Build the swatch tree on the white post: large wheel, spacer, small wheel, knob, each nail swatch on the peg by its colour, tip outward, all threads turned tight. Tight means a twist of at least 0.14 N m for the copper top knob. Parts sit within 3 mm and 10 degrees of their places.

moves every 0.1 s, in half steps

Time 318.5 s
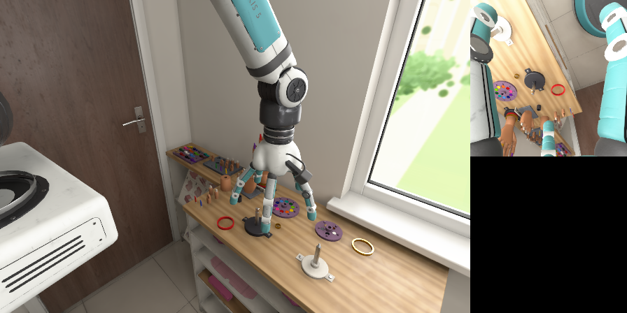C528 R525584355500600500419500558158t500410647i585472647m553573647r447573647l415472647e467444324

R499498497
B502502500
B506508500
B512517500
B518526500
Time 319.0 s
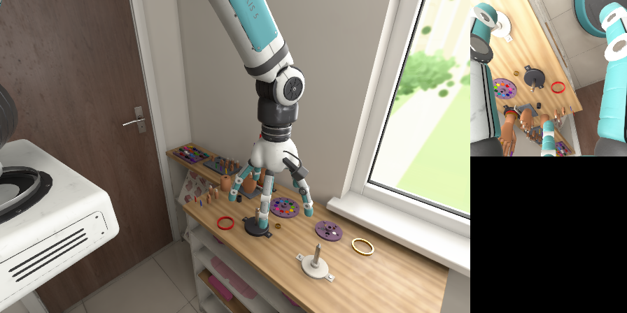C528 R524584360500600500419500558158t500410647i585472647m553573647r447573647l415472647e466444328

B524533500
B529540499
B532545499
B535550499
B538553500
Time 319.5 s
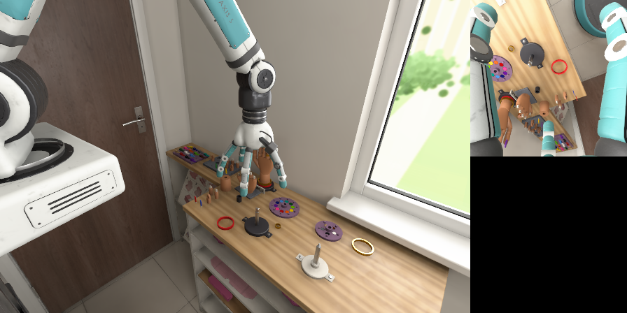C528 R514584388500600500419500558158t500410647i585472647m553573647r447573647l415472647e457444354

B539555500
B540555500
B539554499
B538552499
B535549500
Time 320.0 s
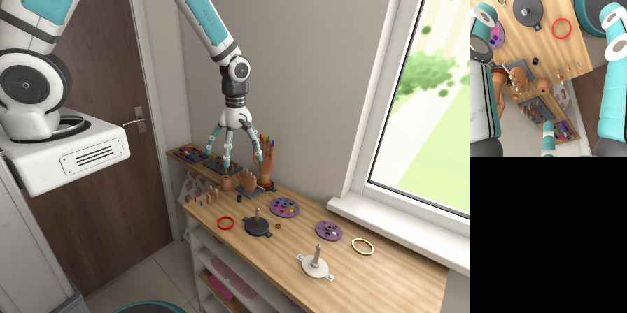C528 R503584422500600500419500558158t500410647i585472647m553573647r447573647l415472647e446444388

B532544500
B527538500
B522532499
B517525499
B512516500
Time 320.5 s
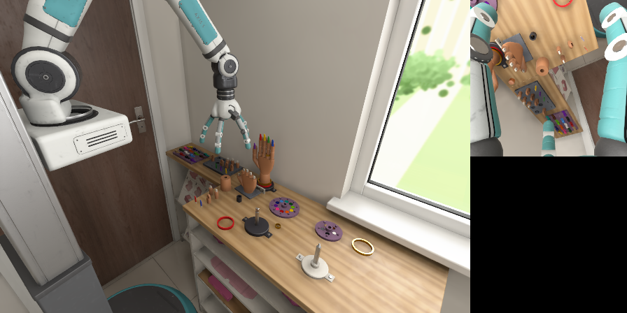C528 R496584443500600500419500559158t500410647i585472647m553573647r447573647l415472647e438444411

B506507501
hold
hold
hold
hold
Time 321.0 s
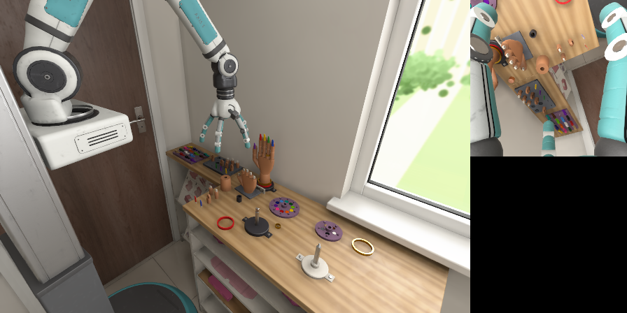C528 R496584444500600500419500558158t500410647i585472647m553573647r447573647l415472647e437444413

hold
R498498499
hold
Re495504498
Re491508496
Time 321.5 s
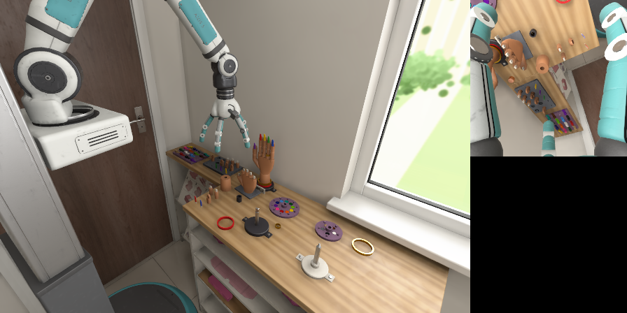C528 R496584444500600500419500558158t500410647i585472647m553573647r447573647l415472647e437444413

Re489510495
R499496497e487512494
Re485514493
Re484516491
Re482520492
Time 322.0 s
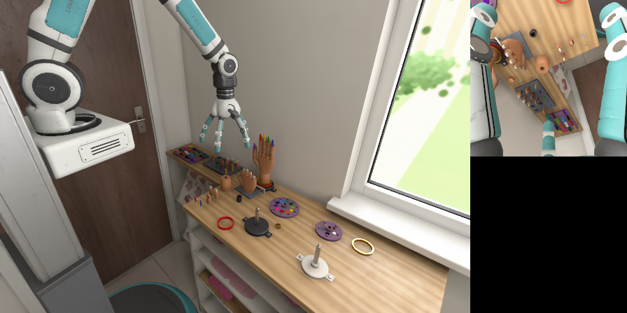C528 R496584444500600500419500558158t500410647i585472647m553573647r447573647l415472647e433448411

Re481522489
Re479524488
Re479526488
Re479528488
Re477530487
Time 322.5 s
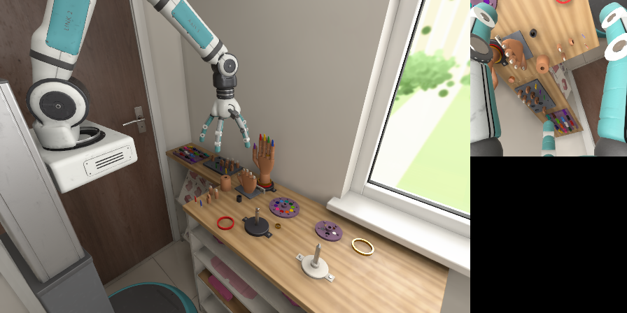C528 R496584444500600500419500558158t500410647i585472647m553573647r447573647l415472647e428454408

Re477532487
Re477532487
Re479532488
Re479532488
Re481534489
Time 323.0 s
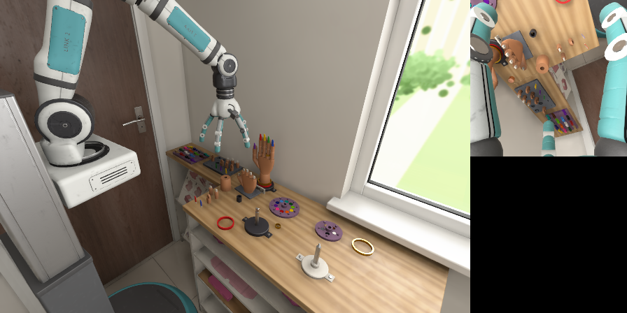C528 R496584444500600500419500558158t500410647i585472647m553573647r447573647l415472647e422463405

Re481534489
Re482534492
Re482534492
Re482536492
Re484538493
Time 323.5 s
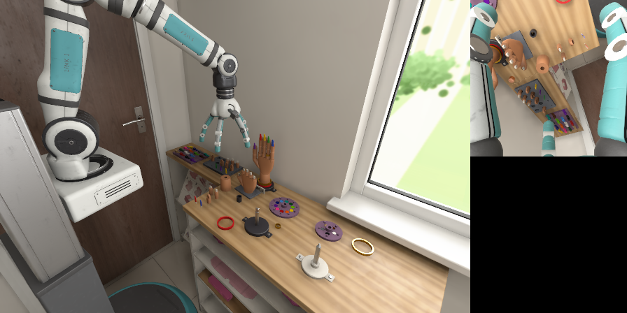C528 R496584444500600500419500558158t500410647i585472647m553573647r447573647l415472647e416472402

Re484538493
Re484538493
Re485538493
Re485538493
Re487538494
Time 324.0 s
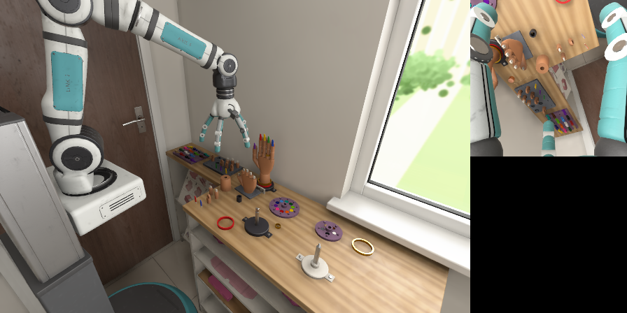C528 R496584444500600500419500558158t500410647i585472647m553573647r447573647l415472647e412483400

Re489534495
Re493528497
Re495522498
Re496518498
R499502497e496516498
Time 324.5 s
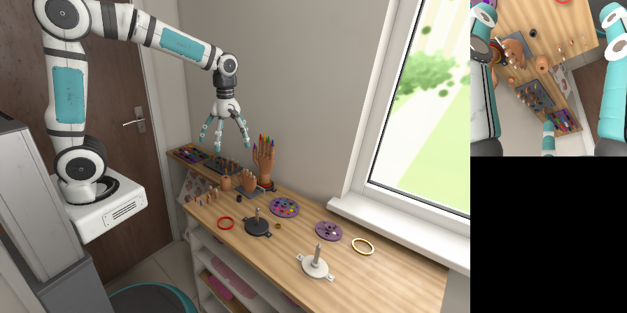C528 R495584444500600500419500558158t500410647i585472647m553573647r447573647l415472647e410490399

Re496514498
hold
hold
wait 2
Ri501500500l499500500
Ri506498497l494498497
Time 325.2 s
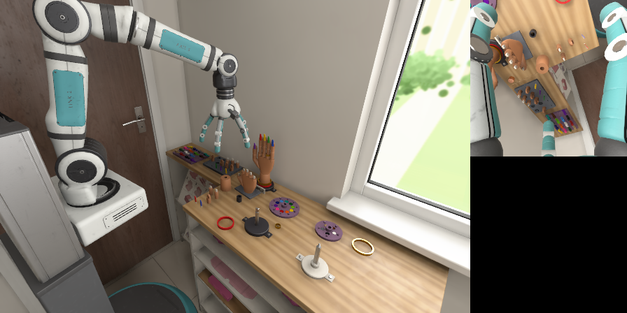C528 R495584444500600500419500558158t500410647i586472647m553573647r447573647l414472647e409492399

Ri515495492l485495492
Ri517494490l483494490
Ri520494487l480494487
Ri514495489l486495489
Ri510497492l490497492
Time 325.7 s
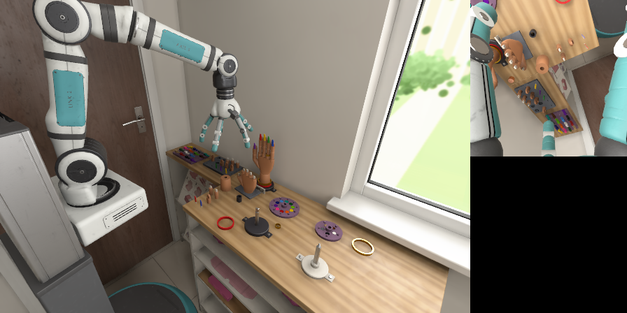C528 R495584444500600500419500558158t500410647i609465633m553573647r447573647l391465633e409492399

hold
Ri504499496l496499496
R502502496500502500500t500502500i502499498m499498500r501498500l498499498
R509510484500504500500t500506500i501500499m497495500r503495500l499500499
R519522469500516500500t500509500m495493500r505493500
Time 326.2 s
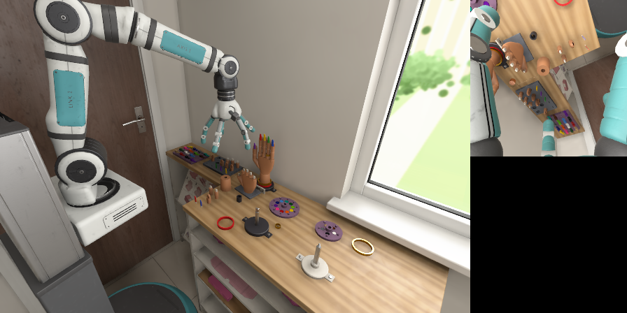C528 R497586442500600500420500561155t500414647i612464630m551569647r449569647l388464630e410492399

R530536454500542500500t500510500m494492500r506492500
R537544447500570500500t500510500m494492500r506492500
R538544449500590500500t500507500m493491500r507491500
R536542455500602500500t500506500m494491500r506491500
R534538463499608497500t500505500m494491500r506491500
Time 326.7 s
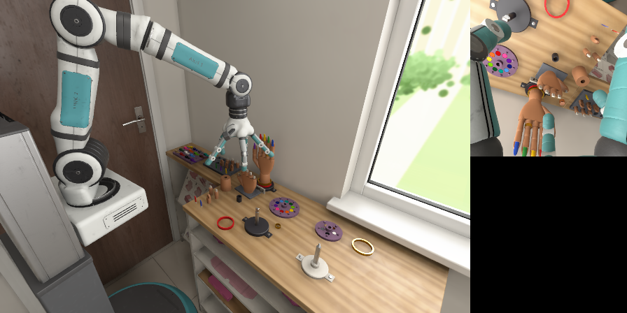C528 R507597429499600500484500599125t500427647i611464631m541556647r459556647l389464631e418493399

R531534470498608499500t500506500m494491500r506491500
R529532476500608500500t500507500m493491500r507491500
R530532478501608498500t500508500m493491500r507491500
R529534480498608499500t500508500m493491500r507491500
R530534483500608500500t500508500m493491500r507491500
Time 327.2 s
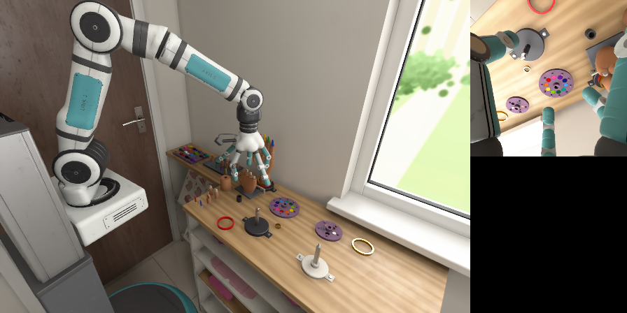C528 R515607424499600500576501565096t500438647i611464631m532543647r468543647l389464631e427496400

R533536484501608498500t500508500m493491500r507491500
R537538486501606498500t500508500m493490500r507490500
R542542490500598500500t500509500m493490500r507490500
R548550496500582500500t500510500m493490500r507490500
R561564506500554500500t500511500m493490500r507490500
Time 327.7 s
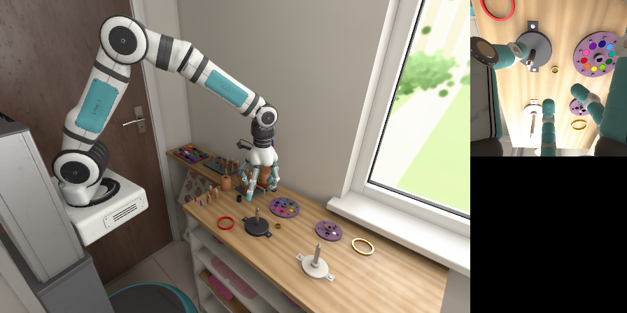C528 R527619421499600500599501484064t500452647i611464631m521530647r478529647l389464631e440503402

R576576517500528500500t500511499m496495499r504495499
R584582534t500511499m496495499r504495499
R582582546499502497500t500511500
R577576557t500512500
R566562558t500504498i501499499m497495498r503495498l499499499
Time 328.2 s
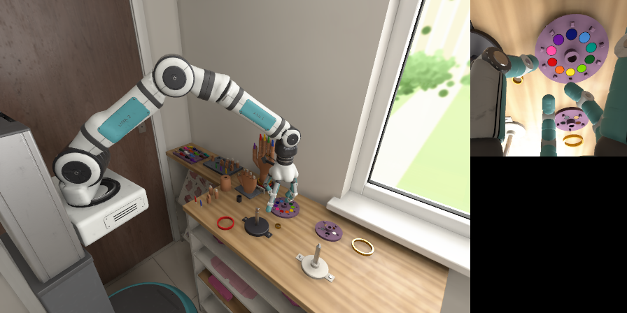C528 R549641433499600499597501476043t500469647i611464631m517523646r483523646l389464631e463524409

R545542547t500499500i502499498m501500500r500501500l498499498
R526522529t500502501m500500501r500500501
R509506513t500507499i500500499m497497499r502497499l500500499
Rt500519491i497501503m491488493r509488493l503501503
Rt500501500i501500499m500501500r500500501l499500499
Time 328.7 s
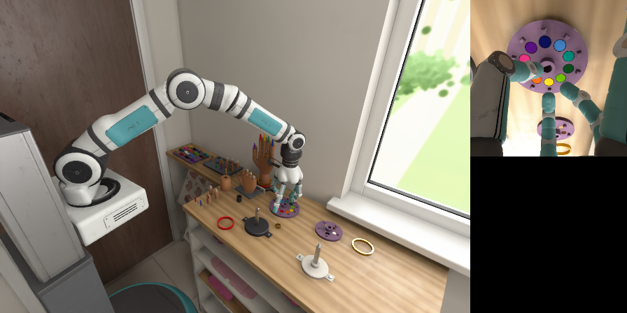C528 R554646438500600500597500476024t500480642i609464632m512516643r488516643l391464632e469533413

Rm503504502r497504502
hold
hold
R496496498
hold
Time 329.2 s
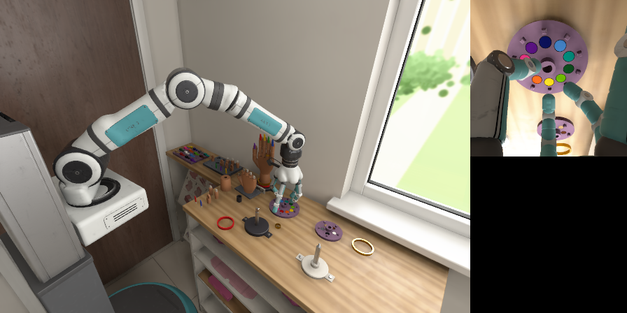C528 R554646438500600500597500476039t500472647i611464631m516522646r484523646l389464631e469533413

R498496499
hold
hold
R494508499
R492520499
R494528499
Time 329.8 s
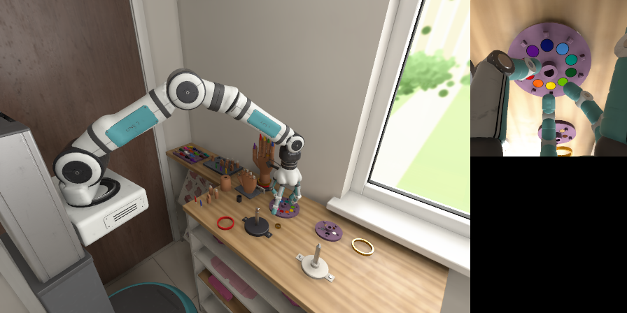C528 R553648438500600500597500476039t500472647i611464631m516523646r484523646l389464631e469533413

R498528499
R498522499
R498512499
R498504499
R498500499
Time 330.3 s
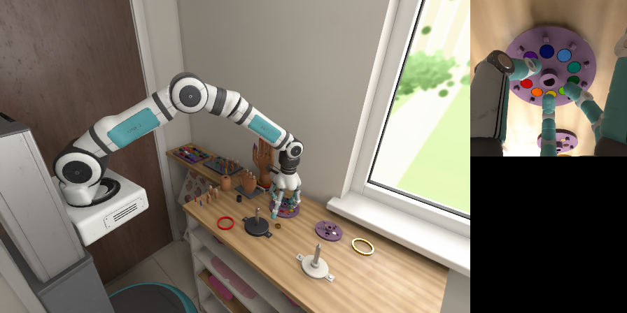C528 R553653438500600500597500476039t500472647i611464631m516523646r484523646l389464631e471536414

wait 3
R498500499
R498504499
R498508499
R498508499
R497506501
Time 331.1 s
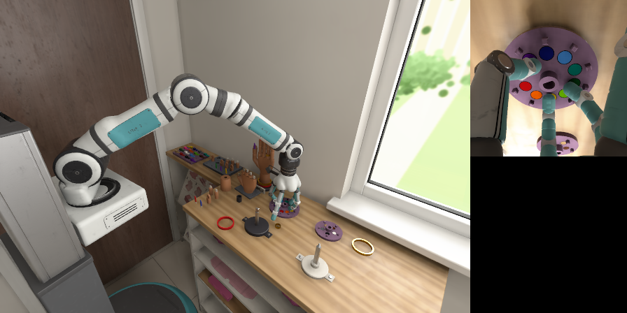C528 R554655438500600500597500476039t500472646i611464631m516522646r484523646l389464631e471537414

R497506501
hold
R498498499
hold
hold
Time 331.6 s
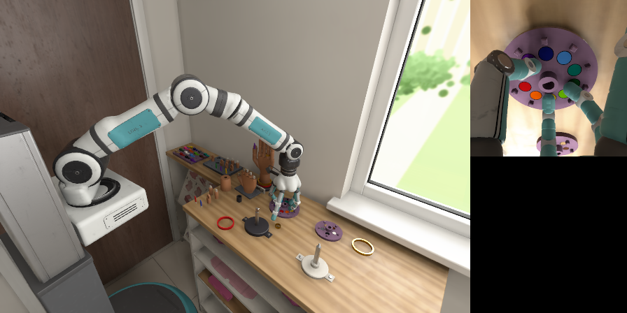C528 R554655438500600500597500476039t500472646i611464631m516522646r483523646l389464631e471537414

hold
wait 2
R496496498m501500501
R496496498503500499500t500501500m500499500r501499500
Rt500505500i502499498m497496500r503497500l498499498
R498496499500500500500r503496500
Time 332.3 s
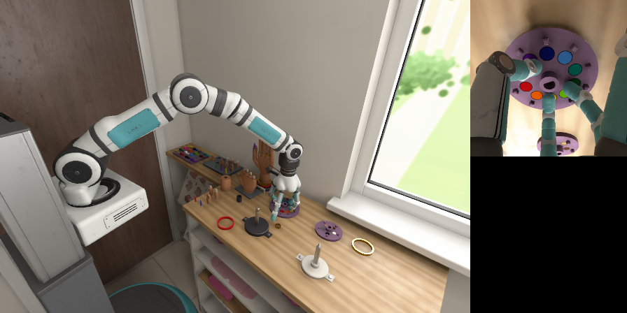C528 R553655438500600501597500476035t500475646i612464630m515521647r485521646l388464630e471536413

Rt500505500m497496500
Rt500505500m497496500r503496500
Rt500505500m497496500r503496500
Rt500505500m497496500r503496500
Rt500505500m497496500r503496500
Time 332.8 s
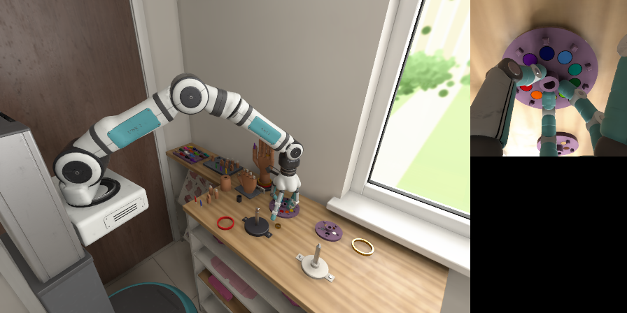C528 R553655438500600500597500476022t500482647i613463629m512516647r489516647l387463629e471537414

Rt500505500m498498500r503496500
Rt500499500m500500499r501498500
Rt500504497i499500500m497496497r502497498l501500500
Rt500509495i497501503m495492496r504494496l503501503
Ri493502506m495493496l507502506
Rt500508496i493503506l507503506
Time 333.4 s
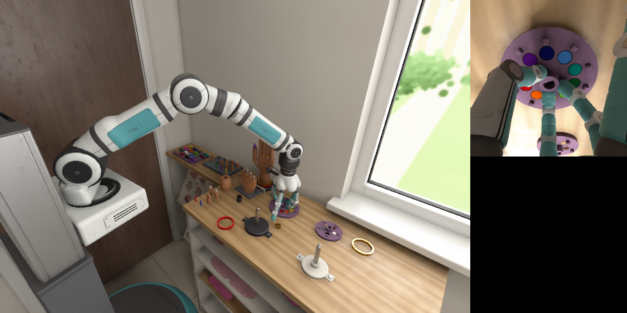C528 R553655438500600500597500476019t500483647i609464633m511515647r490514647l391464633e471537414

Ri493503506l507503506
Ri494502505m496494497l506502505
Ri495502504l505502504
R498496499
R498482499
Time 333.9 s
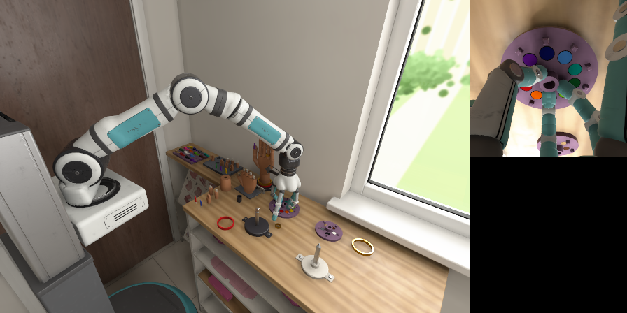C528 R553655438500600500597500476019t500483647i600468640m511515647r490514647l400468640e471537414

R500466496500498500500
R501448478500488500500
R505438456500476500500t500509495m496493496r504494496
R508436425500462500500t500510495m495492496
R512440400500450500500t500511494m494491495r505493495
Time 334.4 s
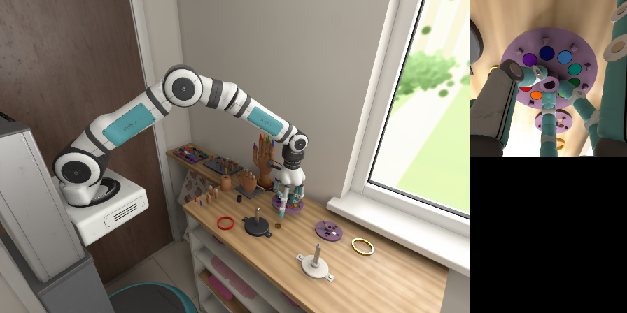C528 R555642429500600500600500493019t500483646i600468640m511515647r490514646l401468640e468529408

R516446387500442500500
R516452382500440500500
R517460380500438500500
R517464380500438500500
R515468380498438499500
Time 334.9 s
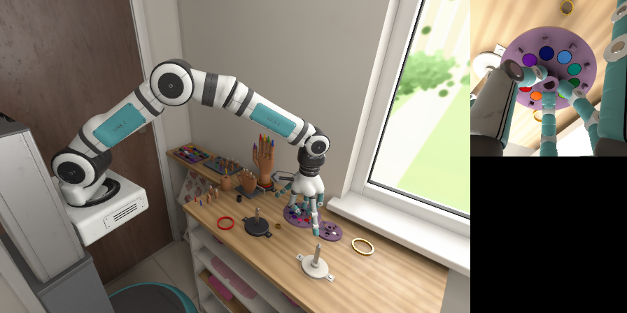C528 R559631400500600501591500542018t500483646i600468640m511515647r490514646l400468640e467526394

R515472380498438499500
R514480388498440499500
R512490402500448500500
R506500433500464500500
R505504460498478499500
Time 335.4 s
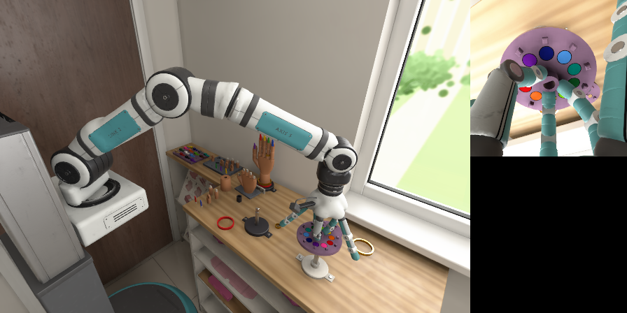C528 R564627370499600501555500583018t500483646i600468640m510515647r490514646l400468640e469529382

R500504485498490499500
hold
hold
R498496499
hold
R497500501
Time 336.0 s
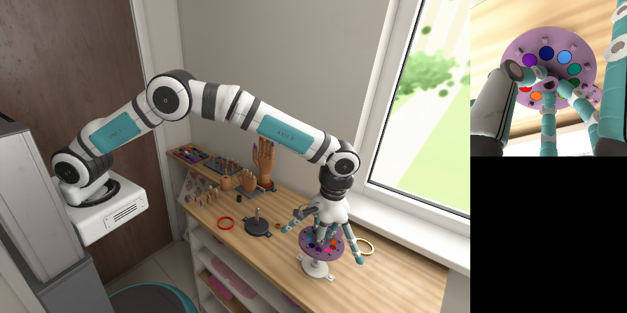C528 R564628368499600500552500586018t500483646i600468640m510515647r490514646l400468640e469530381

R497504503
R497506503
R496506500
R496506500
R497508501
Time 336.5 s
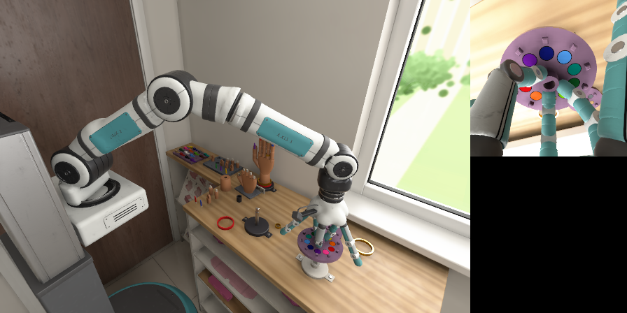C528 R564630368499600500552500586018t500483646i600468640m510515647r490514646l400468640e470531381

R498508499m495490494
R498508499
R498506499
R497506501
R497504501
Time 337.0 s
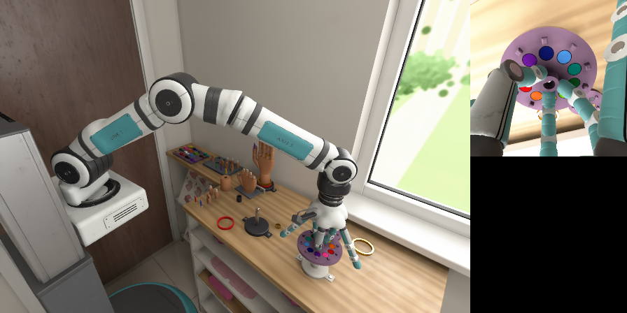C528 R564633368499600500552500586018t500483646i600468640m511514647r490514646l400468640e471532381

R496502498
R498500499
hold
hold
hold
hold
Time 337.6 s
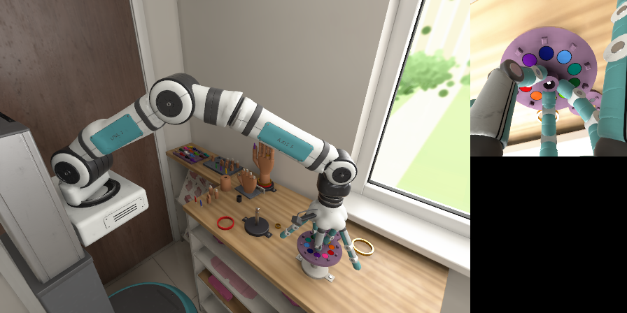C528 R564633368499600500552500586018t500483646i600468640m511514647r490514646l400468640e471532381

R496510500
R496524498
R498542499m495491495r504493497
R498552499
R497550501
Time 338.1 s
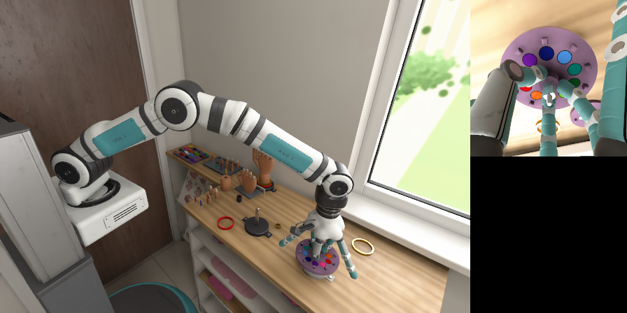C528 R564644368499600500552500586018t500483646i600468640m511514647r490514646l400468640e473536381

R497538501
R497524501
R498514499
hold
R496500498
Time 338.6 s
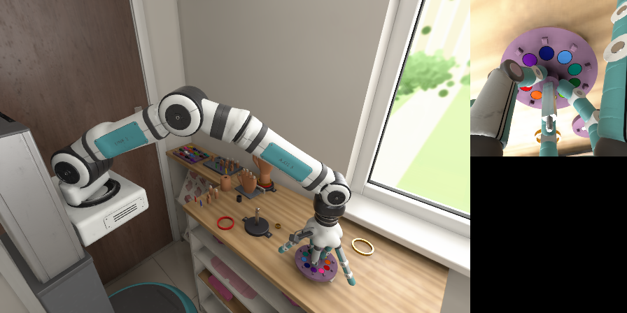C528 R564649368499600500552500586018t500483646i600468640m511514647r490514647l400468640e475539381

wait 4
Rt500506497m497496498r502496498
Rt500499500m500499500r500499500
Rm501500500r500501500
Rt500499500m501500500r500501500
Rm501501500r499501500
Rt500499500
Rt500495499i501500499m503504499r497504499l499500499
Rt500494499i506498495m503504499l494498495
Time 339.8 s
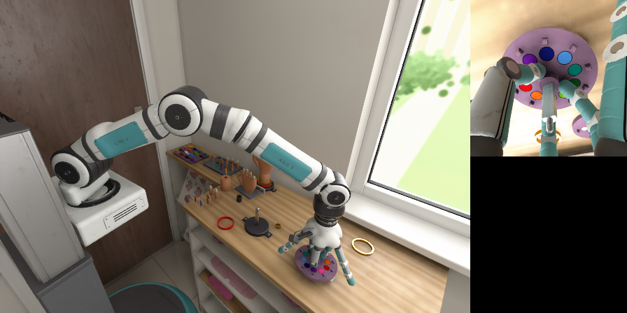C528 R564649368499600500552500586026t500479646i599468641m513517647r488517646l401468641e475539381

Rt500495500i509497493r497503500l491497493
Ri509497493m501502500l491497493
hold
Ri507497493l493497493
Ri506498494l494498494
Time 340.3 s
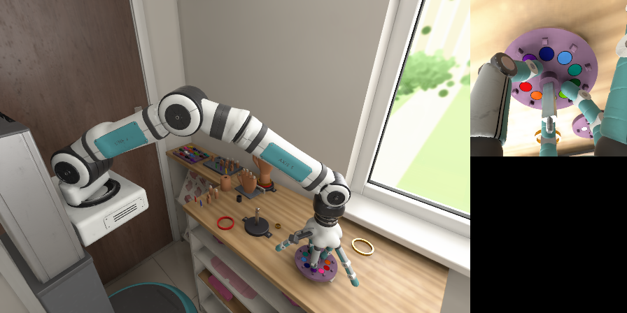C528 R564649368499600500552500586033t500475647i609465633m514520646r485519647l391465633e475539381

Ri505498495l495498495
hold
R497488501t500504500m498498500r502497500
R497472501t500505500m497497500r503496500
R498446499t500505500m497497500r503496500
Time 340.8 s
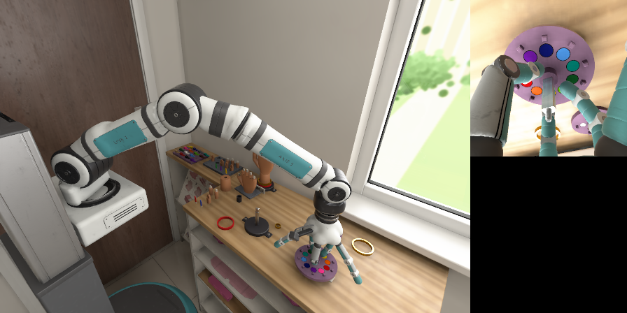C528 R564645368499600500552500586027t500479647i612464629m513518646r487517647l388464629e474538381

R498420499t500505500m498496500r503496500
R497414503m498496500
R493434506t500503499i500500501m499498499r502497499l500500501
R481460522t500501500i501500500m499499500r501499500l499500500
R463478547500502500500m499499500
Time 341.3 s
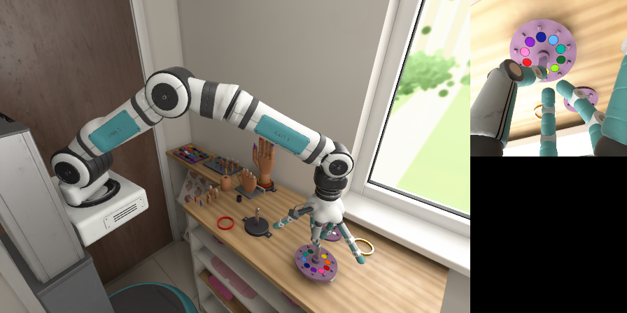C528 R562630370500600500552500586018t500483646i613463629m511514646r490513647l387463629e469529382

R447488573500504500500
R432496592500504500500
R424502604500504500500
R423504606500504500500i501499499
R422506603500504500500l499499499
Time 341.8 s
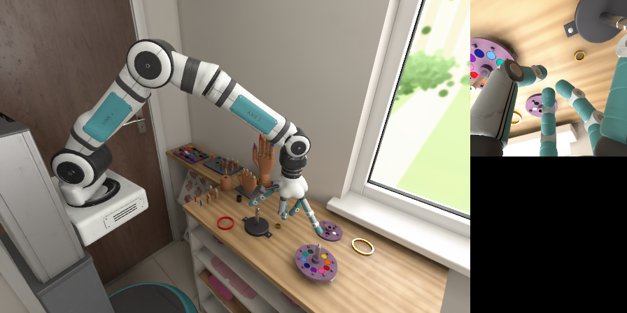C528 R543629397500600500555500583018t500483647i612464630m510514646r490514647l388464630e457515393

R422506603502504501500
R422508603502504501500
R424508604502504501500
R424510604502504501500
R422510603502504501500
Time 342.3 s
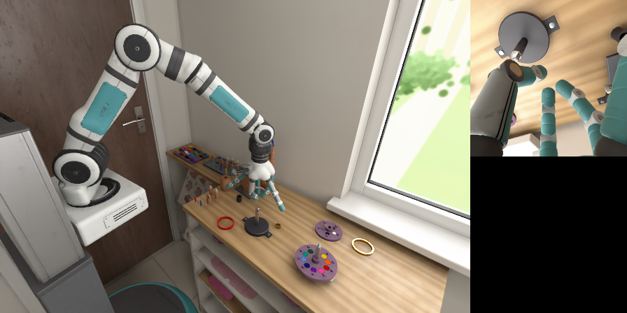C528 R522633426500600500559500581018t500483647i613463629m510514646r490514647l387463629e446507404

R422510603500506500500
R424510604
R424512604502504501500
R425512602502504501500
R423512601501504503500
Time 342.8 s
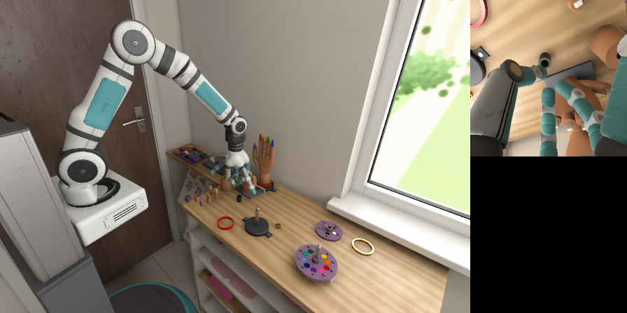C528 R502636454500600499562500578018t500483647i613463629m510514646r490514647l387463629e438504415

R425514602502504501500
R425514602502504501500
R425514602502504501500
R424512604502504501500
R424514604502504501500
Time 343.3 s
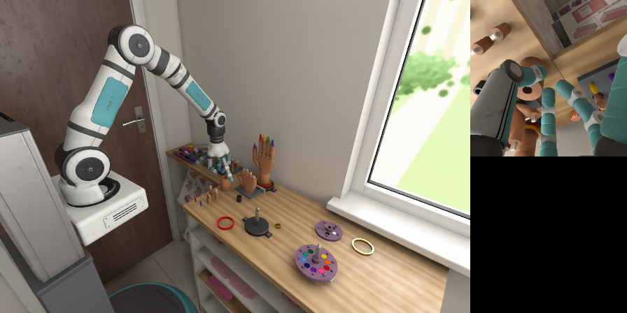C528 R481640483500600499565500576018t500483647i613463629m510514646r490514647l387463629e432506428

R427514603502504501500
R427514603502504501500
R425514602502504501500
R426514600502504501500
R428514601502504501500
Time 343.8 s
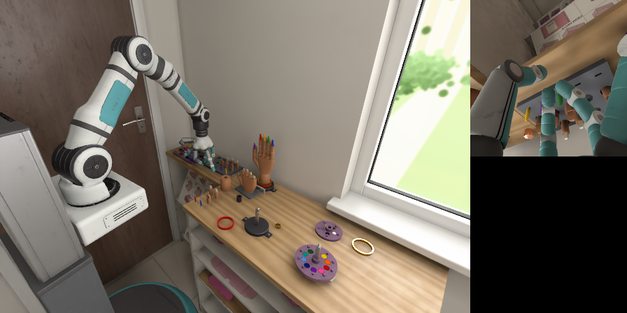C528 R461644511500600499568500573018t500483647i613463629m510514646r490514647l387463629e425513443

R427514603502504501500
R427514598502504501500
R431514594502504501500
R444510575502504501500
R463506551
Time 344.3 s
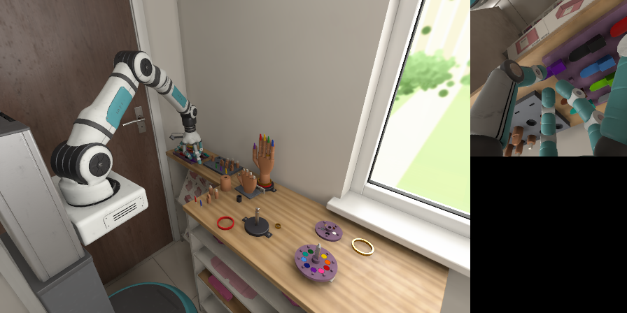C528 R443649535500600499571500570018t500483647i613463629m510514646r490514647l387463629e418523457

R481502527
R491500509
hold
hold
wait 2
R502498496
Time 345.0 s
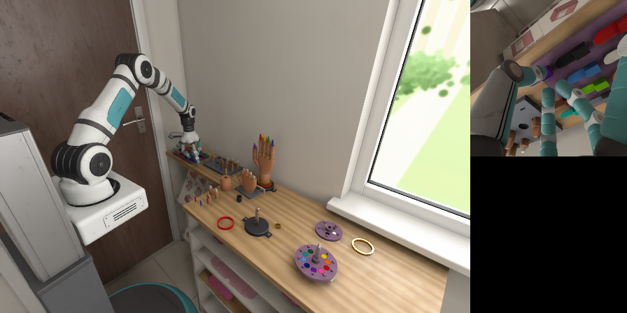C528 R441649538500600500571500570018t500483647i613463629m510514646r490514647l387463629e417525459

R504498495
hold
hold
hold
R500504496
R501512494
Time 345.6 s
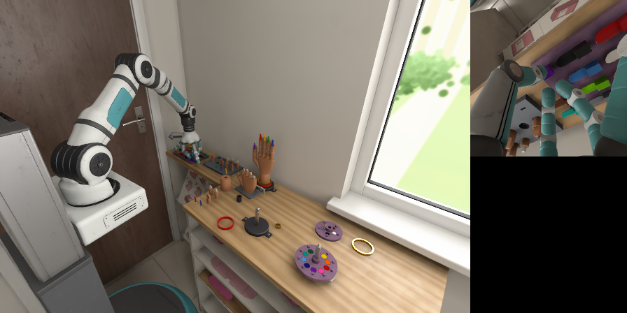C528 R442649538500600500571500570018t500483647i613463629m510514646r490514647l387463629e417525459

R500516496
R499516497
R499514497
R501508498
R501502498
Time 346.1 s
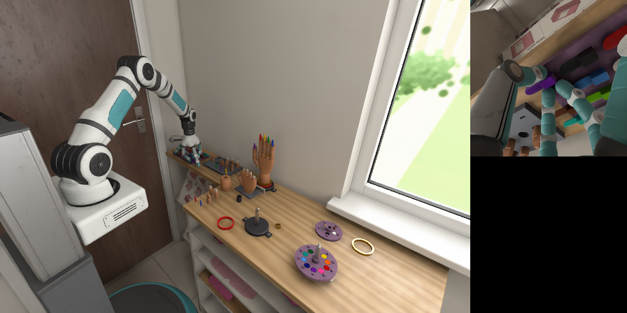C528 R442654537500600500571500570018t500483647i613463629m510514646r490514647l387463629e418527461

hold
Rt500502500m499499500r502498500
Rt500505500m497496500r503496500
Rt500505500r504495500
Rt500501500m497496500r504495499
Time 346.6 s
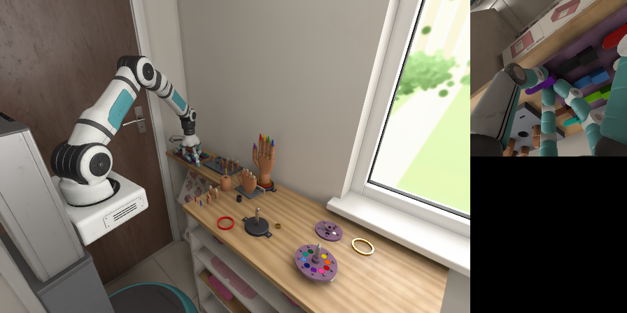C528 R442654537500600500571500570013t500485648i613463629m508512647r491512648l387463629e418527461

Rt500502499m499499500r502497499
Rt500506497i499500501m498497498r503496497l501500501
Rt500510495i497501503m497495497r504494496l503501503
Rt500512494i493503506m496494496r505493495l507502506
Ri493503507m496494496l508503507
Rt500510494i494502505
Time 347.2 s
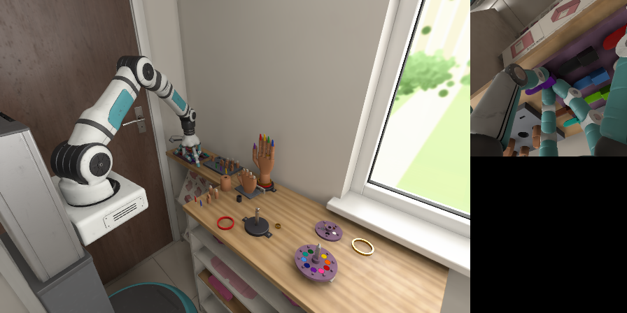C528 R442654537500600500571500570010t500487647i607465634m507511647r493511647l393465634e418527461

Ri494502505m497493496l506502505
Rt500509495i494502505r504492495l506502505
Ri494502504
R500498496i497501502l503501502
R502498490
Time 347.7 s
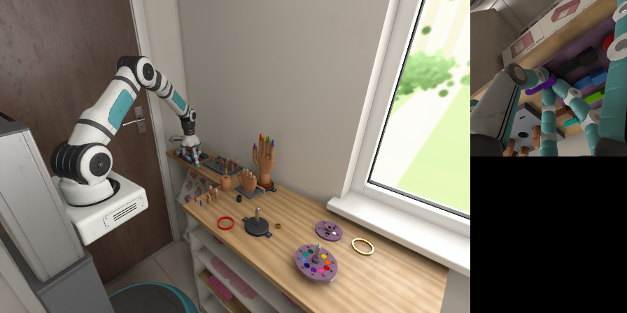C528 R442654537500600500571500570010t500487647i599468640m507510646r493510647l400467640e418527461

R503498484i497501502r504493496
R504498471l502501501
R506498463
R504498467l503501502
R504498477t500507496m497495497r502494497
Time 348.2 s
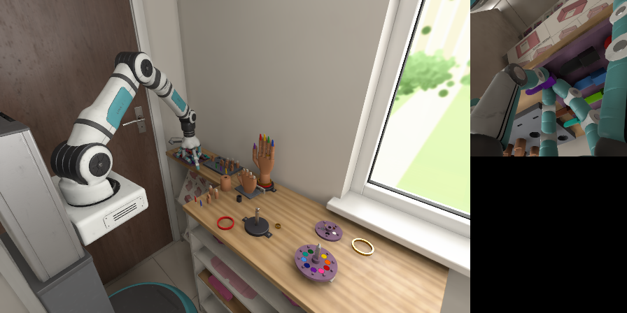C528 R443654531500600500571500570010t500487647i596469642m508511646r493511647l403468641e418524458

R501498487t500502499i501500500m499498499r501498499l500499500
Rt500499500m500501500r500501500l499500499
R502498496r500501500
Rt500499500m501501500r499501500l499500499
Ri502499499
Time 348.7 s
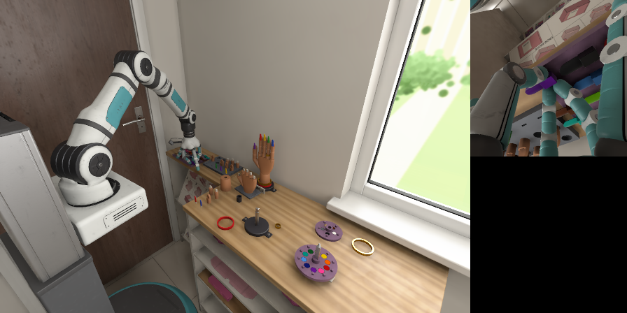C528 R443654530500600500571500570013t500485647i596469643m508512647r492512647l403469641e418523457

Rt500497500m502502500r498502500
Rr498502500
Ri499500500r498502500
Rt500498500i499500500
hold
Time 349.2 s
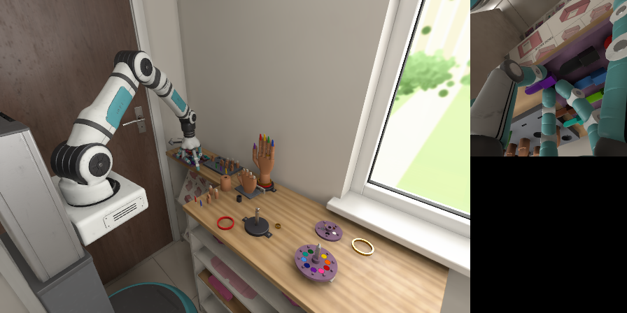C528 R443654530500600500571500570018t500482647i596469642m510514647r490514647l402468641e418523457

hold
Rt500501500
Rt500501500
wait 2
R502498496500502500500
R502498495t500502500i516495488m499498500r501498500l485495488
R502498496500502500500t500505500m497495500r503495500
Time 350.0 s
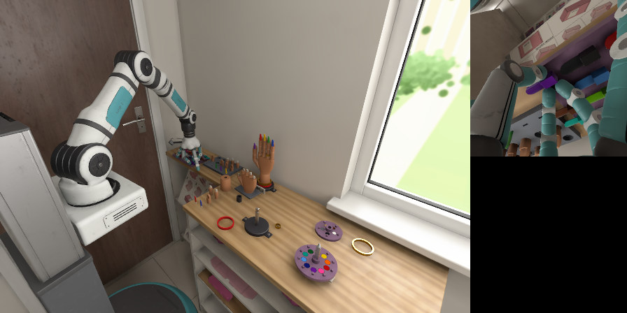C528 R443654529500600500572500570017t500483647i604466637m510513647r491514647l396466636e419523457

Rt500505500
Rt500506500m497495500r503495500
Rt500502499m499498499r502497499
Rt500505497i499500500m498497497r502496497l501500501
Ri498501502l503501503
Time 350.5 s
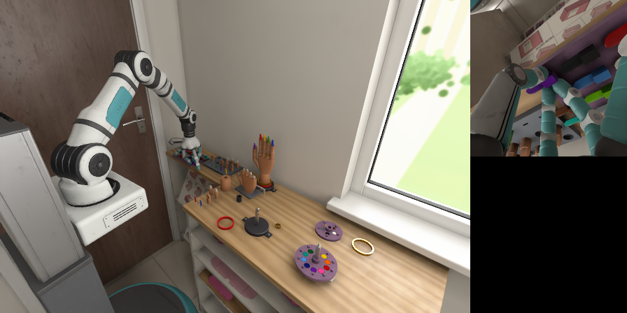C528 R443654529500600500572500569011t500485648i612464630m508511647r492511648l388464629e419523457

Ri497501503m498497498l504501504
Rt500504498i494502505l505502504
Ri497501503l506502505
hold
R502496496i498500501
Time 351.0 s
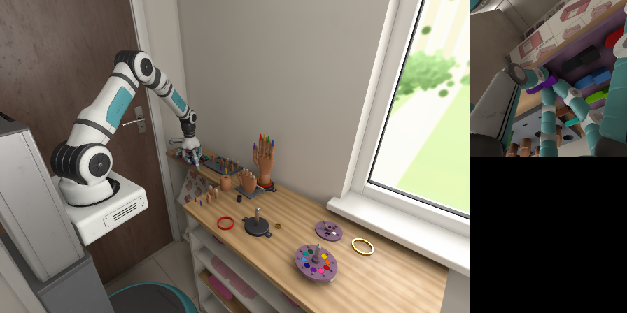C528 R443654529500600500572500569011t500486647i608465634m508511647r492511647l395466635e419523457

R502486496i499500500
R502472495
R512468479502504501500i498501501r502497499
R525472461502508501500
R543474434500514500500
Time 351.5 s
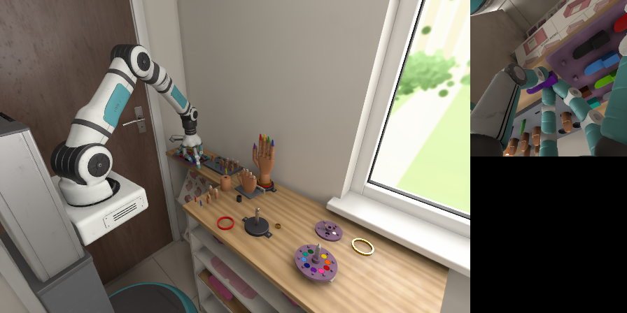C528 R447648524500600501575500566011t500486647i604466636m508511647r492511648l396466636e419519452

R560472411500518500500
R567472396500520500500
R569474393500520500500
R569478391498522499500
R571480392498522499500
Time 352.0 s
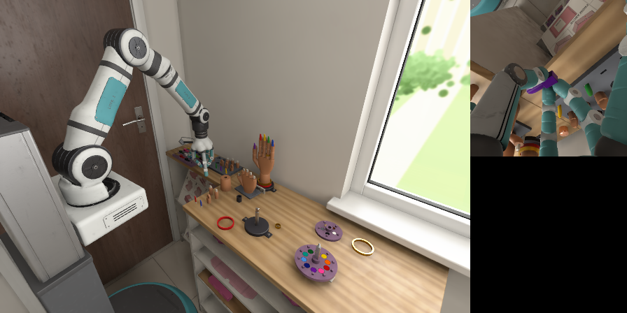C528 R465641496500600501586500550011t500486647i604466636m508511647r492511648l396466636e425508436

R570480394498522499500
R569480393498522499500
R569482391498522499500
R571484392500520500500
R571484392500520500500
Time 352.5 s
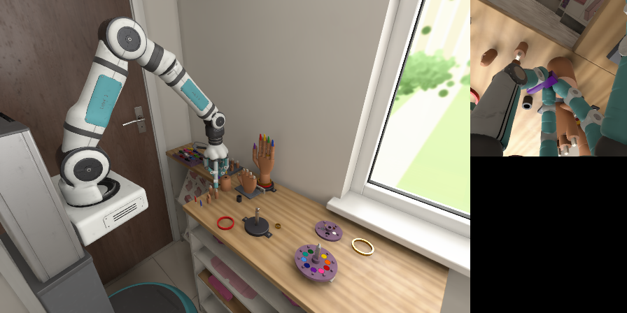C528 R485637467500600501595500532011t500486647i604466636m508511647r492511648l396466636e429502421

R571484392498522499500
R569486391498522499500
R569486391498522499500
R571486392498522499500
R571488392498522499500
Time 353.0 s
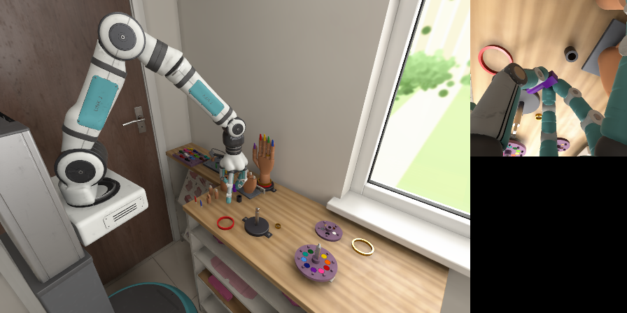C528 R504633438500600501599500512011t500486647i604466636m508511647r492511648l396466636e434501409

R570490394498522499500
R570492394498522499500
R569492391498522499500m499496499r501496498l501500500
R569492391498522499500
R569494393498520499500
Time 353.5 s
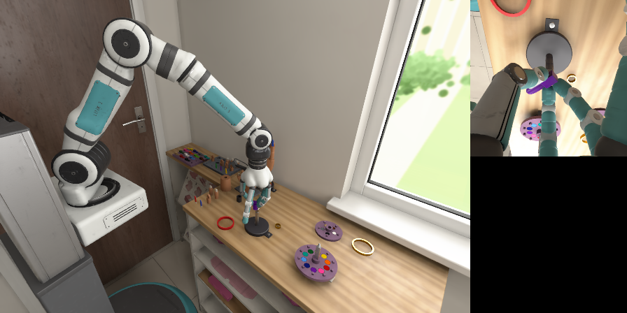C528 R523631409499600501600501491011t500486647i604466636m508511648r492511647l397466637e443504399

R570498394498522499500
R569500393498522499500
R569500391499522497500
R569504393499522497500
R569508393500522500500
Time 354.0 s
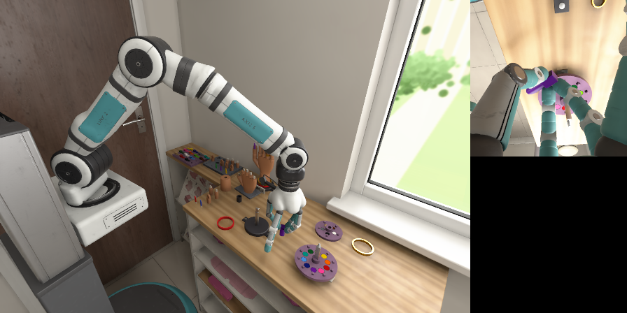C528 R542632380500600500596500471011t500486647i604466636m508510648r492511647l397466636e455513388

R568516395500520500500
R566524398499520497500
R555534413499518497500
R541540433498514499500
R525538461498508499500
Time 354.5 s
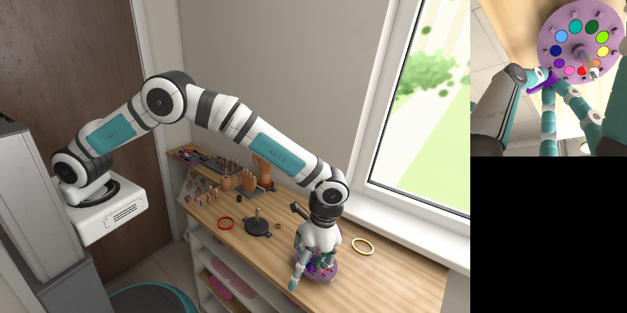C528 R558641357499600501590501456011t500486647i604466636m508510648r492511647l397466636e469530376

R511532481
R502518495499502497500
hold
hold
hold
hold
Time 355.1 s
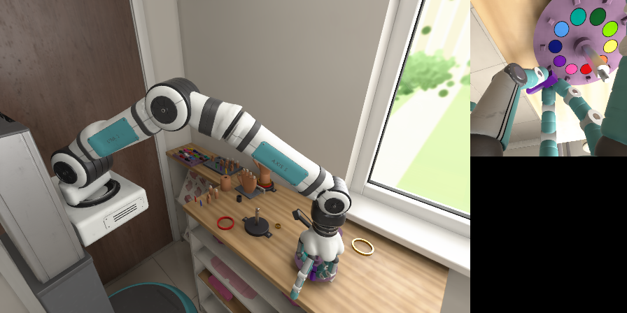C528 R559645355500600500589500455011t500486647i604466636m508510648r492511647l397466636e471534375

hold
R497498503
hold
R497498503
hold
hold
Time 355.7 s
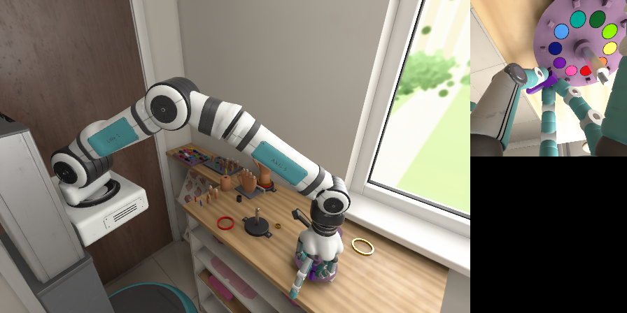C528 R558645356500600500589500455011t500486647i604466636m508510648r492511647l397466636e470534375

hold
R498508499500502500500
R498518499500504500500m499496497r502498498
R497520501
R497512501
R497504501
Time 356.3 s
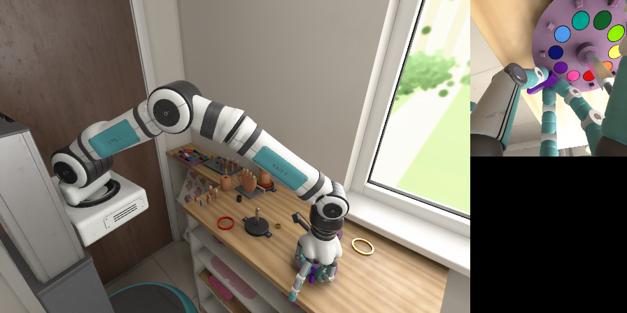C528 R558649356500600500589500454011t500486647i604466636m508510647r493511647l397466636e472535375

hold
Rr500497499
hold
R498498499t500503498m499498499r500498499
Rt500501500m500499500r500499500
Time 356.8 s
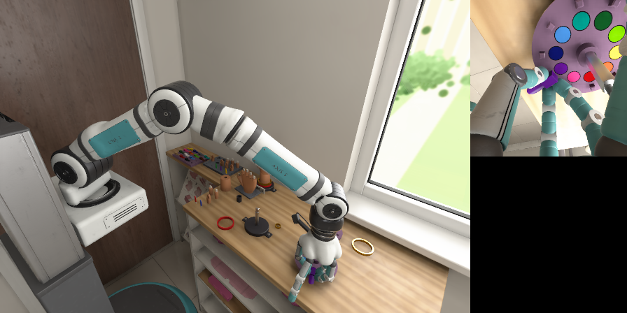C528 R558649356500600500589500454011t500485647i604466636m508510647r492511647l397466636e472536375

Rt500499500m501500500r500501500
Rm501501500
hold
R497498501t500499500m501501500r499501500
Rt500497500m502502500r498502500
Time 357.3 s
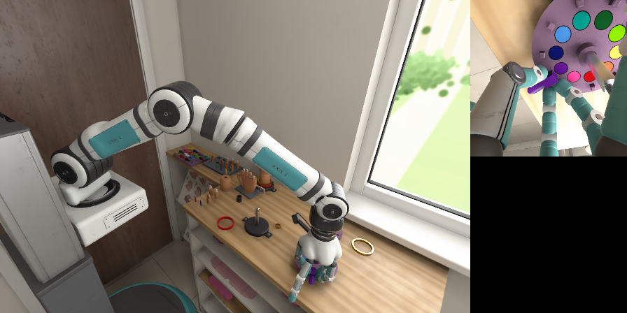C528 R558649356500600500589500454014t500484648i604466636m509511647r492512647l397466636e472536375

hold
Rt500499500i503499498m501502500l497499498
Rt500501499i506498496l494498496
Ri506498495l493498495
Ri505498496l494498495
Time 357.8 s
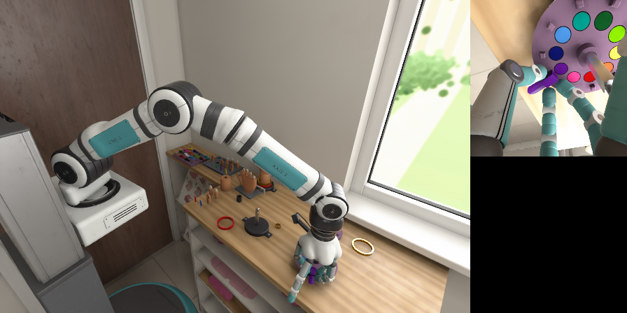C528 R558649356500600500589500454018t500483647i609465633m511514647r491514647l391465633e472536375

Ri503499497
hold
Ri501500499l498500499
R498496499l499500499
R498482499i503499498
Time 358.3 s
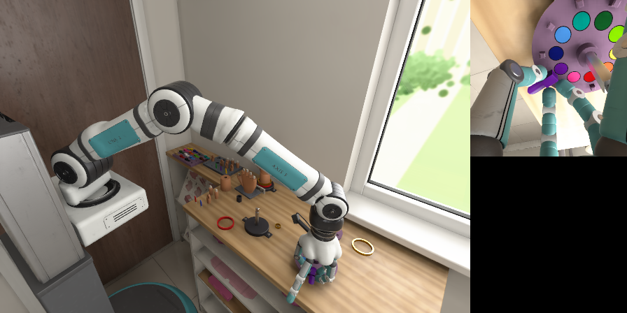C528 R558649356500600500589500454018t500483647i610464632m511514647r491514647l387463629e472536375

R497464503i504499497
R490446513500498500500i502499498l497499497
R481438527500494500500
R468438551500490500500
R454446576500486500500
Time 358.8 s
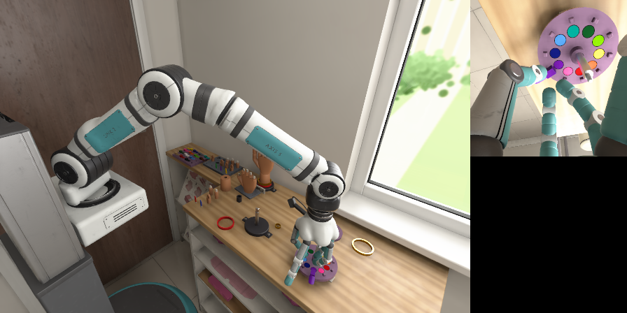C528 R555636362500600500590500457018t500483647i613463629m511514647r491514647l389464631e466525379

R444458595500482500500
R438468603500480500500
R435478609500480500500
R434486611501480503500
R434492611501478503500
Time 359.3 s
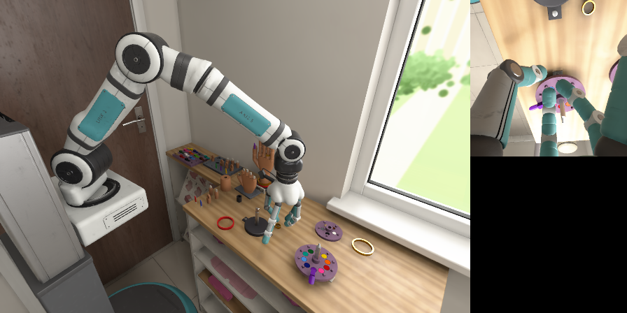C528 R538628390500600500597499474018t500483647i613463629m511514647r491514647l388464630e452511391

R434496611502478501500
R433498613502480501500
R433500613502480501500
R434502611500478500500
R435504609500478500500
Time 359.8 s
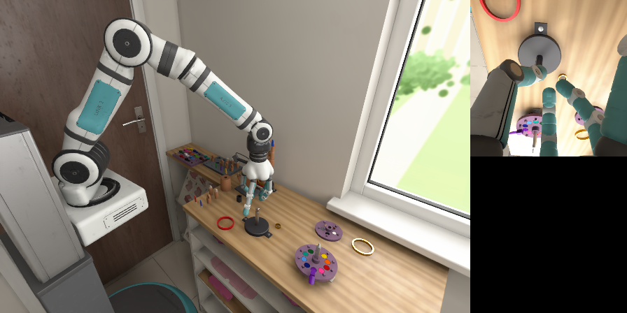C528 R521628420500600500600500494018t500483647i613463629m511514647r491514647l388464630e442504402

R435508609502480501500
R434508611502480501500
R434510611502478501500
R435510609502478501500
R435512609502480501500
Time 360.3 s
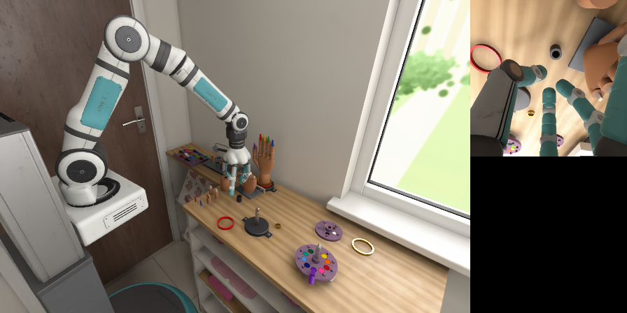C528 R503631451500600500599500514018t500483647i613463629m511514647r491514647l388464630e435502413

R435512609502480501500
R435514609502478501500
R436514607502478501500
R435514609502480501500
R435516609502480501500
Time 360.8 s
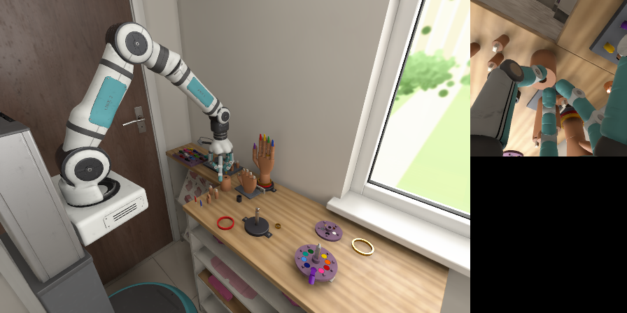C528 R486635481500600500594500533018t500483647i613463629m511514647r491514647l388464630e431505427

R436516607502478501500
R438518608502478501500
R438518608502480501500
R438518608502480501500
R436518607502480501500
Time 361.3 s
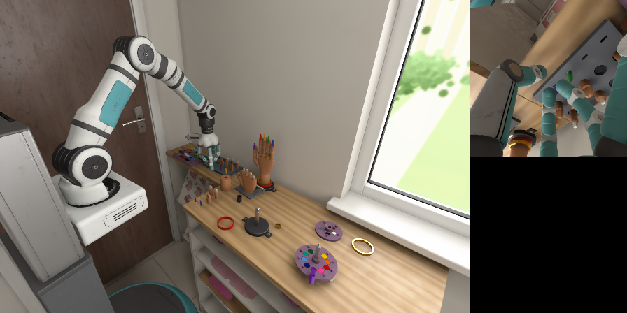C528 R468641511500600499586500551018t500483647i613463629m511514647r491514647l388464630e427514443

R436520607502480501500
R438520608502478501500
R439520606502478501500
R441520601502480501500
R445518592502482501500
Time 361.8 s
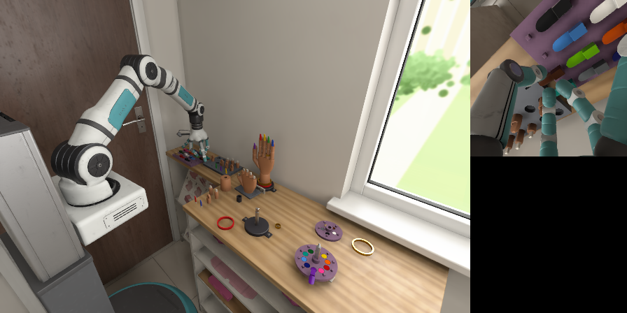C528 R451647540500600499574501567018t500483647i613463629m511514647r491514647l388464630e421528460

R459512567502488501500
R475506541502492501500
R490500517
R498498504
hold
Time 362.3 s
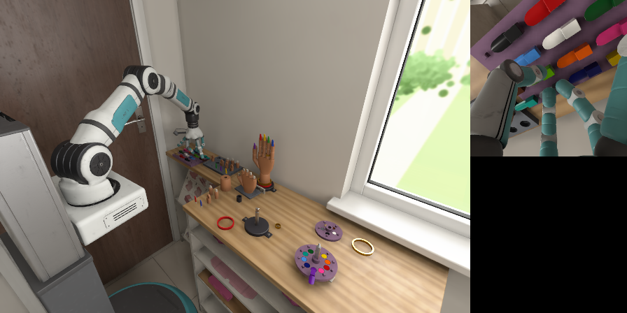C528 R445649551500600500570501572018t500483647i613463629m511514647r491514647l388464630e419536466

hold
hold
R502498496
R502498495
R502498495
hold
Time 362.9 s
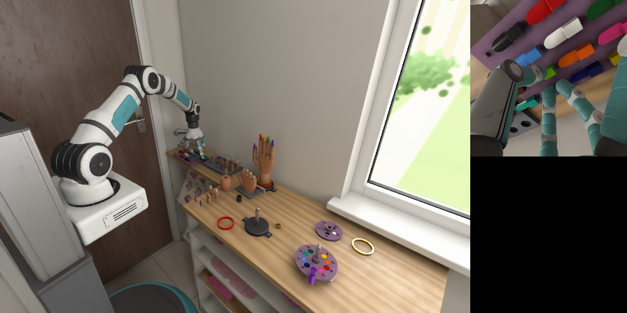C528 R445649551499600500570500572018t500483647i613463629m511514647r491514647l388464630e419536466

hold
R502504496501502498500
R502512496501504498500
R500516496
R499516497
R501512498
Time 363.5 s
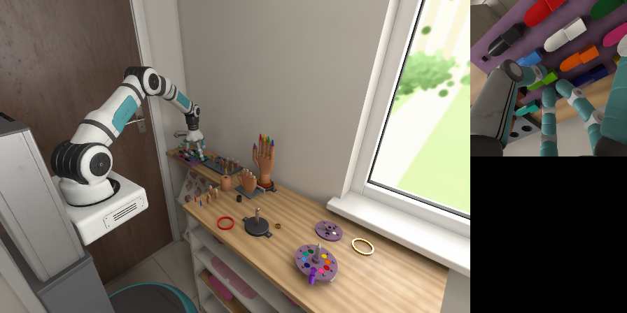C528 R445652550500600500571500571018t500483647i613463629m511514647r491514647l388464630e419537466

R501506498
R502502496
Rm499501500
R501498498
Rt500502500m498500500r501497500l499499499
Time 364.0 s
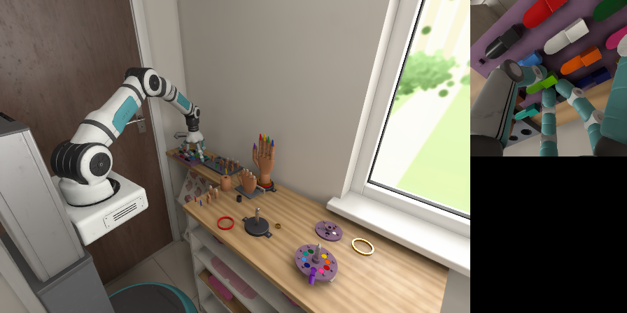C528 R445654550500600500571500571017t500483647i613463629m510513646r490514647l388464630e419538467

Rt500505500m496497500r503495499
hold
Rt500501500m497496500r503495499l499500499
Rt500503499m499499499r501498499
Rt500504497i498501502m499498498r502497498l502501501
Ri496501503r501498498l502501502
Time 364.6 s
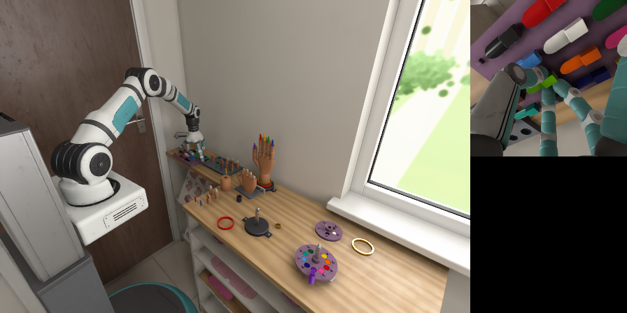C528 R445654550500600500571500571012t500485647i613463629m508511647r492511647l389464631e419538467

Rt500504498i496501504l502501502
Ri496501503
Ri495502504
hold
R501494498i497501503l501500501
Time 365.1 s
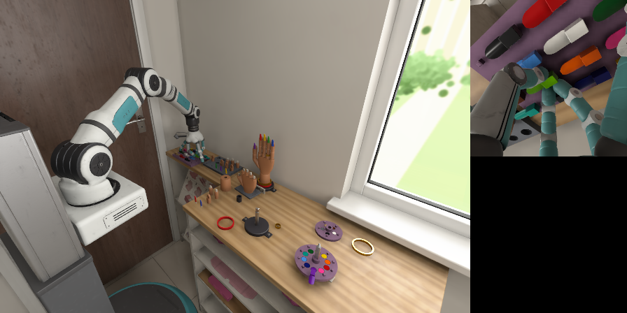C528 R445654550500600500571500571012t500486647i605466635m508511646r492511647l391465633e419538467

R501480498
R502462496
R508442486500496500500i502500498m500498499
R517432473500492500500
R533430451500486500500
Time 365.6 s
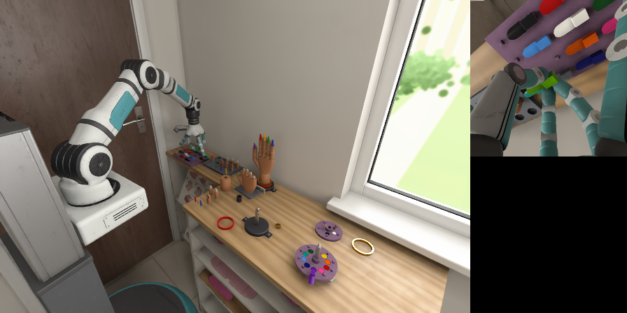C528 R448641547500600501568499573012t500486647i604467637m508511646r492511647l392465634e419530462

R549434432500478500500
R564444413499472502500
R571456403499470502500
R574466395498468499500
R575474393498468499500
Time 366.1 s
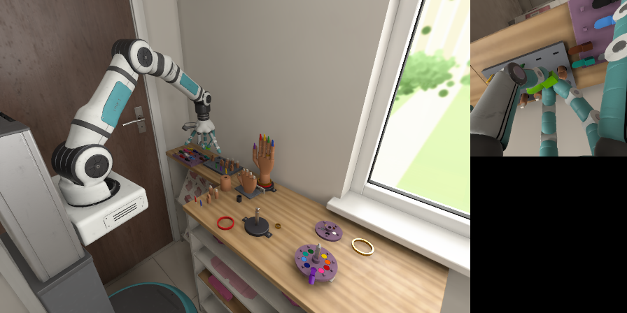C528 R466629522500600500545500589012t500486647i603467638m508511646r492512647l392465634e424515446

R577480394498468499500
R577484394500466500500
R578488392500466500500
R578490392498466499500
R578494392498466499500
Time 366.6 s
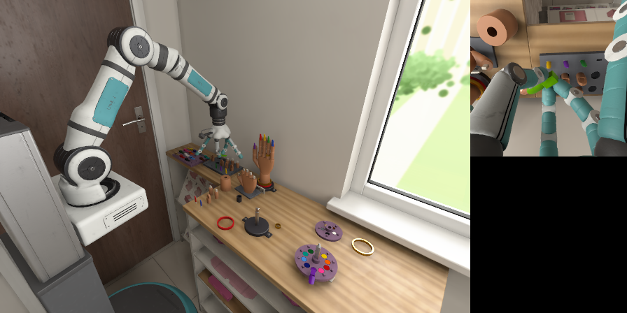C528 R485626497500600501519499598012t500486647i603467638m508511646r492512647l392465634e430507431

R578496392498466499500
R578498392498466499500
R577500394500466500500
R577502394500466500500
R578502392499466497500
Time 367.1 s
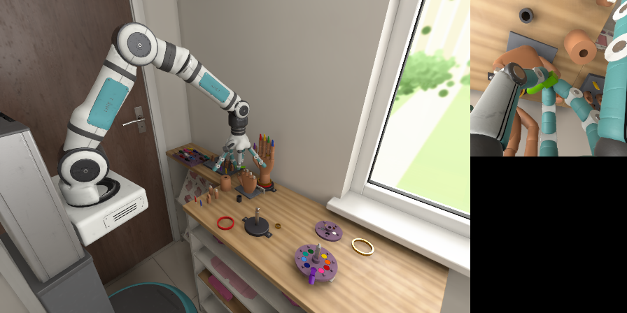C528 R508626465499600501484499599012t500486647i603467638m508511646r492511647l392465634e437506420

R577504394499466497500
R575506393498466499500
R575508393498466499500
R577510394498466499500r500496499
R577512394500466500500
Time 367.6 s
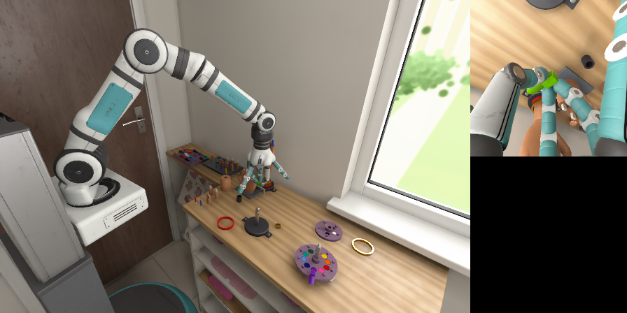C528 R529628437499600500453500589012t500486647i603467638m508511646r492511647l392465634e447509410

R575512393501468498500
R574512395499468497500
R574514395499466497500
R574518395498466499500
R574520395498466499500
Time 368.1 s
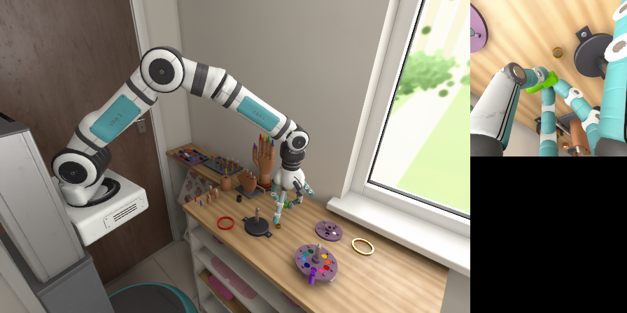C528 R550633408499600500428499570012t500486647i603467638m508511646r492511647l392465634e461519400

R575524398501466498500
R572526399501468498500
R565532405499470497500
R559534415499474497500
R540532441498482499500
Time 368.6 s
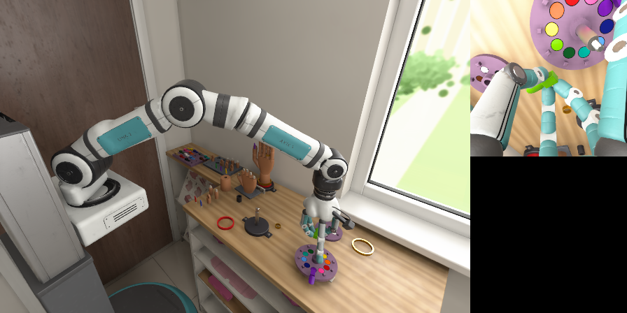C528 R568642383499600501412499548012t500486647i603467638m508511646r492511647l392465634e474537388

R520526470498490499500
R507514490
hold
hold
hold
hold
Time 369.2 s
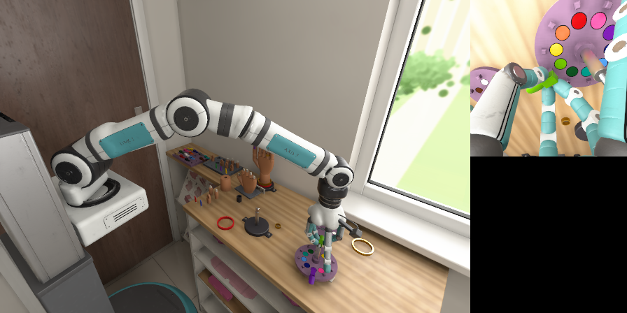C528 R570645381500600500411500545012t500486647i603467638m508511646r492511647l392465634e477542387

hold
R495496502
Rm500498500r502497498
hold
R497498501
hold
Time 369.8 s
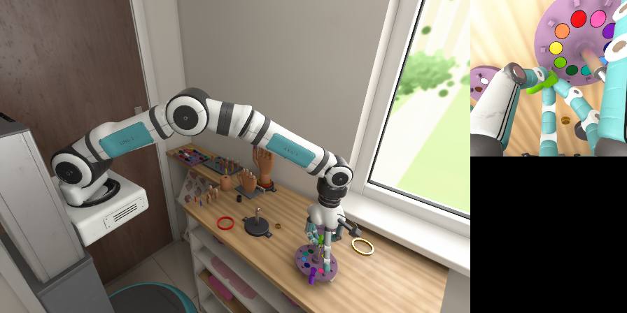C528 R570644381500600500411500546012t500486647i603467638m509511647r492511647l392465634e476542387

hold
R496510500500502500500
R496520500501504498500
R496520500501504498500
R498512499
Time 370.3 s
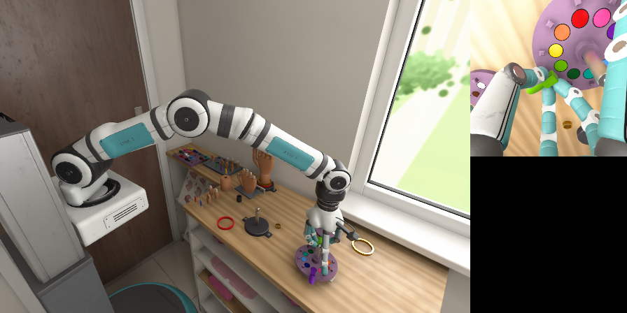C528 R570648381500600500412500547011t500486647i603467638m509511647r492511647l392465634e477543387

R498506499
hold
hold
Rt500503498i504498497r500498499
Rt500501500i501499499m500499500r500499500
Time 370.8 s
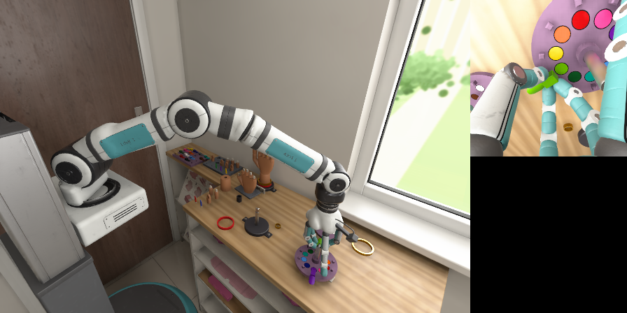C528 R570649381500600500412500548012t500486647i603467638m509511647r492511647l392465634e477543387

Rt500499500i500501500m500501500r500501500
Ri499501501
Rt500499500m501501500r499501500
Rt500499500m501501500
Rt500498500m502502500r498502500
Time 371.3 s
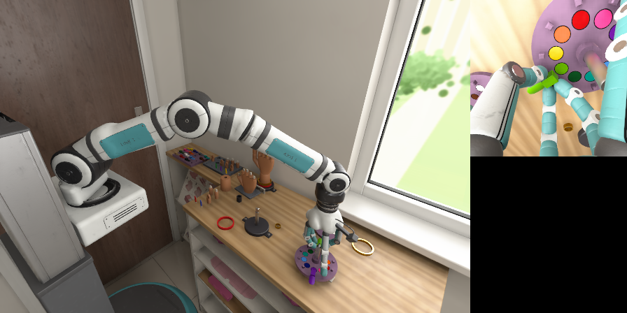C528 R570649381500600500412500548015t500484647i602468639m509512647r492513647l392465634e477543387

Ri502499499
Ri506498495l497499498
Rr499500500l496499497
Ri504498496l496499496
Rt500500499i504498497m500500499
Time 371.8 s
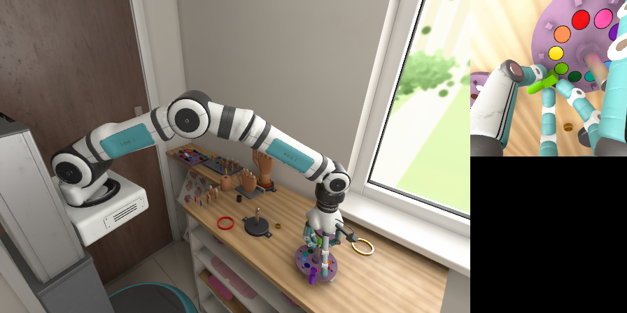C528 R570649381500600500412500548018t500482647i605466636m511514647r490514647l390464631e477543387

Ri504498497l497499497
Ri505498496
hold
R498494499i505498495
R498480499
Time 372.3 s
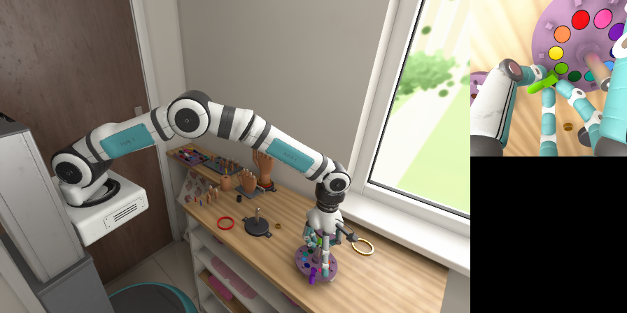C528 R570649381500600500412500548018t500483646i610464632m510514646r490514647l387463629e477543387

R497464503
R488444512i504499496
R479432526
R466428546499496502500
R450434565499492502500
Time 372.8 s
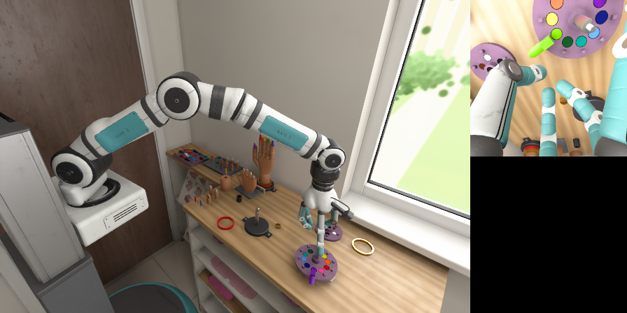C528 R565633389500600500411500546018t500482646i610464632m510514646r490514647l387463629e472533390

R438442584500484500500
R431448594502478501500
R428458599502470501500
R428466601500464500500
R425472602499460502500
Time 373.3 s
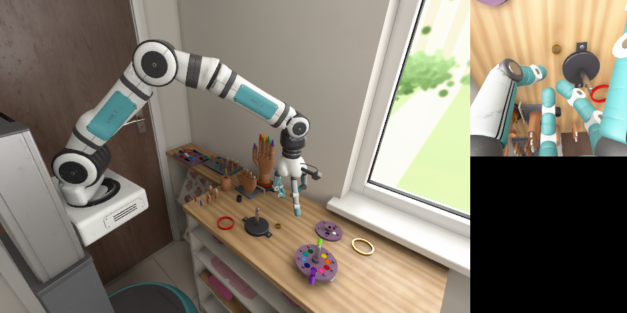C528 R546622415501600500402501521018t500483646i610464632m510514646r490514647l387463629e457515400

R425474602501456503500
R425480602502452501500
R425482602502452501500
R426486605500458500500
R426488605500466500500
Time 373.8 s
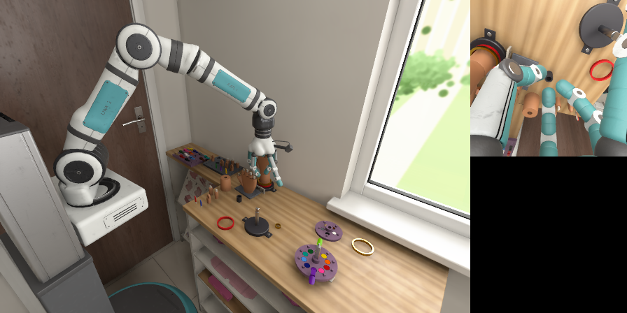C528 R526617443501600499402500480018t500482646i610464632m510514646r490514647l387463629e444506409

R426490605502472501500
R425492602502474501500
R425494602501474503500
R427498603501474503500
R427500603502474501500
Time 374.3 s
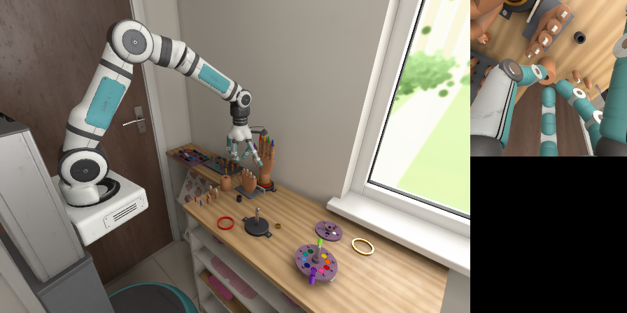C528 R506616472500600499410500456018t500482646i610464632m510514646r490514647l387463629e435504418

R427502603502474501500
R425502602502474501500
R427504603500474500500
R427506603500474500500
R427510603502476501500
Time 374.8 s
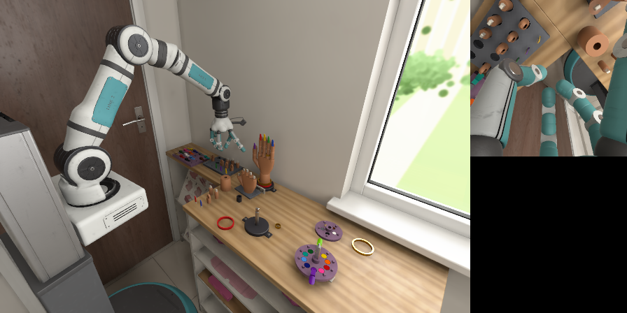C528 R486618500500600499424499435018t500483646i610464632m510514646r490514647l387463629e429506430

R428512601502482501500
R428514601
R428516601502498501500
R428520601
R428522599
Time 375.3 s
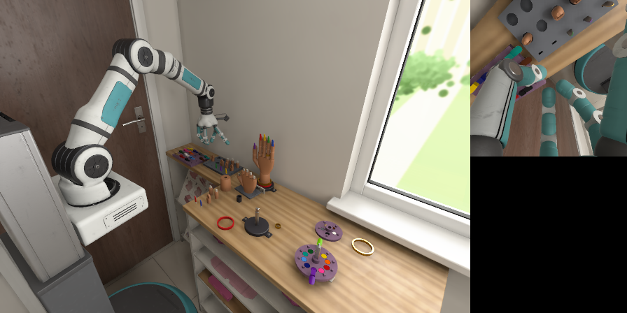C528 R466623529500600499428499431018t500483646i610464632m510514646r490514647l387463629e425514445

R428526599
R429532597
R432538596
R434548593
R439556586
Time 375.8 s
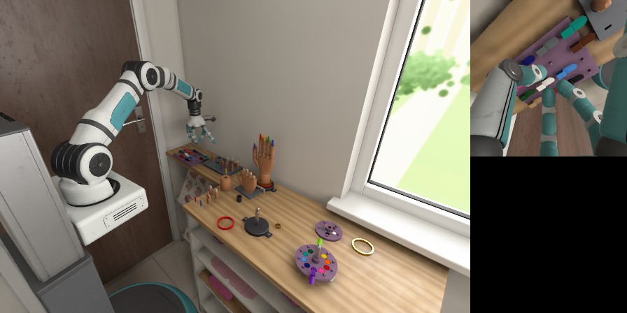C528 R447634555500600499428499431018t500482646i610464632m510514646r490514647l387463629e420532463

R451564570
R464564550
R479554528
R491538511
R497520501
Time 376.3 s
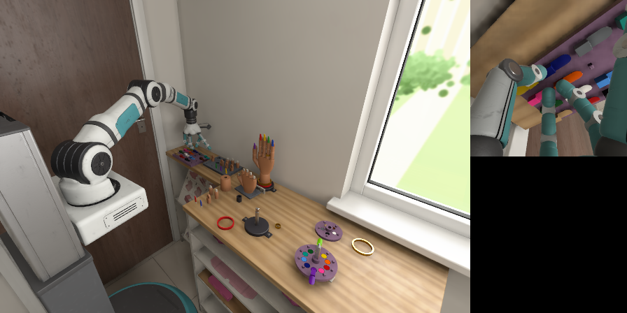C528 R440649565500600499428499431018t500482646i610464632m510514646r490514647l387463629e417549473

hold
hold
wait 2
R502498496
R502498495
hold
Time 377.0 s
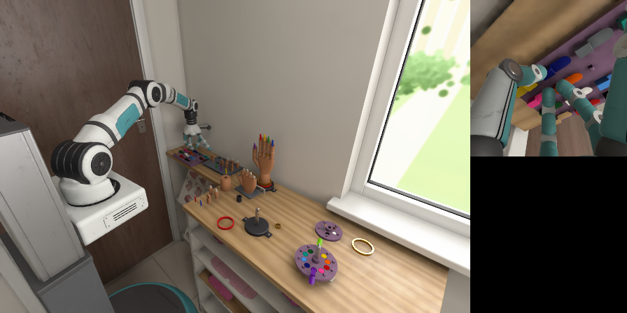C528 R440649565500600500428500431018t500483646i610464632m510514646r490514647l387463629e417549473

R502496496
hold
R502498496
hold
R502504496500498500500
R502510496500496500500
R500516496
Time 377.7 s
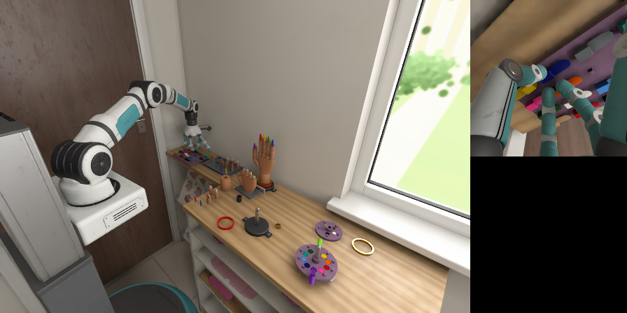C528 R441651565500600500429500430018t500482646i610464632m510514646r490514647l387463629e417550473

R499518497
R499514497
R501506498
R502502496
R500500496
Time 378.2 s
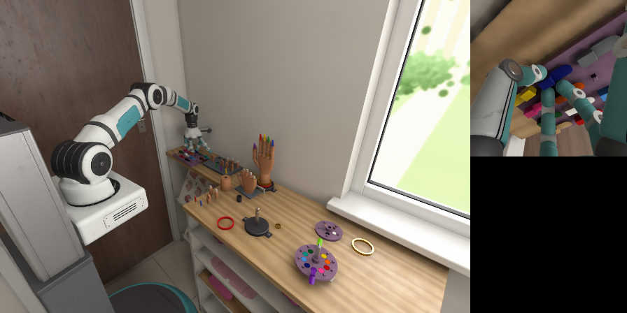C528 R441654565500600500429500430018t500482646i610464632m510514646r490513647l387463629e417552474

hold
Rt500501500i502499498m499500500r502500500
Rt500504500m497497500r504497500
hold
Rt500504500m498496500r504496500
Rt500499500m497496500r501500499
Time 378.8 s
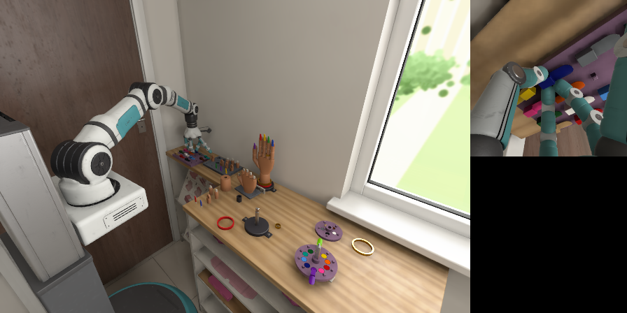C528 R440654565500600500429500430012t500485647i611464631m508512647r492510648l387463629e417551473

Rt500502499m499499499r502498498
Rt500504498i500500499m499499499r503497498l504501503
Ri499501501r502497499l506502505
Ri498501501
Rm499498499l504501503
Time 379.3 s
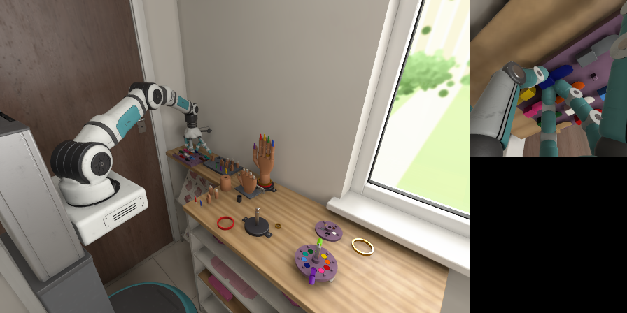C528 R440654565500600500429500430011t500485647i607466635m508512647r492510647l392465633e417551473

Ri501500499l503501503
R501496498
R502482496i503499498m500498499l503501502
R502466495
R508448482502504501500
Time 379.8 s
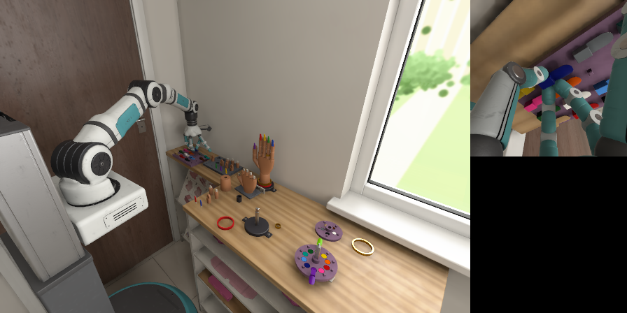C528 R441651565500600500429500430011t500485647i606466635m508511647r492510647l396466637e417549473

R518440464502510501500
R536440435500516500500
R550448409498522499500r500497498
R558456392500528500500
R560464387500530500500
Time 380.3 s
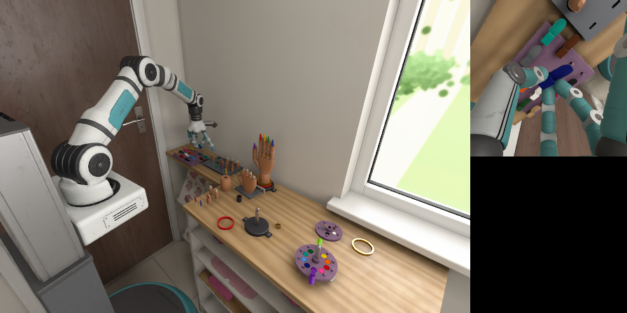C528 R453636543500600501416500445011t500485647i608465634m508511647r492510647l397466636e421528460

R562470383498530499500
R562476383498530499500
R562480383500530500500
R562482383499530502500
R565484382497530501500
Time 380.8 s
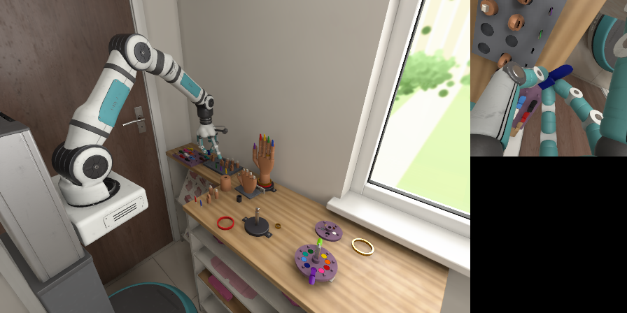C528 R470630512499600501404500471011t500485647i608465634m508511647r492510647l397466636e425511441

R565488382498530499500
R562490383498530499500
R562490383498530499500
R565492382498530499500
R565494382500530500500
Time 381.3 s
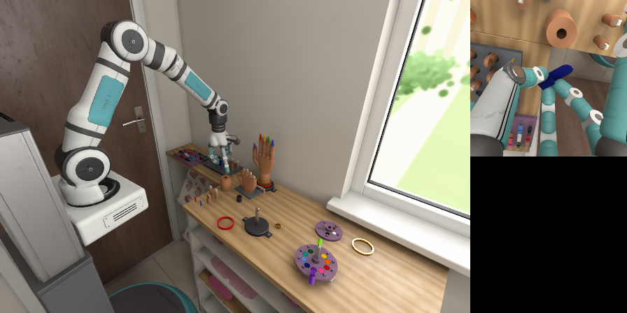C528 R485628483500600500400500496011t500485647i608465634m508511647r492510647l397466636e429504425

R563496381500530500500
R563496381498530499500
R562498383498530499500
R564498384498530499500
R565500382498530499500
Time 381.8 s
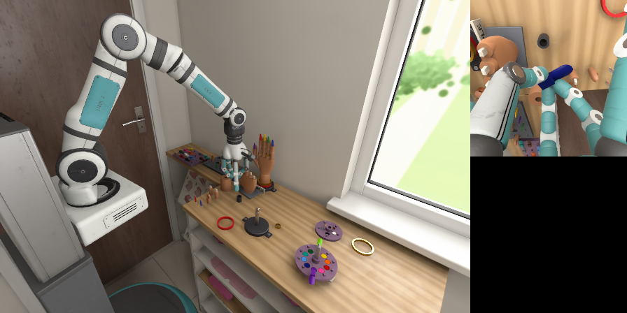C528 R504628449500600501404499528011t500485647i608465634m508511647r492510647l397466636e433501413

R563502381498530499500
R562504383498530499500
R562504383498530499500
R564506384498530499500
R562508383498530499500
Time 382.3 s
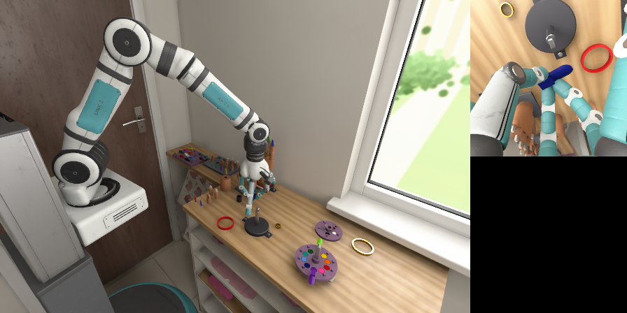C528 R522630417499600500416499554011t500485647i608465634m508511647r492510647l397466636e442504402

R561508385498530499500
R561510385498530499500
R561514385499530497500
R561516385501530498500
R561518385500530500500
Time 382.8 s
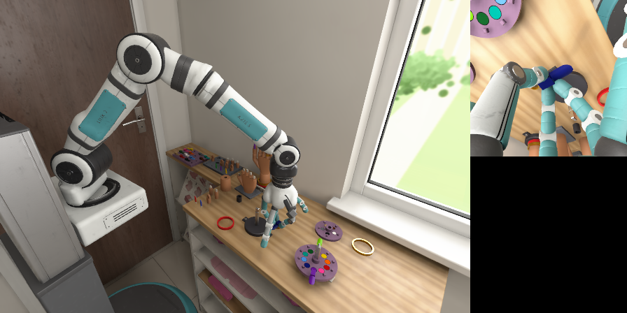C528 R539634386500600501434499575011t500485647i608465634m508511647r492510647l397466636e454512390

R560524387498530499500
R554532395498528499500
R547536407498524499500
R533536438498516499500
R516530470499508497500
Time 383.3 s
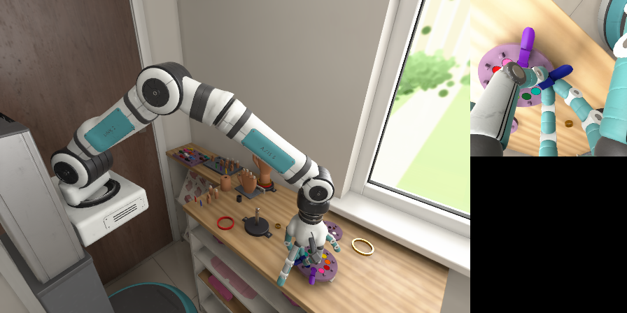C528 R552643363499600501451499587011t500485647i608465634m508511647r492510647l397466636e466526379

R504516491499504497500
R499504497
hold
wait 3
R497498503m499497498r501498499
R496498505
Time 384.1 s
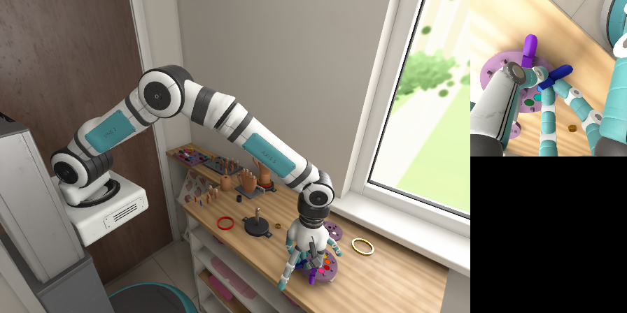C528 R552645362500600500452500588011t500485647i608465634m508511646r492510647l397466636e467527378

hold
hold
R497510501500496500500
R497520501500494500500
R497520501500496500500
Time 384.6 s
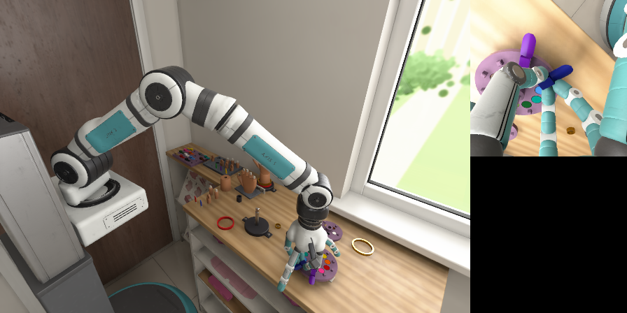C528 R552647362500600500450500587011t500485647i608465634m508511646r492510647l397466636e468528378

R498512499
hold
hold
R497498501
hold
Rm500498499
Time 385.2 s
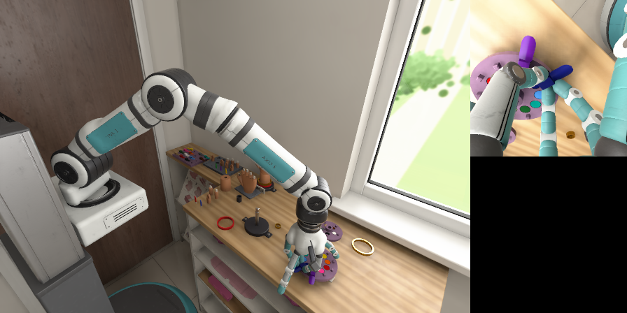C528 R552649362500600500450500586011t500485647i608465634m508511646r492510647l397466636e468529378

Rt500501500m500499500r500499500
Rt500499500m500501500r500501500
Rr499501500
Rt500499500m501501500
Rt500499500m501501500r499501500
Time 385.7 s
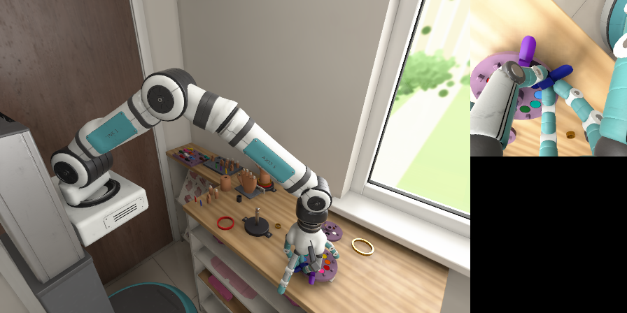C528 R552649362500600500450500586014t500484647i608465634m508512646r492511647l397466636e468529378

Rt500498500r499501500
Rt500499500r499502500l499500499
Ri503499497r499502500l495498496
Ri504499496m501501500l494498496
Ri504498496l495498496
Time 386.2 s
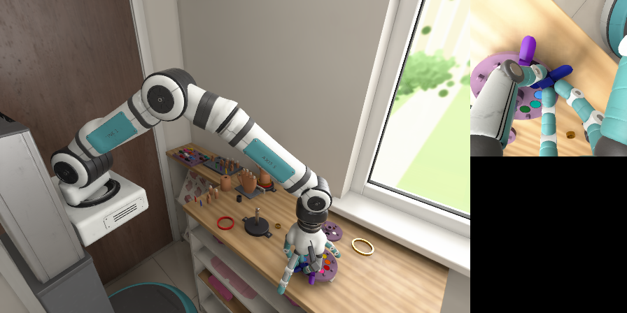C528 R552649362500600500450500586017t500483647i610465632m509513646r490513647l392465633e468529378

Ri503499497l495499496
Ri502499498
R498496499l497499497
R498482499
R497464503
R488450517500496500500
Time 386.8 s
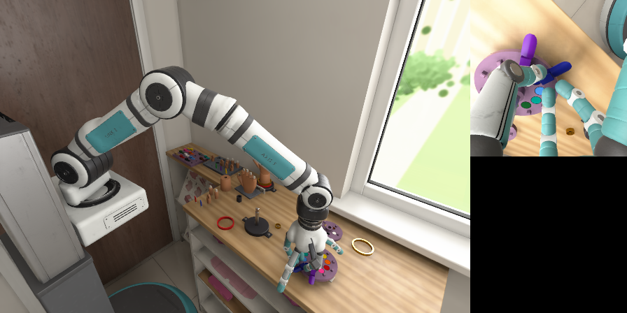C528 R551645363500600500450500586018t500483647i612463629m510514646r490514647l388464629e467527378

R475444535500490500500
R459448561500482500500
R446454585500476500500
R437464601500470500500
R433472608500468500500
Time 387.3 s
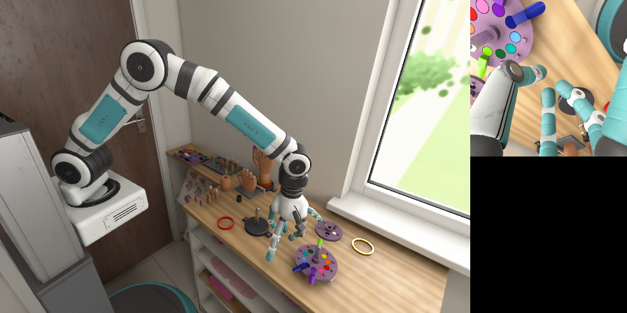C528 R540633381501600500435501576018t500483647i612463629m510514646r490514647l388463629e456513387

R431480609502468501500
R431484609502470501500
R429488608499470502500
R431492609499468502500
R430496611502468501500
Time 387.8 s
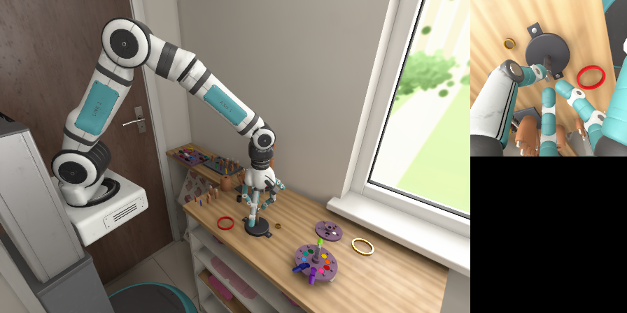C528 R523630407500600499417501556018t500483647i612463629m510514646r490514647l388463629e442504399

R430496611502468501500
R431498609502468501500
R431500609502468501500
R431502609502468501500
R432502610502468501500
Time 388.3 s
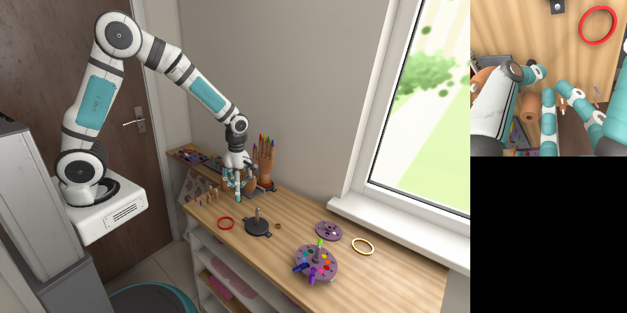C528 R503630441501600499403501526018t500483647i612463629m510514646r490514647l388463629e433500409

R431504609502468501500
R431504609502470501500
R431506607502470501500
R433508608502468501500
R432508610502468501500
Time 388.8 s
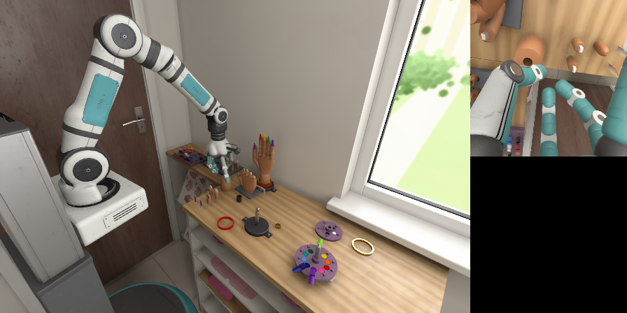C528 R484632471501600499400501496018t500483647i612463629m510514646r490514647l388463629e427501420

R432510610502468501500
R431512607502468501500
R433512608502470501500
R433514608502470501500
R433516608502468501500
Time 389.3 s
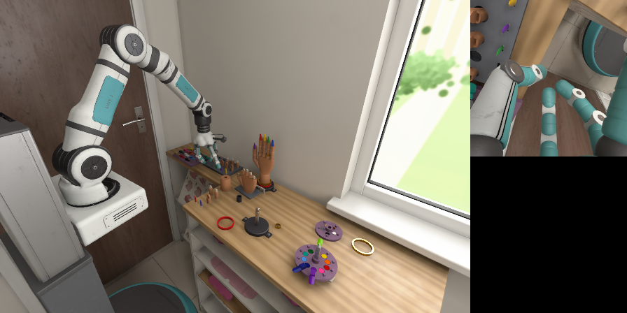C528 R465635501501600499406500467018t500483647i612463629m510514646r490514647l388463629e424507435

R434518606502468501500
R434518606502468501500
R434522606502470501500
R435524604502470501500
R438530597502472501500
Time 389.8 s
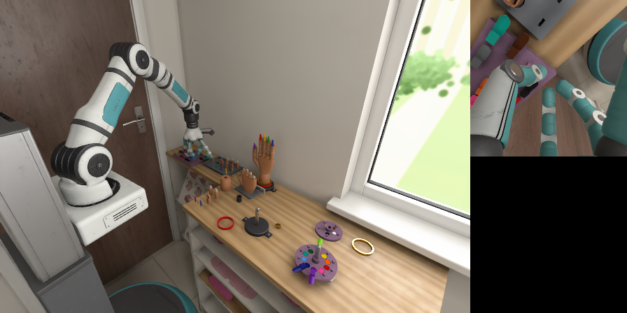C528 R447641530501600499419500441018t500483647i612463629m510514646r490514647l388463629e419519453

R446534585502474501500
R463532558502482501500
R481524531502492501500
R493512510
R499502502502500501500
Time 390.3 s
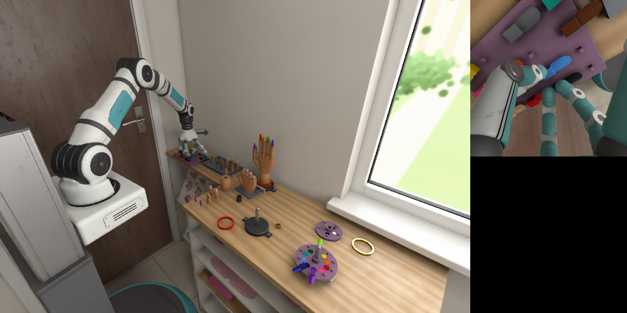C528 R438649544500600500428500430018t500483647i612463629m510514646r490514647l388463629e416529463

hold
R502498496
hold
hold
R502498496
R505498494
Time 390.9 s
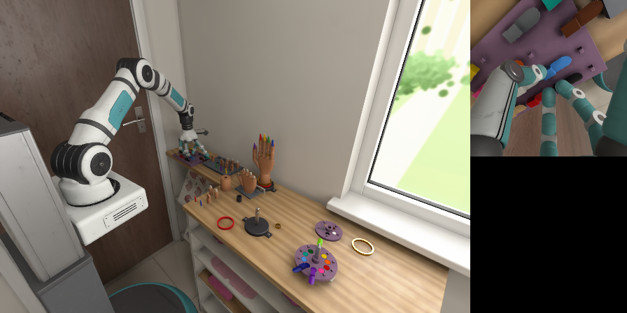C528 R438649544500600500428500430018t500483647i612463629m510514646r490514647l388463629e416529462

hold
hold
hold
R499510497
R499520497
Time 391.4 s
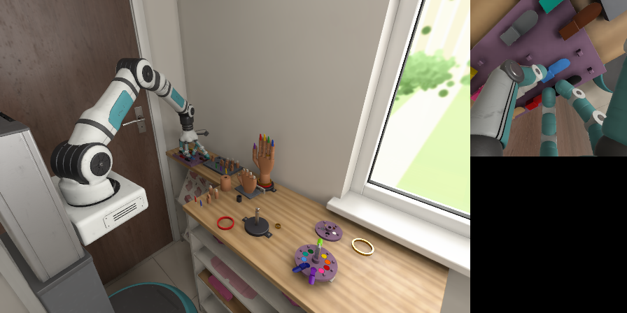C528 R439650544500600500428500430018t500483647i612463629m510514646r490514647l388463629e416529463

R501520498500498500500
R501512498
R502506496
hold
hold
R499498497t500503499m500499500r501499500
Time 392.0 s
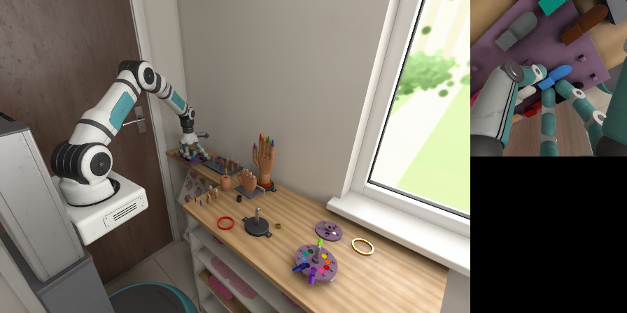C528 R439653544500600500429500430017t500483647i612463629m510514646r490513646l388463629e416531464

Rt500506499m498497500r503497500
Rr503497500
Rt500500499m497497500r503496500
Rt500499499m497496500r500500499
Rt500504498i499500501m499498499r502498498l500500501
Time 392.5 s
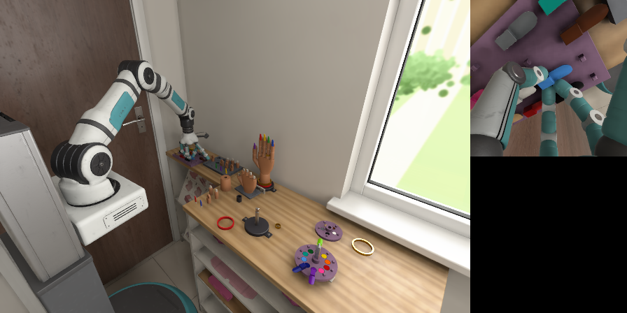C528 R439653544500600500429500430012t500484647i612463629m508511647r492511647l388463629e416531464

Ri496501504m500499499l501501502
Ri495502504r501498499l503501503
Ri494502505l506502505
Ri497501503r500497499l504501504
Ri497501503m499498498l505501504
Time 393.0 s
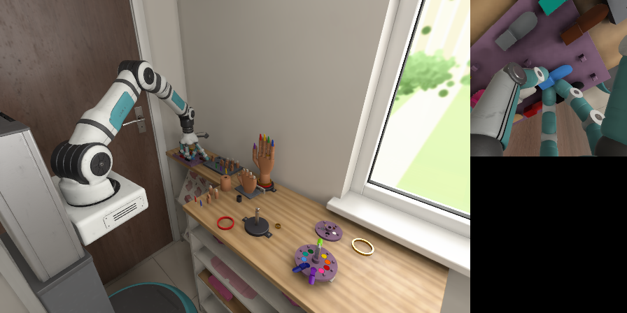C528 R439653544500600500429500430012t500486647i607465634m508512647r492511646l392465633e416531464

R499496497i497501502l505501503
R499482497i499500500l503501502
R502464496500502500500i501500499m500498499l502501501
R508448486500506500500i499500500
R518440471500512500500
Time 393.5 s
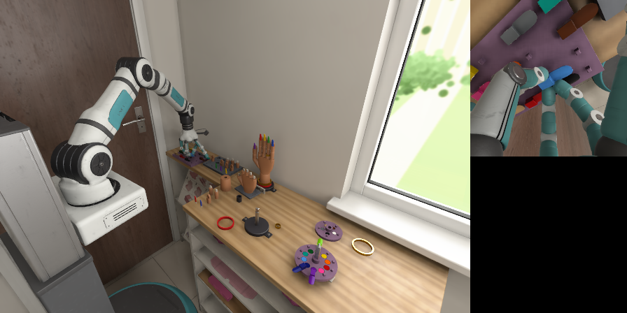C528 R439647543500600500428500431011t500486647i605466635m508511646r492511646l396466636e416527461

R535440443500520500500
R549446421500530500500
R561454405500538500500
R566462398500542500500
R569470393500544500500
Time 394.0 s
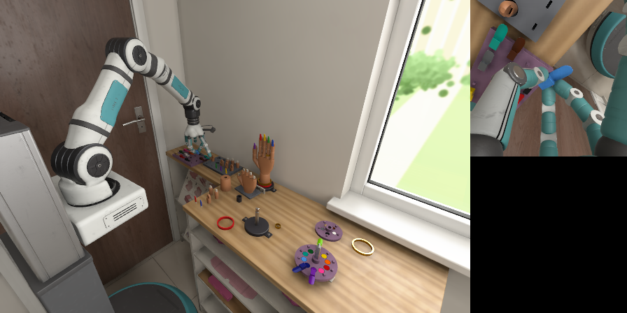C528 R453634522500600501411500455011t500486647i603466637m508511646r492511646l397466636e420512445

R569476393500544500500
R568480390497544501500
R569484391497544501500
R569486391498542499500
R569488391498542499500
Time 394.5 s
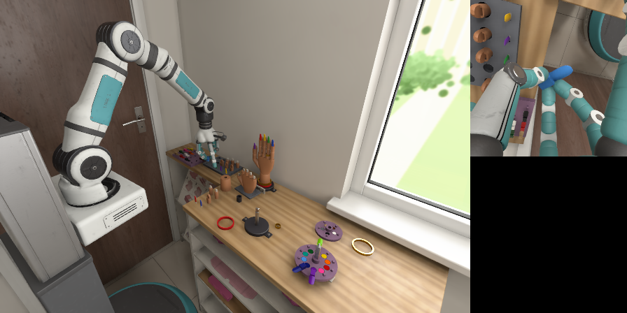C528 R471629493500600500400500495011t500486647i603466637m508511646r492511646l397466636e424503429

R569490391498544499500
R569492391498544499500
R569494391498544499500
R569496391500544500500
R569496391500544500500m501498500
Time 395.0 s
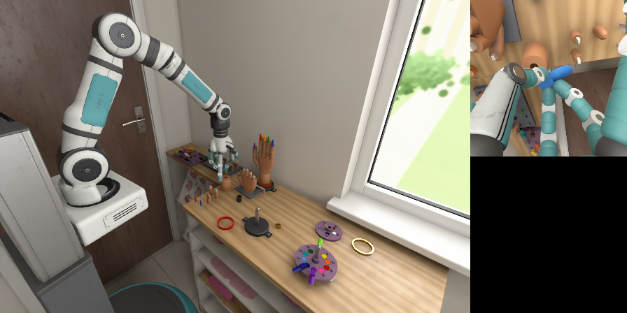C528 R488628467500600500405499532011t500486647i603466637m508511646r492511646l397466636e428500416

R569498391498544499500
R568500390498544499500
R567502392498544499500
R569502393498544499500
R569504391498544499500
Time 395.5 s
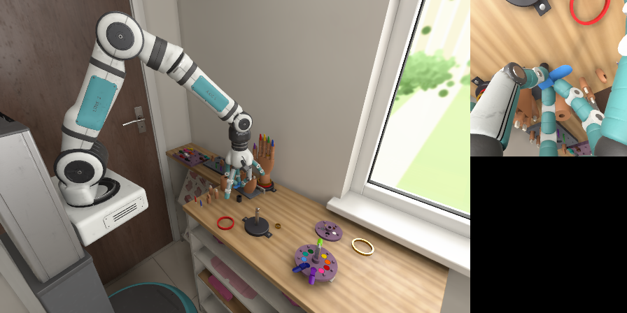C528 R509628435499600501429499571012t500486647i603466637m509511646r492511647l397466636e436501407

R569506391499544497500
R567508392498544499500
R567510392498544499500
R569512393498544499500
R569514393498544499500
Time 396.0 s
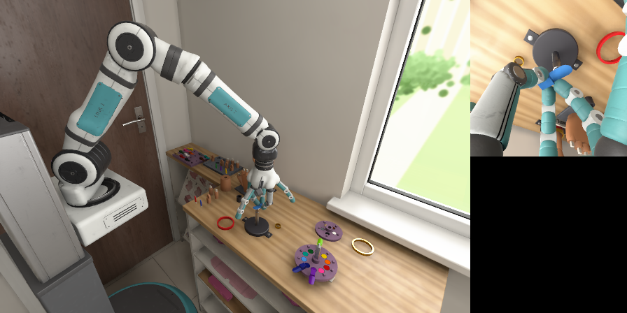C528 R528631406499600500464499593012t500486647i603466637m509511646r492511647l397466636e447507397

R566516394498542499500
R565522396499542497500
R564526397499542497500
R558534406498540499500
R549538421498534499500
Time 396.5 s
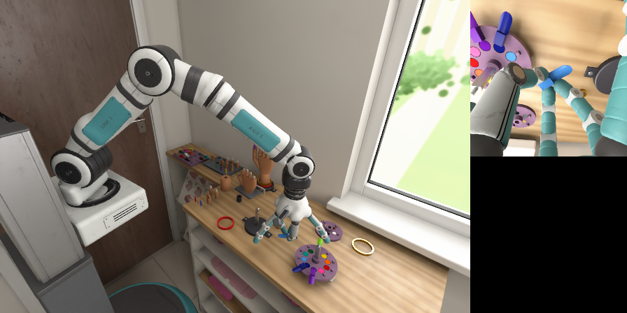C528 R546638378499600500503500600012t500486647i603466637m509511646r492511647l397466636e461519386

R530536448499522497500
R514528474499510497500
R503514493
R498504499500500500500m500497499
hold
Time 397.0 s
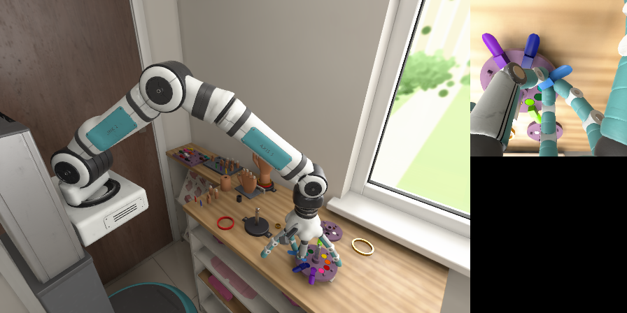C528 R551645370500600500514500599012t500486647i603466637m509511646r492511647l397466636e466526382

hold
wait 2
R497498501
R497498503
hold
hold
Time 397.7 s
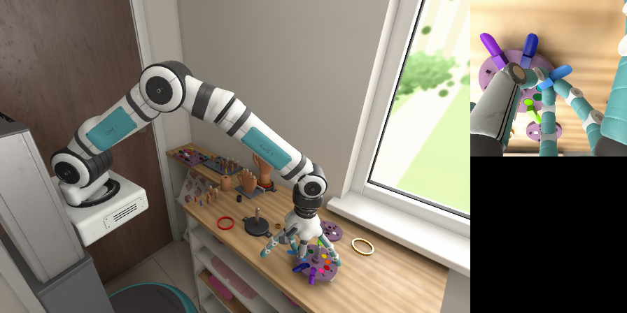C528 R551645371500600500514500599012t500486647i603466637m509511646r492511647l397466636e466526382

hold
R497508501500498500500
R495518502
R497520503500498500500
R497514501
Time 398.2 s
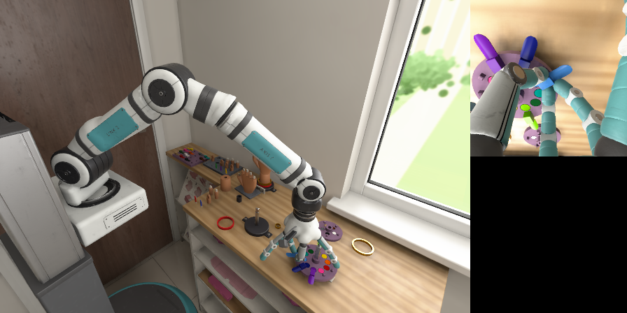C528 R550648371500600500512500599012t500486647i603466637m509511646r492511647l397466636e467527382

R498508499
hold
hold
hold
Rt500502499m499499499r500499500
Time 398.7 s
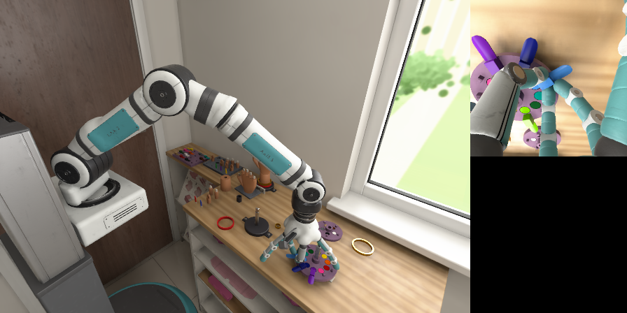C528 R550649371499600500512500599012t500486647i603466637m509511646r492511647l397466636e468528382

Rt500501500m500499500r500499500
Rt500499500m501500500r500501500
Rt500499500m501501500r499501500
Rt500499500m501501500
Rt500498500m501502500r499501500
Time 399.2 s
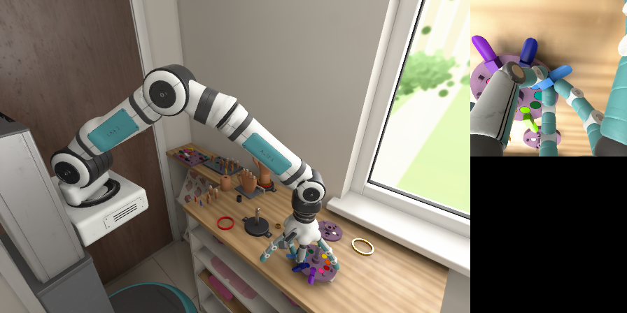C528 R550649371500600500512500599014t500484647i603466637m509512646r491512647l397466636e468528382

Rr499501500
R497498501i502499499r499501500l498499499
Ri506498496r499501500l494498496
Ri507498495l493498495
Ri506498495l494498495
Ri504499496
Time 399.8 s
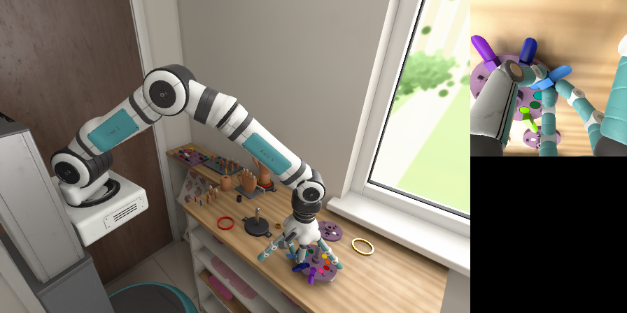C528 R550649371499600500512500599018t500483647i610464631m510513646r490513647l389464631e468528382

Rt500500499
R498488499i502500498l499500499
R497472501
R491458509
R482452525501502498500l498499498
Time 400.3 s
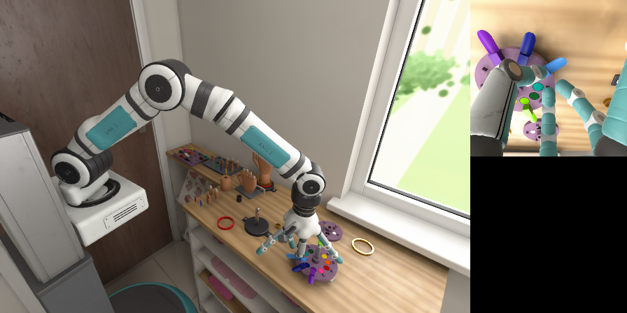C528 R550644372500600500512500599018t500483646i612464629m510513647r490513647l389464631e466525383

R470450548501504498500
R454456576500506500500
R443466597499508502500
R437476610499508502500
R433484613500508500500
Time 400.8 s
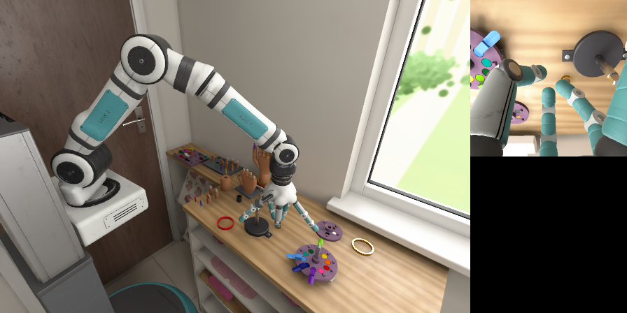C528 R536634396500600499519501598018t500483646i612464629m510514646r490513647l387463629e455512392

R433490613500508500500
R434492611502508501500
R433496613502508501500
R433498613502510501500
R433500613502510501500
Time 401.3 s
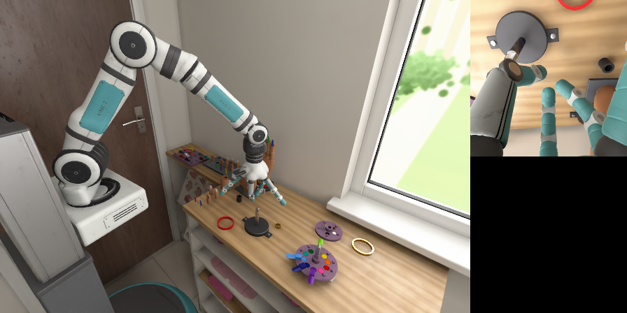C528 R518633427500600499528500596018t500483646i612464629m510514647r490513647l387463629e444505404

R434502611502508501500
R434504611502508501500
R434506611502508501500
R434506611502508501500
R434506611502508501500
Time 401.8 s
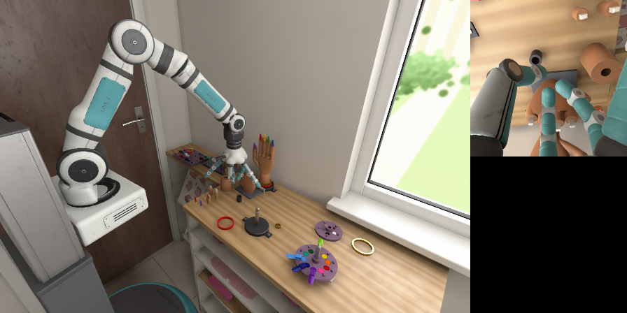C528 R500635458500600499535500594018t500483646i612464629m510514647r490513647l387463629e437504416

R434506611502508501500
R436508612502508501500
R436510612502510501500
R436510612502510501500
R434510611502508501500
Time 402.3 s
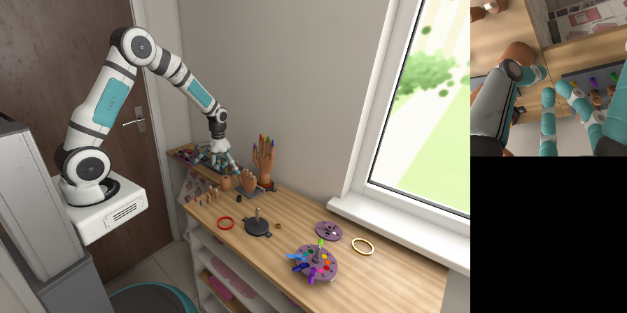C528 R483638488500600499543500590018t500483646i612464629m510514647r490513647l387463629e432507430

R434510611502508501500
R437510610502508501500
R437512610502508501500
R437512610502508501500
R437512610502508501500
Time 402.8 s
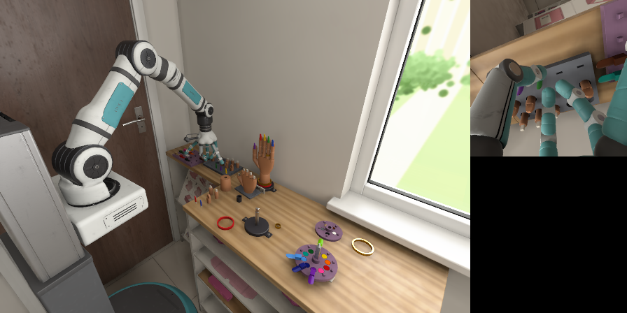C528 R465641519500600499550501587018t500483646i612464629m510514647r490513647l387463629e427516446

R437512610502510501500
R437514610502510501500
R437514610502508501500
R435514609502508501500
R435514609503508499500
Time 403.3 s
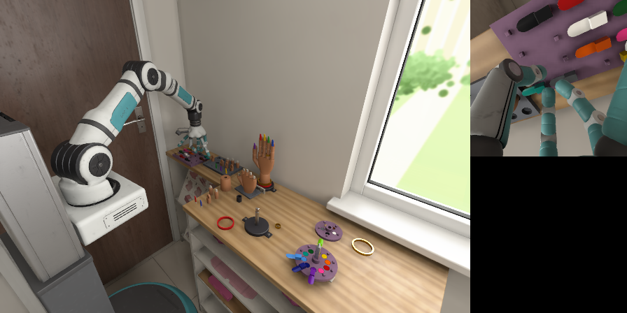C528 R449645546500600499557501582018t500483646i612464629m510514647r490513647l387463629e421532463

R439514604503508499500
R445512596502508501500
R455510580502506501500
R465506557502504501500
R481502533
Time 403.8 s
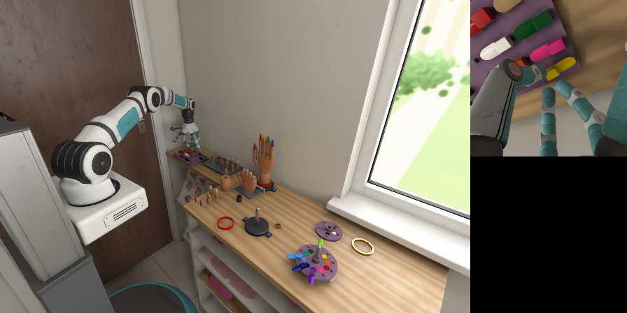C528 R435649571500600499562501579018t500483646i612464629m510514647r490513647l387463629e415555475

R492500514
hold
hold
hold
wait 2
R502496495
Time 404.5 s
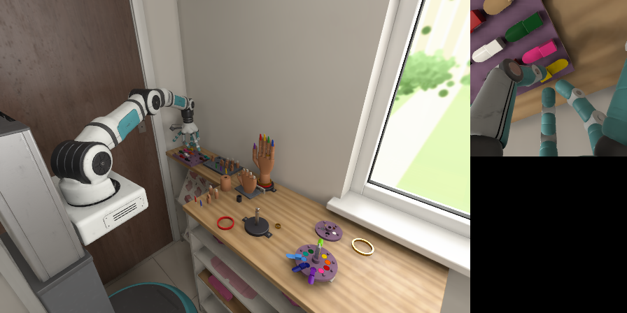C528 R434649572500600500562500579018t500483646i612464629m510514647r490513647l387463629e414558476

R504496495
hold
hold
hold
R500510496500502500500
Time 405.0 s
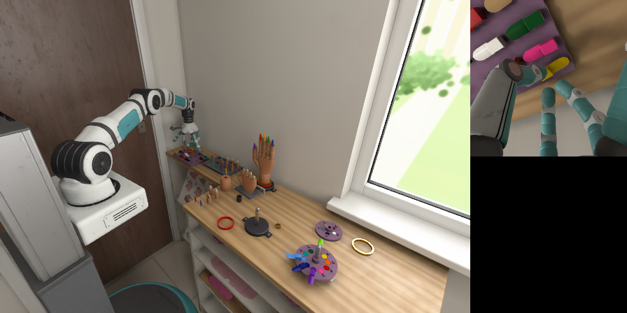C528 R435649572500600500562500579018t500483646i612464629m510514647r490513647l387463629e414558476

R501520494
R501520494500502500500
R500512496
R499506497
hold
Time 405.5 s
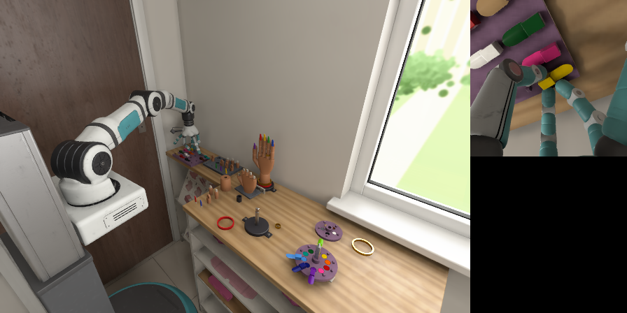C528 R435654572500600499563500578018t500483646i612464629m510514647r490513647l387463629e414560476

hold
Rt500501500m499499500r501498500
Rt500504500m497496500r503496500
Rr503496500
Rt500504501m497496500r504495500
Rt500501500m499499499r501498499
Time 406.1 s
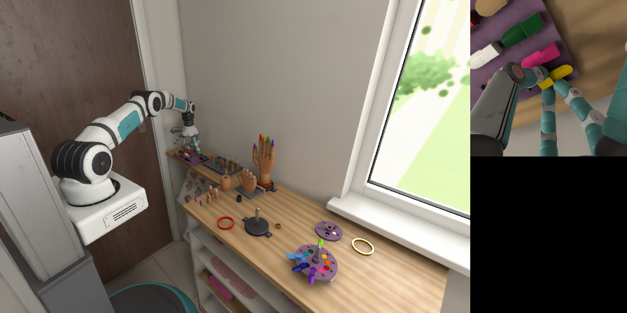C528 R435653572500600500563500578012t500485647i612464629m508511647r492511648l387463629e414560476

Rt500503498i498500502m498498498r502497498l502501502
Ri497501503l503501503
Ri496501504l504501504
Ri495502505
Ri494502505m499498499
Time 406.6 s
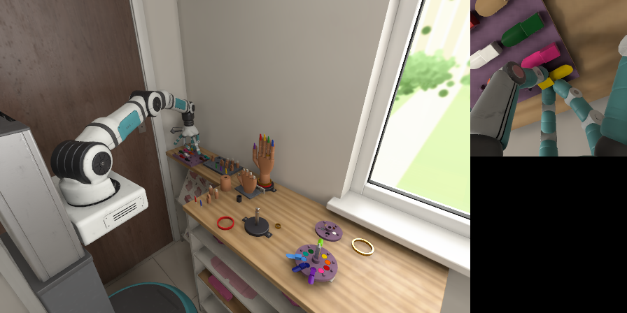C528 R435654572500600500563500578011t500485647i609465633m508511647r492510647l391464632e414560476

Ri497501502l502501501
R502494496
R502480496i499500501r501498498l502501502
R502462495l504501503
R507442484501504498500
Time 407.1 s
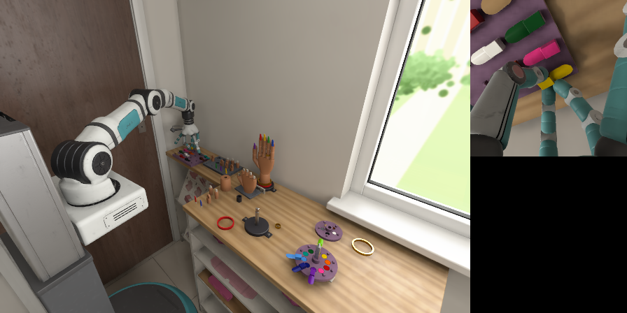C528 R435650571500600500563500578011t500485647i606466636m508511647r492511647l393465635e414557476

R519432469500508500500i501500499l501501501
R537432447500514500500i503499498l501500500
R554438426500522500500
R565446406500528500500i501500499
R571458398500528500500
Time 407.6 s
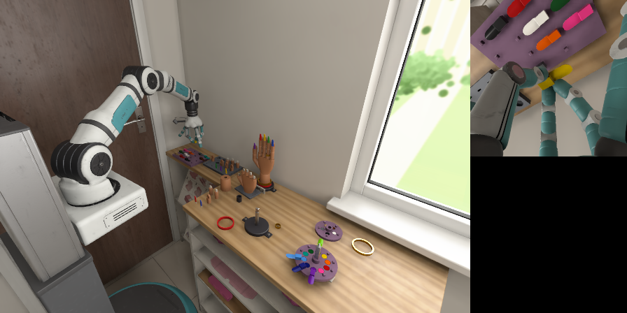C528 R446634556500600500575500566012t500485647i606465635m508511647r492511647l397466637e418533465

R575468393500530500500
R576474392499530502500
R576478392497530501500
R576482392498532499500
R577486390498532499500
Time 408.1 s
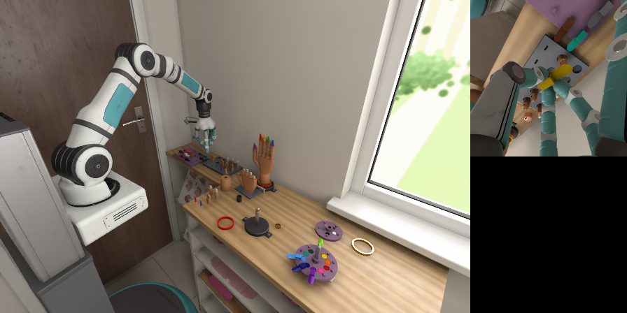C528 R464628530500600500589500546012t500485647i603467638m508511647r492511647l397466636e425516447

R577488390500530500500
R578492391500530500500
R578492392498532499500
R576494392498532499500
R577496390498530499500
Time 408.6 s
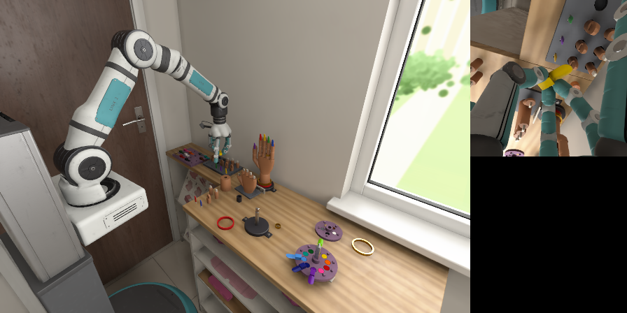C528 R487625498500600500599500514012t500485647i603467638m508511647r492511647l397466636e431508432

R577500390498530499500
R577500390500532500500
R576502392500532500500
R578502392498530499500
R578504392498530499500i504498496m500497499r500498499
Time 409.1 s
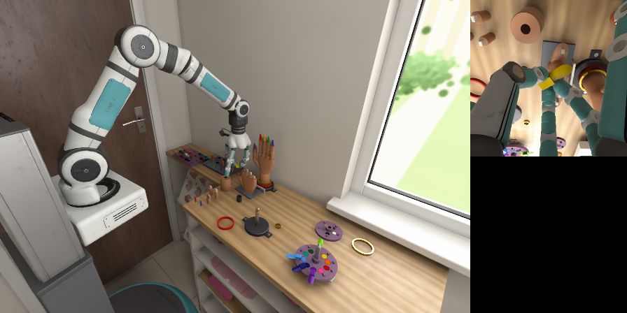C528 R508626469500600500599501485012t500485647i603467638m508511647r492511647l397466636e439507421

R576504392498532499500
R574506391498532499500
R576506392499530497500
R576508392501530498500
R576510392500532500500
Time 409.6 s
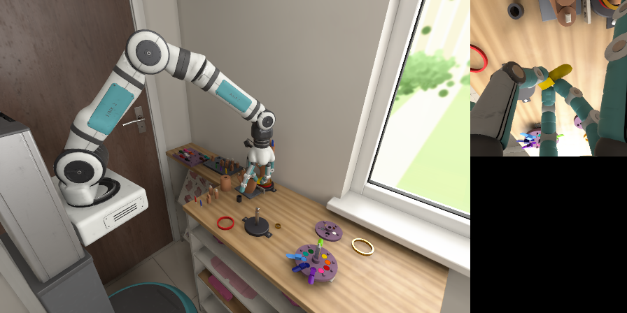C528 R529628440500600500590500457012t500485647i603466638m509511647r492511647l397466636e449510411

R576510392498532499500
R575512393498530499500
R573514393498530499500
R573514393498530499500
R573516393499530497500
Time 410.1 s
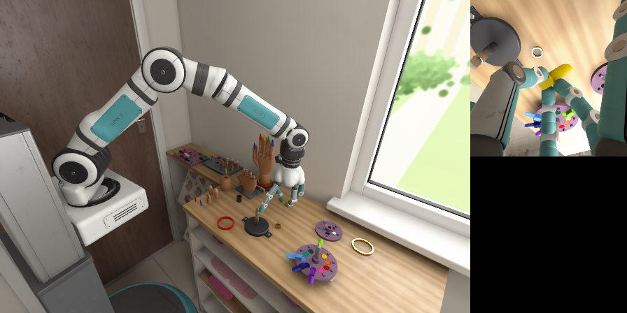C528 R550632411499600500574501433012t500485647i603466638m509511647r492511647l397466636e462520400

R575518393501530498500
R574520395501532498500
R571524396498530499500
R567528401498528499500
R559532413499526497500
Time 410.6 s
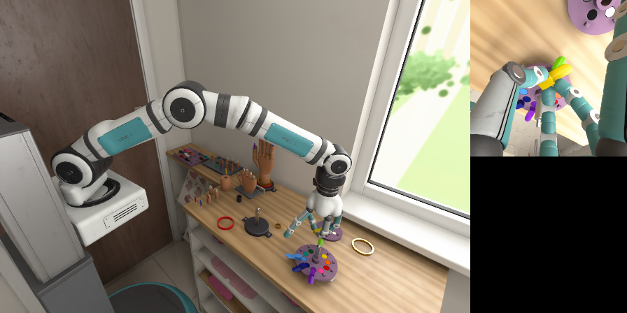C528 R571639382499600500552501415012t500485647i603466638m509511647r492511647l397466636e476540387

R541530439499518497500
R521524468499510497500
R508512488t500503498m498498498
hold
hold
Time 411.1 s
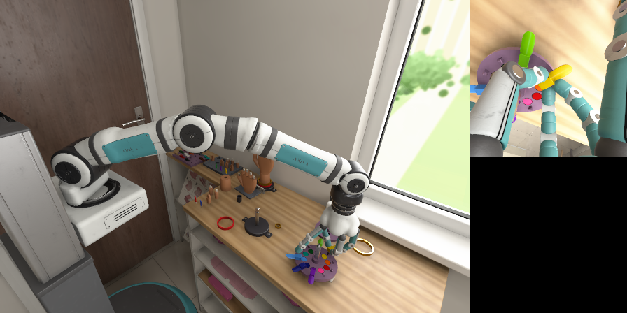C528 R577645374500600500544500410012t500485646i603466638m508511646r492511647l397466636e480551383

hold
hold
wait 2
R495496502
hold
Rm500498500r502499500
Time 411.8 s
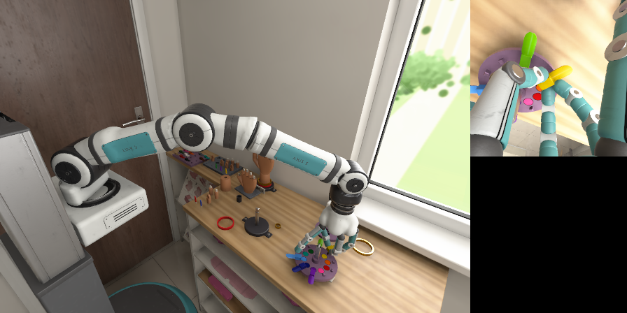C528 R577644374500600500544500410012t500485646i603466638m508511646r492511647l397466636e480551384

hold
hold
R497504501500494500500
R497510501500488500500m499497498r500497498
R498516499500490500500
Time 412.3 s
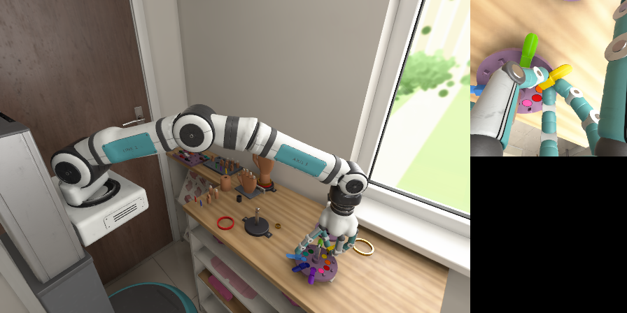C528 R577646374500600500548500412012t500486646i603466638m509511647r492511647l397466636e480551384

R498516499500494500500
R498512499
R497506501
hold
hold
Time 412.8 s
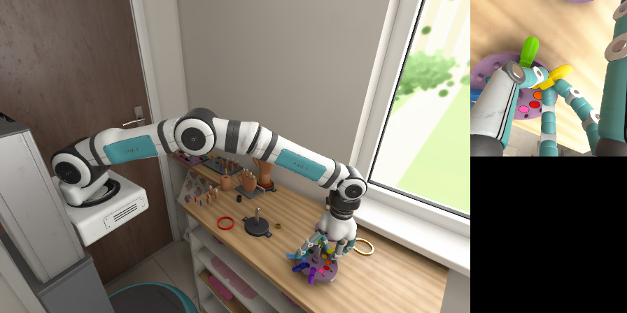C528 R577649374500600500550500414012t500486646i603466638m509511646r492511647l397466636e481553384

hold
Rt500501500i502499498m499499500r500499500
Rt500501500i501500500m500499500r500499500
Rt500499500m501500500r500501500
Rm501501500r499501500
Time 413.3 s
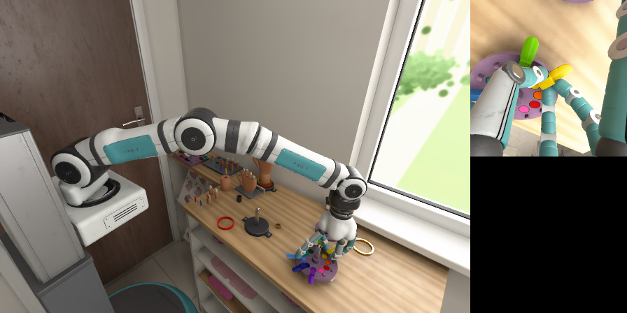C528 R577649374500600500550500414013t500485647i602466638m509511647r492511647l397466636e481553384

Rt500499500
Ri499500501r499501500
Rt500499500
hold
Ri505499496m501501500r499501500l496499497
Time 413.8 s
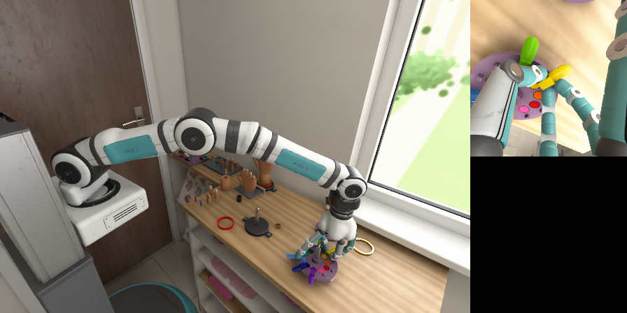C528 R577649374500600500550500414015t500483646i602466638m509512647r491512647l397466636e481553384

Ri506498495l494498495
Ri508498493r499501500l492498494
R496490498i507498494m500501500
R496474498i507498494
R488464508500492500500i506498494l498499498
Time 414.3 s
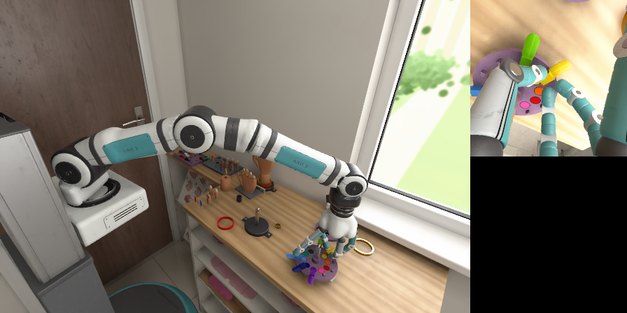C528 R577646374500600500551500414017t500483646i611464631m510513647r490513647l388464630e480552384

R469462519500478500500i503499497
R449464536500462500500i502499498
R428464553500444500500i503499497
R414470564500432500500
R405474573500422500500i502500498
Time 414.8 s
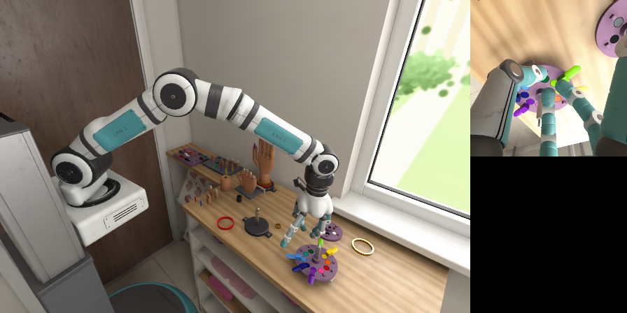C528 R560638387501600500585499447017t500483646i612464630m510514647r490513647l387463629e470530389

R400476580499418502500
R398478583501414503500i502499498
R401482587501412503500
R404486590501412503500
R406486591499414502500i501500499
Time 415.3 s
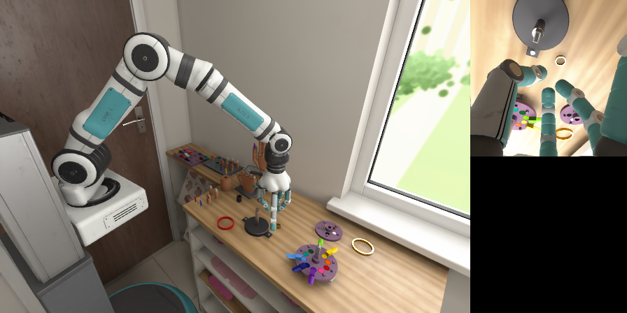C528 R533633411500600500597500526017t500483646i613463629m510514647r490513647l387463629e453511399

R408488592500412500500
R410488595502412501500
R413490599501412503500
R417492601499410502500i502499498
R419494601502410501500
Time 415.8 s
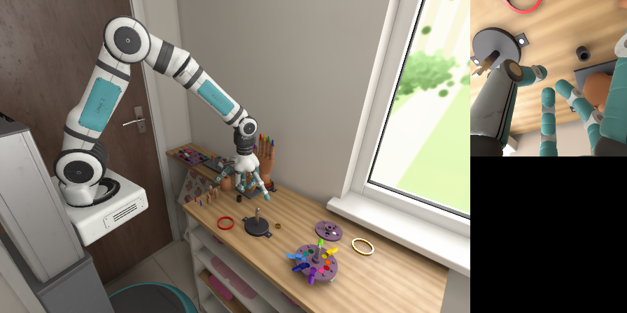C528 R510631437501600499545500589017t500483646i612464630m510514647r490513647l387463629e439503408

R422494603502410501500
R425494607502410501500i501500499
R427496607501410503500
R431498609499412502500
R434500611502412501500
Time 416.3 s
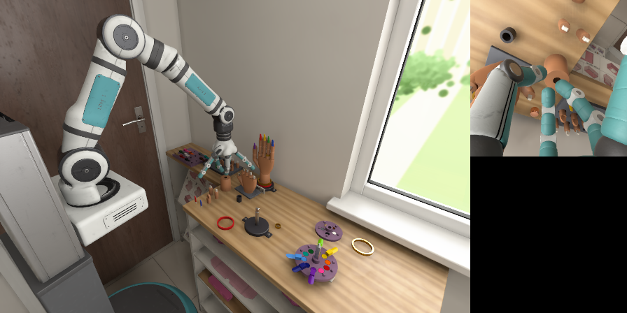C528 R490630467500600499464501593017t500483646i613464629m510514647r490513647l387463629e430501417

R436502612502410501500
R440502613502412501500
R444504617502412501500
R447508617502412501500
R449510617502412501500
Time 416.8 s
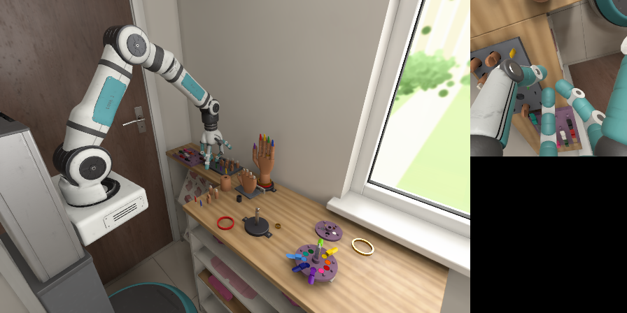C528 R474632499500600499406501535017t500483646i613464629m510514647r490513647l387463629e427506432

R453512617502414501500
R457514619502414501500
R459520620502414501500
R463526619502416501500
R468534613502422501500
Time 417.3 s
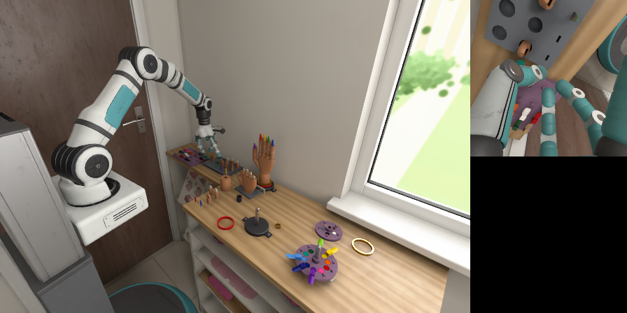C528 R463638532500600499410500457017t500483646i613464629m510514647r490513647l387463629e426520451

R474542596502434501500
R482546573502448501500
R492542542502470501500
R496532518503488499500
R501516503503496499500
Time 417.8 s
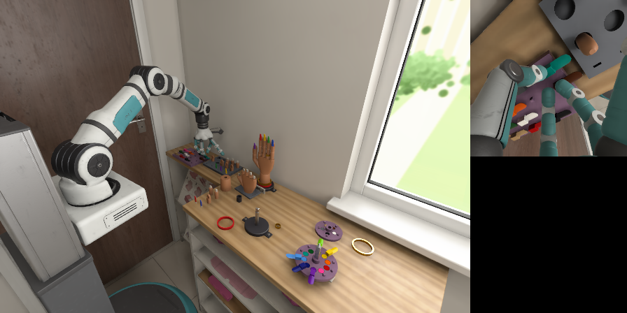C528 R459649546500600499429500430017t500483646i613464629m510514647r490513647l387463629e425536464

hold
hold
hold
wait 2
R502498495
hold
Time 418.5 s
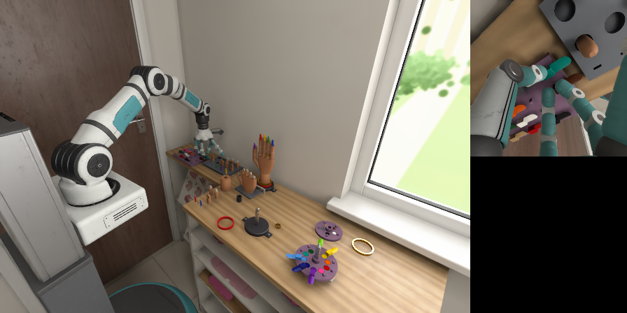C528 R459649546500600500429500430017t500483646i613464629m510514647r490513647l387463629e426536464

hold
hold
R502506496
R502514496500502500500
R500518496
R499516497
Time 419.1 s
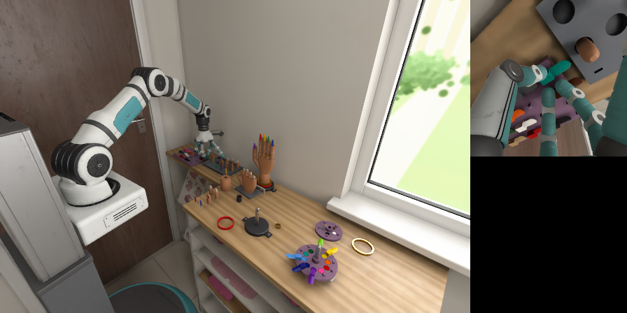C528 R460652546500600500428500430017t500483646i613464629m510514647r490513647l387463629e426537464

R499512497
R501506498
R502502496
hold
Rt500501500m499498500r502499500
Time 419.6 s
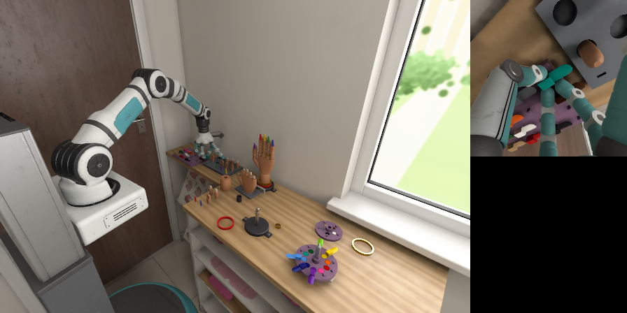C528 R460654546500600500428500430017t500483646i613464629m510514647r489512647l387463629e426538465

Rt500505500m497496500r504497500
Rr504497500
Rt500503500m497495500r504496500
Rm499498499r501499499
Rt500504498i497501503m498497498r502497498l502501502
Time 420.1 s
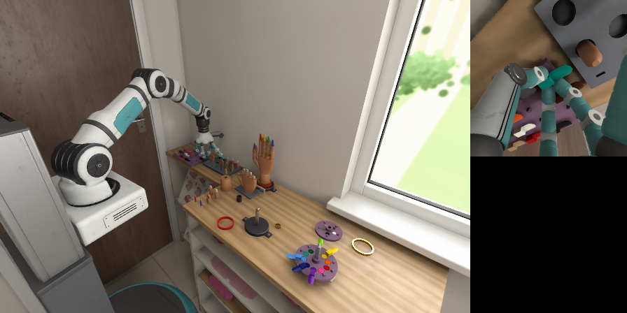C528 R460653545500600500428500430012t500485647i613464629m508511648r492511648l387463629e426538465

R501502498502500501500i496501504l503501503
Ri495501504l504502504
R499500497l504502504
Rm499497498r501497498l505502504
Ri496501503l505502504
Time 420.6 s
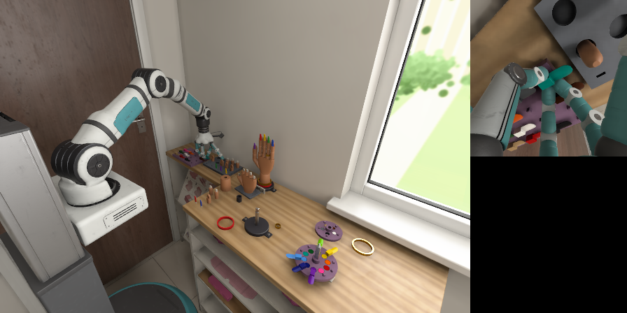C528 R460654545500600500428500430011t500486647i608465634m508511647r492511647l391465633e426538464

R501498498
R499484497
R499466497
R501450494500502500500
R506446483500508500500
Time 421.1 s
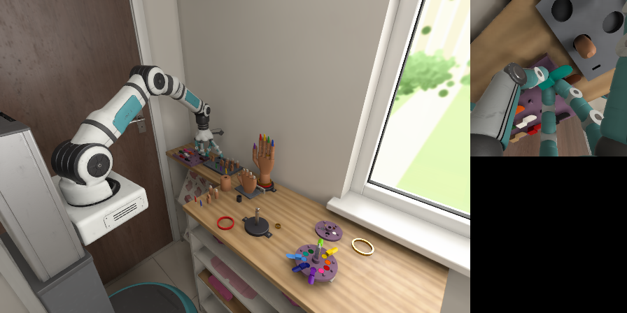C528 R459649545500600500428500430011t500486647i604466636m508511647r492511647l396466636e426535463

R517446457500520500500
R527452427500534500500
R536458402500546500500
R542462389500554500500
R546466385500558500500
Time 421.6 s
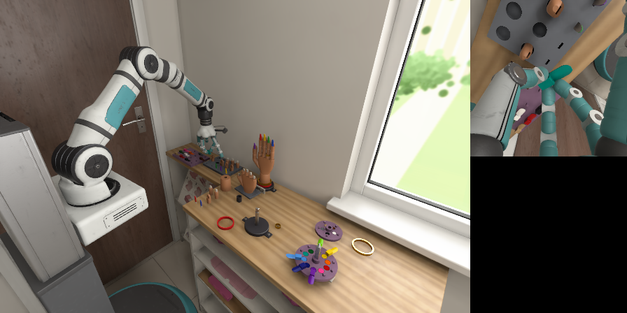C528 R467636525500600501409500459011t500486647i604466636m508511647r492511647l396467636e427518449

R547468383499558502500
R549472384497558501500t500504498i499501501m500498499r500497499l501500501
R550476384498558499500
R552478385498558499500
R555478384497558501500
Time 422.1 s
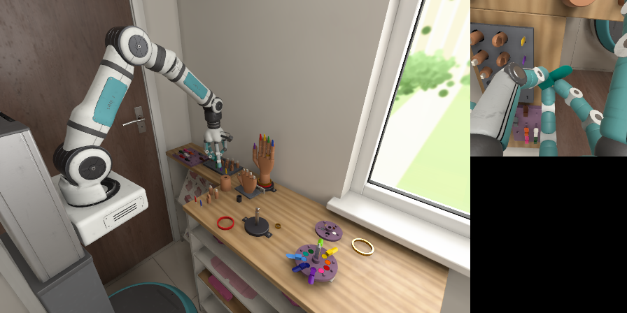C528 R481629494500600501401500513012t500486647i604467637m508512647r492511647l396467637e428506430

R557480385500558500500
R557482385500558500500
R558484386498558499500
R560486387498558499500
R562488388498560499500
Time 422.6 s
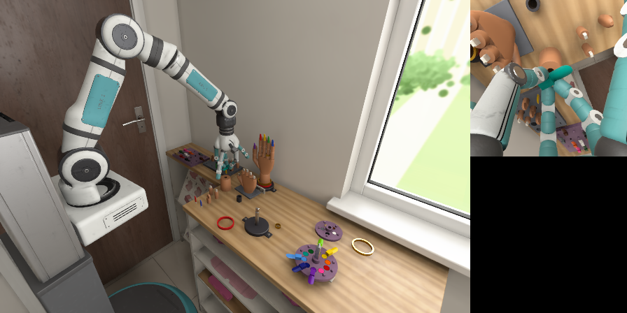C528 R496625464500600501422500563012t500486647i603467637m508512647r492511647l396467637e430501416

R561490389498560499500
R563492390497558501500
R565494391498558499500
R568496390498560499500
R567496392500560500500
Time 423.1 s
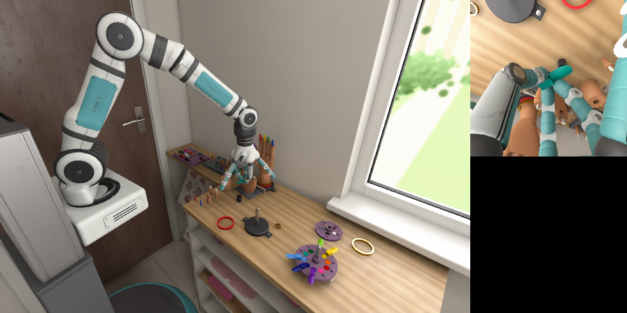C528 R514623434500600500469500595012t500486647i603467637m508512647r492511647l396467637e436501406

R570500394500558500500
R570504394498558499500
R570508395498558499500
R571510396498558499500
R572516399498558499500
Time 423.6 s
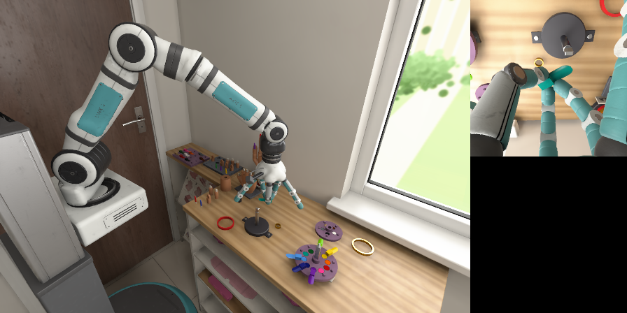C528 R534625406499600500523500597012t500486647i603467637m508512647r492511647l397467637e448507397

R573524402498558499500
R571536407499554497500
R566546413499550497500
R551554431499540497500
R537558453498528499500
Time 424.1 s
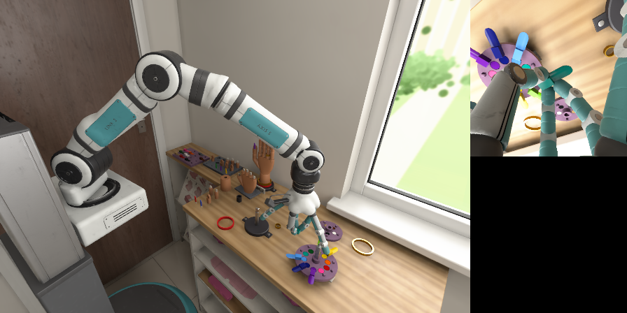C528 R552636382500600500566500575012t500486647i603467637m508512647r492511647l396467637e464522387

R520550476499516497500
R507538490501506498500
R499518497501502498500
hold
hold
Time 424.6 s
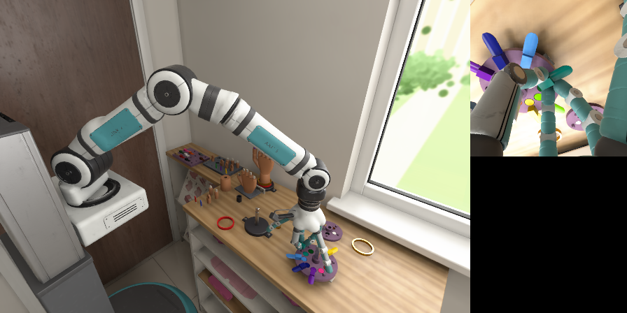C528 R555645378500600500572500570012t500486647i603467637m508512647r492511647l397467637e468528386

hold
hold
R497498501
R495498502
hold
hold
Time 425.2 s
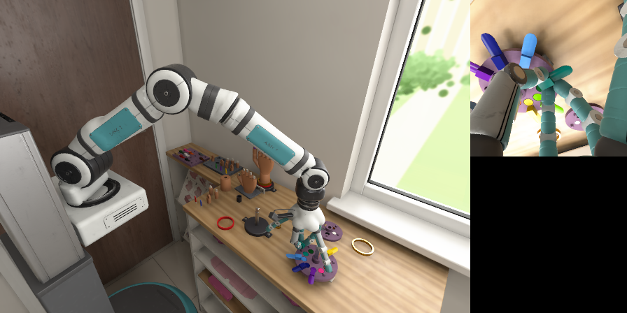C528 R555645379500600500571500570012t500486647i603467637m508512647r492511647l397467637e468528386

hold
R497508501500494500500
R497518501500488500500
R497520501500490500500
R497514501
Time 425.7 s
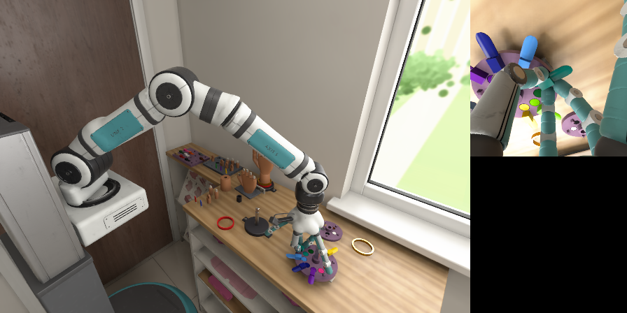C528 R555648379500600500567500574012t500486647i603467637m508512647r492511647l397467637e469529386

hold
hold
hold
R498498499t500502499m500499500r500498499
Rt500501500m500500501r501500500
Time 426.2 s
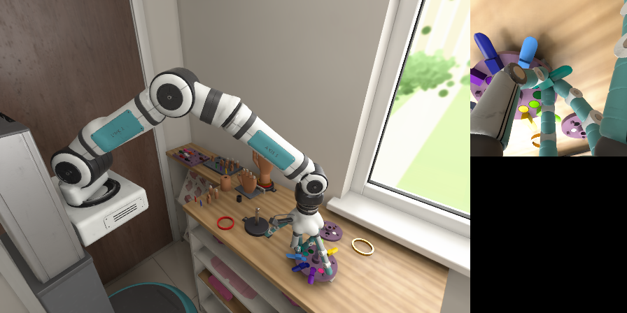C528 R555649379500600500567500574012t500486647i603467637m508512647r491511647l397467637e470530386

Rt500499500m500501500r500501500
Rm501501500r499501500
Rt500499499m501501499
Rt500498500r498501500
Rm501502500r498502500
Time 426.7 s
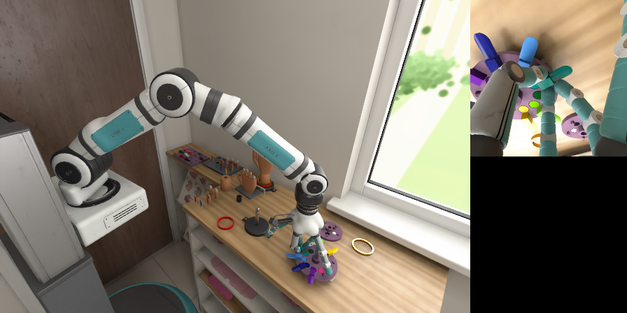C528 R555649379500600500567500574015t500484647i603467637m509513647r491512647l397467637e470530386

Ri503499498m501501500l497499498
Rt500499500i506498495r500501500l494498495
Ri507498494l493498494
Ri506498495
Ri504498496l494498494
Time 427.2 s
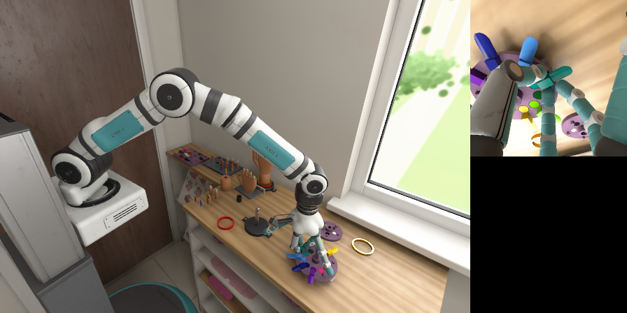C528 R555649379500600500567500574018t500482647i611464631m510514647r490514647l392465634e470530386

Rt500501500
R496488498i501500499l498499498
R496472500i504499497l498499498
R492454507500496500500i504499496
R485442518500492500500i502499498
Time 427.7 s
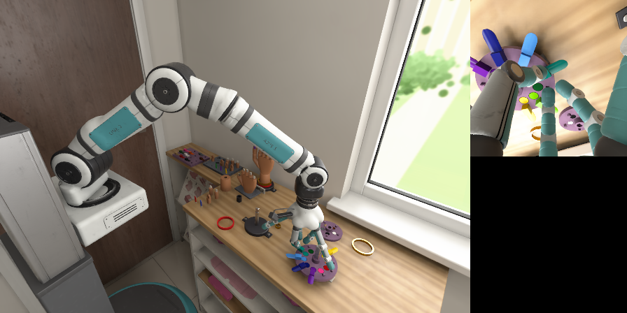C528 R554642380500600500566500575017t500483647i612464629m510514647r490513647l392465634e468527386

R470438537500482500500l496499496
R453442560500470500500
R439452582500462500500
R430462596500456500500
R425474602499450502500
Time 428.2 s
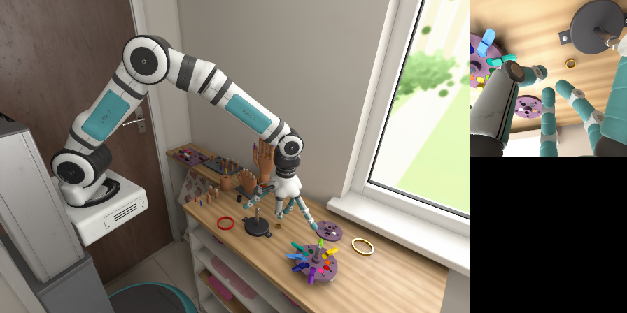C528 R539630400501600500538500592017t500483647i613463629m510514647r490513647l392465634e455513394

R422482603499448502500
R421490605502450501500
R420494604502450501500
R420496604500450500500
R421498605500450500500
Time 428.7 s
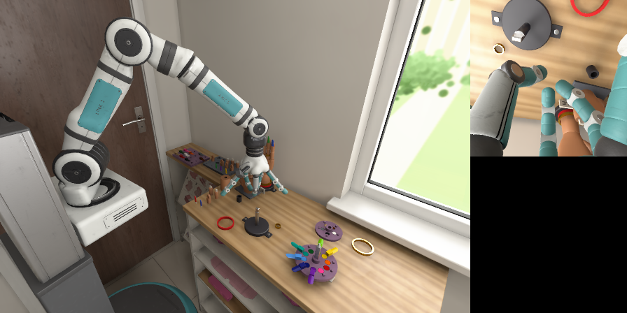C528 R518628428501600499491501600017t500483647i613463629m510514647r490513647l392465634e441504404

R422502603501450503500
R422504603501448503500
R422506603502448501500
R422508603502450501500
R422510603502450501500
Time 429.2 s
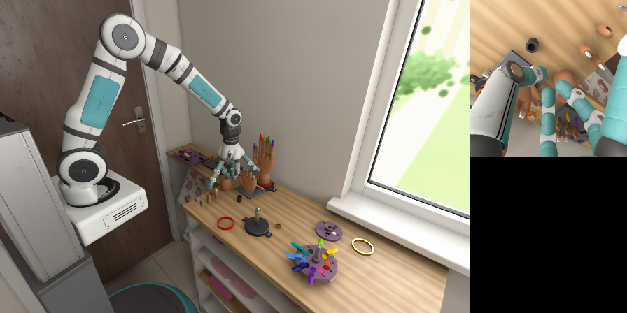C528 R499630454500600499450501586017t500483647i613463629m510514647r490513647l392465634e432501414

R424510604502450501500
R422512603502450501500
R422512603502450501500
R424512604502450501500
R425514602502450501500
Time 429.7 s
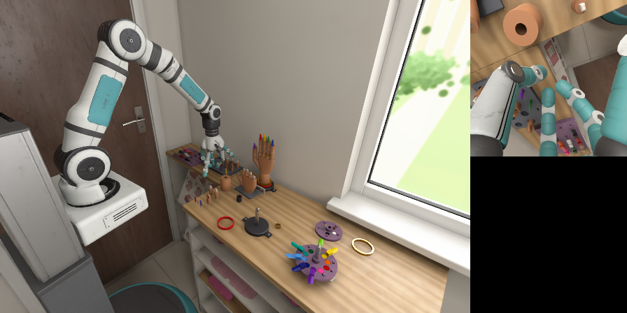C528 R476633486501600500413501549017t500483647i613463629m510514647r490513647l392465634e427503426

R423516601502450501500
R425514602502450501500
R425516602502450501500
R425518602502450501500
R425518602502450501500
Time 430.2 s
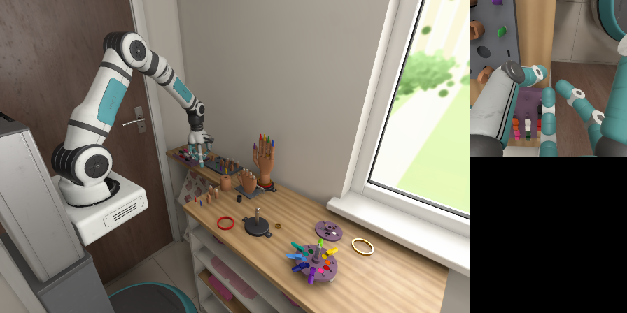C528 R455639514501600500400501504017t500483647i613463629m510514647r490513647l392465634e421510441

R425516602502450501500
R425518602502450501500
R425518602502450501500
R425520602502450501500
R426520600502452501500
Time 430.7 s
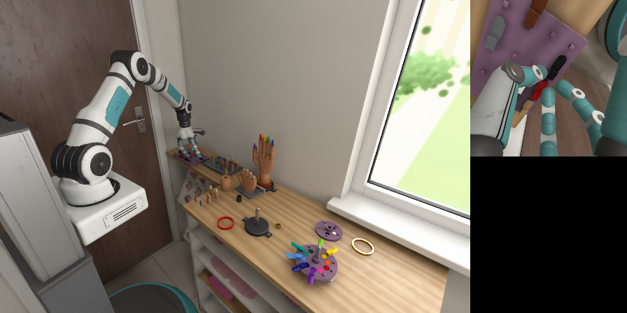C528 R435644542500600500409500458017t500483647i613463629m510514647r490513647l392465634e414523458

R427520597502452501500
R431518594502454501500
R443514577502462501500
R461510552502474501500
R479504526502486501500
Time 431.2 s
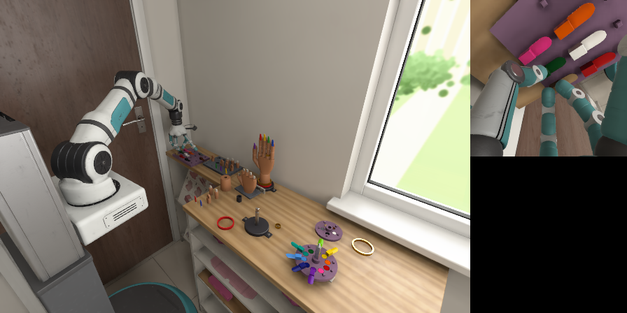C528 R419649563500600500429500430017t500483647i613463629m510514647r490513647l392465634e407541471

R494500508
hold
hold
R499496497500500500500
R499498497
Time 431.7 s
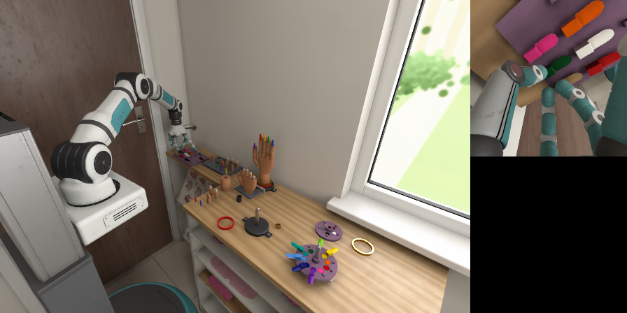C528 R419649564500600500430500429017t500483647i613463629m510514647r490513647l392465634e407542472

R502510496
R504520495
R503520497
R501514498
hold
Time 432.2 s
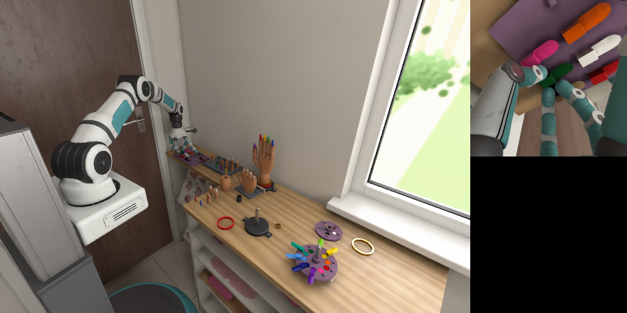C528 R419653563500600500430500429017t500483647i613463629m510514647r490513647l392465634e407544473

hold
R502498496t500503500m499498500r502498500l495498495
Rt500506500m497496500r504496500
Rm497496500r504496500
Rt500501499m497495499
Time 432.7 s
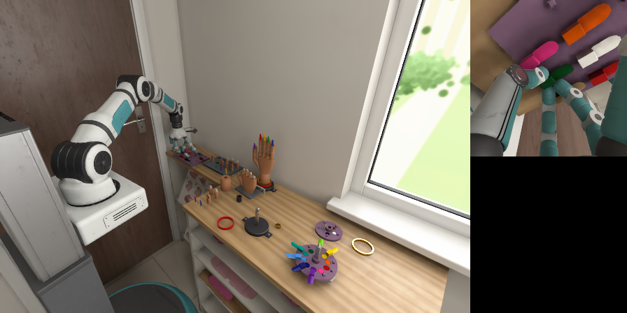C528 R420653563500600500430500429012t500486648i613463629m508512648r492512648l391464632e407544473

R499498497t500504497m499497498r502497497l497499497
Rt500505497i498501502r502496497l499500499
Ri497501503r501497498l501500500
Ri496501504
Ri497501503l500500499
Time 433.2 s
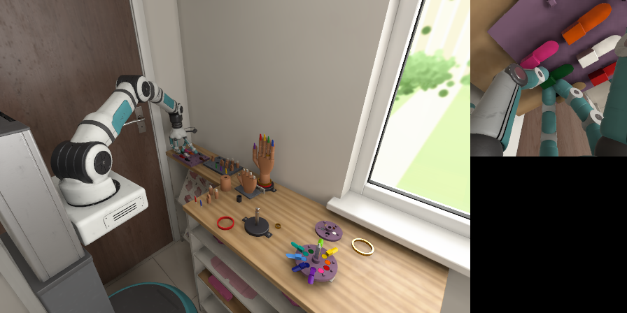C528 R419654563500600500430500429011t500486647i610464632m508512647r492511647l395466636e407545473

hold
hold
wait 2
R502498495
hold
hold
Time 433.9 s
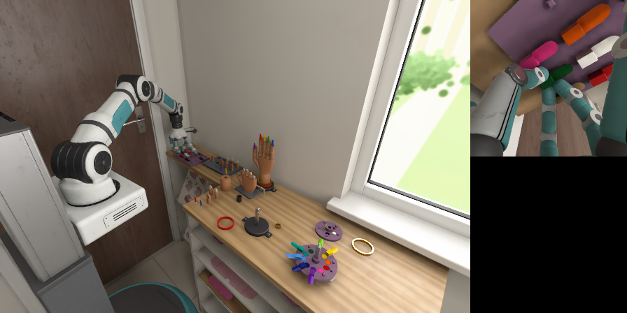C528 R420654563500600500430500429012t500486647i608465634m508512647r492511647l396466637e407544473

hold
R500482496
R503466493500502500500
R516456479500512500500
R532458458500524500500
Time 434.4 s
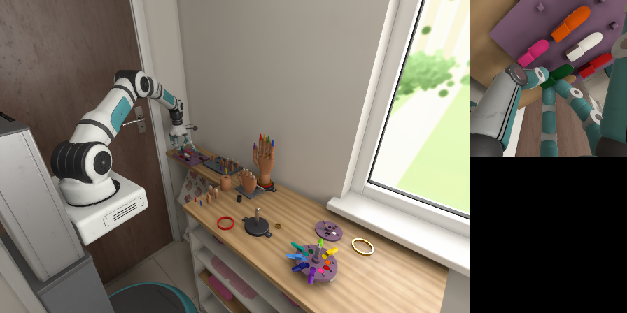C528 R422647560500600500425500433012t500486647i608465634m508512647r492511647l396466637e408540471

R553460432500540500500
R569462411500552500500
R579466400500558500500
R580470396500560500500r500496498l496499497
R580474396500562500500
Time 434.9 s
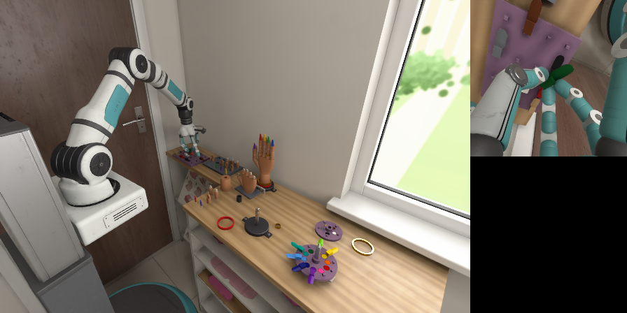C528 R441638536500600501402500478011t500486647i608465634m508512647r492511647l395466637e415521456

R581478394500562500500
R581480394498562499500
R581480394498562499500
R580482396498562499500
R581484394497562501500
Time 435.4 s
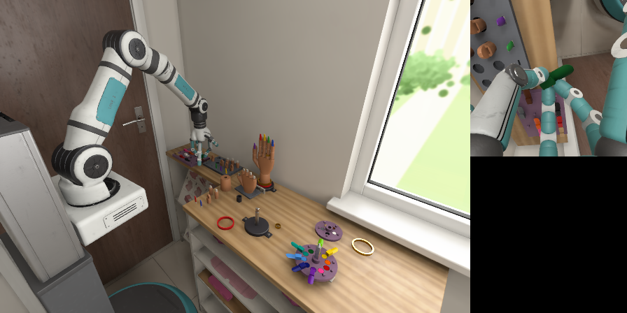C528 R463634508500600500407500536012t500486647i608465634m508512647r492511647l393465634e422509439

R581486394499562502500
R583486395500562500500
R583486395498560499500
R581488394498560499500
R581490394498562499500
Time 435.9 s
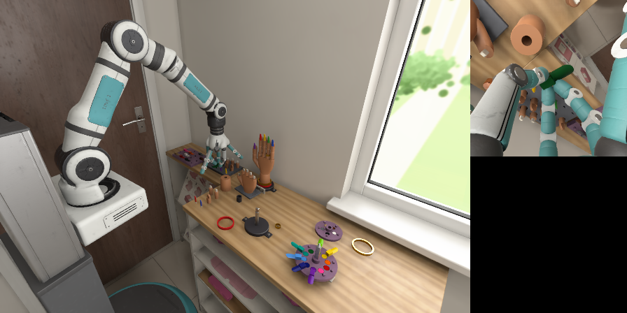C528 R486631479500600501442499582012t500486647i608465634m508512647r492511647l393465634e429504425

R581490394498562499500
R581492394498562499500
R581494394498562499500
R583494395498562499500
R583494395498562499500
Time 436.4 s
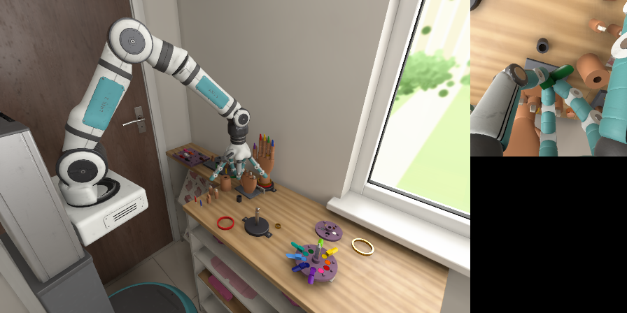C528 R508629451500600500498500600012t500486647i608465634m508512647r492511647l393465634e436503414

R580496396498562499500
R580498396499562497500
R581500394499562497500
R581502394500562500500
R579504395500562500500
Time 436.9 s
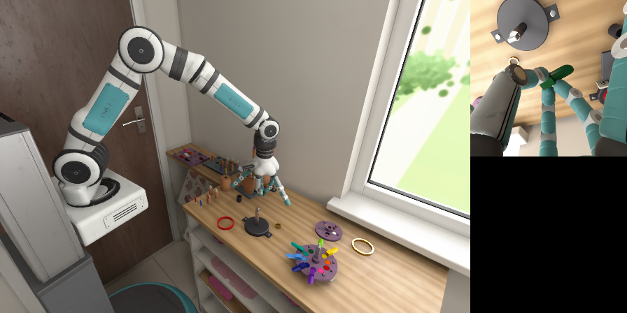C528 R531629423499600501554500584012t500486647i608465634m508512647r492511647l393465634e448508405

R580506396498562499500m501497499r501497499
R579508395498562499500
R579514395498562499500
R578520397499562497500
R576526401499558497500
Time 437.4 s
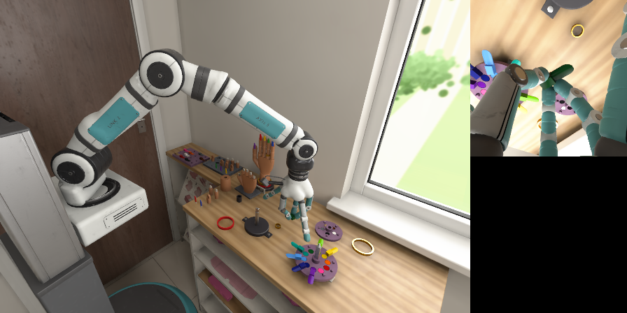C528 R551633397499600500589501545012t500486647i608465634m509512647r492511647l393465634e462520394

R566534413499550497500
R551542431498542499500
R531542457500526500500
R514534480501512498500
R502518495499504497500
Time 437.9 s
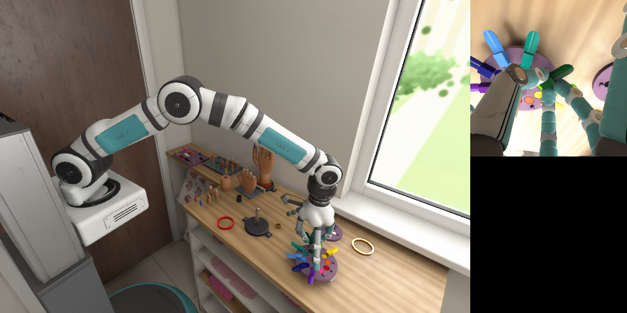C528 R563644381499600500599501514012t500486647i608465634m509512647r492511647l393465634e473534387

hold
hold
R498496499
R498498499
R498508499500498500500
R496518500500494500500
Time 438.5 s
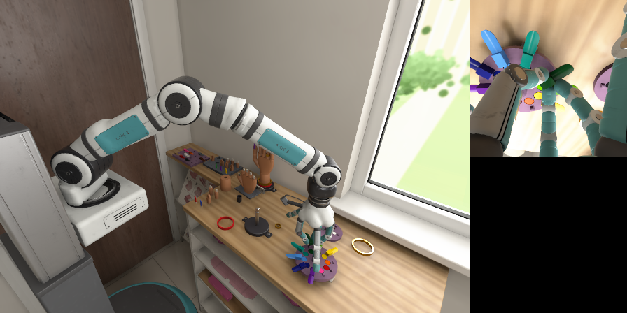C528 R563645381500600500599500514012t500486647i608465634m509512647r492511647l393465634e473535387

R496520500
R497514501
hold
R498504499
Rm499498499
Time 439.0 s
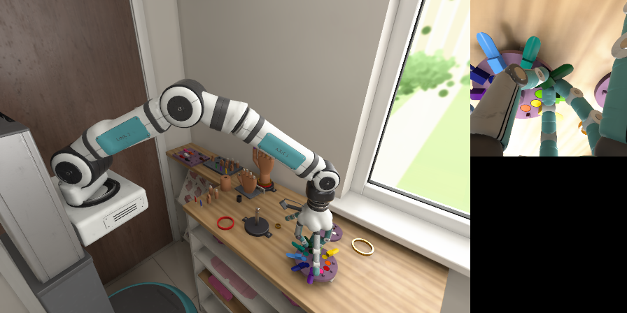C528 R563649382500600500599500517012t500486647i608465634m509512647r492511647l393465634e474537387

hold
hold
R494498499501494498500
R492498499500488500500
R490498498500486500500
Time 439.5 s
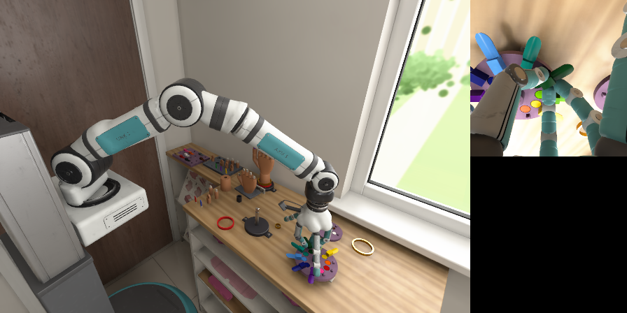C528 R562649381500600500598500521011t500486647i608465634m509512647r493511647l393465634e474536387

R492498499500488500500
hold
R496498498500498500500
hold
hold
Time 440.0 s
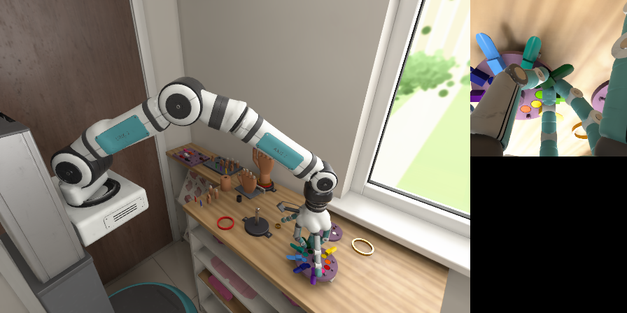C528 R562649381500600500596500526011t500486647i608465634m509512647r493511647l393465634e473535387

Rt500502499m500499499r499498499
Rt500499500m499500500r499500500
Rm500501500
Rm501501500r499501500
Rt500499500
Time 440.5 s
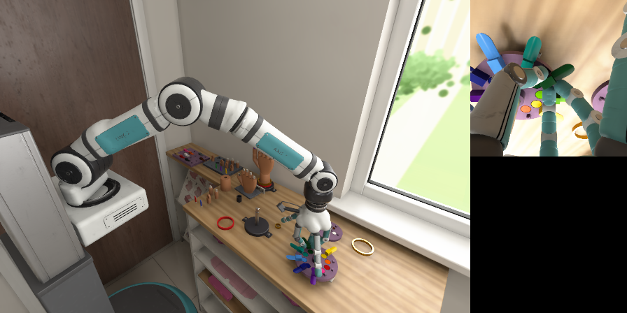C528 R562649381500600500596500526013t500485648i608465634m509513647r493511647l393465634e473535387

R497498501m502501500r498502500
Rt500497500m502503500r497504501
Rm502502500r496504501
Rr496504501
hold
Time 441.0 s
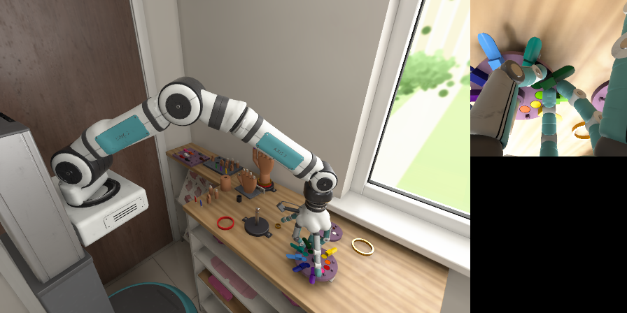C528 R561649381500600500596500526019t500483647i608465634m511515647r491514646l393465634e473535387

hold
Rt500499500m499499500
R496498500
R495498502r497503502
R496498505
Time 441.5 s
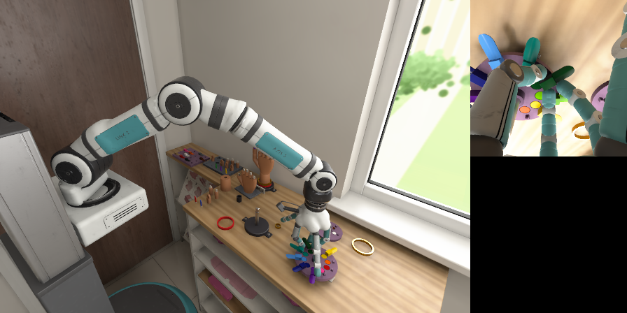C528 R561649382500600500597500526020t500482647i608465634m511515647r490515647l393465634e473535387

R497498507
R497496507m500499500r499502502
R497492507r500502501
R496492505
Rr502499499
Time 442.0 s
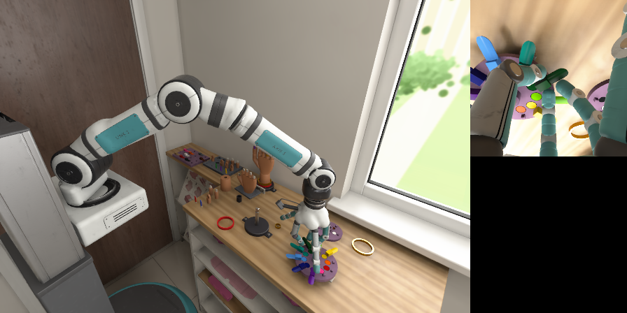C528 R561648384500600500597500526021t500482647i608465634m510514647r488517648l393465634e473534388

Rt500501500i503499498r502498499l497499497
R498498499i504499497r501497499l496499496
Ri504499496r501498499
hold
hold
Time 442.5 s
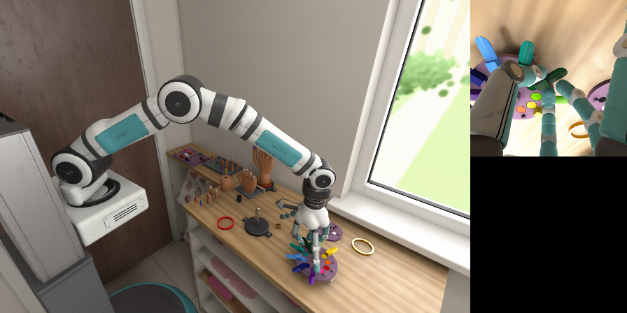C528 R561648384500600500597500526019t500483647i610464632m510514647r490515647l392465634e473534388

R495498502i503499497
hold
hold
hold
R498480499i504499496l494497494
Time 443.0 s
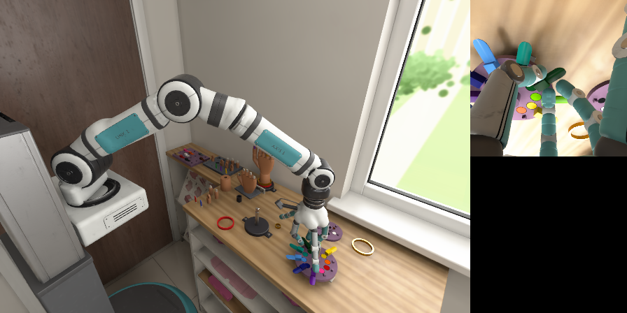C528 R561648384500600500597500526019t500483647i610464632m510514647r490514647l393466634e472534388

R497464503l493497494
R485452518500498500500i503499497
R471450535500496500500l497499497
R452452562500494500500
R438458584500494500500
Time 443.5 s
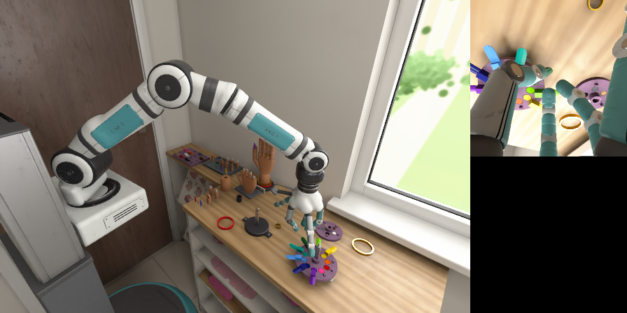C528 R555637391500600500596500529019t500483647i610464632m510514647r490514647l387463629e466524392

R429468597500494500500
R425478602500492500500i504499496
R422486603502492501500
R422488603502492501500
R422492603502492501500
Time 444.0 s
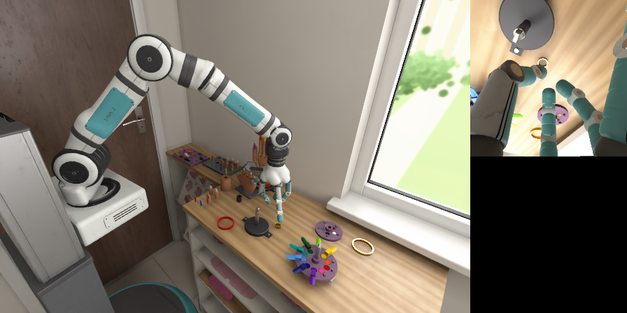C528 R535632419501600500594499535019t500483647i611464631m510514647r490514647l387463629e452511403

R422494603501492503500
R422496603499492502500
R422498603500492500500
R424500604502490501500
R425502602502490501500
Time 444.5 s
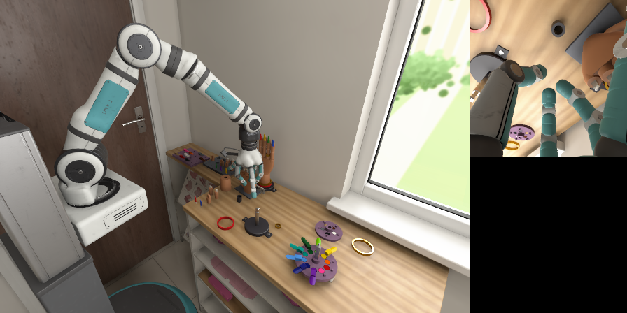C528 R515631447500600499590500543019t500483647i611464631m510514647r490514647l387463629e442506413

R423504601502492501500
R422504603502492501500
R424506604502492501500
R425506602502492501500
R425506602502492501500
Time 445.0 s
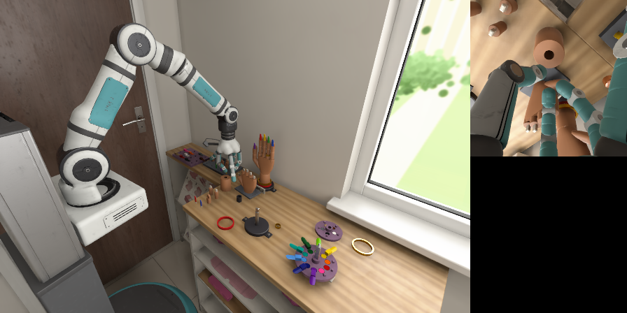C528 R494633476500600499587500549019t500483647i611464631m510514647r490514647l387463629e434506424

R425508602502492501500
R425510602502492501500
R425508602502492501500
R425510602502492501500
R425510602502492501500
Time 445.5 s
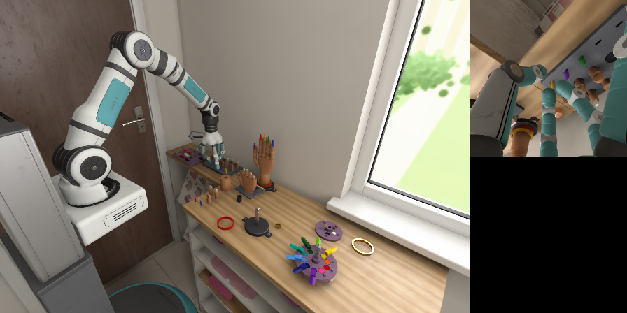C528 R473636504500600500583500556019t500483647i611464631m510514647r490514647l387463629e428510438

R426512600502492501500
R426512600502490501500
R426512600502490501500
R426514600500492500500
R426514600502492501500
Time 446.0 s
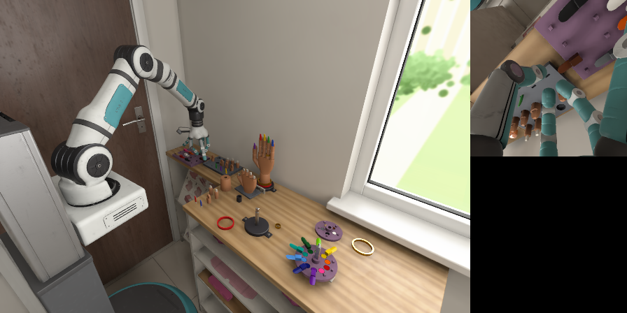C528 R453640532501600499578500562019t500483647i611464631m510514647r490514647l387463629e421521454

R428516601502492501500
R428516601502492501500
R427518598502492501500
R428520595502492501500
R437520586502494501500
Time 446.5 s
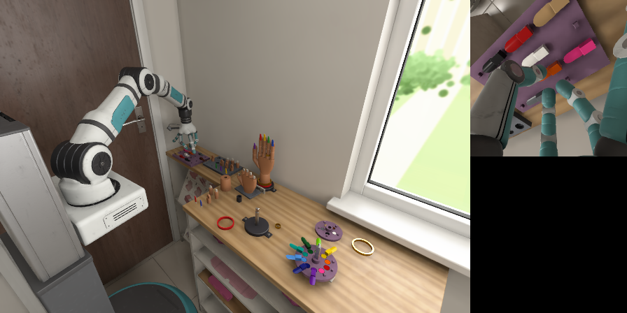C528 R433645560500600499573500568019t500483647i611464631m510514647r490514647l387463629e413540470

R455518561502494501500
R473514536
R489506515
hold
R501496498
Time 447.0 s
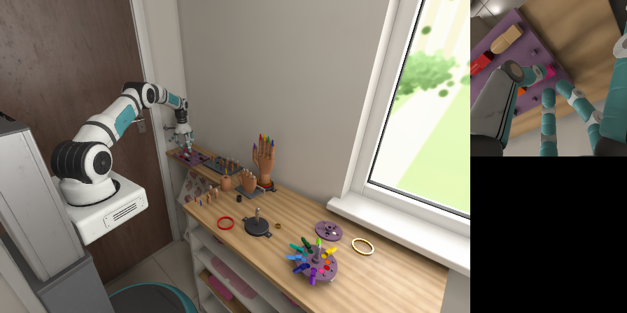C528 R426649570500600499572500570019t500483647i611464631m510514647r490514647l387463629e410551475

hold
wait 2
R502498496
R504496495
hold
hold
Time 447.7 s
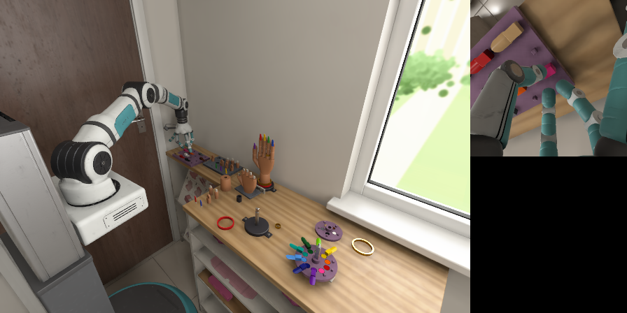C528 R426649570500600500571500570019t500483647i611464631m510514647r490514647l387463629e410551475

hold
R500506496500498500500
R500512496
R500516496
R500516496
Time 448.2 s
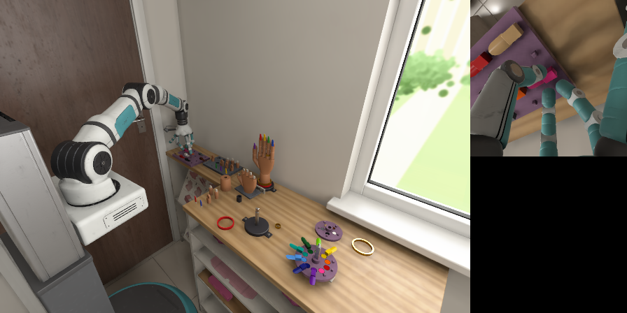C528 R426652569500600500571500571019t500483647i611464631m510514647r490514647l387463629e410552475

R500512496
R499506497
hold
R501498498
Rt500503500i502499498m499498500r501498500
Rt500506500m497496500r503495500
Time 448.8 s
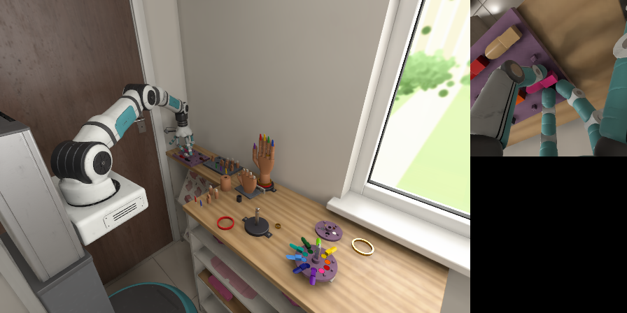C528 R426653569500600500571500571018t500483647i611464631m510514647r490514647l387463629e410553475

Rt500506500m497496500
Rt500502499m496495499r504495499
Rt500504498m499498499r502498499
Rt500506497i500500499m498497498r502497498l503501503
Ri499500501m499498498l505502505
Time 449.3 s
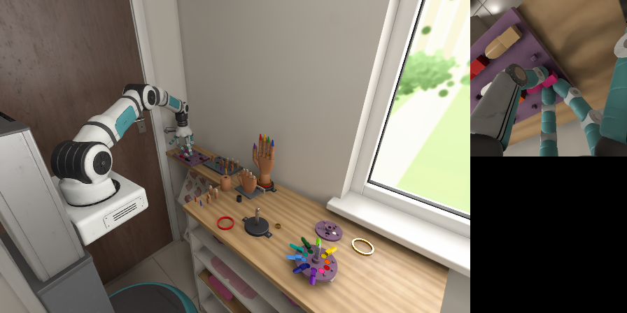C528 R426653569500600500571500571011t500486648i611464631m508511647r492511648l388463629e410553475

Ri498501502l505502505
Rl503501503
hold
hold
R501484498
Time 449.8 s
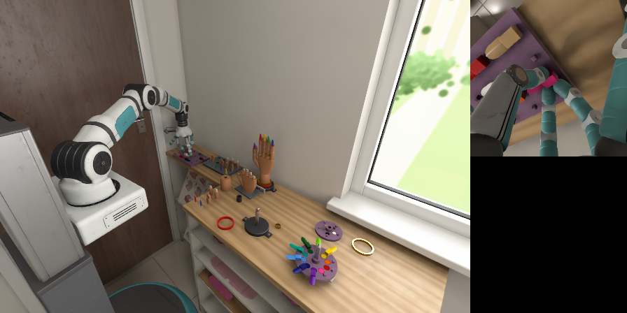C528 R426653569500600500571500571011t500486648i609465633m508511647r492512648l392465634e410553475

R502470495i499500501r501496498
R512466479
R526472457500502500500
R545472430500506500500
R557470407500508500500
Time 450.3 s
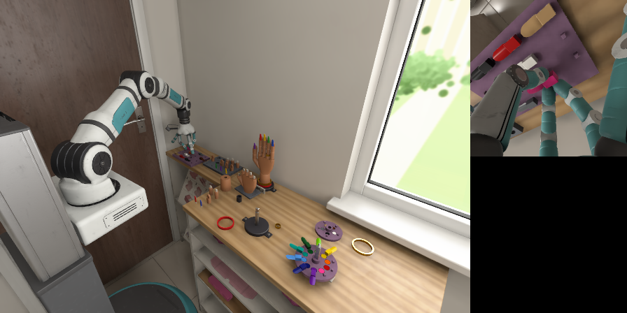C528 R433646559500600500573500569011t500487648i608465634m508512647r492512648l392465634e413541470

R565470396500508500500
R569470393500508500500
R569474391500508500500
R569474391498508499500
R569476391498508499500
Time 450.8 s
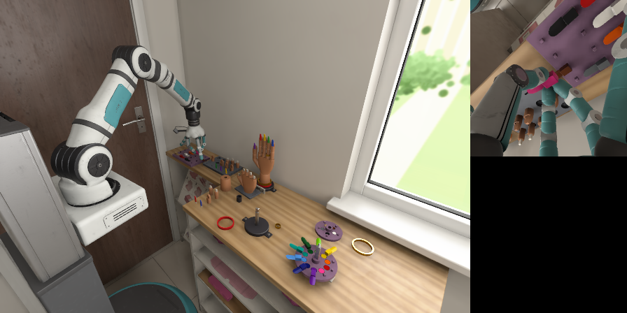C528 R452639530500600501578499563011t500487648i608465634m508512647r492512648l392465634e420519453

R571476392498510499500
R571478392498510499500
R569478391498508499500
R569480391500508500500
R569480391499508502500
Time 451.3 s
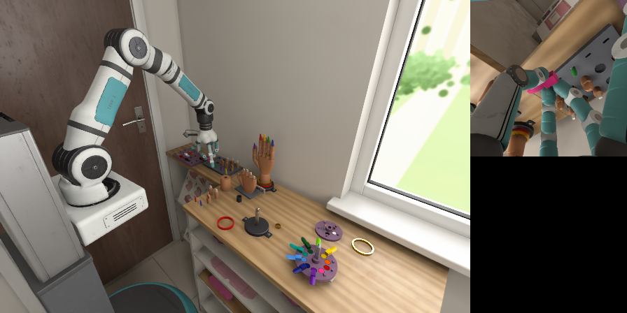C528 R469634504500600501582499557011t500487648i608465634m508512647r492512648l392465634e425508436

R569480391497508501500
R571482392498508499500
R571484392498510499500
R569484391498510499500
R569482391498508499500m500497499
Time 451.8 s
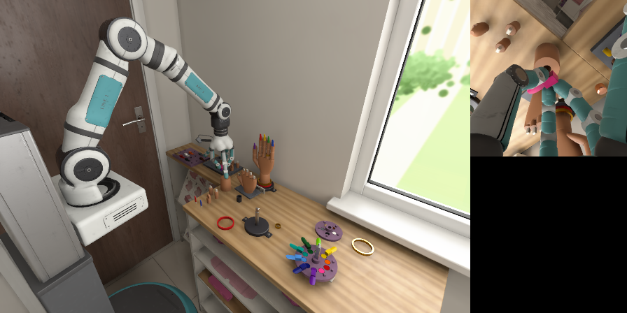C528 R490629472500600500587500549011t500487648i608465634m508512647r492512648l392465634e429502421

R569484391498508499500
R571486392501508498500
R571488392500508500500
R569488391498510499500
R569488391498510499500
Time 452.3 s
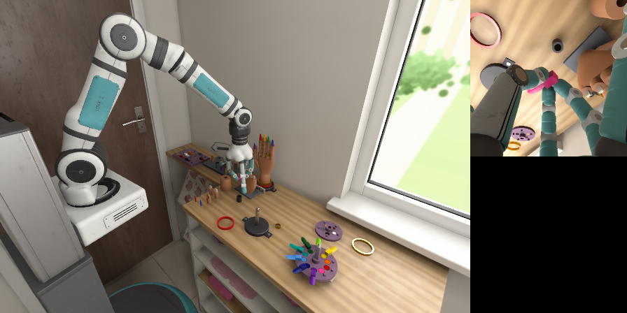C528 R509626443500600501591500542012t500487648i608465634m508512647r492512648l392465634e435501410

R569490391498508499500
R569492391498508499500
R571492392498508499500
R571492392498510499500
R569494391498510499500
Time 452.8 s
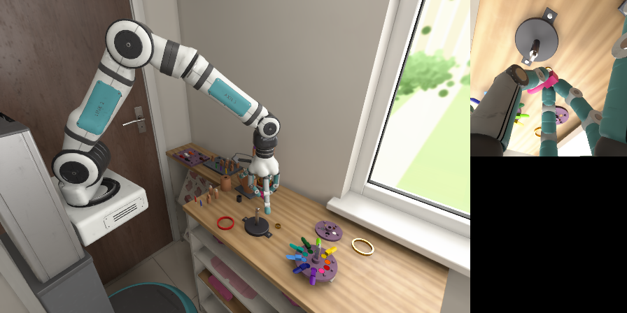C528 R529624413499600500594501534012t500487648i608465634m508512647r492512648l392465634e444505401

R568498390499508497500
R568500390499508497500
R569502393498508499500
R569506393500508500500
R569510393500510500500
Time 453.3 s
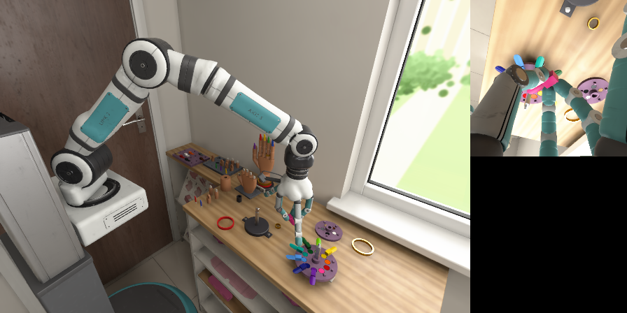C528 R548625384499600501596500527012t500487648i608465634m508512647r492512648l392465634e457514390

R569514393499510497500
R567522396499508497500
R560532402498508499500
R552542414498506499500
R539550439499504497500
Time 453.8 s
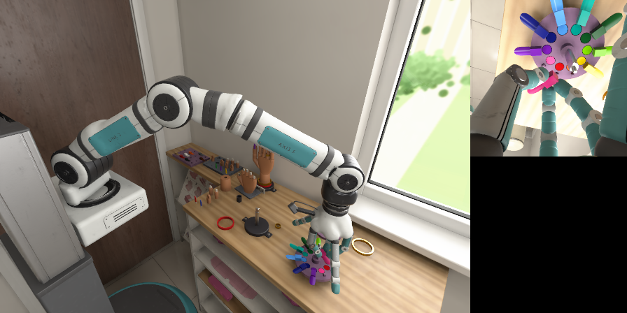C528 R565634358499600500598501520012t500487648i608465634m508512647r492512648l392465634e471533377

R525554461499504497500
R510550483
R502540495
R497520501
R497504501
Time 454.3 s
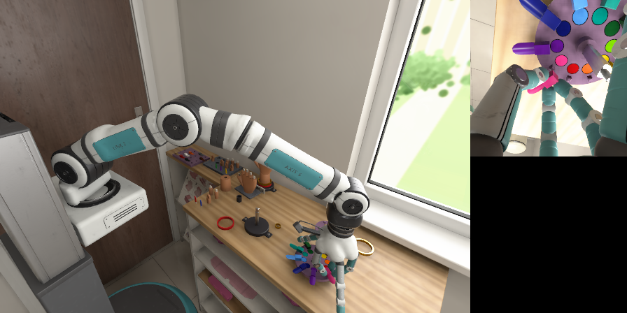C528 R567644354500600500598500519012t500487648i608465634m508512647r492512648l392465634e475543374

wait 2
R497498501
hold
R497504501
R495514502500504500500
R495520502
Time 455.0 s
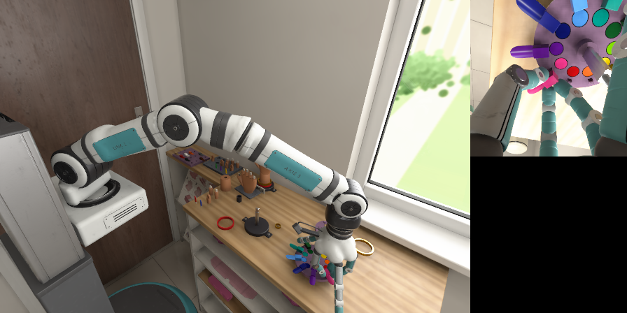C528 R567647354500600500599500517012t500487648i608465634m508512647r492512648l392465634e475543375

R497518501
R498512499
hold
hold
hold
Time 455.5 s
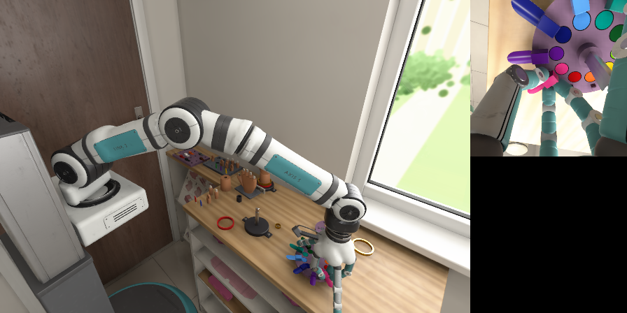C528 R567649355500600500599500517011t500487648i608465634m509512647r492512647l392465634e476545374

hold
hold
R495498502
hold
hold
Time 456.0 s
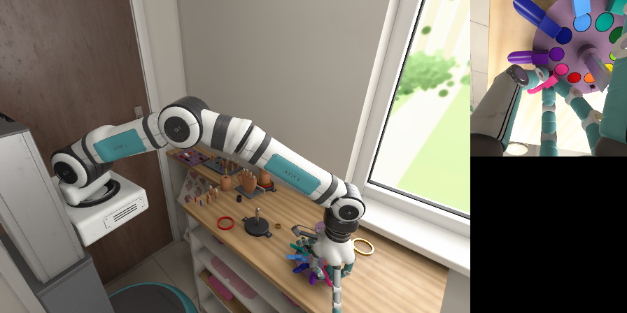C528 R567649355500600500599500517011t500487648i608465634m509512647r492512647l392465634e476544374

hold
Rt500502499m500498500r501498499
Rt500501500m500499500r500499500
Rt500499500m500501500r500501500
Rm501501500r499501500
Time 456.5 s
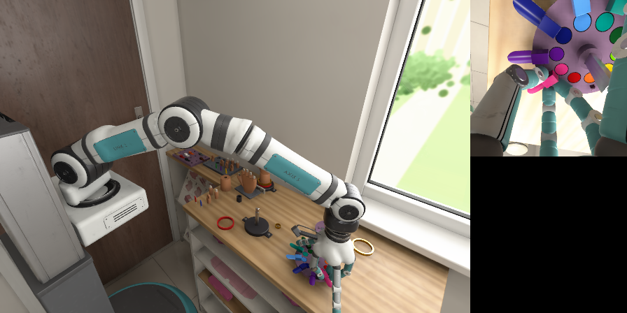C528 R567649355500600500599500517013t500485648i608465634m509512647r492512648l392465634e476544375

Rt500499500
Rt500499500m501501500r499501500
Rt500496500m502503500r497503500
Rr498503500
Rt500496500m501501500r498502500
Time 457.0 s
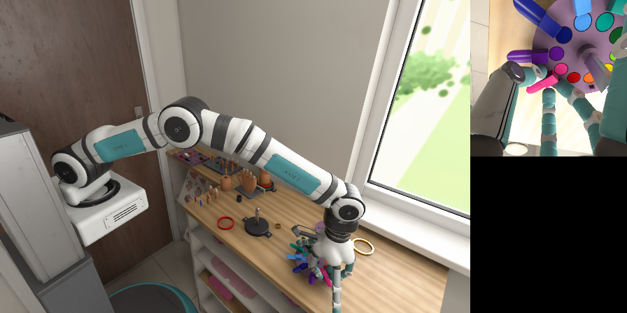C528 R567649355500600500599500517020t500482648i608465634m511515647r490515648l392465634e476544375

hold
Rt500498500
hold
Rt500500499
Rt500501500
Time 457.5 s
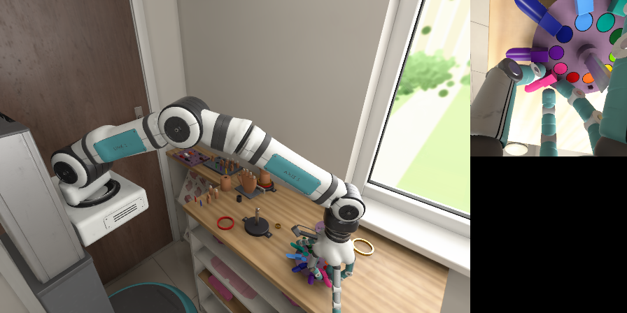C528 R567649355500600500599500517021t500480647i608465634m511514647r489516648l392465634e476544375

hold
R498490499t500501500i501500499r500499500l499500499
R498476499i503499497r501499499l497499497
R498452499t500501499l496499497
R496428500t500501499m499499499r501499499
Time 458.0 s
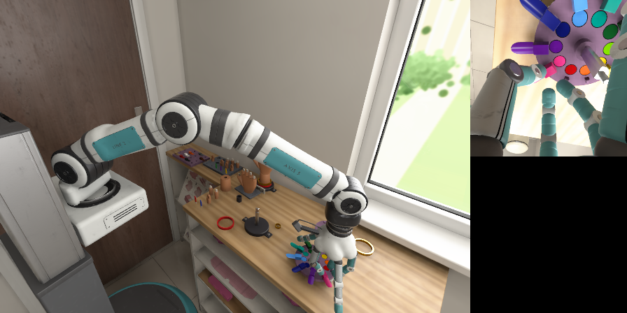C528 R567642355500600500599500517019t500482647i608465634m511514647r490514647l391465633e475542375

R497424501
R497442501t500501500l497499497
R498468499
R498486499
hold
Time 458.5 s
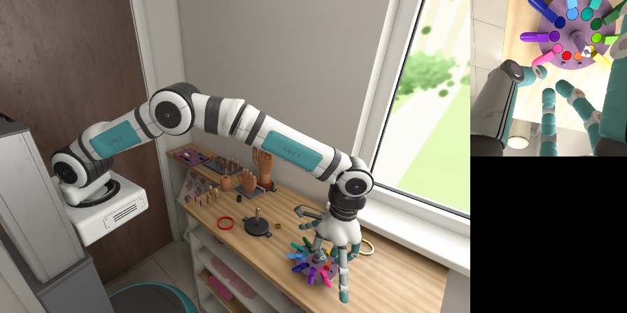C528 R567632355500600500599500517018t500483647i608465634m510514646r490514647l387464629e472536375

hold
B499497500
B497487500
B494474500
B492465500
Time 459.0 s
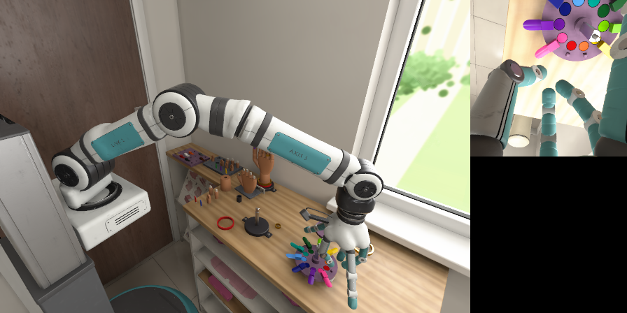C528 R571632349500600500599500517018t500483647i608465634m510514646r490514647l387463629e476537371

B492463500
B494469501
B496482501
hold
hold
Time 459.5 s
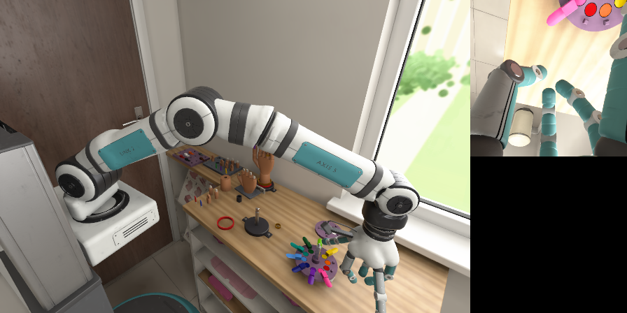C528 R580632340500600500599500517018t500483647i608465634m510514646r490514647l387463629e484536361

hold
hold
hold
hold
hold
hold
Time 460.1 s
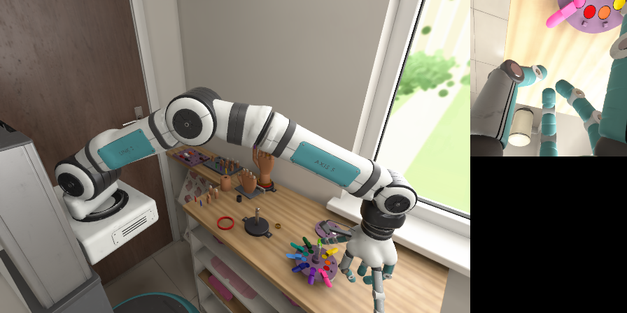C528 R579632341500600500599500517018t500483647i608465634m510514646r490514647l387463629e484537362

R490492513500494500500
R479486528500486500500
R461484557500472500500
R443488582500460500500
R432492601500450500500
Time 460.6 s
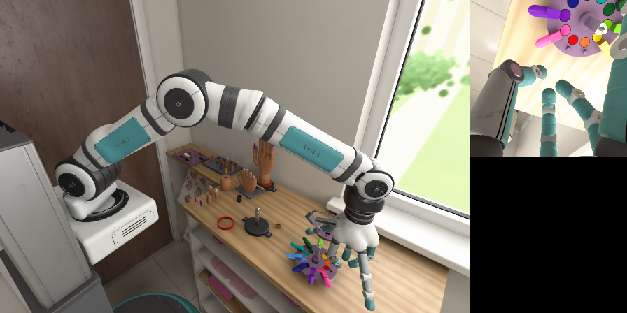C528 R572630353500600500593500536018t500483647i608465634m510514646r490514647l387463629e479526367

R427496607500446500500
R425500611500446500500
R425502611502446501500
R426502609502446501500
R427504607502446501500
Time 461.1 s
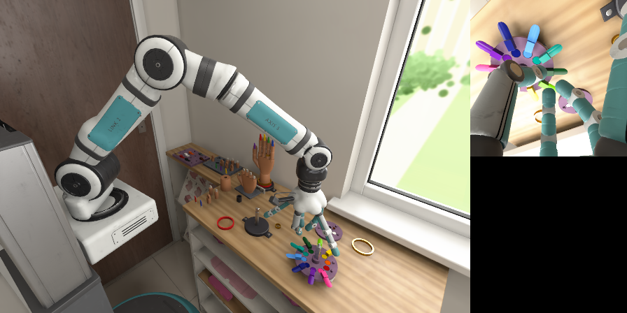C528 R552630382501600500564500577018t500483647i608465634m510514646r490514647l387463629e466512380

R426504609500444500500
R424504608499444502500
R424504608501446503500
R426506609502446501500
R426506609502446501500
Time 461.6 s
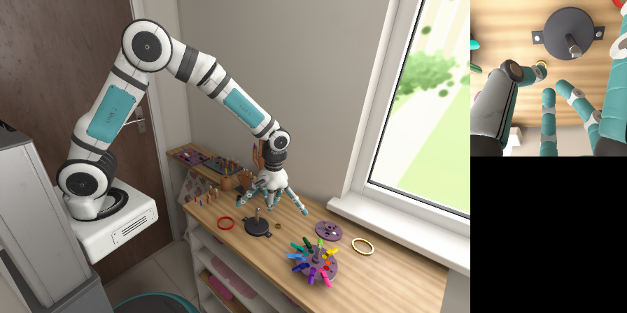C528 R534632409500600500522500598018t500483647i608465634m510514646r490514647l387463629e456505391

R426506609502446501500
R427506607502446501500
R427508607502446501500
R427508607502446501500
R427508607502446501500
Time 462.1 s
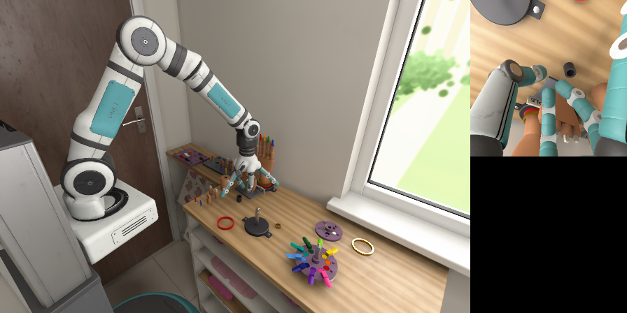C528 R512635442500600500466500594018t500483647i608465634m510514646r490514647l387463629e448503402

R427508607502446501500
R429508608502446501500
R429508608502446501500
R427510607502446501500
R429510608502446501500
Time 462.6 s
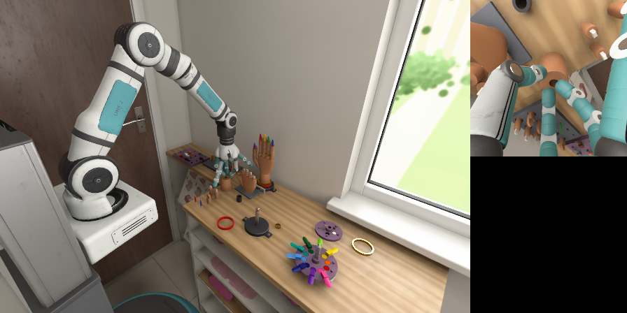C528 R492637472500600500424500565018t500483647i608465634m510514646r490514647l387463629e442506415

R429510608502446501500
R429508608502446501500
R428510606502446501500
R428510606502446501500
R430510606502446501500
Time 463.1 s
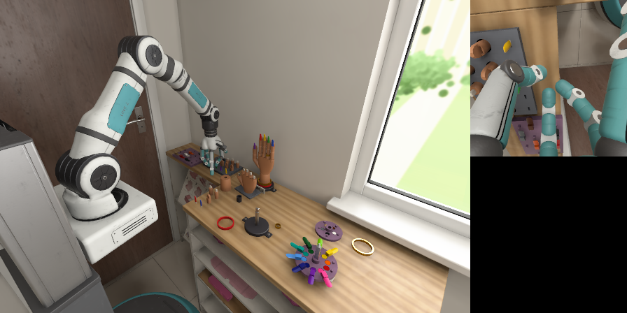C528 R473640501500600500402500519018t500483647i608465634m510514646r490514647l387463629e436514431

R429510608502446501500
R430512606502446501500
R430512606502446501500
R430510606502446501500
R428510606502446501500
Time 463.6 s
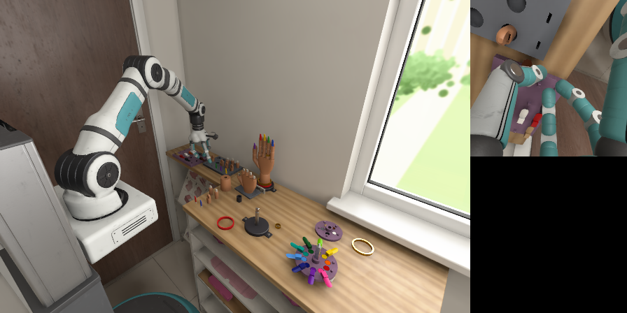C528 R455644528500600499404500473018t500483647i608465634m510514646r490514647l387463629e429528448

R429512604502448501500
R433514599502450501500
R441514592502454501500
R456510568502466501500
R472508542503478499500
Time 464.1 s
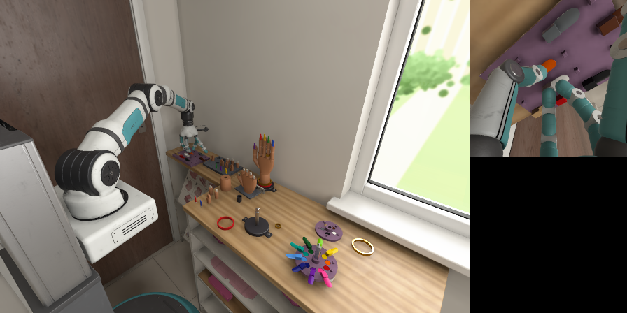C528 R437648555500600499426499433018t500483647i608465634m510514646r490514647l387463629e422552462

R487502518503490499500
R496498505
R501496498502500501500
hold
hold
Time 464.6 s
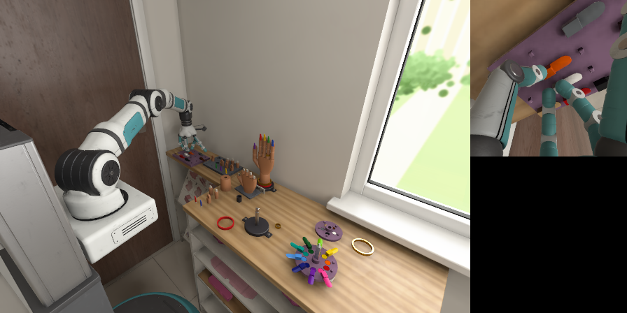C528 R434649559500600500431500427018t500483647i608465634m510514646r490514647l387463629e421556463

R503502497502502501500
R503510497502504501500
R502516496
R500516496
R500512496
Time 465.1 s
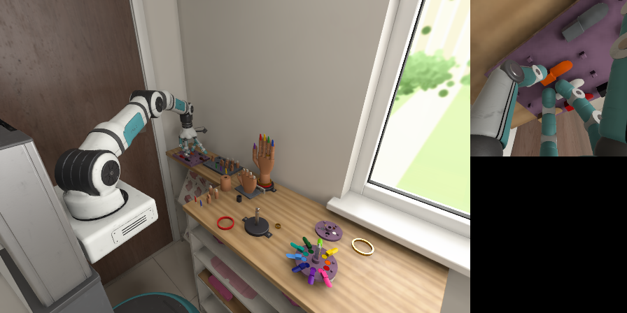C528 R435652559500600500430500429018t500483647i608465634m510514646r490514647l387463629e421557463

R501508498
hold
hold
Rt500502500i505498495m499499500r501499500
Rt500505500m497496500r503496500
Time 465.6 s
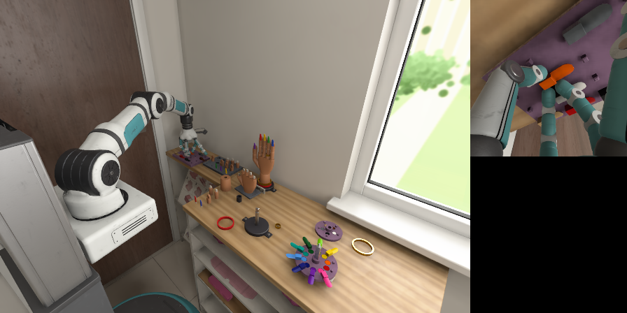C528 R435654559500600500430500429016t500484647i608465634m510513646r490513646l387463629e421558463

Rt500505500
Rt500506500m497496500r503496500
Rt500503498m499498498r501498498l501500501
Rt500503497i502500498r501498498l504501504
Ri501500500l505502505
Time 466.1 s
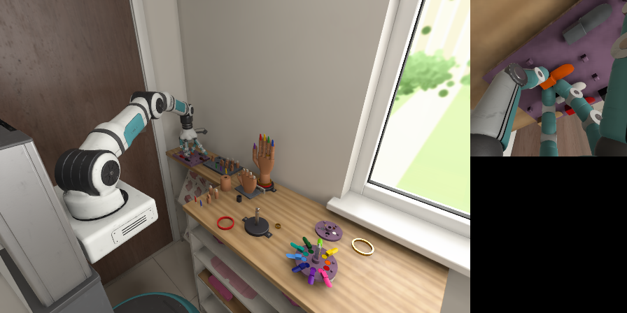C528 R435654559500600500430500429012t500486647i608465633m508512646r492512647l389464631e421558463

Rl504501504
Ri500500499
Ri498500501
Ri496501503
hold
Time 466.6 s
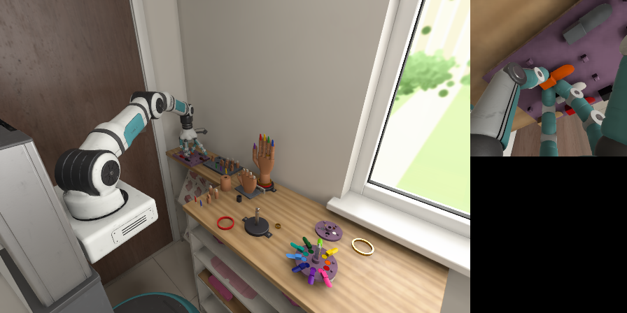C528 R435654559500600500430500429012t500486646i606465635m508512646r492512647l393465635e421558463

hold
R500498496
R502496495
hold
hold
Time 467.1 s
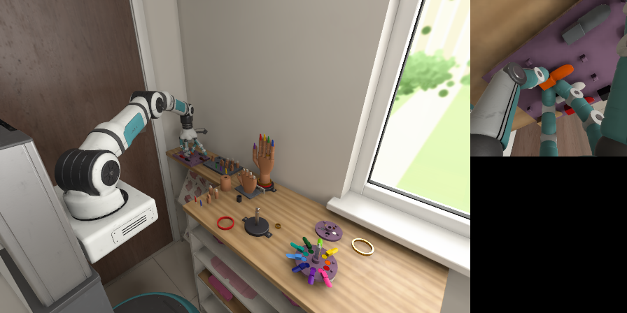C528 R435653559500600500430500429012t500486646i604466636m508512646r491512646l393465635e421557463

hold
R500482496
R503466493500504500500
R515458476500518500500
R531458457500534500500
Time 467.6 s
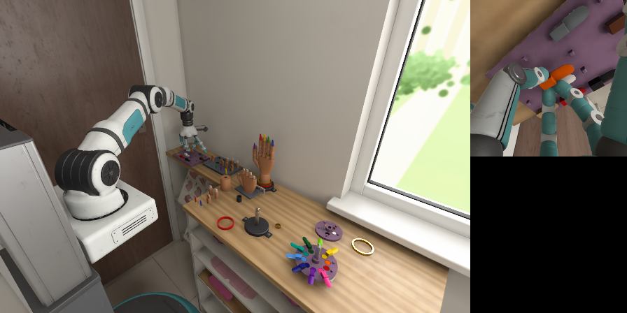C528 R437647556500600500424500435012t500486646i604466636m508512646r492512646l393465635e422552461

R549456430500556500500
R566458409500574500500
R574460395500584500500
R575466393498586499500
R577470394497588501500
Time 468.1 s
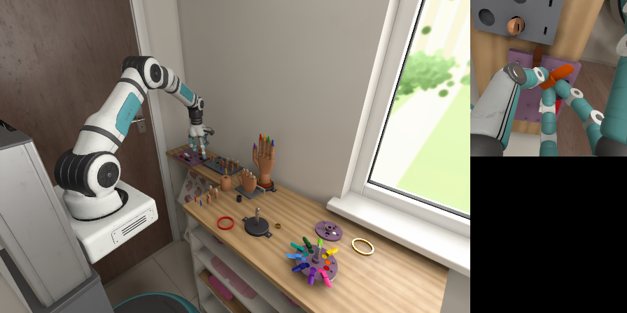C528 R455637531500600501400500502012t500486646i604466636m508512646r492512646l393465635e428527447

R578474392499588502500
R578474392500588500500
R578476392498588499500t500503499i499500501m500497500
R578478392498590499500
R578480392498590499500
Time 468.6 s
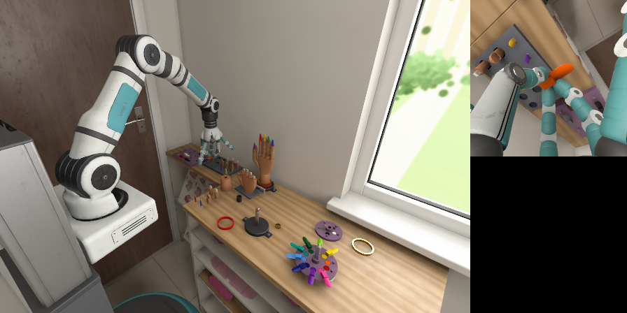C528 R477631503500600501435499576012t500486647i604466637m509512647r492512646l393465635e435512430

R578480392497588501500
R578480392499588502500
R578482392500590500500
R578484391498590499500
R578486391498590499500
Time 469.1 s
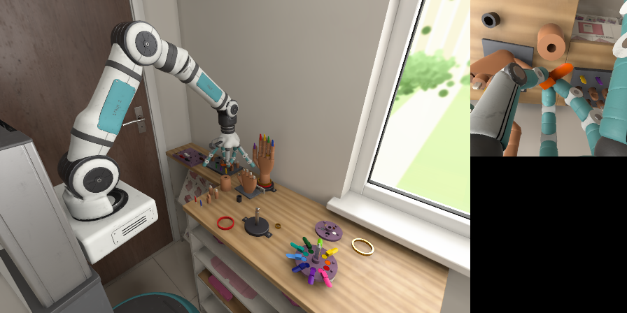C528 R496627477500600501505499600012t500486647i603466637m509512647r492512646l393465635e441505414

R578488392498590499500
R578488392498590499500
R578488392498588499500
R578490392500588500500
R578492392500590500500
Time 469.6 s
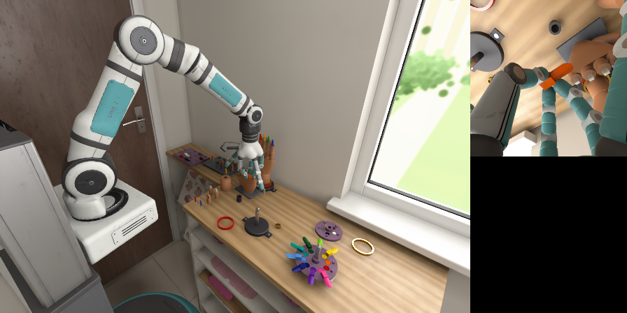C528 R519624445500600501583500556012t500486647i603466637m509512647r492512646l393465635e447503403

R578494392498590499500
R578494392498590499500m499497498r500497499
R578496392498590499500
R578498392498590499500
R578502392498590499500
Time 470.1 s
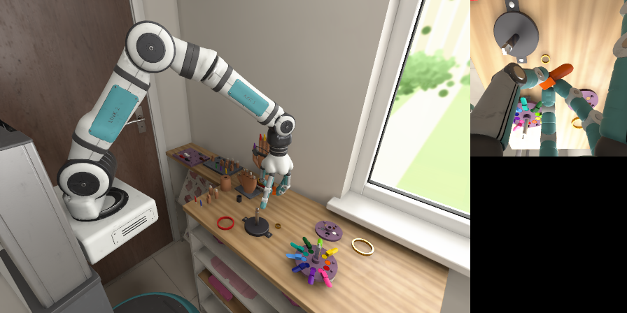C528 R541624416499600500597501474012t500486647i603466637m508511646r492511646l393465635e457506393

R576504392501590498500
R576506392501590498500
R575510393498588499500
R577516394498588499500
R574522395498588499500
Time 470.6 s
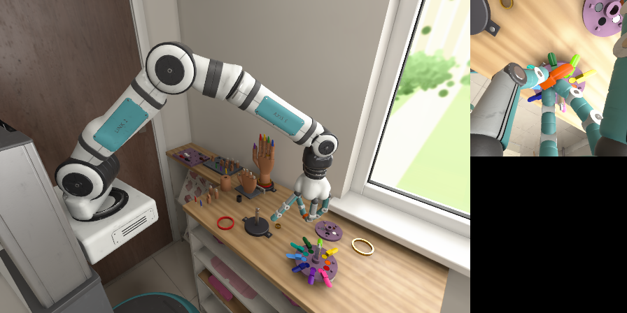C528 R562627387499600500545501411012t500486647i603466637m508511646r492511646l393465635e471516383

R572530399498586499500
R567538405499580497500
R553548421499566497500
R539554443499548497500
R521550468498528499500
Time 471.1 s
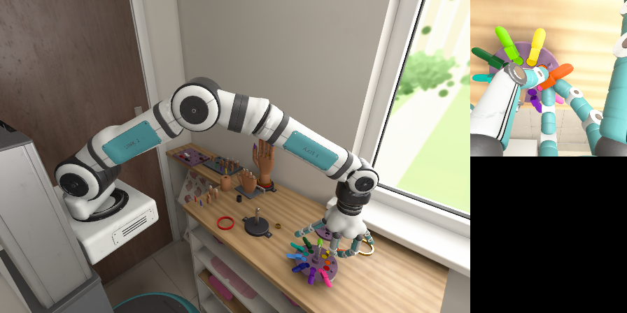C528 R577640366499600500486500401012t500486647i603466637m508511646r492511646l393465635e484533373

R508538486498512499500
R502520496499504497500
hold
hold
hold
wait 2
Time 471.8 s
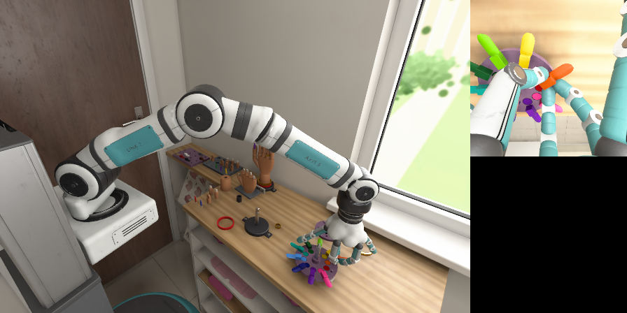C528 R578644365500600500483500402012t500486647i603466637m508511646r492511646l393465635e486537372

R497498501
R495498502
hold
hold
hold
R497510501500498500500
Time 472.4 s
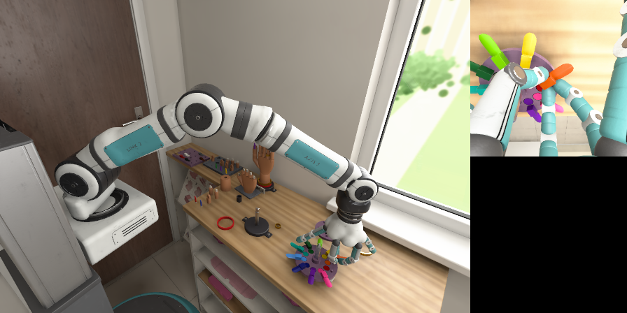C528 R578644365500600500483500402012t500486647i603466637m508511646r492511646l393465635e486537372

R497520501502496501500
R497520501
R498512499
hold
hold
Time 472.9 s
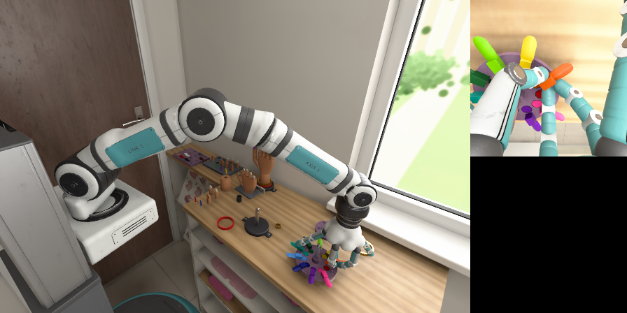C528 R578648366499600500484500401012t500486647i603466637m508511646r492511646l393465635e487539372

hold
Rt500502499m500499500r499499500
Rt500499500m500499500r500499500l499500500
Rm500501500r500501500
Rt500499500m501501500r500501500
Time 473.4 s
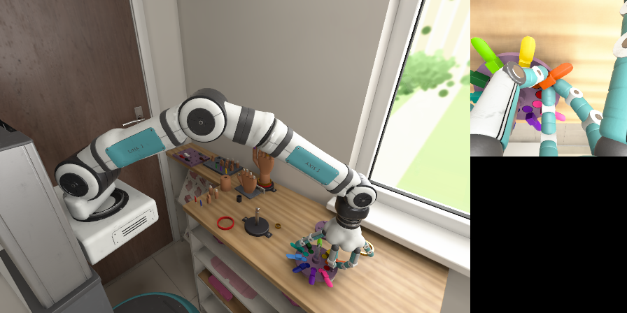C528 R578649366499600500484500401013t500484647i603466637m508512647r492512647l393465635e487539372

R498498499r499501500l500500501
Rt500499500m501501500r498501500
Rm501501500r499501500
Rt500498500i501500499l500499500
Ri505499496l496499496
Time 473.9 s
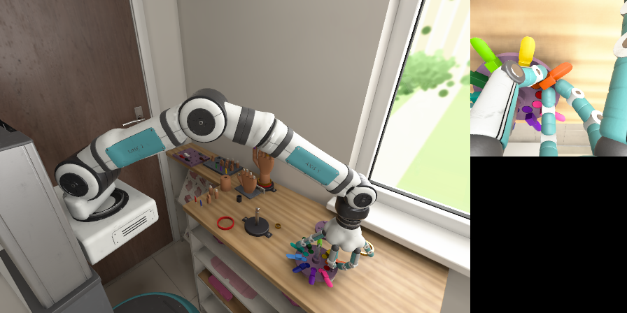C528 R578649366499600500484500401016t500483647i603466637m510513647r490513647l394465636e487539372

Rt500500499i507498494
Ri507498494l495499495
Ri505498495l496499496
Ri503499497l497499497
R497488501t500499500m501501500r499501500
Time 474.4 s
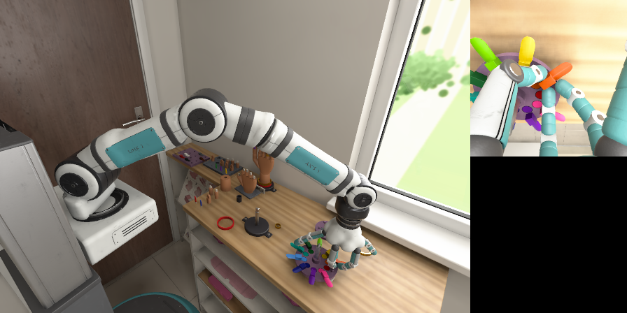C528 R578649366499600500484500401017t500483646i612464630m510513647r490513647l388464630e487539372

R498470499
R507448494499500497500
R523432488496498494500i501500500
R545432479494496489500r500501500
R572446467492494483500
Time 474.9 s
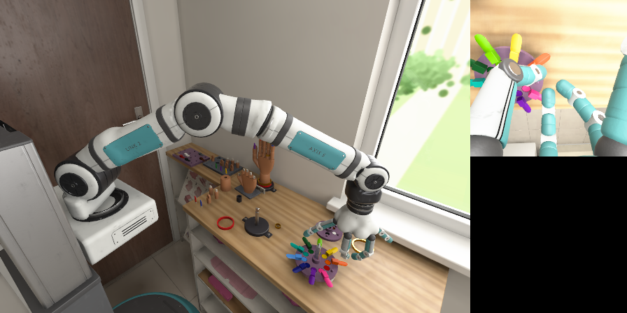C528 R585634362506600497486498401019t500482646i613463629m511514647r490514647l388464629e486536372

R584470459491494481500
R584496461491494481500
R563516472492496483500
R535526485
R514522493498498495500
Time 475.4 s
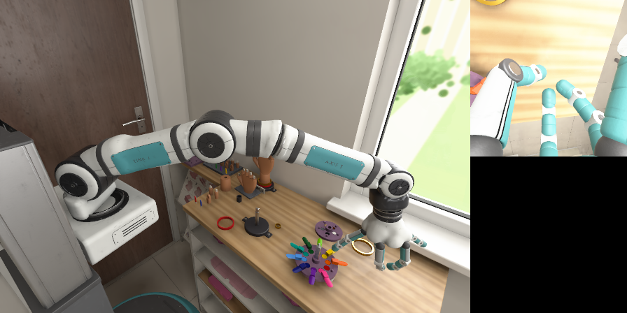C528 R603636355518598492489494401019t500482646i613464629m511514647r490515647l388464629e492551370

hold
R498500499
hold
hold
R496506500
R496514500
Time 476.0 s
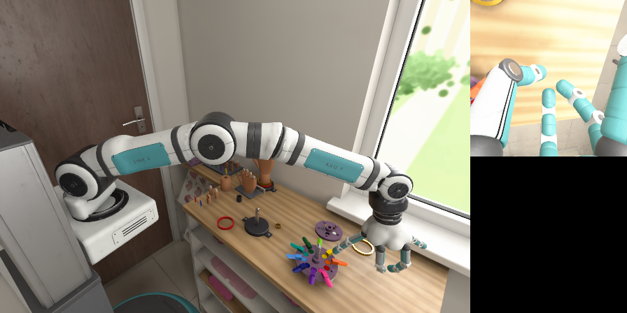C528 R603638354519598492490494401019t500482646i613464629m511514647r490515647l388464629e492552369

R496522498
R498524499
R498518499
R497510501
R496506500
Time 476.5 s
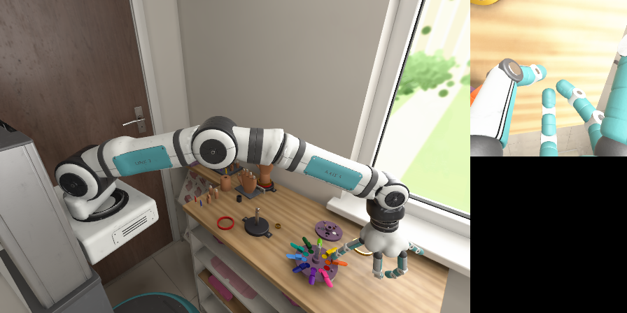C528 R603643354519598492490494401019t500482646i613464629m511514647r490515647l388464629e493555369

R496506498
R498504499
R498502499
R497490501
R496480500
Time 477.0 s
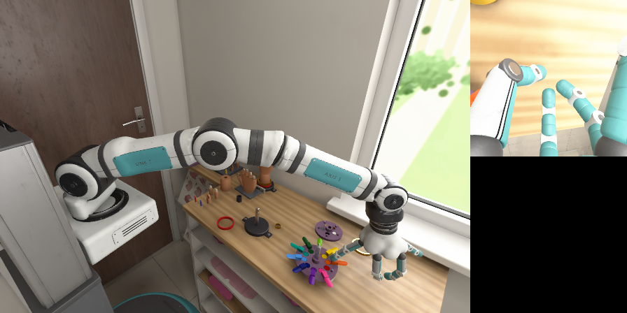C528 R603645354519598492490494401019t500482646i613464629m511514647r490515647l388464629e493555369

R498472499
R498472499
R498480499
hold
hold
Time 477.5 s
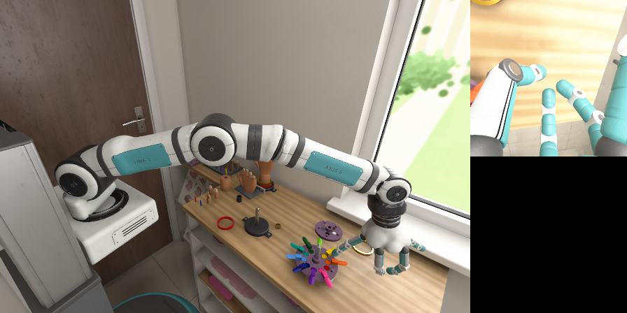C528 R603639354519598492490494401019t500482646i613464629m511514647r490515647l388464629e493553369

R495482502t500501500m499499500r501499500
R490464507500496500500t500502499i499500501m498498499r501498499l501500501
R477448521497484501500t500501500i500500499m499499500r500499500l499500500
R464444536494470504500
R444446560491452505500
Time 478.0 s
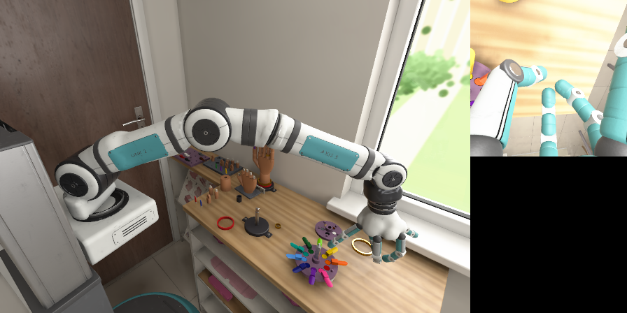C528 R599630359519598492502491400017t500483646i611464631m510513647r490514646l387463629e489542372

R424456580490436508500i504499496
R413468590487426509500i504499496
R411478594487422509500
R410486595489422510500
R408490596489422510500
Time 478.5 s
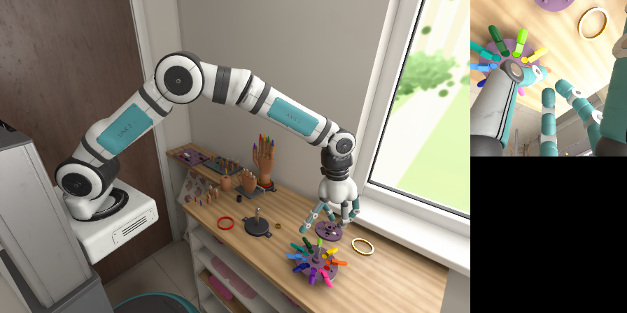C528 R577623383517598493564483425017t500483646i610465632m510513647r490514647l387464629e474519382

R408496596490422508500
R408498596490422508500
R409500595491422511500
R410502595491422509500
R410504595491422509500
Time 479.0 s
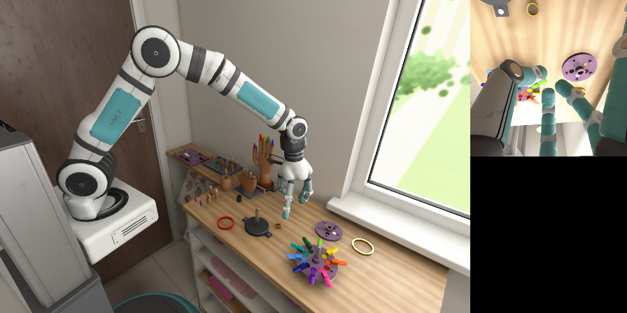C528 R552623409514599494598485490017t500483646i610465632m510513647r490514647l387464629e459508391

R409506595491420509500
R410508595492420507500
R410508595492422507500
R410510595492422507500
R411512594492422507500
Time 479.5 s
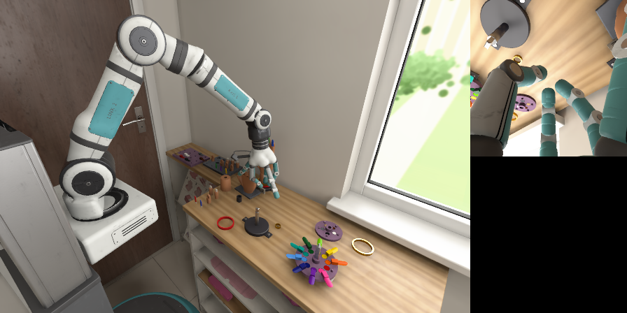C528 R528626435512599495579494561017t500483646i610465632m510513647r490514647l387464629e448503400

R411512594494422508500
R411512594494422508500
R411514594495420506500
R411516594495420506500
R411514594495422506500
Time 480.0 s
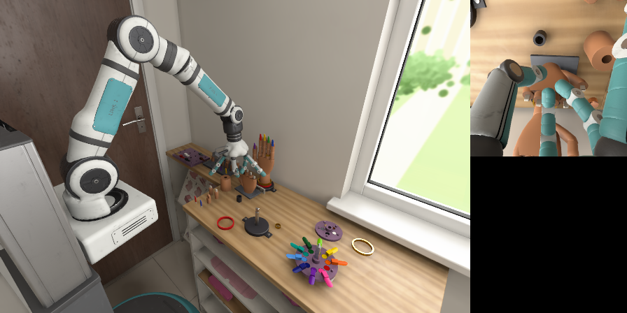C528 R506629459510599496524502597017t500483646i610465632m510513647r490514647l387464629e441503409

R411514594497422507500
R411516594497422507500
R414518593497422507500
R414518593498420505500
R414518593498420505500
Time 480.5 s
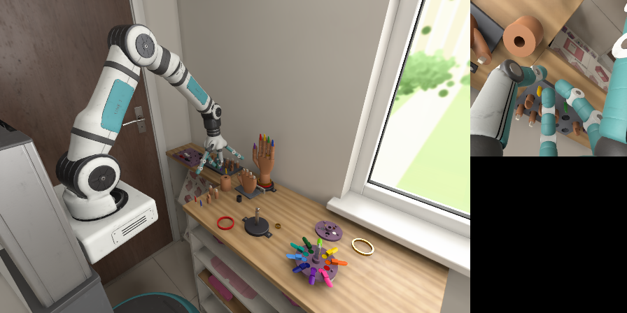C528 R480635487507600497445506583017t500483646i610465632m510513647r490514647l387464629e435507422

R411516594498422505500
R412518592499422506500
R414518593499422506500
R414520593500422504500
R414520593500422504500
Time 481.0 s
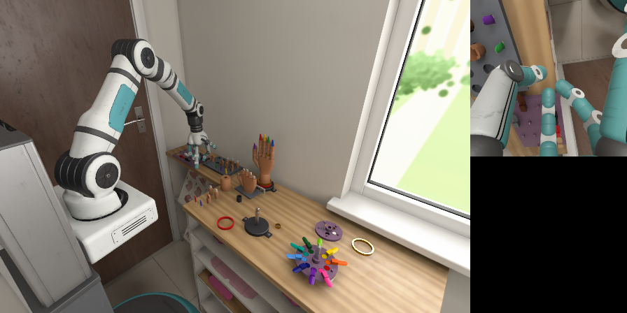C528 R456640513504600498403504524017t500483646i610465632m510513647r490514647l387464629e428516437

R414520593500422504500
R414520593500420504500
R415520591502422505500
R416520587502426505500
R424518580503430503500
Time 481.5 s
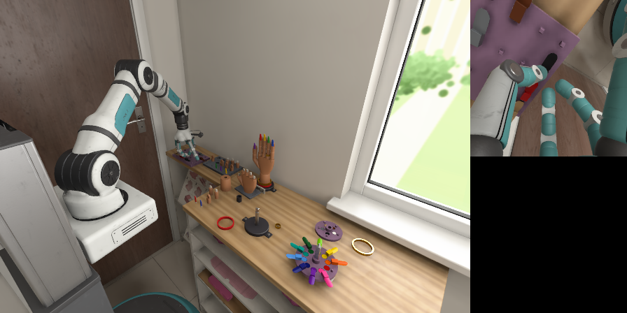C528 R432646539501600499412500453017t500483646i610465632m510513647r490514647l387464629e419531452

R445514558503448503500
R466506535502468501500
R486500516502486501500
R495498502502496501500
hold
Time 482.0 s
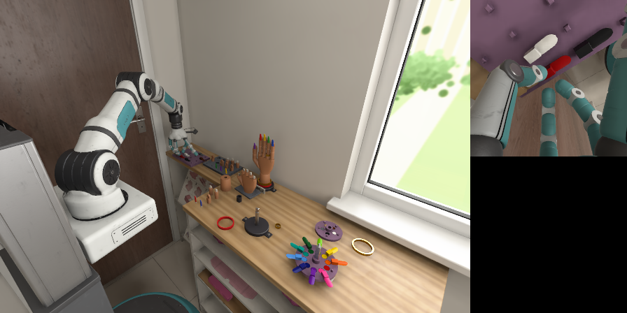C528 R423649548500600500428500430017t500483646i610465632m510513647r490514647l387464629e415540457

hold
hold
hold
R503498497
R504498495
hold
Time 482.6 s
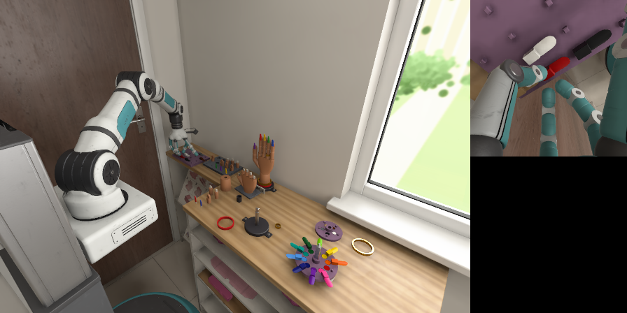C528 R424649548500600500428500431017t500483646i610465632m510513647r490514647l387464629e416539457

hold
hold
R500504496
R500512496
R501518498
R501516498
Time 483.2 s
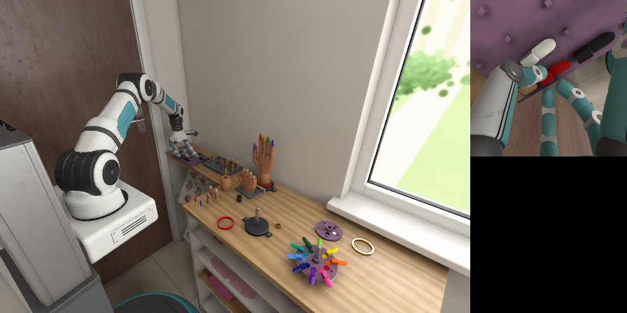C528 R424652548500600500428500431017t500483646i610465632m510513647r490514647l387464629e416541458

R501512498
R499506497
R499502497
hold
Rt500501500i503499497m499498500r501499500
Rt500505500m497496500r503496500
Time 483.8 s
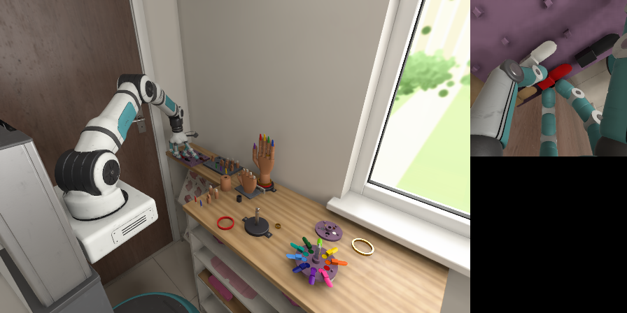C528 R423654548500600500428500431017t500483646i610465632m510513647r490514647l387464629e416542458

Rm497496500
Rt500501500m497495500r503496500
Rt500502499m499498499r501499499
Rt500504498i501499499m498497498r502498498l502500502
Ri499500500l504501503
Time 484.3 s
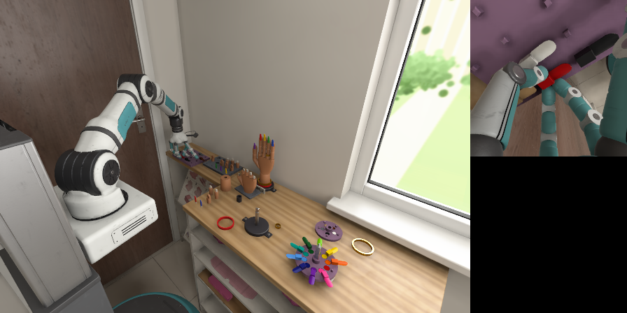C528 R423654548500600500428500431012t500485647i610465632m508511648r492511647l387464629e416542458

Ri499500501r501498499l504501504
Rl503501503
Ri496501503l505501504
Ri498501502m499497498l503501502
hold
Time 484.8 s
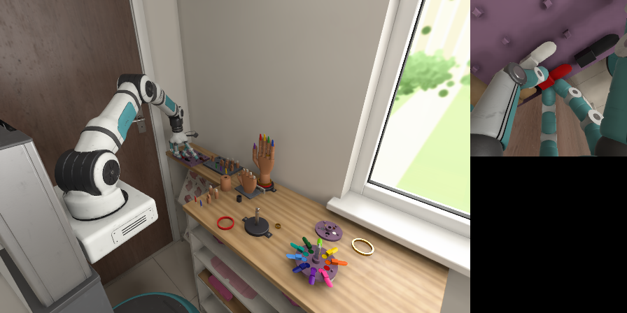C528 R423654548500600500428500431011t500486647i607465635m508511647r492511647l394465635e416542458

R501496498i499501501r500498499l502501501
R502482496i500500499l502501502
R502468495
R511464485500512500500i499500500
R523466469500528500500i497501502
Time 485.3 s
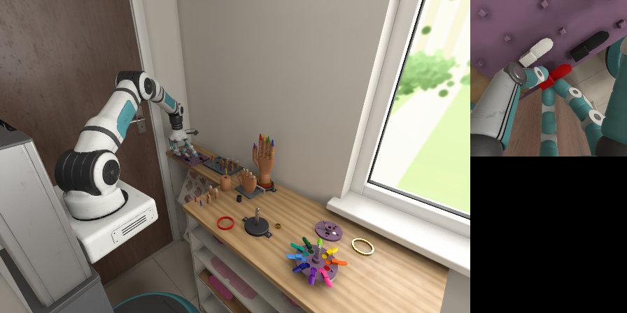C528 R424649547500600500426500433011t500486647i607466634m508511647r492511647l396466637e416538456

R544466443500552500500
R562464421500572500500
R574464406500586500500l499500499
R576466401500592500500
R577468399500594500500
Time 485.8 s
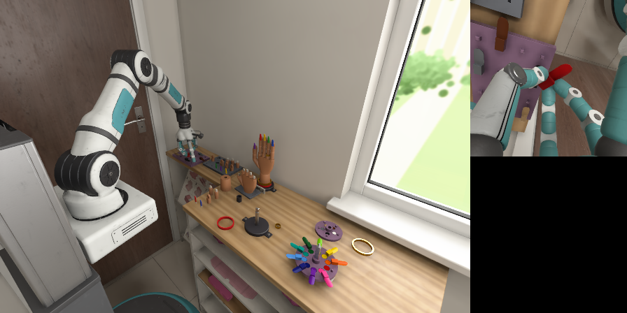C528 R441640526500600501400500494011t500486647i604467636m508511647r492511647l396466636e423520443

R579470400498594499500t500504498l501500500
R579472400497594501500
R579472398497594501500
R579472398498594499500
R579474398498596499500
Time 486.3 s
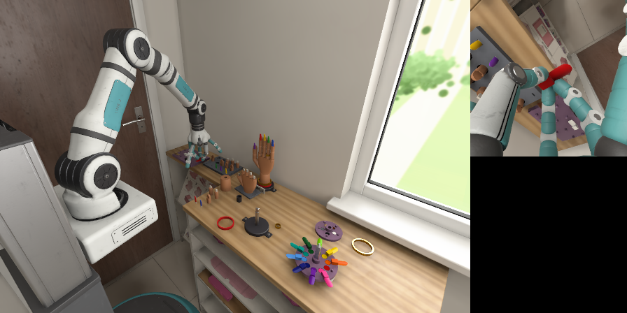C528 R462633499500600500433500574011t500486647i604467636m508511647r492511647l397467637e430507425

R579476398500596500500
R579476398500594500500
R579478398498594499500
R579478400498596499500
R579480400498596499500
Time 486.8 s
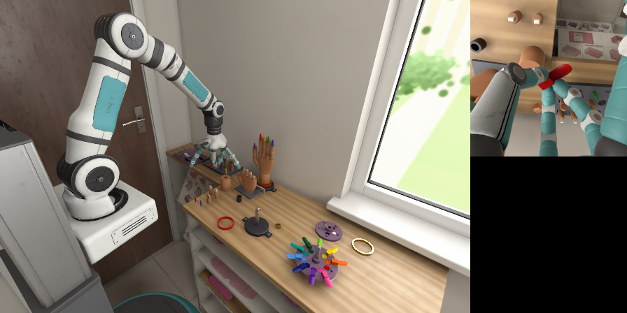C528 R483627472500600501516499599011t500486647i604467636m508511647r492511647l397466637e434500410

R579480398498596499500
R580482396498596499500
R579482398498596499500
R578484397500594500500
R579486398500594500500
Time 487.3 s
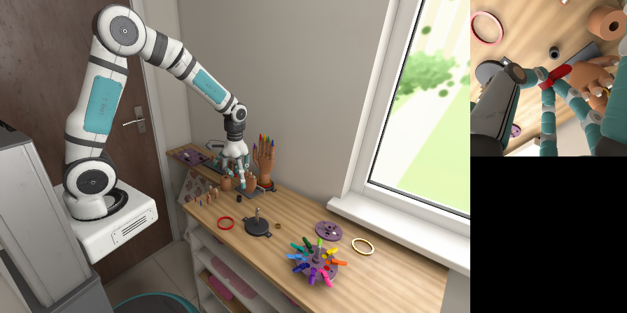C528 R505623444500600501587500549011t500486647i604467636m508511647r492511647l397466637e438498398

R579488398498596499500m500497499r500498499
R579488398498596499500
R578490397498596499500
R579492398498596499500
R579494398498596499500
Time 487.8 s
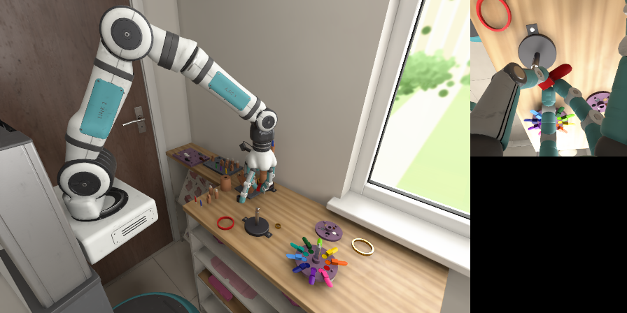C528 R527620417499600500592501461012t500486647i604467636m508511647r492511647l397466637e447500391

R579498398498596499500
R578500397498598499500
R577504399498598499500
R577508399499596497500
R577512399499594497500
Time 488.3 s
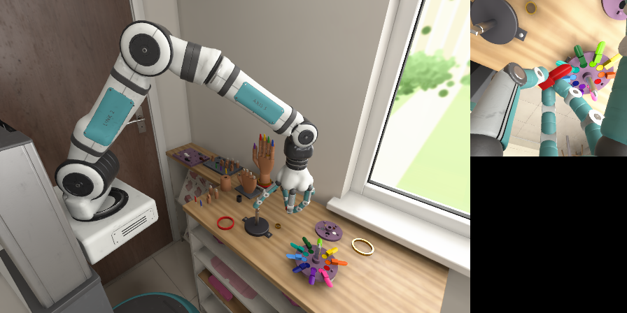C528 R549621389499600500525500403012t500486647i604467636m508511647r492511647l397466637e461508382

R576520401498594499500
R575528402498594499500
R571542407499588497500
R564552417499578497500
R549564436499562497500
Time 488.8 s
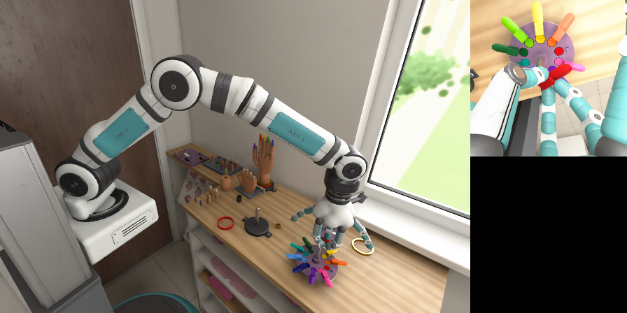C528 R569631364499600500445500416012t500486647i604467636m508511647r492511647l397466637e478524372

R532570458499544497500
R516558479499524497500
R506542492
R501520498500502500500
R497506501500500500500
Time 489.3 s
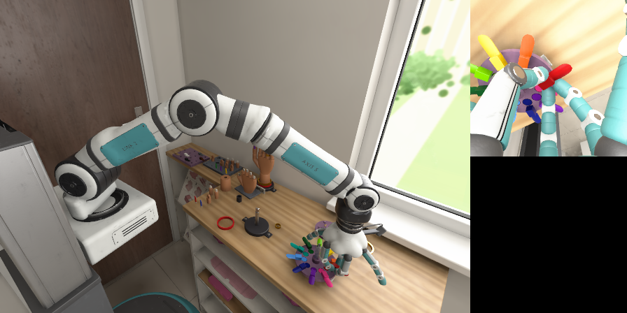C528 R574644357499600500428500430012t500486647i604467636m508511647r492511647l397467637e484535368

R497498501
hold
hold
hold
R496498500
R495498502
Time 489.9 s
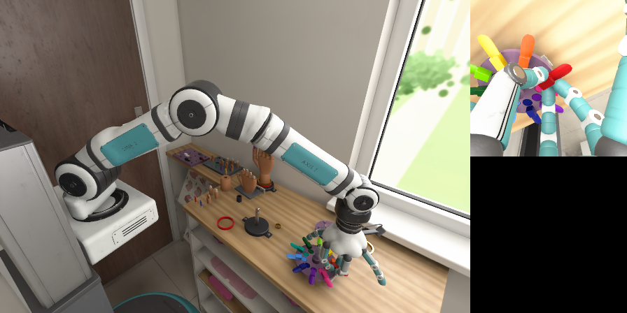C528 R574645357500600500429500430012t500486647i604467636m508511647r492511647l397467637e484534369

hold
hold
hold
R497508501500502500500
R497518501
R497518501
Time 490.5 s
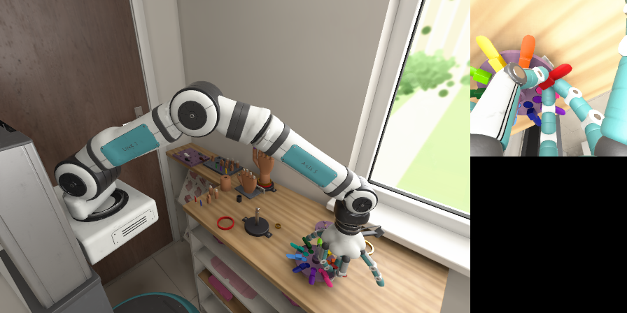C528 R574647358500600500428500431012t500486647i604467636m508511647r492511647l397467637e485535369

R497512501
hold
hold
R498498499
hold
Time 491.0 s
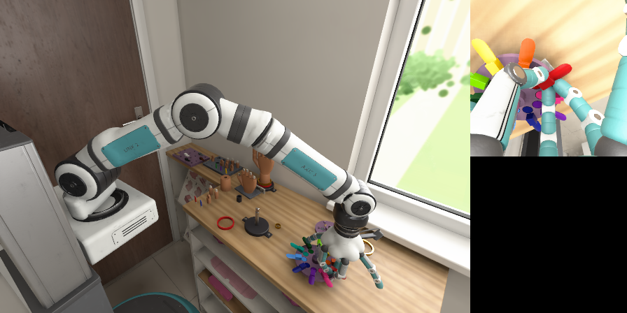C528 R574649358500600500428500431012t500486647i604467636m508511647r492511646l397467637e485536369

hold
R499498502500496500500
R501498503500492500500
R501498503501492498500
hold
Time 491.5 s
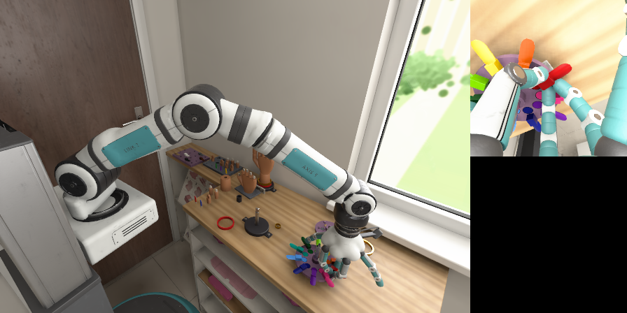C528 R574649359500600500431500427012t500486647i604467636m508511647r492511646l397467637e486536369

hold
hold
Rt500503498r500499500
Rt500501500m500499500
Rt500499500m500501500r500501500
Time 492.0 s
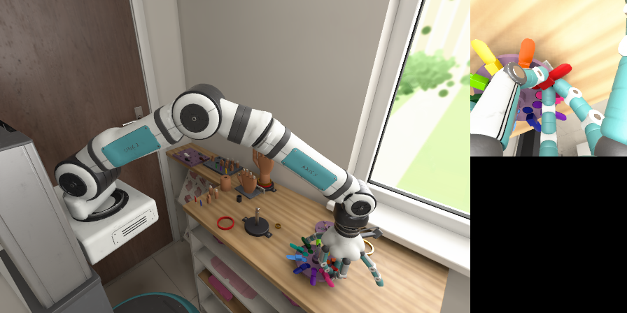C528 R574649358500600500431500427012t500485647i604467636m508511648r492511647l397467637e485536369

Rr499501500
Rt500499500m501501500
Rt500499500r498502500
Rt500498500m502502500r498503500
Rr497503501
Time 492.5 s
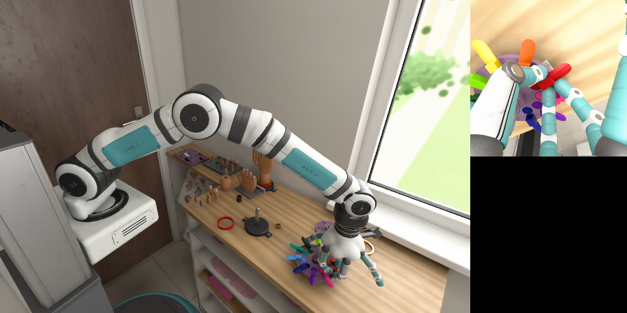C528 R574649358500600500431500427016t500483647i604467636m509513647r491513646l397467637e485536369

Rr497503501
hold
hold
hold
R500498500
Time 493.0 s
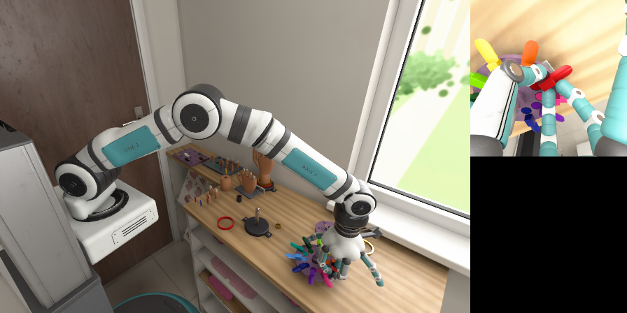C528 R574649358500600500431500427019t500482647i604467636m510514647r490514646l397467637e485536369

R503498499
hold
R502498496
R502496495
R503494493
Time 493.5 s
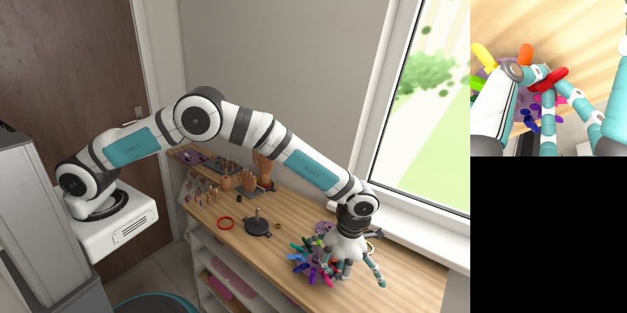C528 R575649358500600500431500427020t500482647i604467636m510514647r488515647l397467637e486537368

R502492495i501500499r501500500l499500499
R502492496i505498496r501499500l495498496
Ri506498495l494498495
Rt500501499i507497495m500500499r501499500
Rl496499497
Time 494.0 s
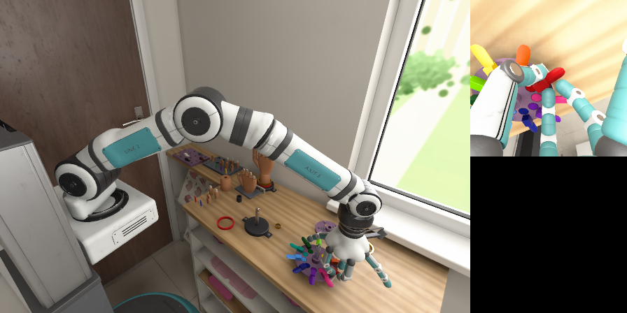C528 R576648357500600500431500427018t500483647i611464631m510514647r489514647l391465632e486538368

Ri503499498
R497496501
R497486501l498499499
R497476501
R499472508
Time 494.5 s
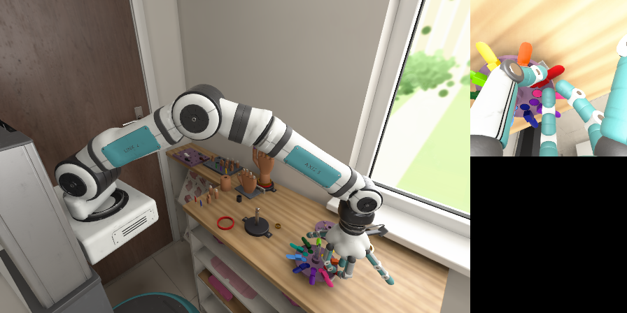C528 R576645357500600500431500427018t500483646i612464630m510514646r490514647l388463629e486536368

R499474517i500500499
R501482522
R501490522i501500499l500500499
R499496513i504499496
Ri504499496l499500499
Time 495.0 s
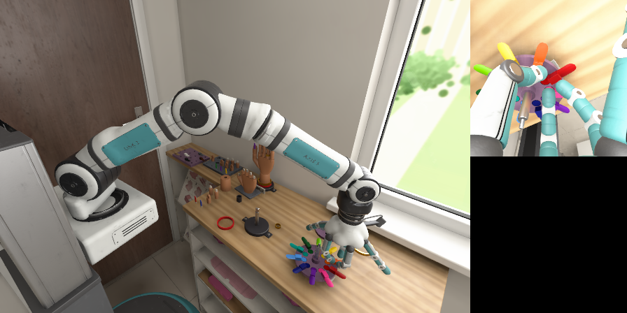C528 R577642362500600500431500427018t500483646i610464632m510514646r490514647l389464630e485535371

hold
hold
Rt500496502i502499498m502503502r498503502l502501502
Rt500479507i496501503m512517506r488517506l508502507
Rt500456507i486504510m528538507r472538506l517505513
Rt500443501i479507513m537550500r463550500l523507515
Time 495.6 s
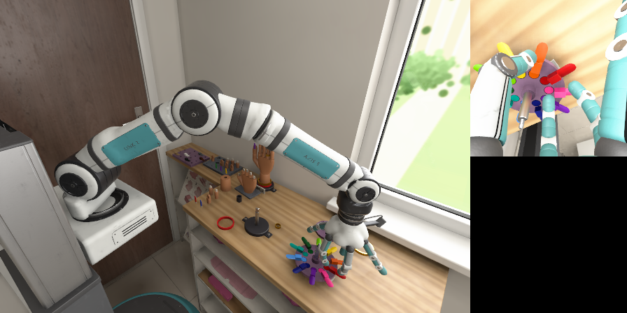C528 R576642362500600500431500427075t500453654i600468640m527537654r473537654l397466637e485535371

Rt500448494i482506509m532544494r468544494l521507512
Rt500466493i490503504
Rt500484495
hold
hold
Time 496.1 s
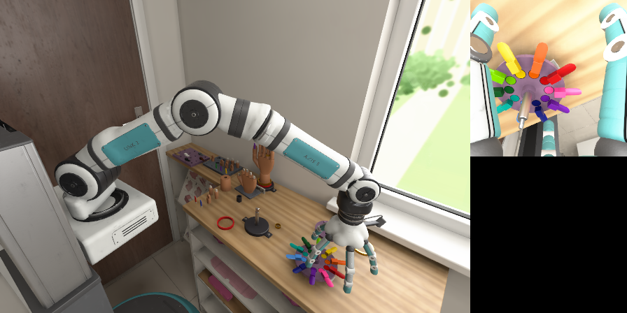C528 R576642362500600500431500427158t500410647i585472647m552572647r448572647l414472646e485535371

hold
R497482503t500508500i497501500m498497500r502498500l504501500
R492464507t500512500i494502500m496494500r504495500l507502500
R478446523500496500500t500512500i491503500m494492500r506492500l509503500
R464436541500492500500t500509500i490503500m494492500r506491500l510503500
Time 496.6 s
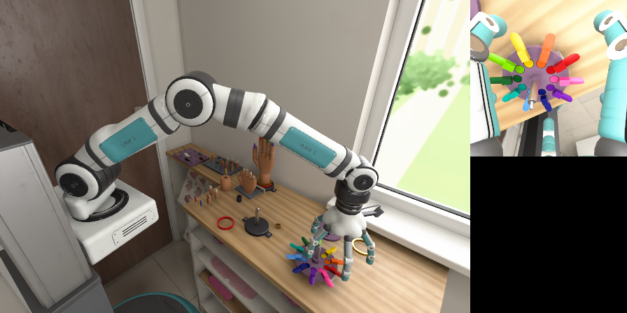C528 R575636364500600500432500427146t500421647i579474647m548567647r451567647l421474647e482530372

R449434565501488498500t500506500i490503500m494492500r506491500l510504500
R435444580503484499500t500504500i491503500m494491500r506491500l510504500
R426456590503482499500t500504500i491503500m494491500r506491500l511504500
R425466593503482499500t500505500i491503500m494491500r506491500l511503500
R421474596503482499500t500506500i490503500m493491500r507491500l511503500
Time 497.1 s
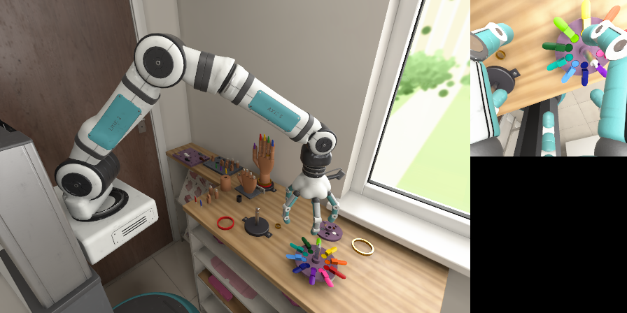C528 R556622388502600502445503417117t500430647i564479647m538553647r461552647l438480647e467512381

R421480596503482499500t500507500i490503500m493491500r507491500l511503500
R421486596501480498500t500508500i490503500m493491500r507491500l511504500
R421490596503480499500t500508500i490504500m493491500r507491500l511504500
R421494596503482499500t500508500i490504500m493491500r507491500l511504500
R423498597503482499500t500508500i489504500m493490500r507491500l511504500
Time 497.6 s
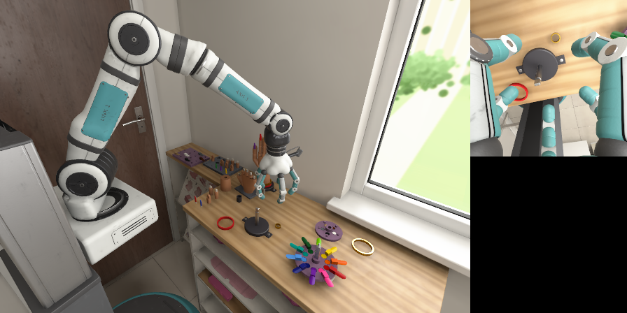C528 R535619415504600503461505408087t500442647i549484647m528540647r472539647l454485647e451502389

R423504597503482499500t500509500i489504500m493490500r507490500l512504500
R423508597503482499500t500510500i488504500m493490500r507490500l512504500
R421512596503482497500t500511500i488504500m493490500r507490500l512504500
R423518592503482497500t500511500i488504500m493490500r507490500l512504500
R431526585503482499500t500511499i488503499r504495499l506502499
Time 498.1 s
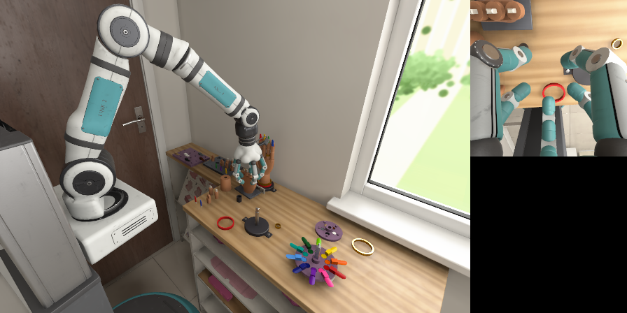C528 R516622439505600505475507403057t500456647i534489647m519527647r481527647l469490647e441499396

R440536574501484498500t500511499i493502499m496495499r504495499l506502499
R460544550501490498500t500511500i494502500m497496500r503496500l504501500
R478550525t500511500i496501500
R493566506502498501500t500501500i495502499m497495499r502496499l504501499
R498580499t500501499i494502498m497496498r503495498l505502498
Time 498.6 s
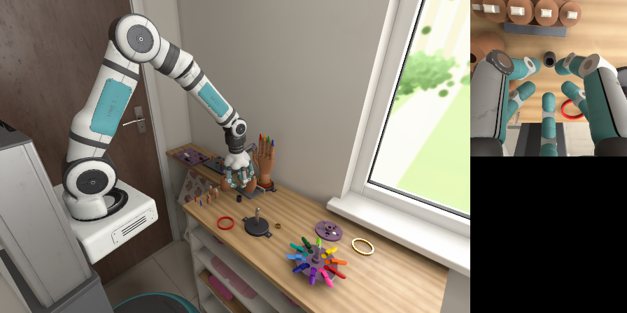C528 R507638451506600506484507402036t500470646i524492647m514519647r485520646l476492646e444502404

R501568498t500502500i499500500m500501500r500499500l501500500
R501544498t500503499i499500499m500500499r501499499l501500499
R499520497i498501499m499499499r501499499l501500499
Rt500500501i502500501m501501501r499502501l498499501
Rt500499501i501500501m501501501r500501501l499500501
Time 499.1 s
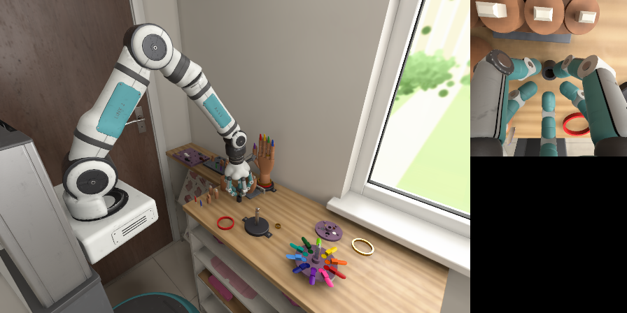C528 R507647451506600506484507402034t500472646i522493646m514519646r486519646l478493646e450507408

Rt500501500i499500500m499499500r501499500l501501500
Rt500503499l503501499
Rt500503500i502499500m501501500r499501500l498499500
R501498498l497499501
R502498496l497499501
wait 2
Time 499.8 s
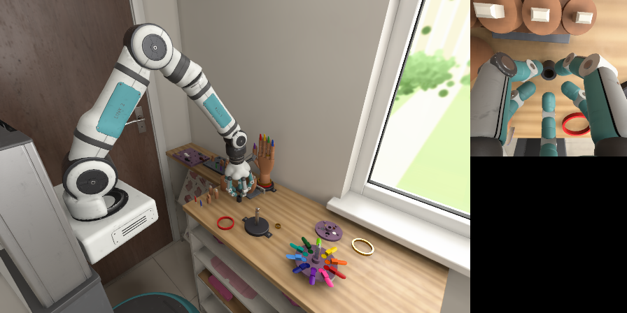C528 R507647450506600506484507402034t500475646i524492646m515520646r485520646l476492646e450507408

hold
R499510497
R499520497
R499528497
R500528500
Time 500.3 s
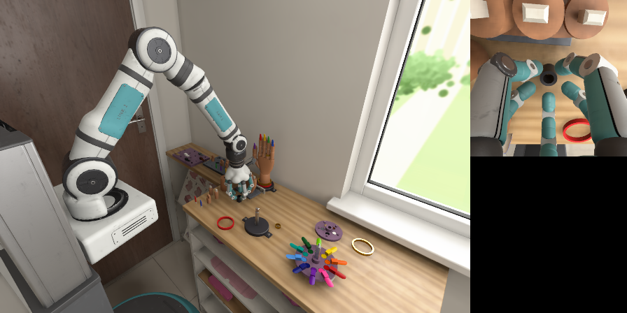C528 R507651450506600506484507402034t500475646i524492646m515520646r485520646l476492646e452508409

R500520500
R499512497
hold
R499500497
Rt500502500i499501500m499499500r501499500l501500500
Rt500505500i496502500m497496500r503496500l504501500
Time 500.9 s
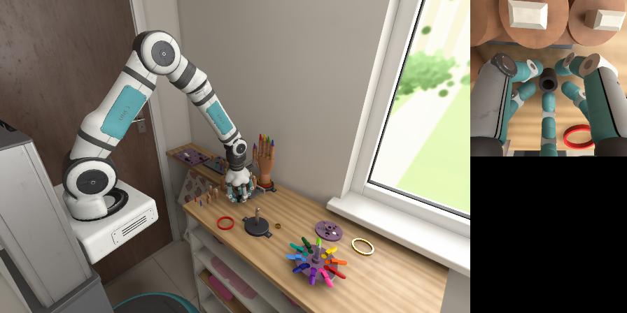C528 R507654450506600506484507402033t500476647i524492646m514520646r486520646l476492646e454510410

hold
Rt500505500i495501500m497496500r503496500l504502500
Rt500505500i495501500m497496500r503496500l504502500
Rt500505500i495501500m497496500r503496500l504502500
Rt500505500i495502500m497496500r503496500l505501500
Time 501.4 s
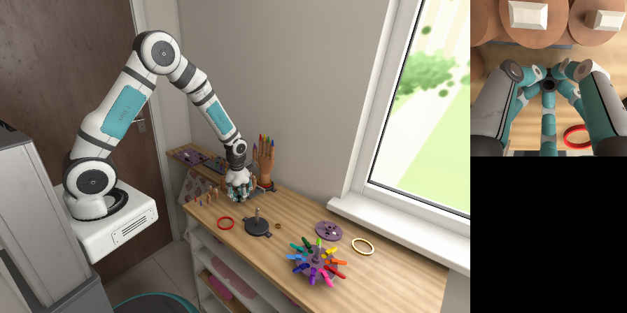C528 R507654450506600506484507402020t500482647i518494647m511515647r489515647l482495647e454510410

Rt500500499i495502500m500499500r500500499l505501500
Rt500502499i499500500m499498499r501498499l501500500
Rt500506497i493502496m495493496r505493496l506502497
Rt500511495i488504492m492489492r509488493l511504493
Rt500513493i484505490m489486490r511486490l515505490
Ri485505491r510486491l514505491
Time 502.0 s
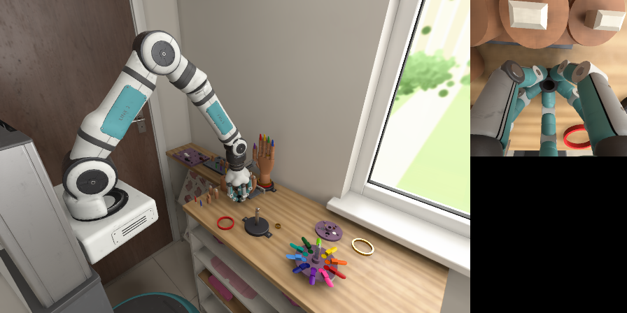C528 R507654450506600506484507402017t500484647i516495646m510514647r490514647l484495646e454510410

Ri486504492m490487491
Rt500511494
Rr511487491
hold
R498496499
R499484497
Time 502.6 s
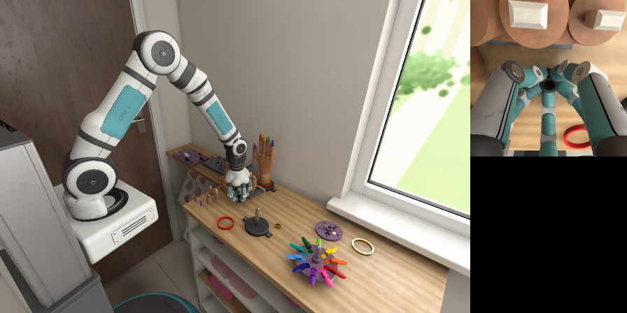C528 R507654450506600506484507402017t500484646i516495646m510514647r490514647l484495646e454510410

R502468495
R514456480
R526452461
R542450436
R559452415500498500500
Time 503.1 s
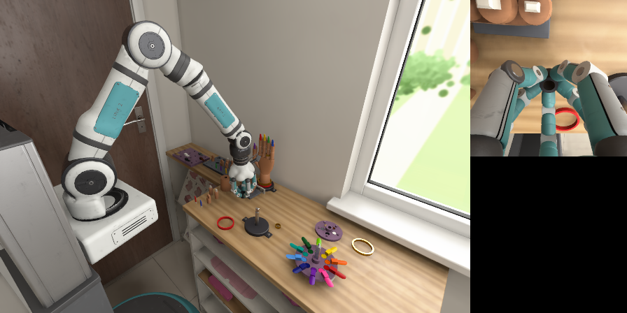C528 R512643442506600507484507402017t500484646i516495646m510514647r490514647l484495646e450505403

R566458403
R567464401500498500500
R567468401500496500500
R568470399
R569474397498498499500
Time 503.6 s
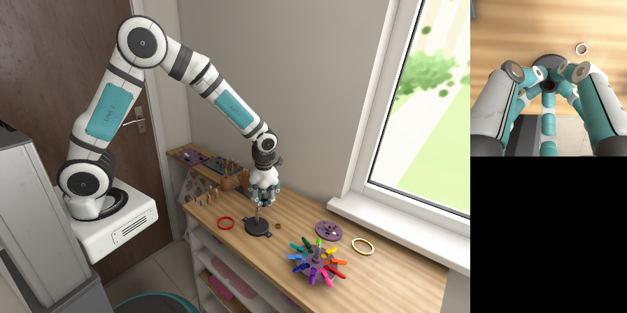C528 R531634416505600508487508401017t500484646i516495646m510514647r490514647l484495646e454504391

R569476397498498499500
R568478399
R568480399500498500500
R569482397
R568484399498498499500
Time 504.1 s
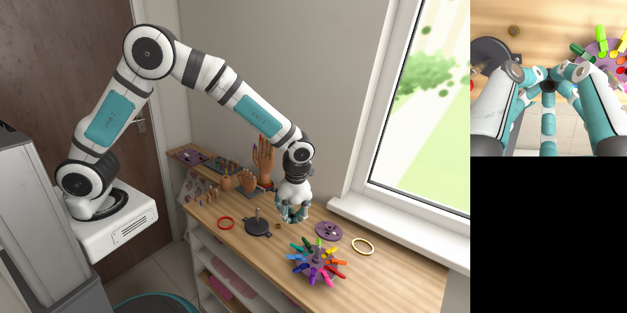C528 R548629391505600508488508401017t500484646i516495646m510514647r490514647l484495646e463509380

R564486404498496499500
R558490412i485503491m489488491r512488491l513504492
R542496436
R526502461
R510500483
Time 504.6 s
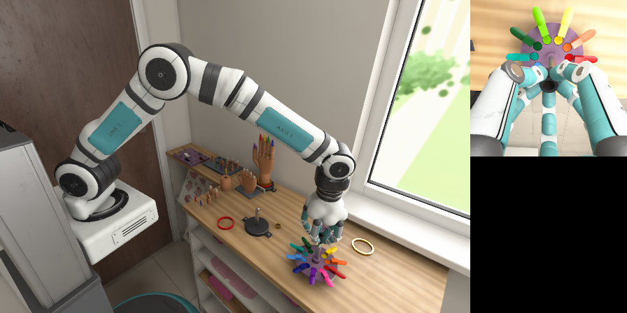C528 R563627369504600508490508401017t500484646i515495646m510514647r490514647l484496646e471517372

hold
hold
hold
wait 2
R497498503
Ri486504492r511487491
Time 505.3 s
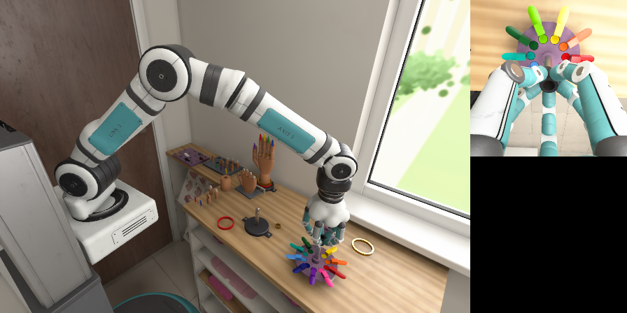C528 R564627368505600507490508401017t500484646i515495646m510514647r490514647l484496646e471517372

hold
hold
R496500500
R496504500
R497506501501498498500
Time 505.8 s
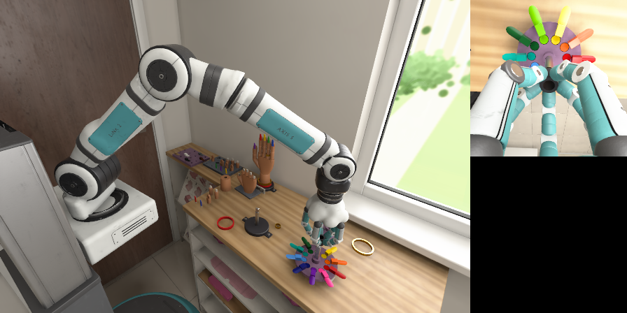C528 R564628368505600507490508401017t500484646i516495646m510514647r490514647l484495646e471517372

R497508501
R496508498500500500500
R496508498
R497508501
R497508501
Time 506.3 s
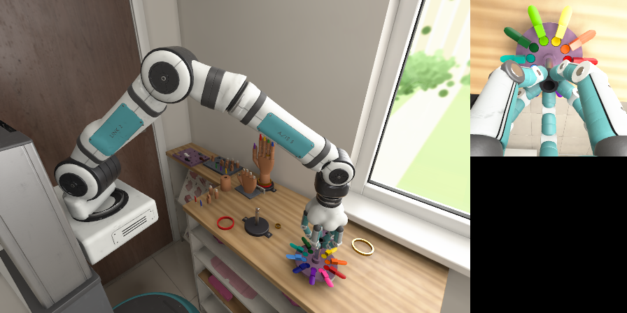C528 R564631368505600507491508401017t500484646i516495646m510514647r490514647l484495646e472518372

R497508501
R498506499
R497504501
R496504500
R496504500
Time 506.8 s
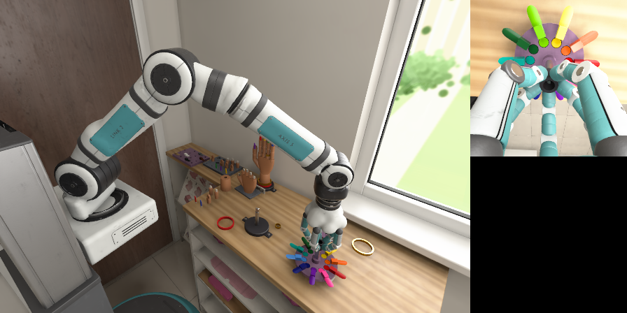C528 R564633368505600507491508401017t500484646i516495646m510514647r490514647l484496646e473519372

hold
hold
R498500499
R498512499
R498526499
R497536501i486505492m488488491r510487491l513503493
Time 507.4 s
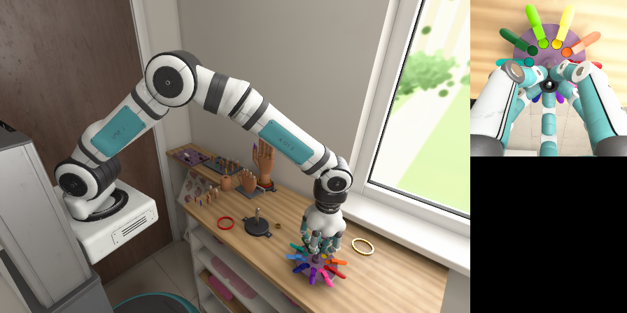C528 R564636368505600507491508401017t500484646i516495646m510514647r490514647l484495646e474520372

R497538501
R497530501
R498518499
hold
hold
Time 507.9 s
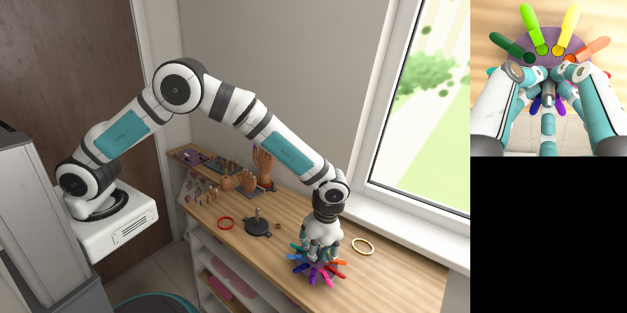C528 R564643368505600507491508401017t500484646i516496646m509514646r489514647l484495646e477523372

hold
Rt500508496i489502494m492490493r509491493l510504494
Rt500503499i496501498m497497498r503497498l503501498
Rt500499500i501500500m500501500r500501500l499500500
Rm500501500
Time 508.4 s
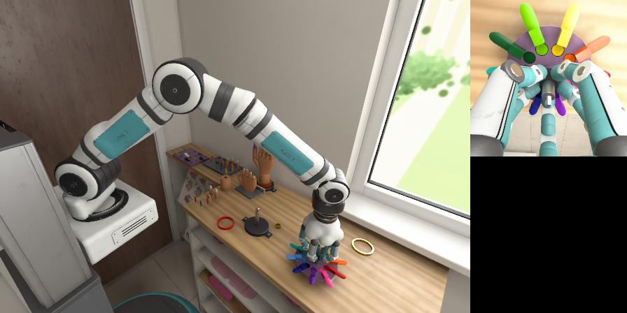C528 R564643368505600507491508401019t500483647i517495646m510515647r489515647l483494646e477523372

Ri501500500m500501500r500501500
Rt500499500m500501500r500501500l499500500
Rt500497500i503499500m502502500r498502500l497499500
Rt500493499i506498499m504505499r497505499l494498499
Rt500495500i505498500m504504500l495498500
R497498501i503498500m502502500r499503500
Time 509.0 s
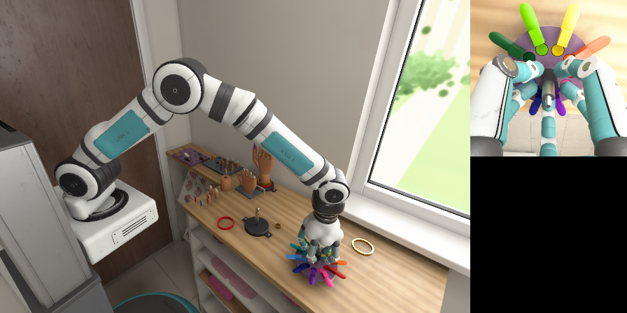C528 R564644368505600507491508401031t500476647i522494646m514520646r486519646l478493646e477523371

Rt500499500
Rl500500501
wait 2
R497504501494500504500
R497512501488500508500
R497518501490500507500
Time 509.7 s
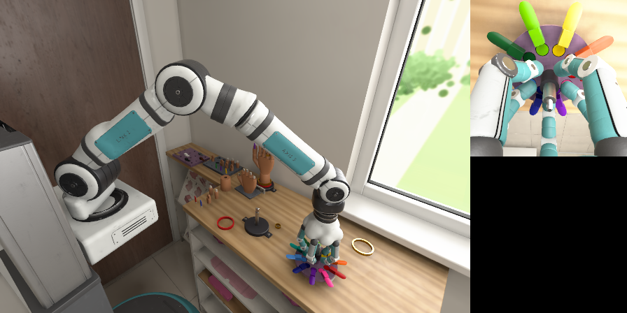C528 R564645368502600503490503401032t500476646i522493646m514519647r486520647l477492647e478525373

R498518499494500504500
R498514499
R497508501
hold
hold
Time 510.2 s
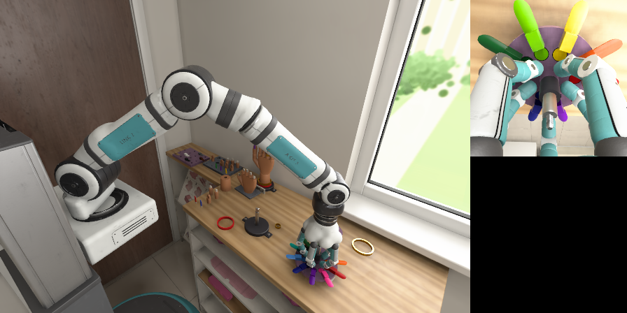C528 R564649368500600500490500400032t500476646i522493646m514519647r486520647l477492647e480527373

Rt500501500i499500500m499498500r501498500l502501500
R498498499t500505500i496501500m497496500r503496500l505502499
Rm497496500r503496500
Rt500505500i496501500m497495500r503495500l505502500
Rt500505500i496501500m497495500r503495500l504501500
Rt500505500i496501500m500499499r503495499l504501500
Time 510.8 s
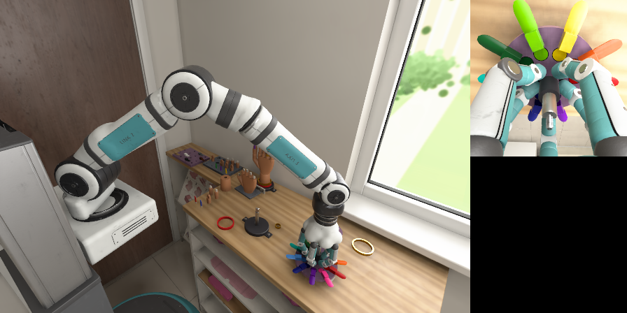C528 R564649368500600500490500400021t500482647i519494647m511515647r489515647l483494647e480527373

Rt500501500i499500500m499498499r501498499l501501499
Rt500504497i494502496m495493495r505494495l507503496
Rt500508495i488504493m491488492r508489492l512504493
Rt500511493i485505491m489486490r510486490l515505491
Rt500510494i486505492m490487491r509487491
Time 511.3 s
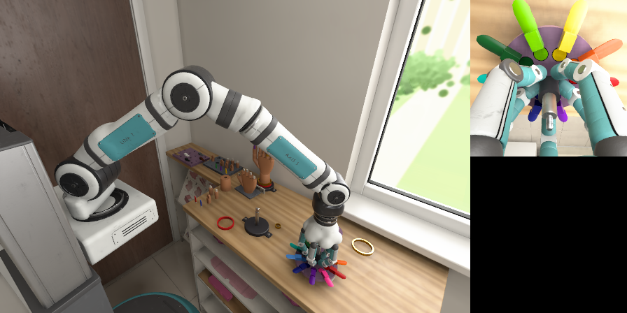C528 R564649368500600500490500400018t500483646i517494646m510514646r490514646l484495646e480527373

Rr509488492l514505492
hold
hold
hold
hold
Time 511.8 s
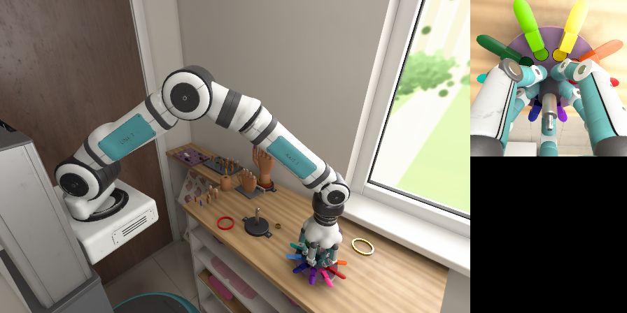C528 R564649368500600500490500400018t500483646i517495646m510514646r490514646l484495646e480527373

hold
hold
R496496498500502500500
R496496498500506500500
hold
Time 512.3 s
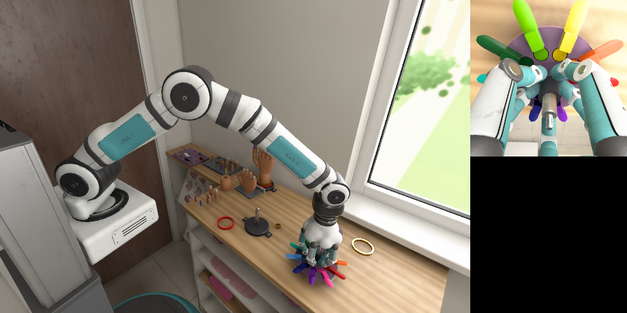C528 R564649368500600500489500401018t500483646i517494646m510514646r490514646l485495646e480527373

hold
Rt500507496i489503494m493490494r507491494l510504494
Rt500502499i496501498m498497498r502497498l504501498
Rt500499500i501500500m500501500r499500500l499500500
Rm500501500r499501500
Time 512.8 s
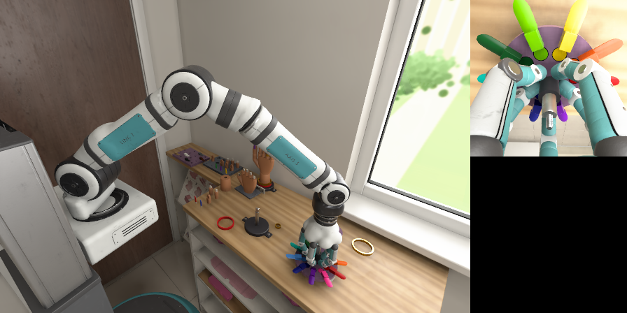C528 R564649368500600500488500401020t500482646i518494646m511515647r490515646l484494646e480527373

Rt500499500m500501500l499500500
Ri500500499r500501500
Rt500497499i502499499m501502499r499502499l497499499
Rt500495500i505498500m503504500r497504500l495498500
Ri506498500m503504500r497504500l494498500
Ri503499501
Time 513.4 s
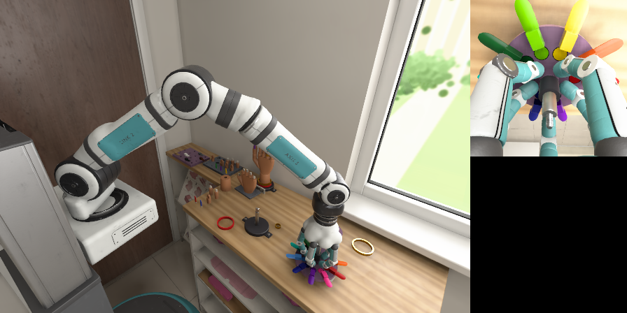C528 R564649368500600500488500401030t500477646i523492646m513519646r487518646l479493646e480527373

hold
Rt500499500r499501500
hold
hold
R497482501t500499500i501500500m501501500r499501500l499500500
R497462501
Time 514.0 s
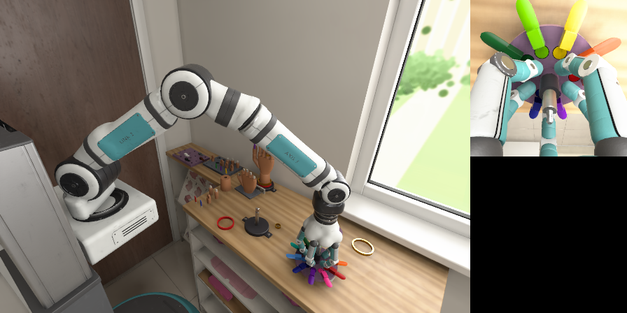C528 R564646368500600500488500401034t500475646i524492647m515520647r485520646l476492646e480527373

R498434499
R498416499
R499422502
R503444508
R513474524
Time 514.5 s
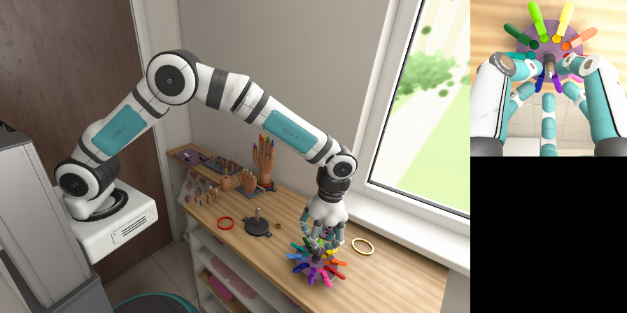C528 R565629369500600500488500401035t500474646i525492647m515521647r485521646l476492646e474520374

R527498543
R540520567
R553536586
R559546593
R557550592
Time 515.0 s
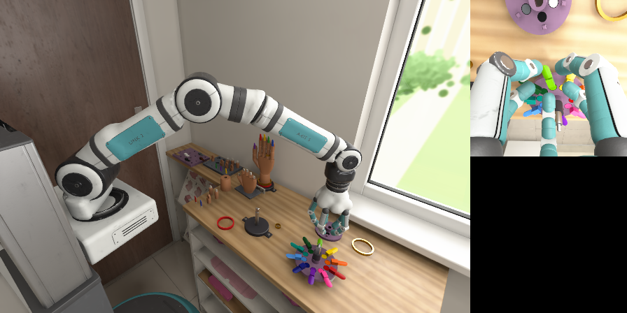C528 R576636388500600500488500401035t500474646i525492647m515521647r485521646l476492646e483532382

R553552586
R547550576
R532540554
R519526531
R506510511
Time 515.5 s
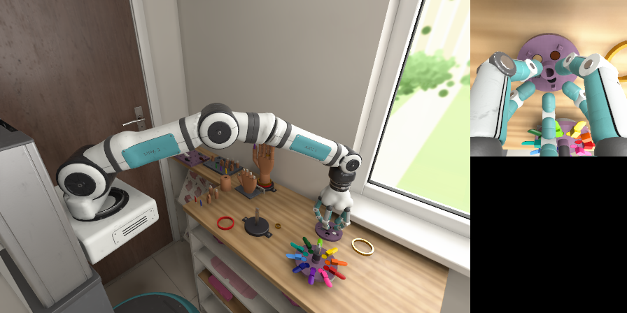C528 R588649405500600500488500401035t500474646i525492647m515521647r485521646l476492646e492552390

R499502502
hold
hold
R498504499
R498512499
R498518499
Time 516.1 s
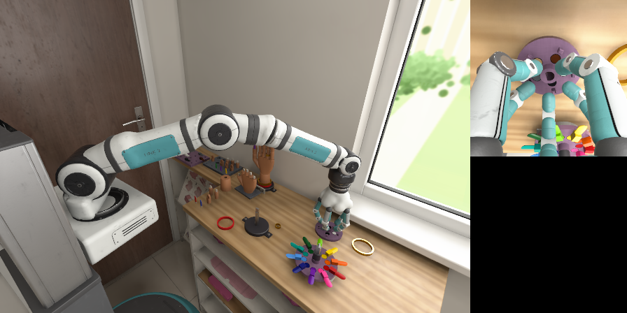C528 R588651405500600500488500401035t500474646i525492647m515521647r485521646l476492646e492554391

R498516499
R498512499
R498508499
hold
R496498500
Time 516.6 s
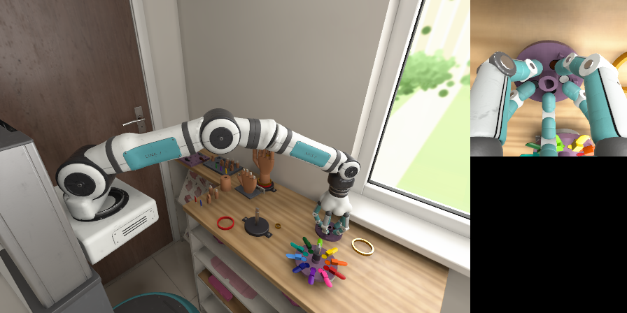C528 R588654405500600500488500401035t500474646i525492646m515521647r485521646l476492646e493556391

Rt500501500i499500500m499499500r501499500l501500500
Rt500504500i495501500m497496500r503496500l504501500
hold
Rt500504500i495502500m497496500r503496500l504502500
Rt500504500i495502500m497496500r503496500l504502500
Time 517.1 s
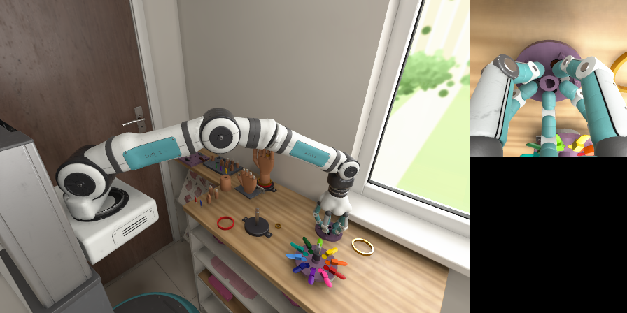C528 R588654405500600500488500401027t500478646i520493647m513517647r487517646l479493646e493556391

Rt500504500i495502500m497496500r503496500l504502500
Rt500504500i495502500m497496500r503496500l504501500
Rt500504500i497501500m499499500r502498500l504501500
Rt500501499i496501498m498496498r502497498l503501499
Rt500505496i491503494m494491494r506492494l508503495
Rt500509494i485505491m491487491r509487491l513504492
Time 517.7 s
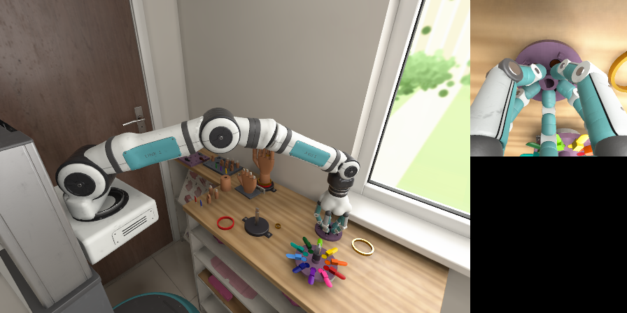C528 R588654405500600500488500401020t500482646i517494647m511514647r490514647l483495647e493556391

Rt500510494i484505490m490487490r509487491l514505491
Rt500510495i485506491m491488491r509488492l514504492
Rm491488492
Rt500506497i490504495m494492495r507492495l509502495
hold
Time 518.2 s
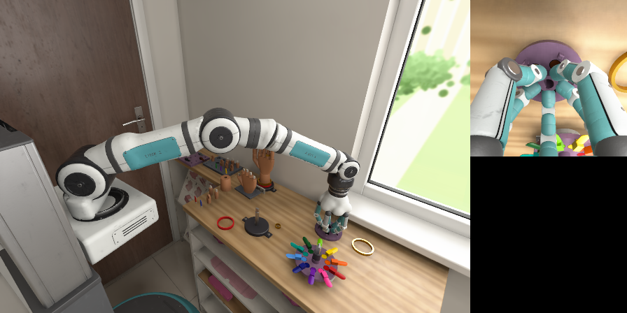C528 R588654405500600500488500401018t500482646i516495646m510514646r490513646l483495646e493556391

hold
R498480499l510503495
R494460493500494500500
R483438475500476500500
R467426452500452500500
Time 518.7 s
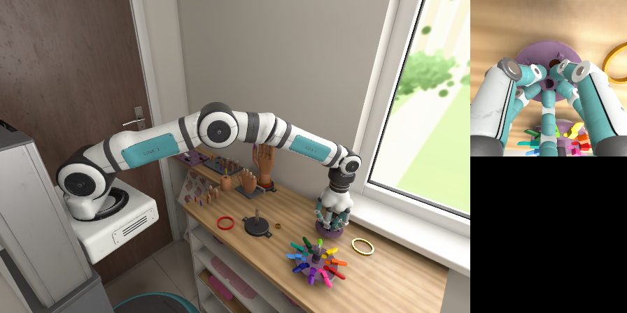C528 R587647403500600500496500400018t500482646i516494646m510514646r490514646l483495646e491549390

R455422431500430500500t500508497i487505493m493490494r508490494l512503494
R444424420500416500500t500510495i485506491m491488492r509488492l514504492
R442434414500410500500
R442442414499410502500
R445456418499414502500
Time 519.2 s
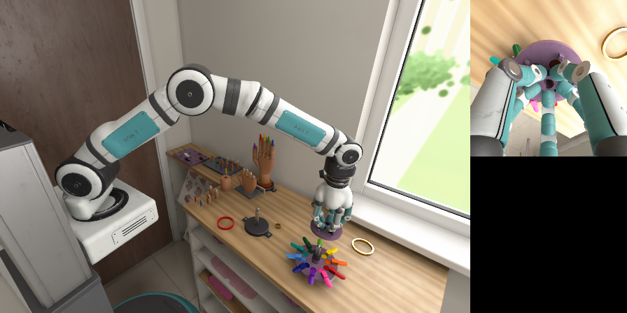C528 R574630384501600501559500419018t500483646i516495646m510514646r490514646l483495646e479526380

R448468421499418502500
R458486437500434500500
R474504462498460499500
R485510484497482501500
R495506498499494502500
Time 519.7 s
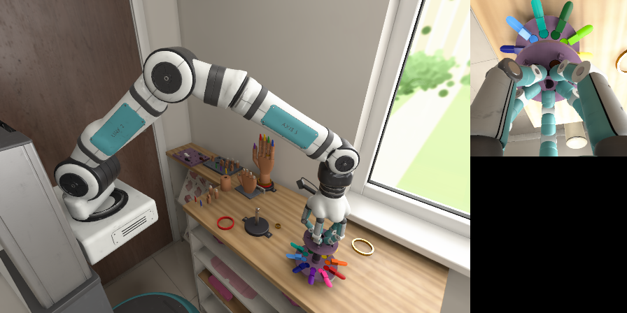C528 R564626368500600500593500464018t500483646i516495646m510514646r490514646l483495646e473518374

Rt500508496i488504493m493490494r509490493l512503494
R498498499500500500500t500506497i490504494m495492495r507492494l510502495
hold
R497500501
R497504501i490504495
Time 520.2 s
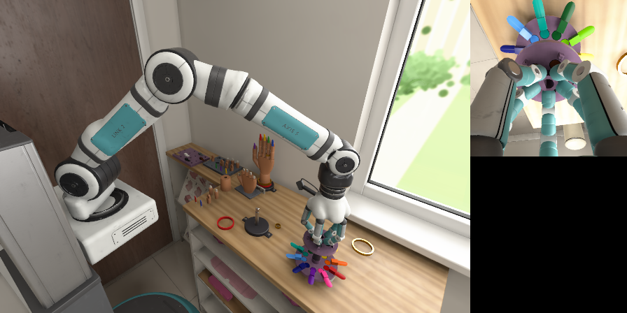C528 R564627368500600500594500465018t500482646i516495646m510514646r490514646l483495646e473519374

R497506501
R498506499
R498508499
R497508501
R497508501
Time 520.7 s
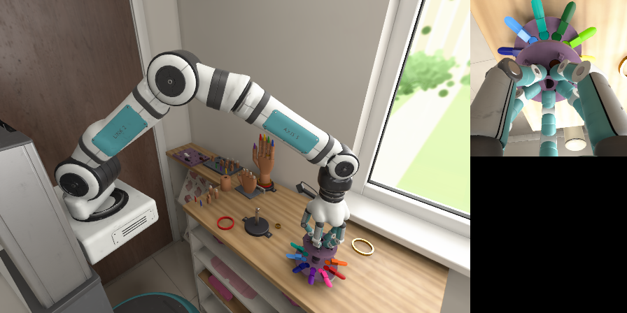C528 R564630368500600500594500465018t500482646i516494647m510514646r490514646l483495646e474520374

R497508501
R498508499
R498506499t500508496i488505493m493491494r508491494l512502494
R496504498i486505492m492489493r509490493l513503493
R496502500t500510495i485506491m491488492r510489492l514503492
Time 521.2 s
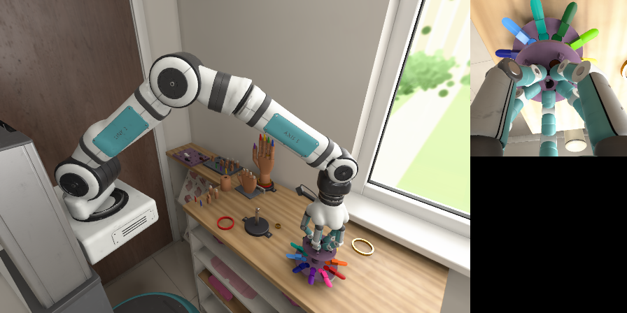C528 R564632368500600500594500465018t500482646i516495646m510514646r490514646l483494646e475521374

R497502501
hold
hold
hold
R498508499
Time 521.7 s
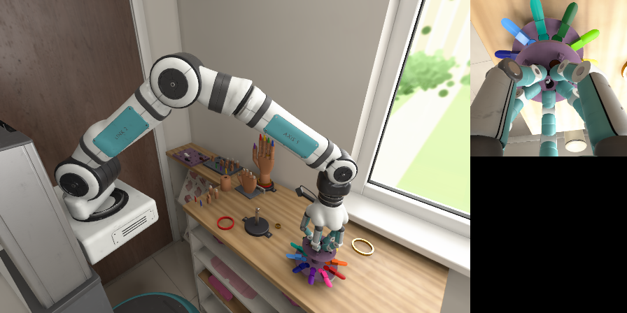C528 R564633368500600500594500465018t500483646i516495646m510514646r490514646l483494646e475521374

R498518499
R498518499
R497512501501498498500
R497506501
hold
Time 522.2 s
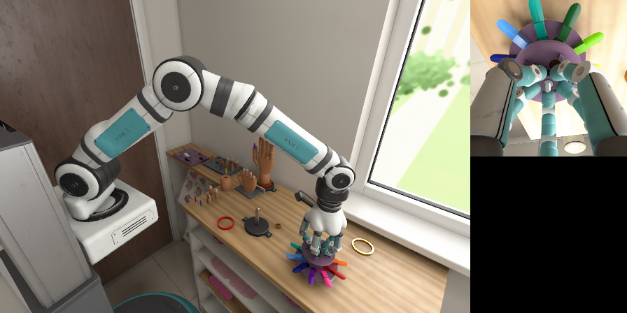C528 R564637368500600501594500466018t500483646i516495646m510514646r490514646l483494646e477523374

hold
Rt500505497i492503496m496494496r505494496l507502496
Rt500500499i499500500m500499500r500499500l501500500
Rt500499500i501500500m500501500r500501500l499500500
Rm500501500r500501500
Rt500499500i501500499m501501499l500500499
Ri501500500r500501500l499500500
Rt500496500i504499500m503503500r498504500l496499500
Rr498504499l496498499
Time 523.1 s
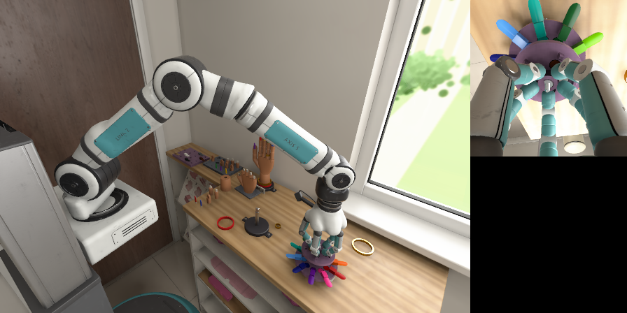C528 R564637368500600500594500466024t500479646i518494647m511516646r488516647l480494646e477523374

Ri504499500l497499500
Ri503499500m502502500r498502500
Rt500499500m501502500
hold
hold
R496482498
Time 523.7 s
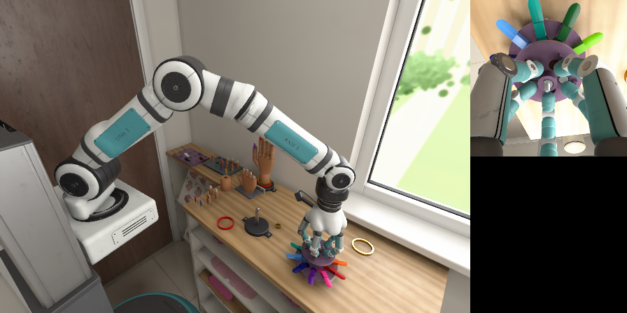C528 R564637368500600501594500466032t500476646i523493647m514520646r486519646l477493646e477523374

R496466500
R495452502
R490450508500498500500
R470454528498490499500
R450460552499484497500
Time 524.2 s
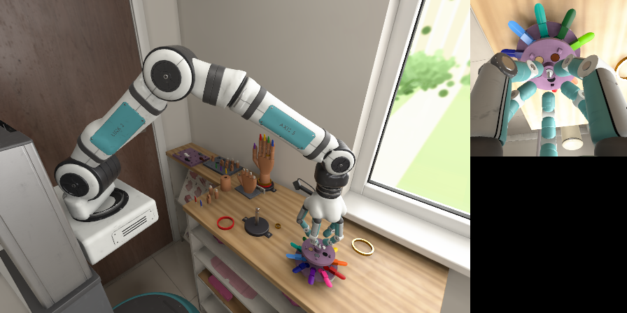C528 R561627371500600500595500469032t500476646i523493647m514520646r486519646l477493646e471516375

R431466574501478498500
R421472587501474498500
R419478595501472498500
R419482597500470500500
R420486598500470500500
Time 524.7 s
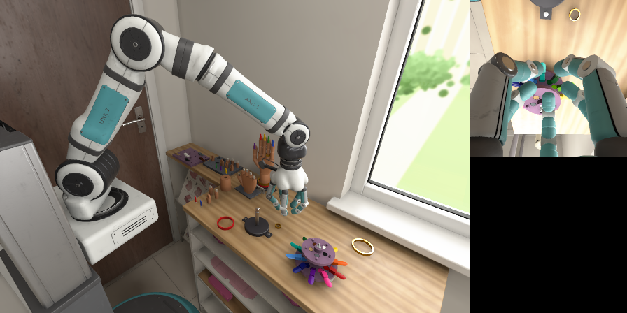C528 R542620395503600500600497492032t500476646i523493647m514520646r486519646l477493646e454503384

R425488598501472498500
R428492601501472498500
R429494604499472497500
R430494605499472497500
R435496604501472498500
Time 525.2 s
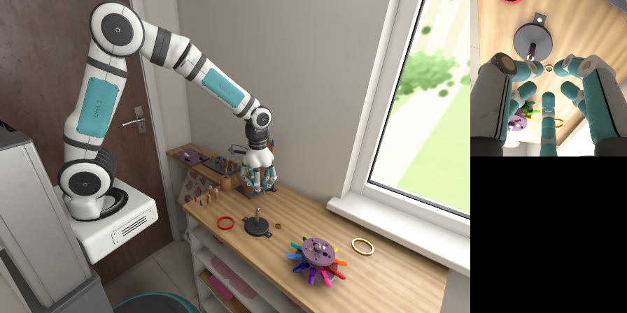C528 R522618422505600500598495519032t500476646i523493647m514520646r486519646l477493646e441498391

R439500606500472500500
R441502610500472500500
R447504612501474498500
R450506614501474498500
R457510614501474498500
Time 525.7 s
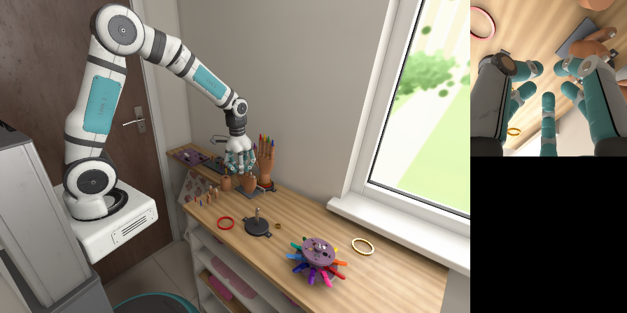C528 R507619453507600500590493543032t500476646i523493647m514520646r486519646l477493646e437498401

R463514615501474498500
R471518617499476497500
R481522619499476497500
R495532617500478500500
R508540613500480500500
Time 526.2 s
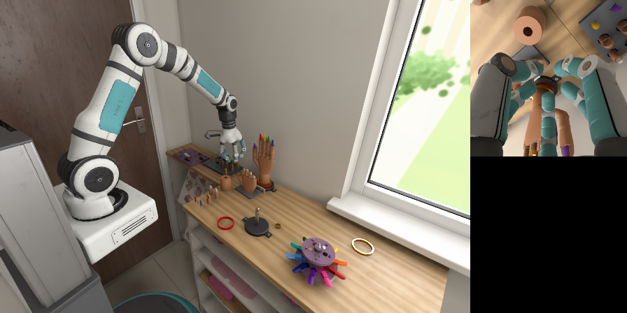C528 R500625485509600500578493563032t500476646i523493647m514520646r486519646l477493646e441507418

R524550601501484498500
R539558584501488498500
R546562558503494499500
R545560536503496499500
R539552516
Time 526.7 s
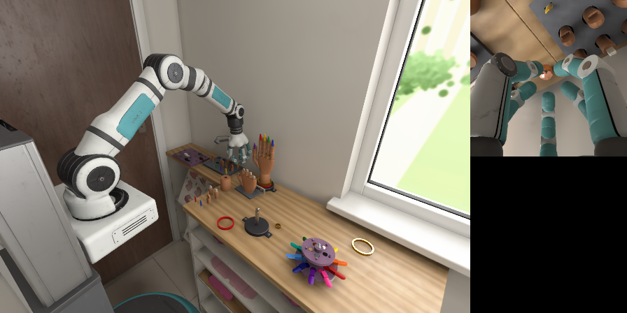C528 R509641506509600500571493570032t500476646i523493647m514520646r486519646l477493646e451526435

R530544502
R519530498
R511516496
R506506496
hold
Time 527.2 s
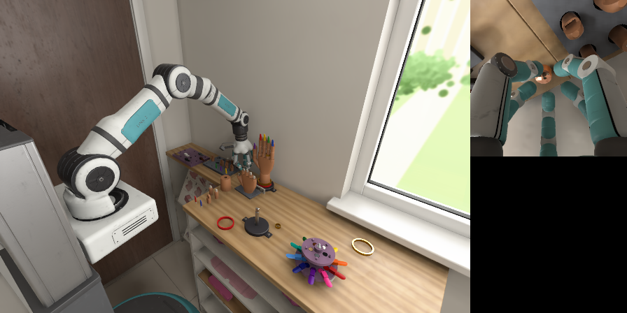C528 R514649507510600501571493570032t500476646i523493647m514520646r486519646l477493646e455532437

hold
R499498497
hold
hold
hold
R502500496
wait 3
R506508496
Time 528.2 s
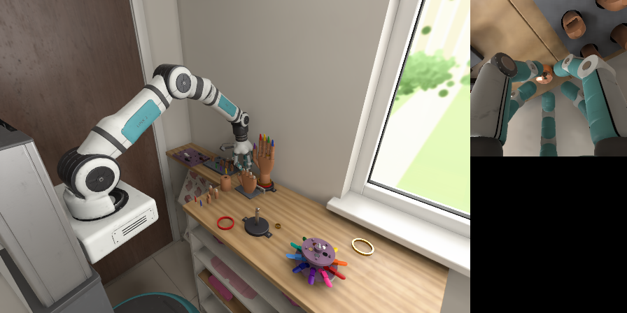C528 R514649506510600501571492570032t500476646i523493647m514520646r486519646l477493646e455532437

R511518494
R515526491
R514526493
R510522493
R504512495
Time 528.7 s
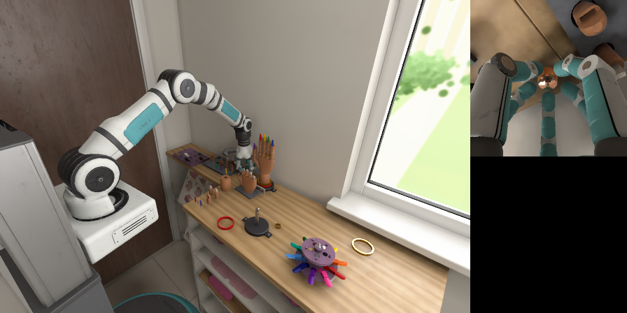C528 R517655505510600501571493570032t500476646i523493647m514520646r486519646l477493646e458537438

R502504496
hold
Rt500501500i499501500m499499500r501500500
Rt500504500i495502500m497496500r502497500l504501500
hold
Rt500504500i495501500m497496500r502497500
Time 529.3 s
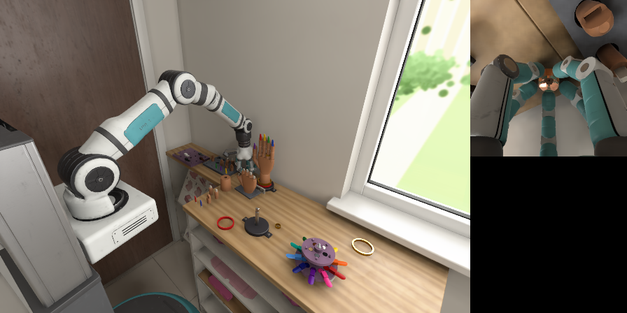C528 R518656505510600501571492570026t500479646i520494647m512517647r487518646l479493646e458537438

Rt500504500i495501500m497496500r503497500l504501500
Rt500504501i495501500m497496500r503497501
Rt500499500i498501499m499498499r501500500l501500500
Rt500504498i493502496m496494496r504495497l506502497
Rt500508494i488504492m493489492r507490492l512504493
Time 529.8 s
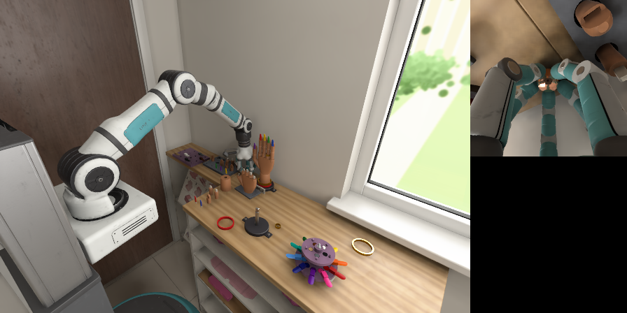C528 R518656505510600501571492570023t500480647i518494648m511516647r488516647l480494647e458537438

Rt500511494i485505491m491487491r509488491l515505491
hold
Rt500509495r508489493
Rr507489493
hold
hold
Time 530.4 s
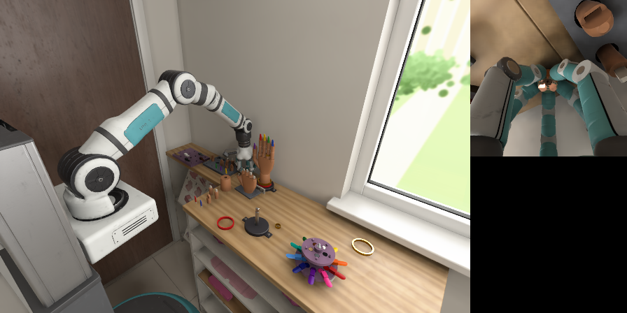C528 R518656505510600501571492570020t500482646i516494646m510514646r489515646l482494646e458537438

R496488500
R490474502
R479454503
R468436503
R456420491
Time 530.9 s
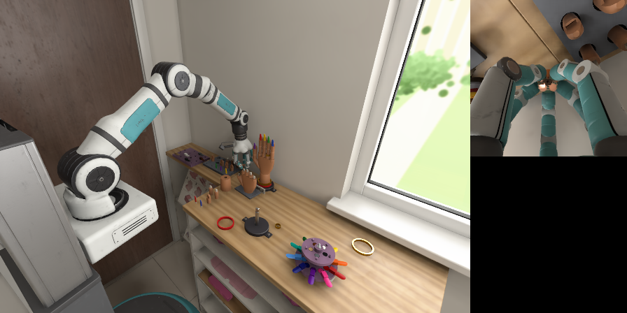C528 R512645506510600501571492570020t500482646i516494646m510514646r489515646l482494646e454531437

R447414472
R448416446
R455426420499496502500
R469440398499480502500
R483450382499464502500i486506492l514503492
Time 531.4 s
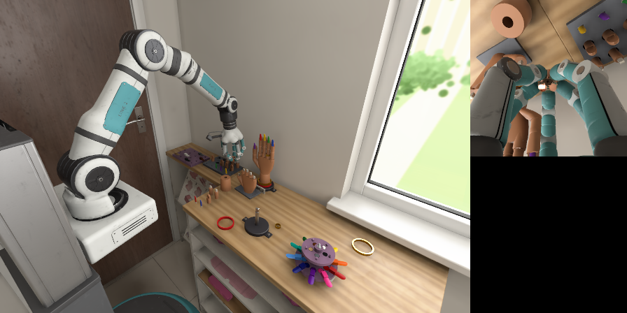C528 R501627490510599502566492575020t500482646i516494646m510514646r489515646l482494646e442509421

R500460375499452502500
R513468374500444500500
R526474376498440499500
R535480375497438501500
R543484377497436501500
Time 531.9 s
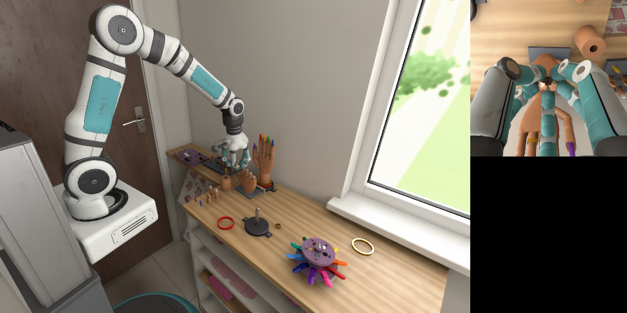C528 R506619454507600507515492599020t500482646i516495646m510514646r489515646l482494646e436498400

R548488379498436499500
R554490382500436500500
R557492383500438500500
R561496385498440499500
R564498388498442499500
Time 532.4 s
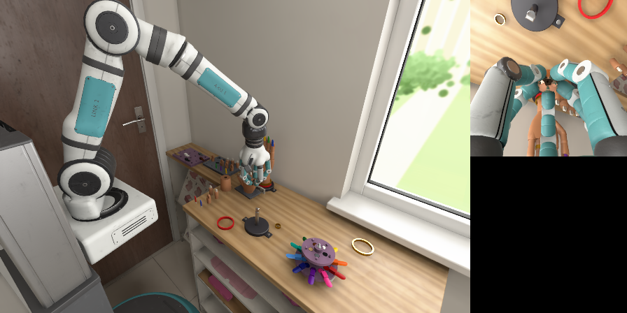C528 R522617422502599510459492591020t500482646i516495646m510514646r489515646l482494646e440497390

R568500390498446499500
R571502392498448499500
R572504394498450499500
R575506398499454497500
R577508399499460497500
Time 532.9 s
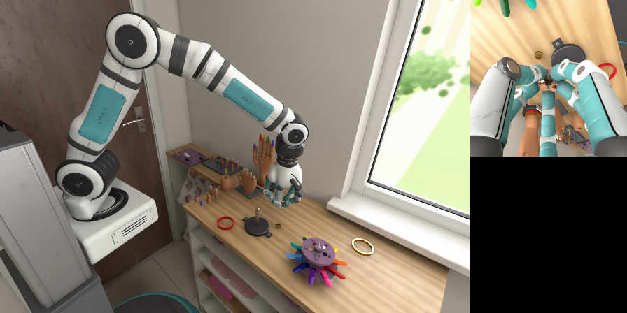C528 R542618394497599510423492563020t500482646i516495646m510514646r489515646l482494646e454503382

R579512400498464499500i486505492m493488493l514505493
R577518403498470499500
R574524410499478497500
R562528427501488498500
R549530445
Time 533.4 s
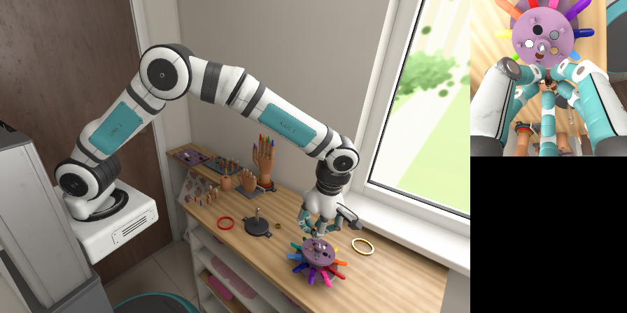C528 R561625371495599510412491546020t500482646i516494646m510514646r489515646l482494646e471517373

R530528468498500499500
R511522485
R502510496
hold
hold
hold
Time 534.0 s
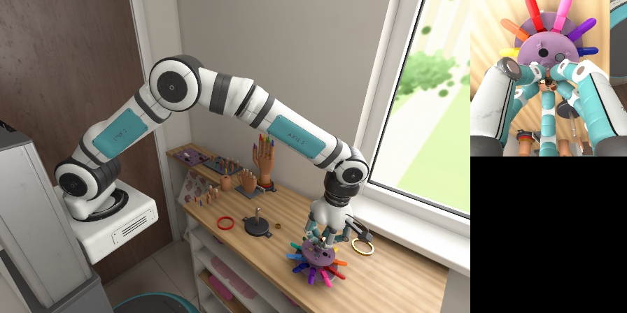C528 R564629368495600509412492546020t500482646i516494646m510514646r489515646l482494646e476522371

hold
Rl515504492
R497498503
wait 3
R496498500
R496502500
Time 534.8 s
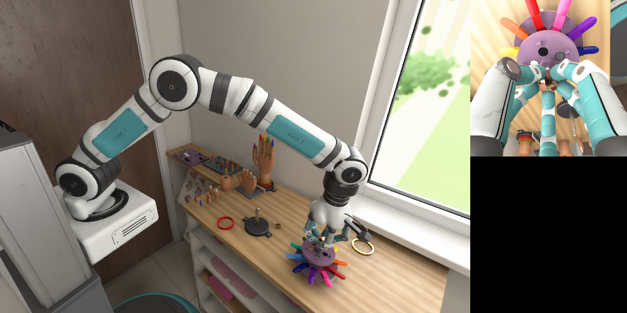C528 R564629368496600509412492546020t500482646i516494646m510514646r489515646l482494646e476522371

R496504500501500498500
R498506499
R498506499
R498508499
R497508501
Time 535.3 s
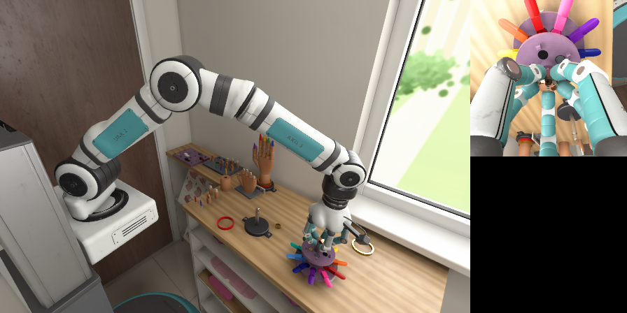C528 R564632368496600509412492546020t500482646i516494646m510514646r489515646l482494646e476522371

R497510501
R498508499
R498502499
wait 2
Rt500505498i493502496m496494497r503494497l508502496
Rt500499500i499500500m500499500r500499500l501500500
Ri501500500m500501500r500501500l499500500
Rr500501500
Rt500499499i501500499m501500499r500501499l499500499
Rt500499500m501501500r499501500
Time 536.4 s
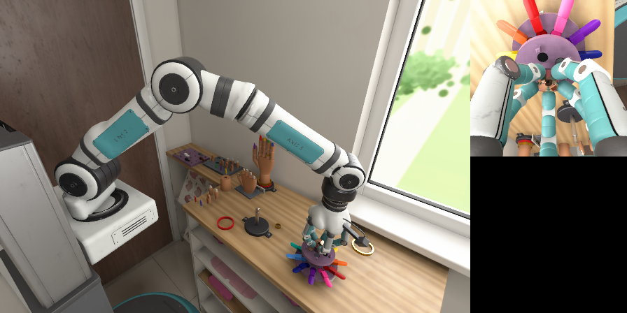C528 R564633368496600509412492546025t500480645i518494646m512516646r488517646l480494646e477523371

Rt500497500i503499500m502502500r498502500l497499500
Rm502502500r498502500
Rt500499500r499501500l498499500
Rt500499500i503499500m502502500
Rr500501500l500500501
Rt500498501r499501501
Rl499500501
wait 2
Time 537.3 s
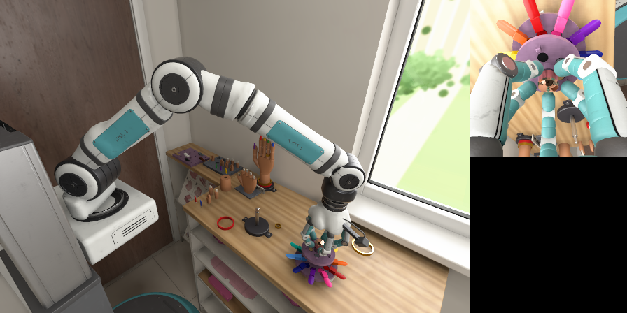C528 R564633368496600509412492546032t500476646i523493646m514520647r485520647l477493647e477523371

R497496503491478496500t500503500i497501500m498497500r502497500l504501500
R498496504483460490500t500505500i496501500m497496500r503496500l506502500
R498496505486470492500r503496500
R497496501t500505500i496501500m497496500r504495500l506502499
Rt500505500i496501500m497496500r504495500l506502500
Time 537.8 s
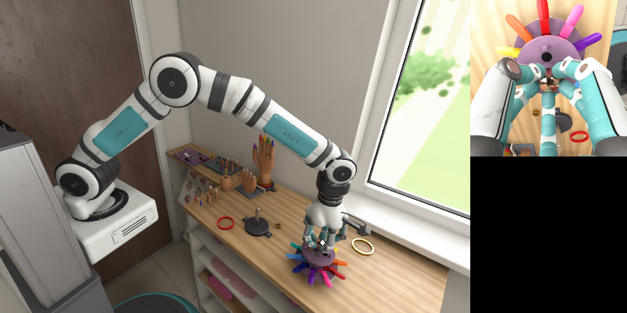C528 R564633368500600500404500529023t500481647i519494647m512516647r488516647l482494647e475521374

Rt500499500i498501500m500499500r502497500l501500500
Rt500504497i495502497m496494496r504494496l507502496
Rt500508495i489504493m492489492r508490492l512504492
Rt500512494i485505491m490486490r510487490l516505490
hold
Rt500510495m491488492
R497496497
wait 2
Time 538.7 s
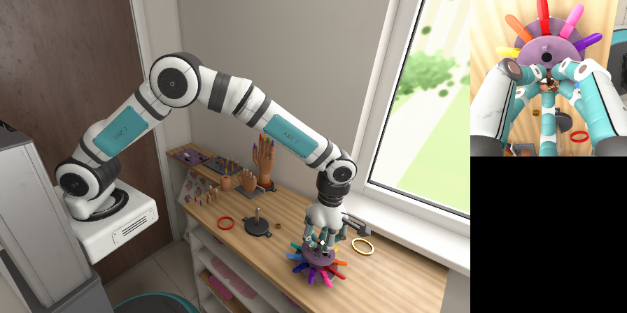C528 R564633368500600500404500529020t500482646i518494646m511515646r489514646l484495646e475521374

R497496497500544500500
R497496497500588500500
R497496497500606500500
R496496498500606500500
R496496498500608500500
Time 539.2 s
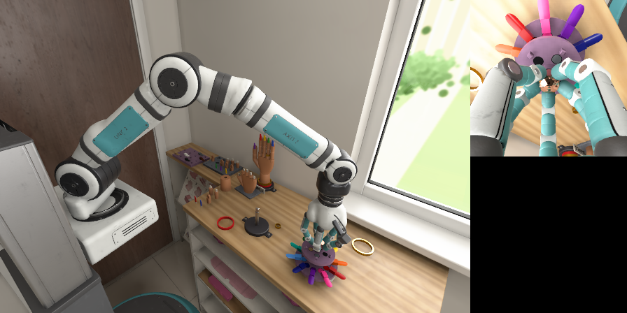C528 R564633368500600500445500584020t500482646i518494646m511515646r489514646l484495646e475521374

R496496498500608500500
R496496498500608500500
R496496498500608500500
R496496498500606500500
R496496498500606500500
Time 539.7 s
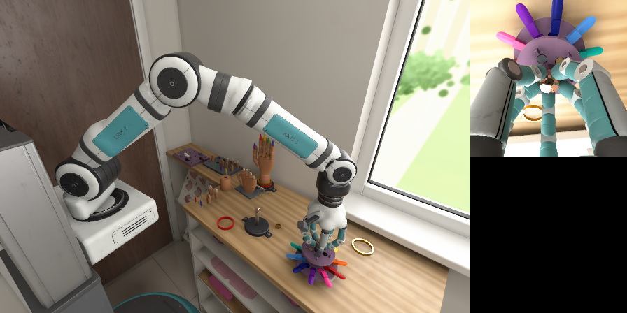C528 R564633368500600500541500591020t500482646i518494646m511515646r489514646l484495646e475521374

R498496499500606500500
R497496501500606500500
R497496501500606500500
R497496501500606500500
R498496499500606500500
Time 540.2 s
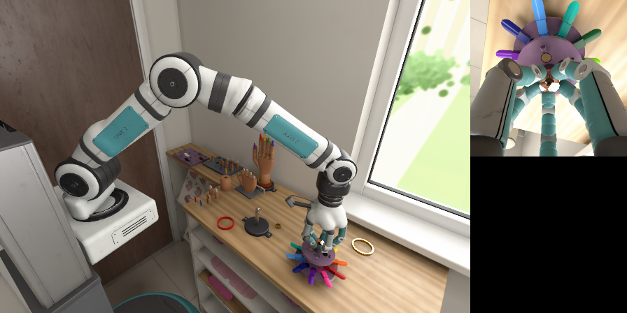C528 R564633368500600500599500516020t500482646i518494646m511515646r490514646l484495646e475521374

R498496499500606500500
R498496499501608498500
R498496499501608498500
R498496499500606500500
R500496500500606500500
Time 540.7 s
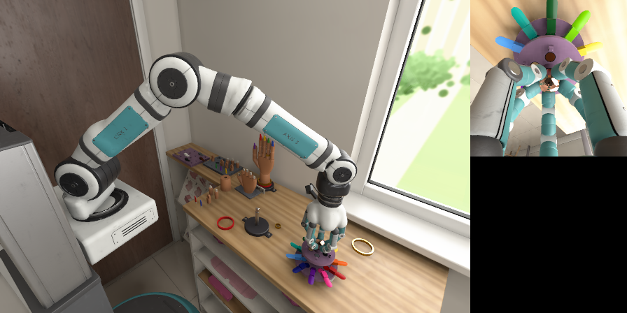C528 R564633368499600500567500426020t500482646i518494646m511515646r490514646l484495646e475521374

R500496500500606500500
R500496500501606498500
R500496500499606497500i486503492m490488492r510489492l514504492
R500496500498606499500
R501496498500606500500
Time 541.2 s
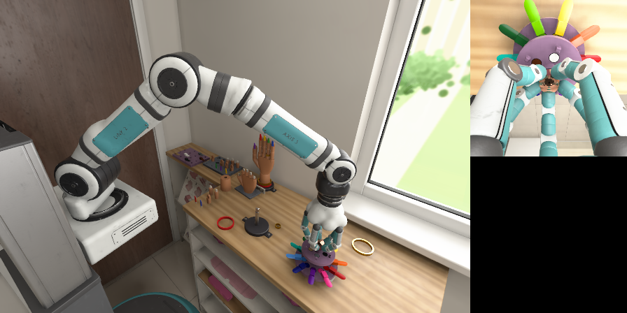C528 R564633368500600500475500403020t500482646i518494646m511515646r490514646l484495646e475521374

R499496497500606500500
R499496497500606500500t500509496i488503494m491489493r509490493l513504493
R499496497498606499500t500504498i494502497m496495497r504495497l506502497
R499496497498606499500t500499500i500501500m500501500r499500500l500499500
R499496497499580497500i501500500l499500500
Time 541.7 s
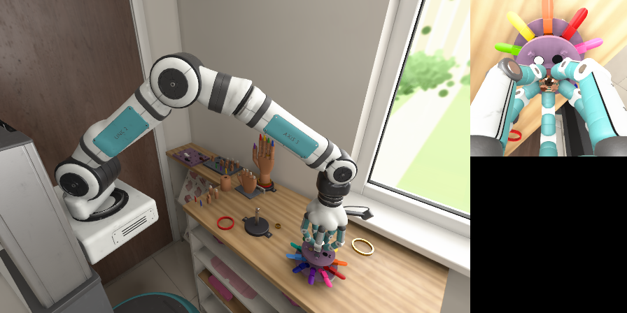C528 R564633368499600500405499468022t500481646i518494646m511516647r489515647l483495647e475521374

R499496497501536498500t500499500m501500500r500500499
R496496498500508500500i501499499m501500499r500500499l500499499
Rt500498499i502499499m501501499r500501499l500499499
Rt500496500i504499500m502503500r499503500l498498499
Rr498503499l497498499
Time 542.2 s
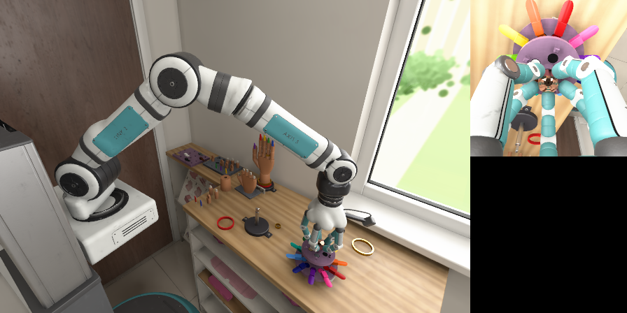C528 R564633368500600500401500484027t500478646i520493645m513517646r487517647l480494647e475521374

R498498499500472500500t500498500i501500500r499502500
R498498499500430500500i500500501r499502500
R497498501500402500500i500500501l498500501
R497498501500396500500t500499500i501500501l499500501
R496498500500394500500
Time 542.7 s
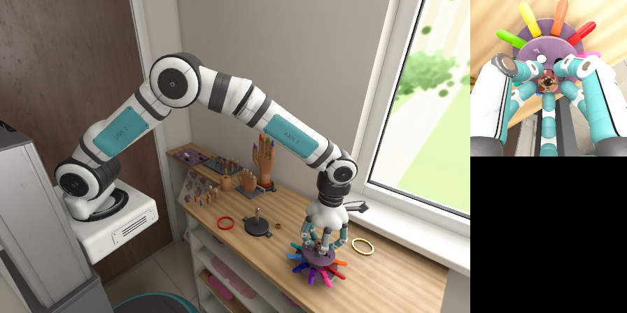C528 R564633368500600500430500428031t500476646i522493647m514519647r486520646l477493647e475521374

R496498498500394500500m500501500
R498496499500394500500
R497496501500394500500
R497498501500394500500
R498498499500394500500
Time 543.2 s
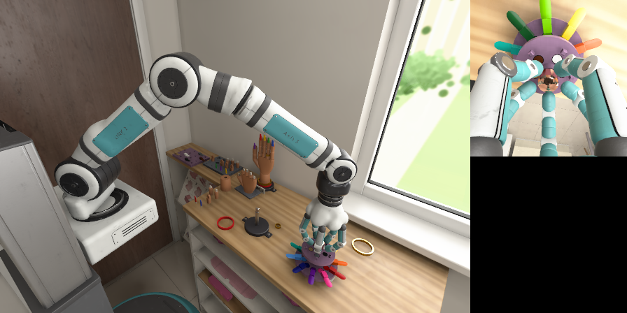C528 R564633368500600499522500402032t500475646i523493647m514520647r486520646l477493647e475521374

R498498499502394501500
R496498500502394501500
R496498500500394500500
R498496499501394498500
R498496499500394500500
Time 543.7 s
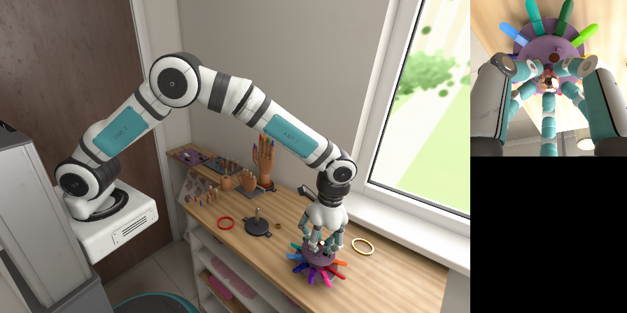C528 R564633368500600500594500465033t500475646i523493647m514520647r486520646l477493647e475521374

R498498499500394500500
R497498501500394500500
R497498501500394500500
R497498501500394500500
R497498501500394500500
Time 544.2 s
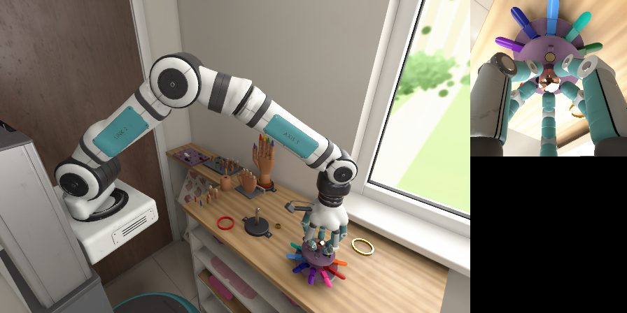C528 R564633368500600500581500559033t500475646i523493647m514520647r486520646l477493647e475521374

R496496498500394500500
R496496498500394500500
R498498499501394498500
R497498501501394498500
R497498501500394500500
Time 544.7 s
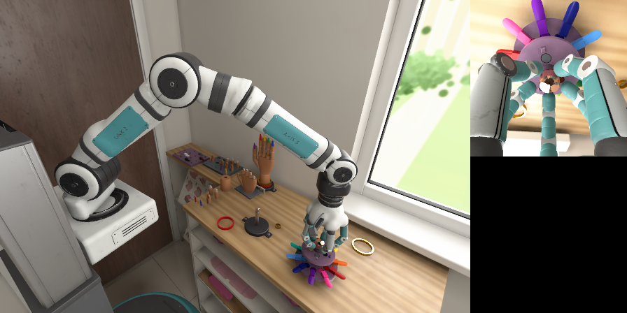C528 R564633368500600500505500600033t500475646i523493647m514520647r486520646l477493647e475521374

R497496501500394500500t500502500i497501500m498497500r502498500l503501500
R498498499500394500500t500504500i495501500m497496500r503496500l505502500
R496498498500394500500m497496500l505502500
R496498500500394500500t500504501i495502500m497496500r503496500l506502500
R497496501501408498500t500504501i495502500m497495500r500499500l506502500
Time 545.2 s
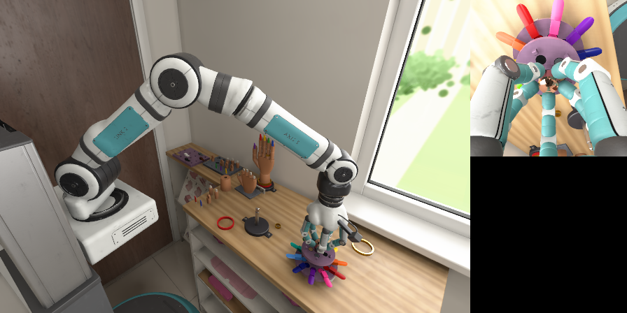C528 R564633368499600500414499550025t500479646i519494647m511517647r488517647l481494647e475521374

R498496499501446498500t500505500i497501499m500499499l501501499
Rt500502499m499497498r501498499l503502498
Rt500505497i492502495m495492495r506493496l510504495
Rt500508495i487504493m492487493r510488493l516506492
Rt500511494i483505491m490484491r511486491l518507490
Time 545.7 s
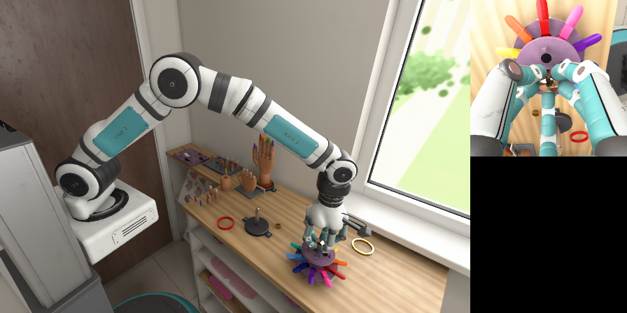C528 R564633368500600500404500529021t500482646i517495647m510516647r489515647l483494647e475521374

hold
R498496499500512500500i484505491
R498496499500552500500
R498496499500588500500
R496496498500604500500
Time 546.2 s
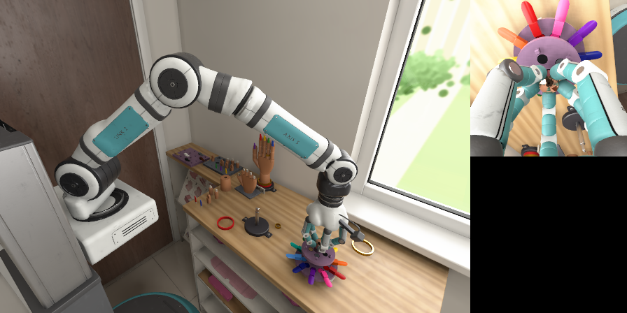C528 R564633368500600500415500552020t500483646i516494647m511515647r490516647l483494647e475521374

R498496499500606500500
R497496501498606499500i485507491m489486491l517506490
R497496501498606499500
R498496499500606500500
R498496499500606500500
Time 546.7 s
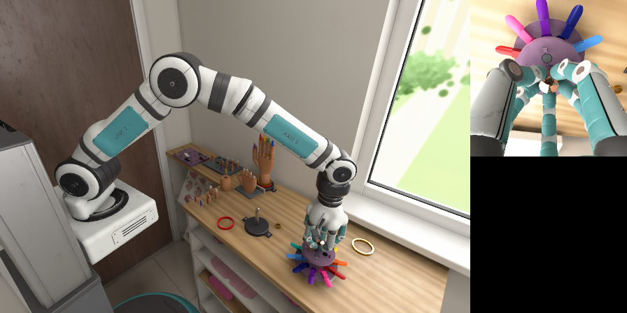C528 R564633368500600500506500600020t500483646i517494647m511515647r490516646l483494647e475521374

R498496499500608500500i485508491r508486491
R498496499501608498500
R498496499501606498500
R498496499500606500500
R500496500500606500500
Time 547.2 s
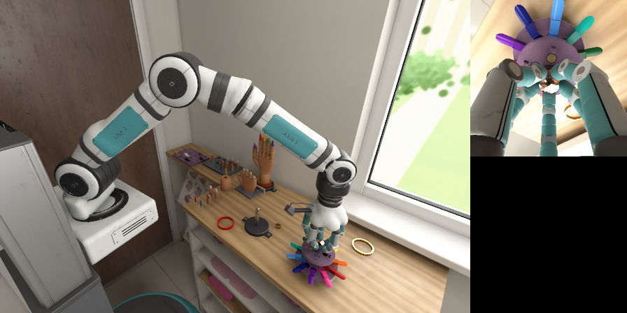C528 R564633368500600500587500549020t500483646i517495647m511515647r490515646l483494647e475521374

R500496500500606500500
R498496499500606500500
R498496499500606500500
R498496499498606499500
R498496499498606499500
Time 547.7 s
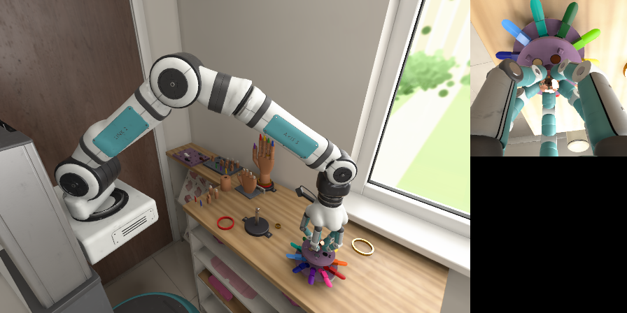C528 R564633368499600500593501463020t500483646i517495647m511515647r489515646l483494647e475521374

R499496497501606498500
R499496497501606498500
R499496497500606500500t500510495i485508491m489487490
R499496497500606500500
R499496497500606500500
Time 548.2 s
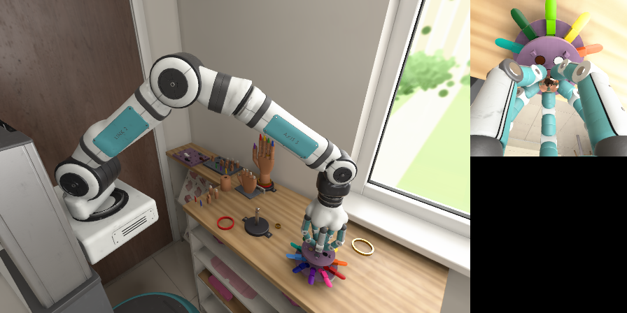C528 R564633368500600500511500401020t500482646i517495647m510515647r489515646l483493647e475521374

R498496499500608500500
R498496499500608500500
R496496498498606499500
R496496498498606499500t500508496i488507493m491489493r507489494l513506493
R496496498500606500500t500503499i495503498m497496498r503496498l505502498
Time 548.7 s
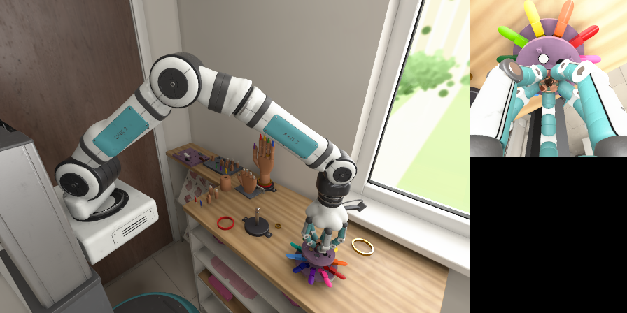C528 R564633368500600500422500437020t500483646i517495647m510516647r489515646l483493647e475521374

R496496498500604500500t500499500i501500500m501500500r500501500l499500500
R496496498500570500500
R496498498500528500500t500499499m500501499r500500499l500500499
Ri501500499m500501499r499500499l500500499
Rt500498499i503500499m501503499r498501499l498499499
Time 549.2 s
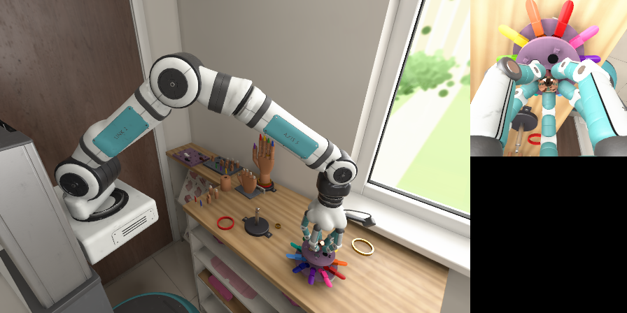C528 R564633368500600500401500484024t500480646i518494647m511517647r488517647l480493648e475521374

Rt500495500i506498499m503504500r497504499l495498499
Rt500495500i505498500m503503500r497504500l495498499
R497496501500468500500r499502501l497499500
R497496501500426500500t500499500m501500500l499500500
R497498501500402500500
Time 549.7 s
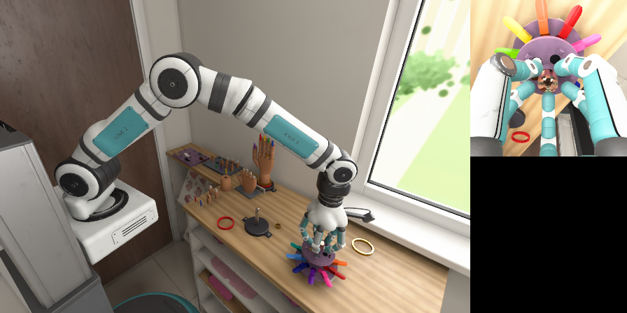C528 R564633368500600500409500459033t500475646i523492646m514520646r485520647l476491647e475521374

R497498501500394500500l501501500
R498498499501394498500
R498496499501394498500
R496496498500394500500
R497498501500394500500
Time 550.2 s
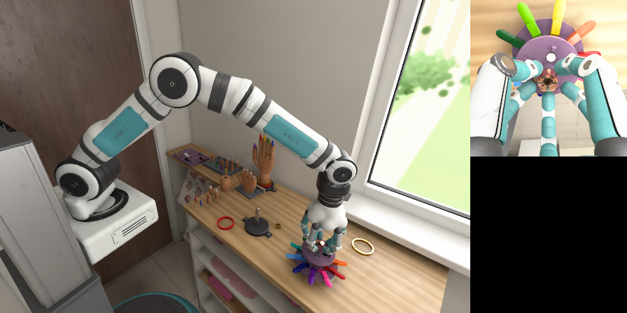C528 R564633368500600500484500401033t500475646i524492646m514520646r486520647l477492647e475521374

R497498501500394500500
R497498501500394500500
R498498499500394500500
R498498499500394500500
R496496498500394500500
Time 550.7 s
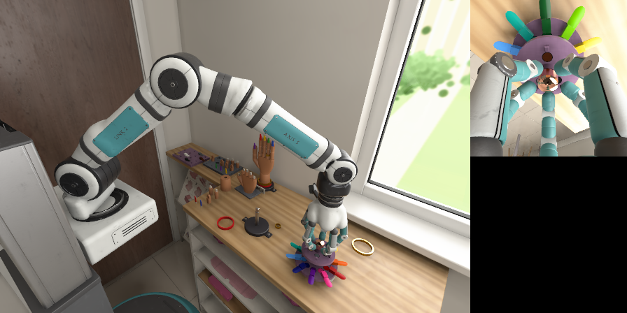C528 R564633368500600500574500433033t500475646i524492646m514520646r486520647l477492647e475521374

R496496500500394500500
R497498501500394500500
R497498501500394500500
R498498499500394500500
R498496499500394500500
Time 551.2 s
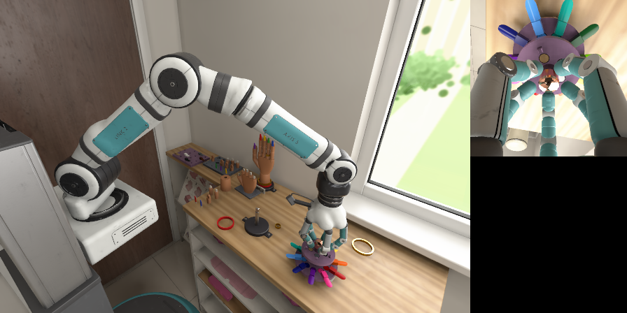C528 R564633368500600500597500525033t500475646i524492646m514520646r486520647l477492647e475521374

R498498499500394500500
R497498501500394500500
R496498500500394500500
R496496500500394500500
R498496499500394500500
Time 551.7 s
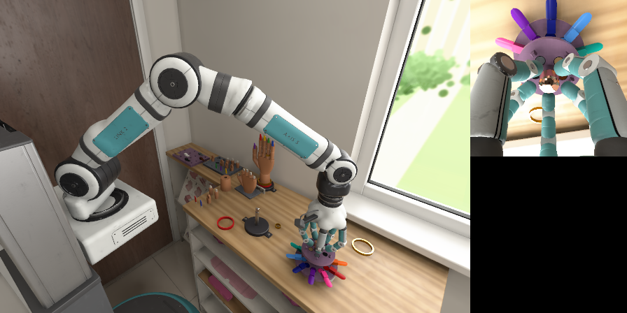C528 R564633368500600500532500595033t500475646i524492646m514520646r486520647l477492647e475521374

R498498499500394500500
R497498501500394500500
R497498501501394498500t500503500i497501500m498497500r503497499l503501500
R497498501501394498500t500504500i496502500m498496500r503495499l505502500
R496498498500394500500t500504500i496502500m498496500r503496500
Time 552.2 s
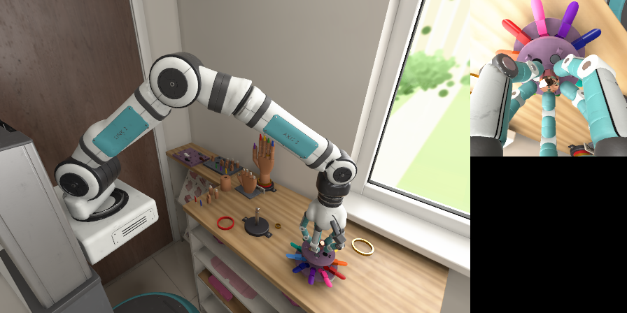C528 R564633368500600500446500584030t500477646i523492647m513519646r487519647l478493647e475521374

R498496499500394500500t500504500i495502500m497496500r503496500l505502500
R498496499500410500500t500504500i495501500m497496500r500501500l505502500
R496498498500450500500t500504501i495501500m499500500r500501500l505502500
Rt500501500i499500499m499498499r502499499l502501499
Rt500503498i494502496m496493496r506493496l508503495
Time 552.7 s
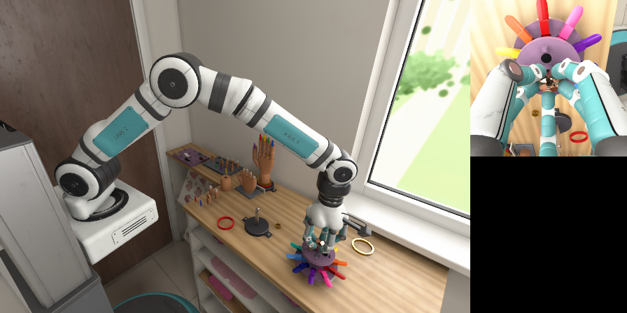C528 R564633368500600500404500528024t500482647i518495647m511517647r487517647l482494648e475521374

Rt500507495i489503493m493488493r509488493l513505492
Rt500510494i485505491m491485491r511485491l517506490
hold
R498496499500516500500m492487492r510487492l516507491
R498496499500556500500i486504493r509487492
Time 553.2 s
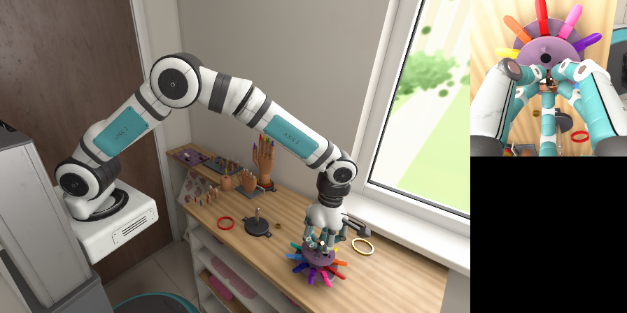C528 R564633368499600500406499533020t500482646i517495646m511515646r489515646l483494647e475521374

R498496499498592499500m491488492
R498496499498606499500
R498496499501606498500
R498496499501606498500
R498496499500606500500
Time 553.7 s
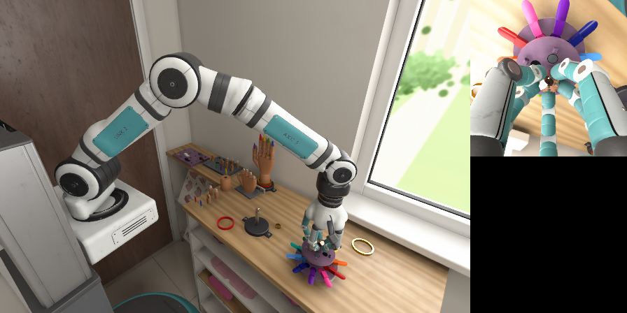C528 R564633368500600500470500595020t500482646i517494646m511515646r489515646l483495647e475521374

R498496499500606500500
R498496499500606500500
R498496499500606500500i485506492m489488492r507486492l515505491
R498496499500606500500
R498496499500606500500
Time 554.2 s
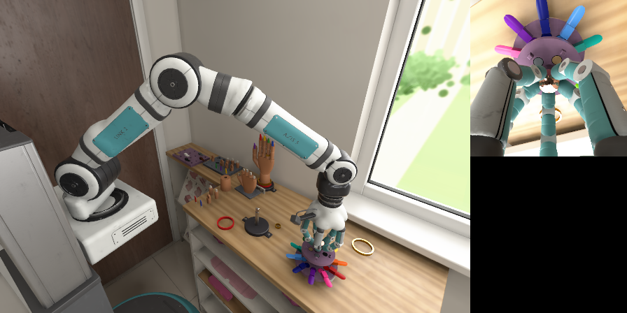C528 R564633368500600500563500578020t500482646i518495646m511515647r489515646l484494647e475521374

R498496499500606500500
R498496499500606500500
R498496499498606499500
R498496499498606499500
R498496499500606500500
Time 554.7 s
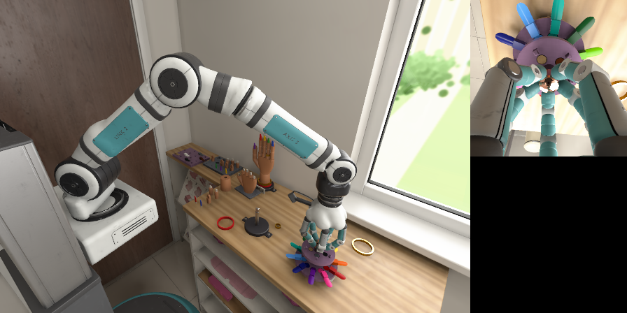C528 R564633368500600500600500490020t500482646i518495646m511514647r489514646l483494647e475521374

R498496499500606500500
R498496499500608500500
R498496499500608500500
R498496499501606498500
R498496499500606500500
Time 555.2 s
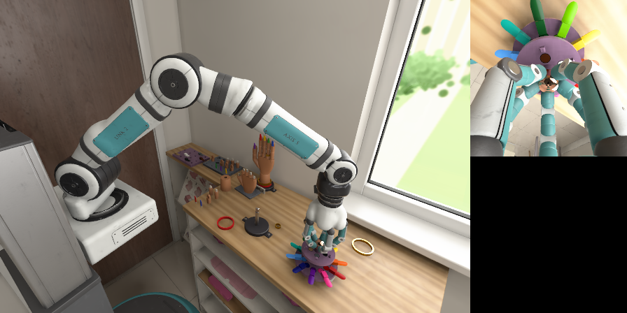C528 R564633368500600500546500411020t500482646i517495646m510514646r488514646l483493647e475521374

R498496499500606500500i486505492m491489492l516507490
R498496499498606499500
R496496498498606499500
R498496499500606500500
R498496499501606498500
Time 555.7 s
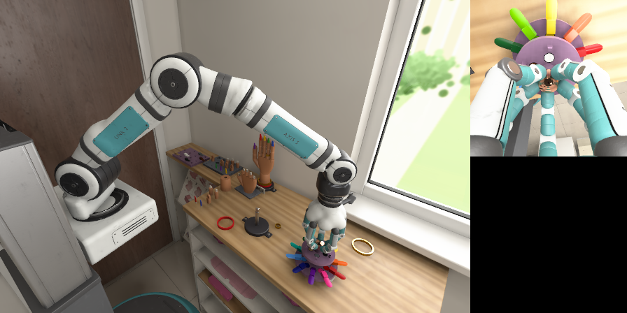C528 R564633368500600500460500408020t500482646i517495646m510514646r488514646l483494647e475521374

R498496499501606498500t500508496i489503494m493492494r506490494l512506493
R498496499500606500500t500503499i496501498m498497498r502497498l504502498
R498496499500602500500t500499500i501500500m501500500r500500499l500499500
R498496499500566500500r500500499l500499500
R496498498500526500500t500499500i501500500m500500499r500500499l500499500
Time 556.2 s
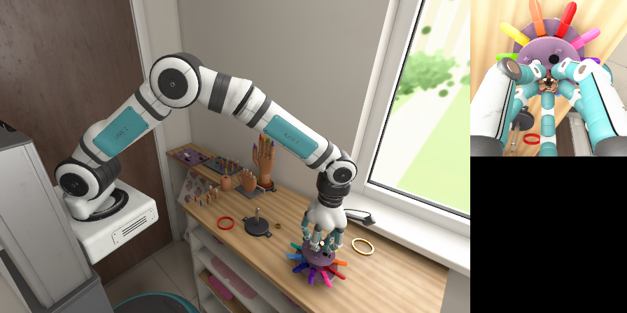C528 R564633368500600500402500481023t500481646i518494647m511516647r487516647l481493647e475521374

Rt500499500i501500500m500501500l500499500
Rt500497500i503499500m501502500r498501500l498499499
Rt500495500i504499500m502503500r497502500l496498499
R497498501500494500500t500497500i503499500r497502500
R497498501500460500500t500499500i502499500m502502500r499502500l497499500
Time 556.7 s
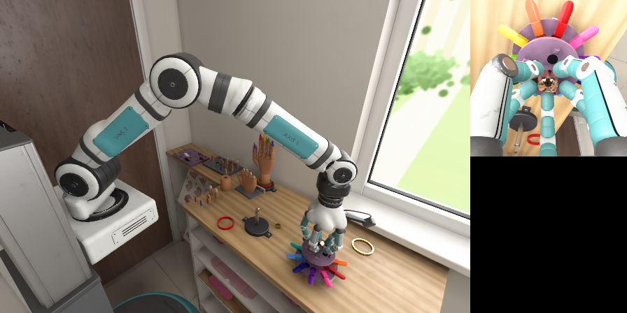C528 R564633368500600500402500482030t500476646i522493646m513518647r485518646l478492647e475521374

R497496501500420500500
R497496501500400500500t500499500m501501500r501501500l499501500
R497498501500396500500t500499500i501500500l500501500
R496498498501394498500r501501500
R496498498501394498500
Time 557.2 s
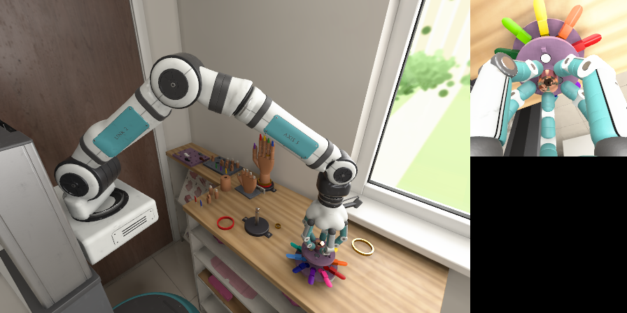C528 R564633368500600500442500419032t500476646i523493646m514519647r485519646l477492647e475521374

R498496499500396500500
R497498501500396500500
R497498501500394500500
R498498499500394500500
R498496499500394500500
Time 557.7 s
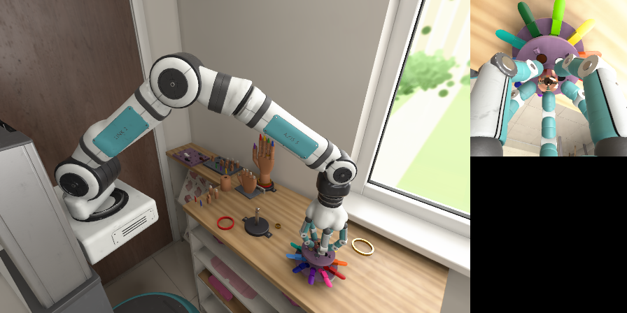C528 R564633368500600500545500411032t500476646i523493647m514520647r486520646l477492647e475521374

R496498500500396500500
R496498500500396500500
R497498501500394500500
R498496499500394500500t500502500i498500500m499498500r501498500l502501500
R498496499500394500500t500504500i495501500m497496500r503496500l505502500
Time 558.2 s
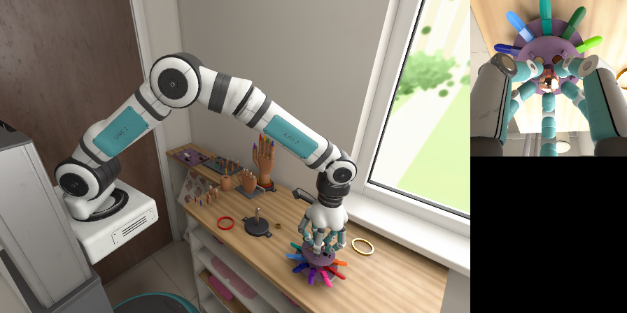C528 R564633368500600500599500488032t500476646i523493647m514519647r486520646l477492647e475521374

R498496499500396500500t500504500
R497498501500396500500t500504500i495502500m497496500r503496500l505502500
R497498501500402500500t500504500i499500500m497496500r503496500l505502500
R496498498500438500500t500502500m500499500r503496500l505502500
R496498498500478500500t500502499i495501498m498496498r502497498l504501498
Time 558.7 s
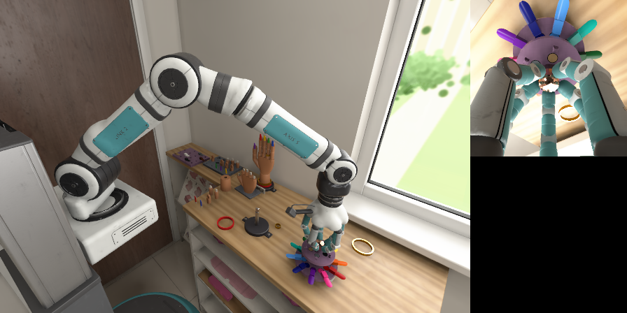C528 R564633368500600500575500566023t500480647i520494647m511516648r489515647l482494648e475521374

Rt500506496i489503494m494491494r505493494l509503494
R497500501500500500500t500509495i484505492m491486491r508489492l513504492
Rt500507496i488504494m493489493r506492494l510503494
Rt500506497
R498496499500508500500r507492495l510504494
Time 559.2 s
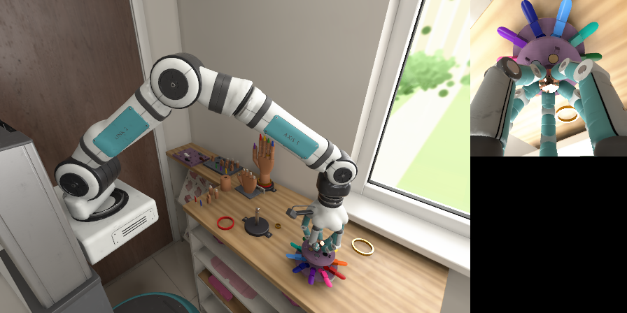C528 R564634368500600500574500567021t500481646i518494646m510516646r489514646l483494646e475521374

R498496499500544500500t500507497m494489494l511504494
R496496498501584498500
R496496498499602497500t500508496i488506493m492488493r507490494l512503493
R498496499500606500500i486507492m491487492r507489493l514503492
R497496501500608500500t500509495m490487491r507488492l515502492
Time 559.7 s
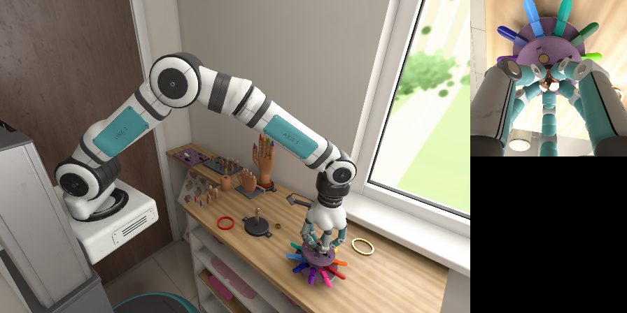C528 R564634368500600500600500503020t500481646i518493646m511515646r490515646l483496646e475521374

R498496499500608500500
R498496499500606500500
R498496499500606500500i486508492
R498496499500608500500
R498496499498608499500
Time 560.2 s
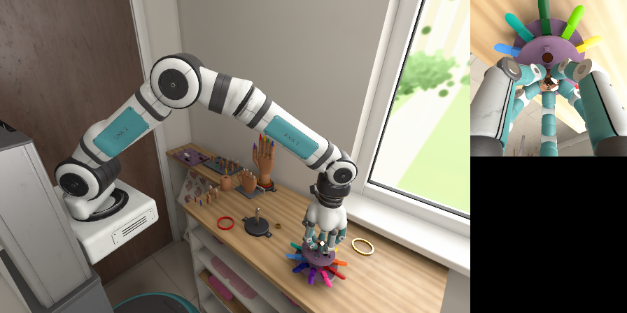C528 R564634368499600500556501417020t500481646i517494646m510515646r490514646l483495646e475521374

R498496499498606499500
R498496499501606498500
R498496499501608498500
R500496500500604500500i487512492m489489492r504487493l516498492
R498498499500482500500i488514492m487491492l516496492
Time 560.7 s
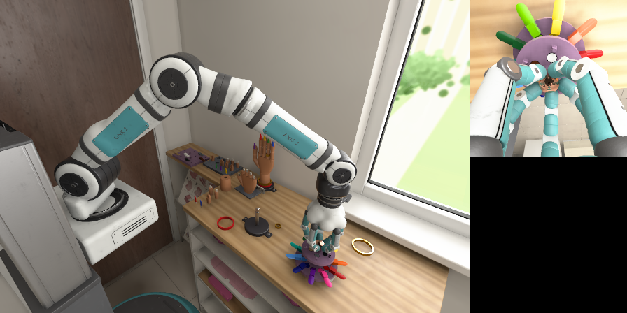C528 R564634368500600500463500407020t500481646i516490646m514512646r494517645l482499646e475521374

Ri490516492m485493492r500484493l517494492
hold
hold
Rm490491493r505486493l518499491
R496498500500504500500t500511494i487514490m488488491r506484491l521500488
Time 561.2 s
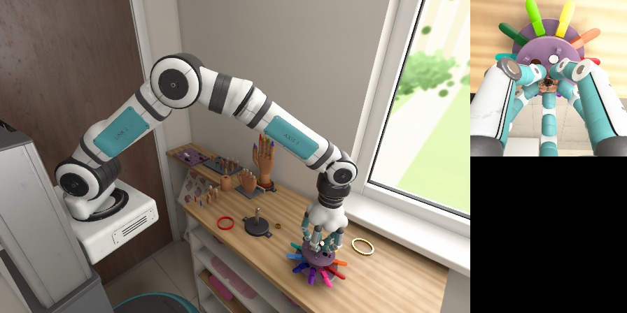C528 R564634368500600500489500401019t500482646i516493646m510514646r490515646l482494647e475521374

R496498500500518500500t500513493i485515489m487486489r508482489l523501487
R496498500500534500500m486486489r508481489
R496498500500540500500i484516488l524500486
R496498500500542500500m484488489r505480489
R496496498500542500500r504479489l524497487
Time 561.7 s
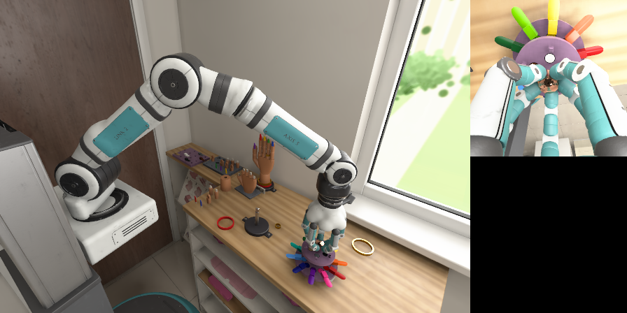C528 R564634368500600501459500409019t500482646i516493646m513512646r493516645l482497646e475521374

R496496498500540500500m481490489r502478489l524495487
R496496498500526500500i485518488r501477489l524494487
Rm479492489l524492487
Ri485520488m478493489r500477489l524491487
Rm477494489l525490487
Rt500510494i486512490m485492491r504483491l519496490
Rt500504499i496505498m494498498r500494498l507498498
Rt500499500i501500500m500501500r500501500l499500500
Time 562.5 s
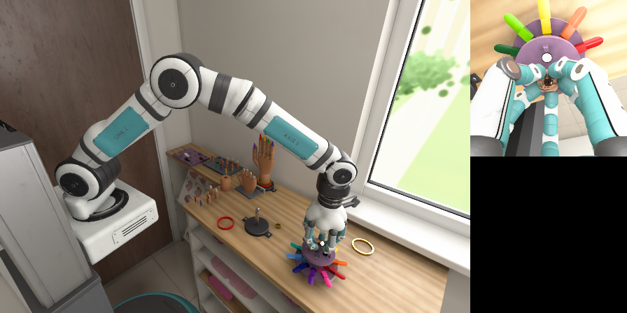C528 R564634368499600501447500415020t500481646i516490646m515510646r493516646l482499646e475521374

Rm500501500
R497498501m500502500r499501500
Rt500500499i501501499l500499499
Rt500497499i503500499m501503499r498502499l498498499
Rt500496499i504500499m501504499r497503499l496497499
Rt500497500m501504500r498502500l497498500
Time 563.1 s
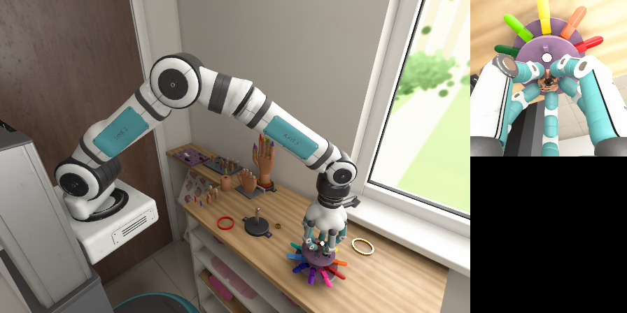C528 R564634368499600501446500416027t500477645i520490646m516513645r491519645l479497645e475521374

Ri503500501m500504501r497502501l497497501
Rt500500501i502501501m499504501r497501501l498497501
Rt500500501i502502501m499504501r496500501l499497501
Rm499503501
Rt500499500
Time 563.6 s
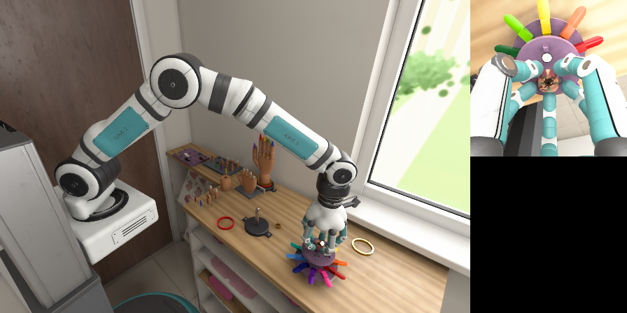C528 R564634368499600501446500416032t500476646i523492647m515519646r486520646l476493646e475521374

Rm499501500l500499500
R498496499
R498486499
R496476500
R496480500
hold
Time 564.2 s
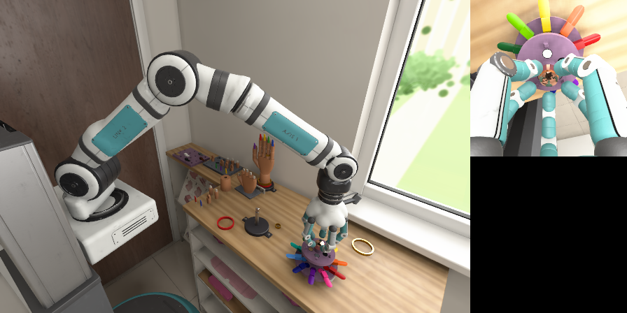C528 R564631368500600501446500416033t500475646i523492647m515520646r486520646l477493646e474520374

hold
hold
hold
Rt500497502i505499502m502503502r497503502l495498502
Rt500481506i527492506m511516506r488516506l480493505
Rt500459506i551484504m525534506r475534506l441481501
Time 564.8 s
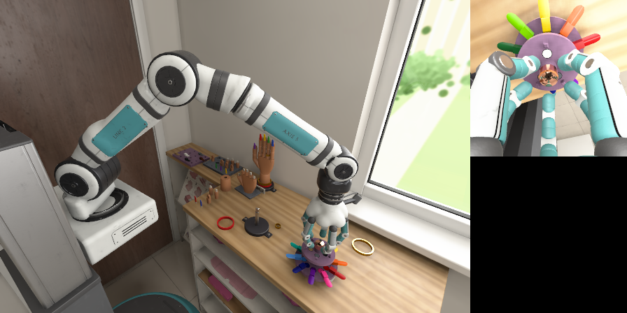C528 R564631368499600501446500416053t500464650i537488651m520528650r480528650l466489650e474520374

Rt500446500i569478491m531543500r469543500l422475486
Rt500454495i559481483m528539495r472539495l439480484
Ri538487483r482525493
Rt500488496l487496491
Ri512496491l489496491
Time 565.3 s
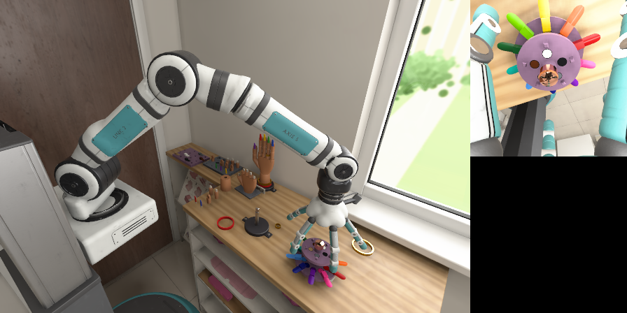C528 R564631368499600501446500416158t500411647i606465636m552571648r448572647l395466636e474520374

hold
Rm501501499
R494492504500496500500t500508500i504499496m499498499r502497500
R487482514500488500500t500512500m496495499r504494500l499500499
R473476536501468498500t500512500m495493500r506492500
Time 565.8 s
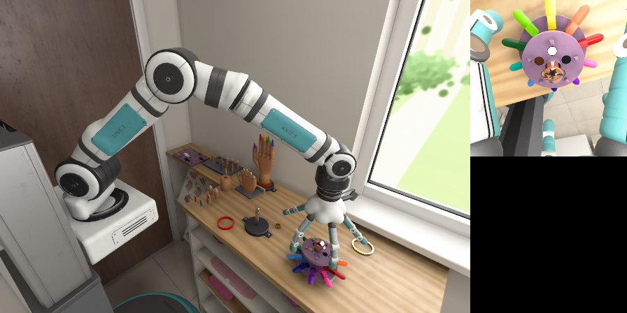C528 R563629369499600501450500414154t500417647i611464631m551570647r449570647l388463629e473519374

R450476565501440498500t500509500i502499498m494492500r506491500
R433480588498418499500t500507500m494491500r506491500
R426484600500406500500t500505500m493491500r506491500
R421490605500400500500t500504500m493491500r507491500
R421496607500400500500t500505500m493491500r507491500
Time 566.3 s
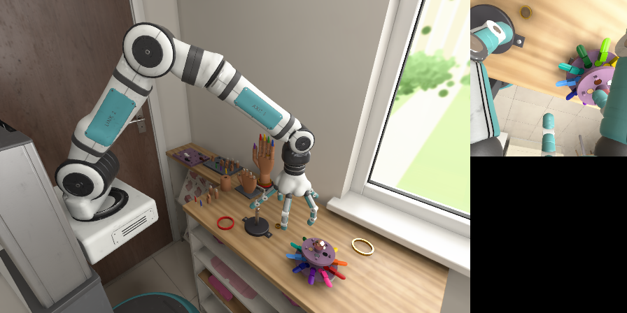C528 R544625395500600500532500405122t500429647i611464630m540556647r460555647l389464631e460508383

R421498607502400501500t500506500m493491500r507491500
R421498605502400501500t500507500m493490500r507491500
R421500605502400501500t500508500m493490500r507491500
R421502607502400501500t500508500m493490500r507490500
R421504605501400503500t500508500m493490500r507490500
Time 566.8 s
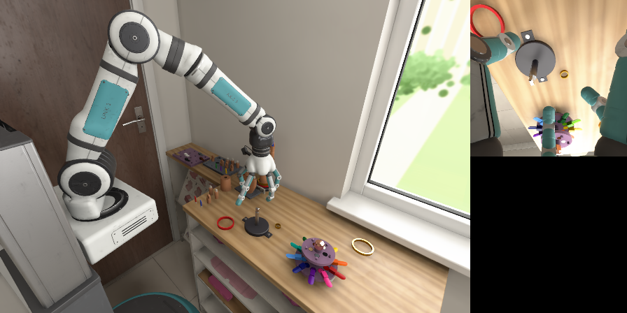C528 R525626422500600500592500461095t500439647i612464630m531543647r469543647l389464631e449501393

R421504605500400500500t500508500m493490500r507490500
R421504605502400501500t500508500m493490500r507490500
R421506605502400501500t500510500m493490500r507490500
R424508604502400501500t500511500m493490500r507490500
R422508603502400501500t500511500m493490500r507490500
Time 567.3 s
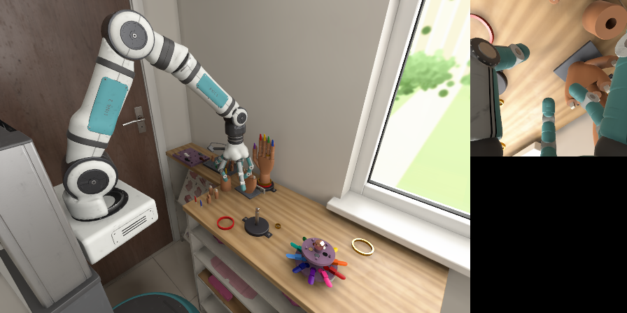C528 R504628451500600500585500552063t500452647i612464630m521529647r479529647l389464631e441500403

R421508605502400501500t500511500m493490500r507490500
R421508605500400500500t500511500m493490500r507490500
R424508604500400500500t500511500m493490500r507490500
R424510604501400503500t500511499m496495499r504495499
R424510604501400503500t500511499m497496499r503496499
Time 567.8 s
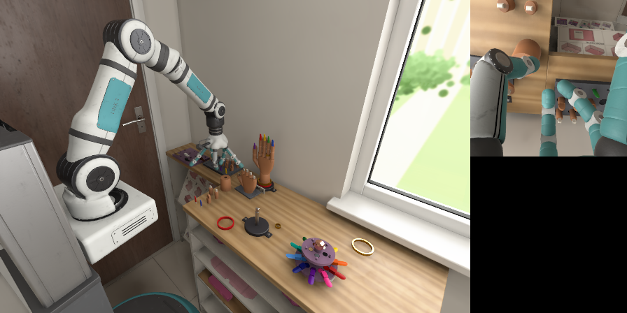C528 R481631482500600499498501600028t500471647i612464630m511515647r489515647l389464631e436504416

R424512604502400501500t500512499
R422514603502400501500t500505500
R422514603502402501500t500502498i500500499m497496498r503495498l499500499
R424514604502402501500t500500501i501500499m499500500r501499500l498499498
R425514602502400501500t500503501
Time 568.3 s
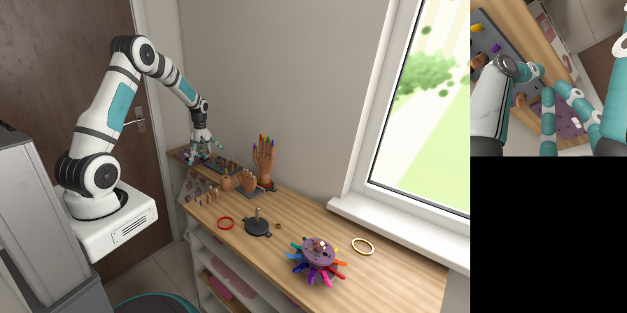C528 R459635511500600499418501558018t500479646i610464632m509513646r491512646l389464631e430512432

R425516602502400501500t500502501m501501501l498499498
R425518602502400501500
R425522602502402501500t500506497i501500499m497495498r503496498l501501501
R425524602502402501500t500501500i503499497m501500500r499501500l500500499
R429526597502406501500t500502499i502499498m499499499r501499499l500500499
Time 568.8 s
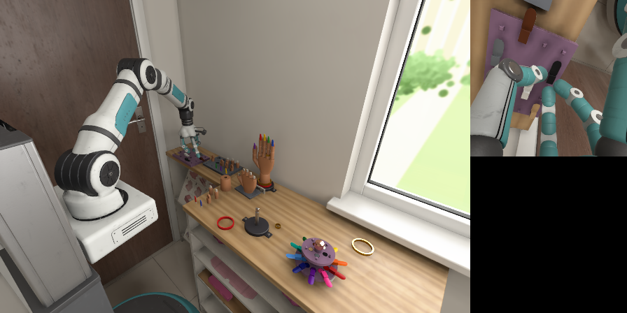C528 R439641540501600499405500469014t500483645i610464632m509512646r491512646l389464630e423529449

R433530590502412501500t500499501i504499496m502502501r498502501
R448532571502430501500t500500501
R468530542502456501500i503499497l500500501
R487518518502478501500i503499497
R498506505m500501500l500500501
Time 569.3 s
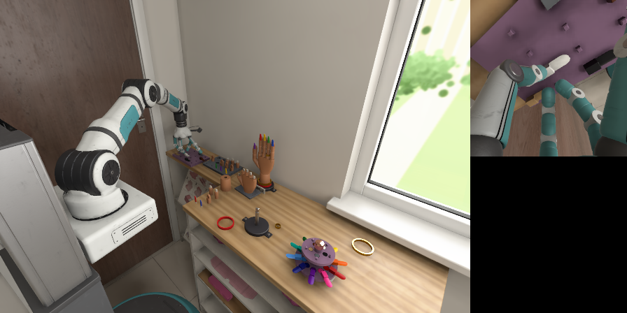C528 R428648554500600499429500429017t500483647i611464631m510513646r490513646l387463629e418546460

hold
R502498496
hold
R502502496l499500499
R502508495502502501500
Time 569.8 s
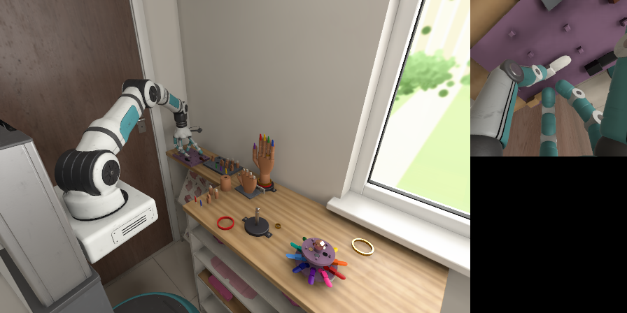C528 R429649554500600500429500430017t500483647i611464631m510514646r490513646l389464631e418546460

R502514495
R502516496l498499498
R501514498
R501508498
R499502497l499500499
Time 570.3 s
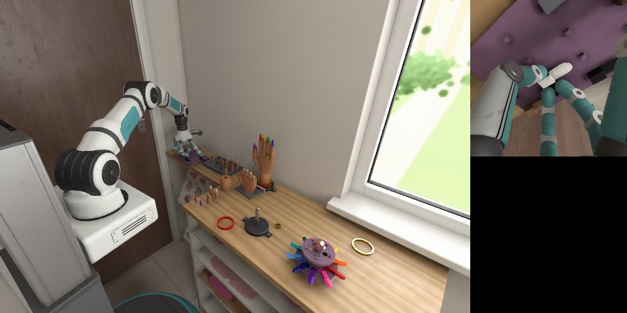C528 R429653553500600500428500430017t500483647i611464631m510514646r490513646l387463629e418548461

R499500497
hold
Rt500502500i502499498m499499500r501499500
Rt500505500m497496500r503497500
Rt500505500
Rt500500499i501500499m497496500r503496500
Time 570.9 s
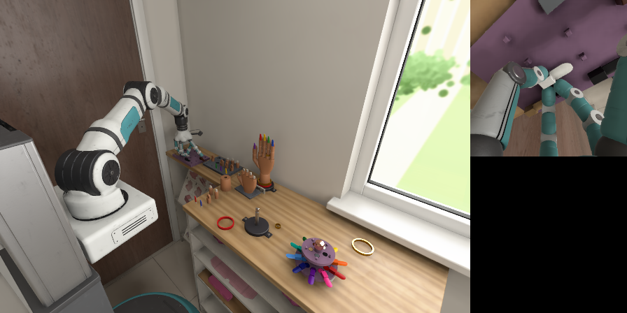C528 R429653554500600500428500430012t500485647i612463630m508511647r492511647l389464631e418548461

Rt500499499r500499500
Rt500505497i499500501m499498498r501498498l500500499
Ri498500502l501500501
Rt500506498i498501502m500499499r501499499l502500501
Ri497501502l501500501
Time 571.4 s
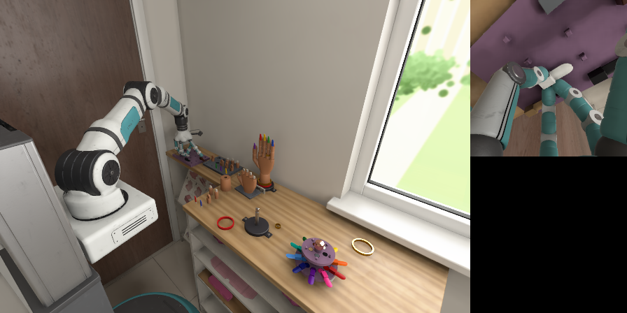C528 R429653554500600500428500430011t500485647i610464632m508511646r492511646l391465633e418548461

Rt500504499i498501502r501498499
Rm499497499l503501502
R500494496i497501502l501501501
R500482496i499500501
R502466495500502500500l502501502
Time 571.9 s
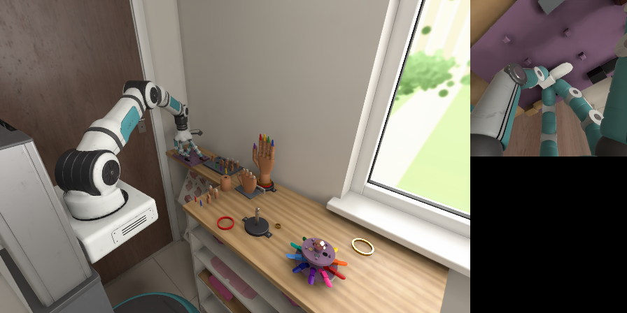C528 R429652553500600500428500430011t500485647i606465635m508511647r492511646l393465634e418547460

R513454482500514500500i498501501l502500501
R529452460500528500500i499500500l501500501
R551452435500548500500
R568456414500566500500i498501501l501500500
R576462401500576500500i498501502r500497499l499500499
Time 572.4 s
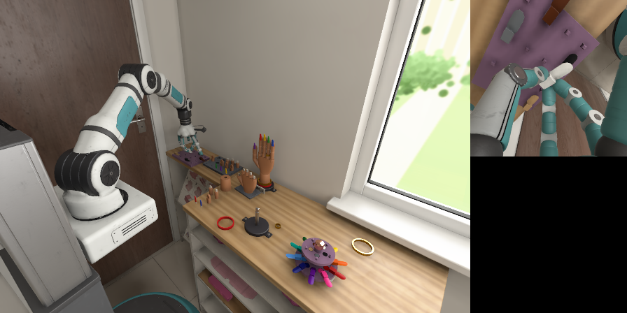C528 R439641541500600501409500459011t500486647i606465635m508511647r492511646l394465635e422531451

R579468398500580500500
R579472398497580501500l502501501
R579476398497580501500
R580478396498580499500
R580480396498580499500
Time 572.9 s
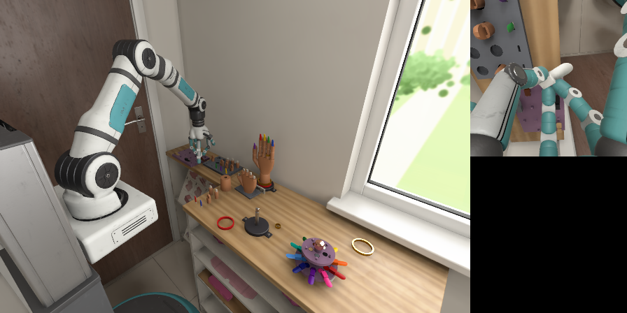C528 R461634513500600500405500533011t500486647i604466637m508511647r492511646l397467637e430514434

R580482396500580500500
R582484397500582500500
R582484397498582499500
R580486396498580499500
R580488396498580499500
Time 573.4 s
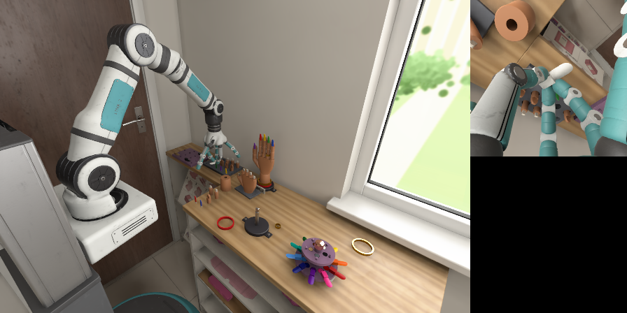C528 R483630486500600501454500589011t500486647i604466637m508511647r492511646l397467637e436505418

R580488396498582499500
R580488396500582500500
R580490396500580500500
R580492396498580499500
R580492396498580499500
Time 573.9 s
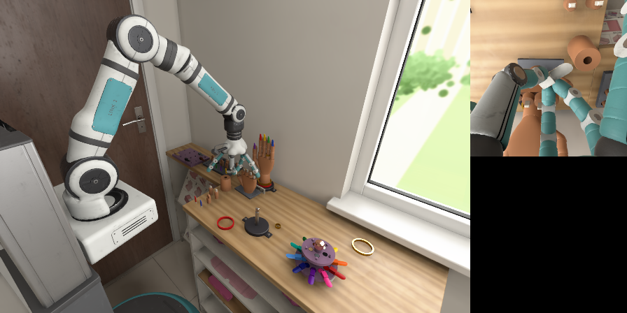C528 R505627458500600500529500596011t500486647i604466637m508511647r492511646l397467637e442502406

R580492396500582500500
R580492396500582500500
R582494397498580499500
R580496396498580499500
R580496396498582499500
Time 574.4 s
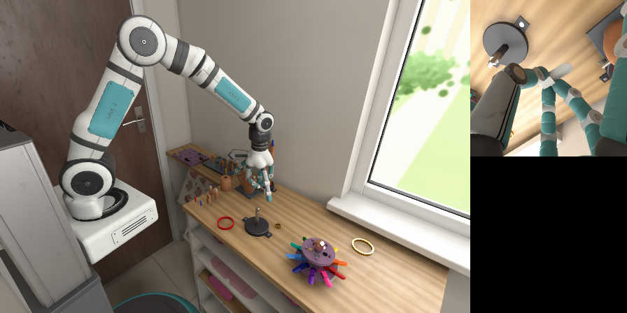C528 R527626430500600500587500549011t500486647i604466637m508511647r492511646l397467637e451504397

R580496396498582499500
R579498398498582499500
R578500397500580500500
R579502398500580500500
R579504398498582499500
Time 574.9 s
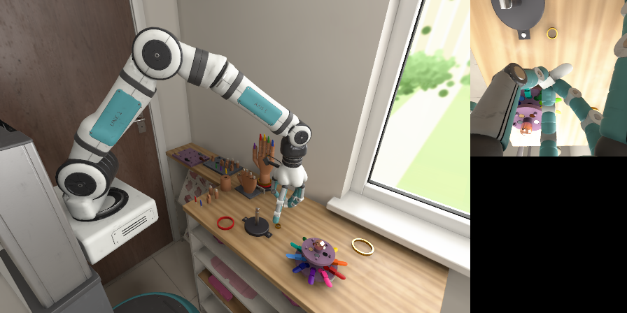C528 R549626402499600501597501474011t500486647i604466637m508511647r492511646l397467637e464510387

R578506397498582499500
R577508399499580497500
R573514403499574497500
R563518414498566499500
R544522441498546499500
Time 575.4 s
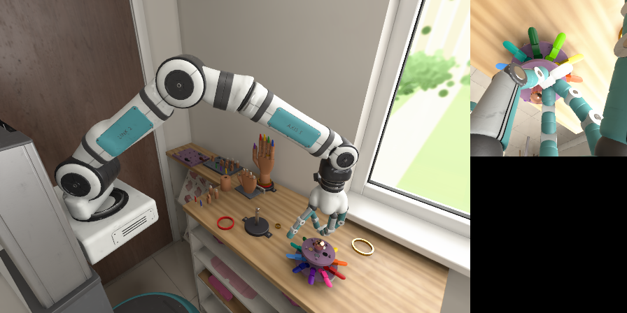C528 R569630376499600500556501417011t500486647i604466637m508511647r492511646l397467637e478524377

R523520469499526497500
R507510490499510497500
hold
hold
hold
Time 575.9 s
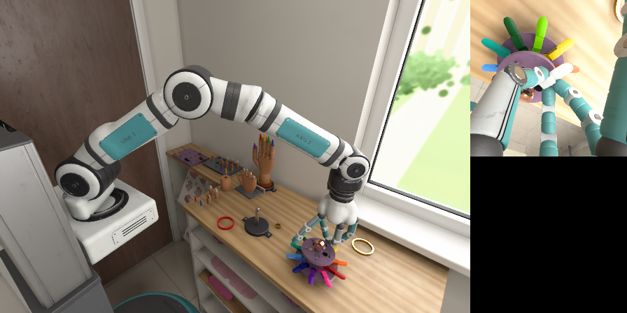C528 R573633372500600500546500411011t500486647i604466637m508511647r492511646l397467637e480527375

hold
hold
hold
R497498501
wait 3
R498510499500502500500
R497520501
R497520501m500497498r500498499
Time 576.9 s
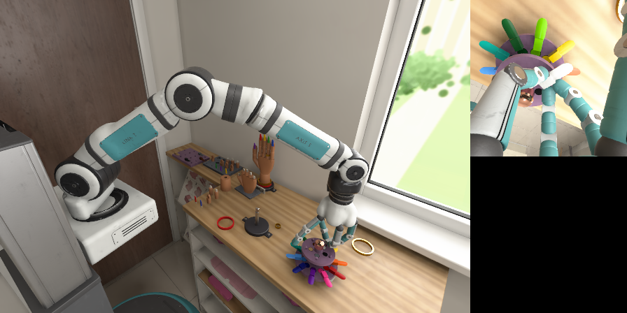C528 R573635372500600500545500411011t500486647i604466637m508511647r492511646l397467637e481529375

R496512500
R496506498
hold
hold
hold
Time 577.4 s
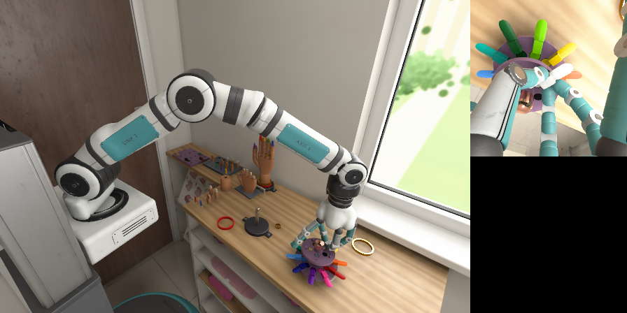C528 R573637372500600500545500411011t500486647i604466637m508511646r492511646l397467637e482529375

Rt500502499m500498500r500499500
Rt500499500m500500501r500499500
Rm500501500r500501500
Rt500499500r499501500
Rt500499500m501501499
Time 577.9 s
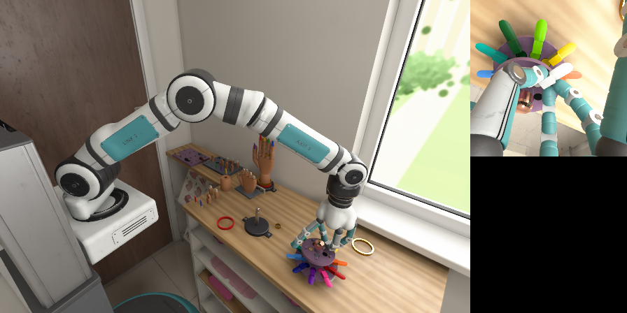C528 R573637372500600500545500411013t500484648i604466637m508512647r492512647l397467637e482529375

Rm502501500r498501500
Rt500498500m502502500r498502500
Ri503499498m501501500r499501500l497499498
Rt500499499i506498495l494498495
Rt500500499i507498494l493498495
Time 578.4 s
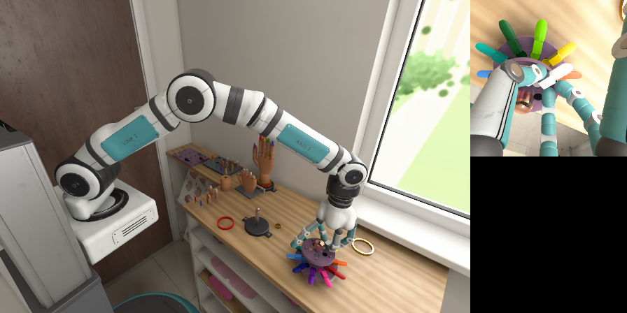C528 R573637372500600500545500411017t500482647i608465634m509513646r490513646l394466634e482529375

Rl494498495
Rl495498496
Rm501501500
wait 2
R497482501
R497466503
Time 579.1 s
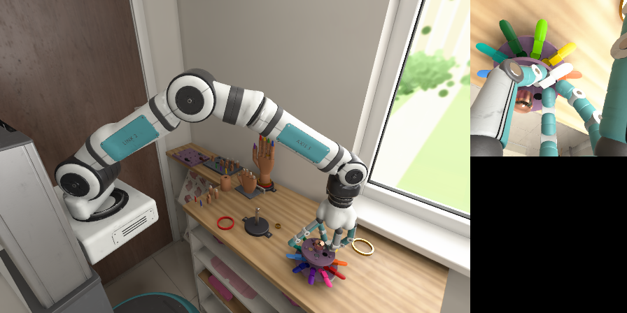C528 R573636372500600500545500411018t500482647i608465633m510514646r490513647l387463629e481529375

R486456516501496498500
R474458534500488500500
R455460561500480500500
R439468582500474500500
R429474597500470500500
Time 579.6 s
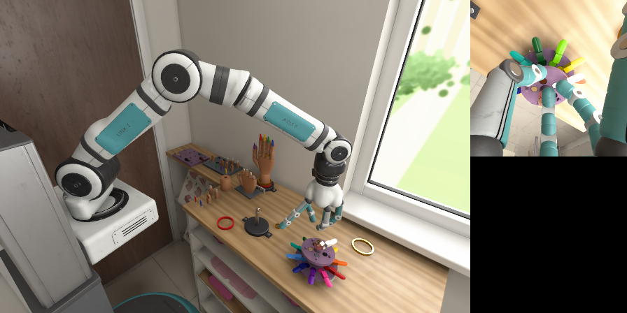C528 R564626385500600500557500418018t500482647i608465633m510514646r490513647l387463629e473518381

R428482601500468500500
R425488602502466501500
R425490602501466503500t500501500
R427492603500468500500
R427496603500468500500
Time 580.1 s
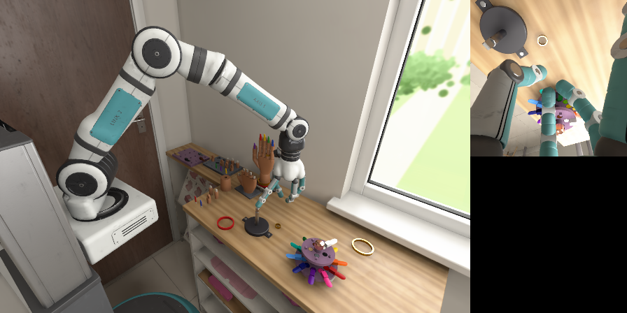C528 R545624413501600500579499439018t500483647i608465633m510514646r490513647l387463629e460508391

R426498600502466501500
R426500600502466501500
R426502600502468501500
R425504602501468503500
R427504603501466503500
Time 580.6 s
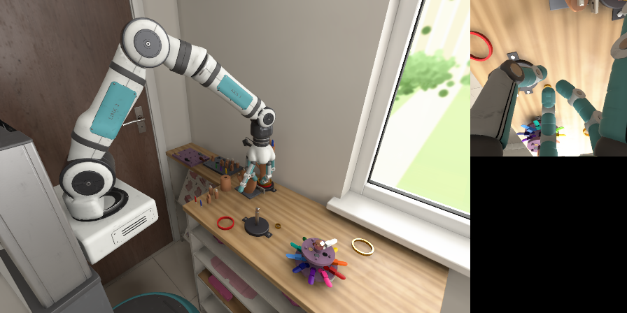C528 R525624441500600500594500466017t500483647i608465633m510514646r490513647l387463629e450504401

R428506601502466501500
R428506601502468501500
R428506601500468500500
R428510601500468500500
R428510601502468501500
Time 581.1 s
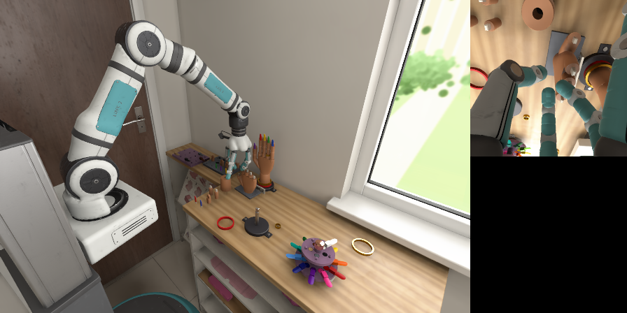C528 R505627469500600499600500497017t500483647i608465633m510514646r490513647l387463629e444505412

R428510599502466501500
R428512599502466501500
R428514599502468501500
R428516599502468501500
R428518599502468501500
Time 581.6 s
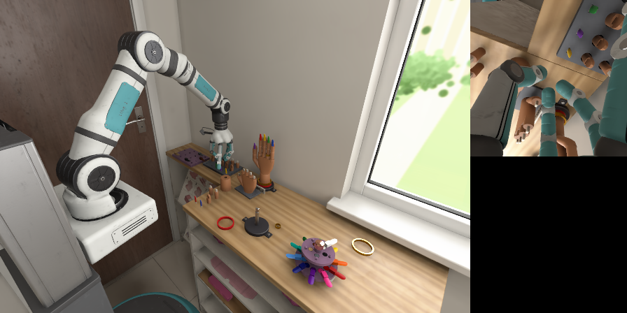C528 R485631496500600499596500528017t500483647i608465633m510514646r490513647l387463629e439511426

R428518599502468501500
R430522600502468501500
R431524598502468501500
R432528596502468501500
R431532594502468501500
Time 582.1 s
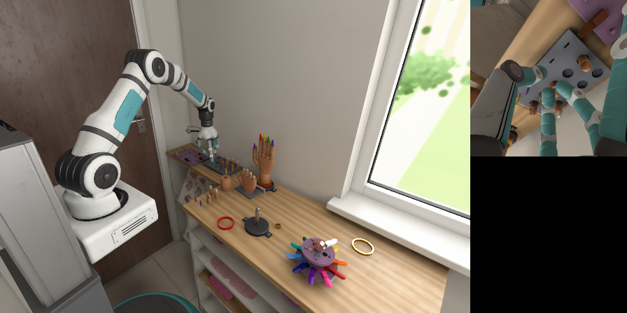C528 R466637524500600499583500555017t500483647i608465633m510514646r490513647l387463629e434523442

R437540586502472501500
R448542571502476501500
R469538545502484501500
R486530522502492501500
R495516506
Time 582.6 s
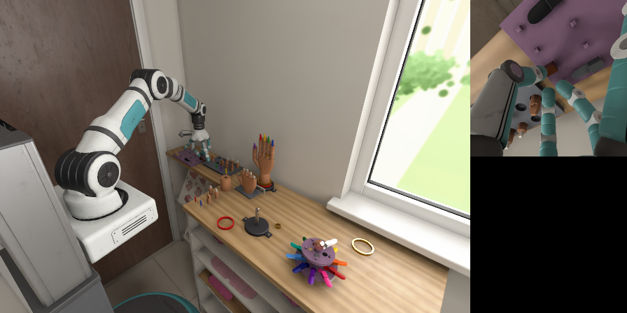C528 R454648541500600499572501570017t500483647i608465633m510514646r490513647l387463629e430538454

hold
hold
hold
hold
hold
R502498495
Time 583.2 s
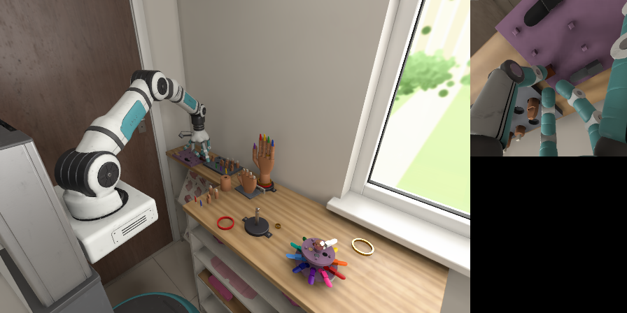C528 R454649541500600500571500570017t500483647i608465633m510514646r490513647l387463629e430538454

hold
hold
R502496496
hold
hold
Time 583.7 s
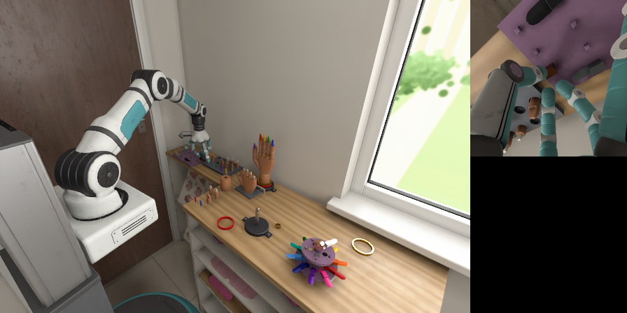C528 R455649540500600500571500570017t500483647i608465633m510514646r490513647l387463629e430538453

R501510498
R501520498501502498500
R499522497
R499516497
hold
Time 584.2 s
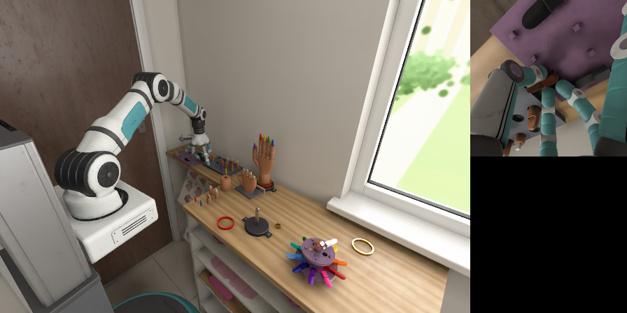C528 R454654540500600500572500569017t500483647i608465633m510514646r490513647l387463629e430540455

hold
Rt500502500i505498496m499499500r501499500
Rt500505500m497497500r503496500
Rt500505500
Rt500501500m497496500r503496500
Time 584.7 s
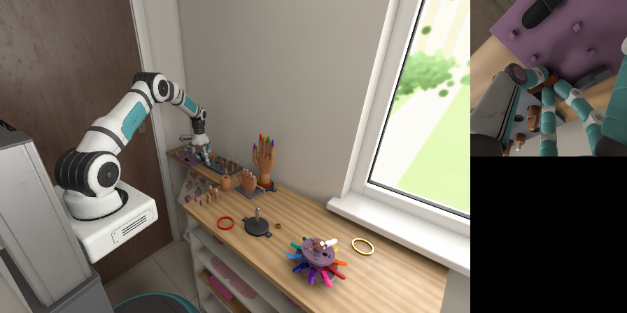C528 R455653540500600500572500569012t500486648i612464630m508512647r492511647l387463629e430540455

Rm497496500r500500499
Rt500503498m500499499r502498498
Rt500506497i497501503m500499498r502497498l502501501
Ri495502504l503501503
Rt500505498i494502505m499498499l504502504
Ri494502505l505502505
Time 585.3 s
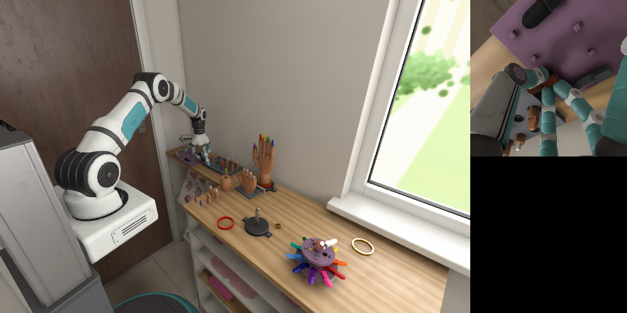C528 R455653540500600500572500569011t500486647i609465632m508512646r492511647l389464631e430540455

Rl503501503
R501496498
R501482498
R501466494500502500500
R506456481500510500500
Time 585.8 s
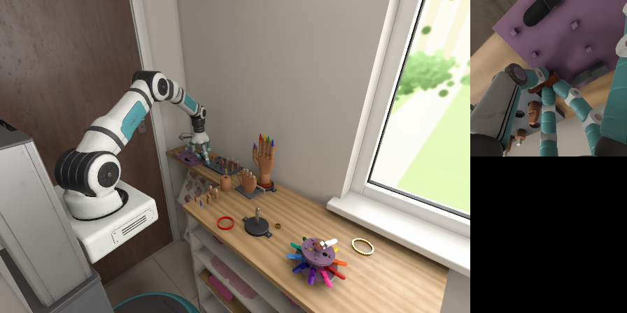C528 R455650540500600500572500569011t500486647i605466636m508512647r492511647l393465634e430538454

R516454461499522502500i499500501r501496498
R531454433499538502500
R542458407500554500500
R550464391500564500500
R552470385500568500500
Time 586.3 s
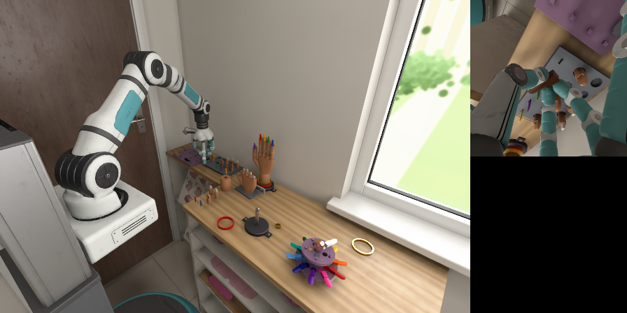C528 R462640524500600500591500541011t500486647i604466637m508512647r492511647l393465634e433521441

R554476386500568500500
R556478387498568499500
R558482388497568501500
R559484389499568502500
R562486388500570500500
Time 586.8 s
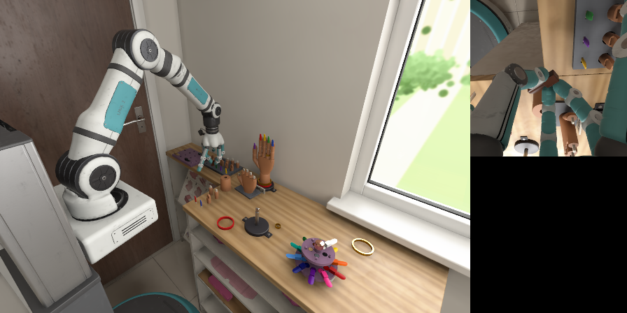C528 R479634491499600501596501472011t500486647i604466637m508512647r492511647l393465634e437508423

R564486388498570499500
R563488390498568499500
R565490391498568499500
R567490392498570499500
R569490393498570499500
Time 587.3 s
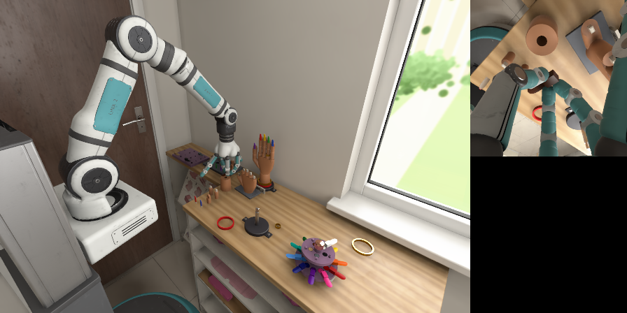C528 R494632465500600500564501423011t500486647i604466637m508512647r492511647l393465634e440502408

R569492393498568499500
R570494394498568499500
R572496394500570500500
R573496397500570500500
R573496397498568499500
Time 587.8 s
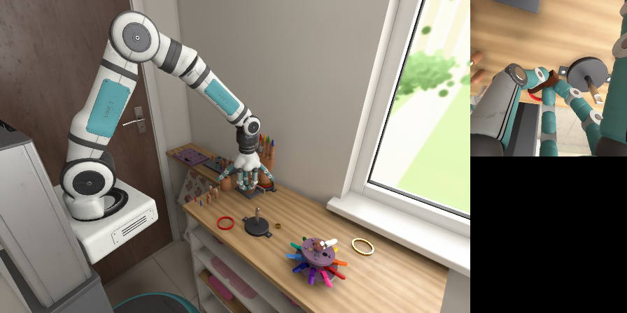C528 R516630433499600501496501400011t500486647i604466637m508512647r492511647l393465634e447502397

R575496398498568499500
R577496399498570499500
R578498401498570499500
R578498401498568499500
R580500402498568499500
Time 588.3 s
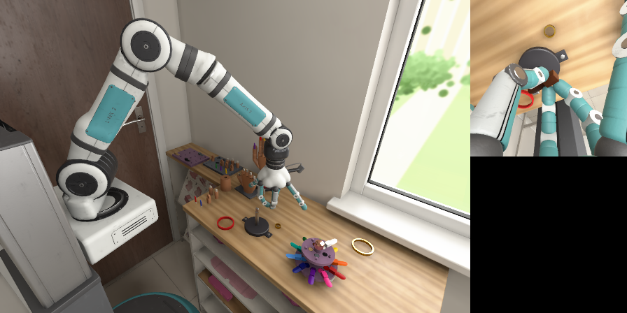C528 R537630406499600501436500423011t500486647i604466637m508512647r492511647l393465634e458506389

R581502403498568499500
R580504407499568497500
R575506413499564497500
R568506423498556499500
R549508445498540499500
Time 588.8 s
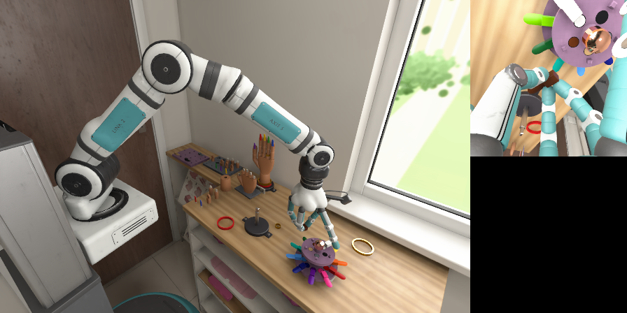C528 R558631382499600500404499473011t500486647i604466637m508512647r492511647l393465634e471516380

R527508469498524499500
R510504487499510497500
hold
hold
R497496501500500500500
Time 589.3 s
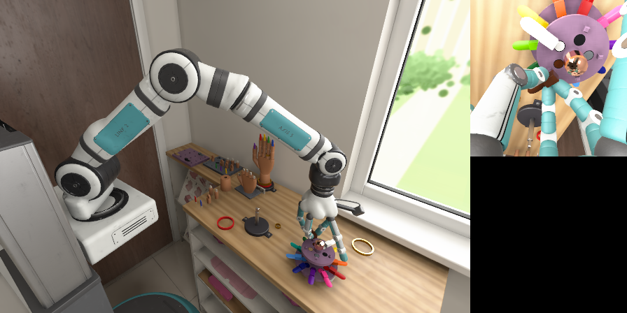C528 R562633378500600500401500484011t500486647i604466637m508512647r492511647l393465634e474519378

R498498499
R498504499
R497514501
R497518503
R497516503
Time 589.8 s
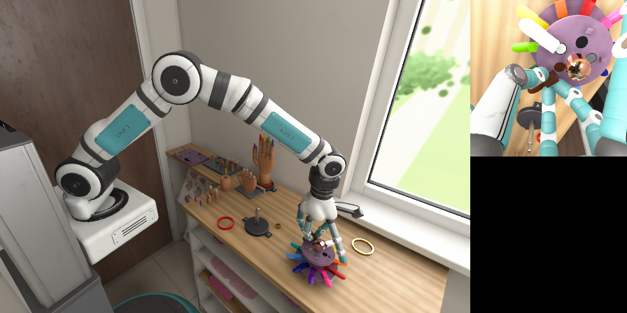C528 R562635378500600500401500485011t500486647i604466637m508512647r492511647l393465634e475520378

R497510501
R496506498500502500500
hold
hold
R498498499
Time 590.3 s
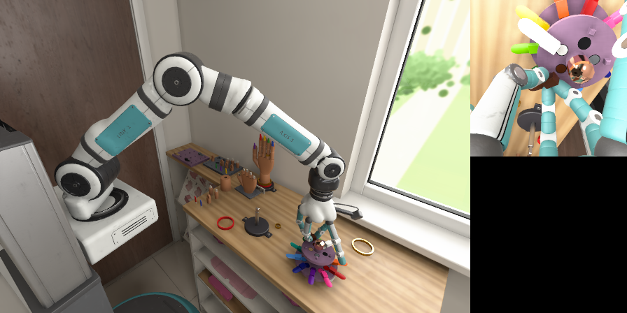C528 R562637378500600500401500485011t500487647i604466637m507512646r492511647l393465634e475521378

hold
hold
hold
R498498499
hold
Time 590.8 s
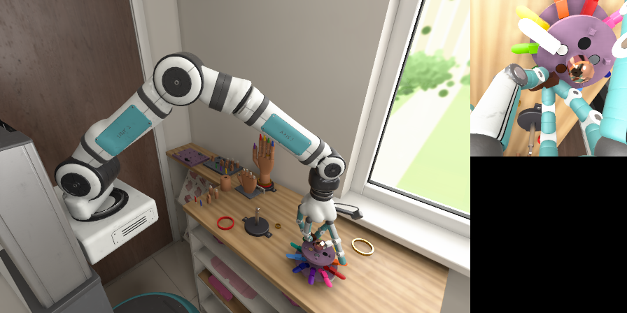C528 R562637378500600500401500485011t500487647i604466637m507512646r492511647l393465634e475521378

hold
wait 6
Rt500502499m500498499r501498499
Rt500501500m500499500r500499500
Rt500499500m500501500r500501500
Rm501501500r499501500
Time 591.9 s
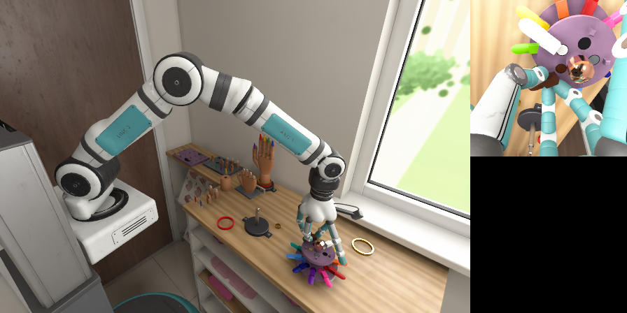C528 R562637378500600500401500485012t500486648i604466637m507512647r491512647l393465634e475521378

Rt500499500m501501500
Rt500499500m502501500r499501500
Rt500497500m502502500r498502500
hold
Ri503499497m501501500r499501500l498499498
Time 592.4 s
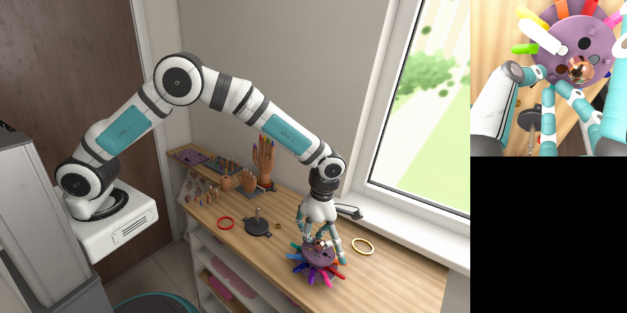C528 R563637378500600500401500485018t500482647i604466637m509514646r490514647l393465634e475521378

Rt500500499i506498495l496499497
Ri507498494l496499496
Ri506498495l496499496
Rl497499497
Ri502499498
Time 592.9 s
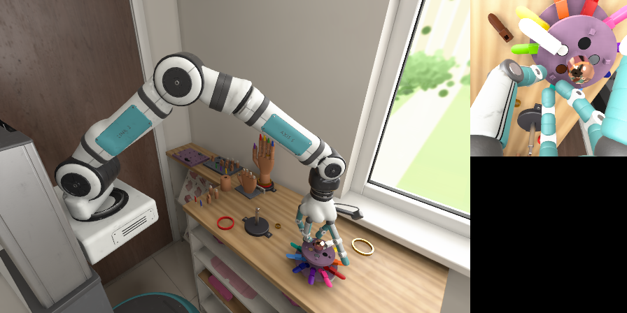C528 R563637378500600500401500485018t500483646i612464630m509514646r489514647l389464630e475521378

Ri501500499l498499498
hold
Ri501500499
R495496502
hold
hold
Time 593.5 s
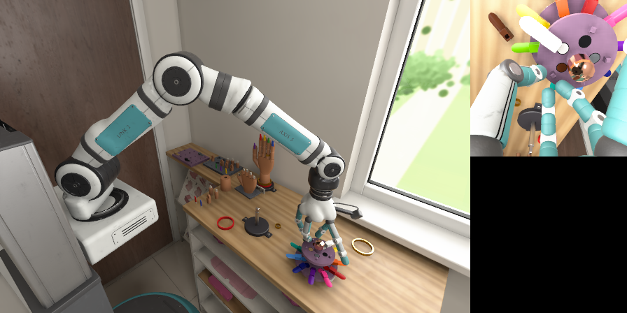C528 R562636379500600500401500485018t500483646i613463629m509514646r489514647l387463629e475521378

hold
R496488500t500499500m501500500
R494478499
R491472505502496501500
R485472513504494502500
R468470536508490506500
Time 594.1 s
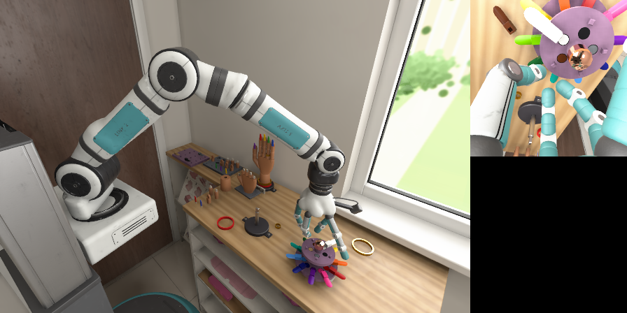C528 R561632380499600501401499483019t500482646i613463629m510514646r489514647l387463629e473518379

R448468557515484511500
R437472570519480511500
R436480572519480511500
R450488556516484509500
R469492534510490507500
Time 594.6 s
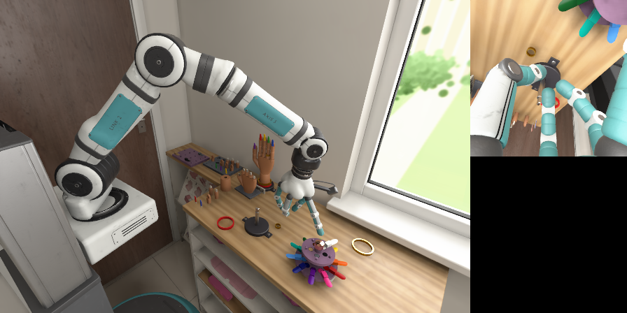C528 R547626396490599513405494468019t500482646i613463629m510514647r489514647l387463629e466512382

R484496515505494502500
hold
hold
hold
R498498499
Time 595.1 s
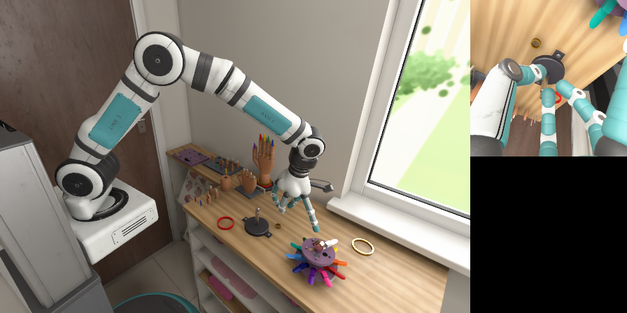C528 R544626399487598516407494464019t500482646i613463629m510514647r489514647l387463629e465511382

R498500499
R497506501
R496514500
R496522500
R496524498
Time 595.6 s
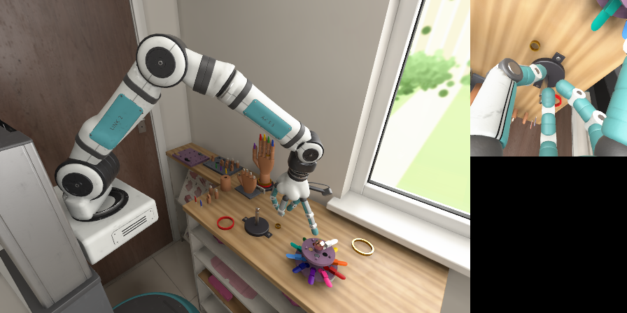C528 R544630399487598516407494464019t500482646i613463629m510514647r489514647l387463629e467512382

R496518498
R498512499
R498506499
R498504499
R498504499
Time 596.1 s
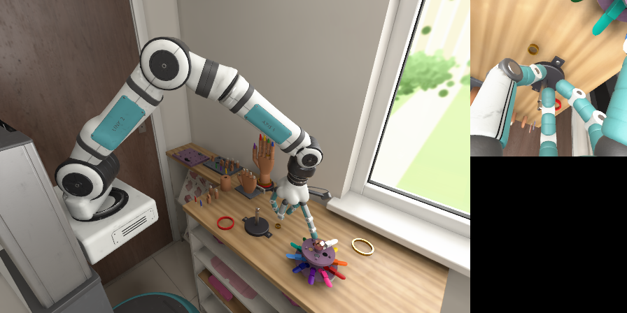C528 R544633399487598516407494464019t500482646i613463629m510514647r489514647l387463629e468514383

R498504499
R498492499
R496480498
R496472498
R497472501
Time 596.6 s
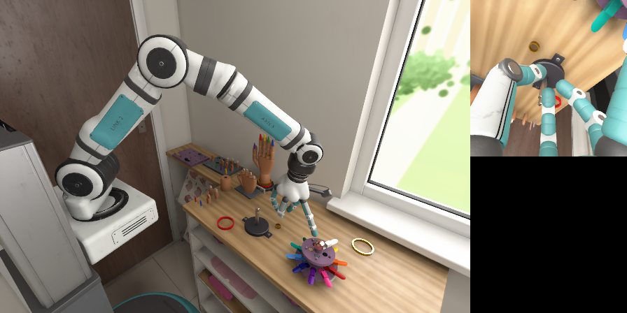C528 R544629399487598516407494464019t500482646i613463629m510514647r489514647l387463629e467513382

R497482501
hold
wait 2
R494488504500498500500t500501500m500499500r501500499
R485480513501490498500
R466482537502474495500
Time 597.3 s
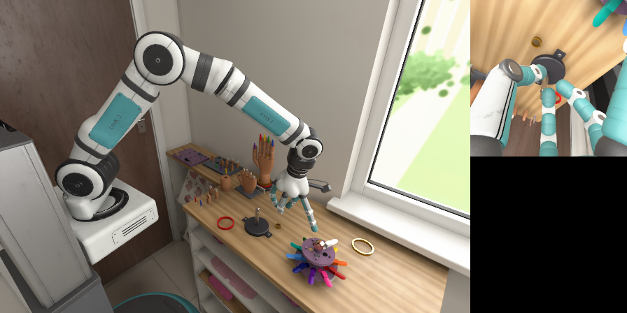C528 R543626401487598516408494461018t500483646i613463629m510514647r490514646l387463629e465511383

R446490561504456491500
R427496583505442489500
R418500594503434488500
R417504601504430486500
R418508603506428487500
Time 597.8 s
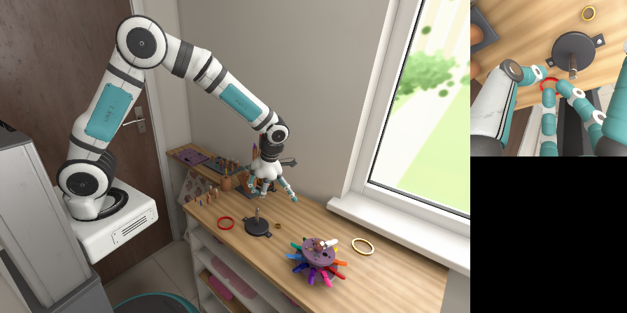C528 R527626420489599513435503424018t500483646i613463629m510513646r490514646l387463629e453503391

R420510604505428489500
R422512603505430489500
R424512604504430491500
R423512606504428491500
R427514607504428491500
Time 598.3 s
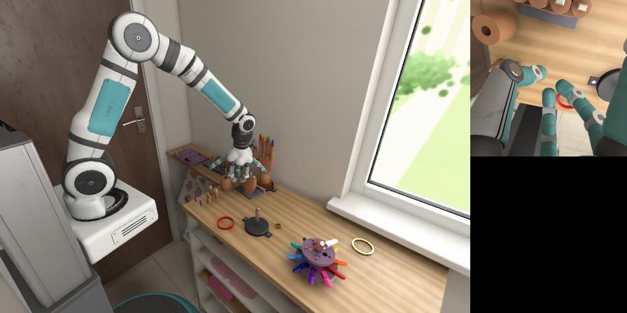C528 R503629452492599509505510401018t500483646i613463629m510513646r490514646l387463629e444501402

R430514606504428491500
R431516607503430493500
R432516610503430493500
R434516611503428493500
R436516612503428493500
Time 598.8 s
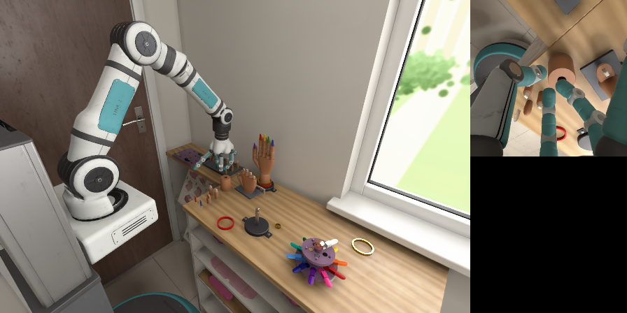C528 R487634478494600507562509422018t500483646i613463629m510513646r490514646l387463629e440506417

R438516612502430495500
R441518611501430494500
R442518612501428494500
R444518613502428495500
R446518614502430496500
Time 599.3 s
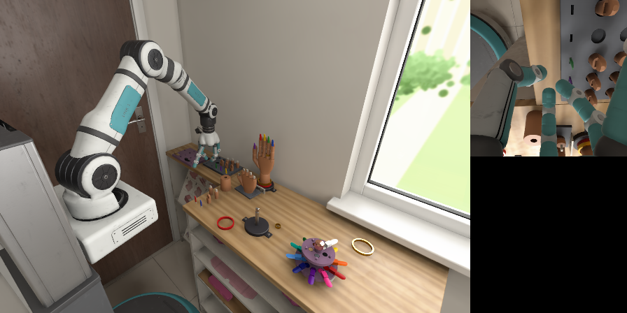C528 R468639513497600503599503485018t500483646i613463629m510513646r490514646l387463629e435517435

R448518615500430496500
R450520616500428496500
R450520614500430496500
R456520605499436497500
R461518594501442498500
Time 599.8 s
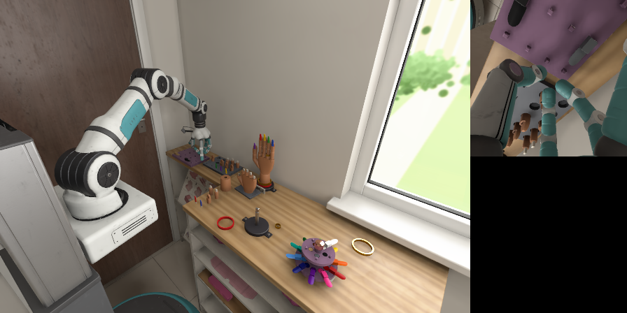C528 R455645544499600500587501548018t500483646i613463629m510513646r490514646l387463629e430540454

R471516573501456498500
R482512549501470498500
R490506526502484501500
R499500508502494501500
hold
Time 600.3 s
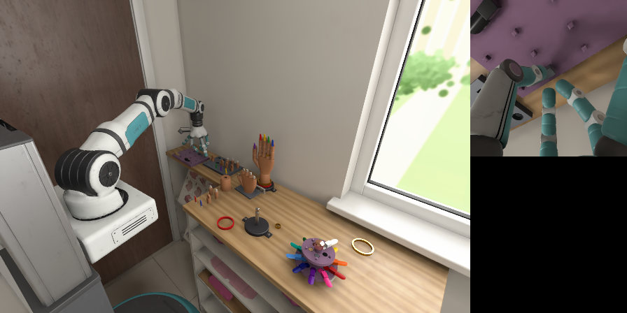C528 R450649556500600499572500569018t500483646i613463629m510513646r490514646l387463629e428555461

hold
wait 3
R503498497
hold
R502498496
R500496496
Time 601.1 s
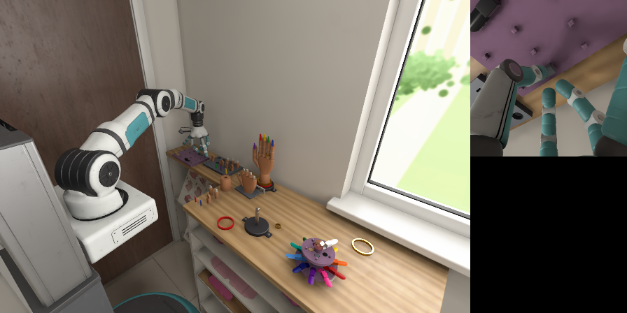C528 R451649556500600500572500569018t500483646i613463629m510513646r490514646l387463629e428555461

hold
R500500496
R500512496500498500500
R500522496500496500500
R500520496
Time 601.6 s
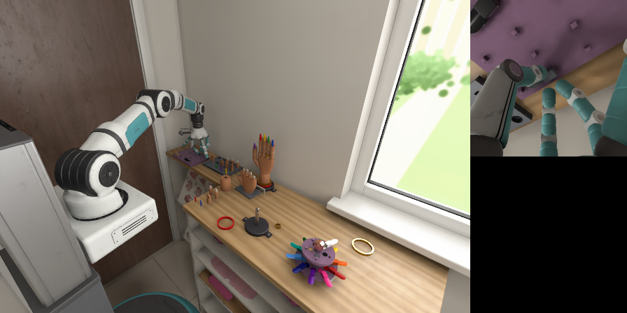C528 R451652556500600500571500570018t500483646i613463629m510513646r490514646l387463629e428556461

R499512497
hold
hold
Rm499500500
R502498496t500504500m497497500r502497500
Rt500505500m497496500
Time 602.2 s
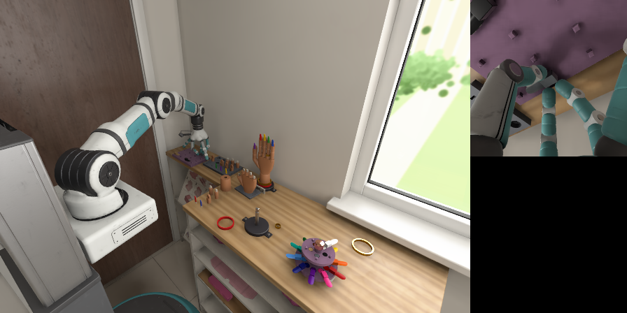C528 R450653556500600500571500570017t500483646i613463629m510513647r490514646l387463629e428557462

Rt500505500m497496500r502496500
Rt500499500m497496500r502496500
Rt500502499m499498499r500499500
Rt500504498i497501503m498497498r501498499l503501503
Ri495502505m499498498l505502504
Ri494502505l505502505
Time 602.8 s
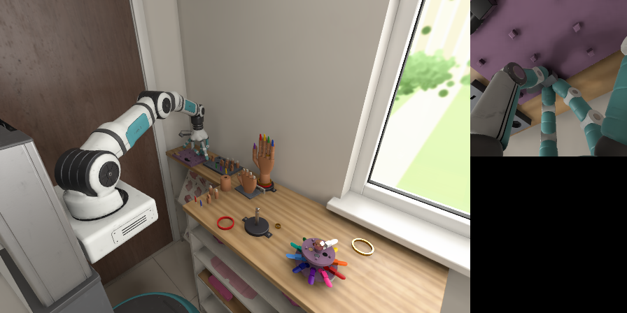C528 R451653556500600500571500570011t500485647i611464631m508511647r492511647l389464631e428557462

Rl505502505
Rl505501504
Ri497501502l502500501
R499488497
R499474497l501501501
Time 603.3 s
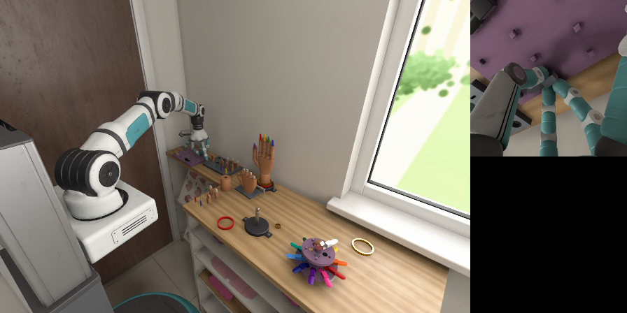C528 R451653556500600500571500570011t500486647i605466636m508511647r492511647l394465635e428557462

R507464484500502500500
R518464464500506500500
R535466437500512500500
R547466411500516500500
R557466394500518500500
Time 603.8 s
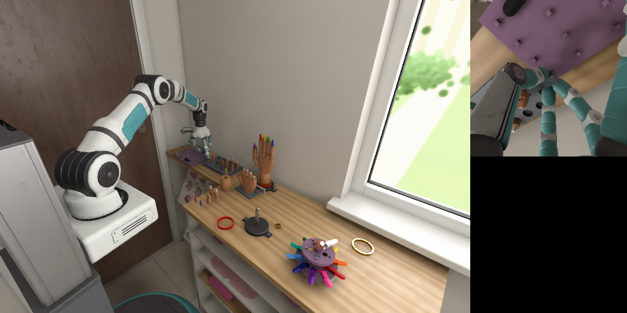C528 R457644544500600500577500564011t500486647i604466636m508511647r492511647l396467637e431539454

R559470389500520500500
R560474387500520500500
R560476387499520502500
R563476386497520501500
R563478386498520499500
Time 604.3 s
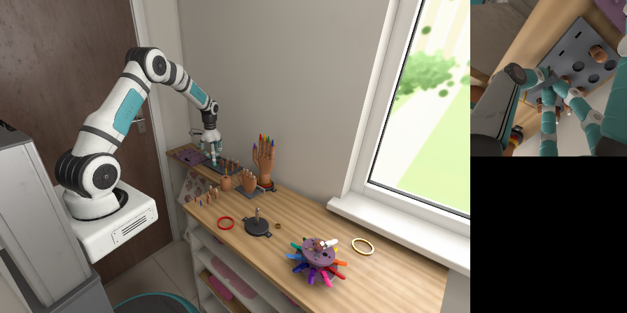C528 R474638514500600500587500549011t500486647i604466636m508511647r492511647l396467637e437519436

R562480388498520499500
R560480387498520499500
R560482387500520500500
R561482385500520500500
R563482386498520499500
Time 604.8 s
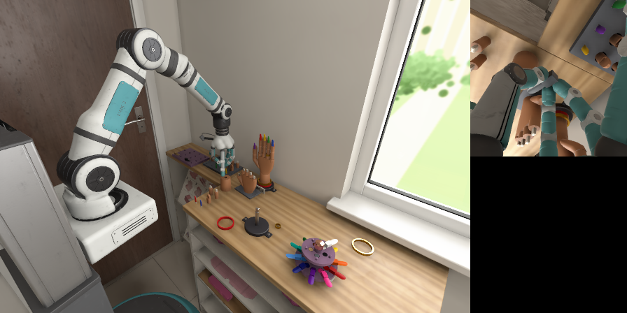C528 R491633483500600501595500531011t500486647i604466636m508511647r492511647l396467637e441508419

R562482388498520499500
R562484388498520499500m500497499r501498498
R562486388498522499500
R563486386500522500500
R563486386500520500500
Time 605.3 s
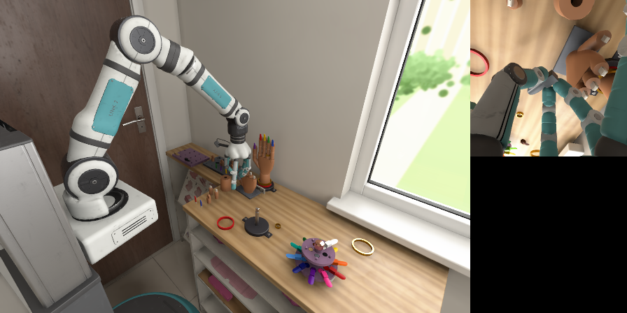C528 R508629453500600501599500512011t500486647i604466636m508511647r492512646l396467637e444502405

R560488387497520501500
R560488387498520499500
R562488388498520499500
R562488388498520499500
R562492388498520499500
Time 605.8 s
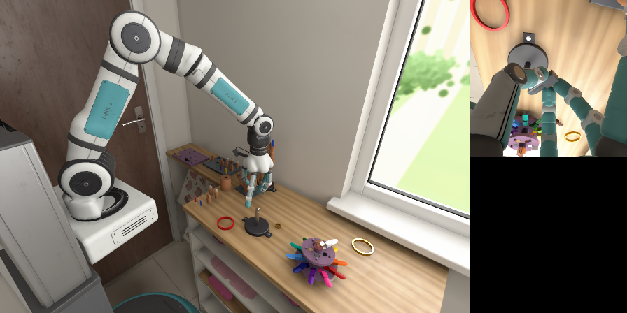C528 R523626426500600501600500495011t500486647i604466636m508511647r492512646l396467637e449502393

R560494387498520499500
R560494387498520499500
R560494387498520499500
R560496387498520499500
R560498387500522500500
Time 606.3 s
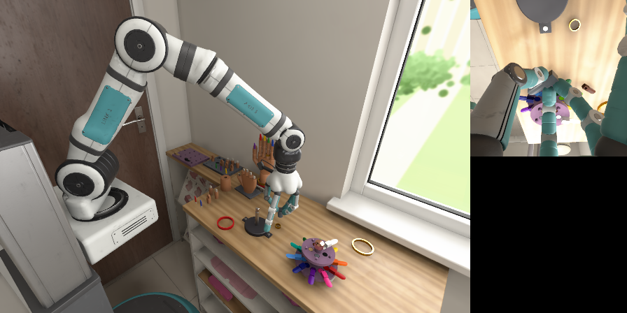C528 R542625392499600500597500475011t500486647i604466636m508511647r492512646l396467637e458506383

R560502387501522498500
R559508389498520499500
R556516396498518499500
R549522408498516499500
R534526434499512497500
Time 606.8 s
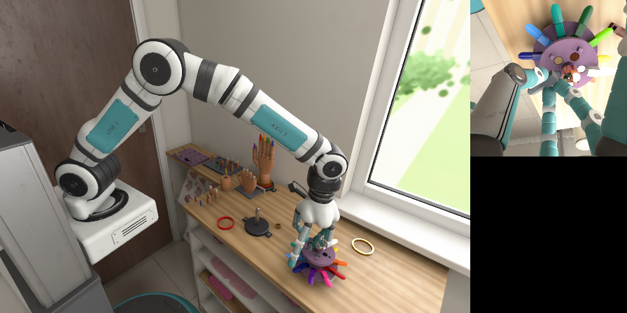C528 R556628366499600501591501459011t500486647i604466636m508511647r492512646l396467637e470515372

R517526464499508497500
R504518486m498497498r499498499
hold
hold
hold
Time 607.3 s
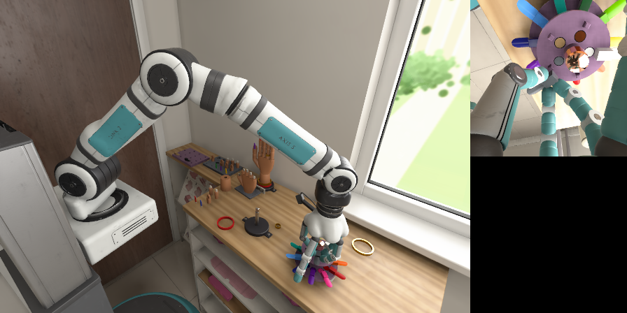C528 R560633358500600500589500454011t500486647i604466636m508511647r492511646l396467637e473519370

hold
hold
R497498503
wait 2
R496498500
R495502502500504500500
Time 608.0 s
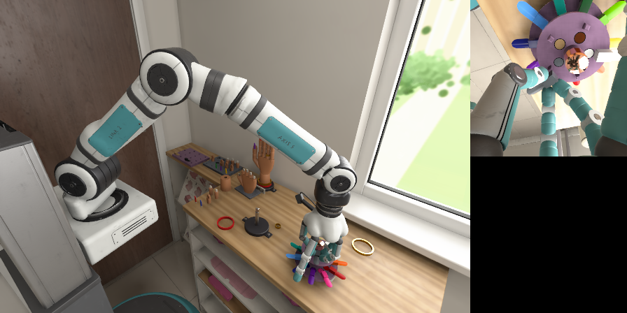C528 R560633359500600500589500454011t500486647i604466636m507511647r491511646l396467637e473518370

R497508503500506500500
R497508501500504500500
R497506501500502500500
hold
hold
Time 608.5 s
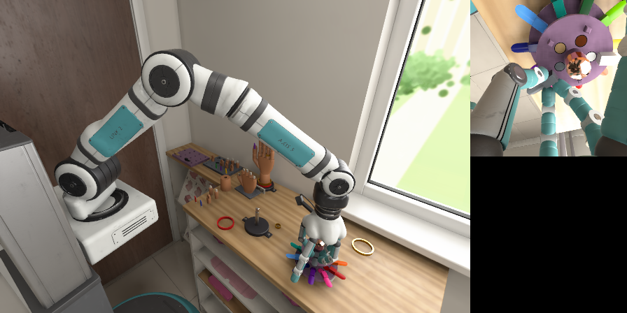C528 R560635359500600500587500451011t500486647i604466636m507511647r491511646l396467637e473519370

hold
R500498500
R501500498
R501504498500502500500
R498504499t500504498m500497499r501499500
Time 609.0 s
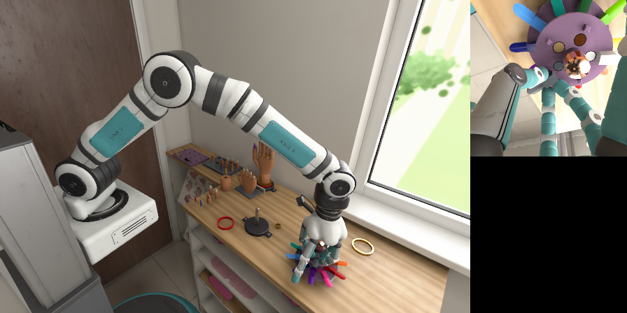C528 R560636359500600500587500451011t500486647i604466636m507511647r491511646l396467637e474520370

R497506501
R496506500
R497506501
hold
R498500499
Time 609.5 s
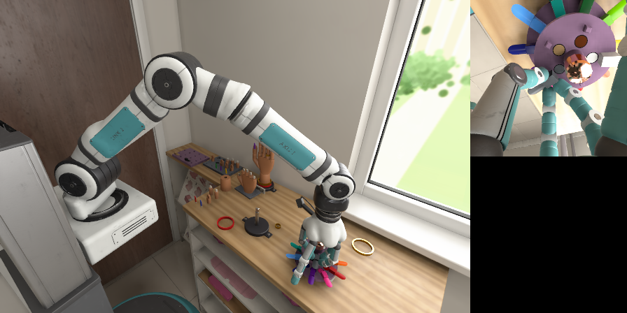C528 R560637359500600500587500451012t500486647i604466636m508511647r492512647l396467637e474520370

hold
hold
R497498501
Rt500503499m499498499
Rt500501500m500499500r500499500
Rt500499500m500501500r500501500
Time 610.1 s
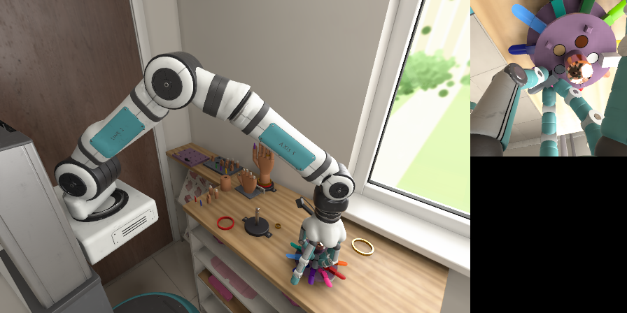C528 R560637359500600500587500451012t500486647i604466636m508511647r492512647l396467637e474520370

Rm501501500r499501500
Rr499501500
Rt500499500m501501500r499501500
Rt500498500m501502500r498502500
Rr499501500
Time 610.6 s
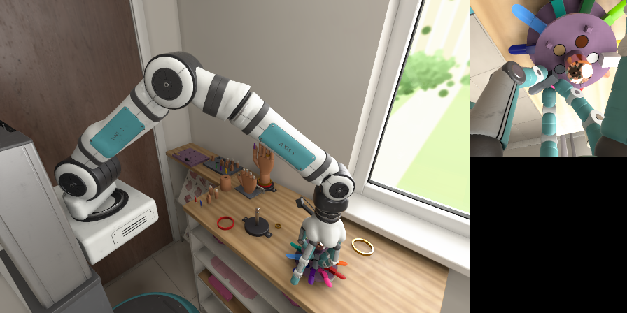C528 R560637359500600500587500451016t500484647i604466636m509513647r491514647l396467637e474520370

Ri504499497m501502500l496498497
Ri506498495l494498495
Ri507498494m500500499l493498494
Ri505498496l496498496
Ri504499497
Rl496499496
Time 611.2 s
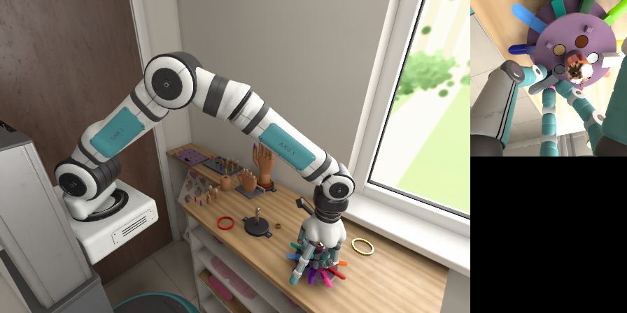C528 R560637359500600500587500451018t500483647i613464629m510514646r490514647l391464633e474520370

hold
R498494499t500499499m501501500r499500500l496499496
R498480499
R498466504500498500500
R504454520503492499500
R510450540504484500500
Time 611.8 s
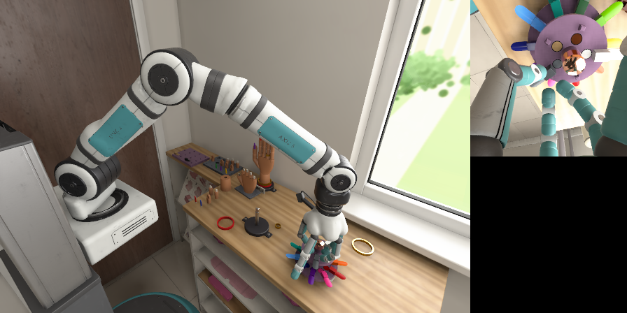C528 R560633360500600500588500452019t500482646i613464629m510514646r490514647l391465632e472518371

R520456571507472499500
R530466599510462498500
R535482617512456499500
R537498622512454497500
R537514622511454494500
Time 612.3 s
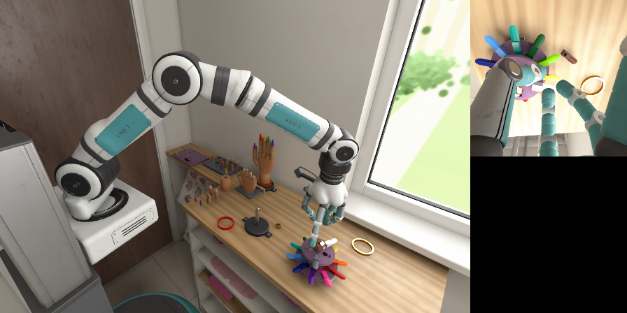C528 R569625387500600509599502486019t500482646i613464629m510515646r490514647l391465632e476521379

R534526619512456492500
R533542612512458492500
R530558599512462492500
R522574576510470493500
R515578553507480494500
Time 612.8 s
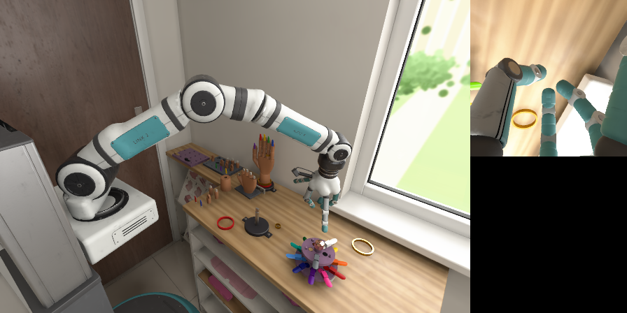C528 R578638416500598519597496523019t500482646i613464629m510515646r490514647l391465632e485536390

R507566527504490495500
R502544510
R500520500
hold
R496498498
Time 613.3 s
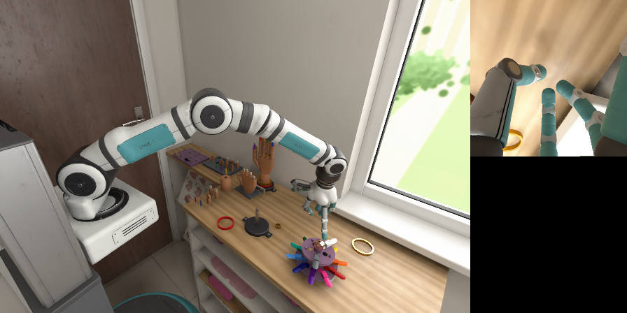C528 R579649420501598521596494527019t500482646i613464629m510515646r490514647l391465632e488543391

hold
R498498499500498500500
R497504497
R496510494
R498512495
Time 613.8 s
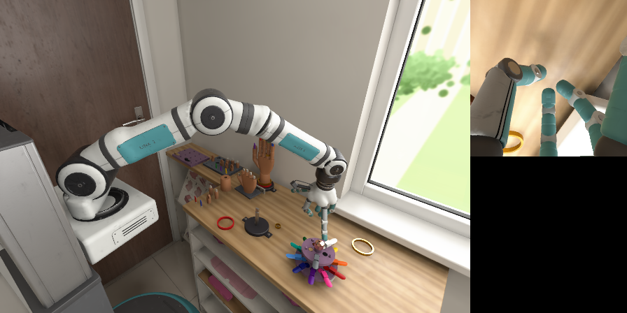C528 R579650419500598521596494528019t500482646i613464629m510515646r490514647l391465632e489543391

R499510497
hold
R497500501
R497498507
R496498514
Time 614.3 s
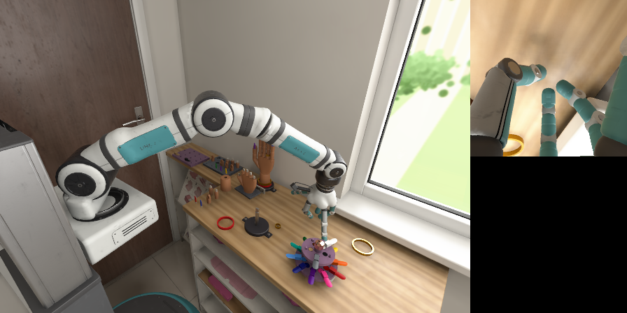C528 R579652419500598521596494528019t500482646i613464629m510515646r490514647l390465632e489544391

R495498515l494498495
R496500514l496499496
R495502511l497499497
R497502507
R498502505
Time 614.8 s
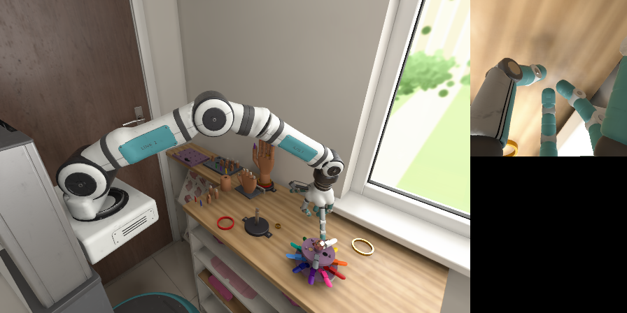C528 R579653423500598520596494528019t500482646i613464629m510515646r490514647l386463628e489545393

R498502505l501500501
R496504505
R496504505
R497500507l503501503
R498496510
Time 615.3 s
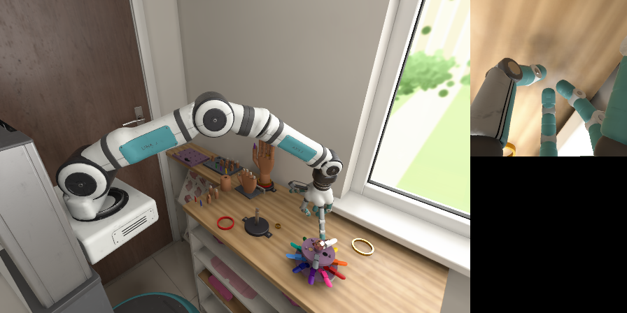C528 R578654424500598520596494528019t500482646i613464629m510515646r490514647l384463626e489546394

R496486509
R496478505l504501504
R497480501l502500502
Rl501500500
Rl499500499
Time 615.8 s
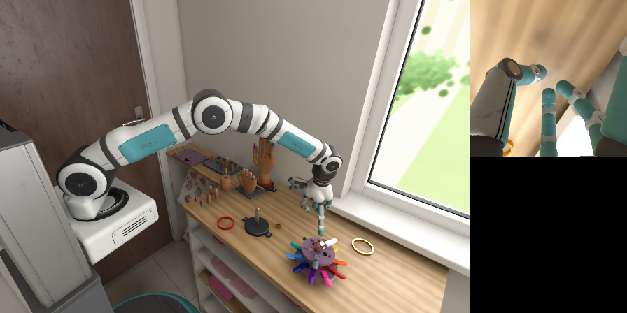C528 R578651426500598520596494528019t500482646i613464629m510515646r490514647l388463630e488544394

hold
hold
R501496494l497499497
R503496488
R505498485
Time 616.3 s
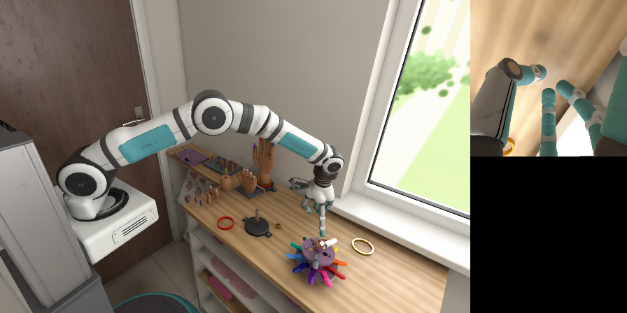C528 R579651424500598521596494528019t500482646i613464629m510515646r490514647l389464631e488544394

R502502486
R501504489
R500506496
hold
R497500501
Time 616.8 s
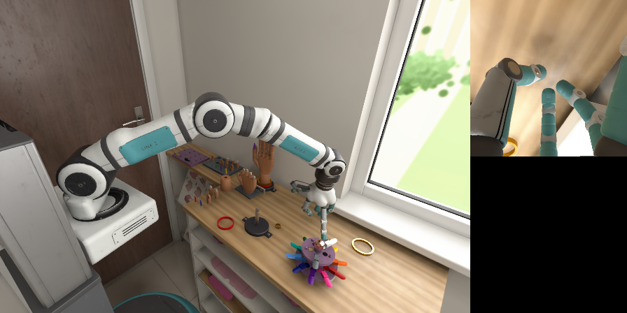C528 R580652422500598521596494528019t500482646i613464629m510515646r490514647l389464631e489546393

R498498505
R496498509
R496498509
R497498507l499499499
R498500505l498499498
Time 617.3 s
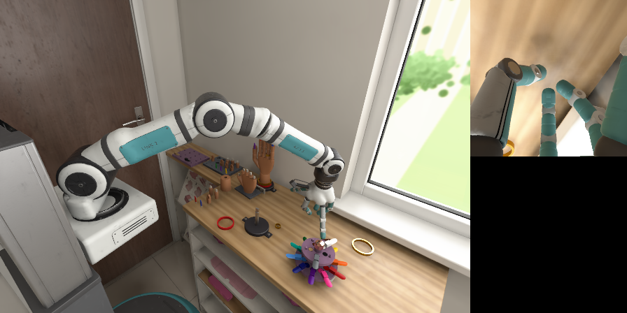C528 R579652424500598520596494528019t500482646i613464629m510515646r490514647l389464631e489546394

R498502505
R498502505
R498502504l501500501
R497502503l501500501
R497502503
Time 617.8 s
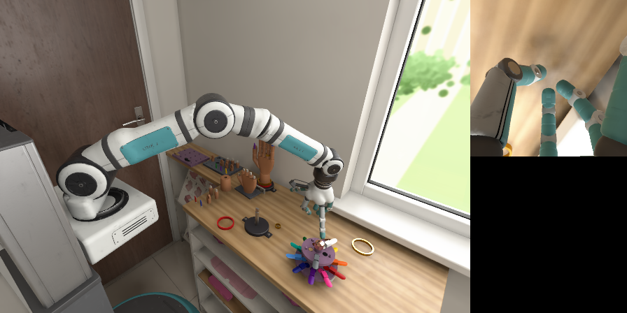C528 R579653425500598520596494528019t500482646i613464629m510515646r490514647l387463629e489547394

R498500510l501501501
R498496514
R498486514l500501500
R497476512l498499498
R497480507
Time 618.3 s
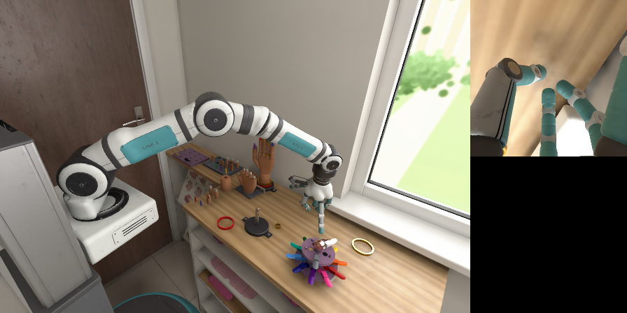C528 R579651429500598520596494528019t500482646i613464629m510515646r490514647l389464631e489546396

hold
hold
hold
R499498488
R500500476
R498502471
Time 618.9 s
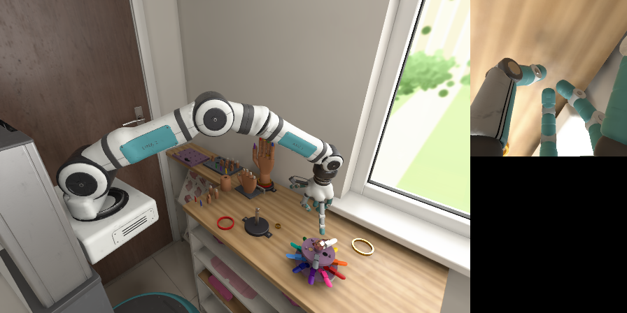C528 R579651427500598521596494528019t500482646i613464629m510515646r490514647l387463629e489546395

R497502472
R499504484
R498506495
R497506501
hold
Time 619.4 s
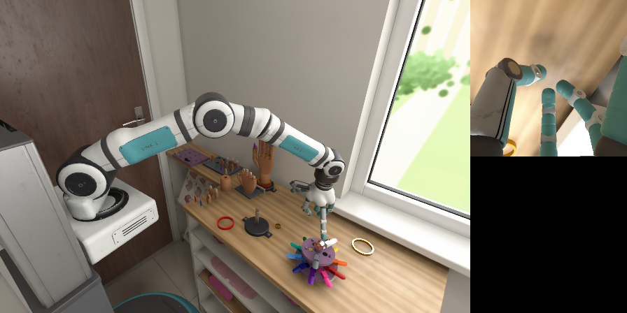C528 R579653423500598521596494528019t500482646i613464629m510515646r490514647l387463629e489546393

Rl499500499
Rl499500499
hold
R498498504
R498498510
R497498512
R496500509
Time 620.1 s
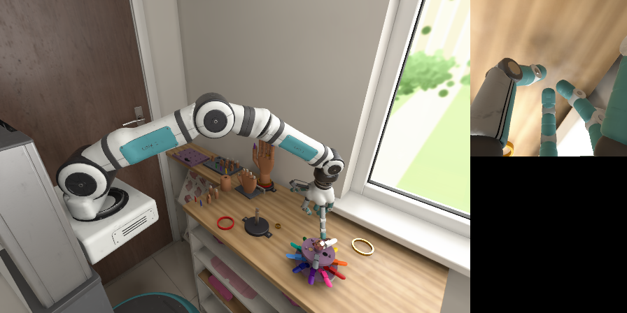C528 R579653425500598520596494528019t500482646i613464629m510515646r490514647l387463629e489546394

R498500505
R498502505
hold
hold
hold
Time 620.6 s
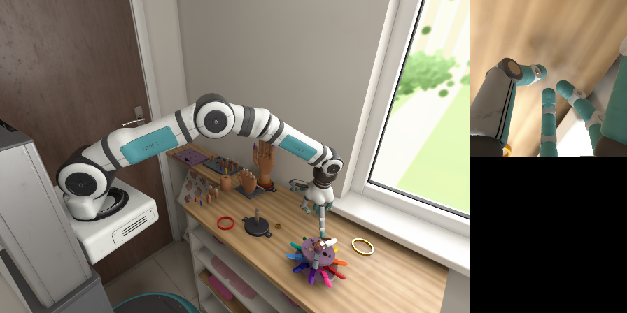C528 R579653426500598520596494528019t500482646i613464629m510515646r490514647l386463628e489547395

R499498502
R498496505
R497498507l501499499
R499500508l501499499
R499502506l501500499
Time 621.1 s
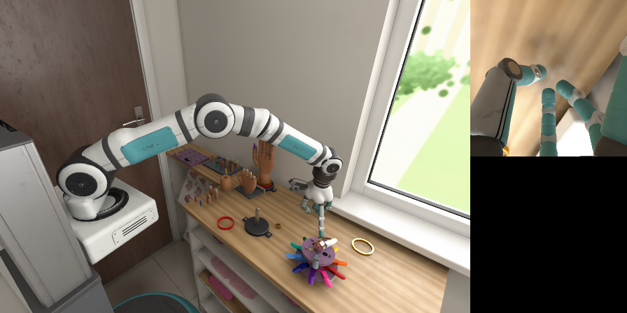C528 R579654427500598520596494528019t500482646i613464629m510515646r490514647l388463630e489547395

R498502505l499500498
R498502505l498500497
R498502505l496499496
Rl496499496
hold
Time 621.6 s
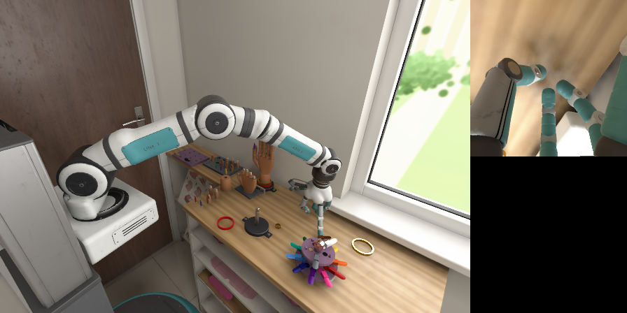C528 R579655429500598520596494528019t500482646i613464629m510515646r490514647l390464632e490548396

hold
hold
R497490501
R499482502
R498478499
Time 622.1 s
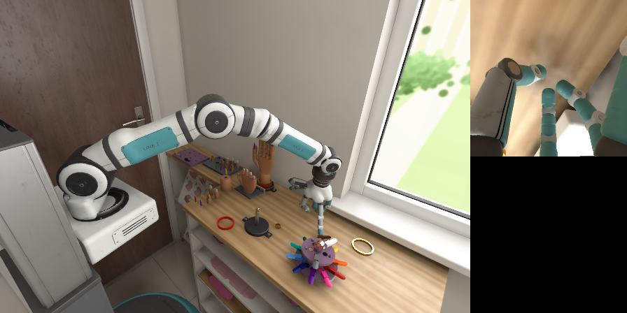C528 R579654429500598521596494528019t500482646i613464629m510515646r490514647l390464632e489547396

R497482492
R496488489
R498494490
R498502495
R499508497
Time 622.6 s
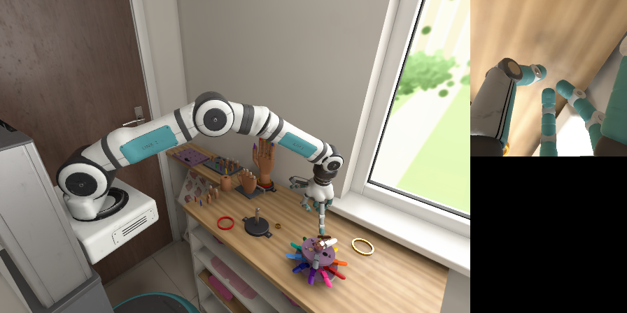C528 R579651427500598521596494528019t500482646i613464629m510515646r490514647l390464632e489546395

hold
R497500501l498500498
R497498503
R497498507l497499497
R498498510
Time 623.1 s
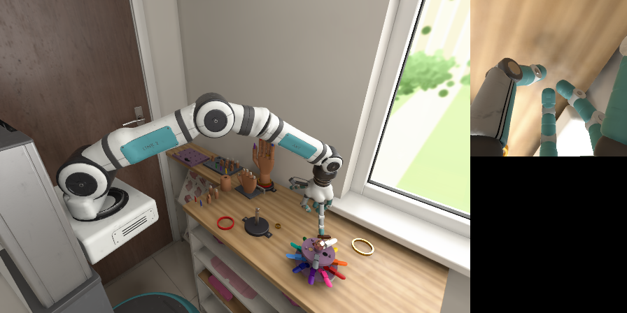C528 R579652428500598520596494528019t500482646i613464629m510515646r490514647l391465633e489547396

R498498510l495498495
R497500507l496499496
R498500505l496499496
hold
hold
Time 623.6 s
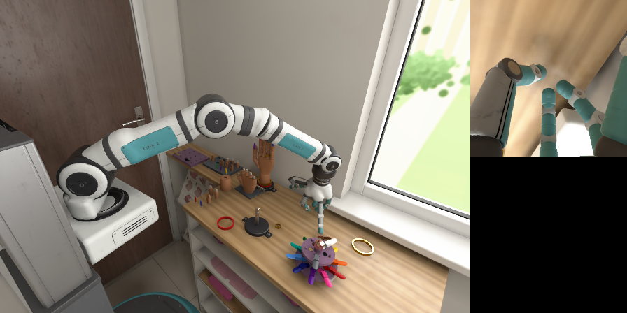C528 R579653430500598520596494528019t500482646i613464629m510515646r490514647l390464632e489548396

hold
R497492492
R497488483
R497488477
R498492479
R499498488
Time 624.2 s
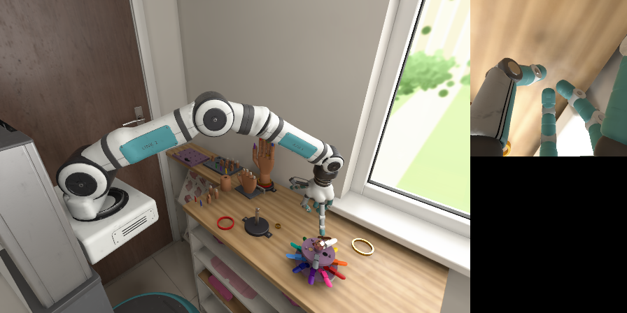C528 R579651426500598521596494528019t500482646i613464629m510515646r490514647l390464631e489546394

R497504497
R496506498
R498504499
R498502504l495498495
R497502507
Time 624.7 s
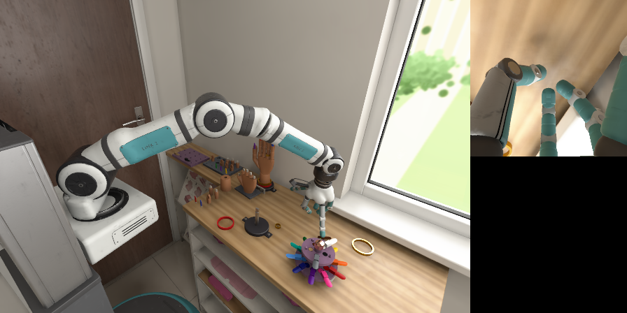C528 R579652426500598520596494528019t500482646i613464629m510515646r490514647l389464631e489546395

R499502508l495498495
R499500508l498499498
R499498508l499499498
R499498508
R499500508
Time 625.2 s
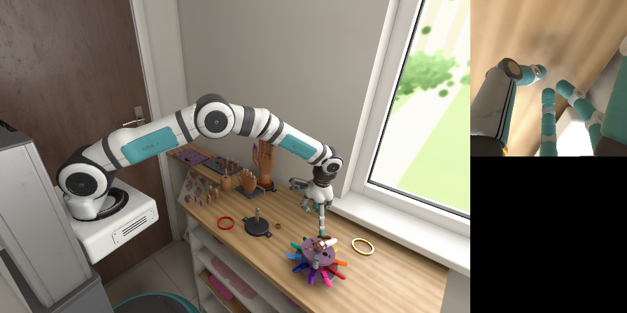C528 R580653428500598520596494528019t500482646i613464629m510515646r490514647l386463628e489547396

R497500507l500501500
Rl500501500
Rl499500499
hold
Rl498499497
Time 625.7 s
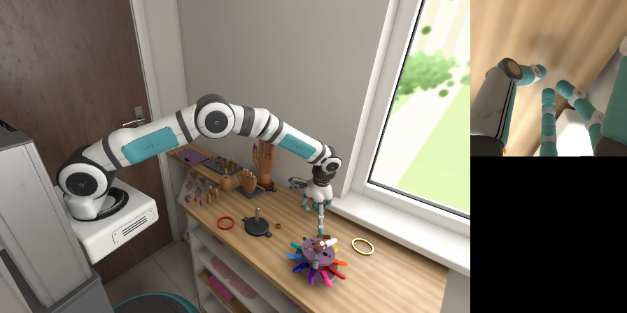C528 R579653429500598520596494528019t500482646i613464629m510515646r490514647l388464630e489548396

Rl498499497
Rl498499496
R497500501
R498500504l497499496
R498502505l496499495
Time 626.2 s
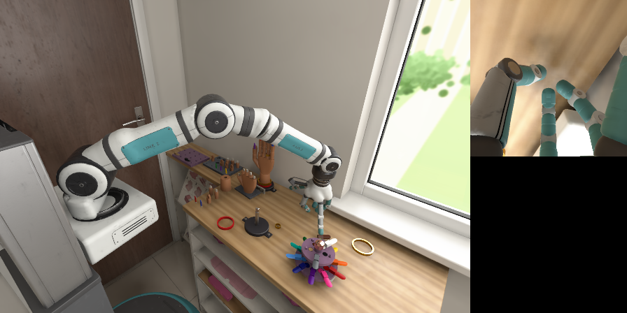C528 R579653429500598520596494528019t500482646i613464629m510515646r490514647l389464631e489548396

R498502505l495499494
R498504505l495498493
R498504505l494498492
R498502504l494498492
R498500504l494498493
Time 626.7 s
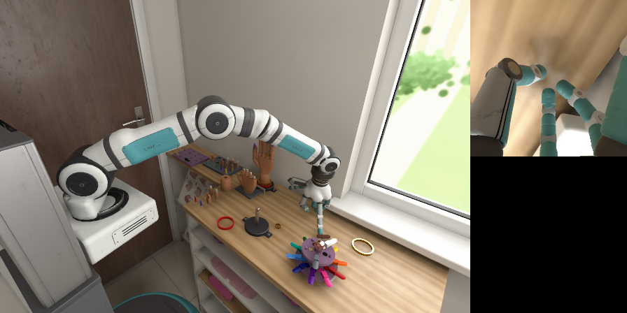C528 R579655431500598520596494528019t500482646i613464629m510515646r490514647l386463628e490549397

R499496506l498499498
R499494511l500499500
R499488511l501500501
R498482510l502501502
hold
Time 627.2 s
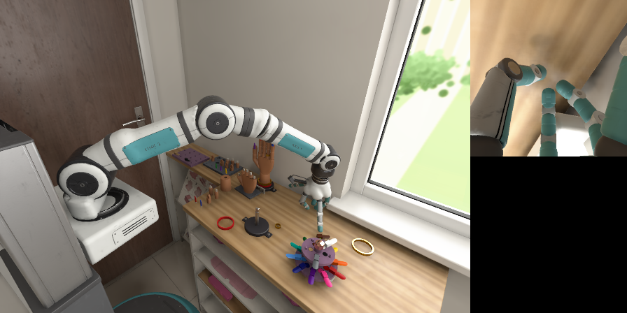C528 R580653433500598521596494528019t500482646i613464629m510515646r490514647l386463628e489549398

hold
hold
R498496499
hold
hold
hold
R498496499
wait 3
R498492495
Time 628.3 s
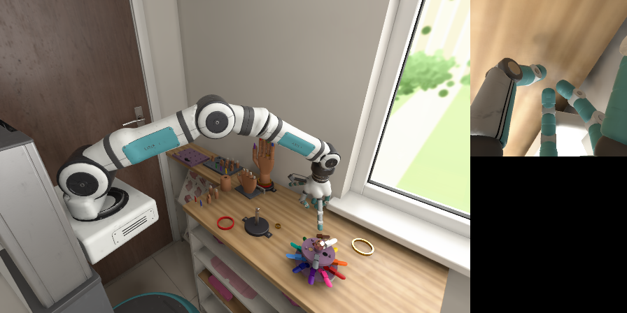C528 R580652434500598521596494528019t500482646i613464629m510515646r490514647l387464629e489549398

R497488488
R495490482
R494494480
R494498475
R493500473
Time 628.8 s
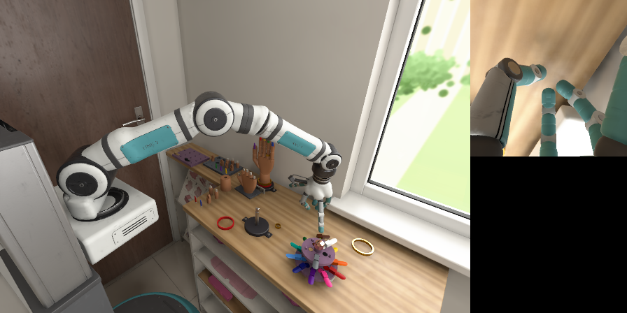C528 R579651429500598521596494528019t500482646i613464629m510515646r490514647l387464629e489546396

R496502480
R497504492
R498504499
R497502501
R497500503
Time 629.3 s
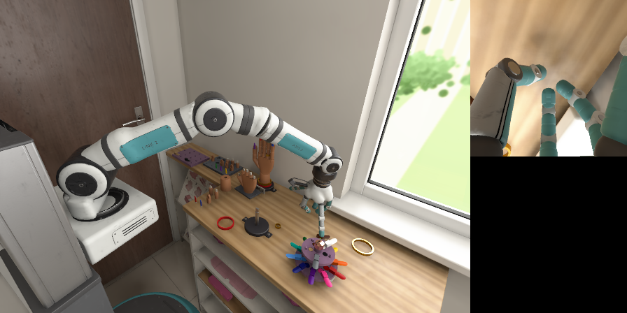C528 R579652426500598521596494528019t500482646i613464629m510515646r490514647l387464629e489546395

R497498507
R495498511
R493498515
R493498516
R494496519
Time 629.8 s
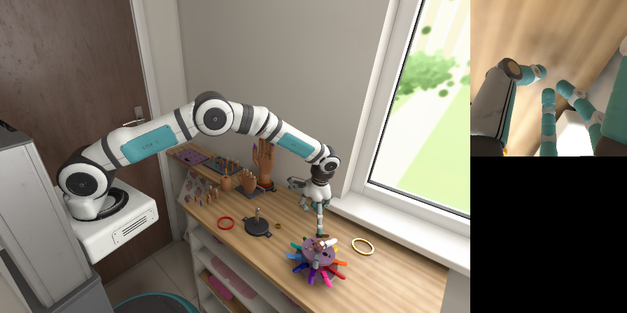C528 R578653430500598520596494528019t500482646i613464629m510515646r490514647l387464629e489546396

R494496519
R493496516
R494498513
R495498511
R496498509
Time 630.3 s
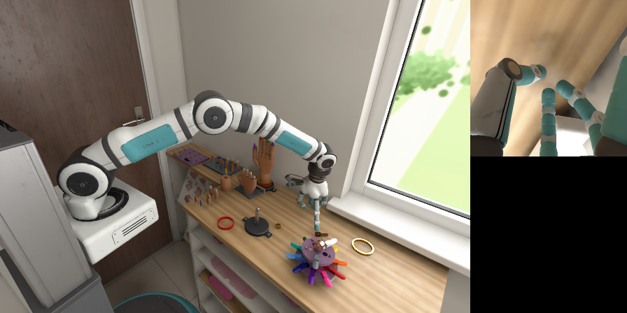C528 R577653434500598520596494528019t500482646i613464629m510515646r490514647l387464629e488546398

R496496505
R497490503
R497482501
R498474499
R498472499
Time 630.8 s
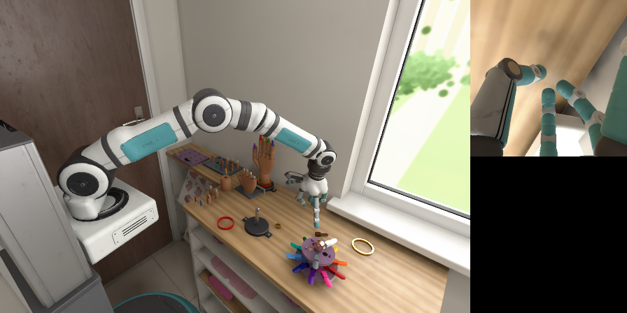C528 R577650435500598521596494528019t500482646i613464629m510515646r490514647l387464629e487544398

R498482499
hold
hold
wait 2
R501502489
R504508477
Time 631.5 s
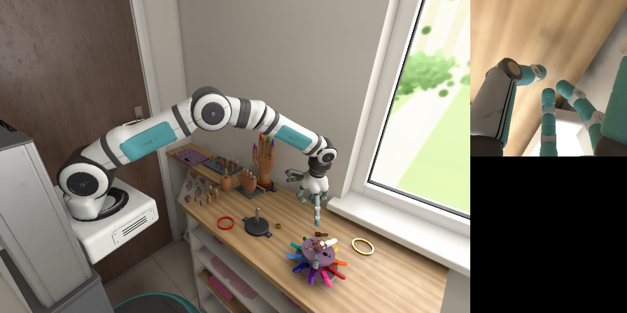C528 R577648434500598520596494528019t500482646i613464629m510515646r490514647l387464629e487543398

R504514471
R503516473
R502514486
R500510496
R498506499
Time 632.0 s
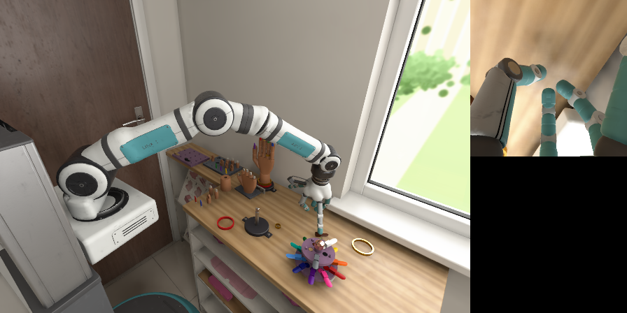C528 R578652429500598521596494528019t500482646i613464629m510515646r490514647l387464629e489546396

R497502501
R497500503
R495500506
R494498508
R493498510
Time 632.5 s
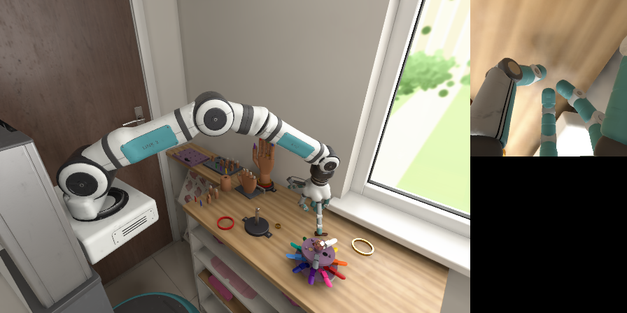C528 R578653430500598520596494528019t500482646i613464629m510515646r490514647l387463629e489546397

R495498511
R495498511
R494496508
R495496506l501500501
R497498507
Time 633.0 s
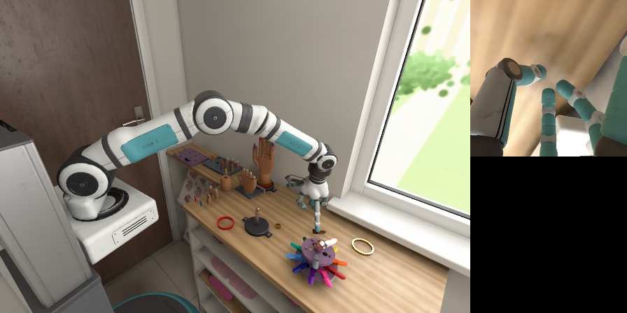C528 R577653433500598520596494528019t500482646i613464629m510515646r490514647l387463629e488546398

R497496507
R497490503l500499500
R498484499l501500500
R499476497
R498472499
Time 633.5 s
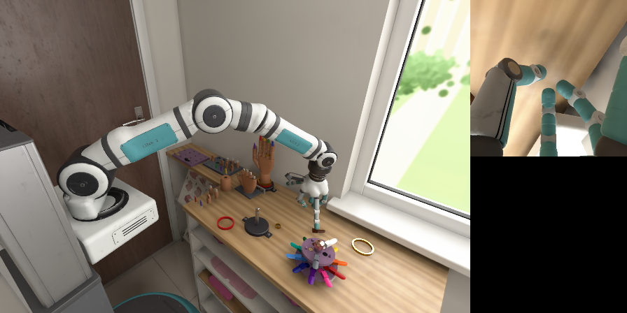C528 R577650434500598520596494528019t500482646i613464629m510515646r490514647l389464631e488544398

R498480499l496499497
Rl496499496
R498496499
Rl499500499
R496494498500502500500
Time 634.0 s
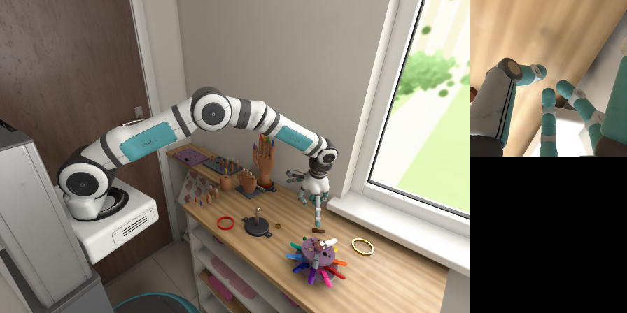C528 R577648434500598521596494528019t500482646i613464629m510515646r490514647l387463629e487543398

R497484497500506500500
R497472492499514502500
R497470479497538507500
R496476465494564513500
R496482456491584516500
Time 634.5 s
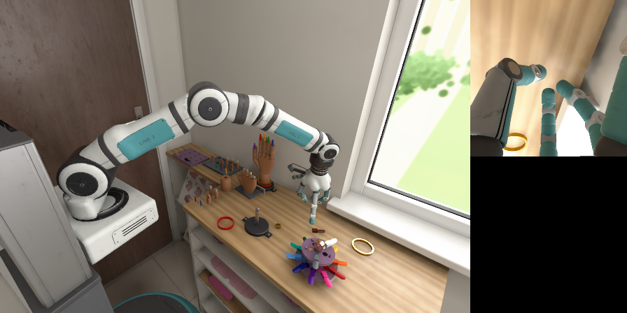C528 R577643429501598518600499500019t500482646i613464629m510515646r490514647l387463629e486539396

R496488450491594516500
R497498448490600513500
R497504448490602513500
R495508447489602510500
R495514447490602508500
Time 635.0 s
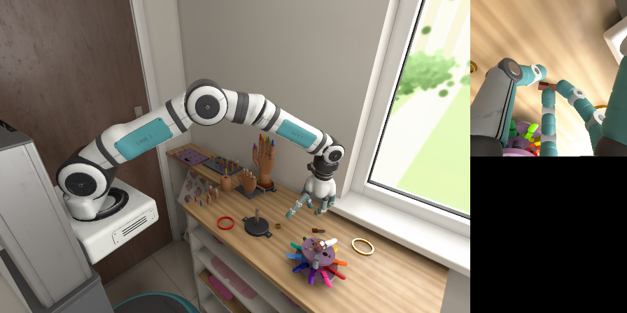C528 R576643415500600508560506420019t500482646i613464629m510515646r490514647l387463629e485537393

R496520452489598504500
R497528454489592504500
R496530465493570501500
R497530479496542500500
R496520489497520501500
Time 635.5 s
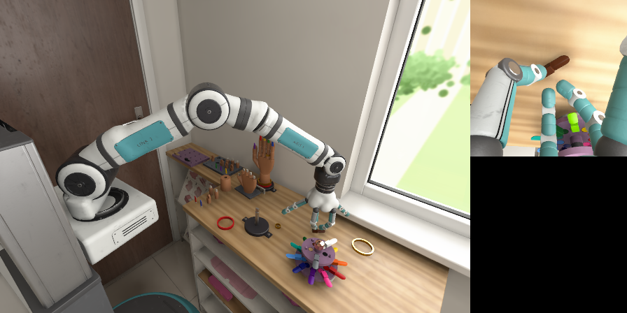C528 R576651404500600500493500400019t500482646i613464629m510515646r490514647l387463629e487540390

R499508497
hold
hold
R497504501501498498500
R497512501501496498500
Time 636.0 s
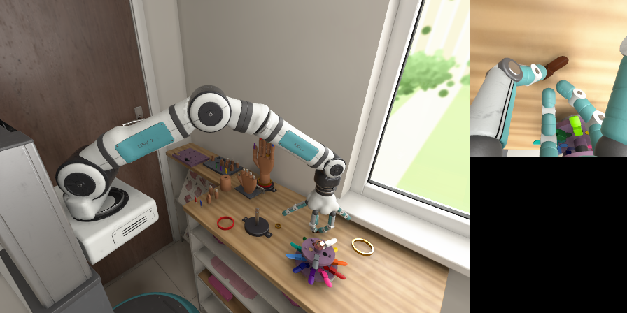C528 R576652404500600500490500400019t500482646i613464629m510515646r490514647l387463629e488541390

R496516500
R496516500
R497512501
R498506499
R498500499
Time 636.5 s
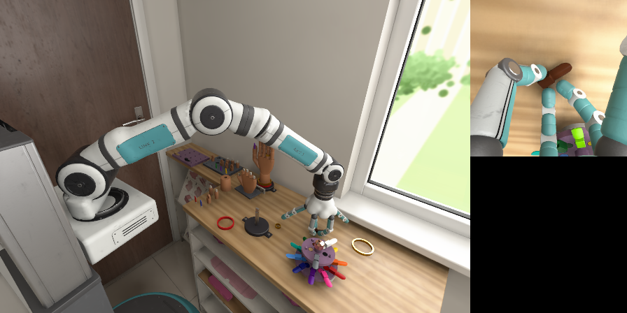C528 R576657404500600500492500400019t500482646i613464629m510515646r490514647l387463629e488543390

hold
Rt500501500m499499500r501499500
Rt500504500m497496500r503496500
hold
Rt500504500m497496500r503496500
Rt500501501m497496500r504495500
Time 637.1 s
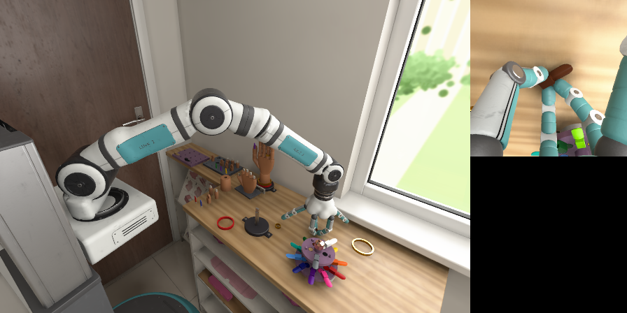C528 R576657404500600500492500400012t500485647i613464629m508512647r492511647l387463629e488543390

Rt500502499m499498499r502498499
Rt500503498i498500502m499498498r501498498l504501503
Ri496501503l506502505
Ri496501504
Ri497501503
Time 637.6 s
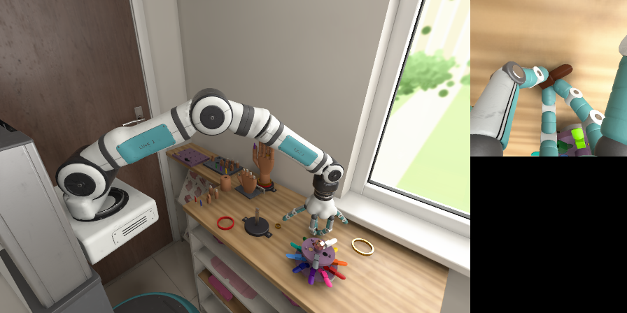C528 R576657404500600500492500400011t500485646i609465632m508511646r492511647l392465633e488543390

Ri495501504l503501503
R498496499i497501502l503501503
R498482499i499500501l503501503
R496466498500494500500i499500501
R492456488500474500500i498501502l501500500
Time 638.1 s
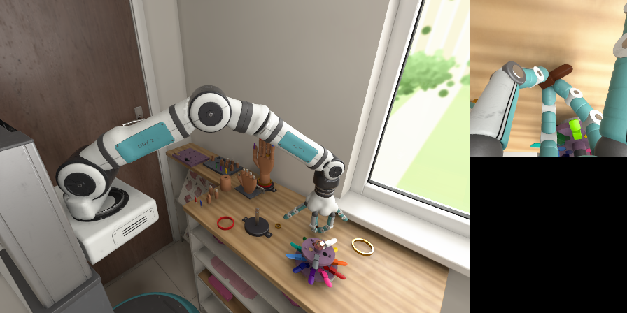C528 R576652404500600500496500400011t500485646i607465635m508511646r492511647l396466637e487541390

R485454475500452500500i500500499m500498499l498499498
R478452461500428500500l498499499
R475452453500410500500i502499498l501500500
R473456453500404500500i498501501l501501501
R473460453500404500500l499500499
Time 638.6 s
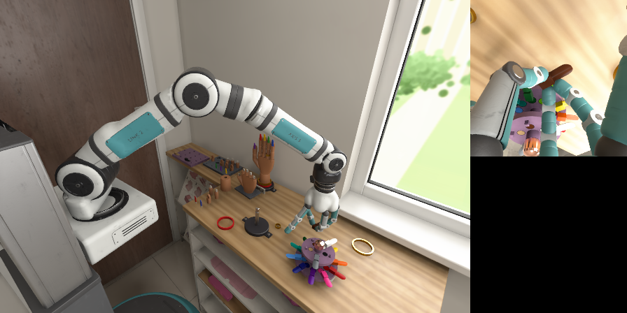C528 R570640393500600501565500424012t500485646i605466635m508511646r492511647l398467638e482530385

R475464453500404500500
R475466453498404499500
R475470453497406501500
R474474455499408502500
R478482461500422500500
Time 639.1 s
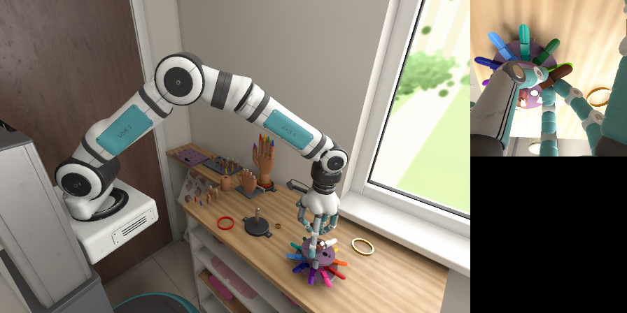C528 R564633381500600500600500500012t500485646i603467636m508511646r492511647l396466637e476521380

R483490475500446500500
R491498487500470500500
R495500496
hold
R498496499
hold
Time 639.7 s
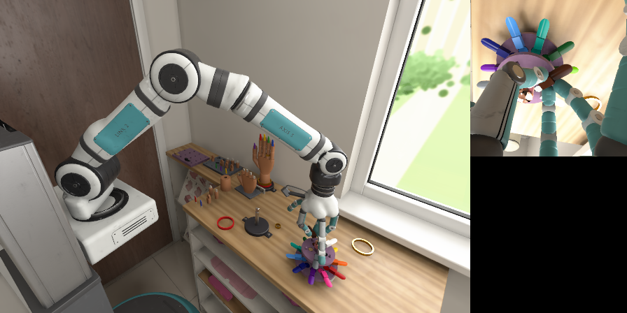C528 R563633378500600500598500520012t500485646i603467636m508511646r492511647l396466637e474519378

R498500499
R498506499500498500500
R497508501
R497506501
R497504501
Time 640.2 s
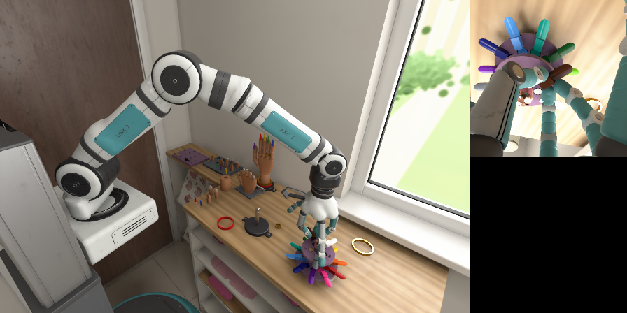C528 R563635378500600500598500520012t500485646i603467636m508511646r492511647l396466637e475520378

hold
Rr500498499
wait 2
R496500498500498500500
R496502498
R496506498
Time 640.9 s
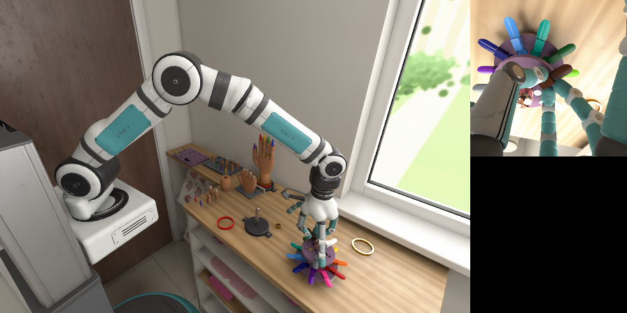C528 R563635378500600500598500521012t500485646i603467636m508511646r492511647l396466637e475521378

R498506499
R498506499
R498504499
hold
hold
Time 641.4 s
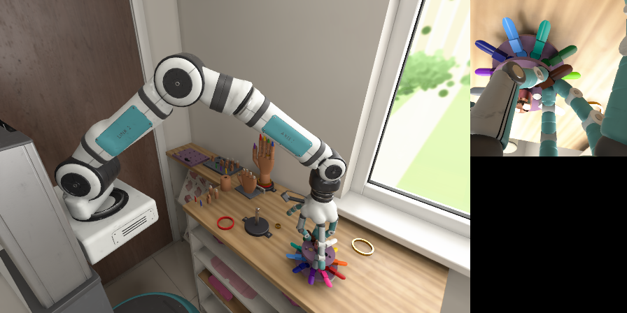C528 R563637378500600500598500521012t500485646i603467636m508511646r492511647l396466637e476521378

hold
Rt500501499m500499500r500499500l498499499
Rt500501500m500499500r501500500l499500500
Rt500499500m500501500r500501500
Rm501501500r499501500
Rt500499500
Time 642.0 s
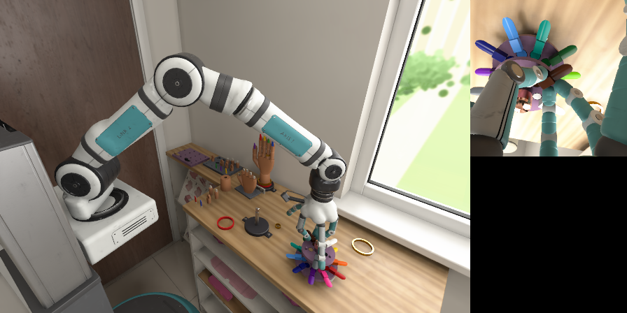C528 R563637378500600500598500521014t500484647i603467636m509512647r492512647l396467637e476521378

Rt500499500m501501500
Rr499501500
Ri503499498r499502500l496498497
Ri506498496l495498495
Ri507497494m501501500l495498496
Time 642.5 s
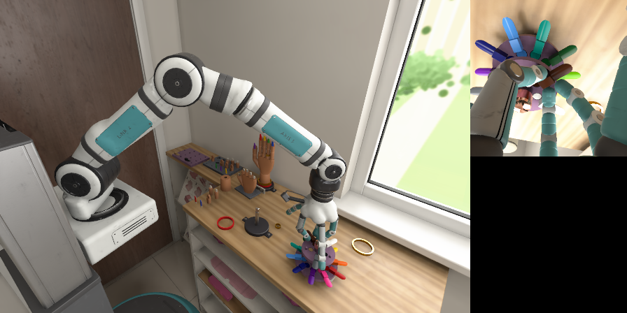C528 R563637378500600500598500521017t500483647i607465634m509513647r491514647l394465635e476521378

Ri506498495l494498494
Rl495498495
Ri503499498l496499496
R497490501
R496476500
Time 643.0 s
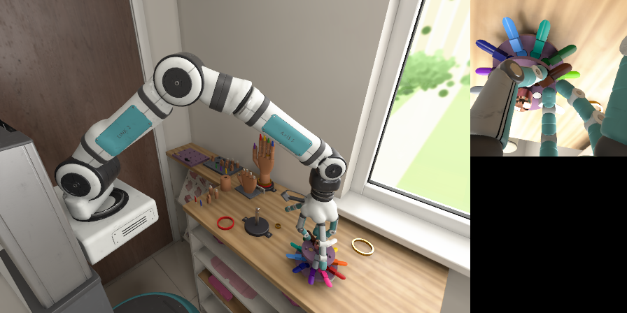C528 R563637378500600500598500521018t500483647i613463629m510514647r490514647l388464629e476521378

R489466510498494499500
R475466526500484500500
R454470552500470500500
R435476576500456500500
R420482593500446500500
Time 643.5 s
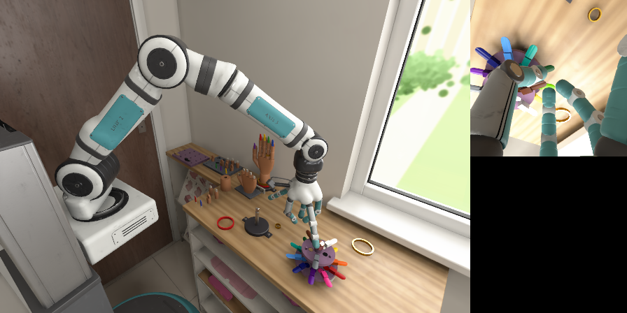C528 R552629391500600500589500546018t500483647i613463629m510514647r490514647l388464629e467513382

R416488598500440500500
R415492600500440500500
R415494600502440501500
R415496600501440503500
R413498599499440502500
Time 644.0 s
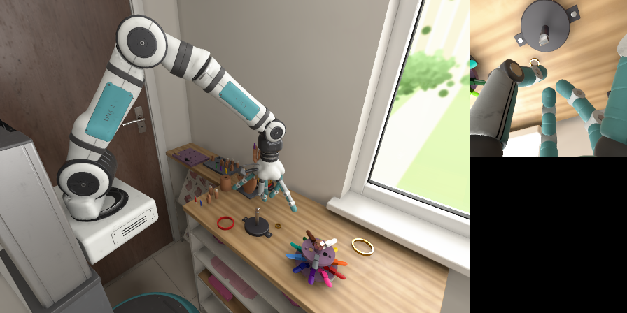C528 R529627419500600499550501587018t500483647i613463629m510514647r490514647l388464629e453504392

R415500600500440500500
R415500600502440501500
R416502598502440501500
R416502598502440501500
R415502600502440501500
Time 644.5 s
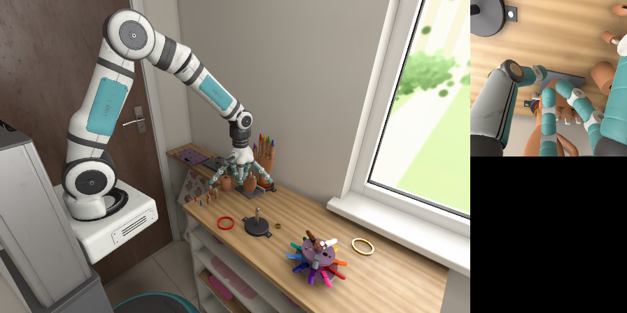C528 R508628443501600499500501600018t500483647i613463629m510514647r490514647l388464629e442500400

R415504600501440503500
R418506599501442503500
R418506599502442501500
R416506598502440501500
R416508598502440501500
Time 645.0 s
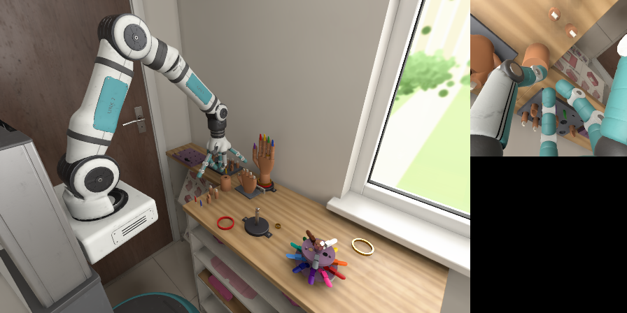C528 R483630473500600499442501581018t500483647i613463629m510514647r490514647l388464629e436501411

R418508599502440501500
R418508599502440501500
R418510599502442501500
R418510599502442501500
R418510599501440503500
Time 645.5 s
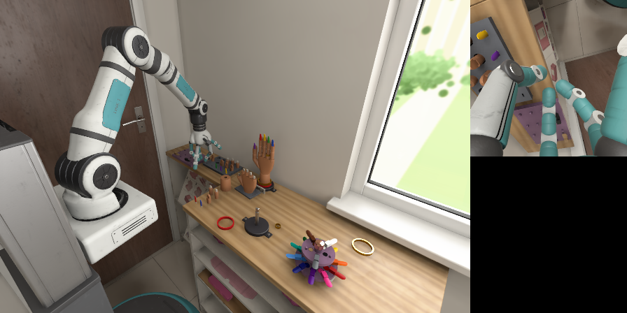C528 R460633501501600499407501538018t500483647i613463629m510514647r490514647l388464629e430507425

R419512597501440503500
R419512597502442501500
R419514597502442501500
R419514597502440501500
R419516597502440501500
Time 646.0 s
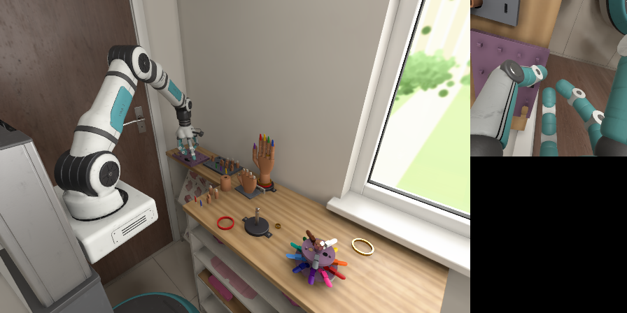C528 R438637528500600499402500482018t500483647i613463629m510514647r490514647l388464629e422519442

R419518597502442501500
R419522597502442501500
R423526592502444501500
R428530586502448501500
R443530567502458501500
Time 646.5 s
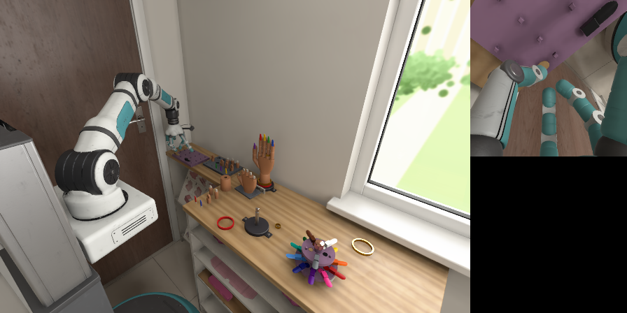C528 R417645553500600499424500436018t500483647i613463629m510514647r490514647l388464629e413541458

R465528539502474501500
R485518518502488501500
R496506505
hold
hold
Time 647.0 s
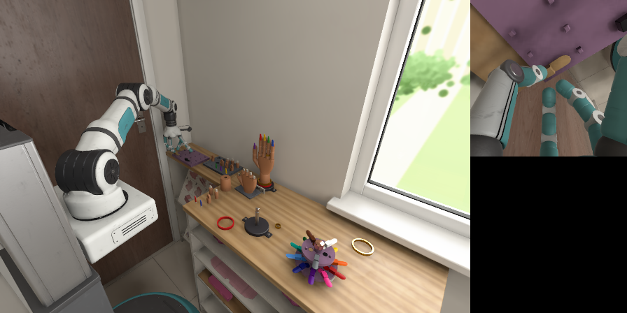C528 R413649557500600499430500429018t500483647i613463629m510514647r490514647l388464629e411550462

hold
hold
R503498497
R504498495
hold
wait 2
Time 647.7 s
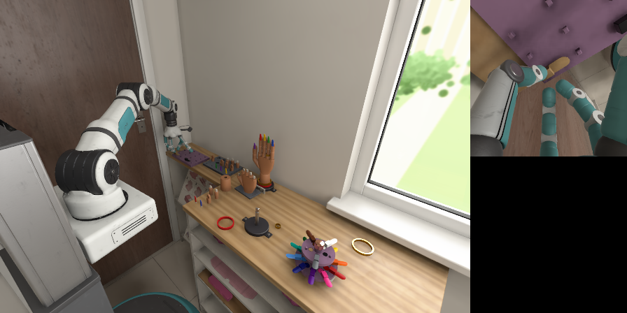C528 R414649557500600500429500429018t500483647i613463629m510514647r490514647l388464629e411549462

R502510496
R502520496502498501500
R502520496
R499512497
R499506497
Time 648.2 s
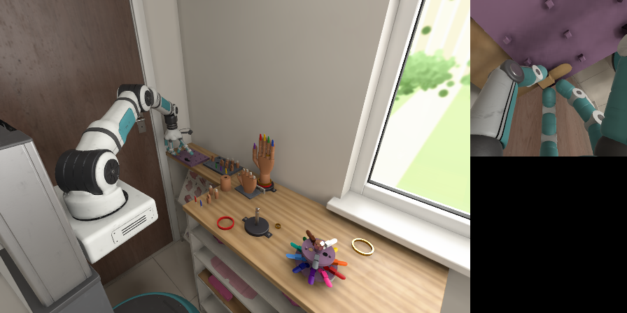C528 R414653557500600500430500429018t500483647i613463629m510514647r490514647l388464629e411551462

hold
hold
Rt500504500m498497500r502496500
Rt500505500m497496500r503495500
Rt500505500m497496500
Rt500500499m497496500
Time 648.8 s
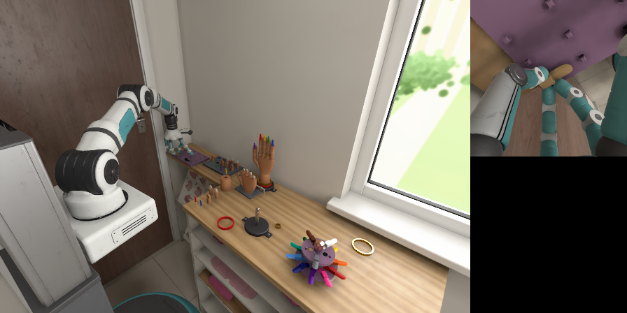C528 R414653557500600500430500429012t500486648i613463629m509512647r492511648l388464629e411551462

Rt500504497m498498498r502497497l501500501
Ri498501502l503501503
Rt500505498i496501503m499499498r502497498
Ri496501504r501498499l505501504
Rm499498499l505502504
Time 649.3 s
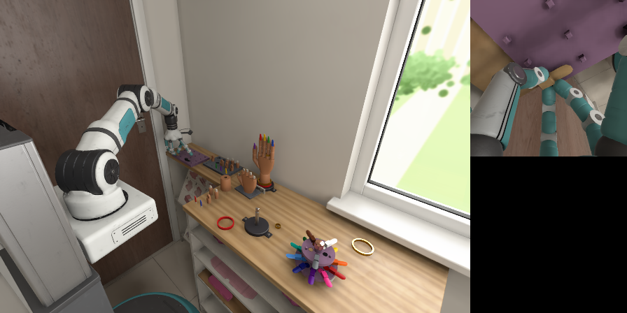C528 R414653557500600500430500429011t500486647i609464632m508512647r492511647l391465633e411551462

Ri496501504m499497499r501497499l505502504
Ri497501502l504501503
R500490496i499500501
R502474496
R508458488500504500500
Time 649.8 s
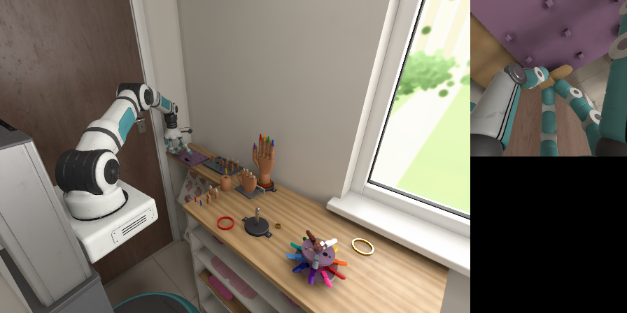C528 R414650557500600500430500429011t500486647i606465635m508511647r492511647l396466636e411550462

R520452472500510500500
R537452447500520500500
R558454421500530500500
R573460403500536500500
R579468395498538499500
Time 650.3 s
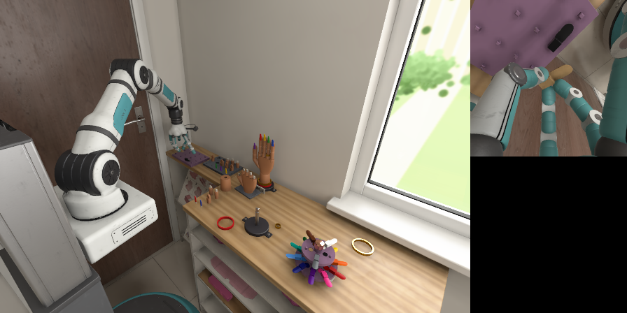C528 R428639538500600501414500448011t500486647i607465634m508511647r492511647l396466636e416529451

R577474394498538499500
R577476394500540500500
R578478392500540500500
R579482393498540499500
R579484393498540499500
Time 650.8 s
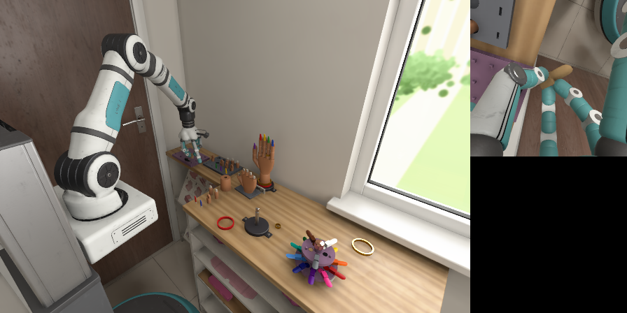C528 R449634510500600501401500483011t500486647i607465634m508511647r492511647l396466636e424511433

R579486393498540499500m500497498r502497498
R578486392498538499500
R578488392498538499500
R579488395500540500500
R579488395500540500500
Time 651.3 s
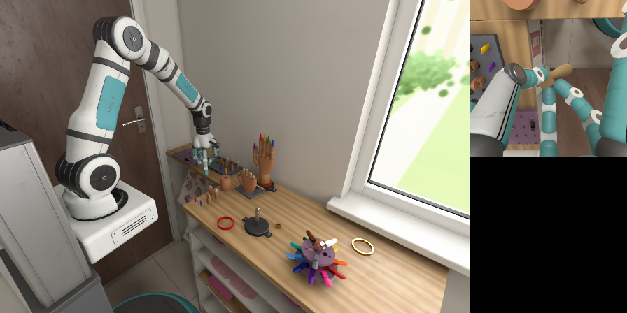C528 R470631482500600501402500521011t500486647i607465634m509511646r493511647l396466636e430502416

R579490393498540499500
R578492391498540499500
R579492393498540499500
R579492393498540499500
R579494393498540499500
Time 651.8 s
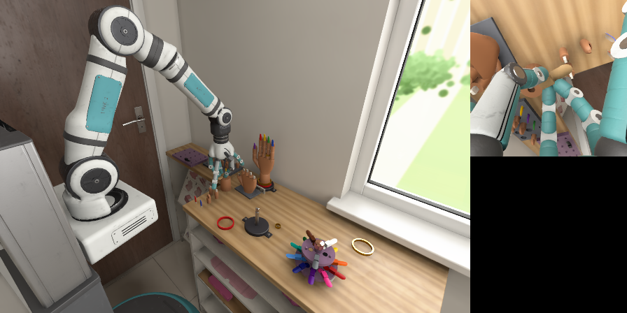C528 R492629453500600501417500556011t500486647i607465634m509511646r493511647l396466636e435498403

R579494393498540499500
R579494393498538499500
R581494394498538499500
R581496394498540499500
R579498393498540499500
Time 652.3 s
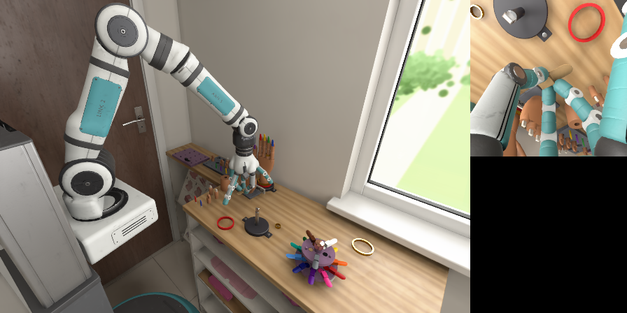C528 R513628424500600500443500582011t500486647i607465634m509511646r493511647l396466636e442498394

R579498393498540499500
R579498393498540499500m500497499r500497499
R579500393498540499500
R579502393498540499500
R579502393499540497500
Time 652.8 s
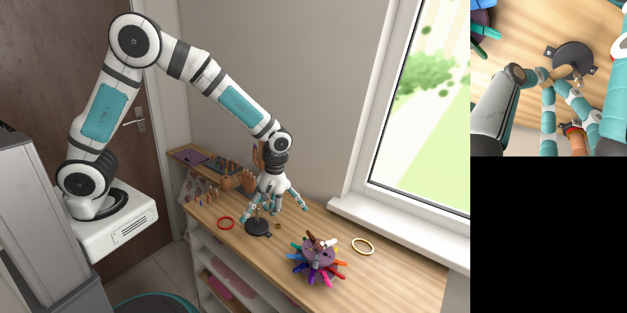C528 R535628396499600500478500597011t500486647i607465634m509511646r492511647l396466636e453503385

R579504395499540497500
R575508398500538500500
R570510404500536500500
R557514423498530499500
R536514450498518499500
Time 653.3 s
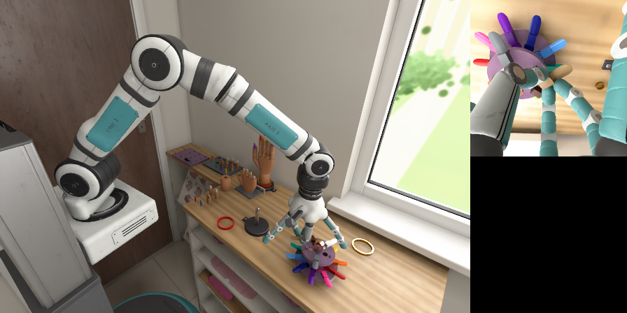C528 R553631371499600500510500600011t500486647i607465634m509511646r492511647l396466636e467513376

R515512476499508497500
R504504491499504497500
hold
hold
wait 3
R494498504
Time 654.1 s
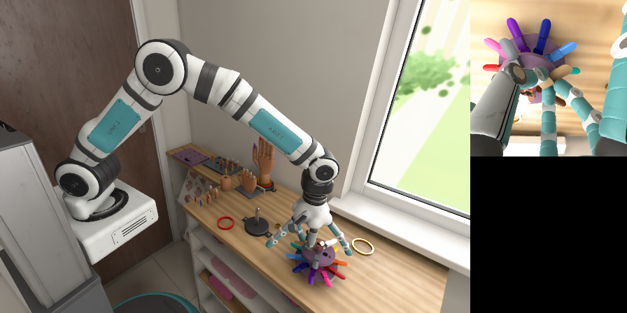C528 R555633369500600500512500599011t500486647i607465634m509511646r492511647l396466636e469515374

hold
hold
hold
R497502501500496500500
R497508501500494500500
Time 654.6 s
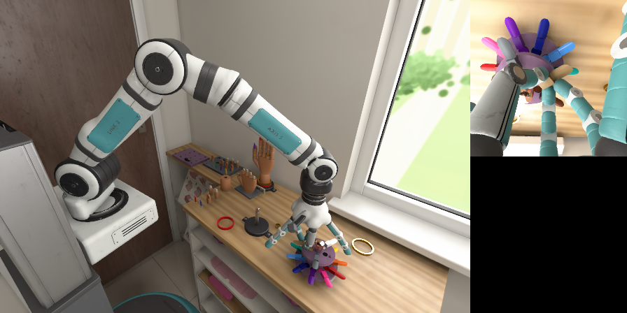C528 R554633370500600500511500599011t500486647i607465634m509511646r492511647l396466636e469514375

R497510501
R497506501
Rm499498499
R498498499
R498498499
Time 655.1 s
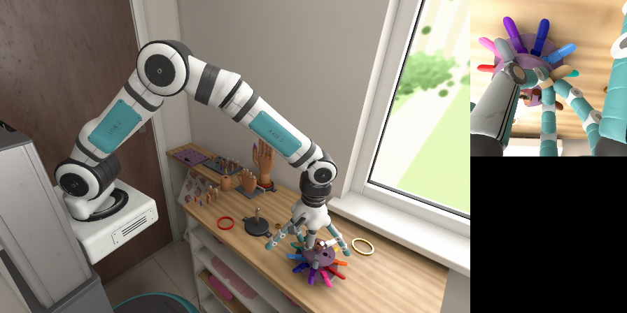C528 R554635370500600500510500600011t500486647i607465634m509511646r492511647l396466636e470515375

hold
hold
R498500499500498500500
R498504499500496500500
R498506499
R497506501
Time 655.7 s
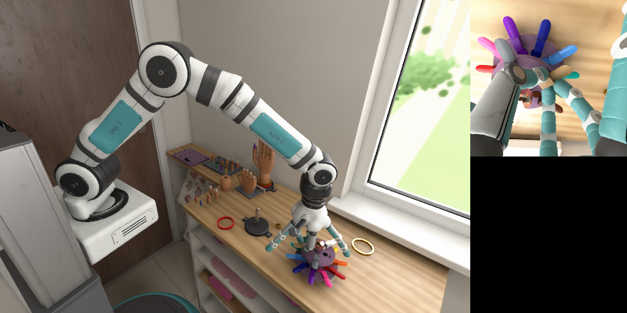C528 R554636370500600500508500600011t500486647i607465634m509511646r492511647l396466636e470516375

R497506501
R497504501
hold
hold
Rt500503499m500498500
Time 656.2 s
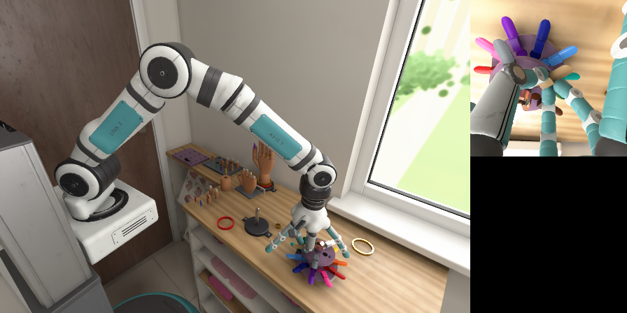C528 R554637370500600500508500600011t500486647i607465634m509511646r492511647l396466636e471516375

R498498499t500501500m500499500r500499500
Rt500499500m500501500r500501500
hold
Rm501501500r499501500
Rt500499500m501501500
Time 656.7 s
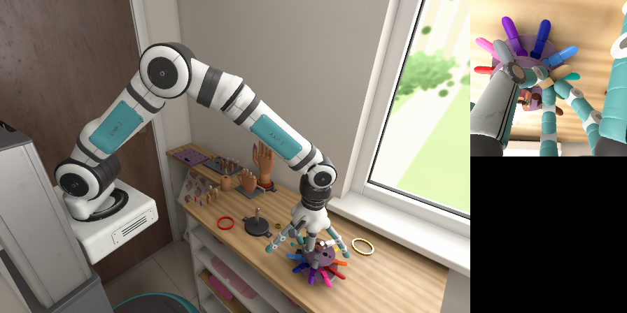C528 R554637370500600500508500600014t500485647i607465634m509512647r492512647l396466636e471516375

Rt500498500m502502500r498502500
hold
Ri502499498m501500500l496499497
Ri504499497l494498495
Ri504499496l493498495
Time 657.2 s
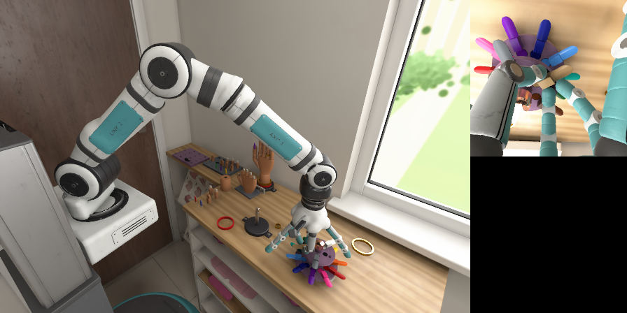C528 R554637370500600500508500600018t500483647i609464633m511513647r490514647l392465633e471516375

Ri504499496m499500500r500500499l495498496
Rt500500499i503499497l497499497
Rl499500499
Rl498500498
R497496501l497499498
R497484501l496499496
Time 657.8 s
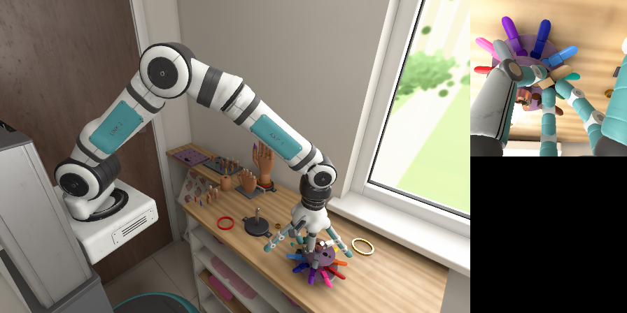C528 R554637370500600500508500600018t500483646i612463630m510514647r490514646l390464632e471516375

R495472502l497499497
R483470519500502500500
R468478541500504500500
R449486569500508500500
R434492591500512500500
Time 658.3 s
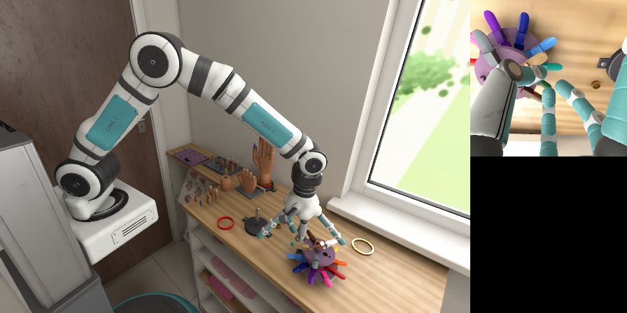C528 R548632379500600500511500599018t500483646i612463629m510514647r490514646l387463628e465511378

R425498602500512500500
R423502606500512500500
R422504608500512500500
R421506607502512501500
R421506605502512501500
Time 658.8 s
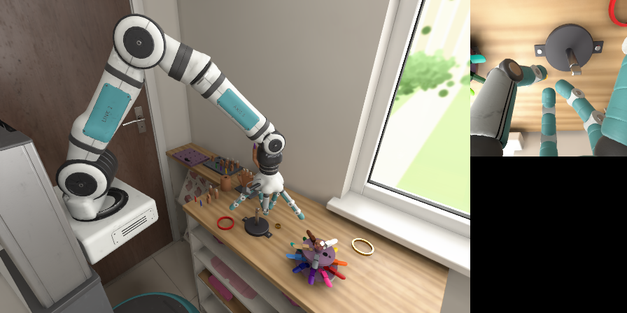C528 R528633407500600499523501597018t500483646i612463629m510514647r490514646l387463628e453503389

R423506606502514501500
R423508606502514501500
R423510606502512501500
R423510606502512501500
R424510604502512501500
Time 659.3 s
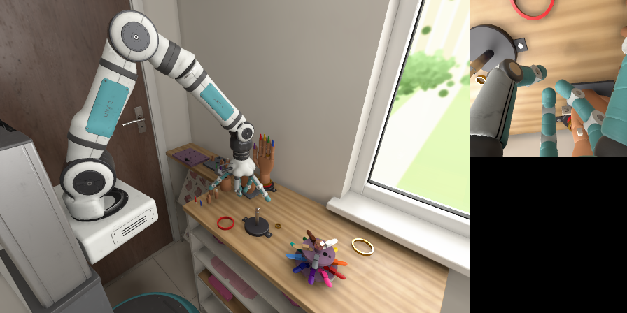C528 R507635436500600499535501594018t500483646i612463629m510514647r490514646l387463629e444501400

R424510604502512501500
R423512606502512501500
R425512607502512501500
R425510607502512501500
R425510607502512501500
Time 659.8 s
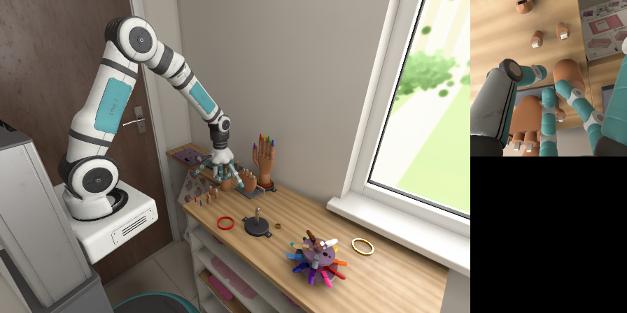C528 R488638462500600499544501590018t500483646i612463629m510514647r490514646l387463629e439503412

R426512605502512501500
R426512605502512501500
R425512607502512501500
R425512607502512501500
R426512605502512501500
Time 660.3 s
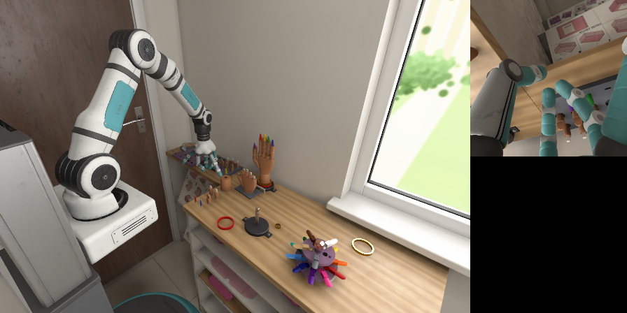C528 R465642494501600499556500583018t500483646i612463629m510514647r490514646l387463629e433510428

R426514605502512501500
R426514605502514501500
R424512604502514501500
R425512602502512501500
R428512599502510501500
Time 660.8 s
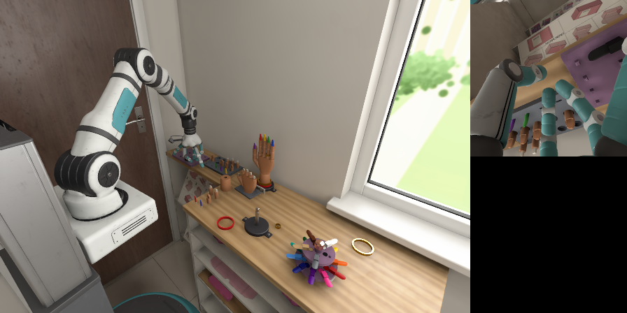C528 R445646523501600499565500576018t500483646i612463629m510514647r490514646l387463629e425522444

R436512592502510501500
R452508566502508501500
R471504540504506502500
R488498517
R497498503502500501500
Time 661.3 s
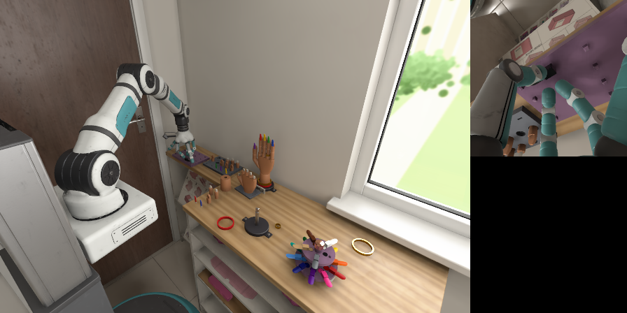C528 R433649539500600500570500571018t500483646i612463629m510514647r490514646l387463629e420533453

hold
hold
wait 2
R502496495
R504496495
hold
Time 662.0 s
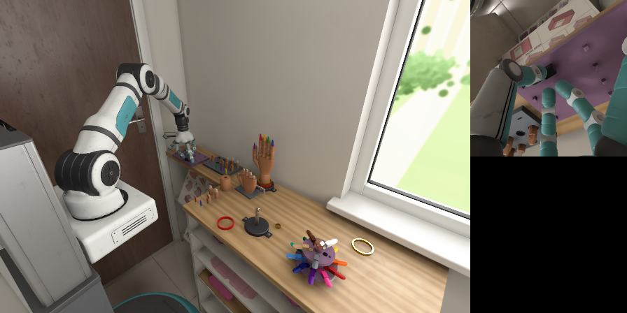C528 R434649539500600500570500571018t500483646i612463629m510514647r490514646l387463629e420532453

hold
hold
R500510496
R500520496500498500500
R500522496
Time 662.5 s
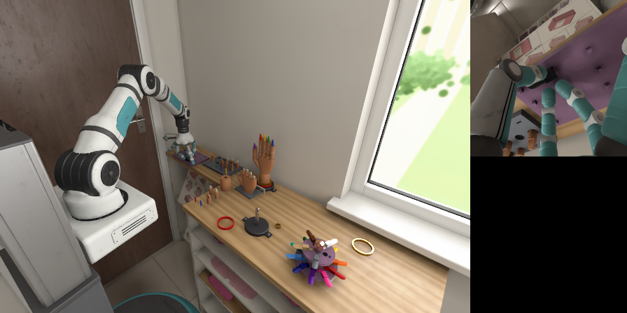C528 R434652539500600500569500572018t500483646i612463629m510514647r490514646l387463629e420534453

R499514497
R499506497
R501500498
hold
Rt500503500m498497500r502497500
Rt500504500m497496500r502496500
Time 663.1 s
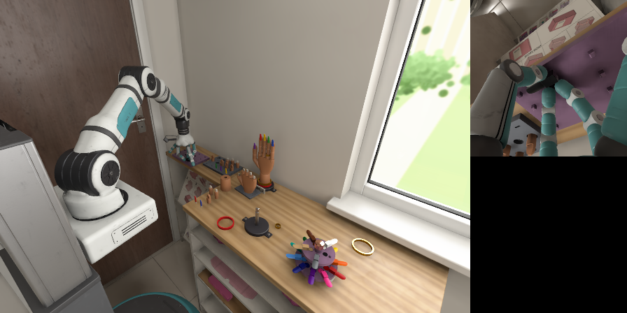C528 R434653539500600500569500572015t500484646i612463629m509513647r491513647l387463629e420535454

Rt500504500m497496500r503496500
Rt500501500m497495499r503496500
Rt500502499m498497498r501498499l501500501
Rt500503498i496501503r501498498l504501504
Ri494502505l505502505
hold
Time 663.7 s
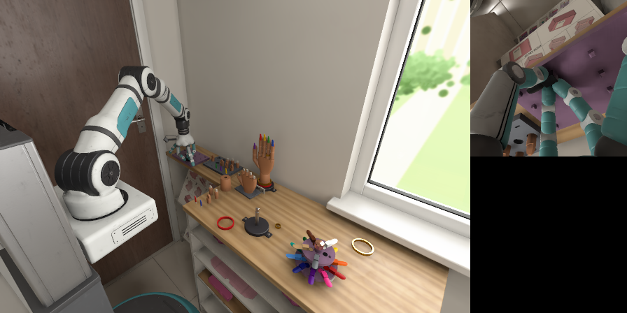C528 R434653539500600500569500572011t500485647i609464632m508511647r492511647l389464631e420535454

Rm499498499
Ri497501503
hold
R501490498
R501476498
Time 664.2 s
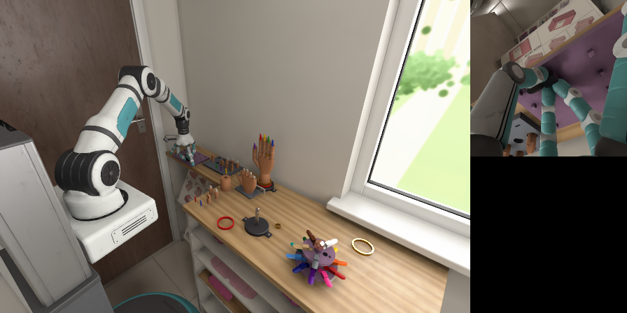C528 R434652539500600500569500572011t500485646i605466636m508511647r492511646l392465633e420535454

R508468488
R520470470
R539470448
R560468422
R572468405
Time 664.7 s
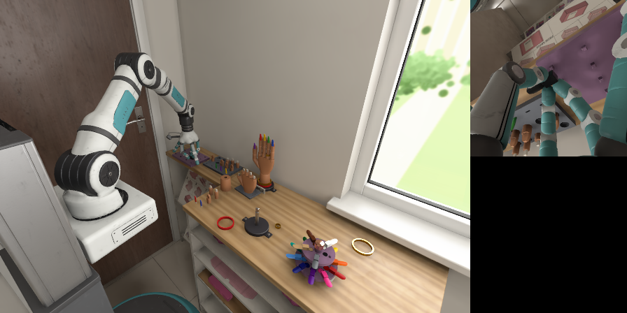C528 R444644526500600500569500572011t500485646i605466636m508511647r492511646l392465633e424524446

R577468399
R577470399
R578472397
R578474397
R579474398
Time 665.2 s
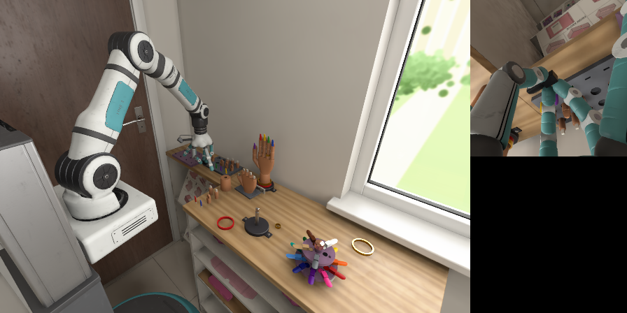C528 R465637499500600501569500572011t500485646i605466636m508511647r492511646l392465633e431510429

R579476398
R579476395
R579478395
R579478398
R579478398
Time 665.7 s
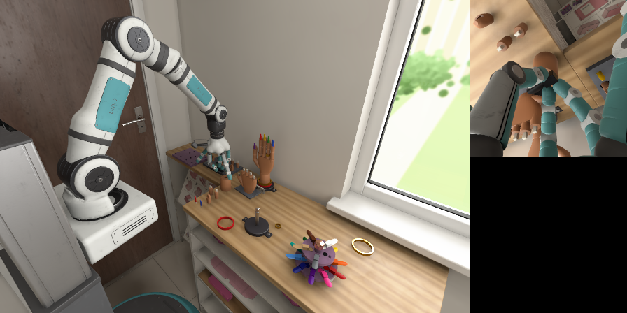C528 R486631471500600501569500572011t500485646i605466636m508511647r492511646l392465633e436503413

R579480398
R580480396
R579482395
R578482397
R579482398
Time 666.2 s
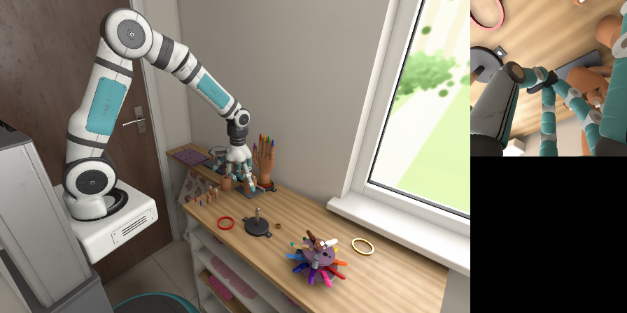C528 R508627443499600501569500572011t500485646i605466636m508511647r492511646l392465633e441500401

R581484399
R580486396
R579486395
R578486397
R579488398
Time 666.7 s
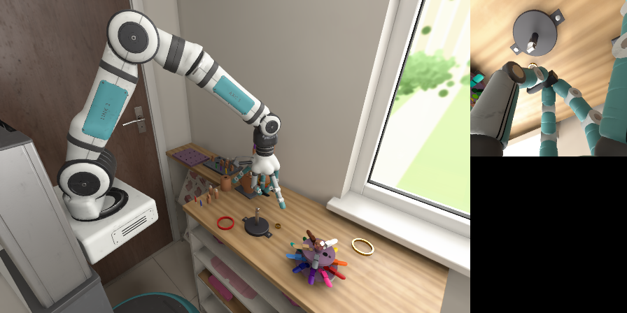C528 R530623416499600501569500572011t500485646i605466636m508511647r492511646l392465633e449501392

R579490398
R578492397
R579494395
R579498395
R578502397i501500499m500497499r500498499l501500501
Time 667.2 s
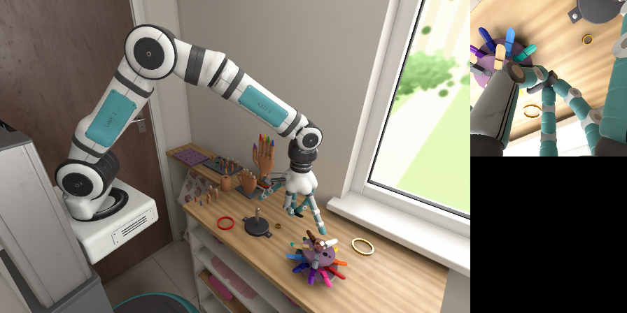C528 R551622388499600500569500572011t500485646i605466636m508511647r492511646l392465633e462508383

R577506399
R577512399
R569522406i499501501
R557532423
R539536448
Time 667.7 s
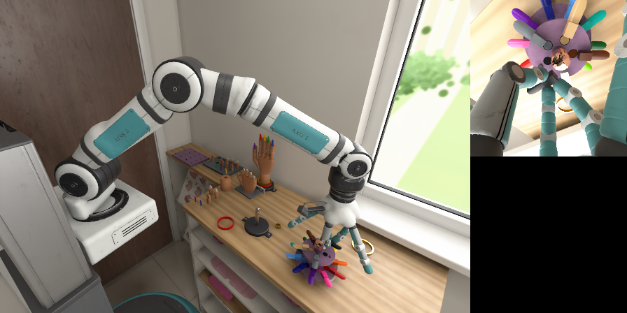C528 R570628363499600500569500572012t500485646i604466636m508511647r492511646l393465634e477523372

R520534472
R505524489
R499510497
hold
hold
Rm498498499
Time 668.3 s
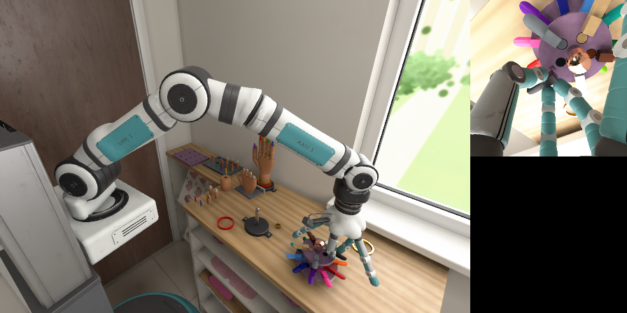C528 R572633361500600500569500572012t500485646i604467637m508511647r492511646l393465634e480527371

hold
hold
R495498502
hold
hold
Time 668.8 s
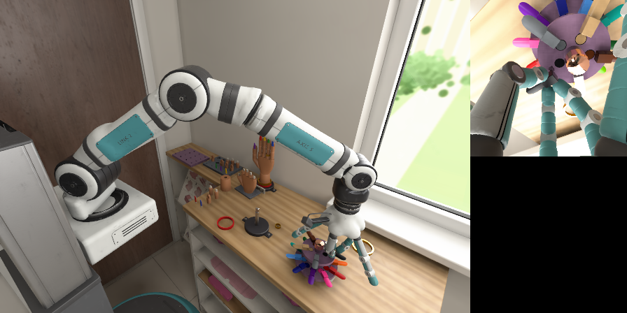C528 R572633361500600500569500572012t500485646i604467637m508511647r491511646l393465634e480527371

hold
R497502501500502500500
R497506503
R496508500
R496506500
hold
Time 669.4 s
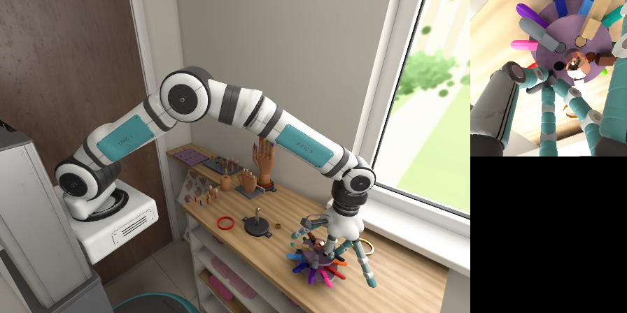C528 R571635362500600500570500571012t500485646i604467637m508511647r491511646l393465634e480528371

hold
hold
R500498500
R501500498
R499502497
R498504499
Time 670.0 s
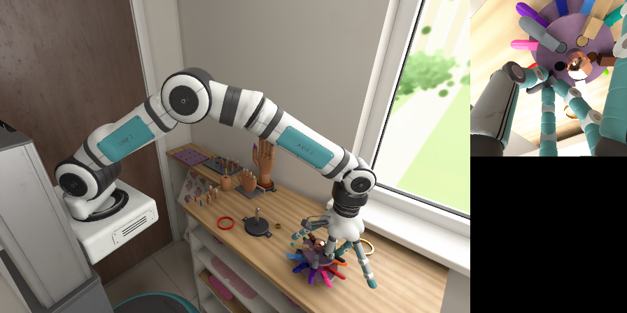C528 R572635361500600500570500571012t500485646i604467637m508511647r491511646l393465634e481528371

R497504501
R497506501
hold
R498502499m500497498r500499500
hold
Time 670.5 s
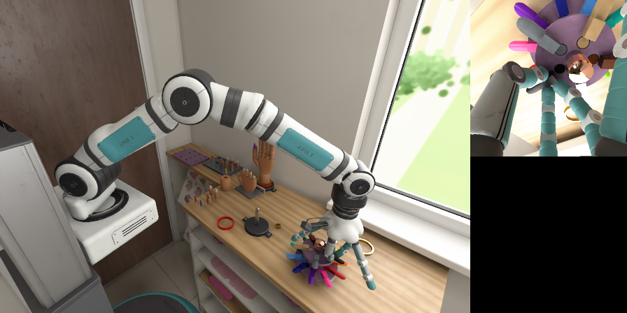C528 R572637362500600500570500571012t500485646i604467637m508511647r491511647l393465634e481529371

hold
hold
Rt500501499m500499499
Rt500499500m500500501r499500500
Rm500501500
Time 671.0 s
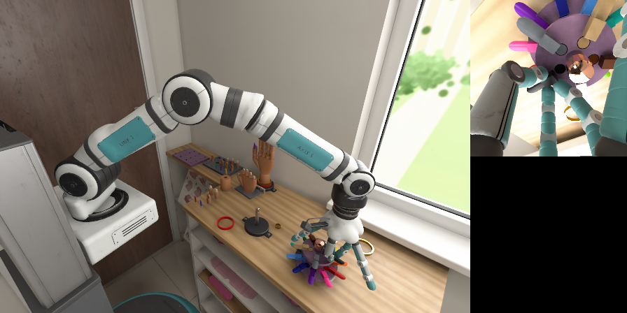C528 R572637362500600500570500571013t500485646i604467637m508511647r491511647l393465634e481529371

Rm500501500r499501500
Rt500499500m501501500r499502500
hold
Rt500499500m501501500
Ri504498497m501502500l497499498
Ri506498495l496499496
Ri507498494
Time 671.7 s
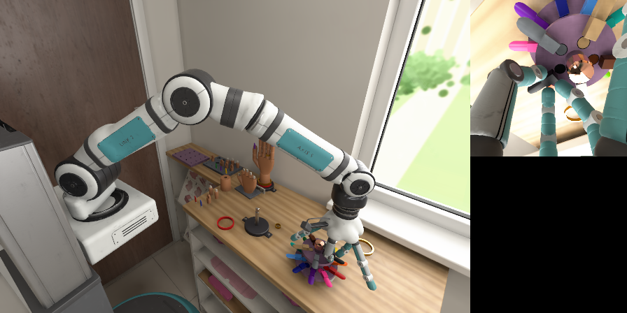C528 R572637362500600500570500571017t500483647i608465633m510514647r490513647l392465634e481529371

Rl496499496
Ri504499496l496499496
Rl494498494
R496488498i504498496
R496474498
R493462492l496498496
R485456480
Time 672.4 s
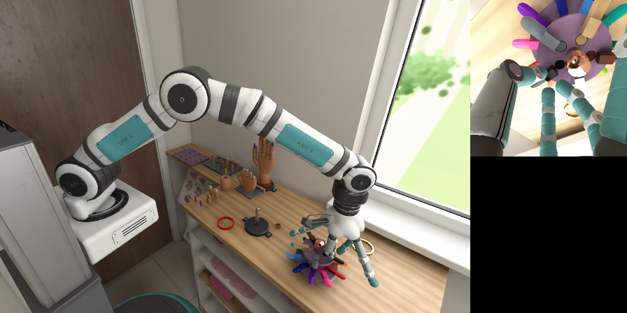C528 R571633361500600500570500571017t500483647i611464631m510514647r490513647l390465632e480527371

R472456454
R455456425l496499496
R441460403
R436462394
R436466394l497499497
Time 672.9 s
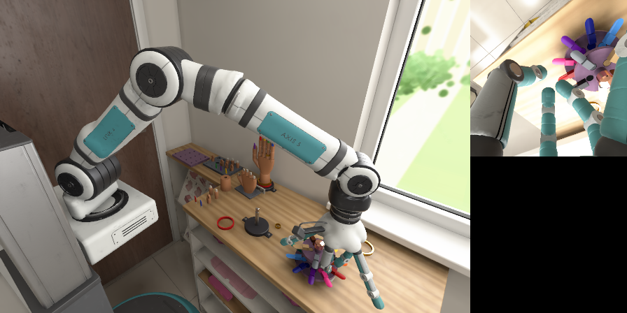C528 R560622340500600500570500571017t500483647i612463630m510514647r490513647l389464631e470517363

R438470399
R449476415
R465484442
R481492469
R492496490
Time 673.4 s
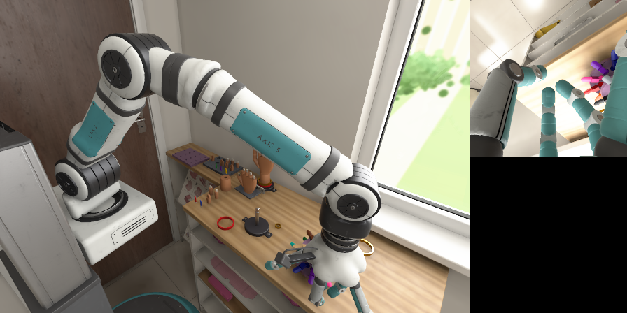C528 R548617321500600500570500571017t500483647i612463630m510514647r490513647l388464630e462512356

hold
hold
hold
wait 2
R499500502
hold
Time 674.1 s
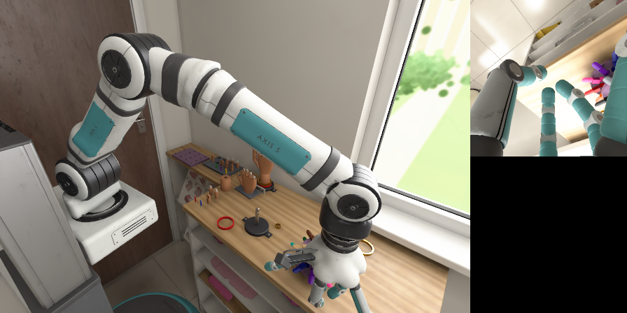C528 R548617321500600500570500571017t500483647i612463630m510514647r490513647l388464630e462512356

hold
R497498501
hold
hold
hold
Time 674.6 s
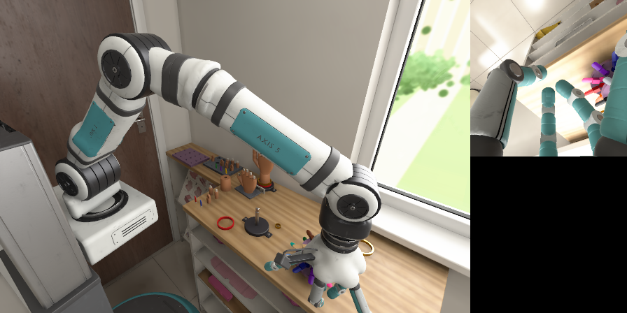C528 R548617321500600500570500571017t500483647i612463630m510514647r490513647l388464630e462512356

hold
hold
hold
hold
hold
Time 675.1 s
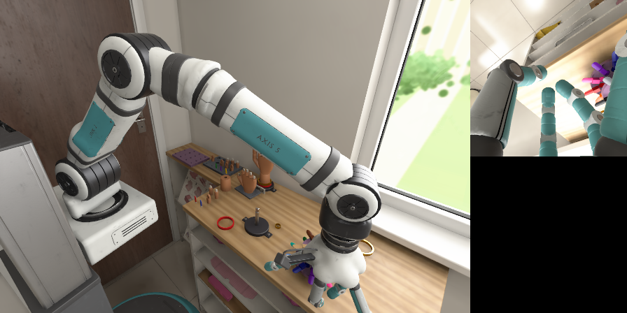C528 R548617321500600500570500571017t500483647i612463630m510514647r490513647l388464630e462512356

done
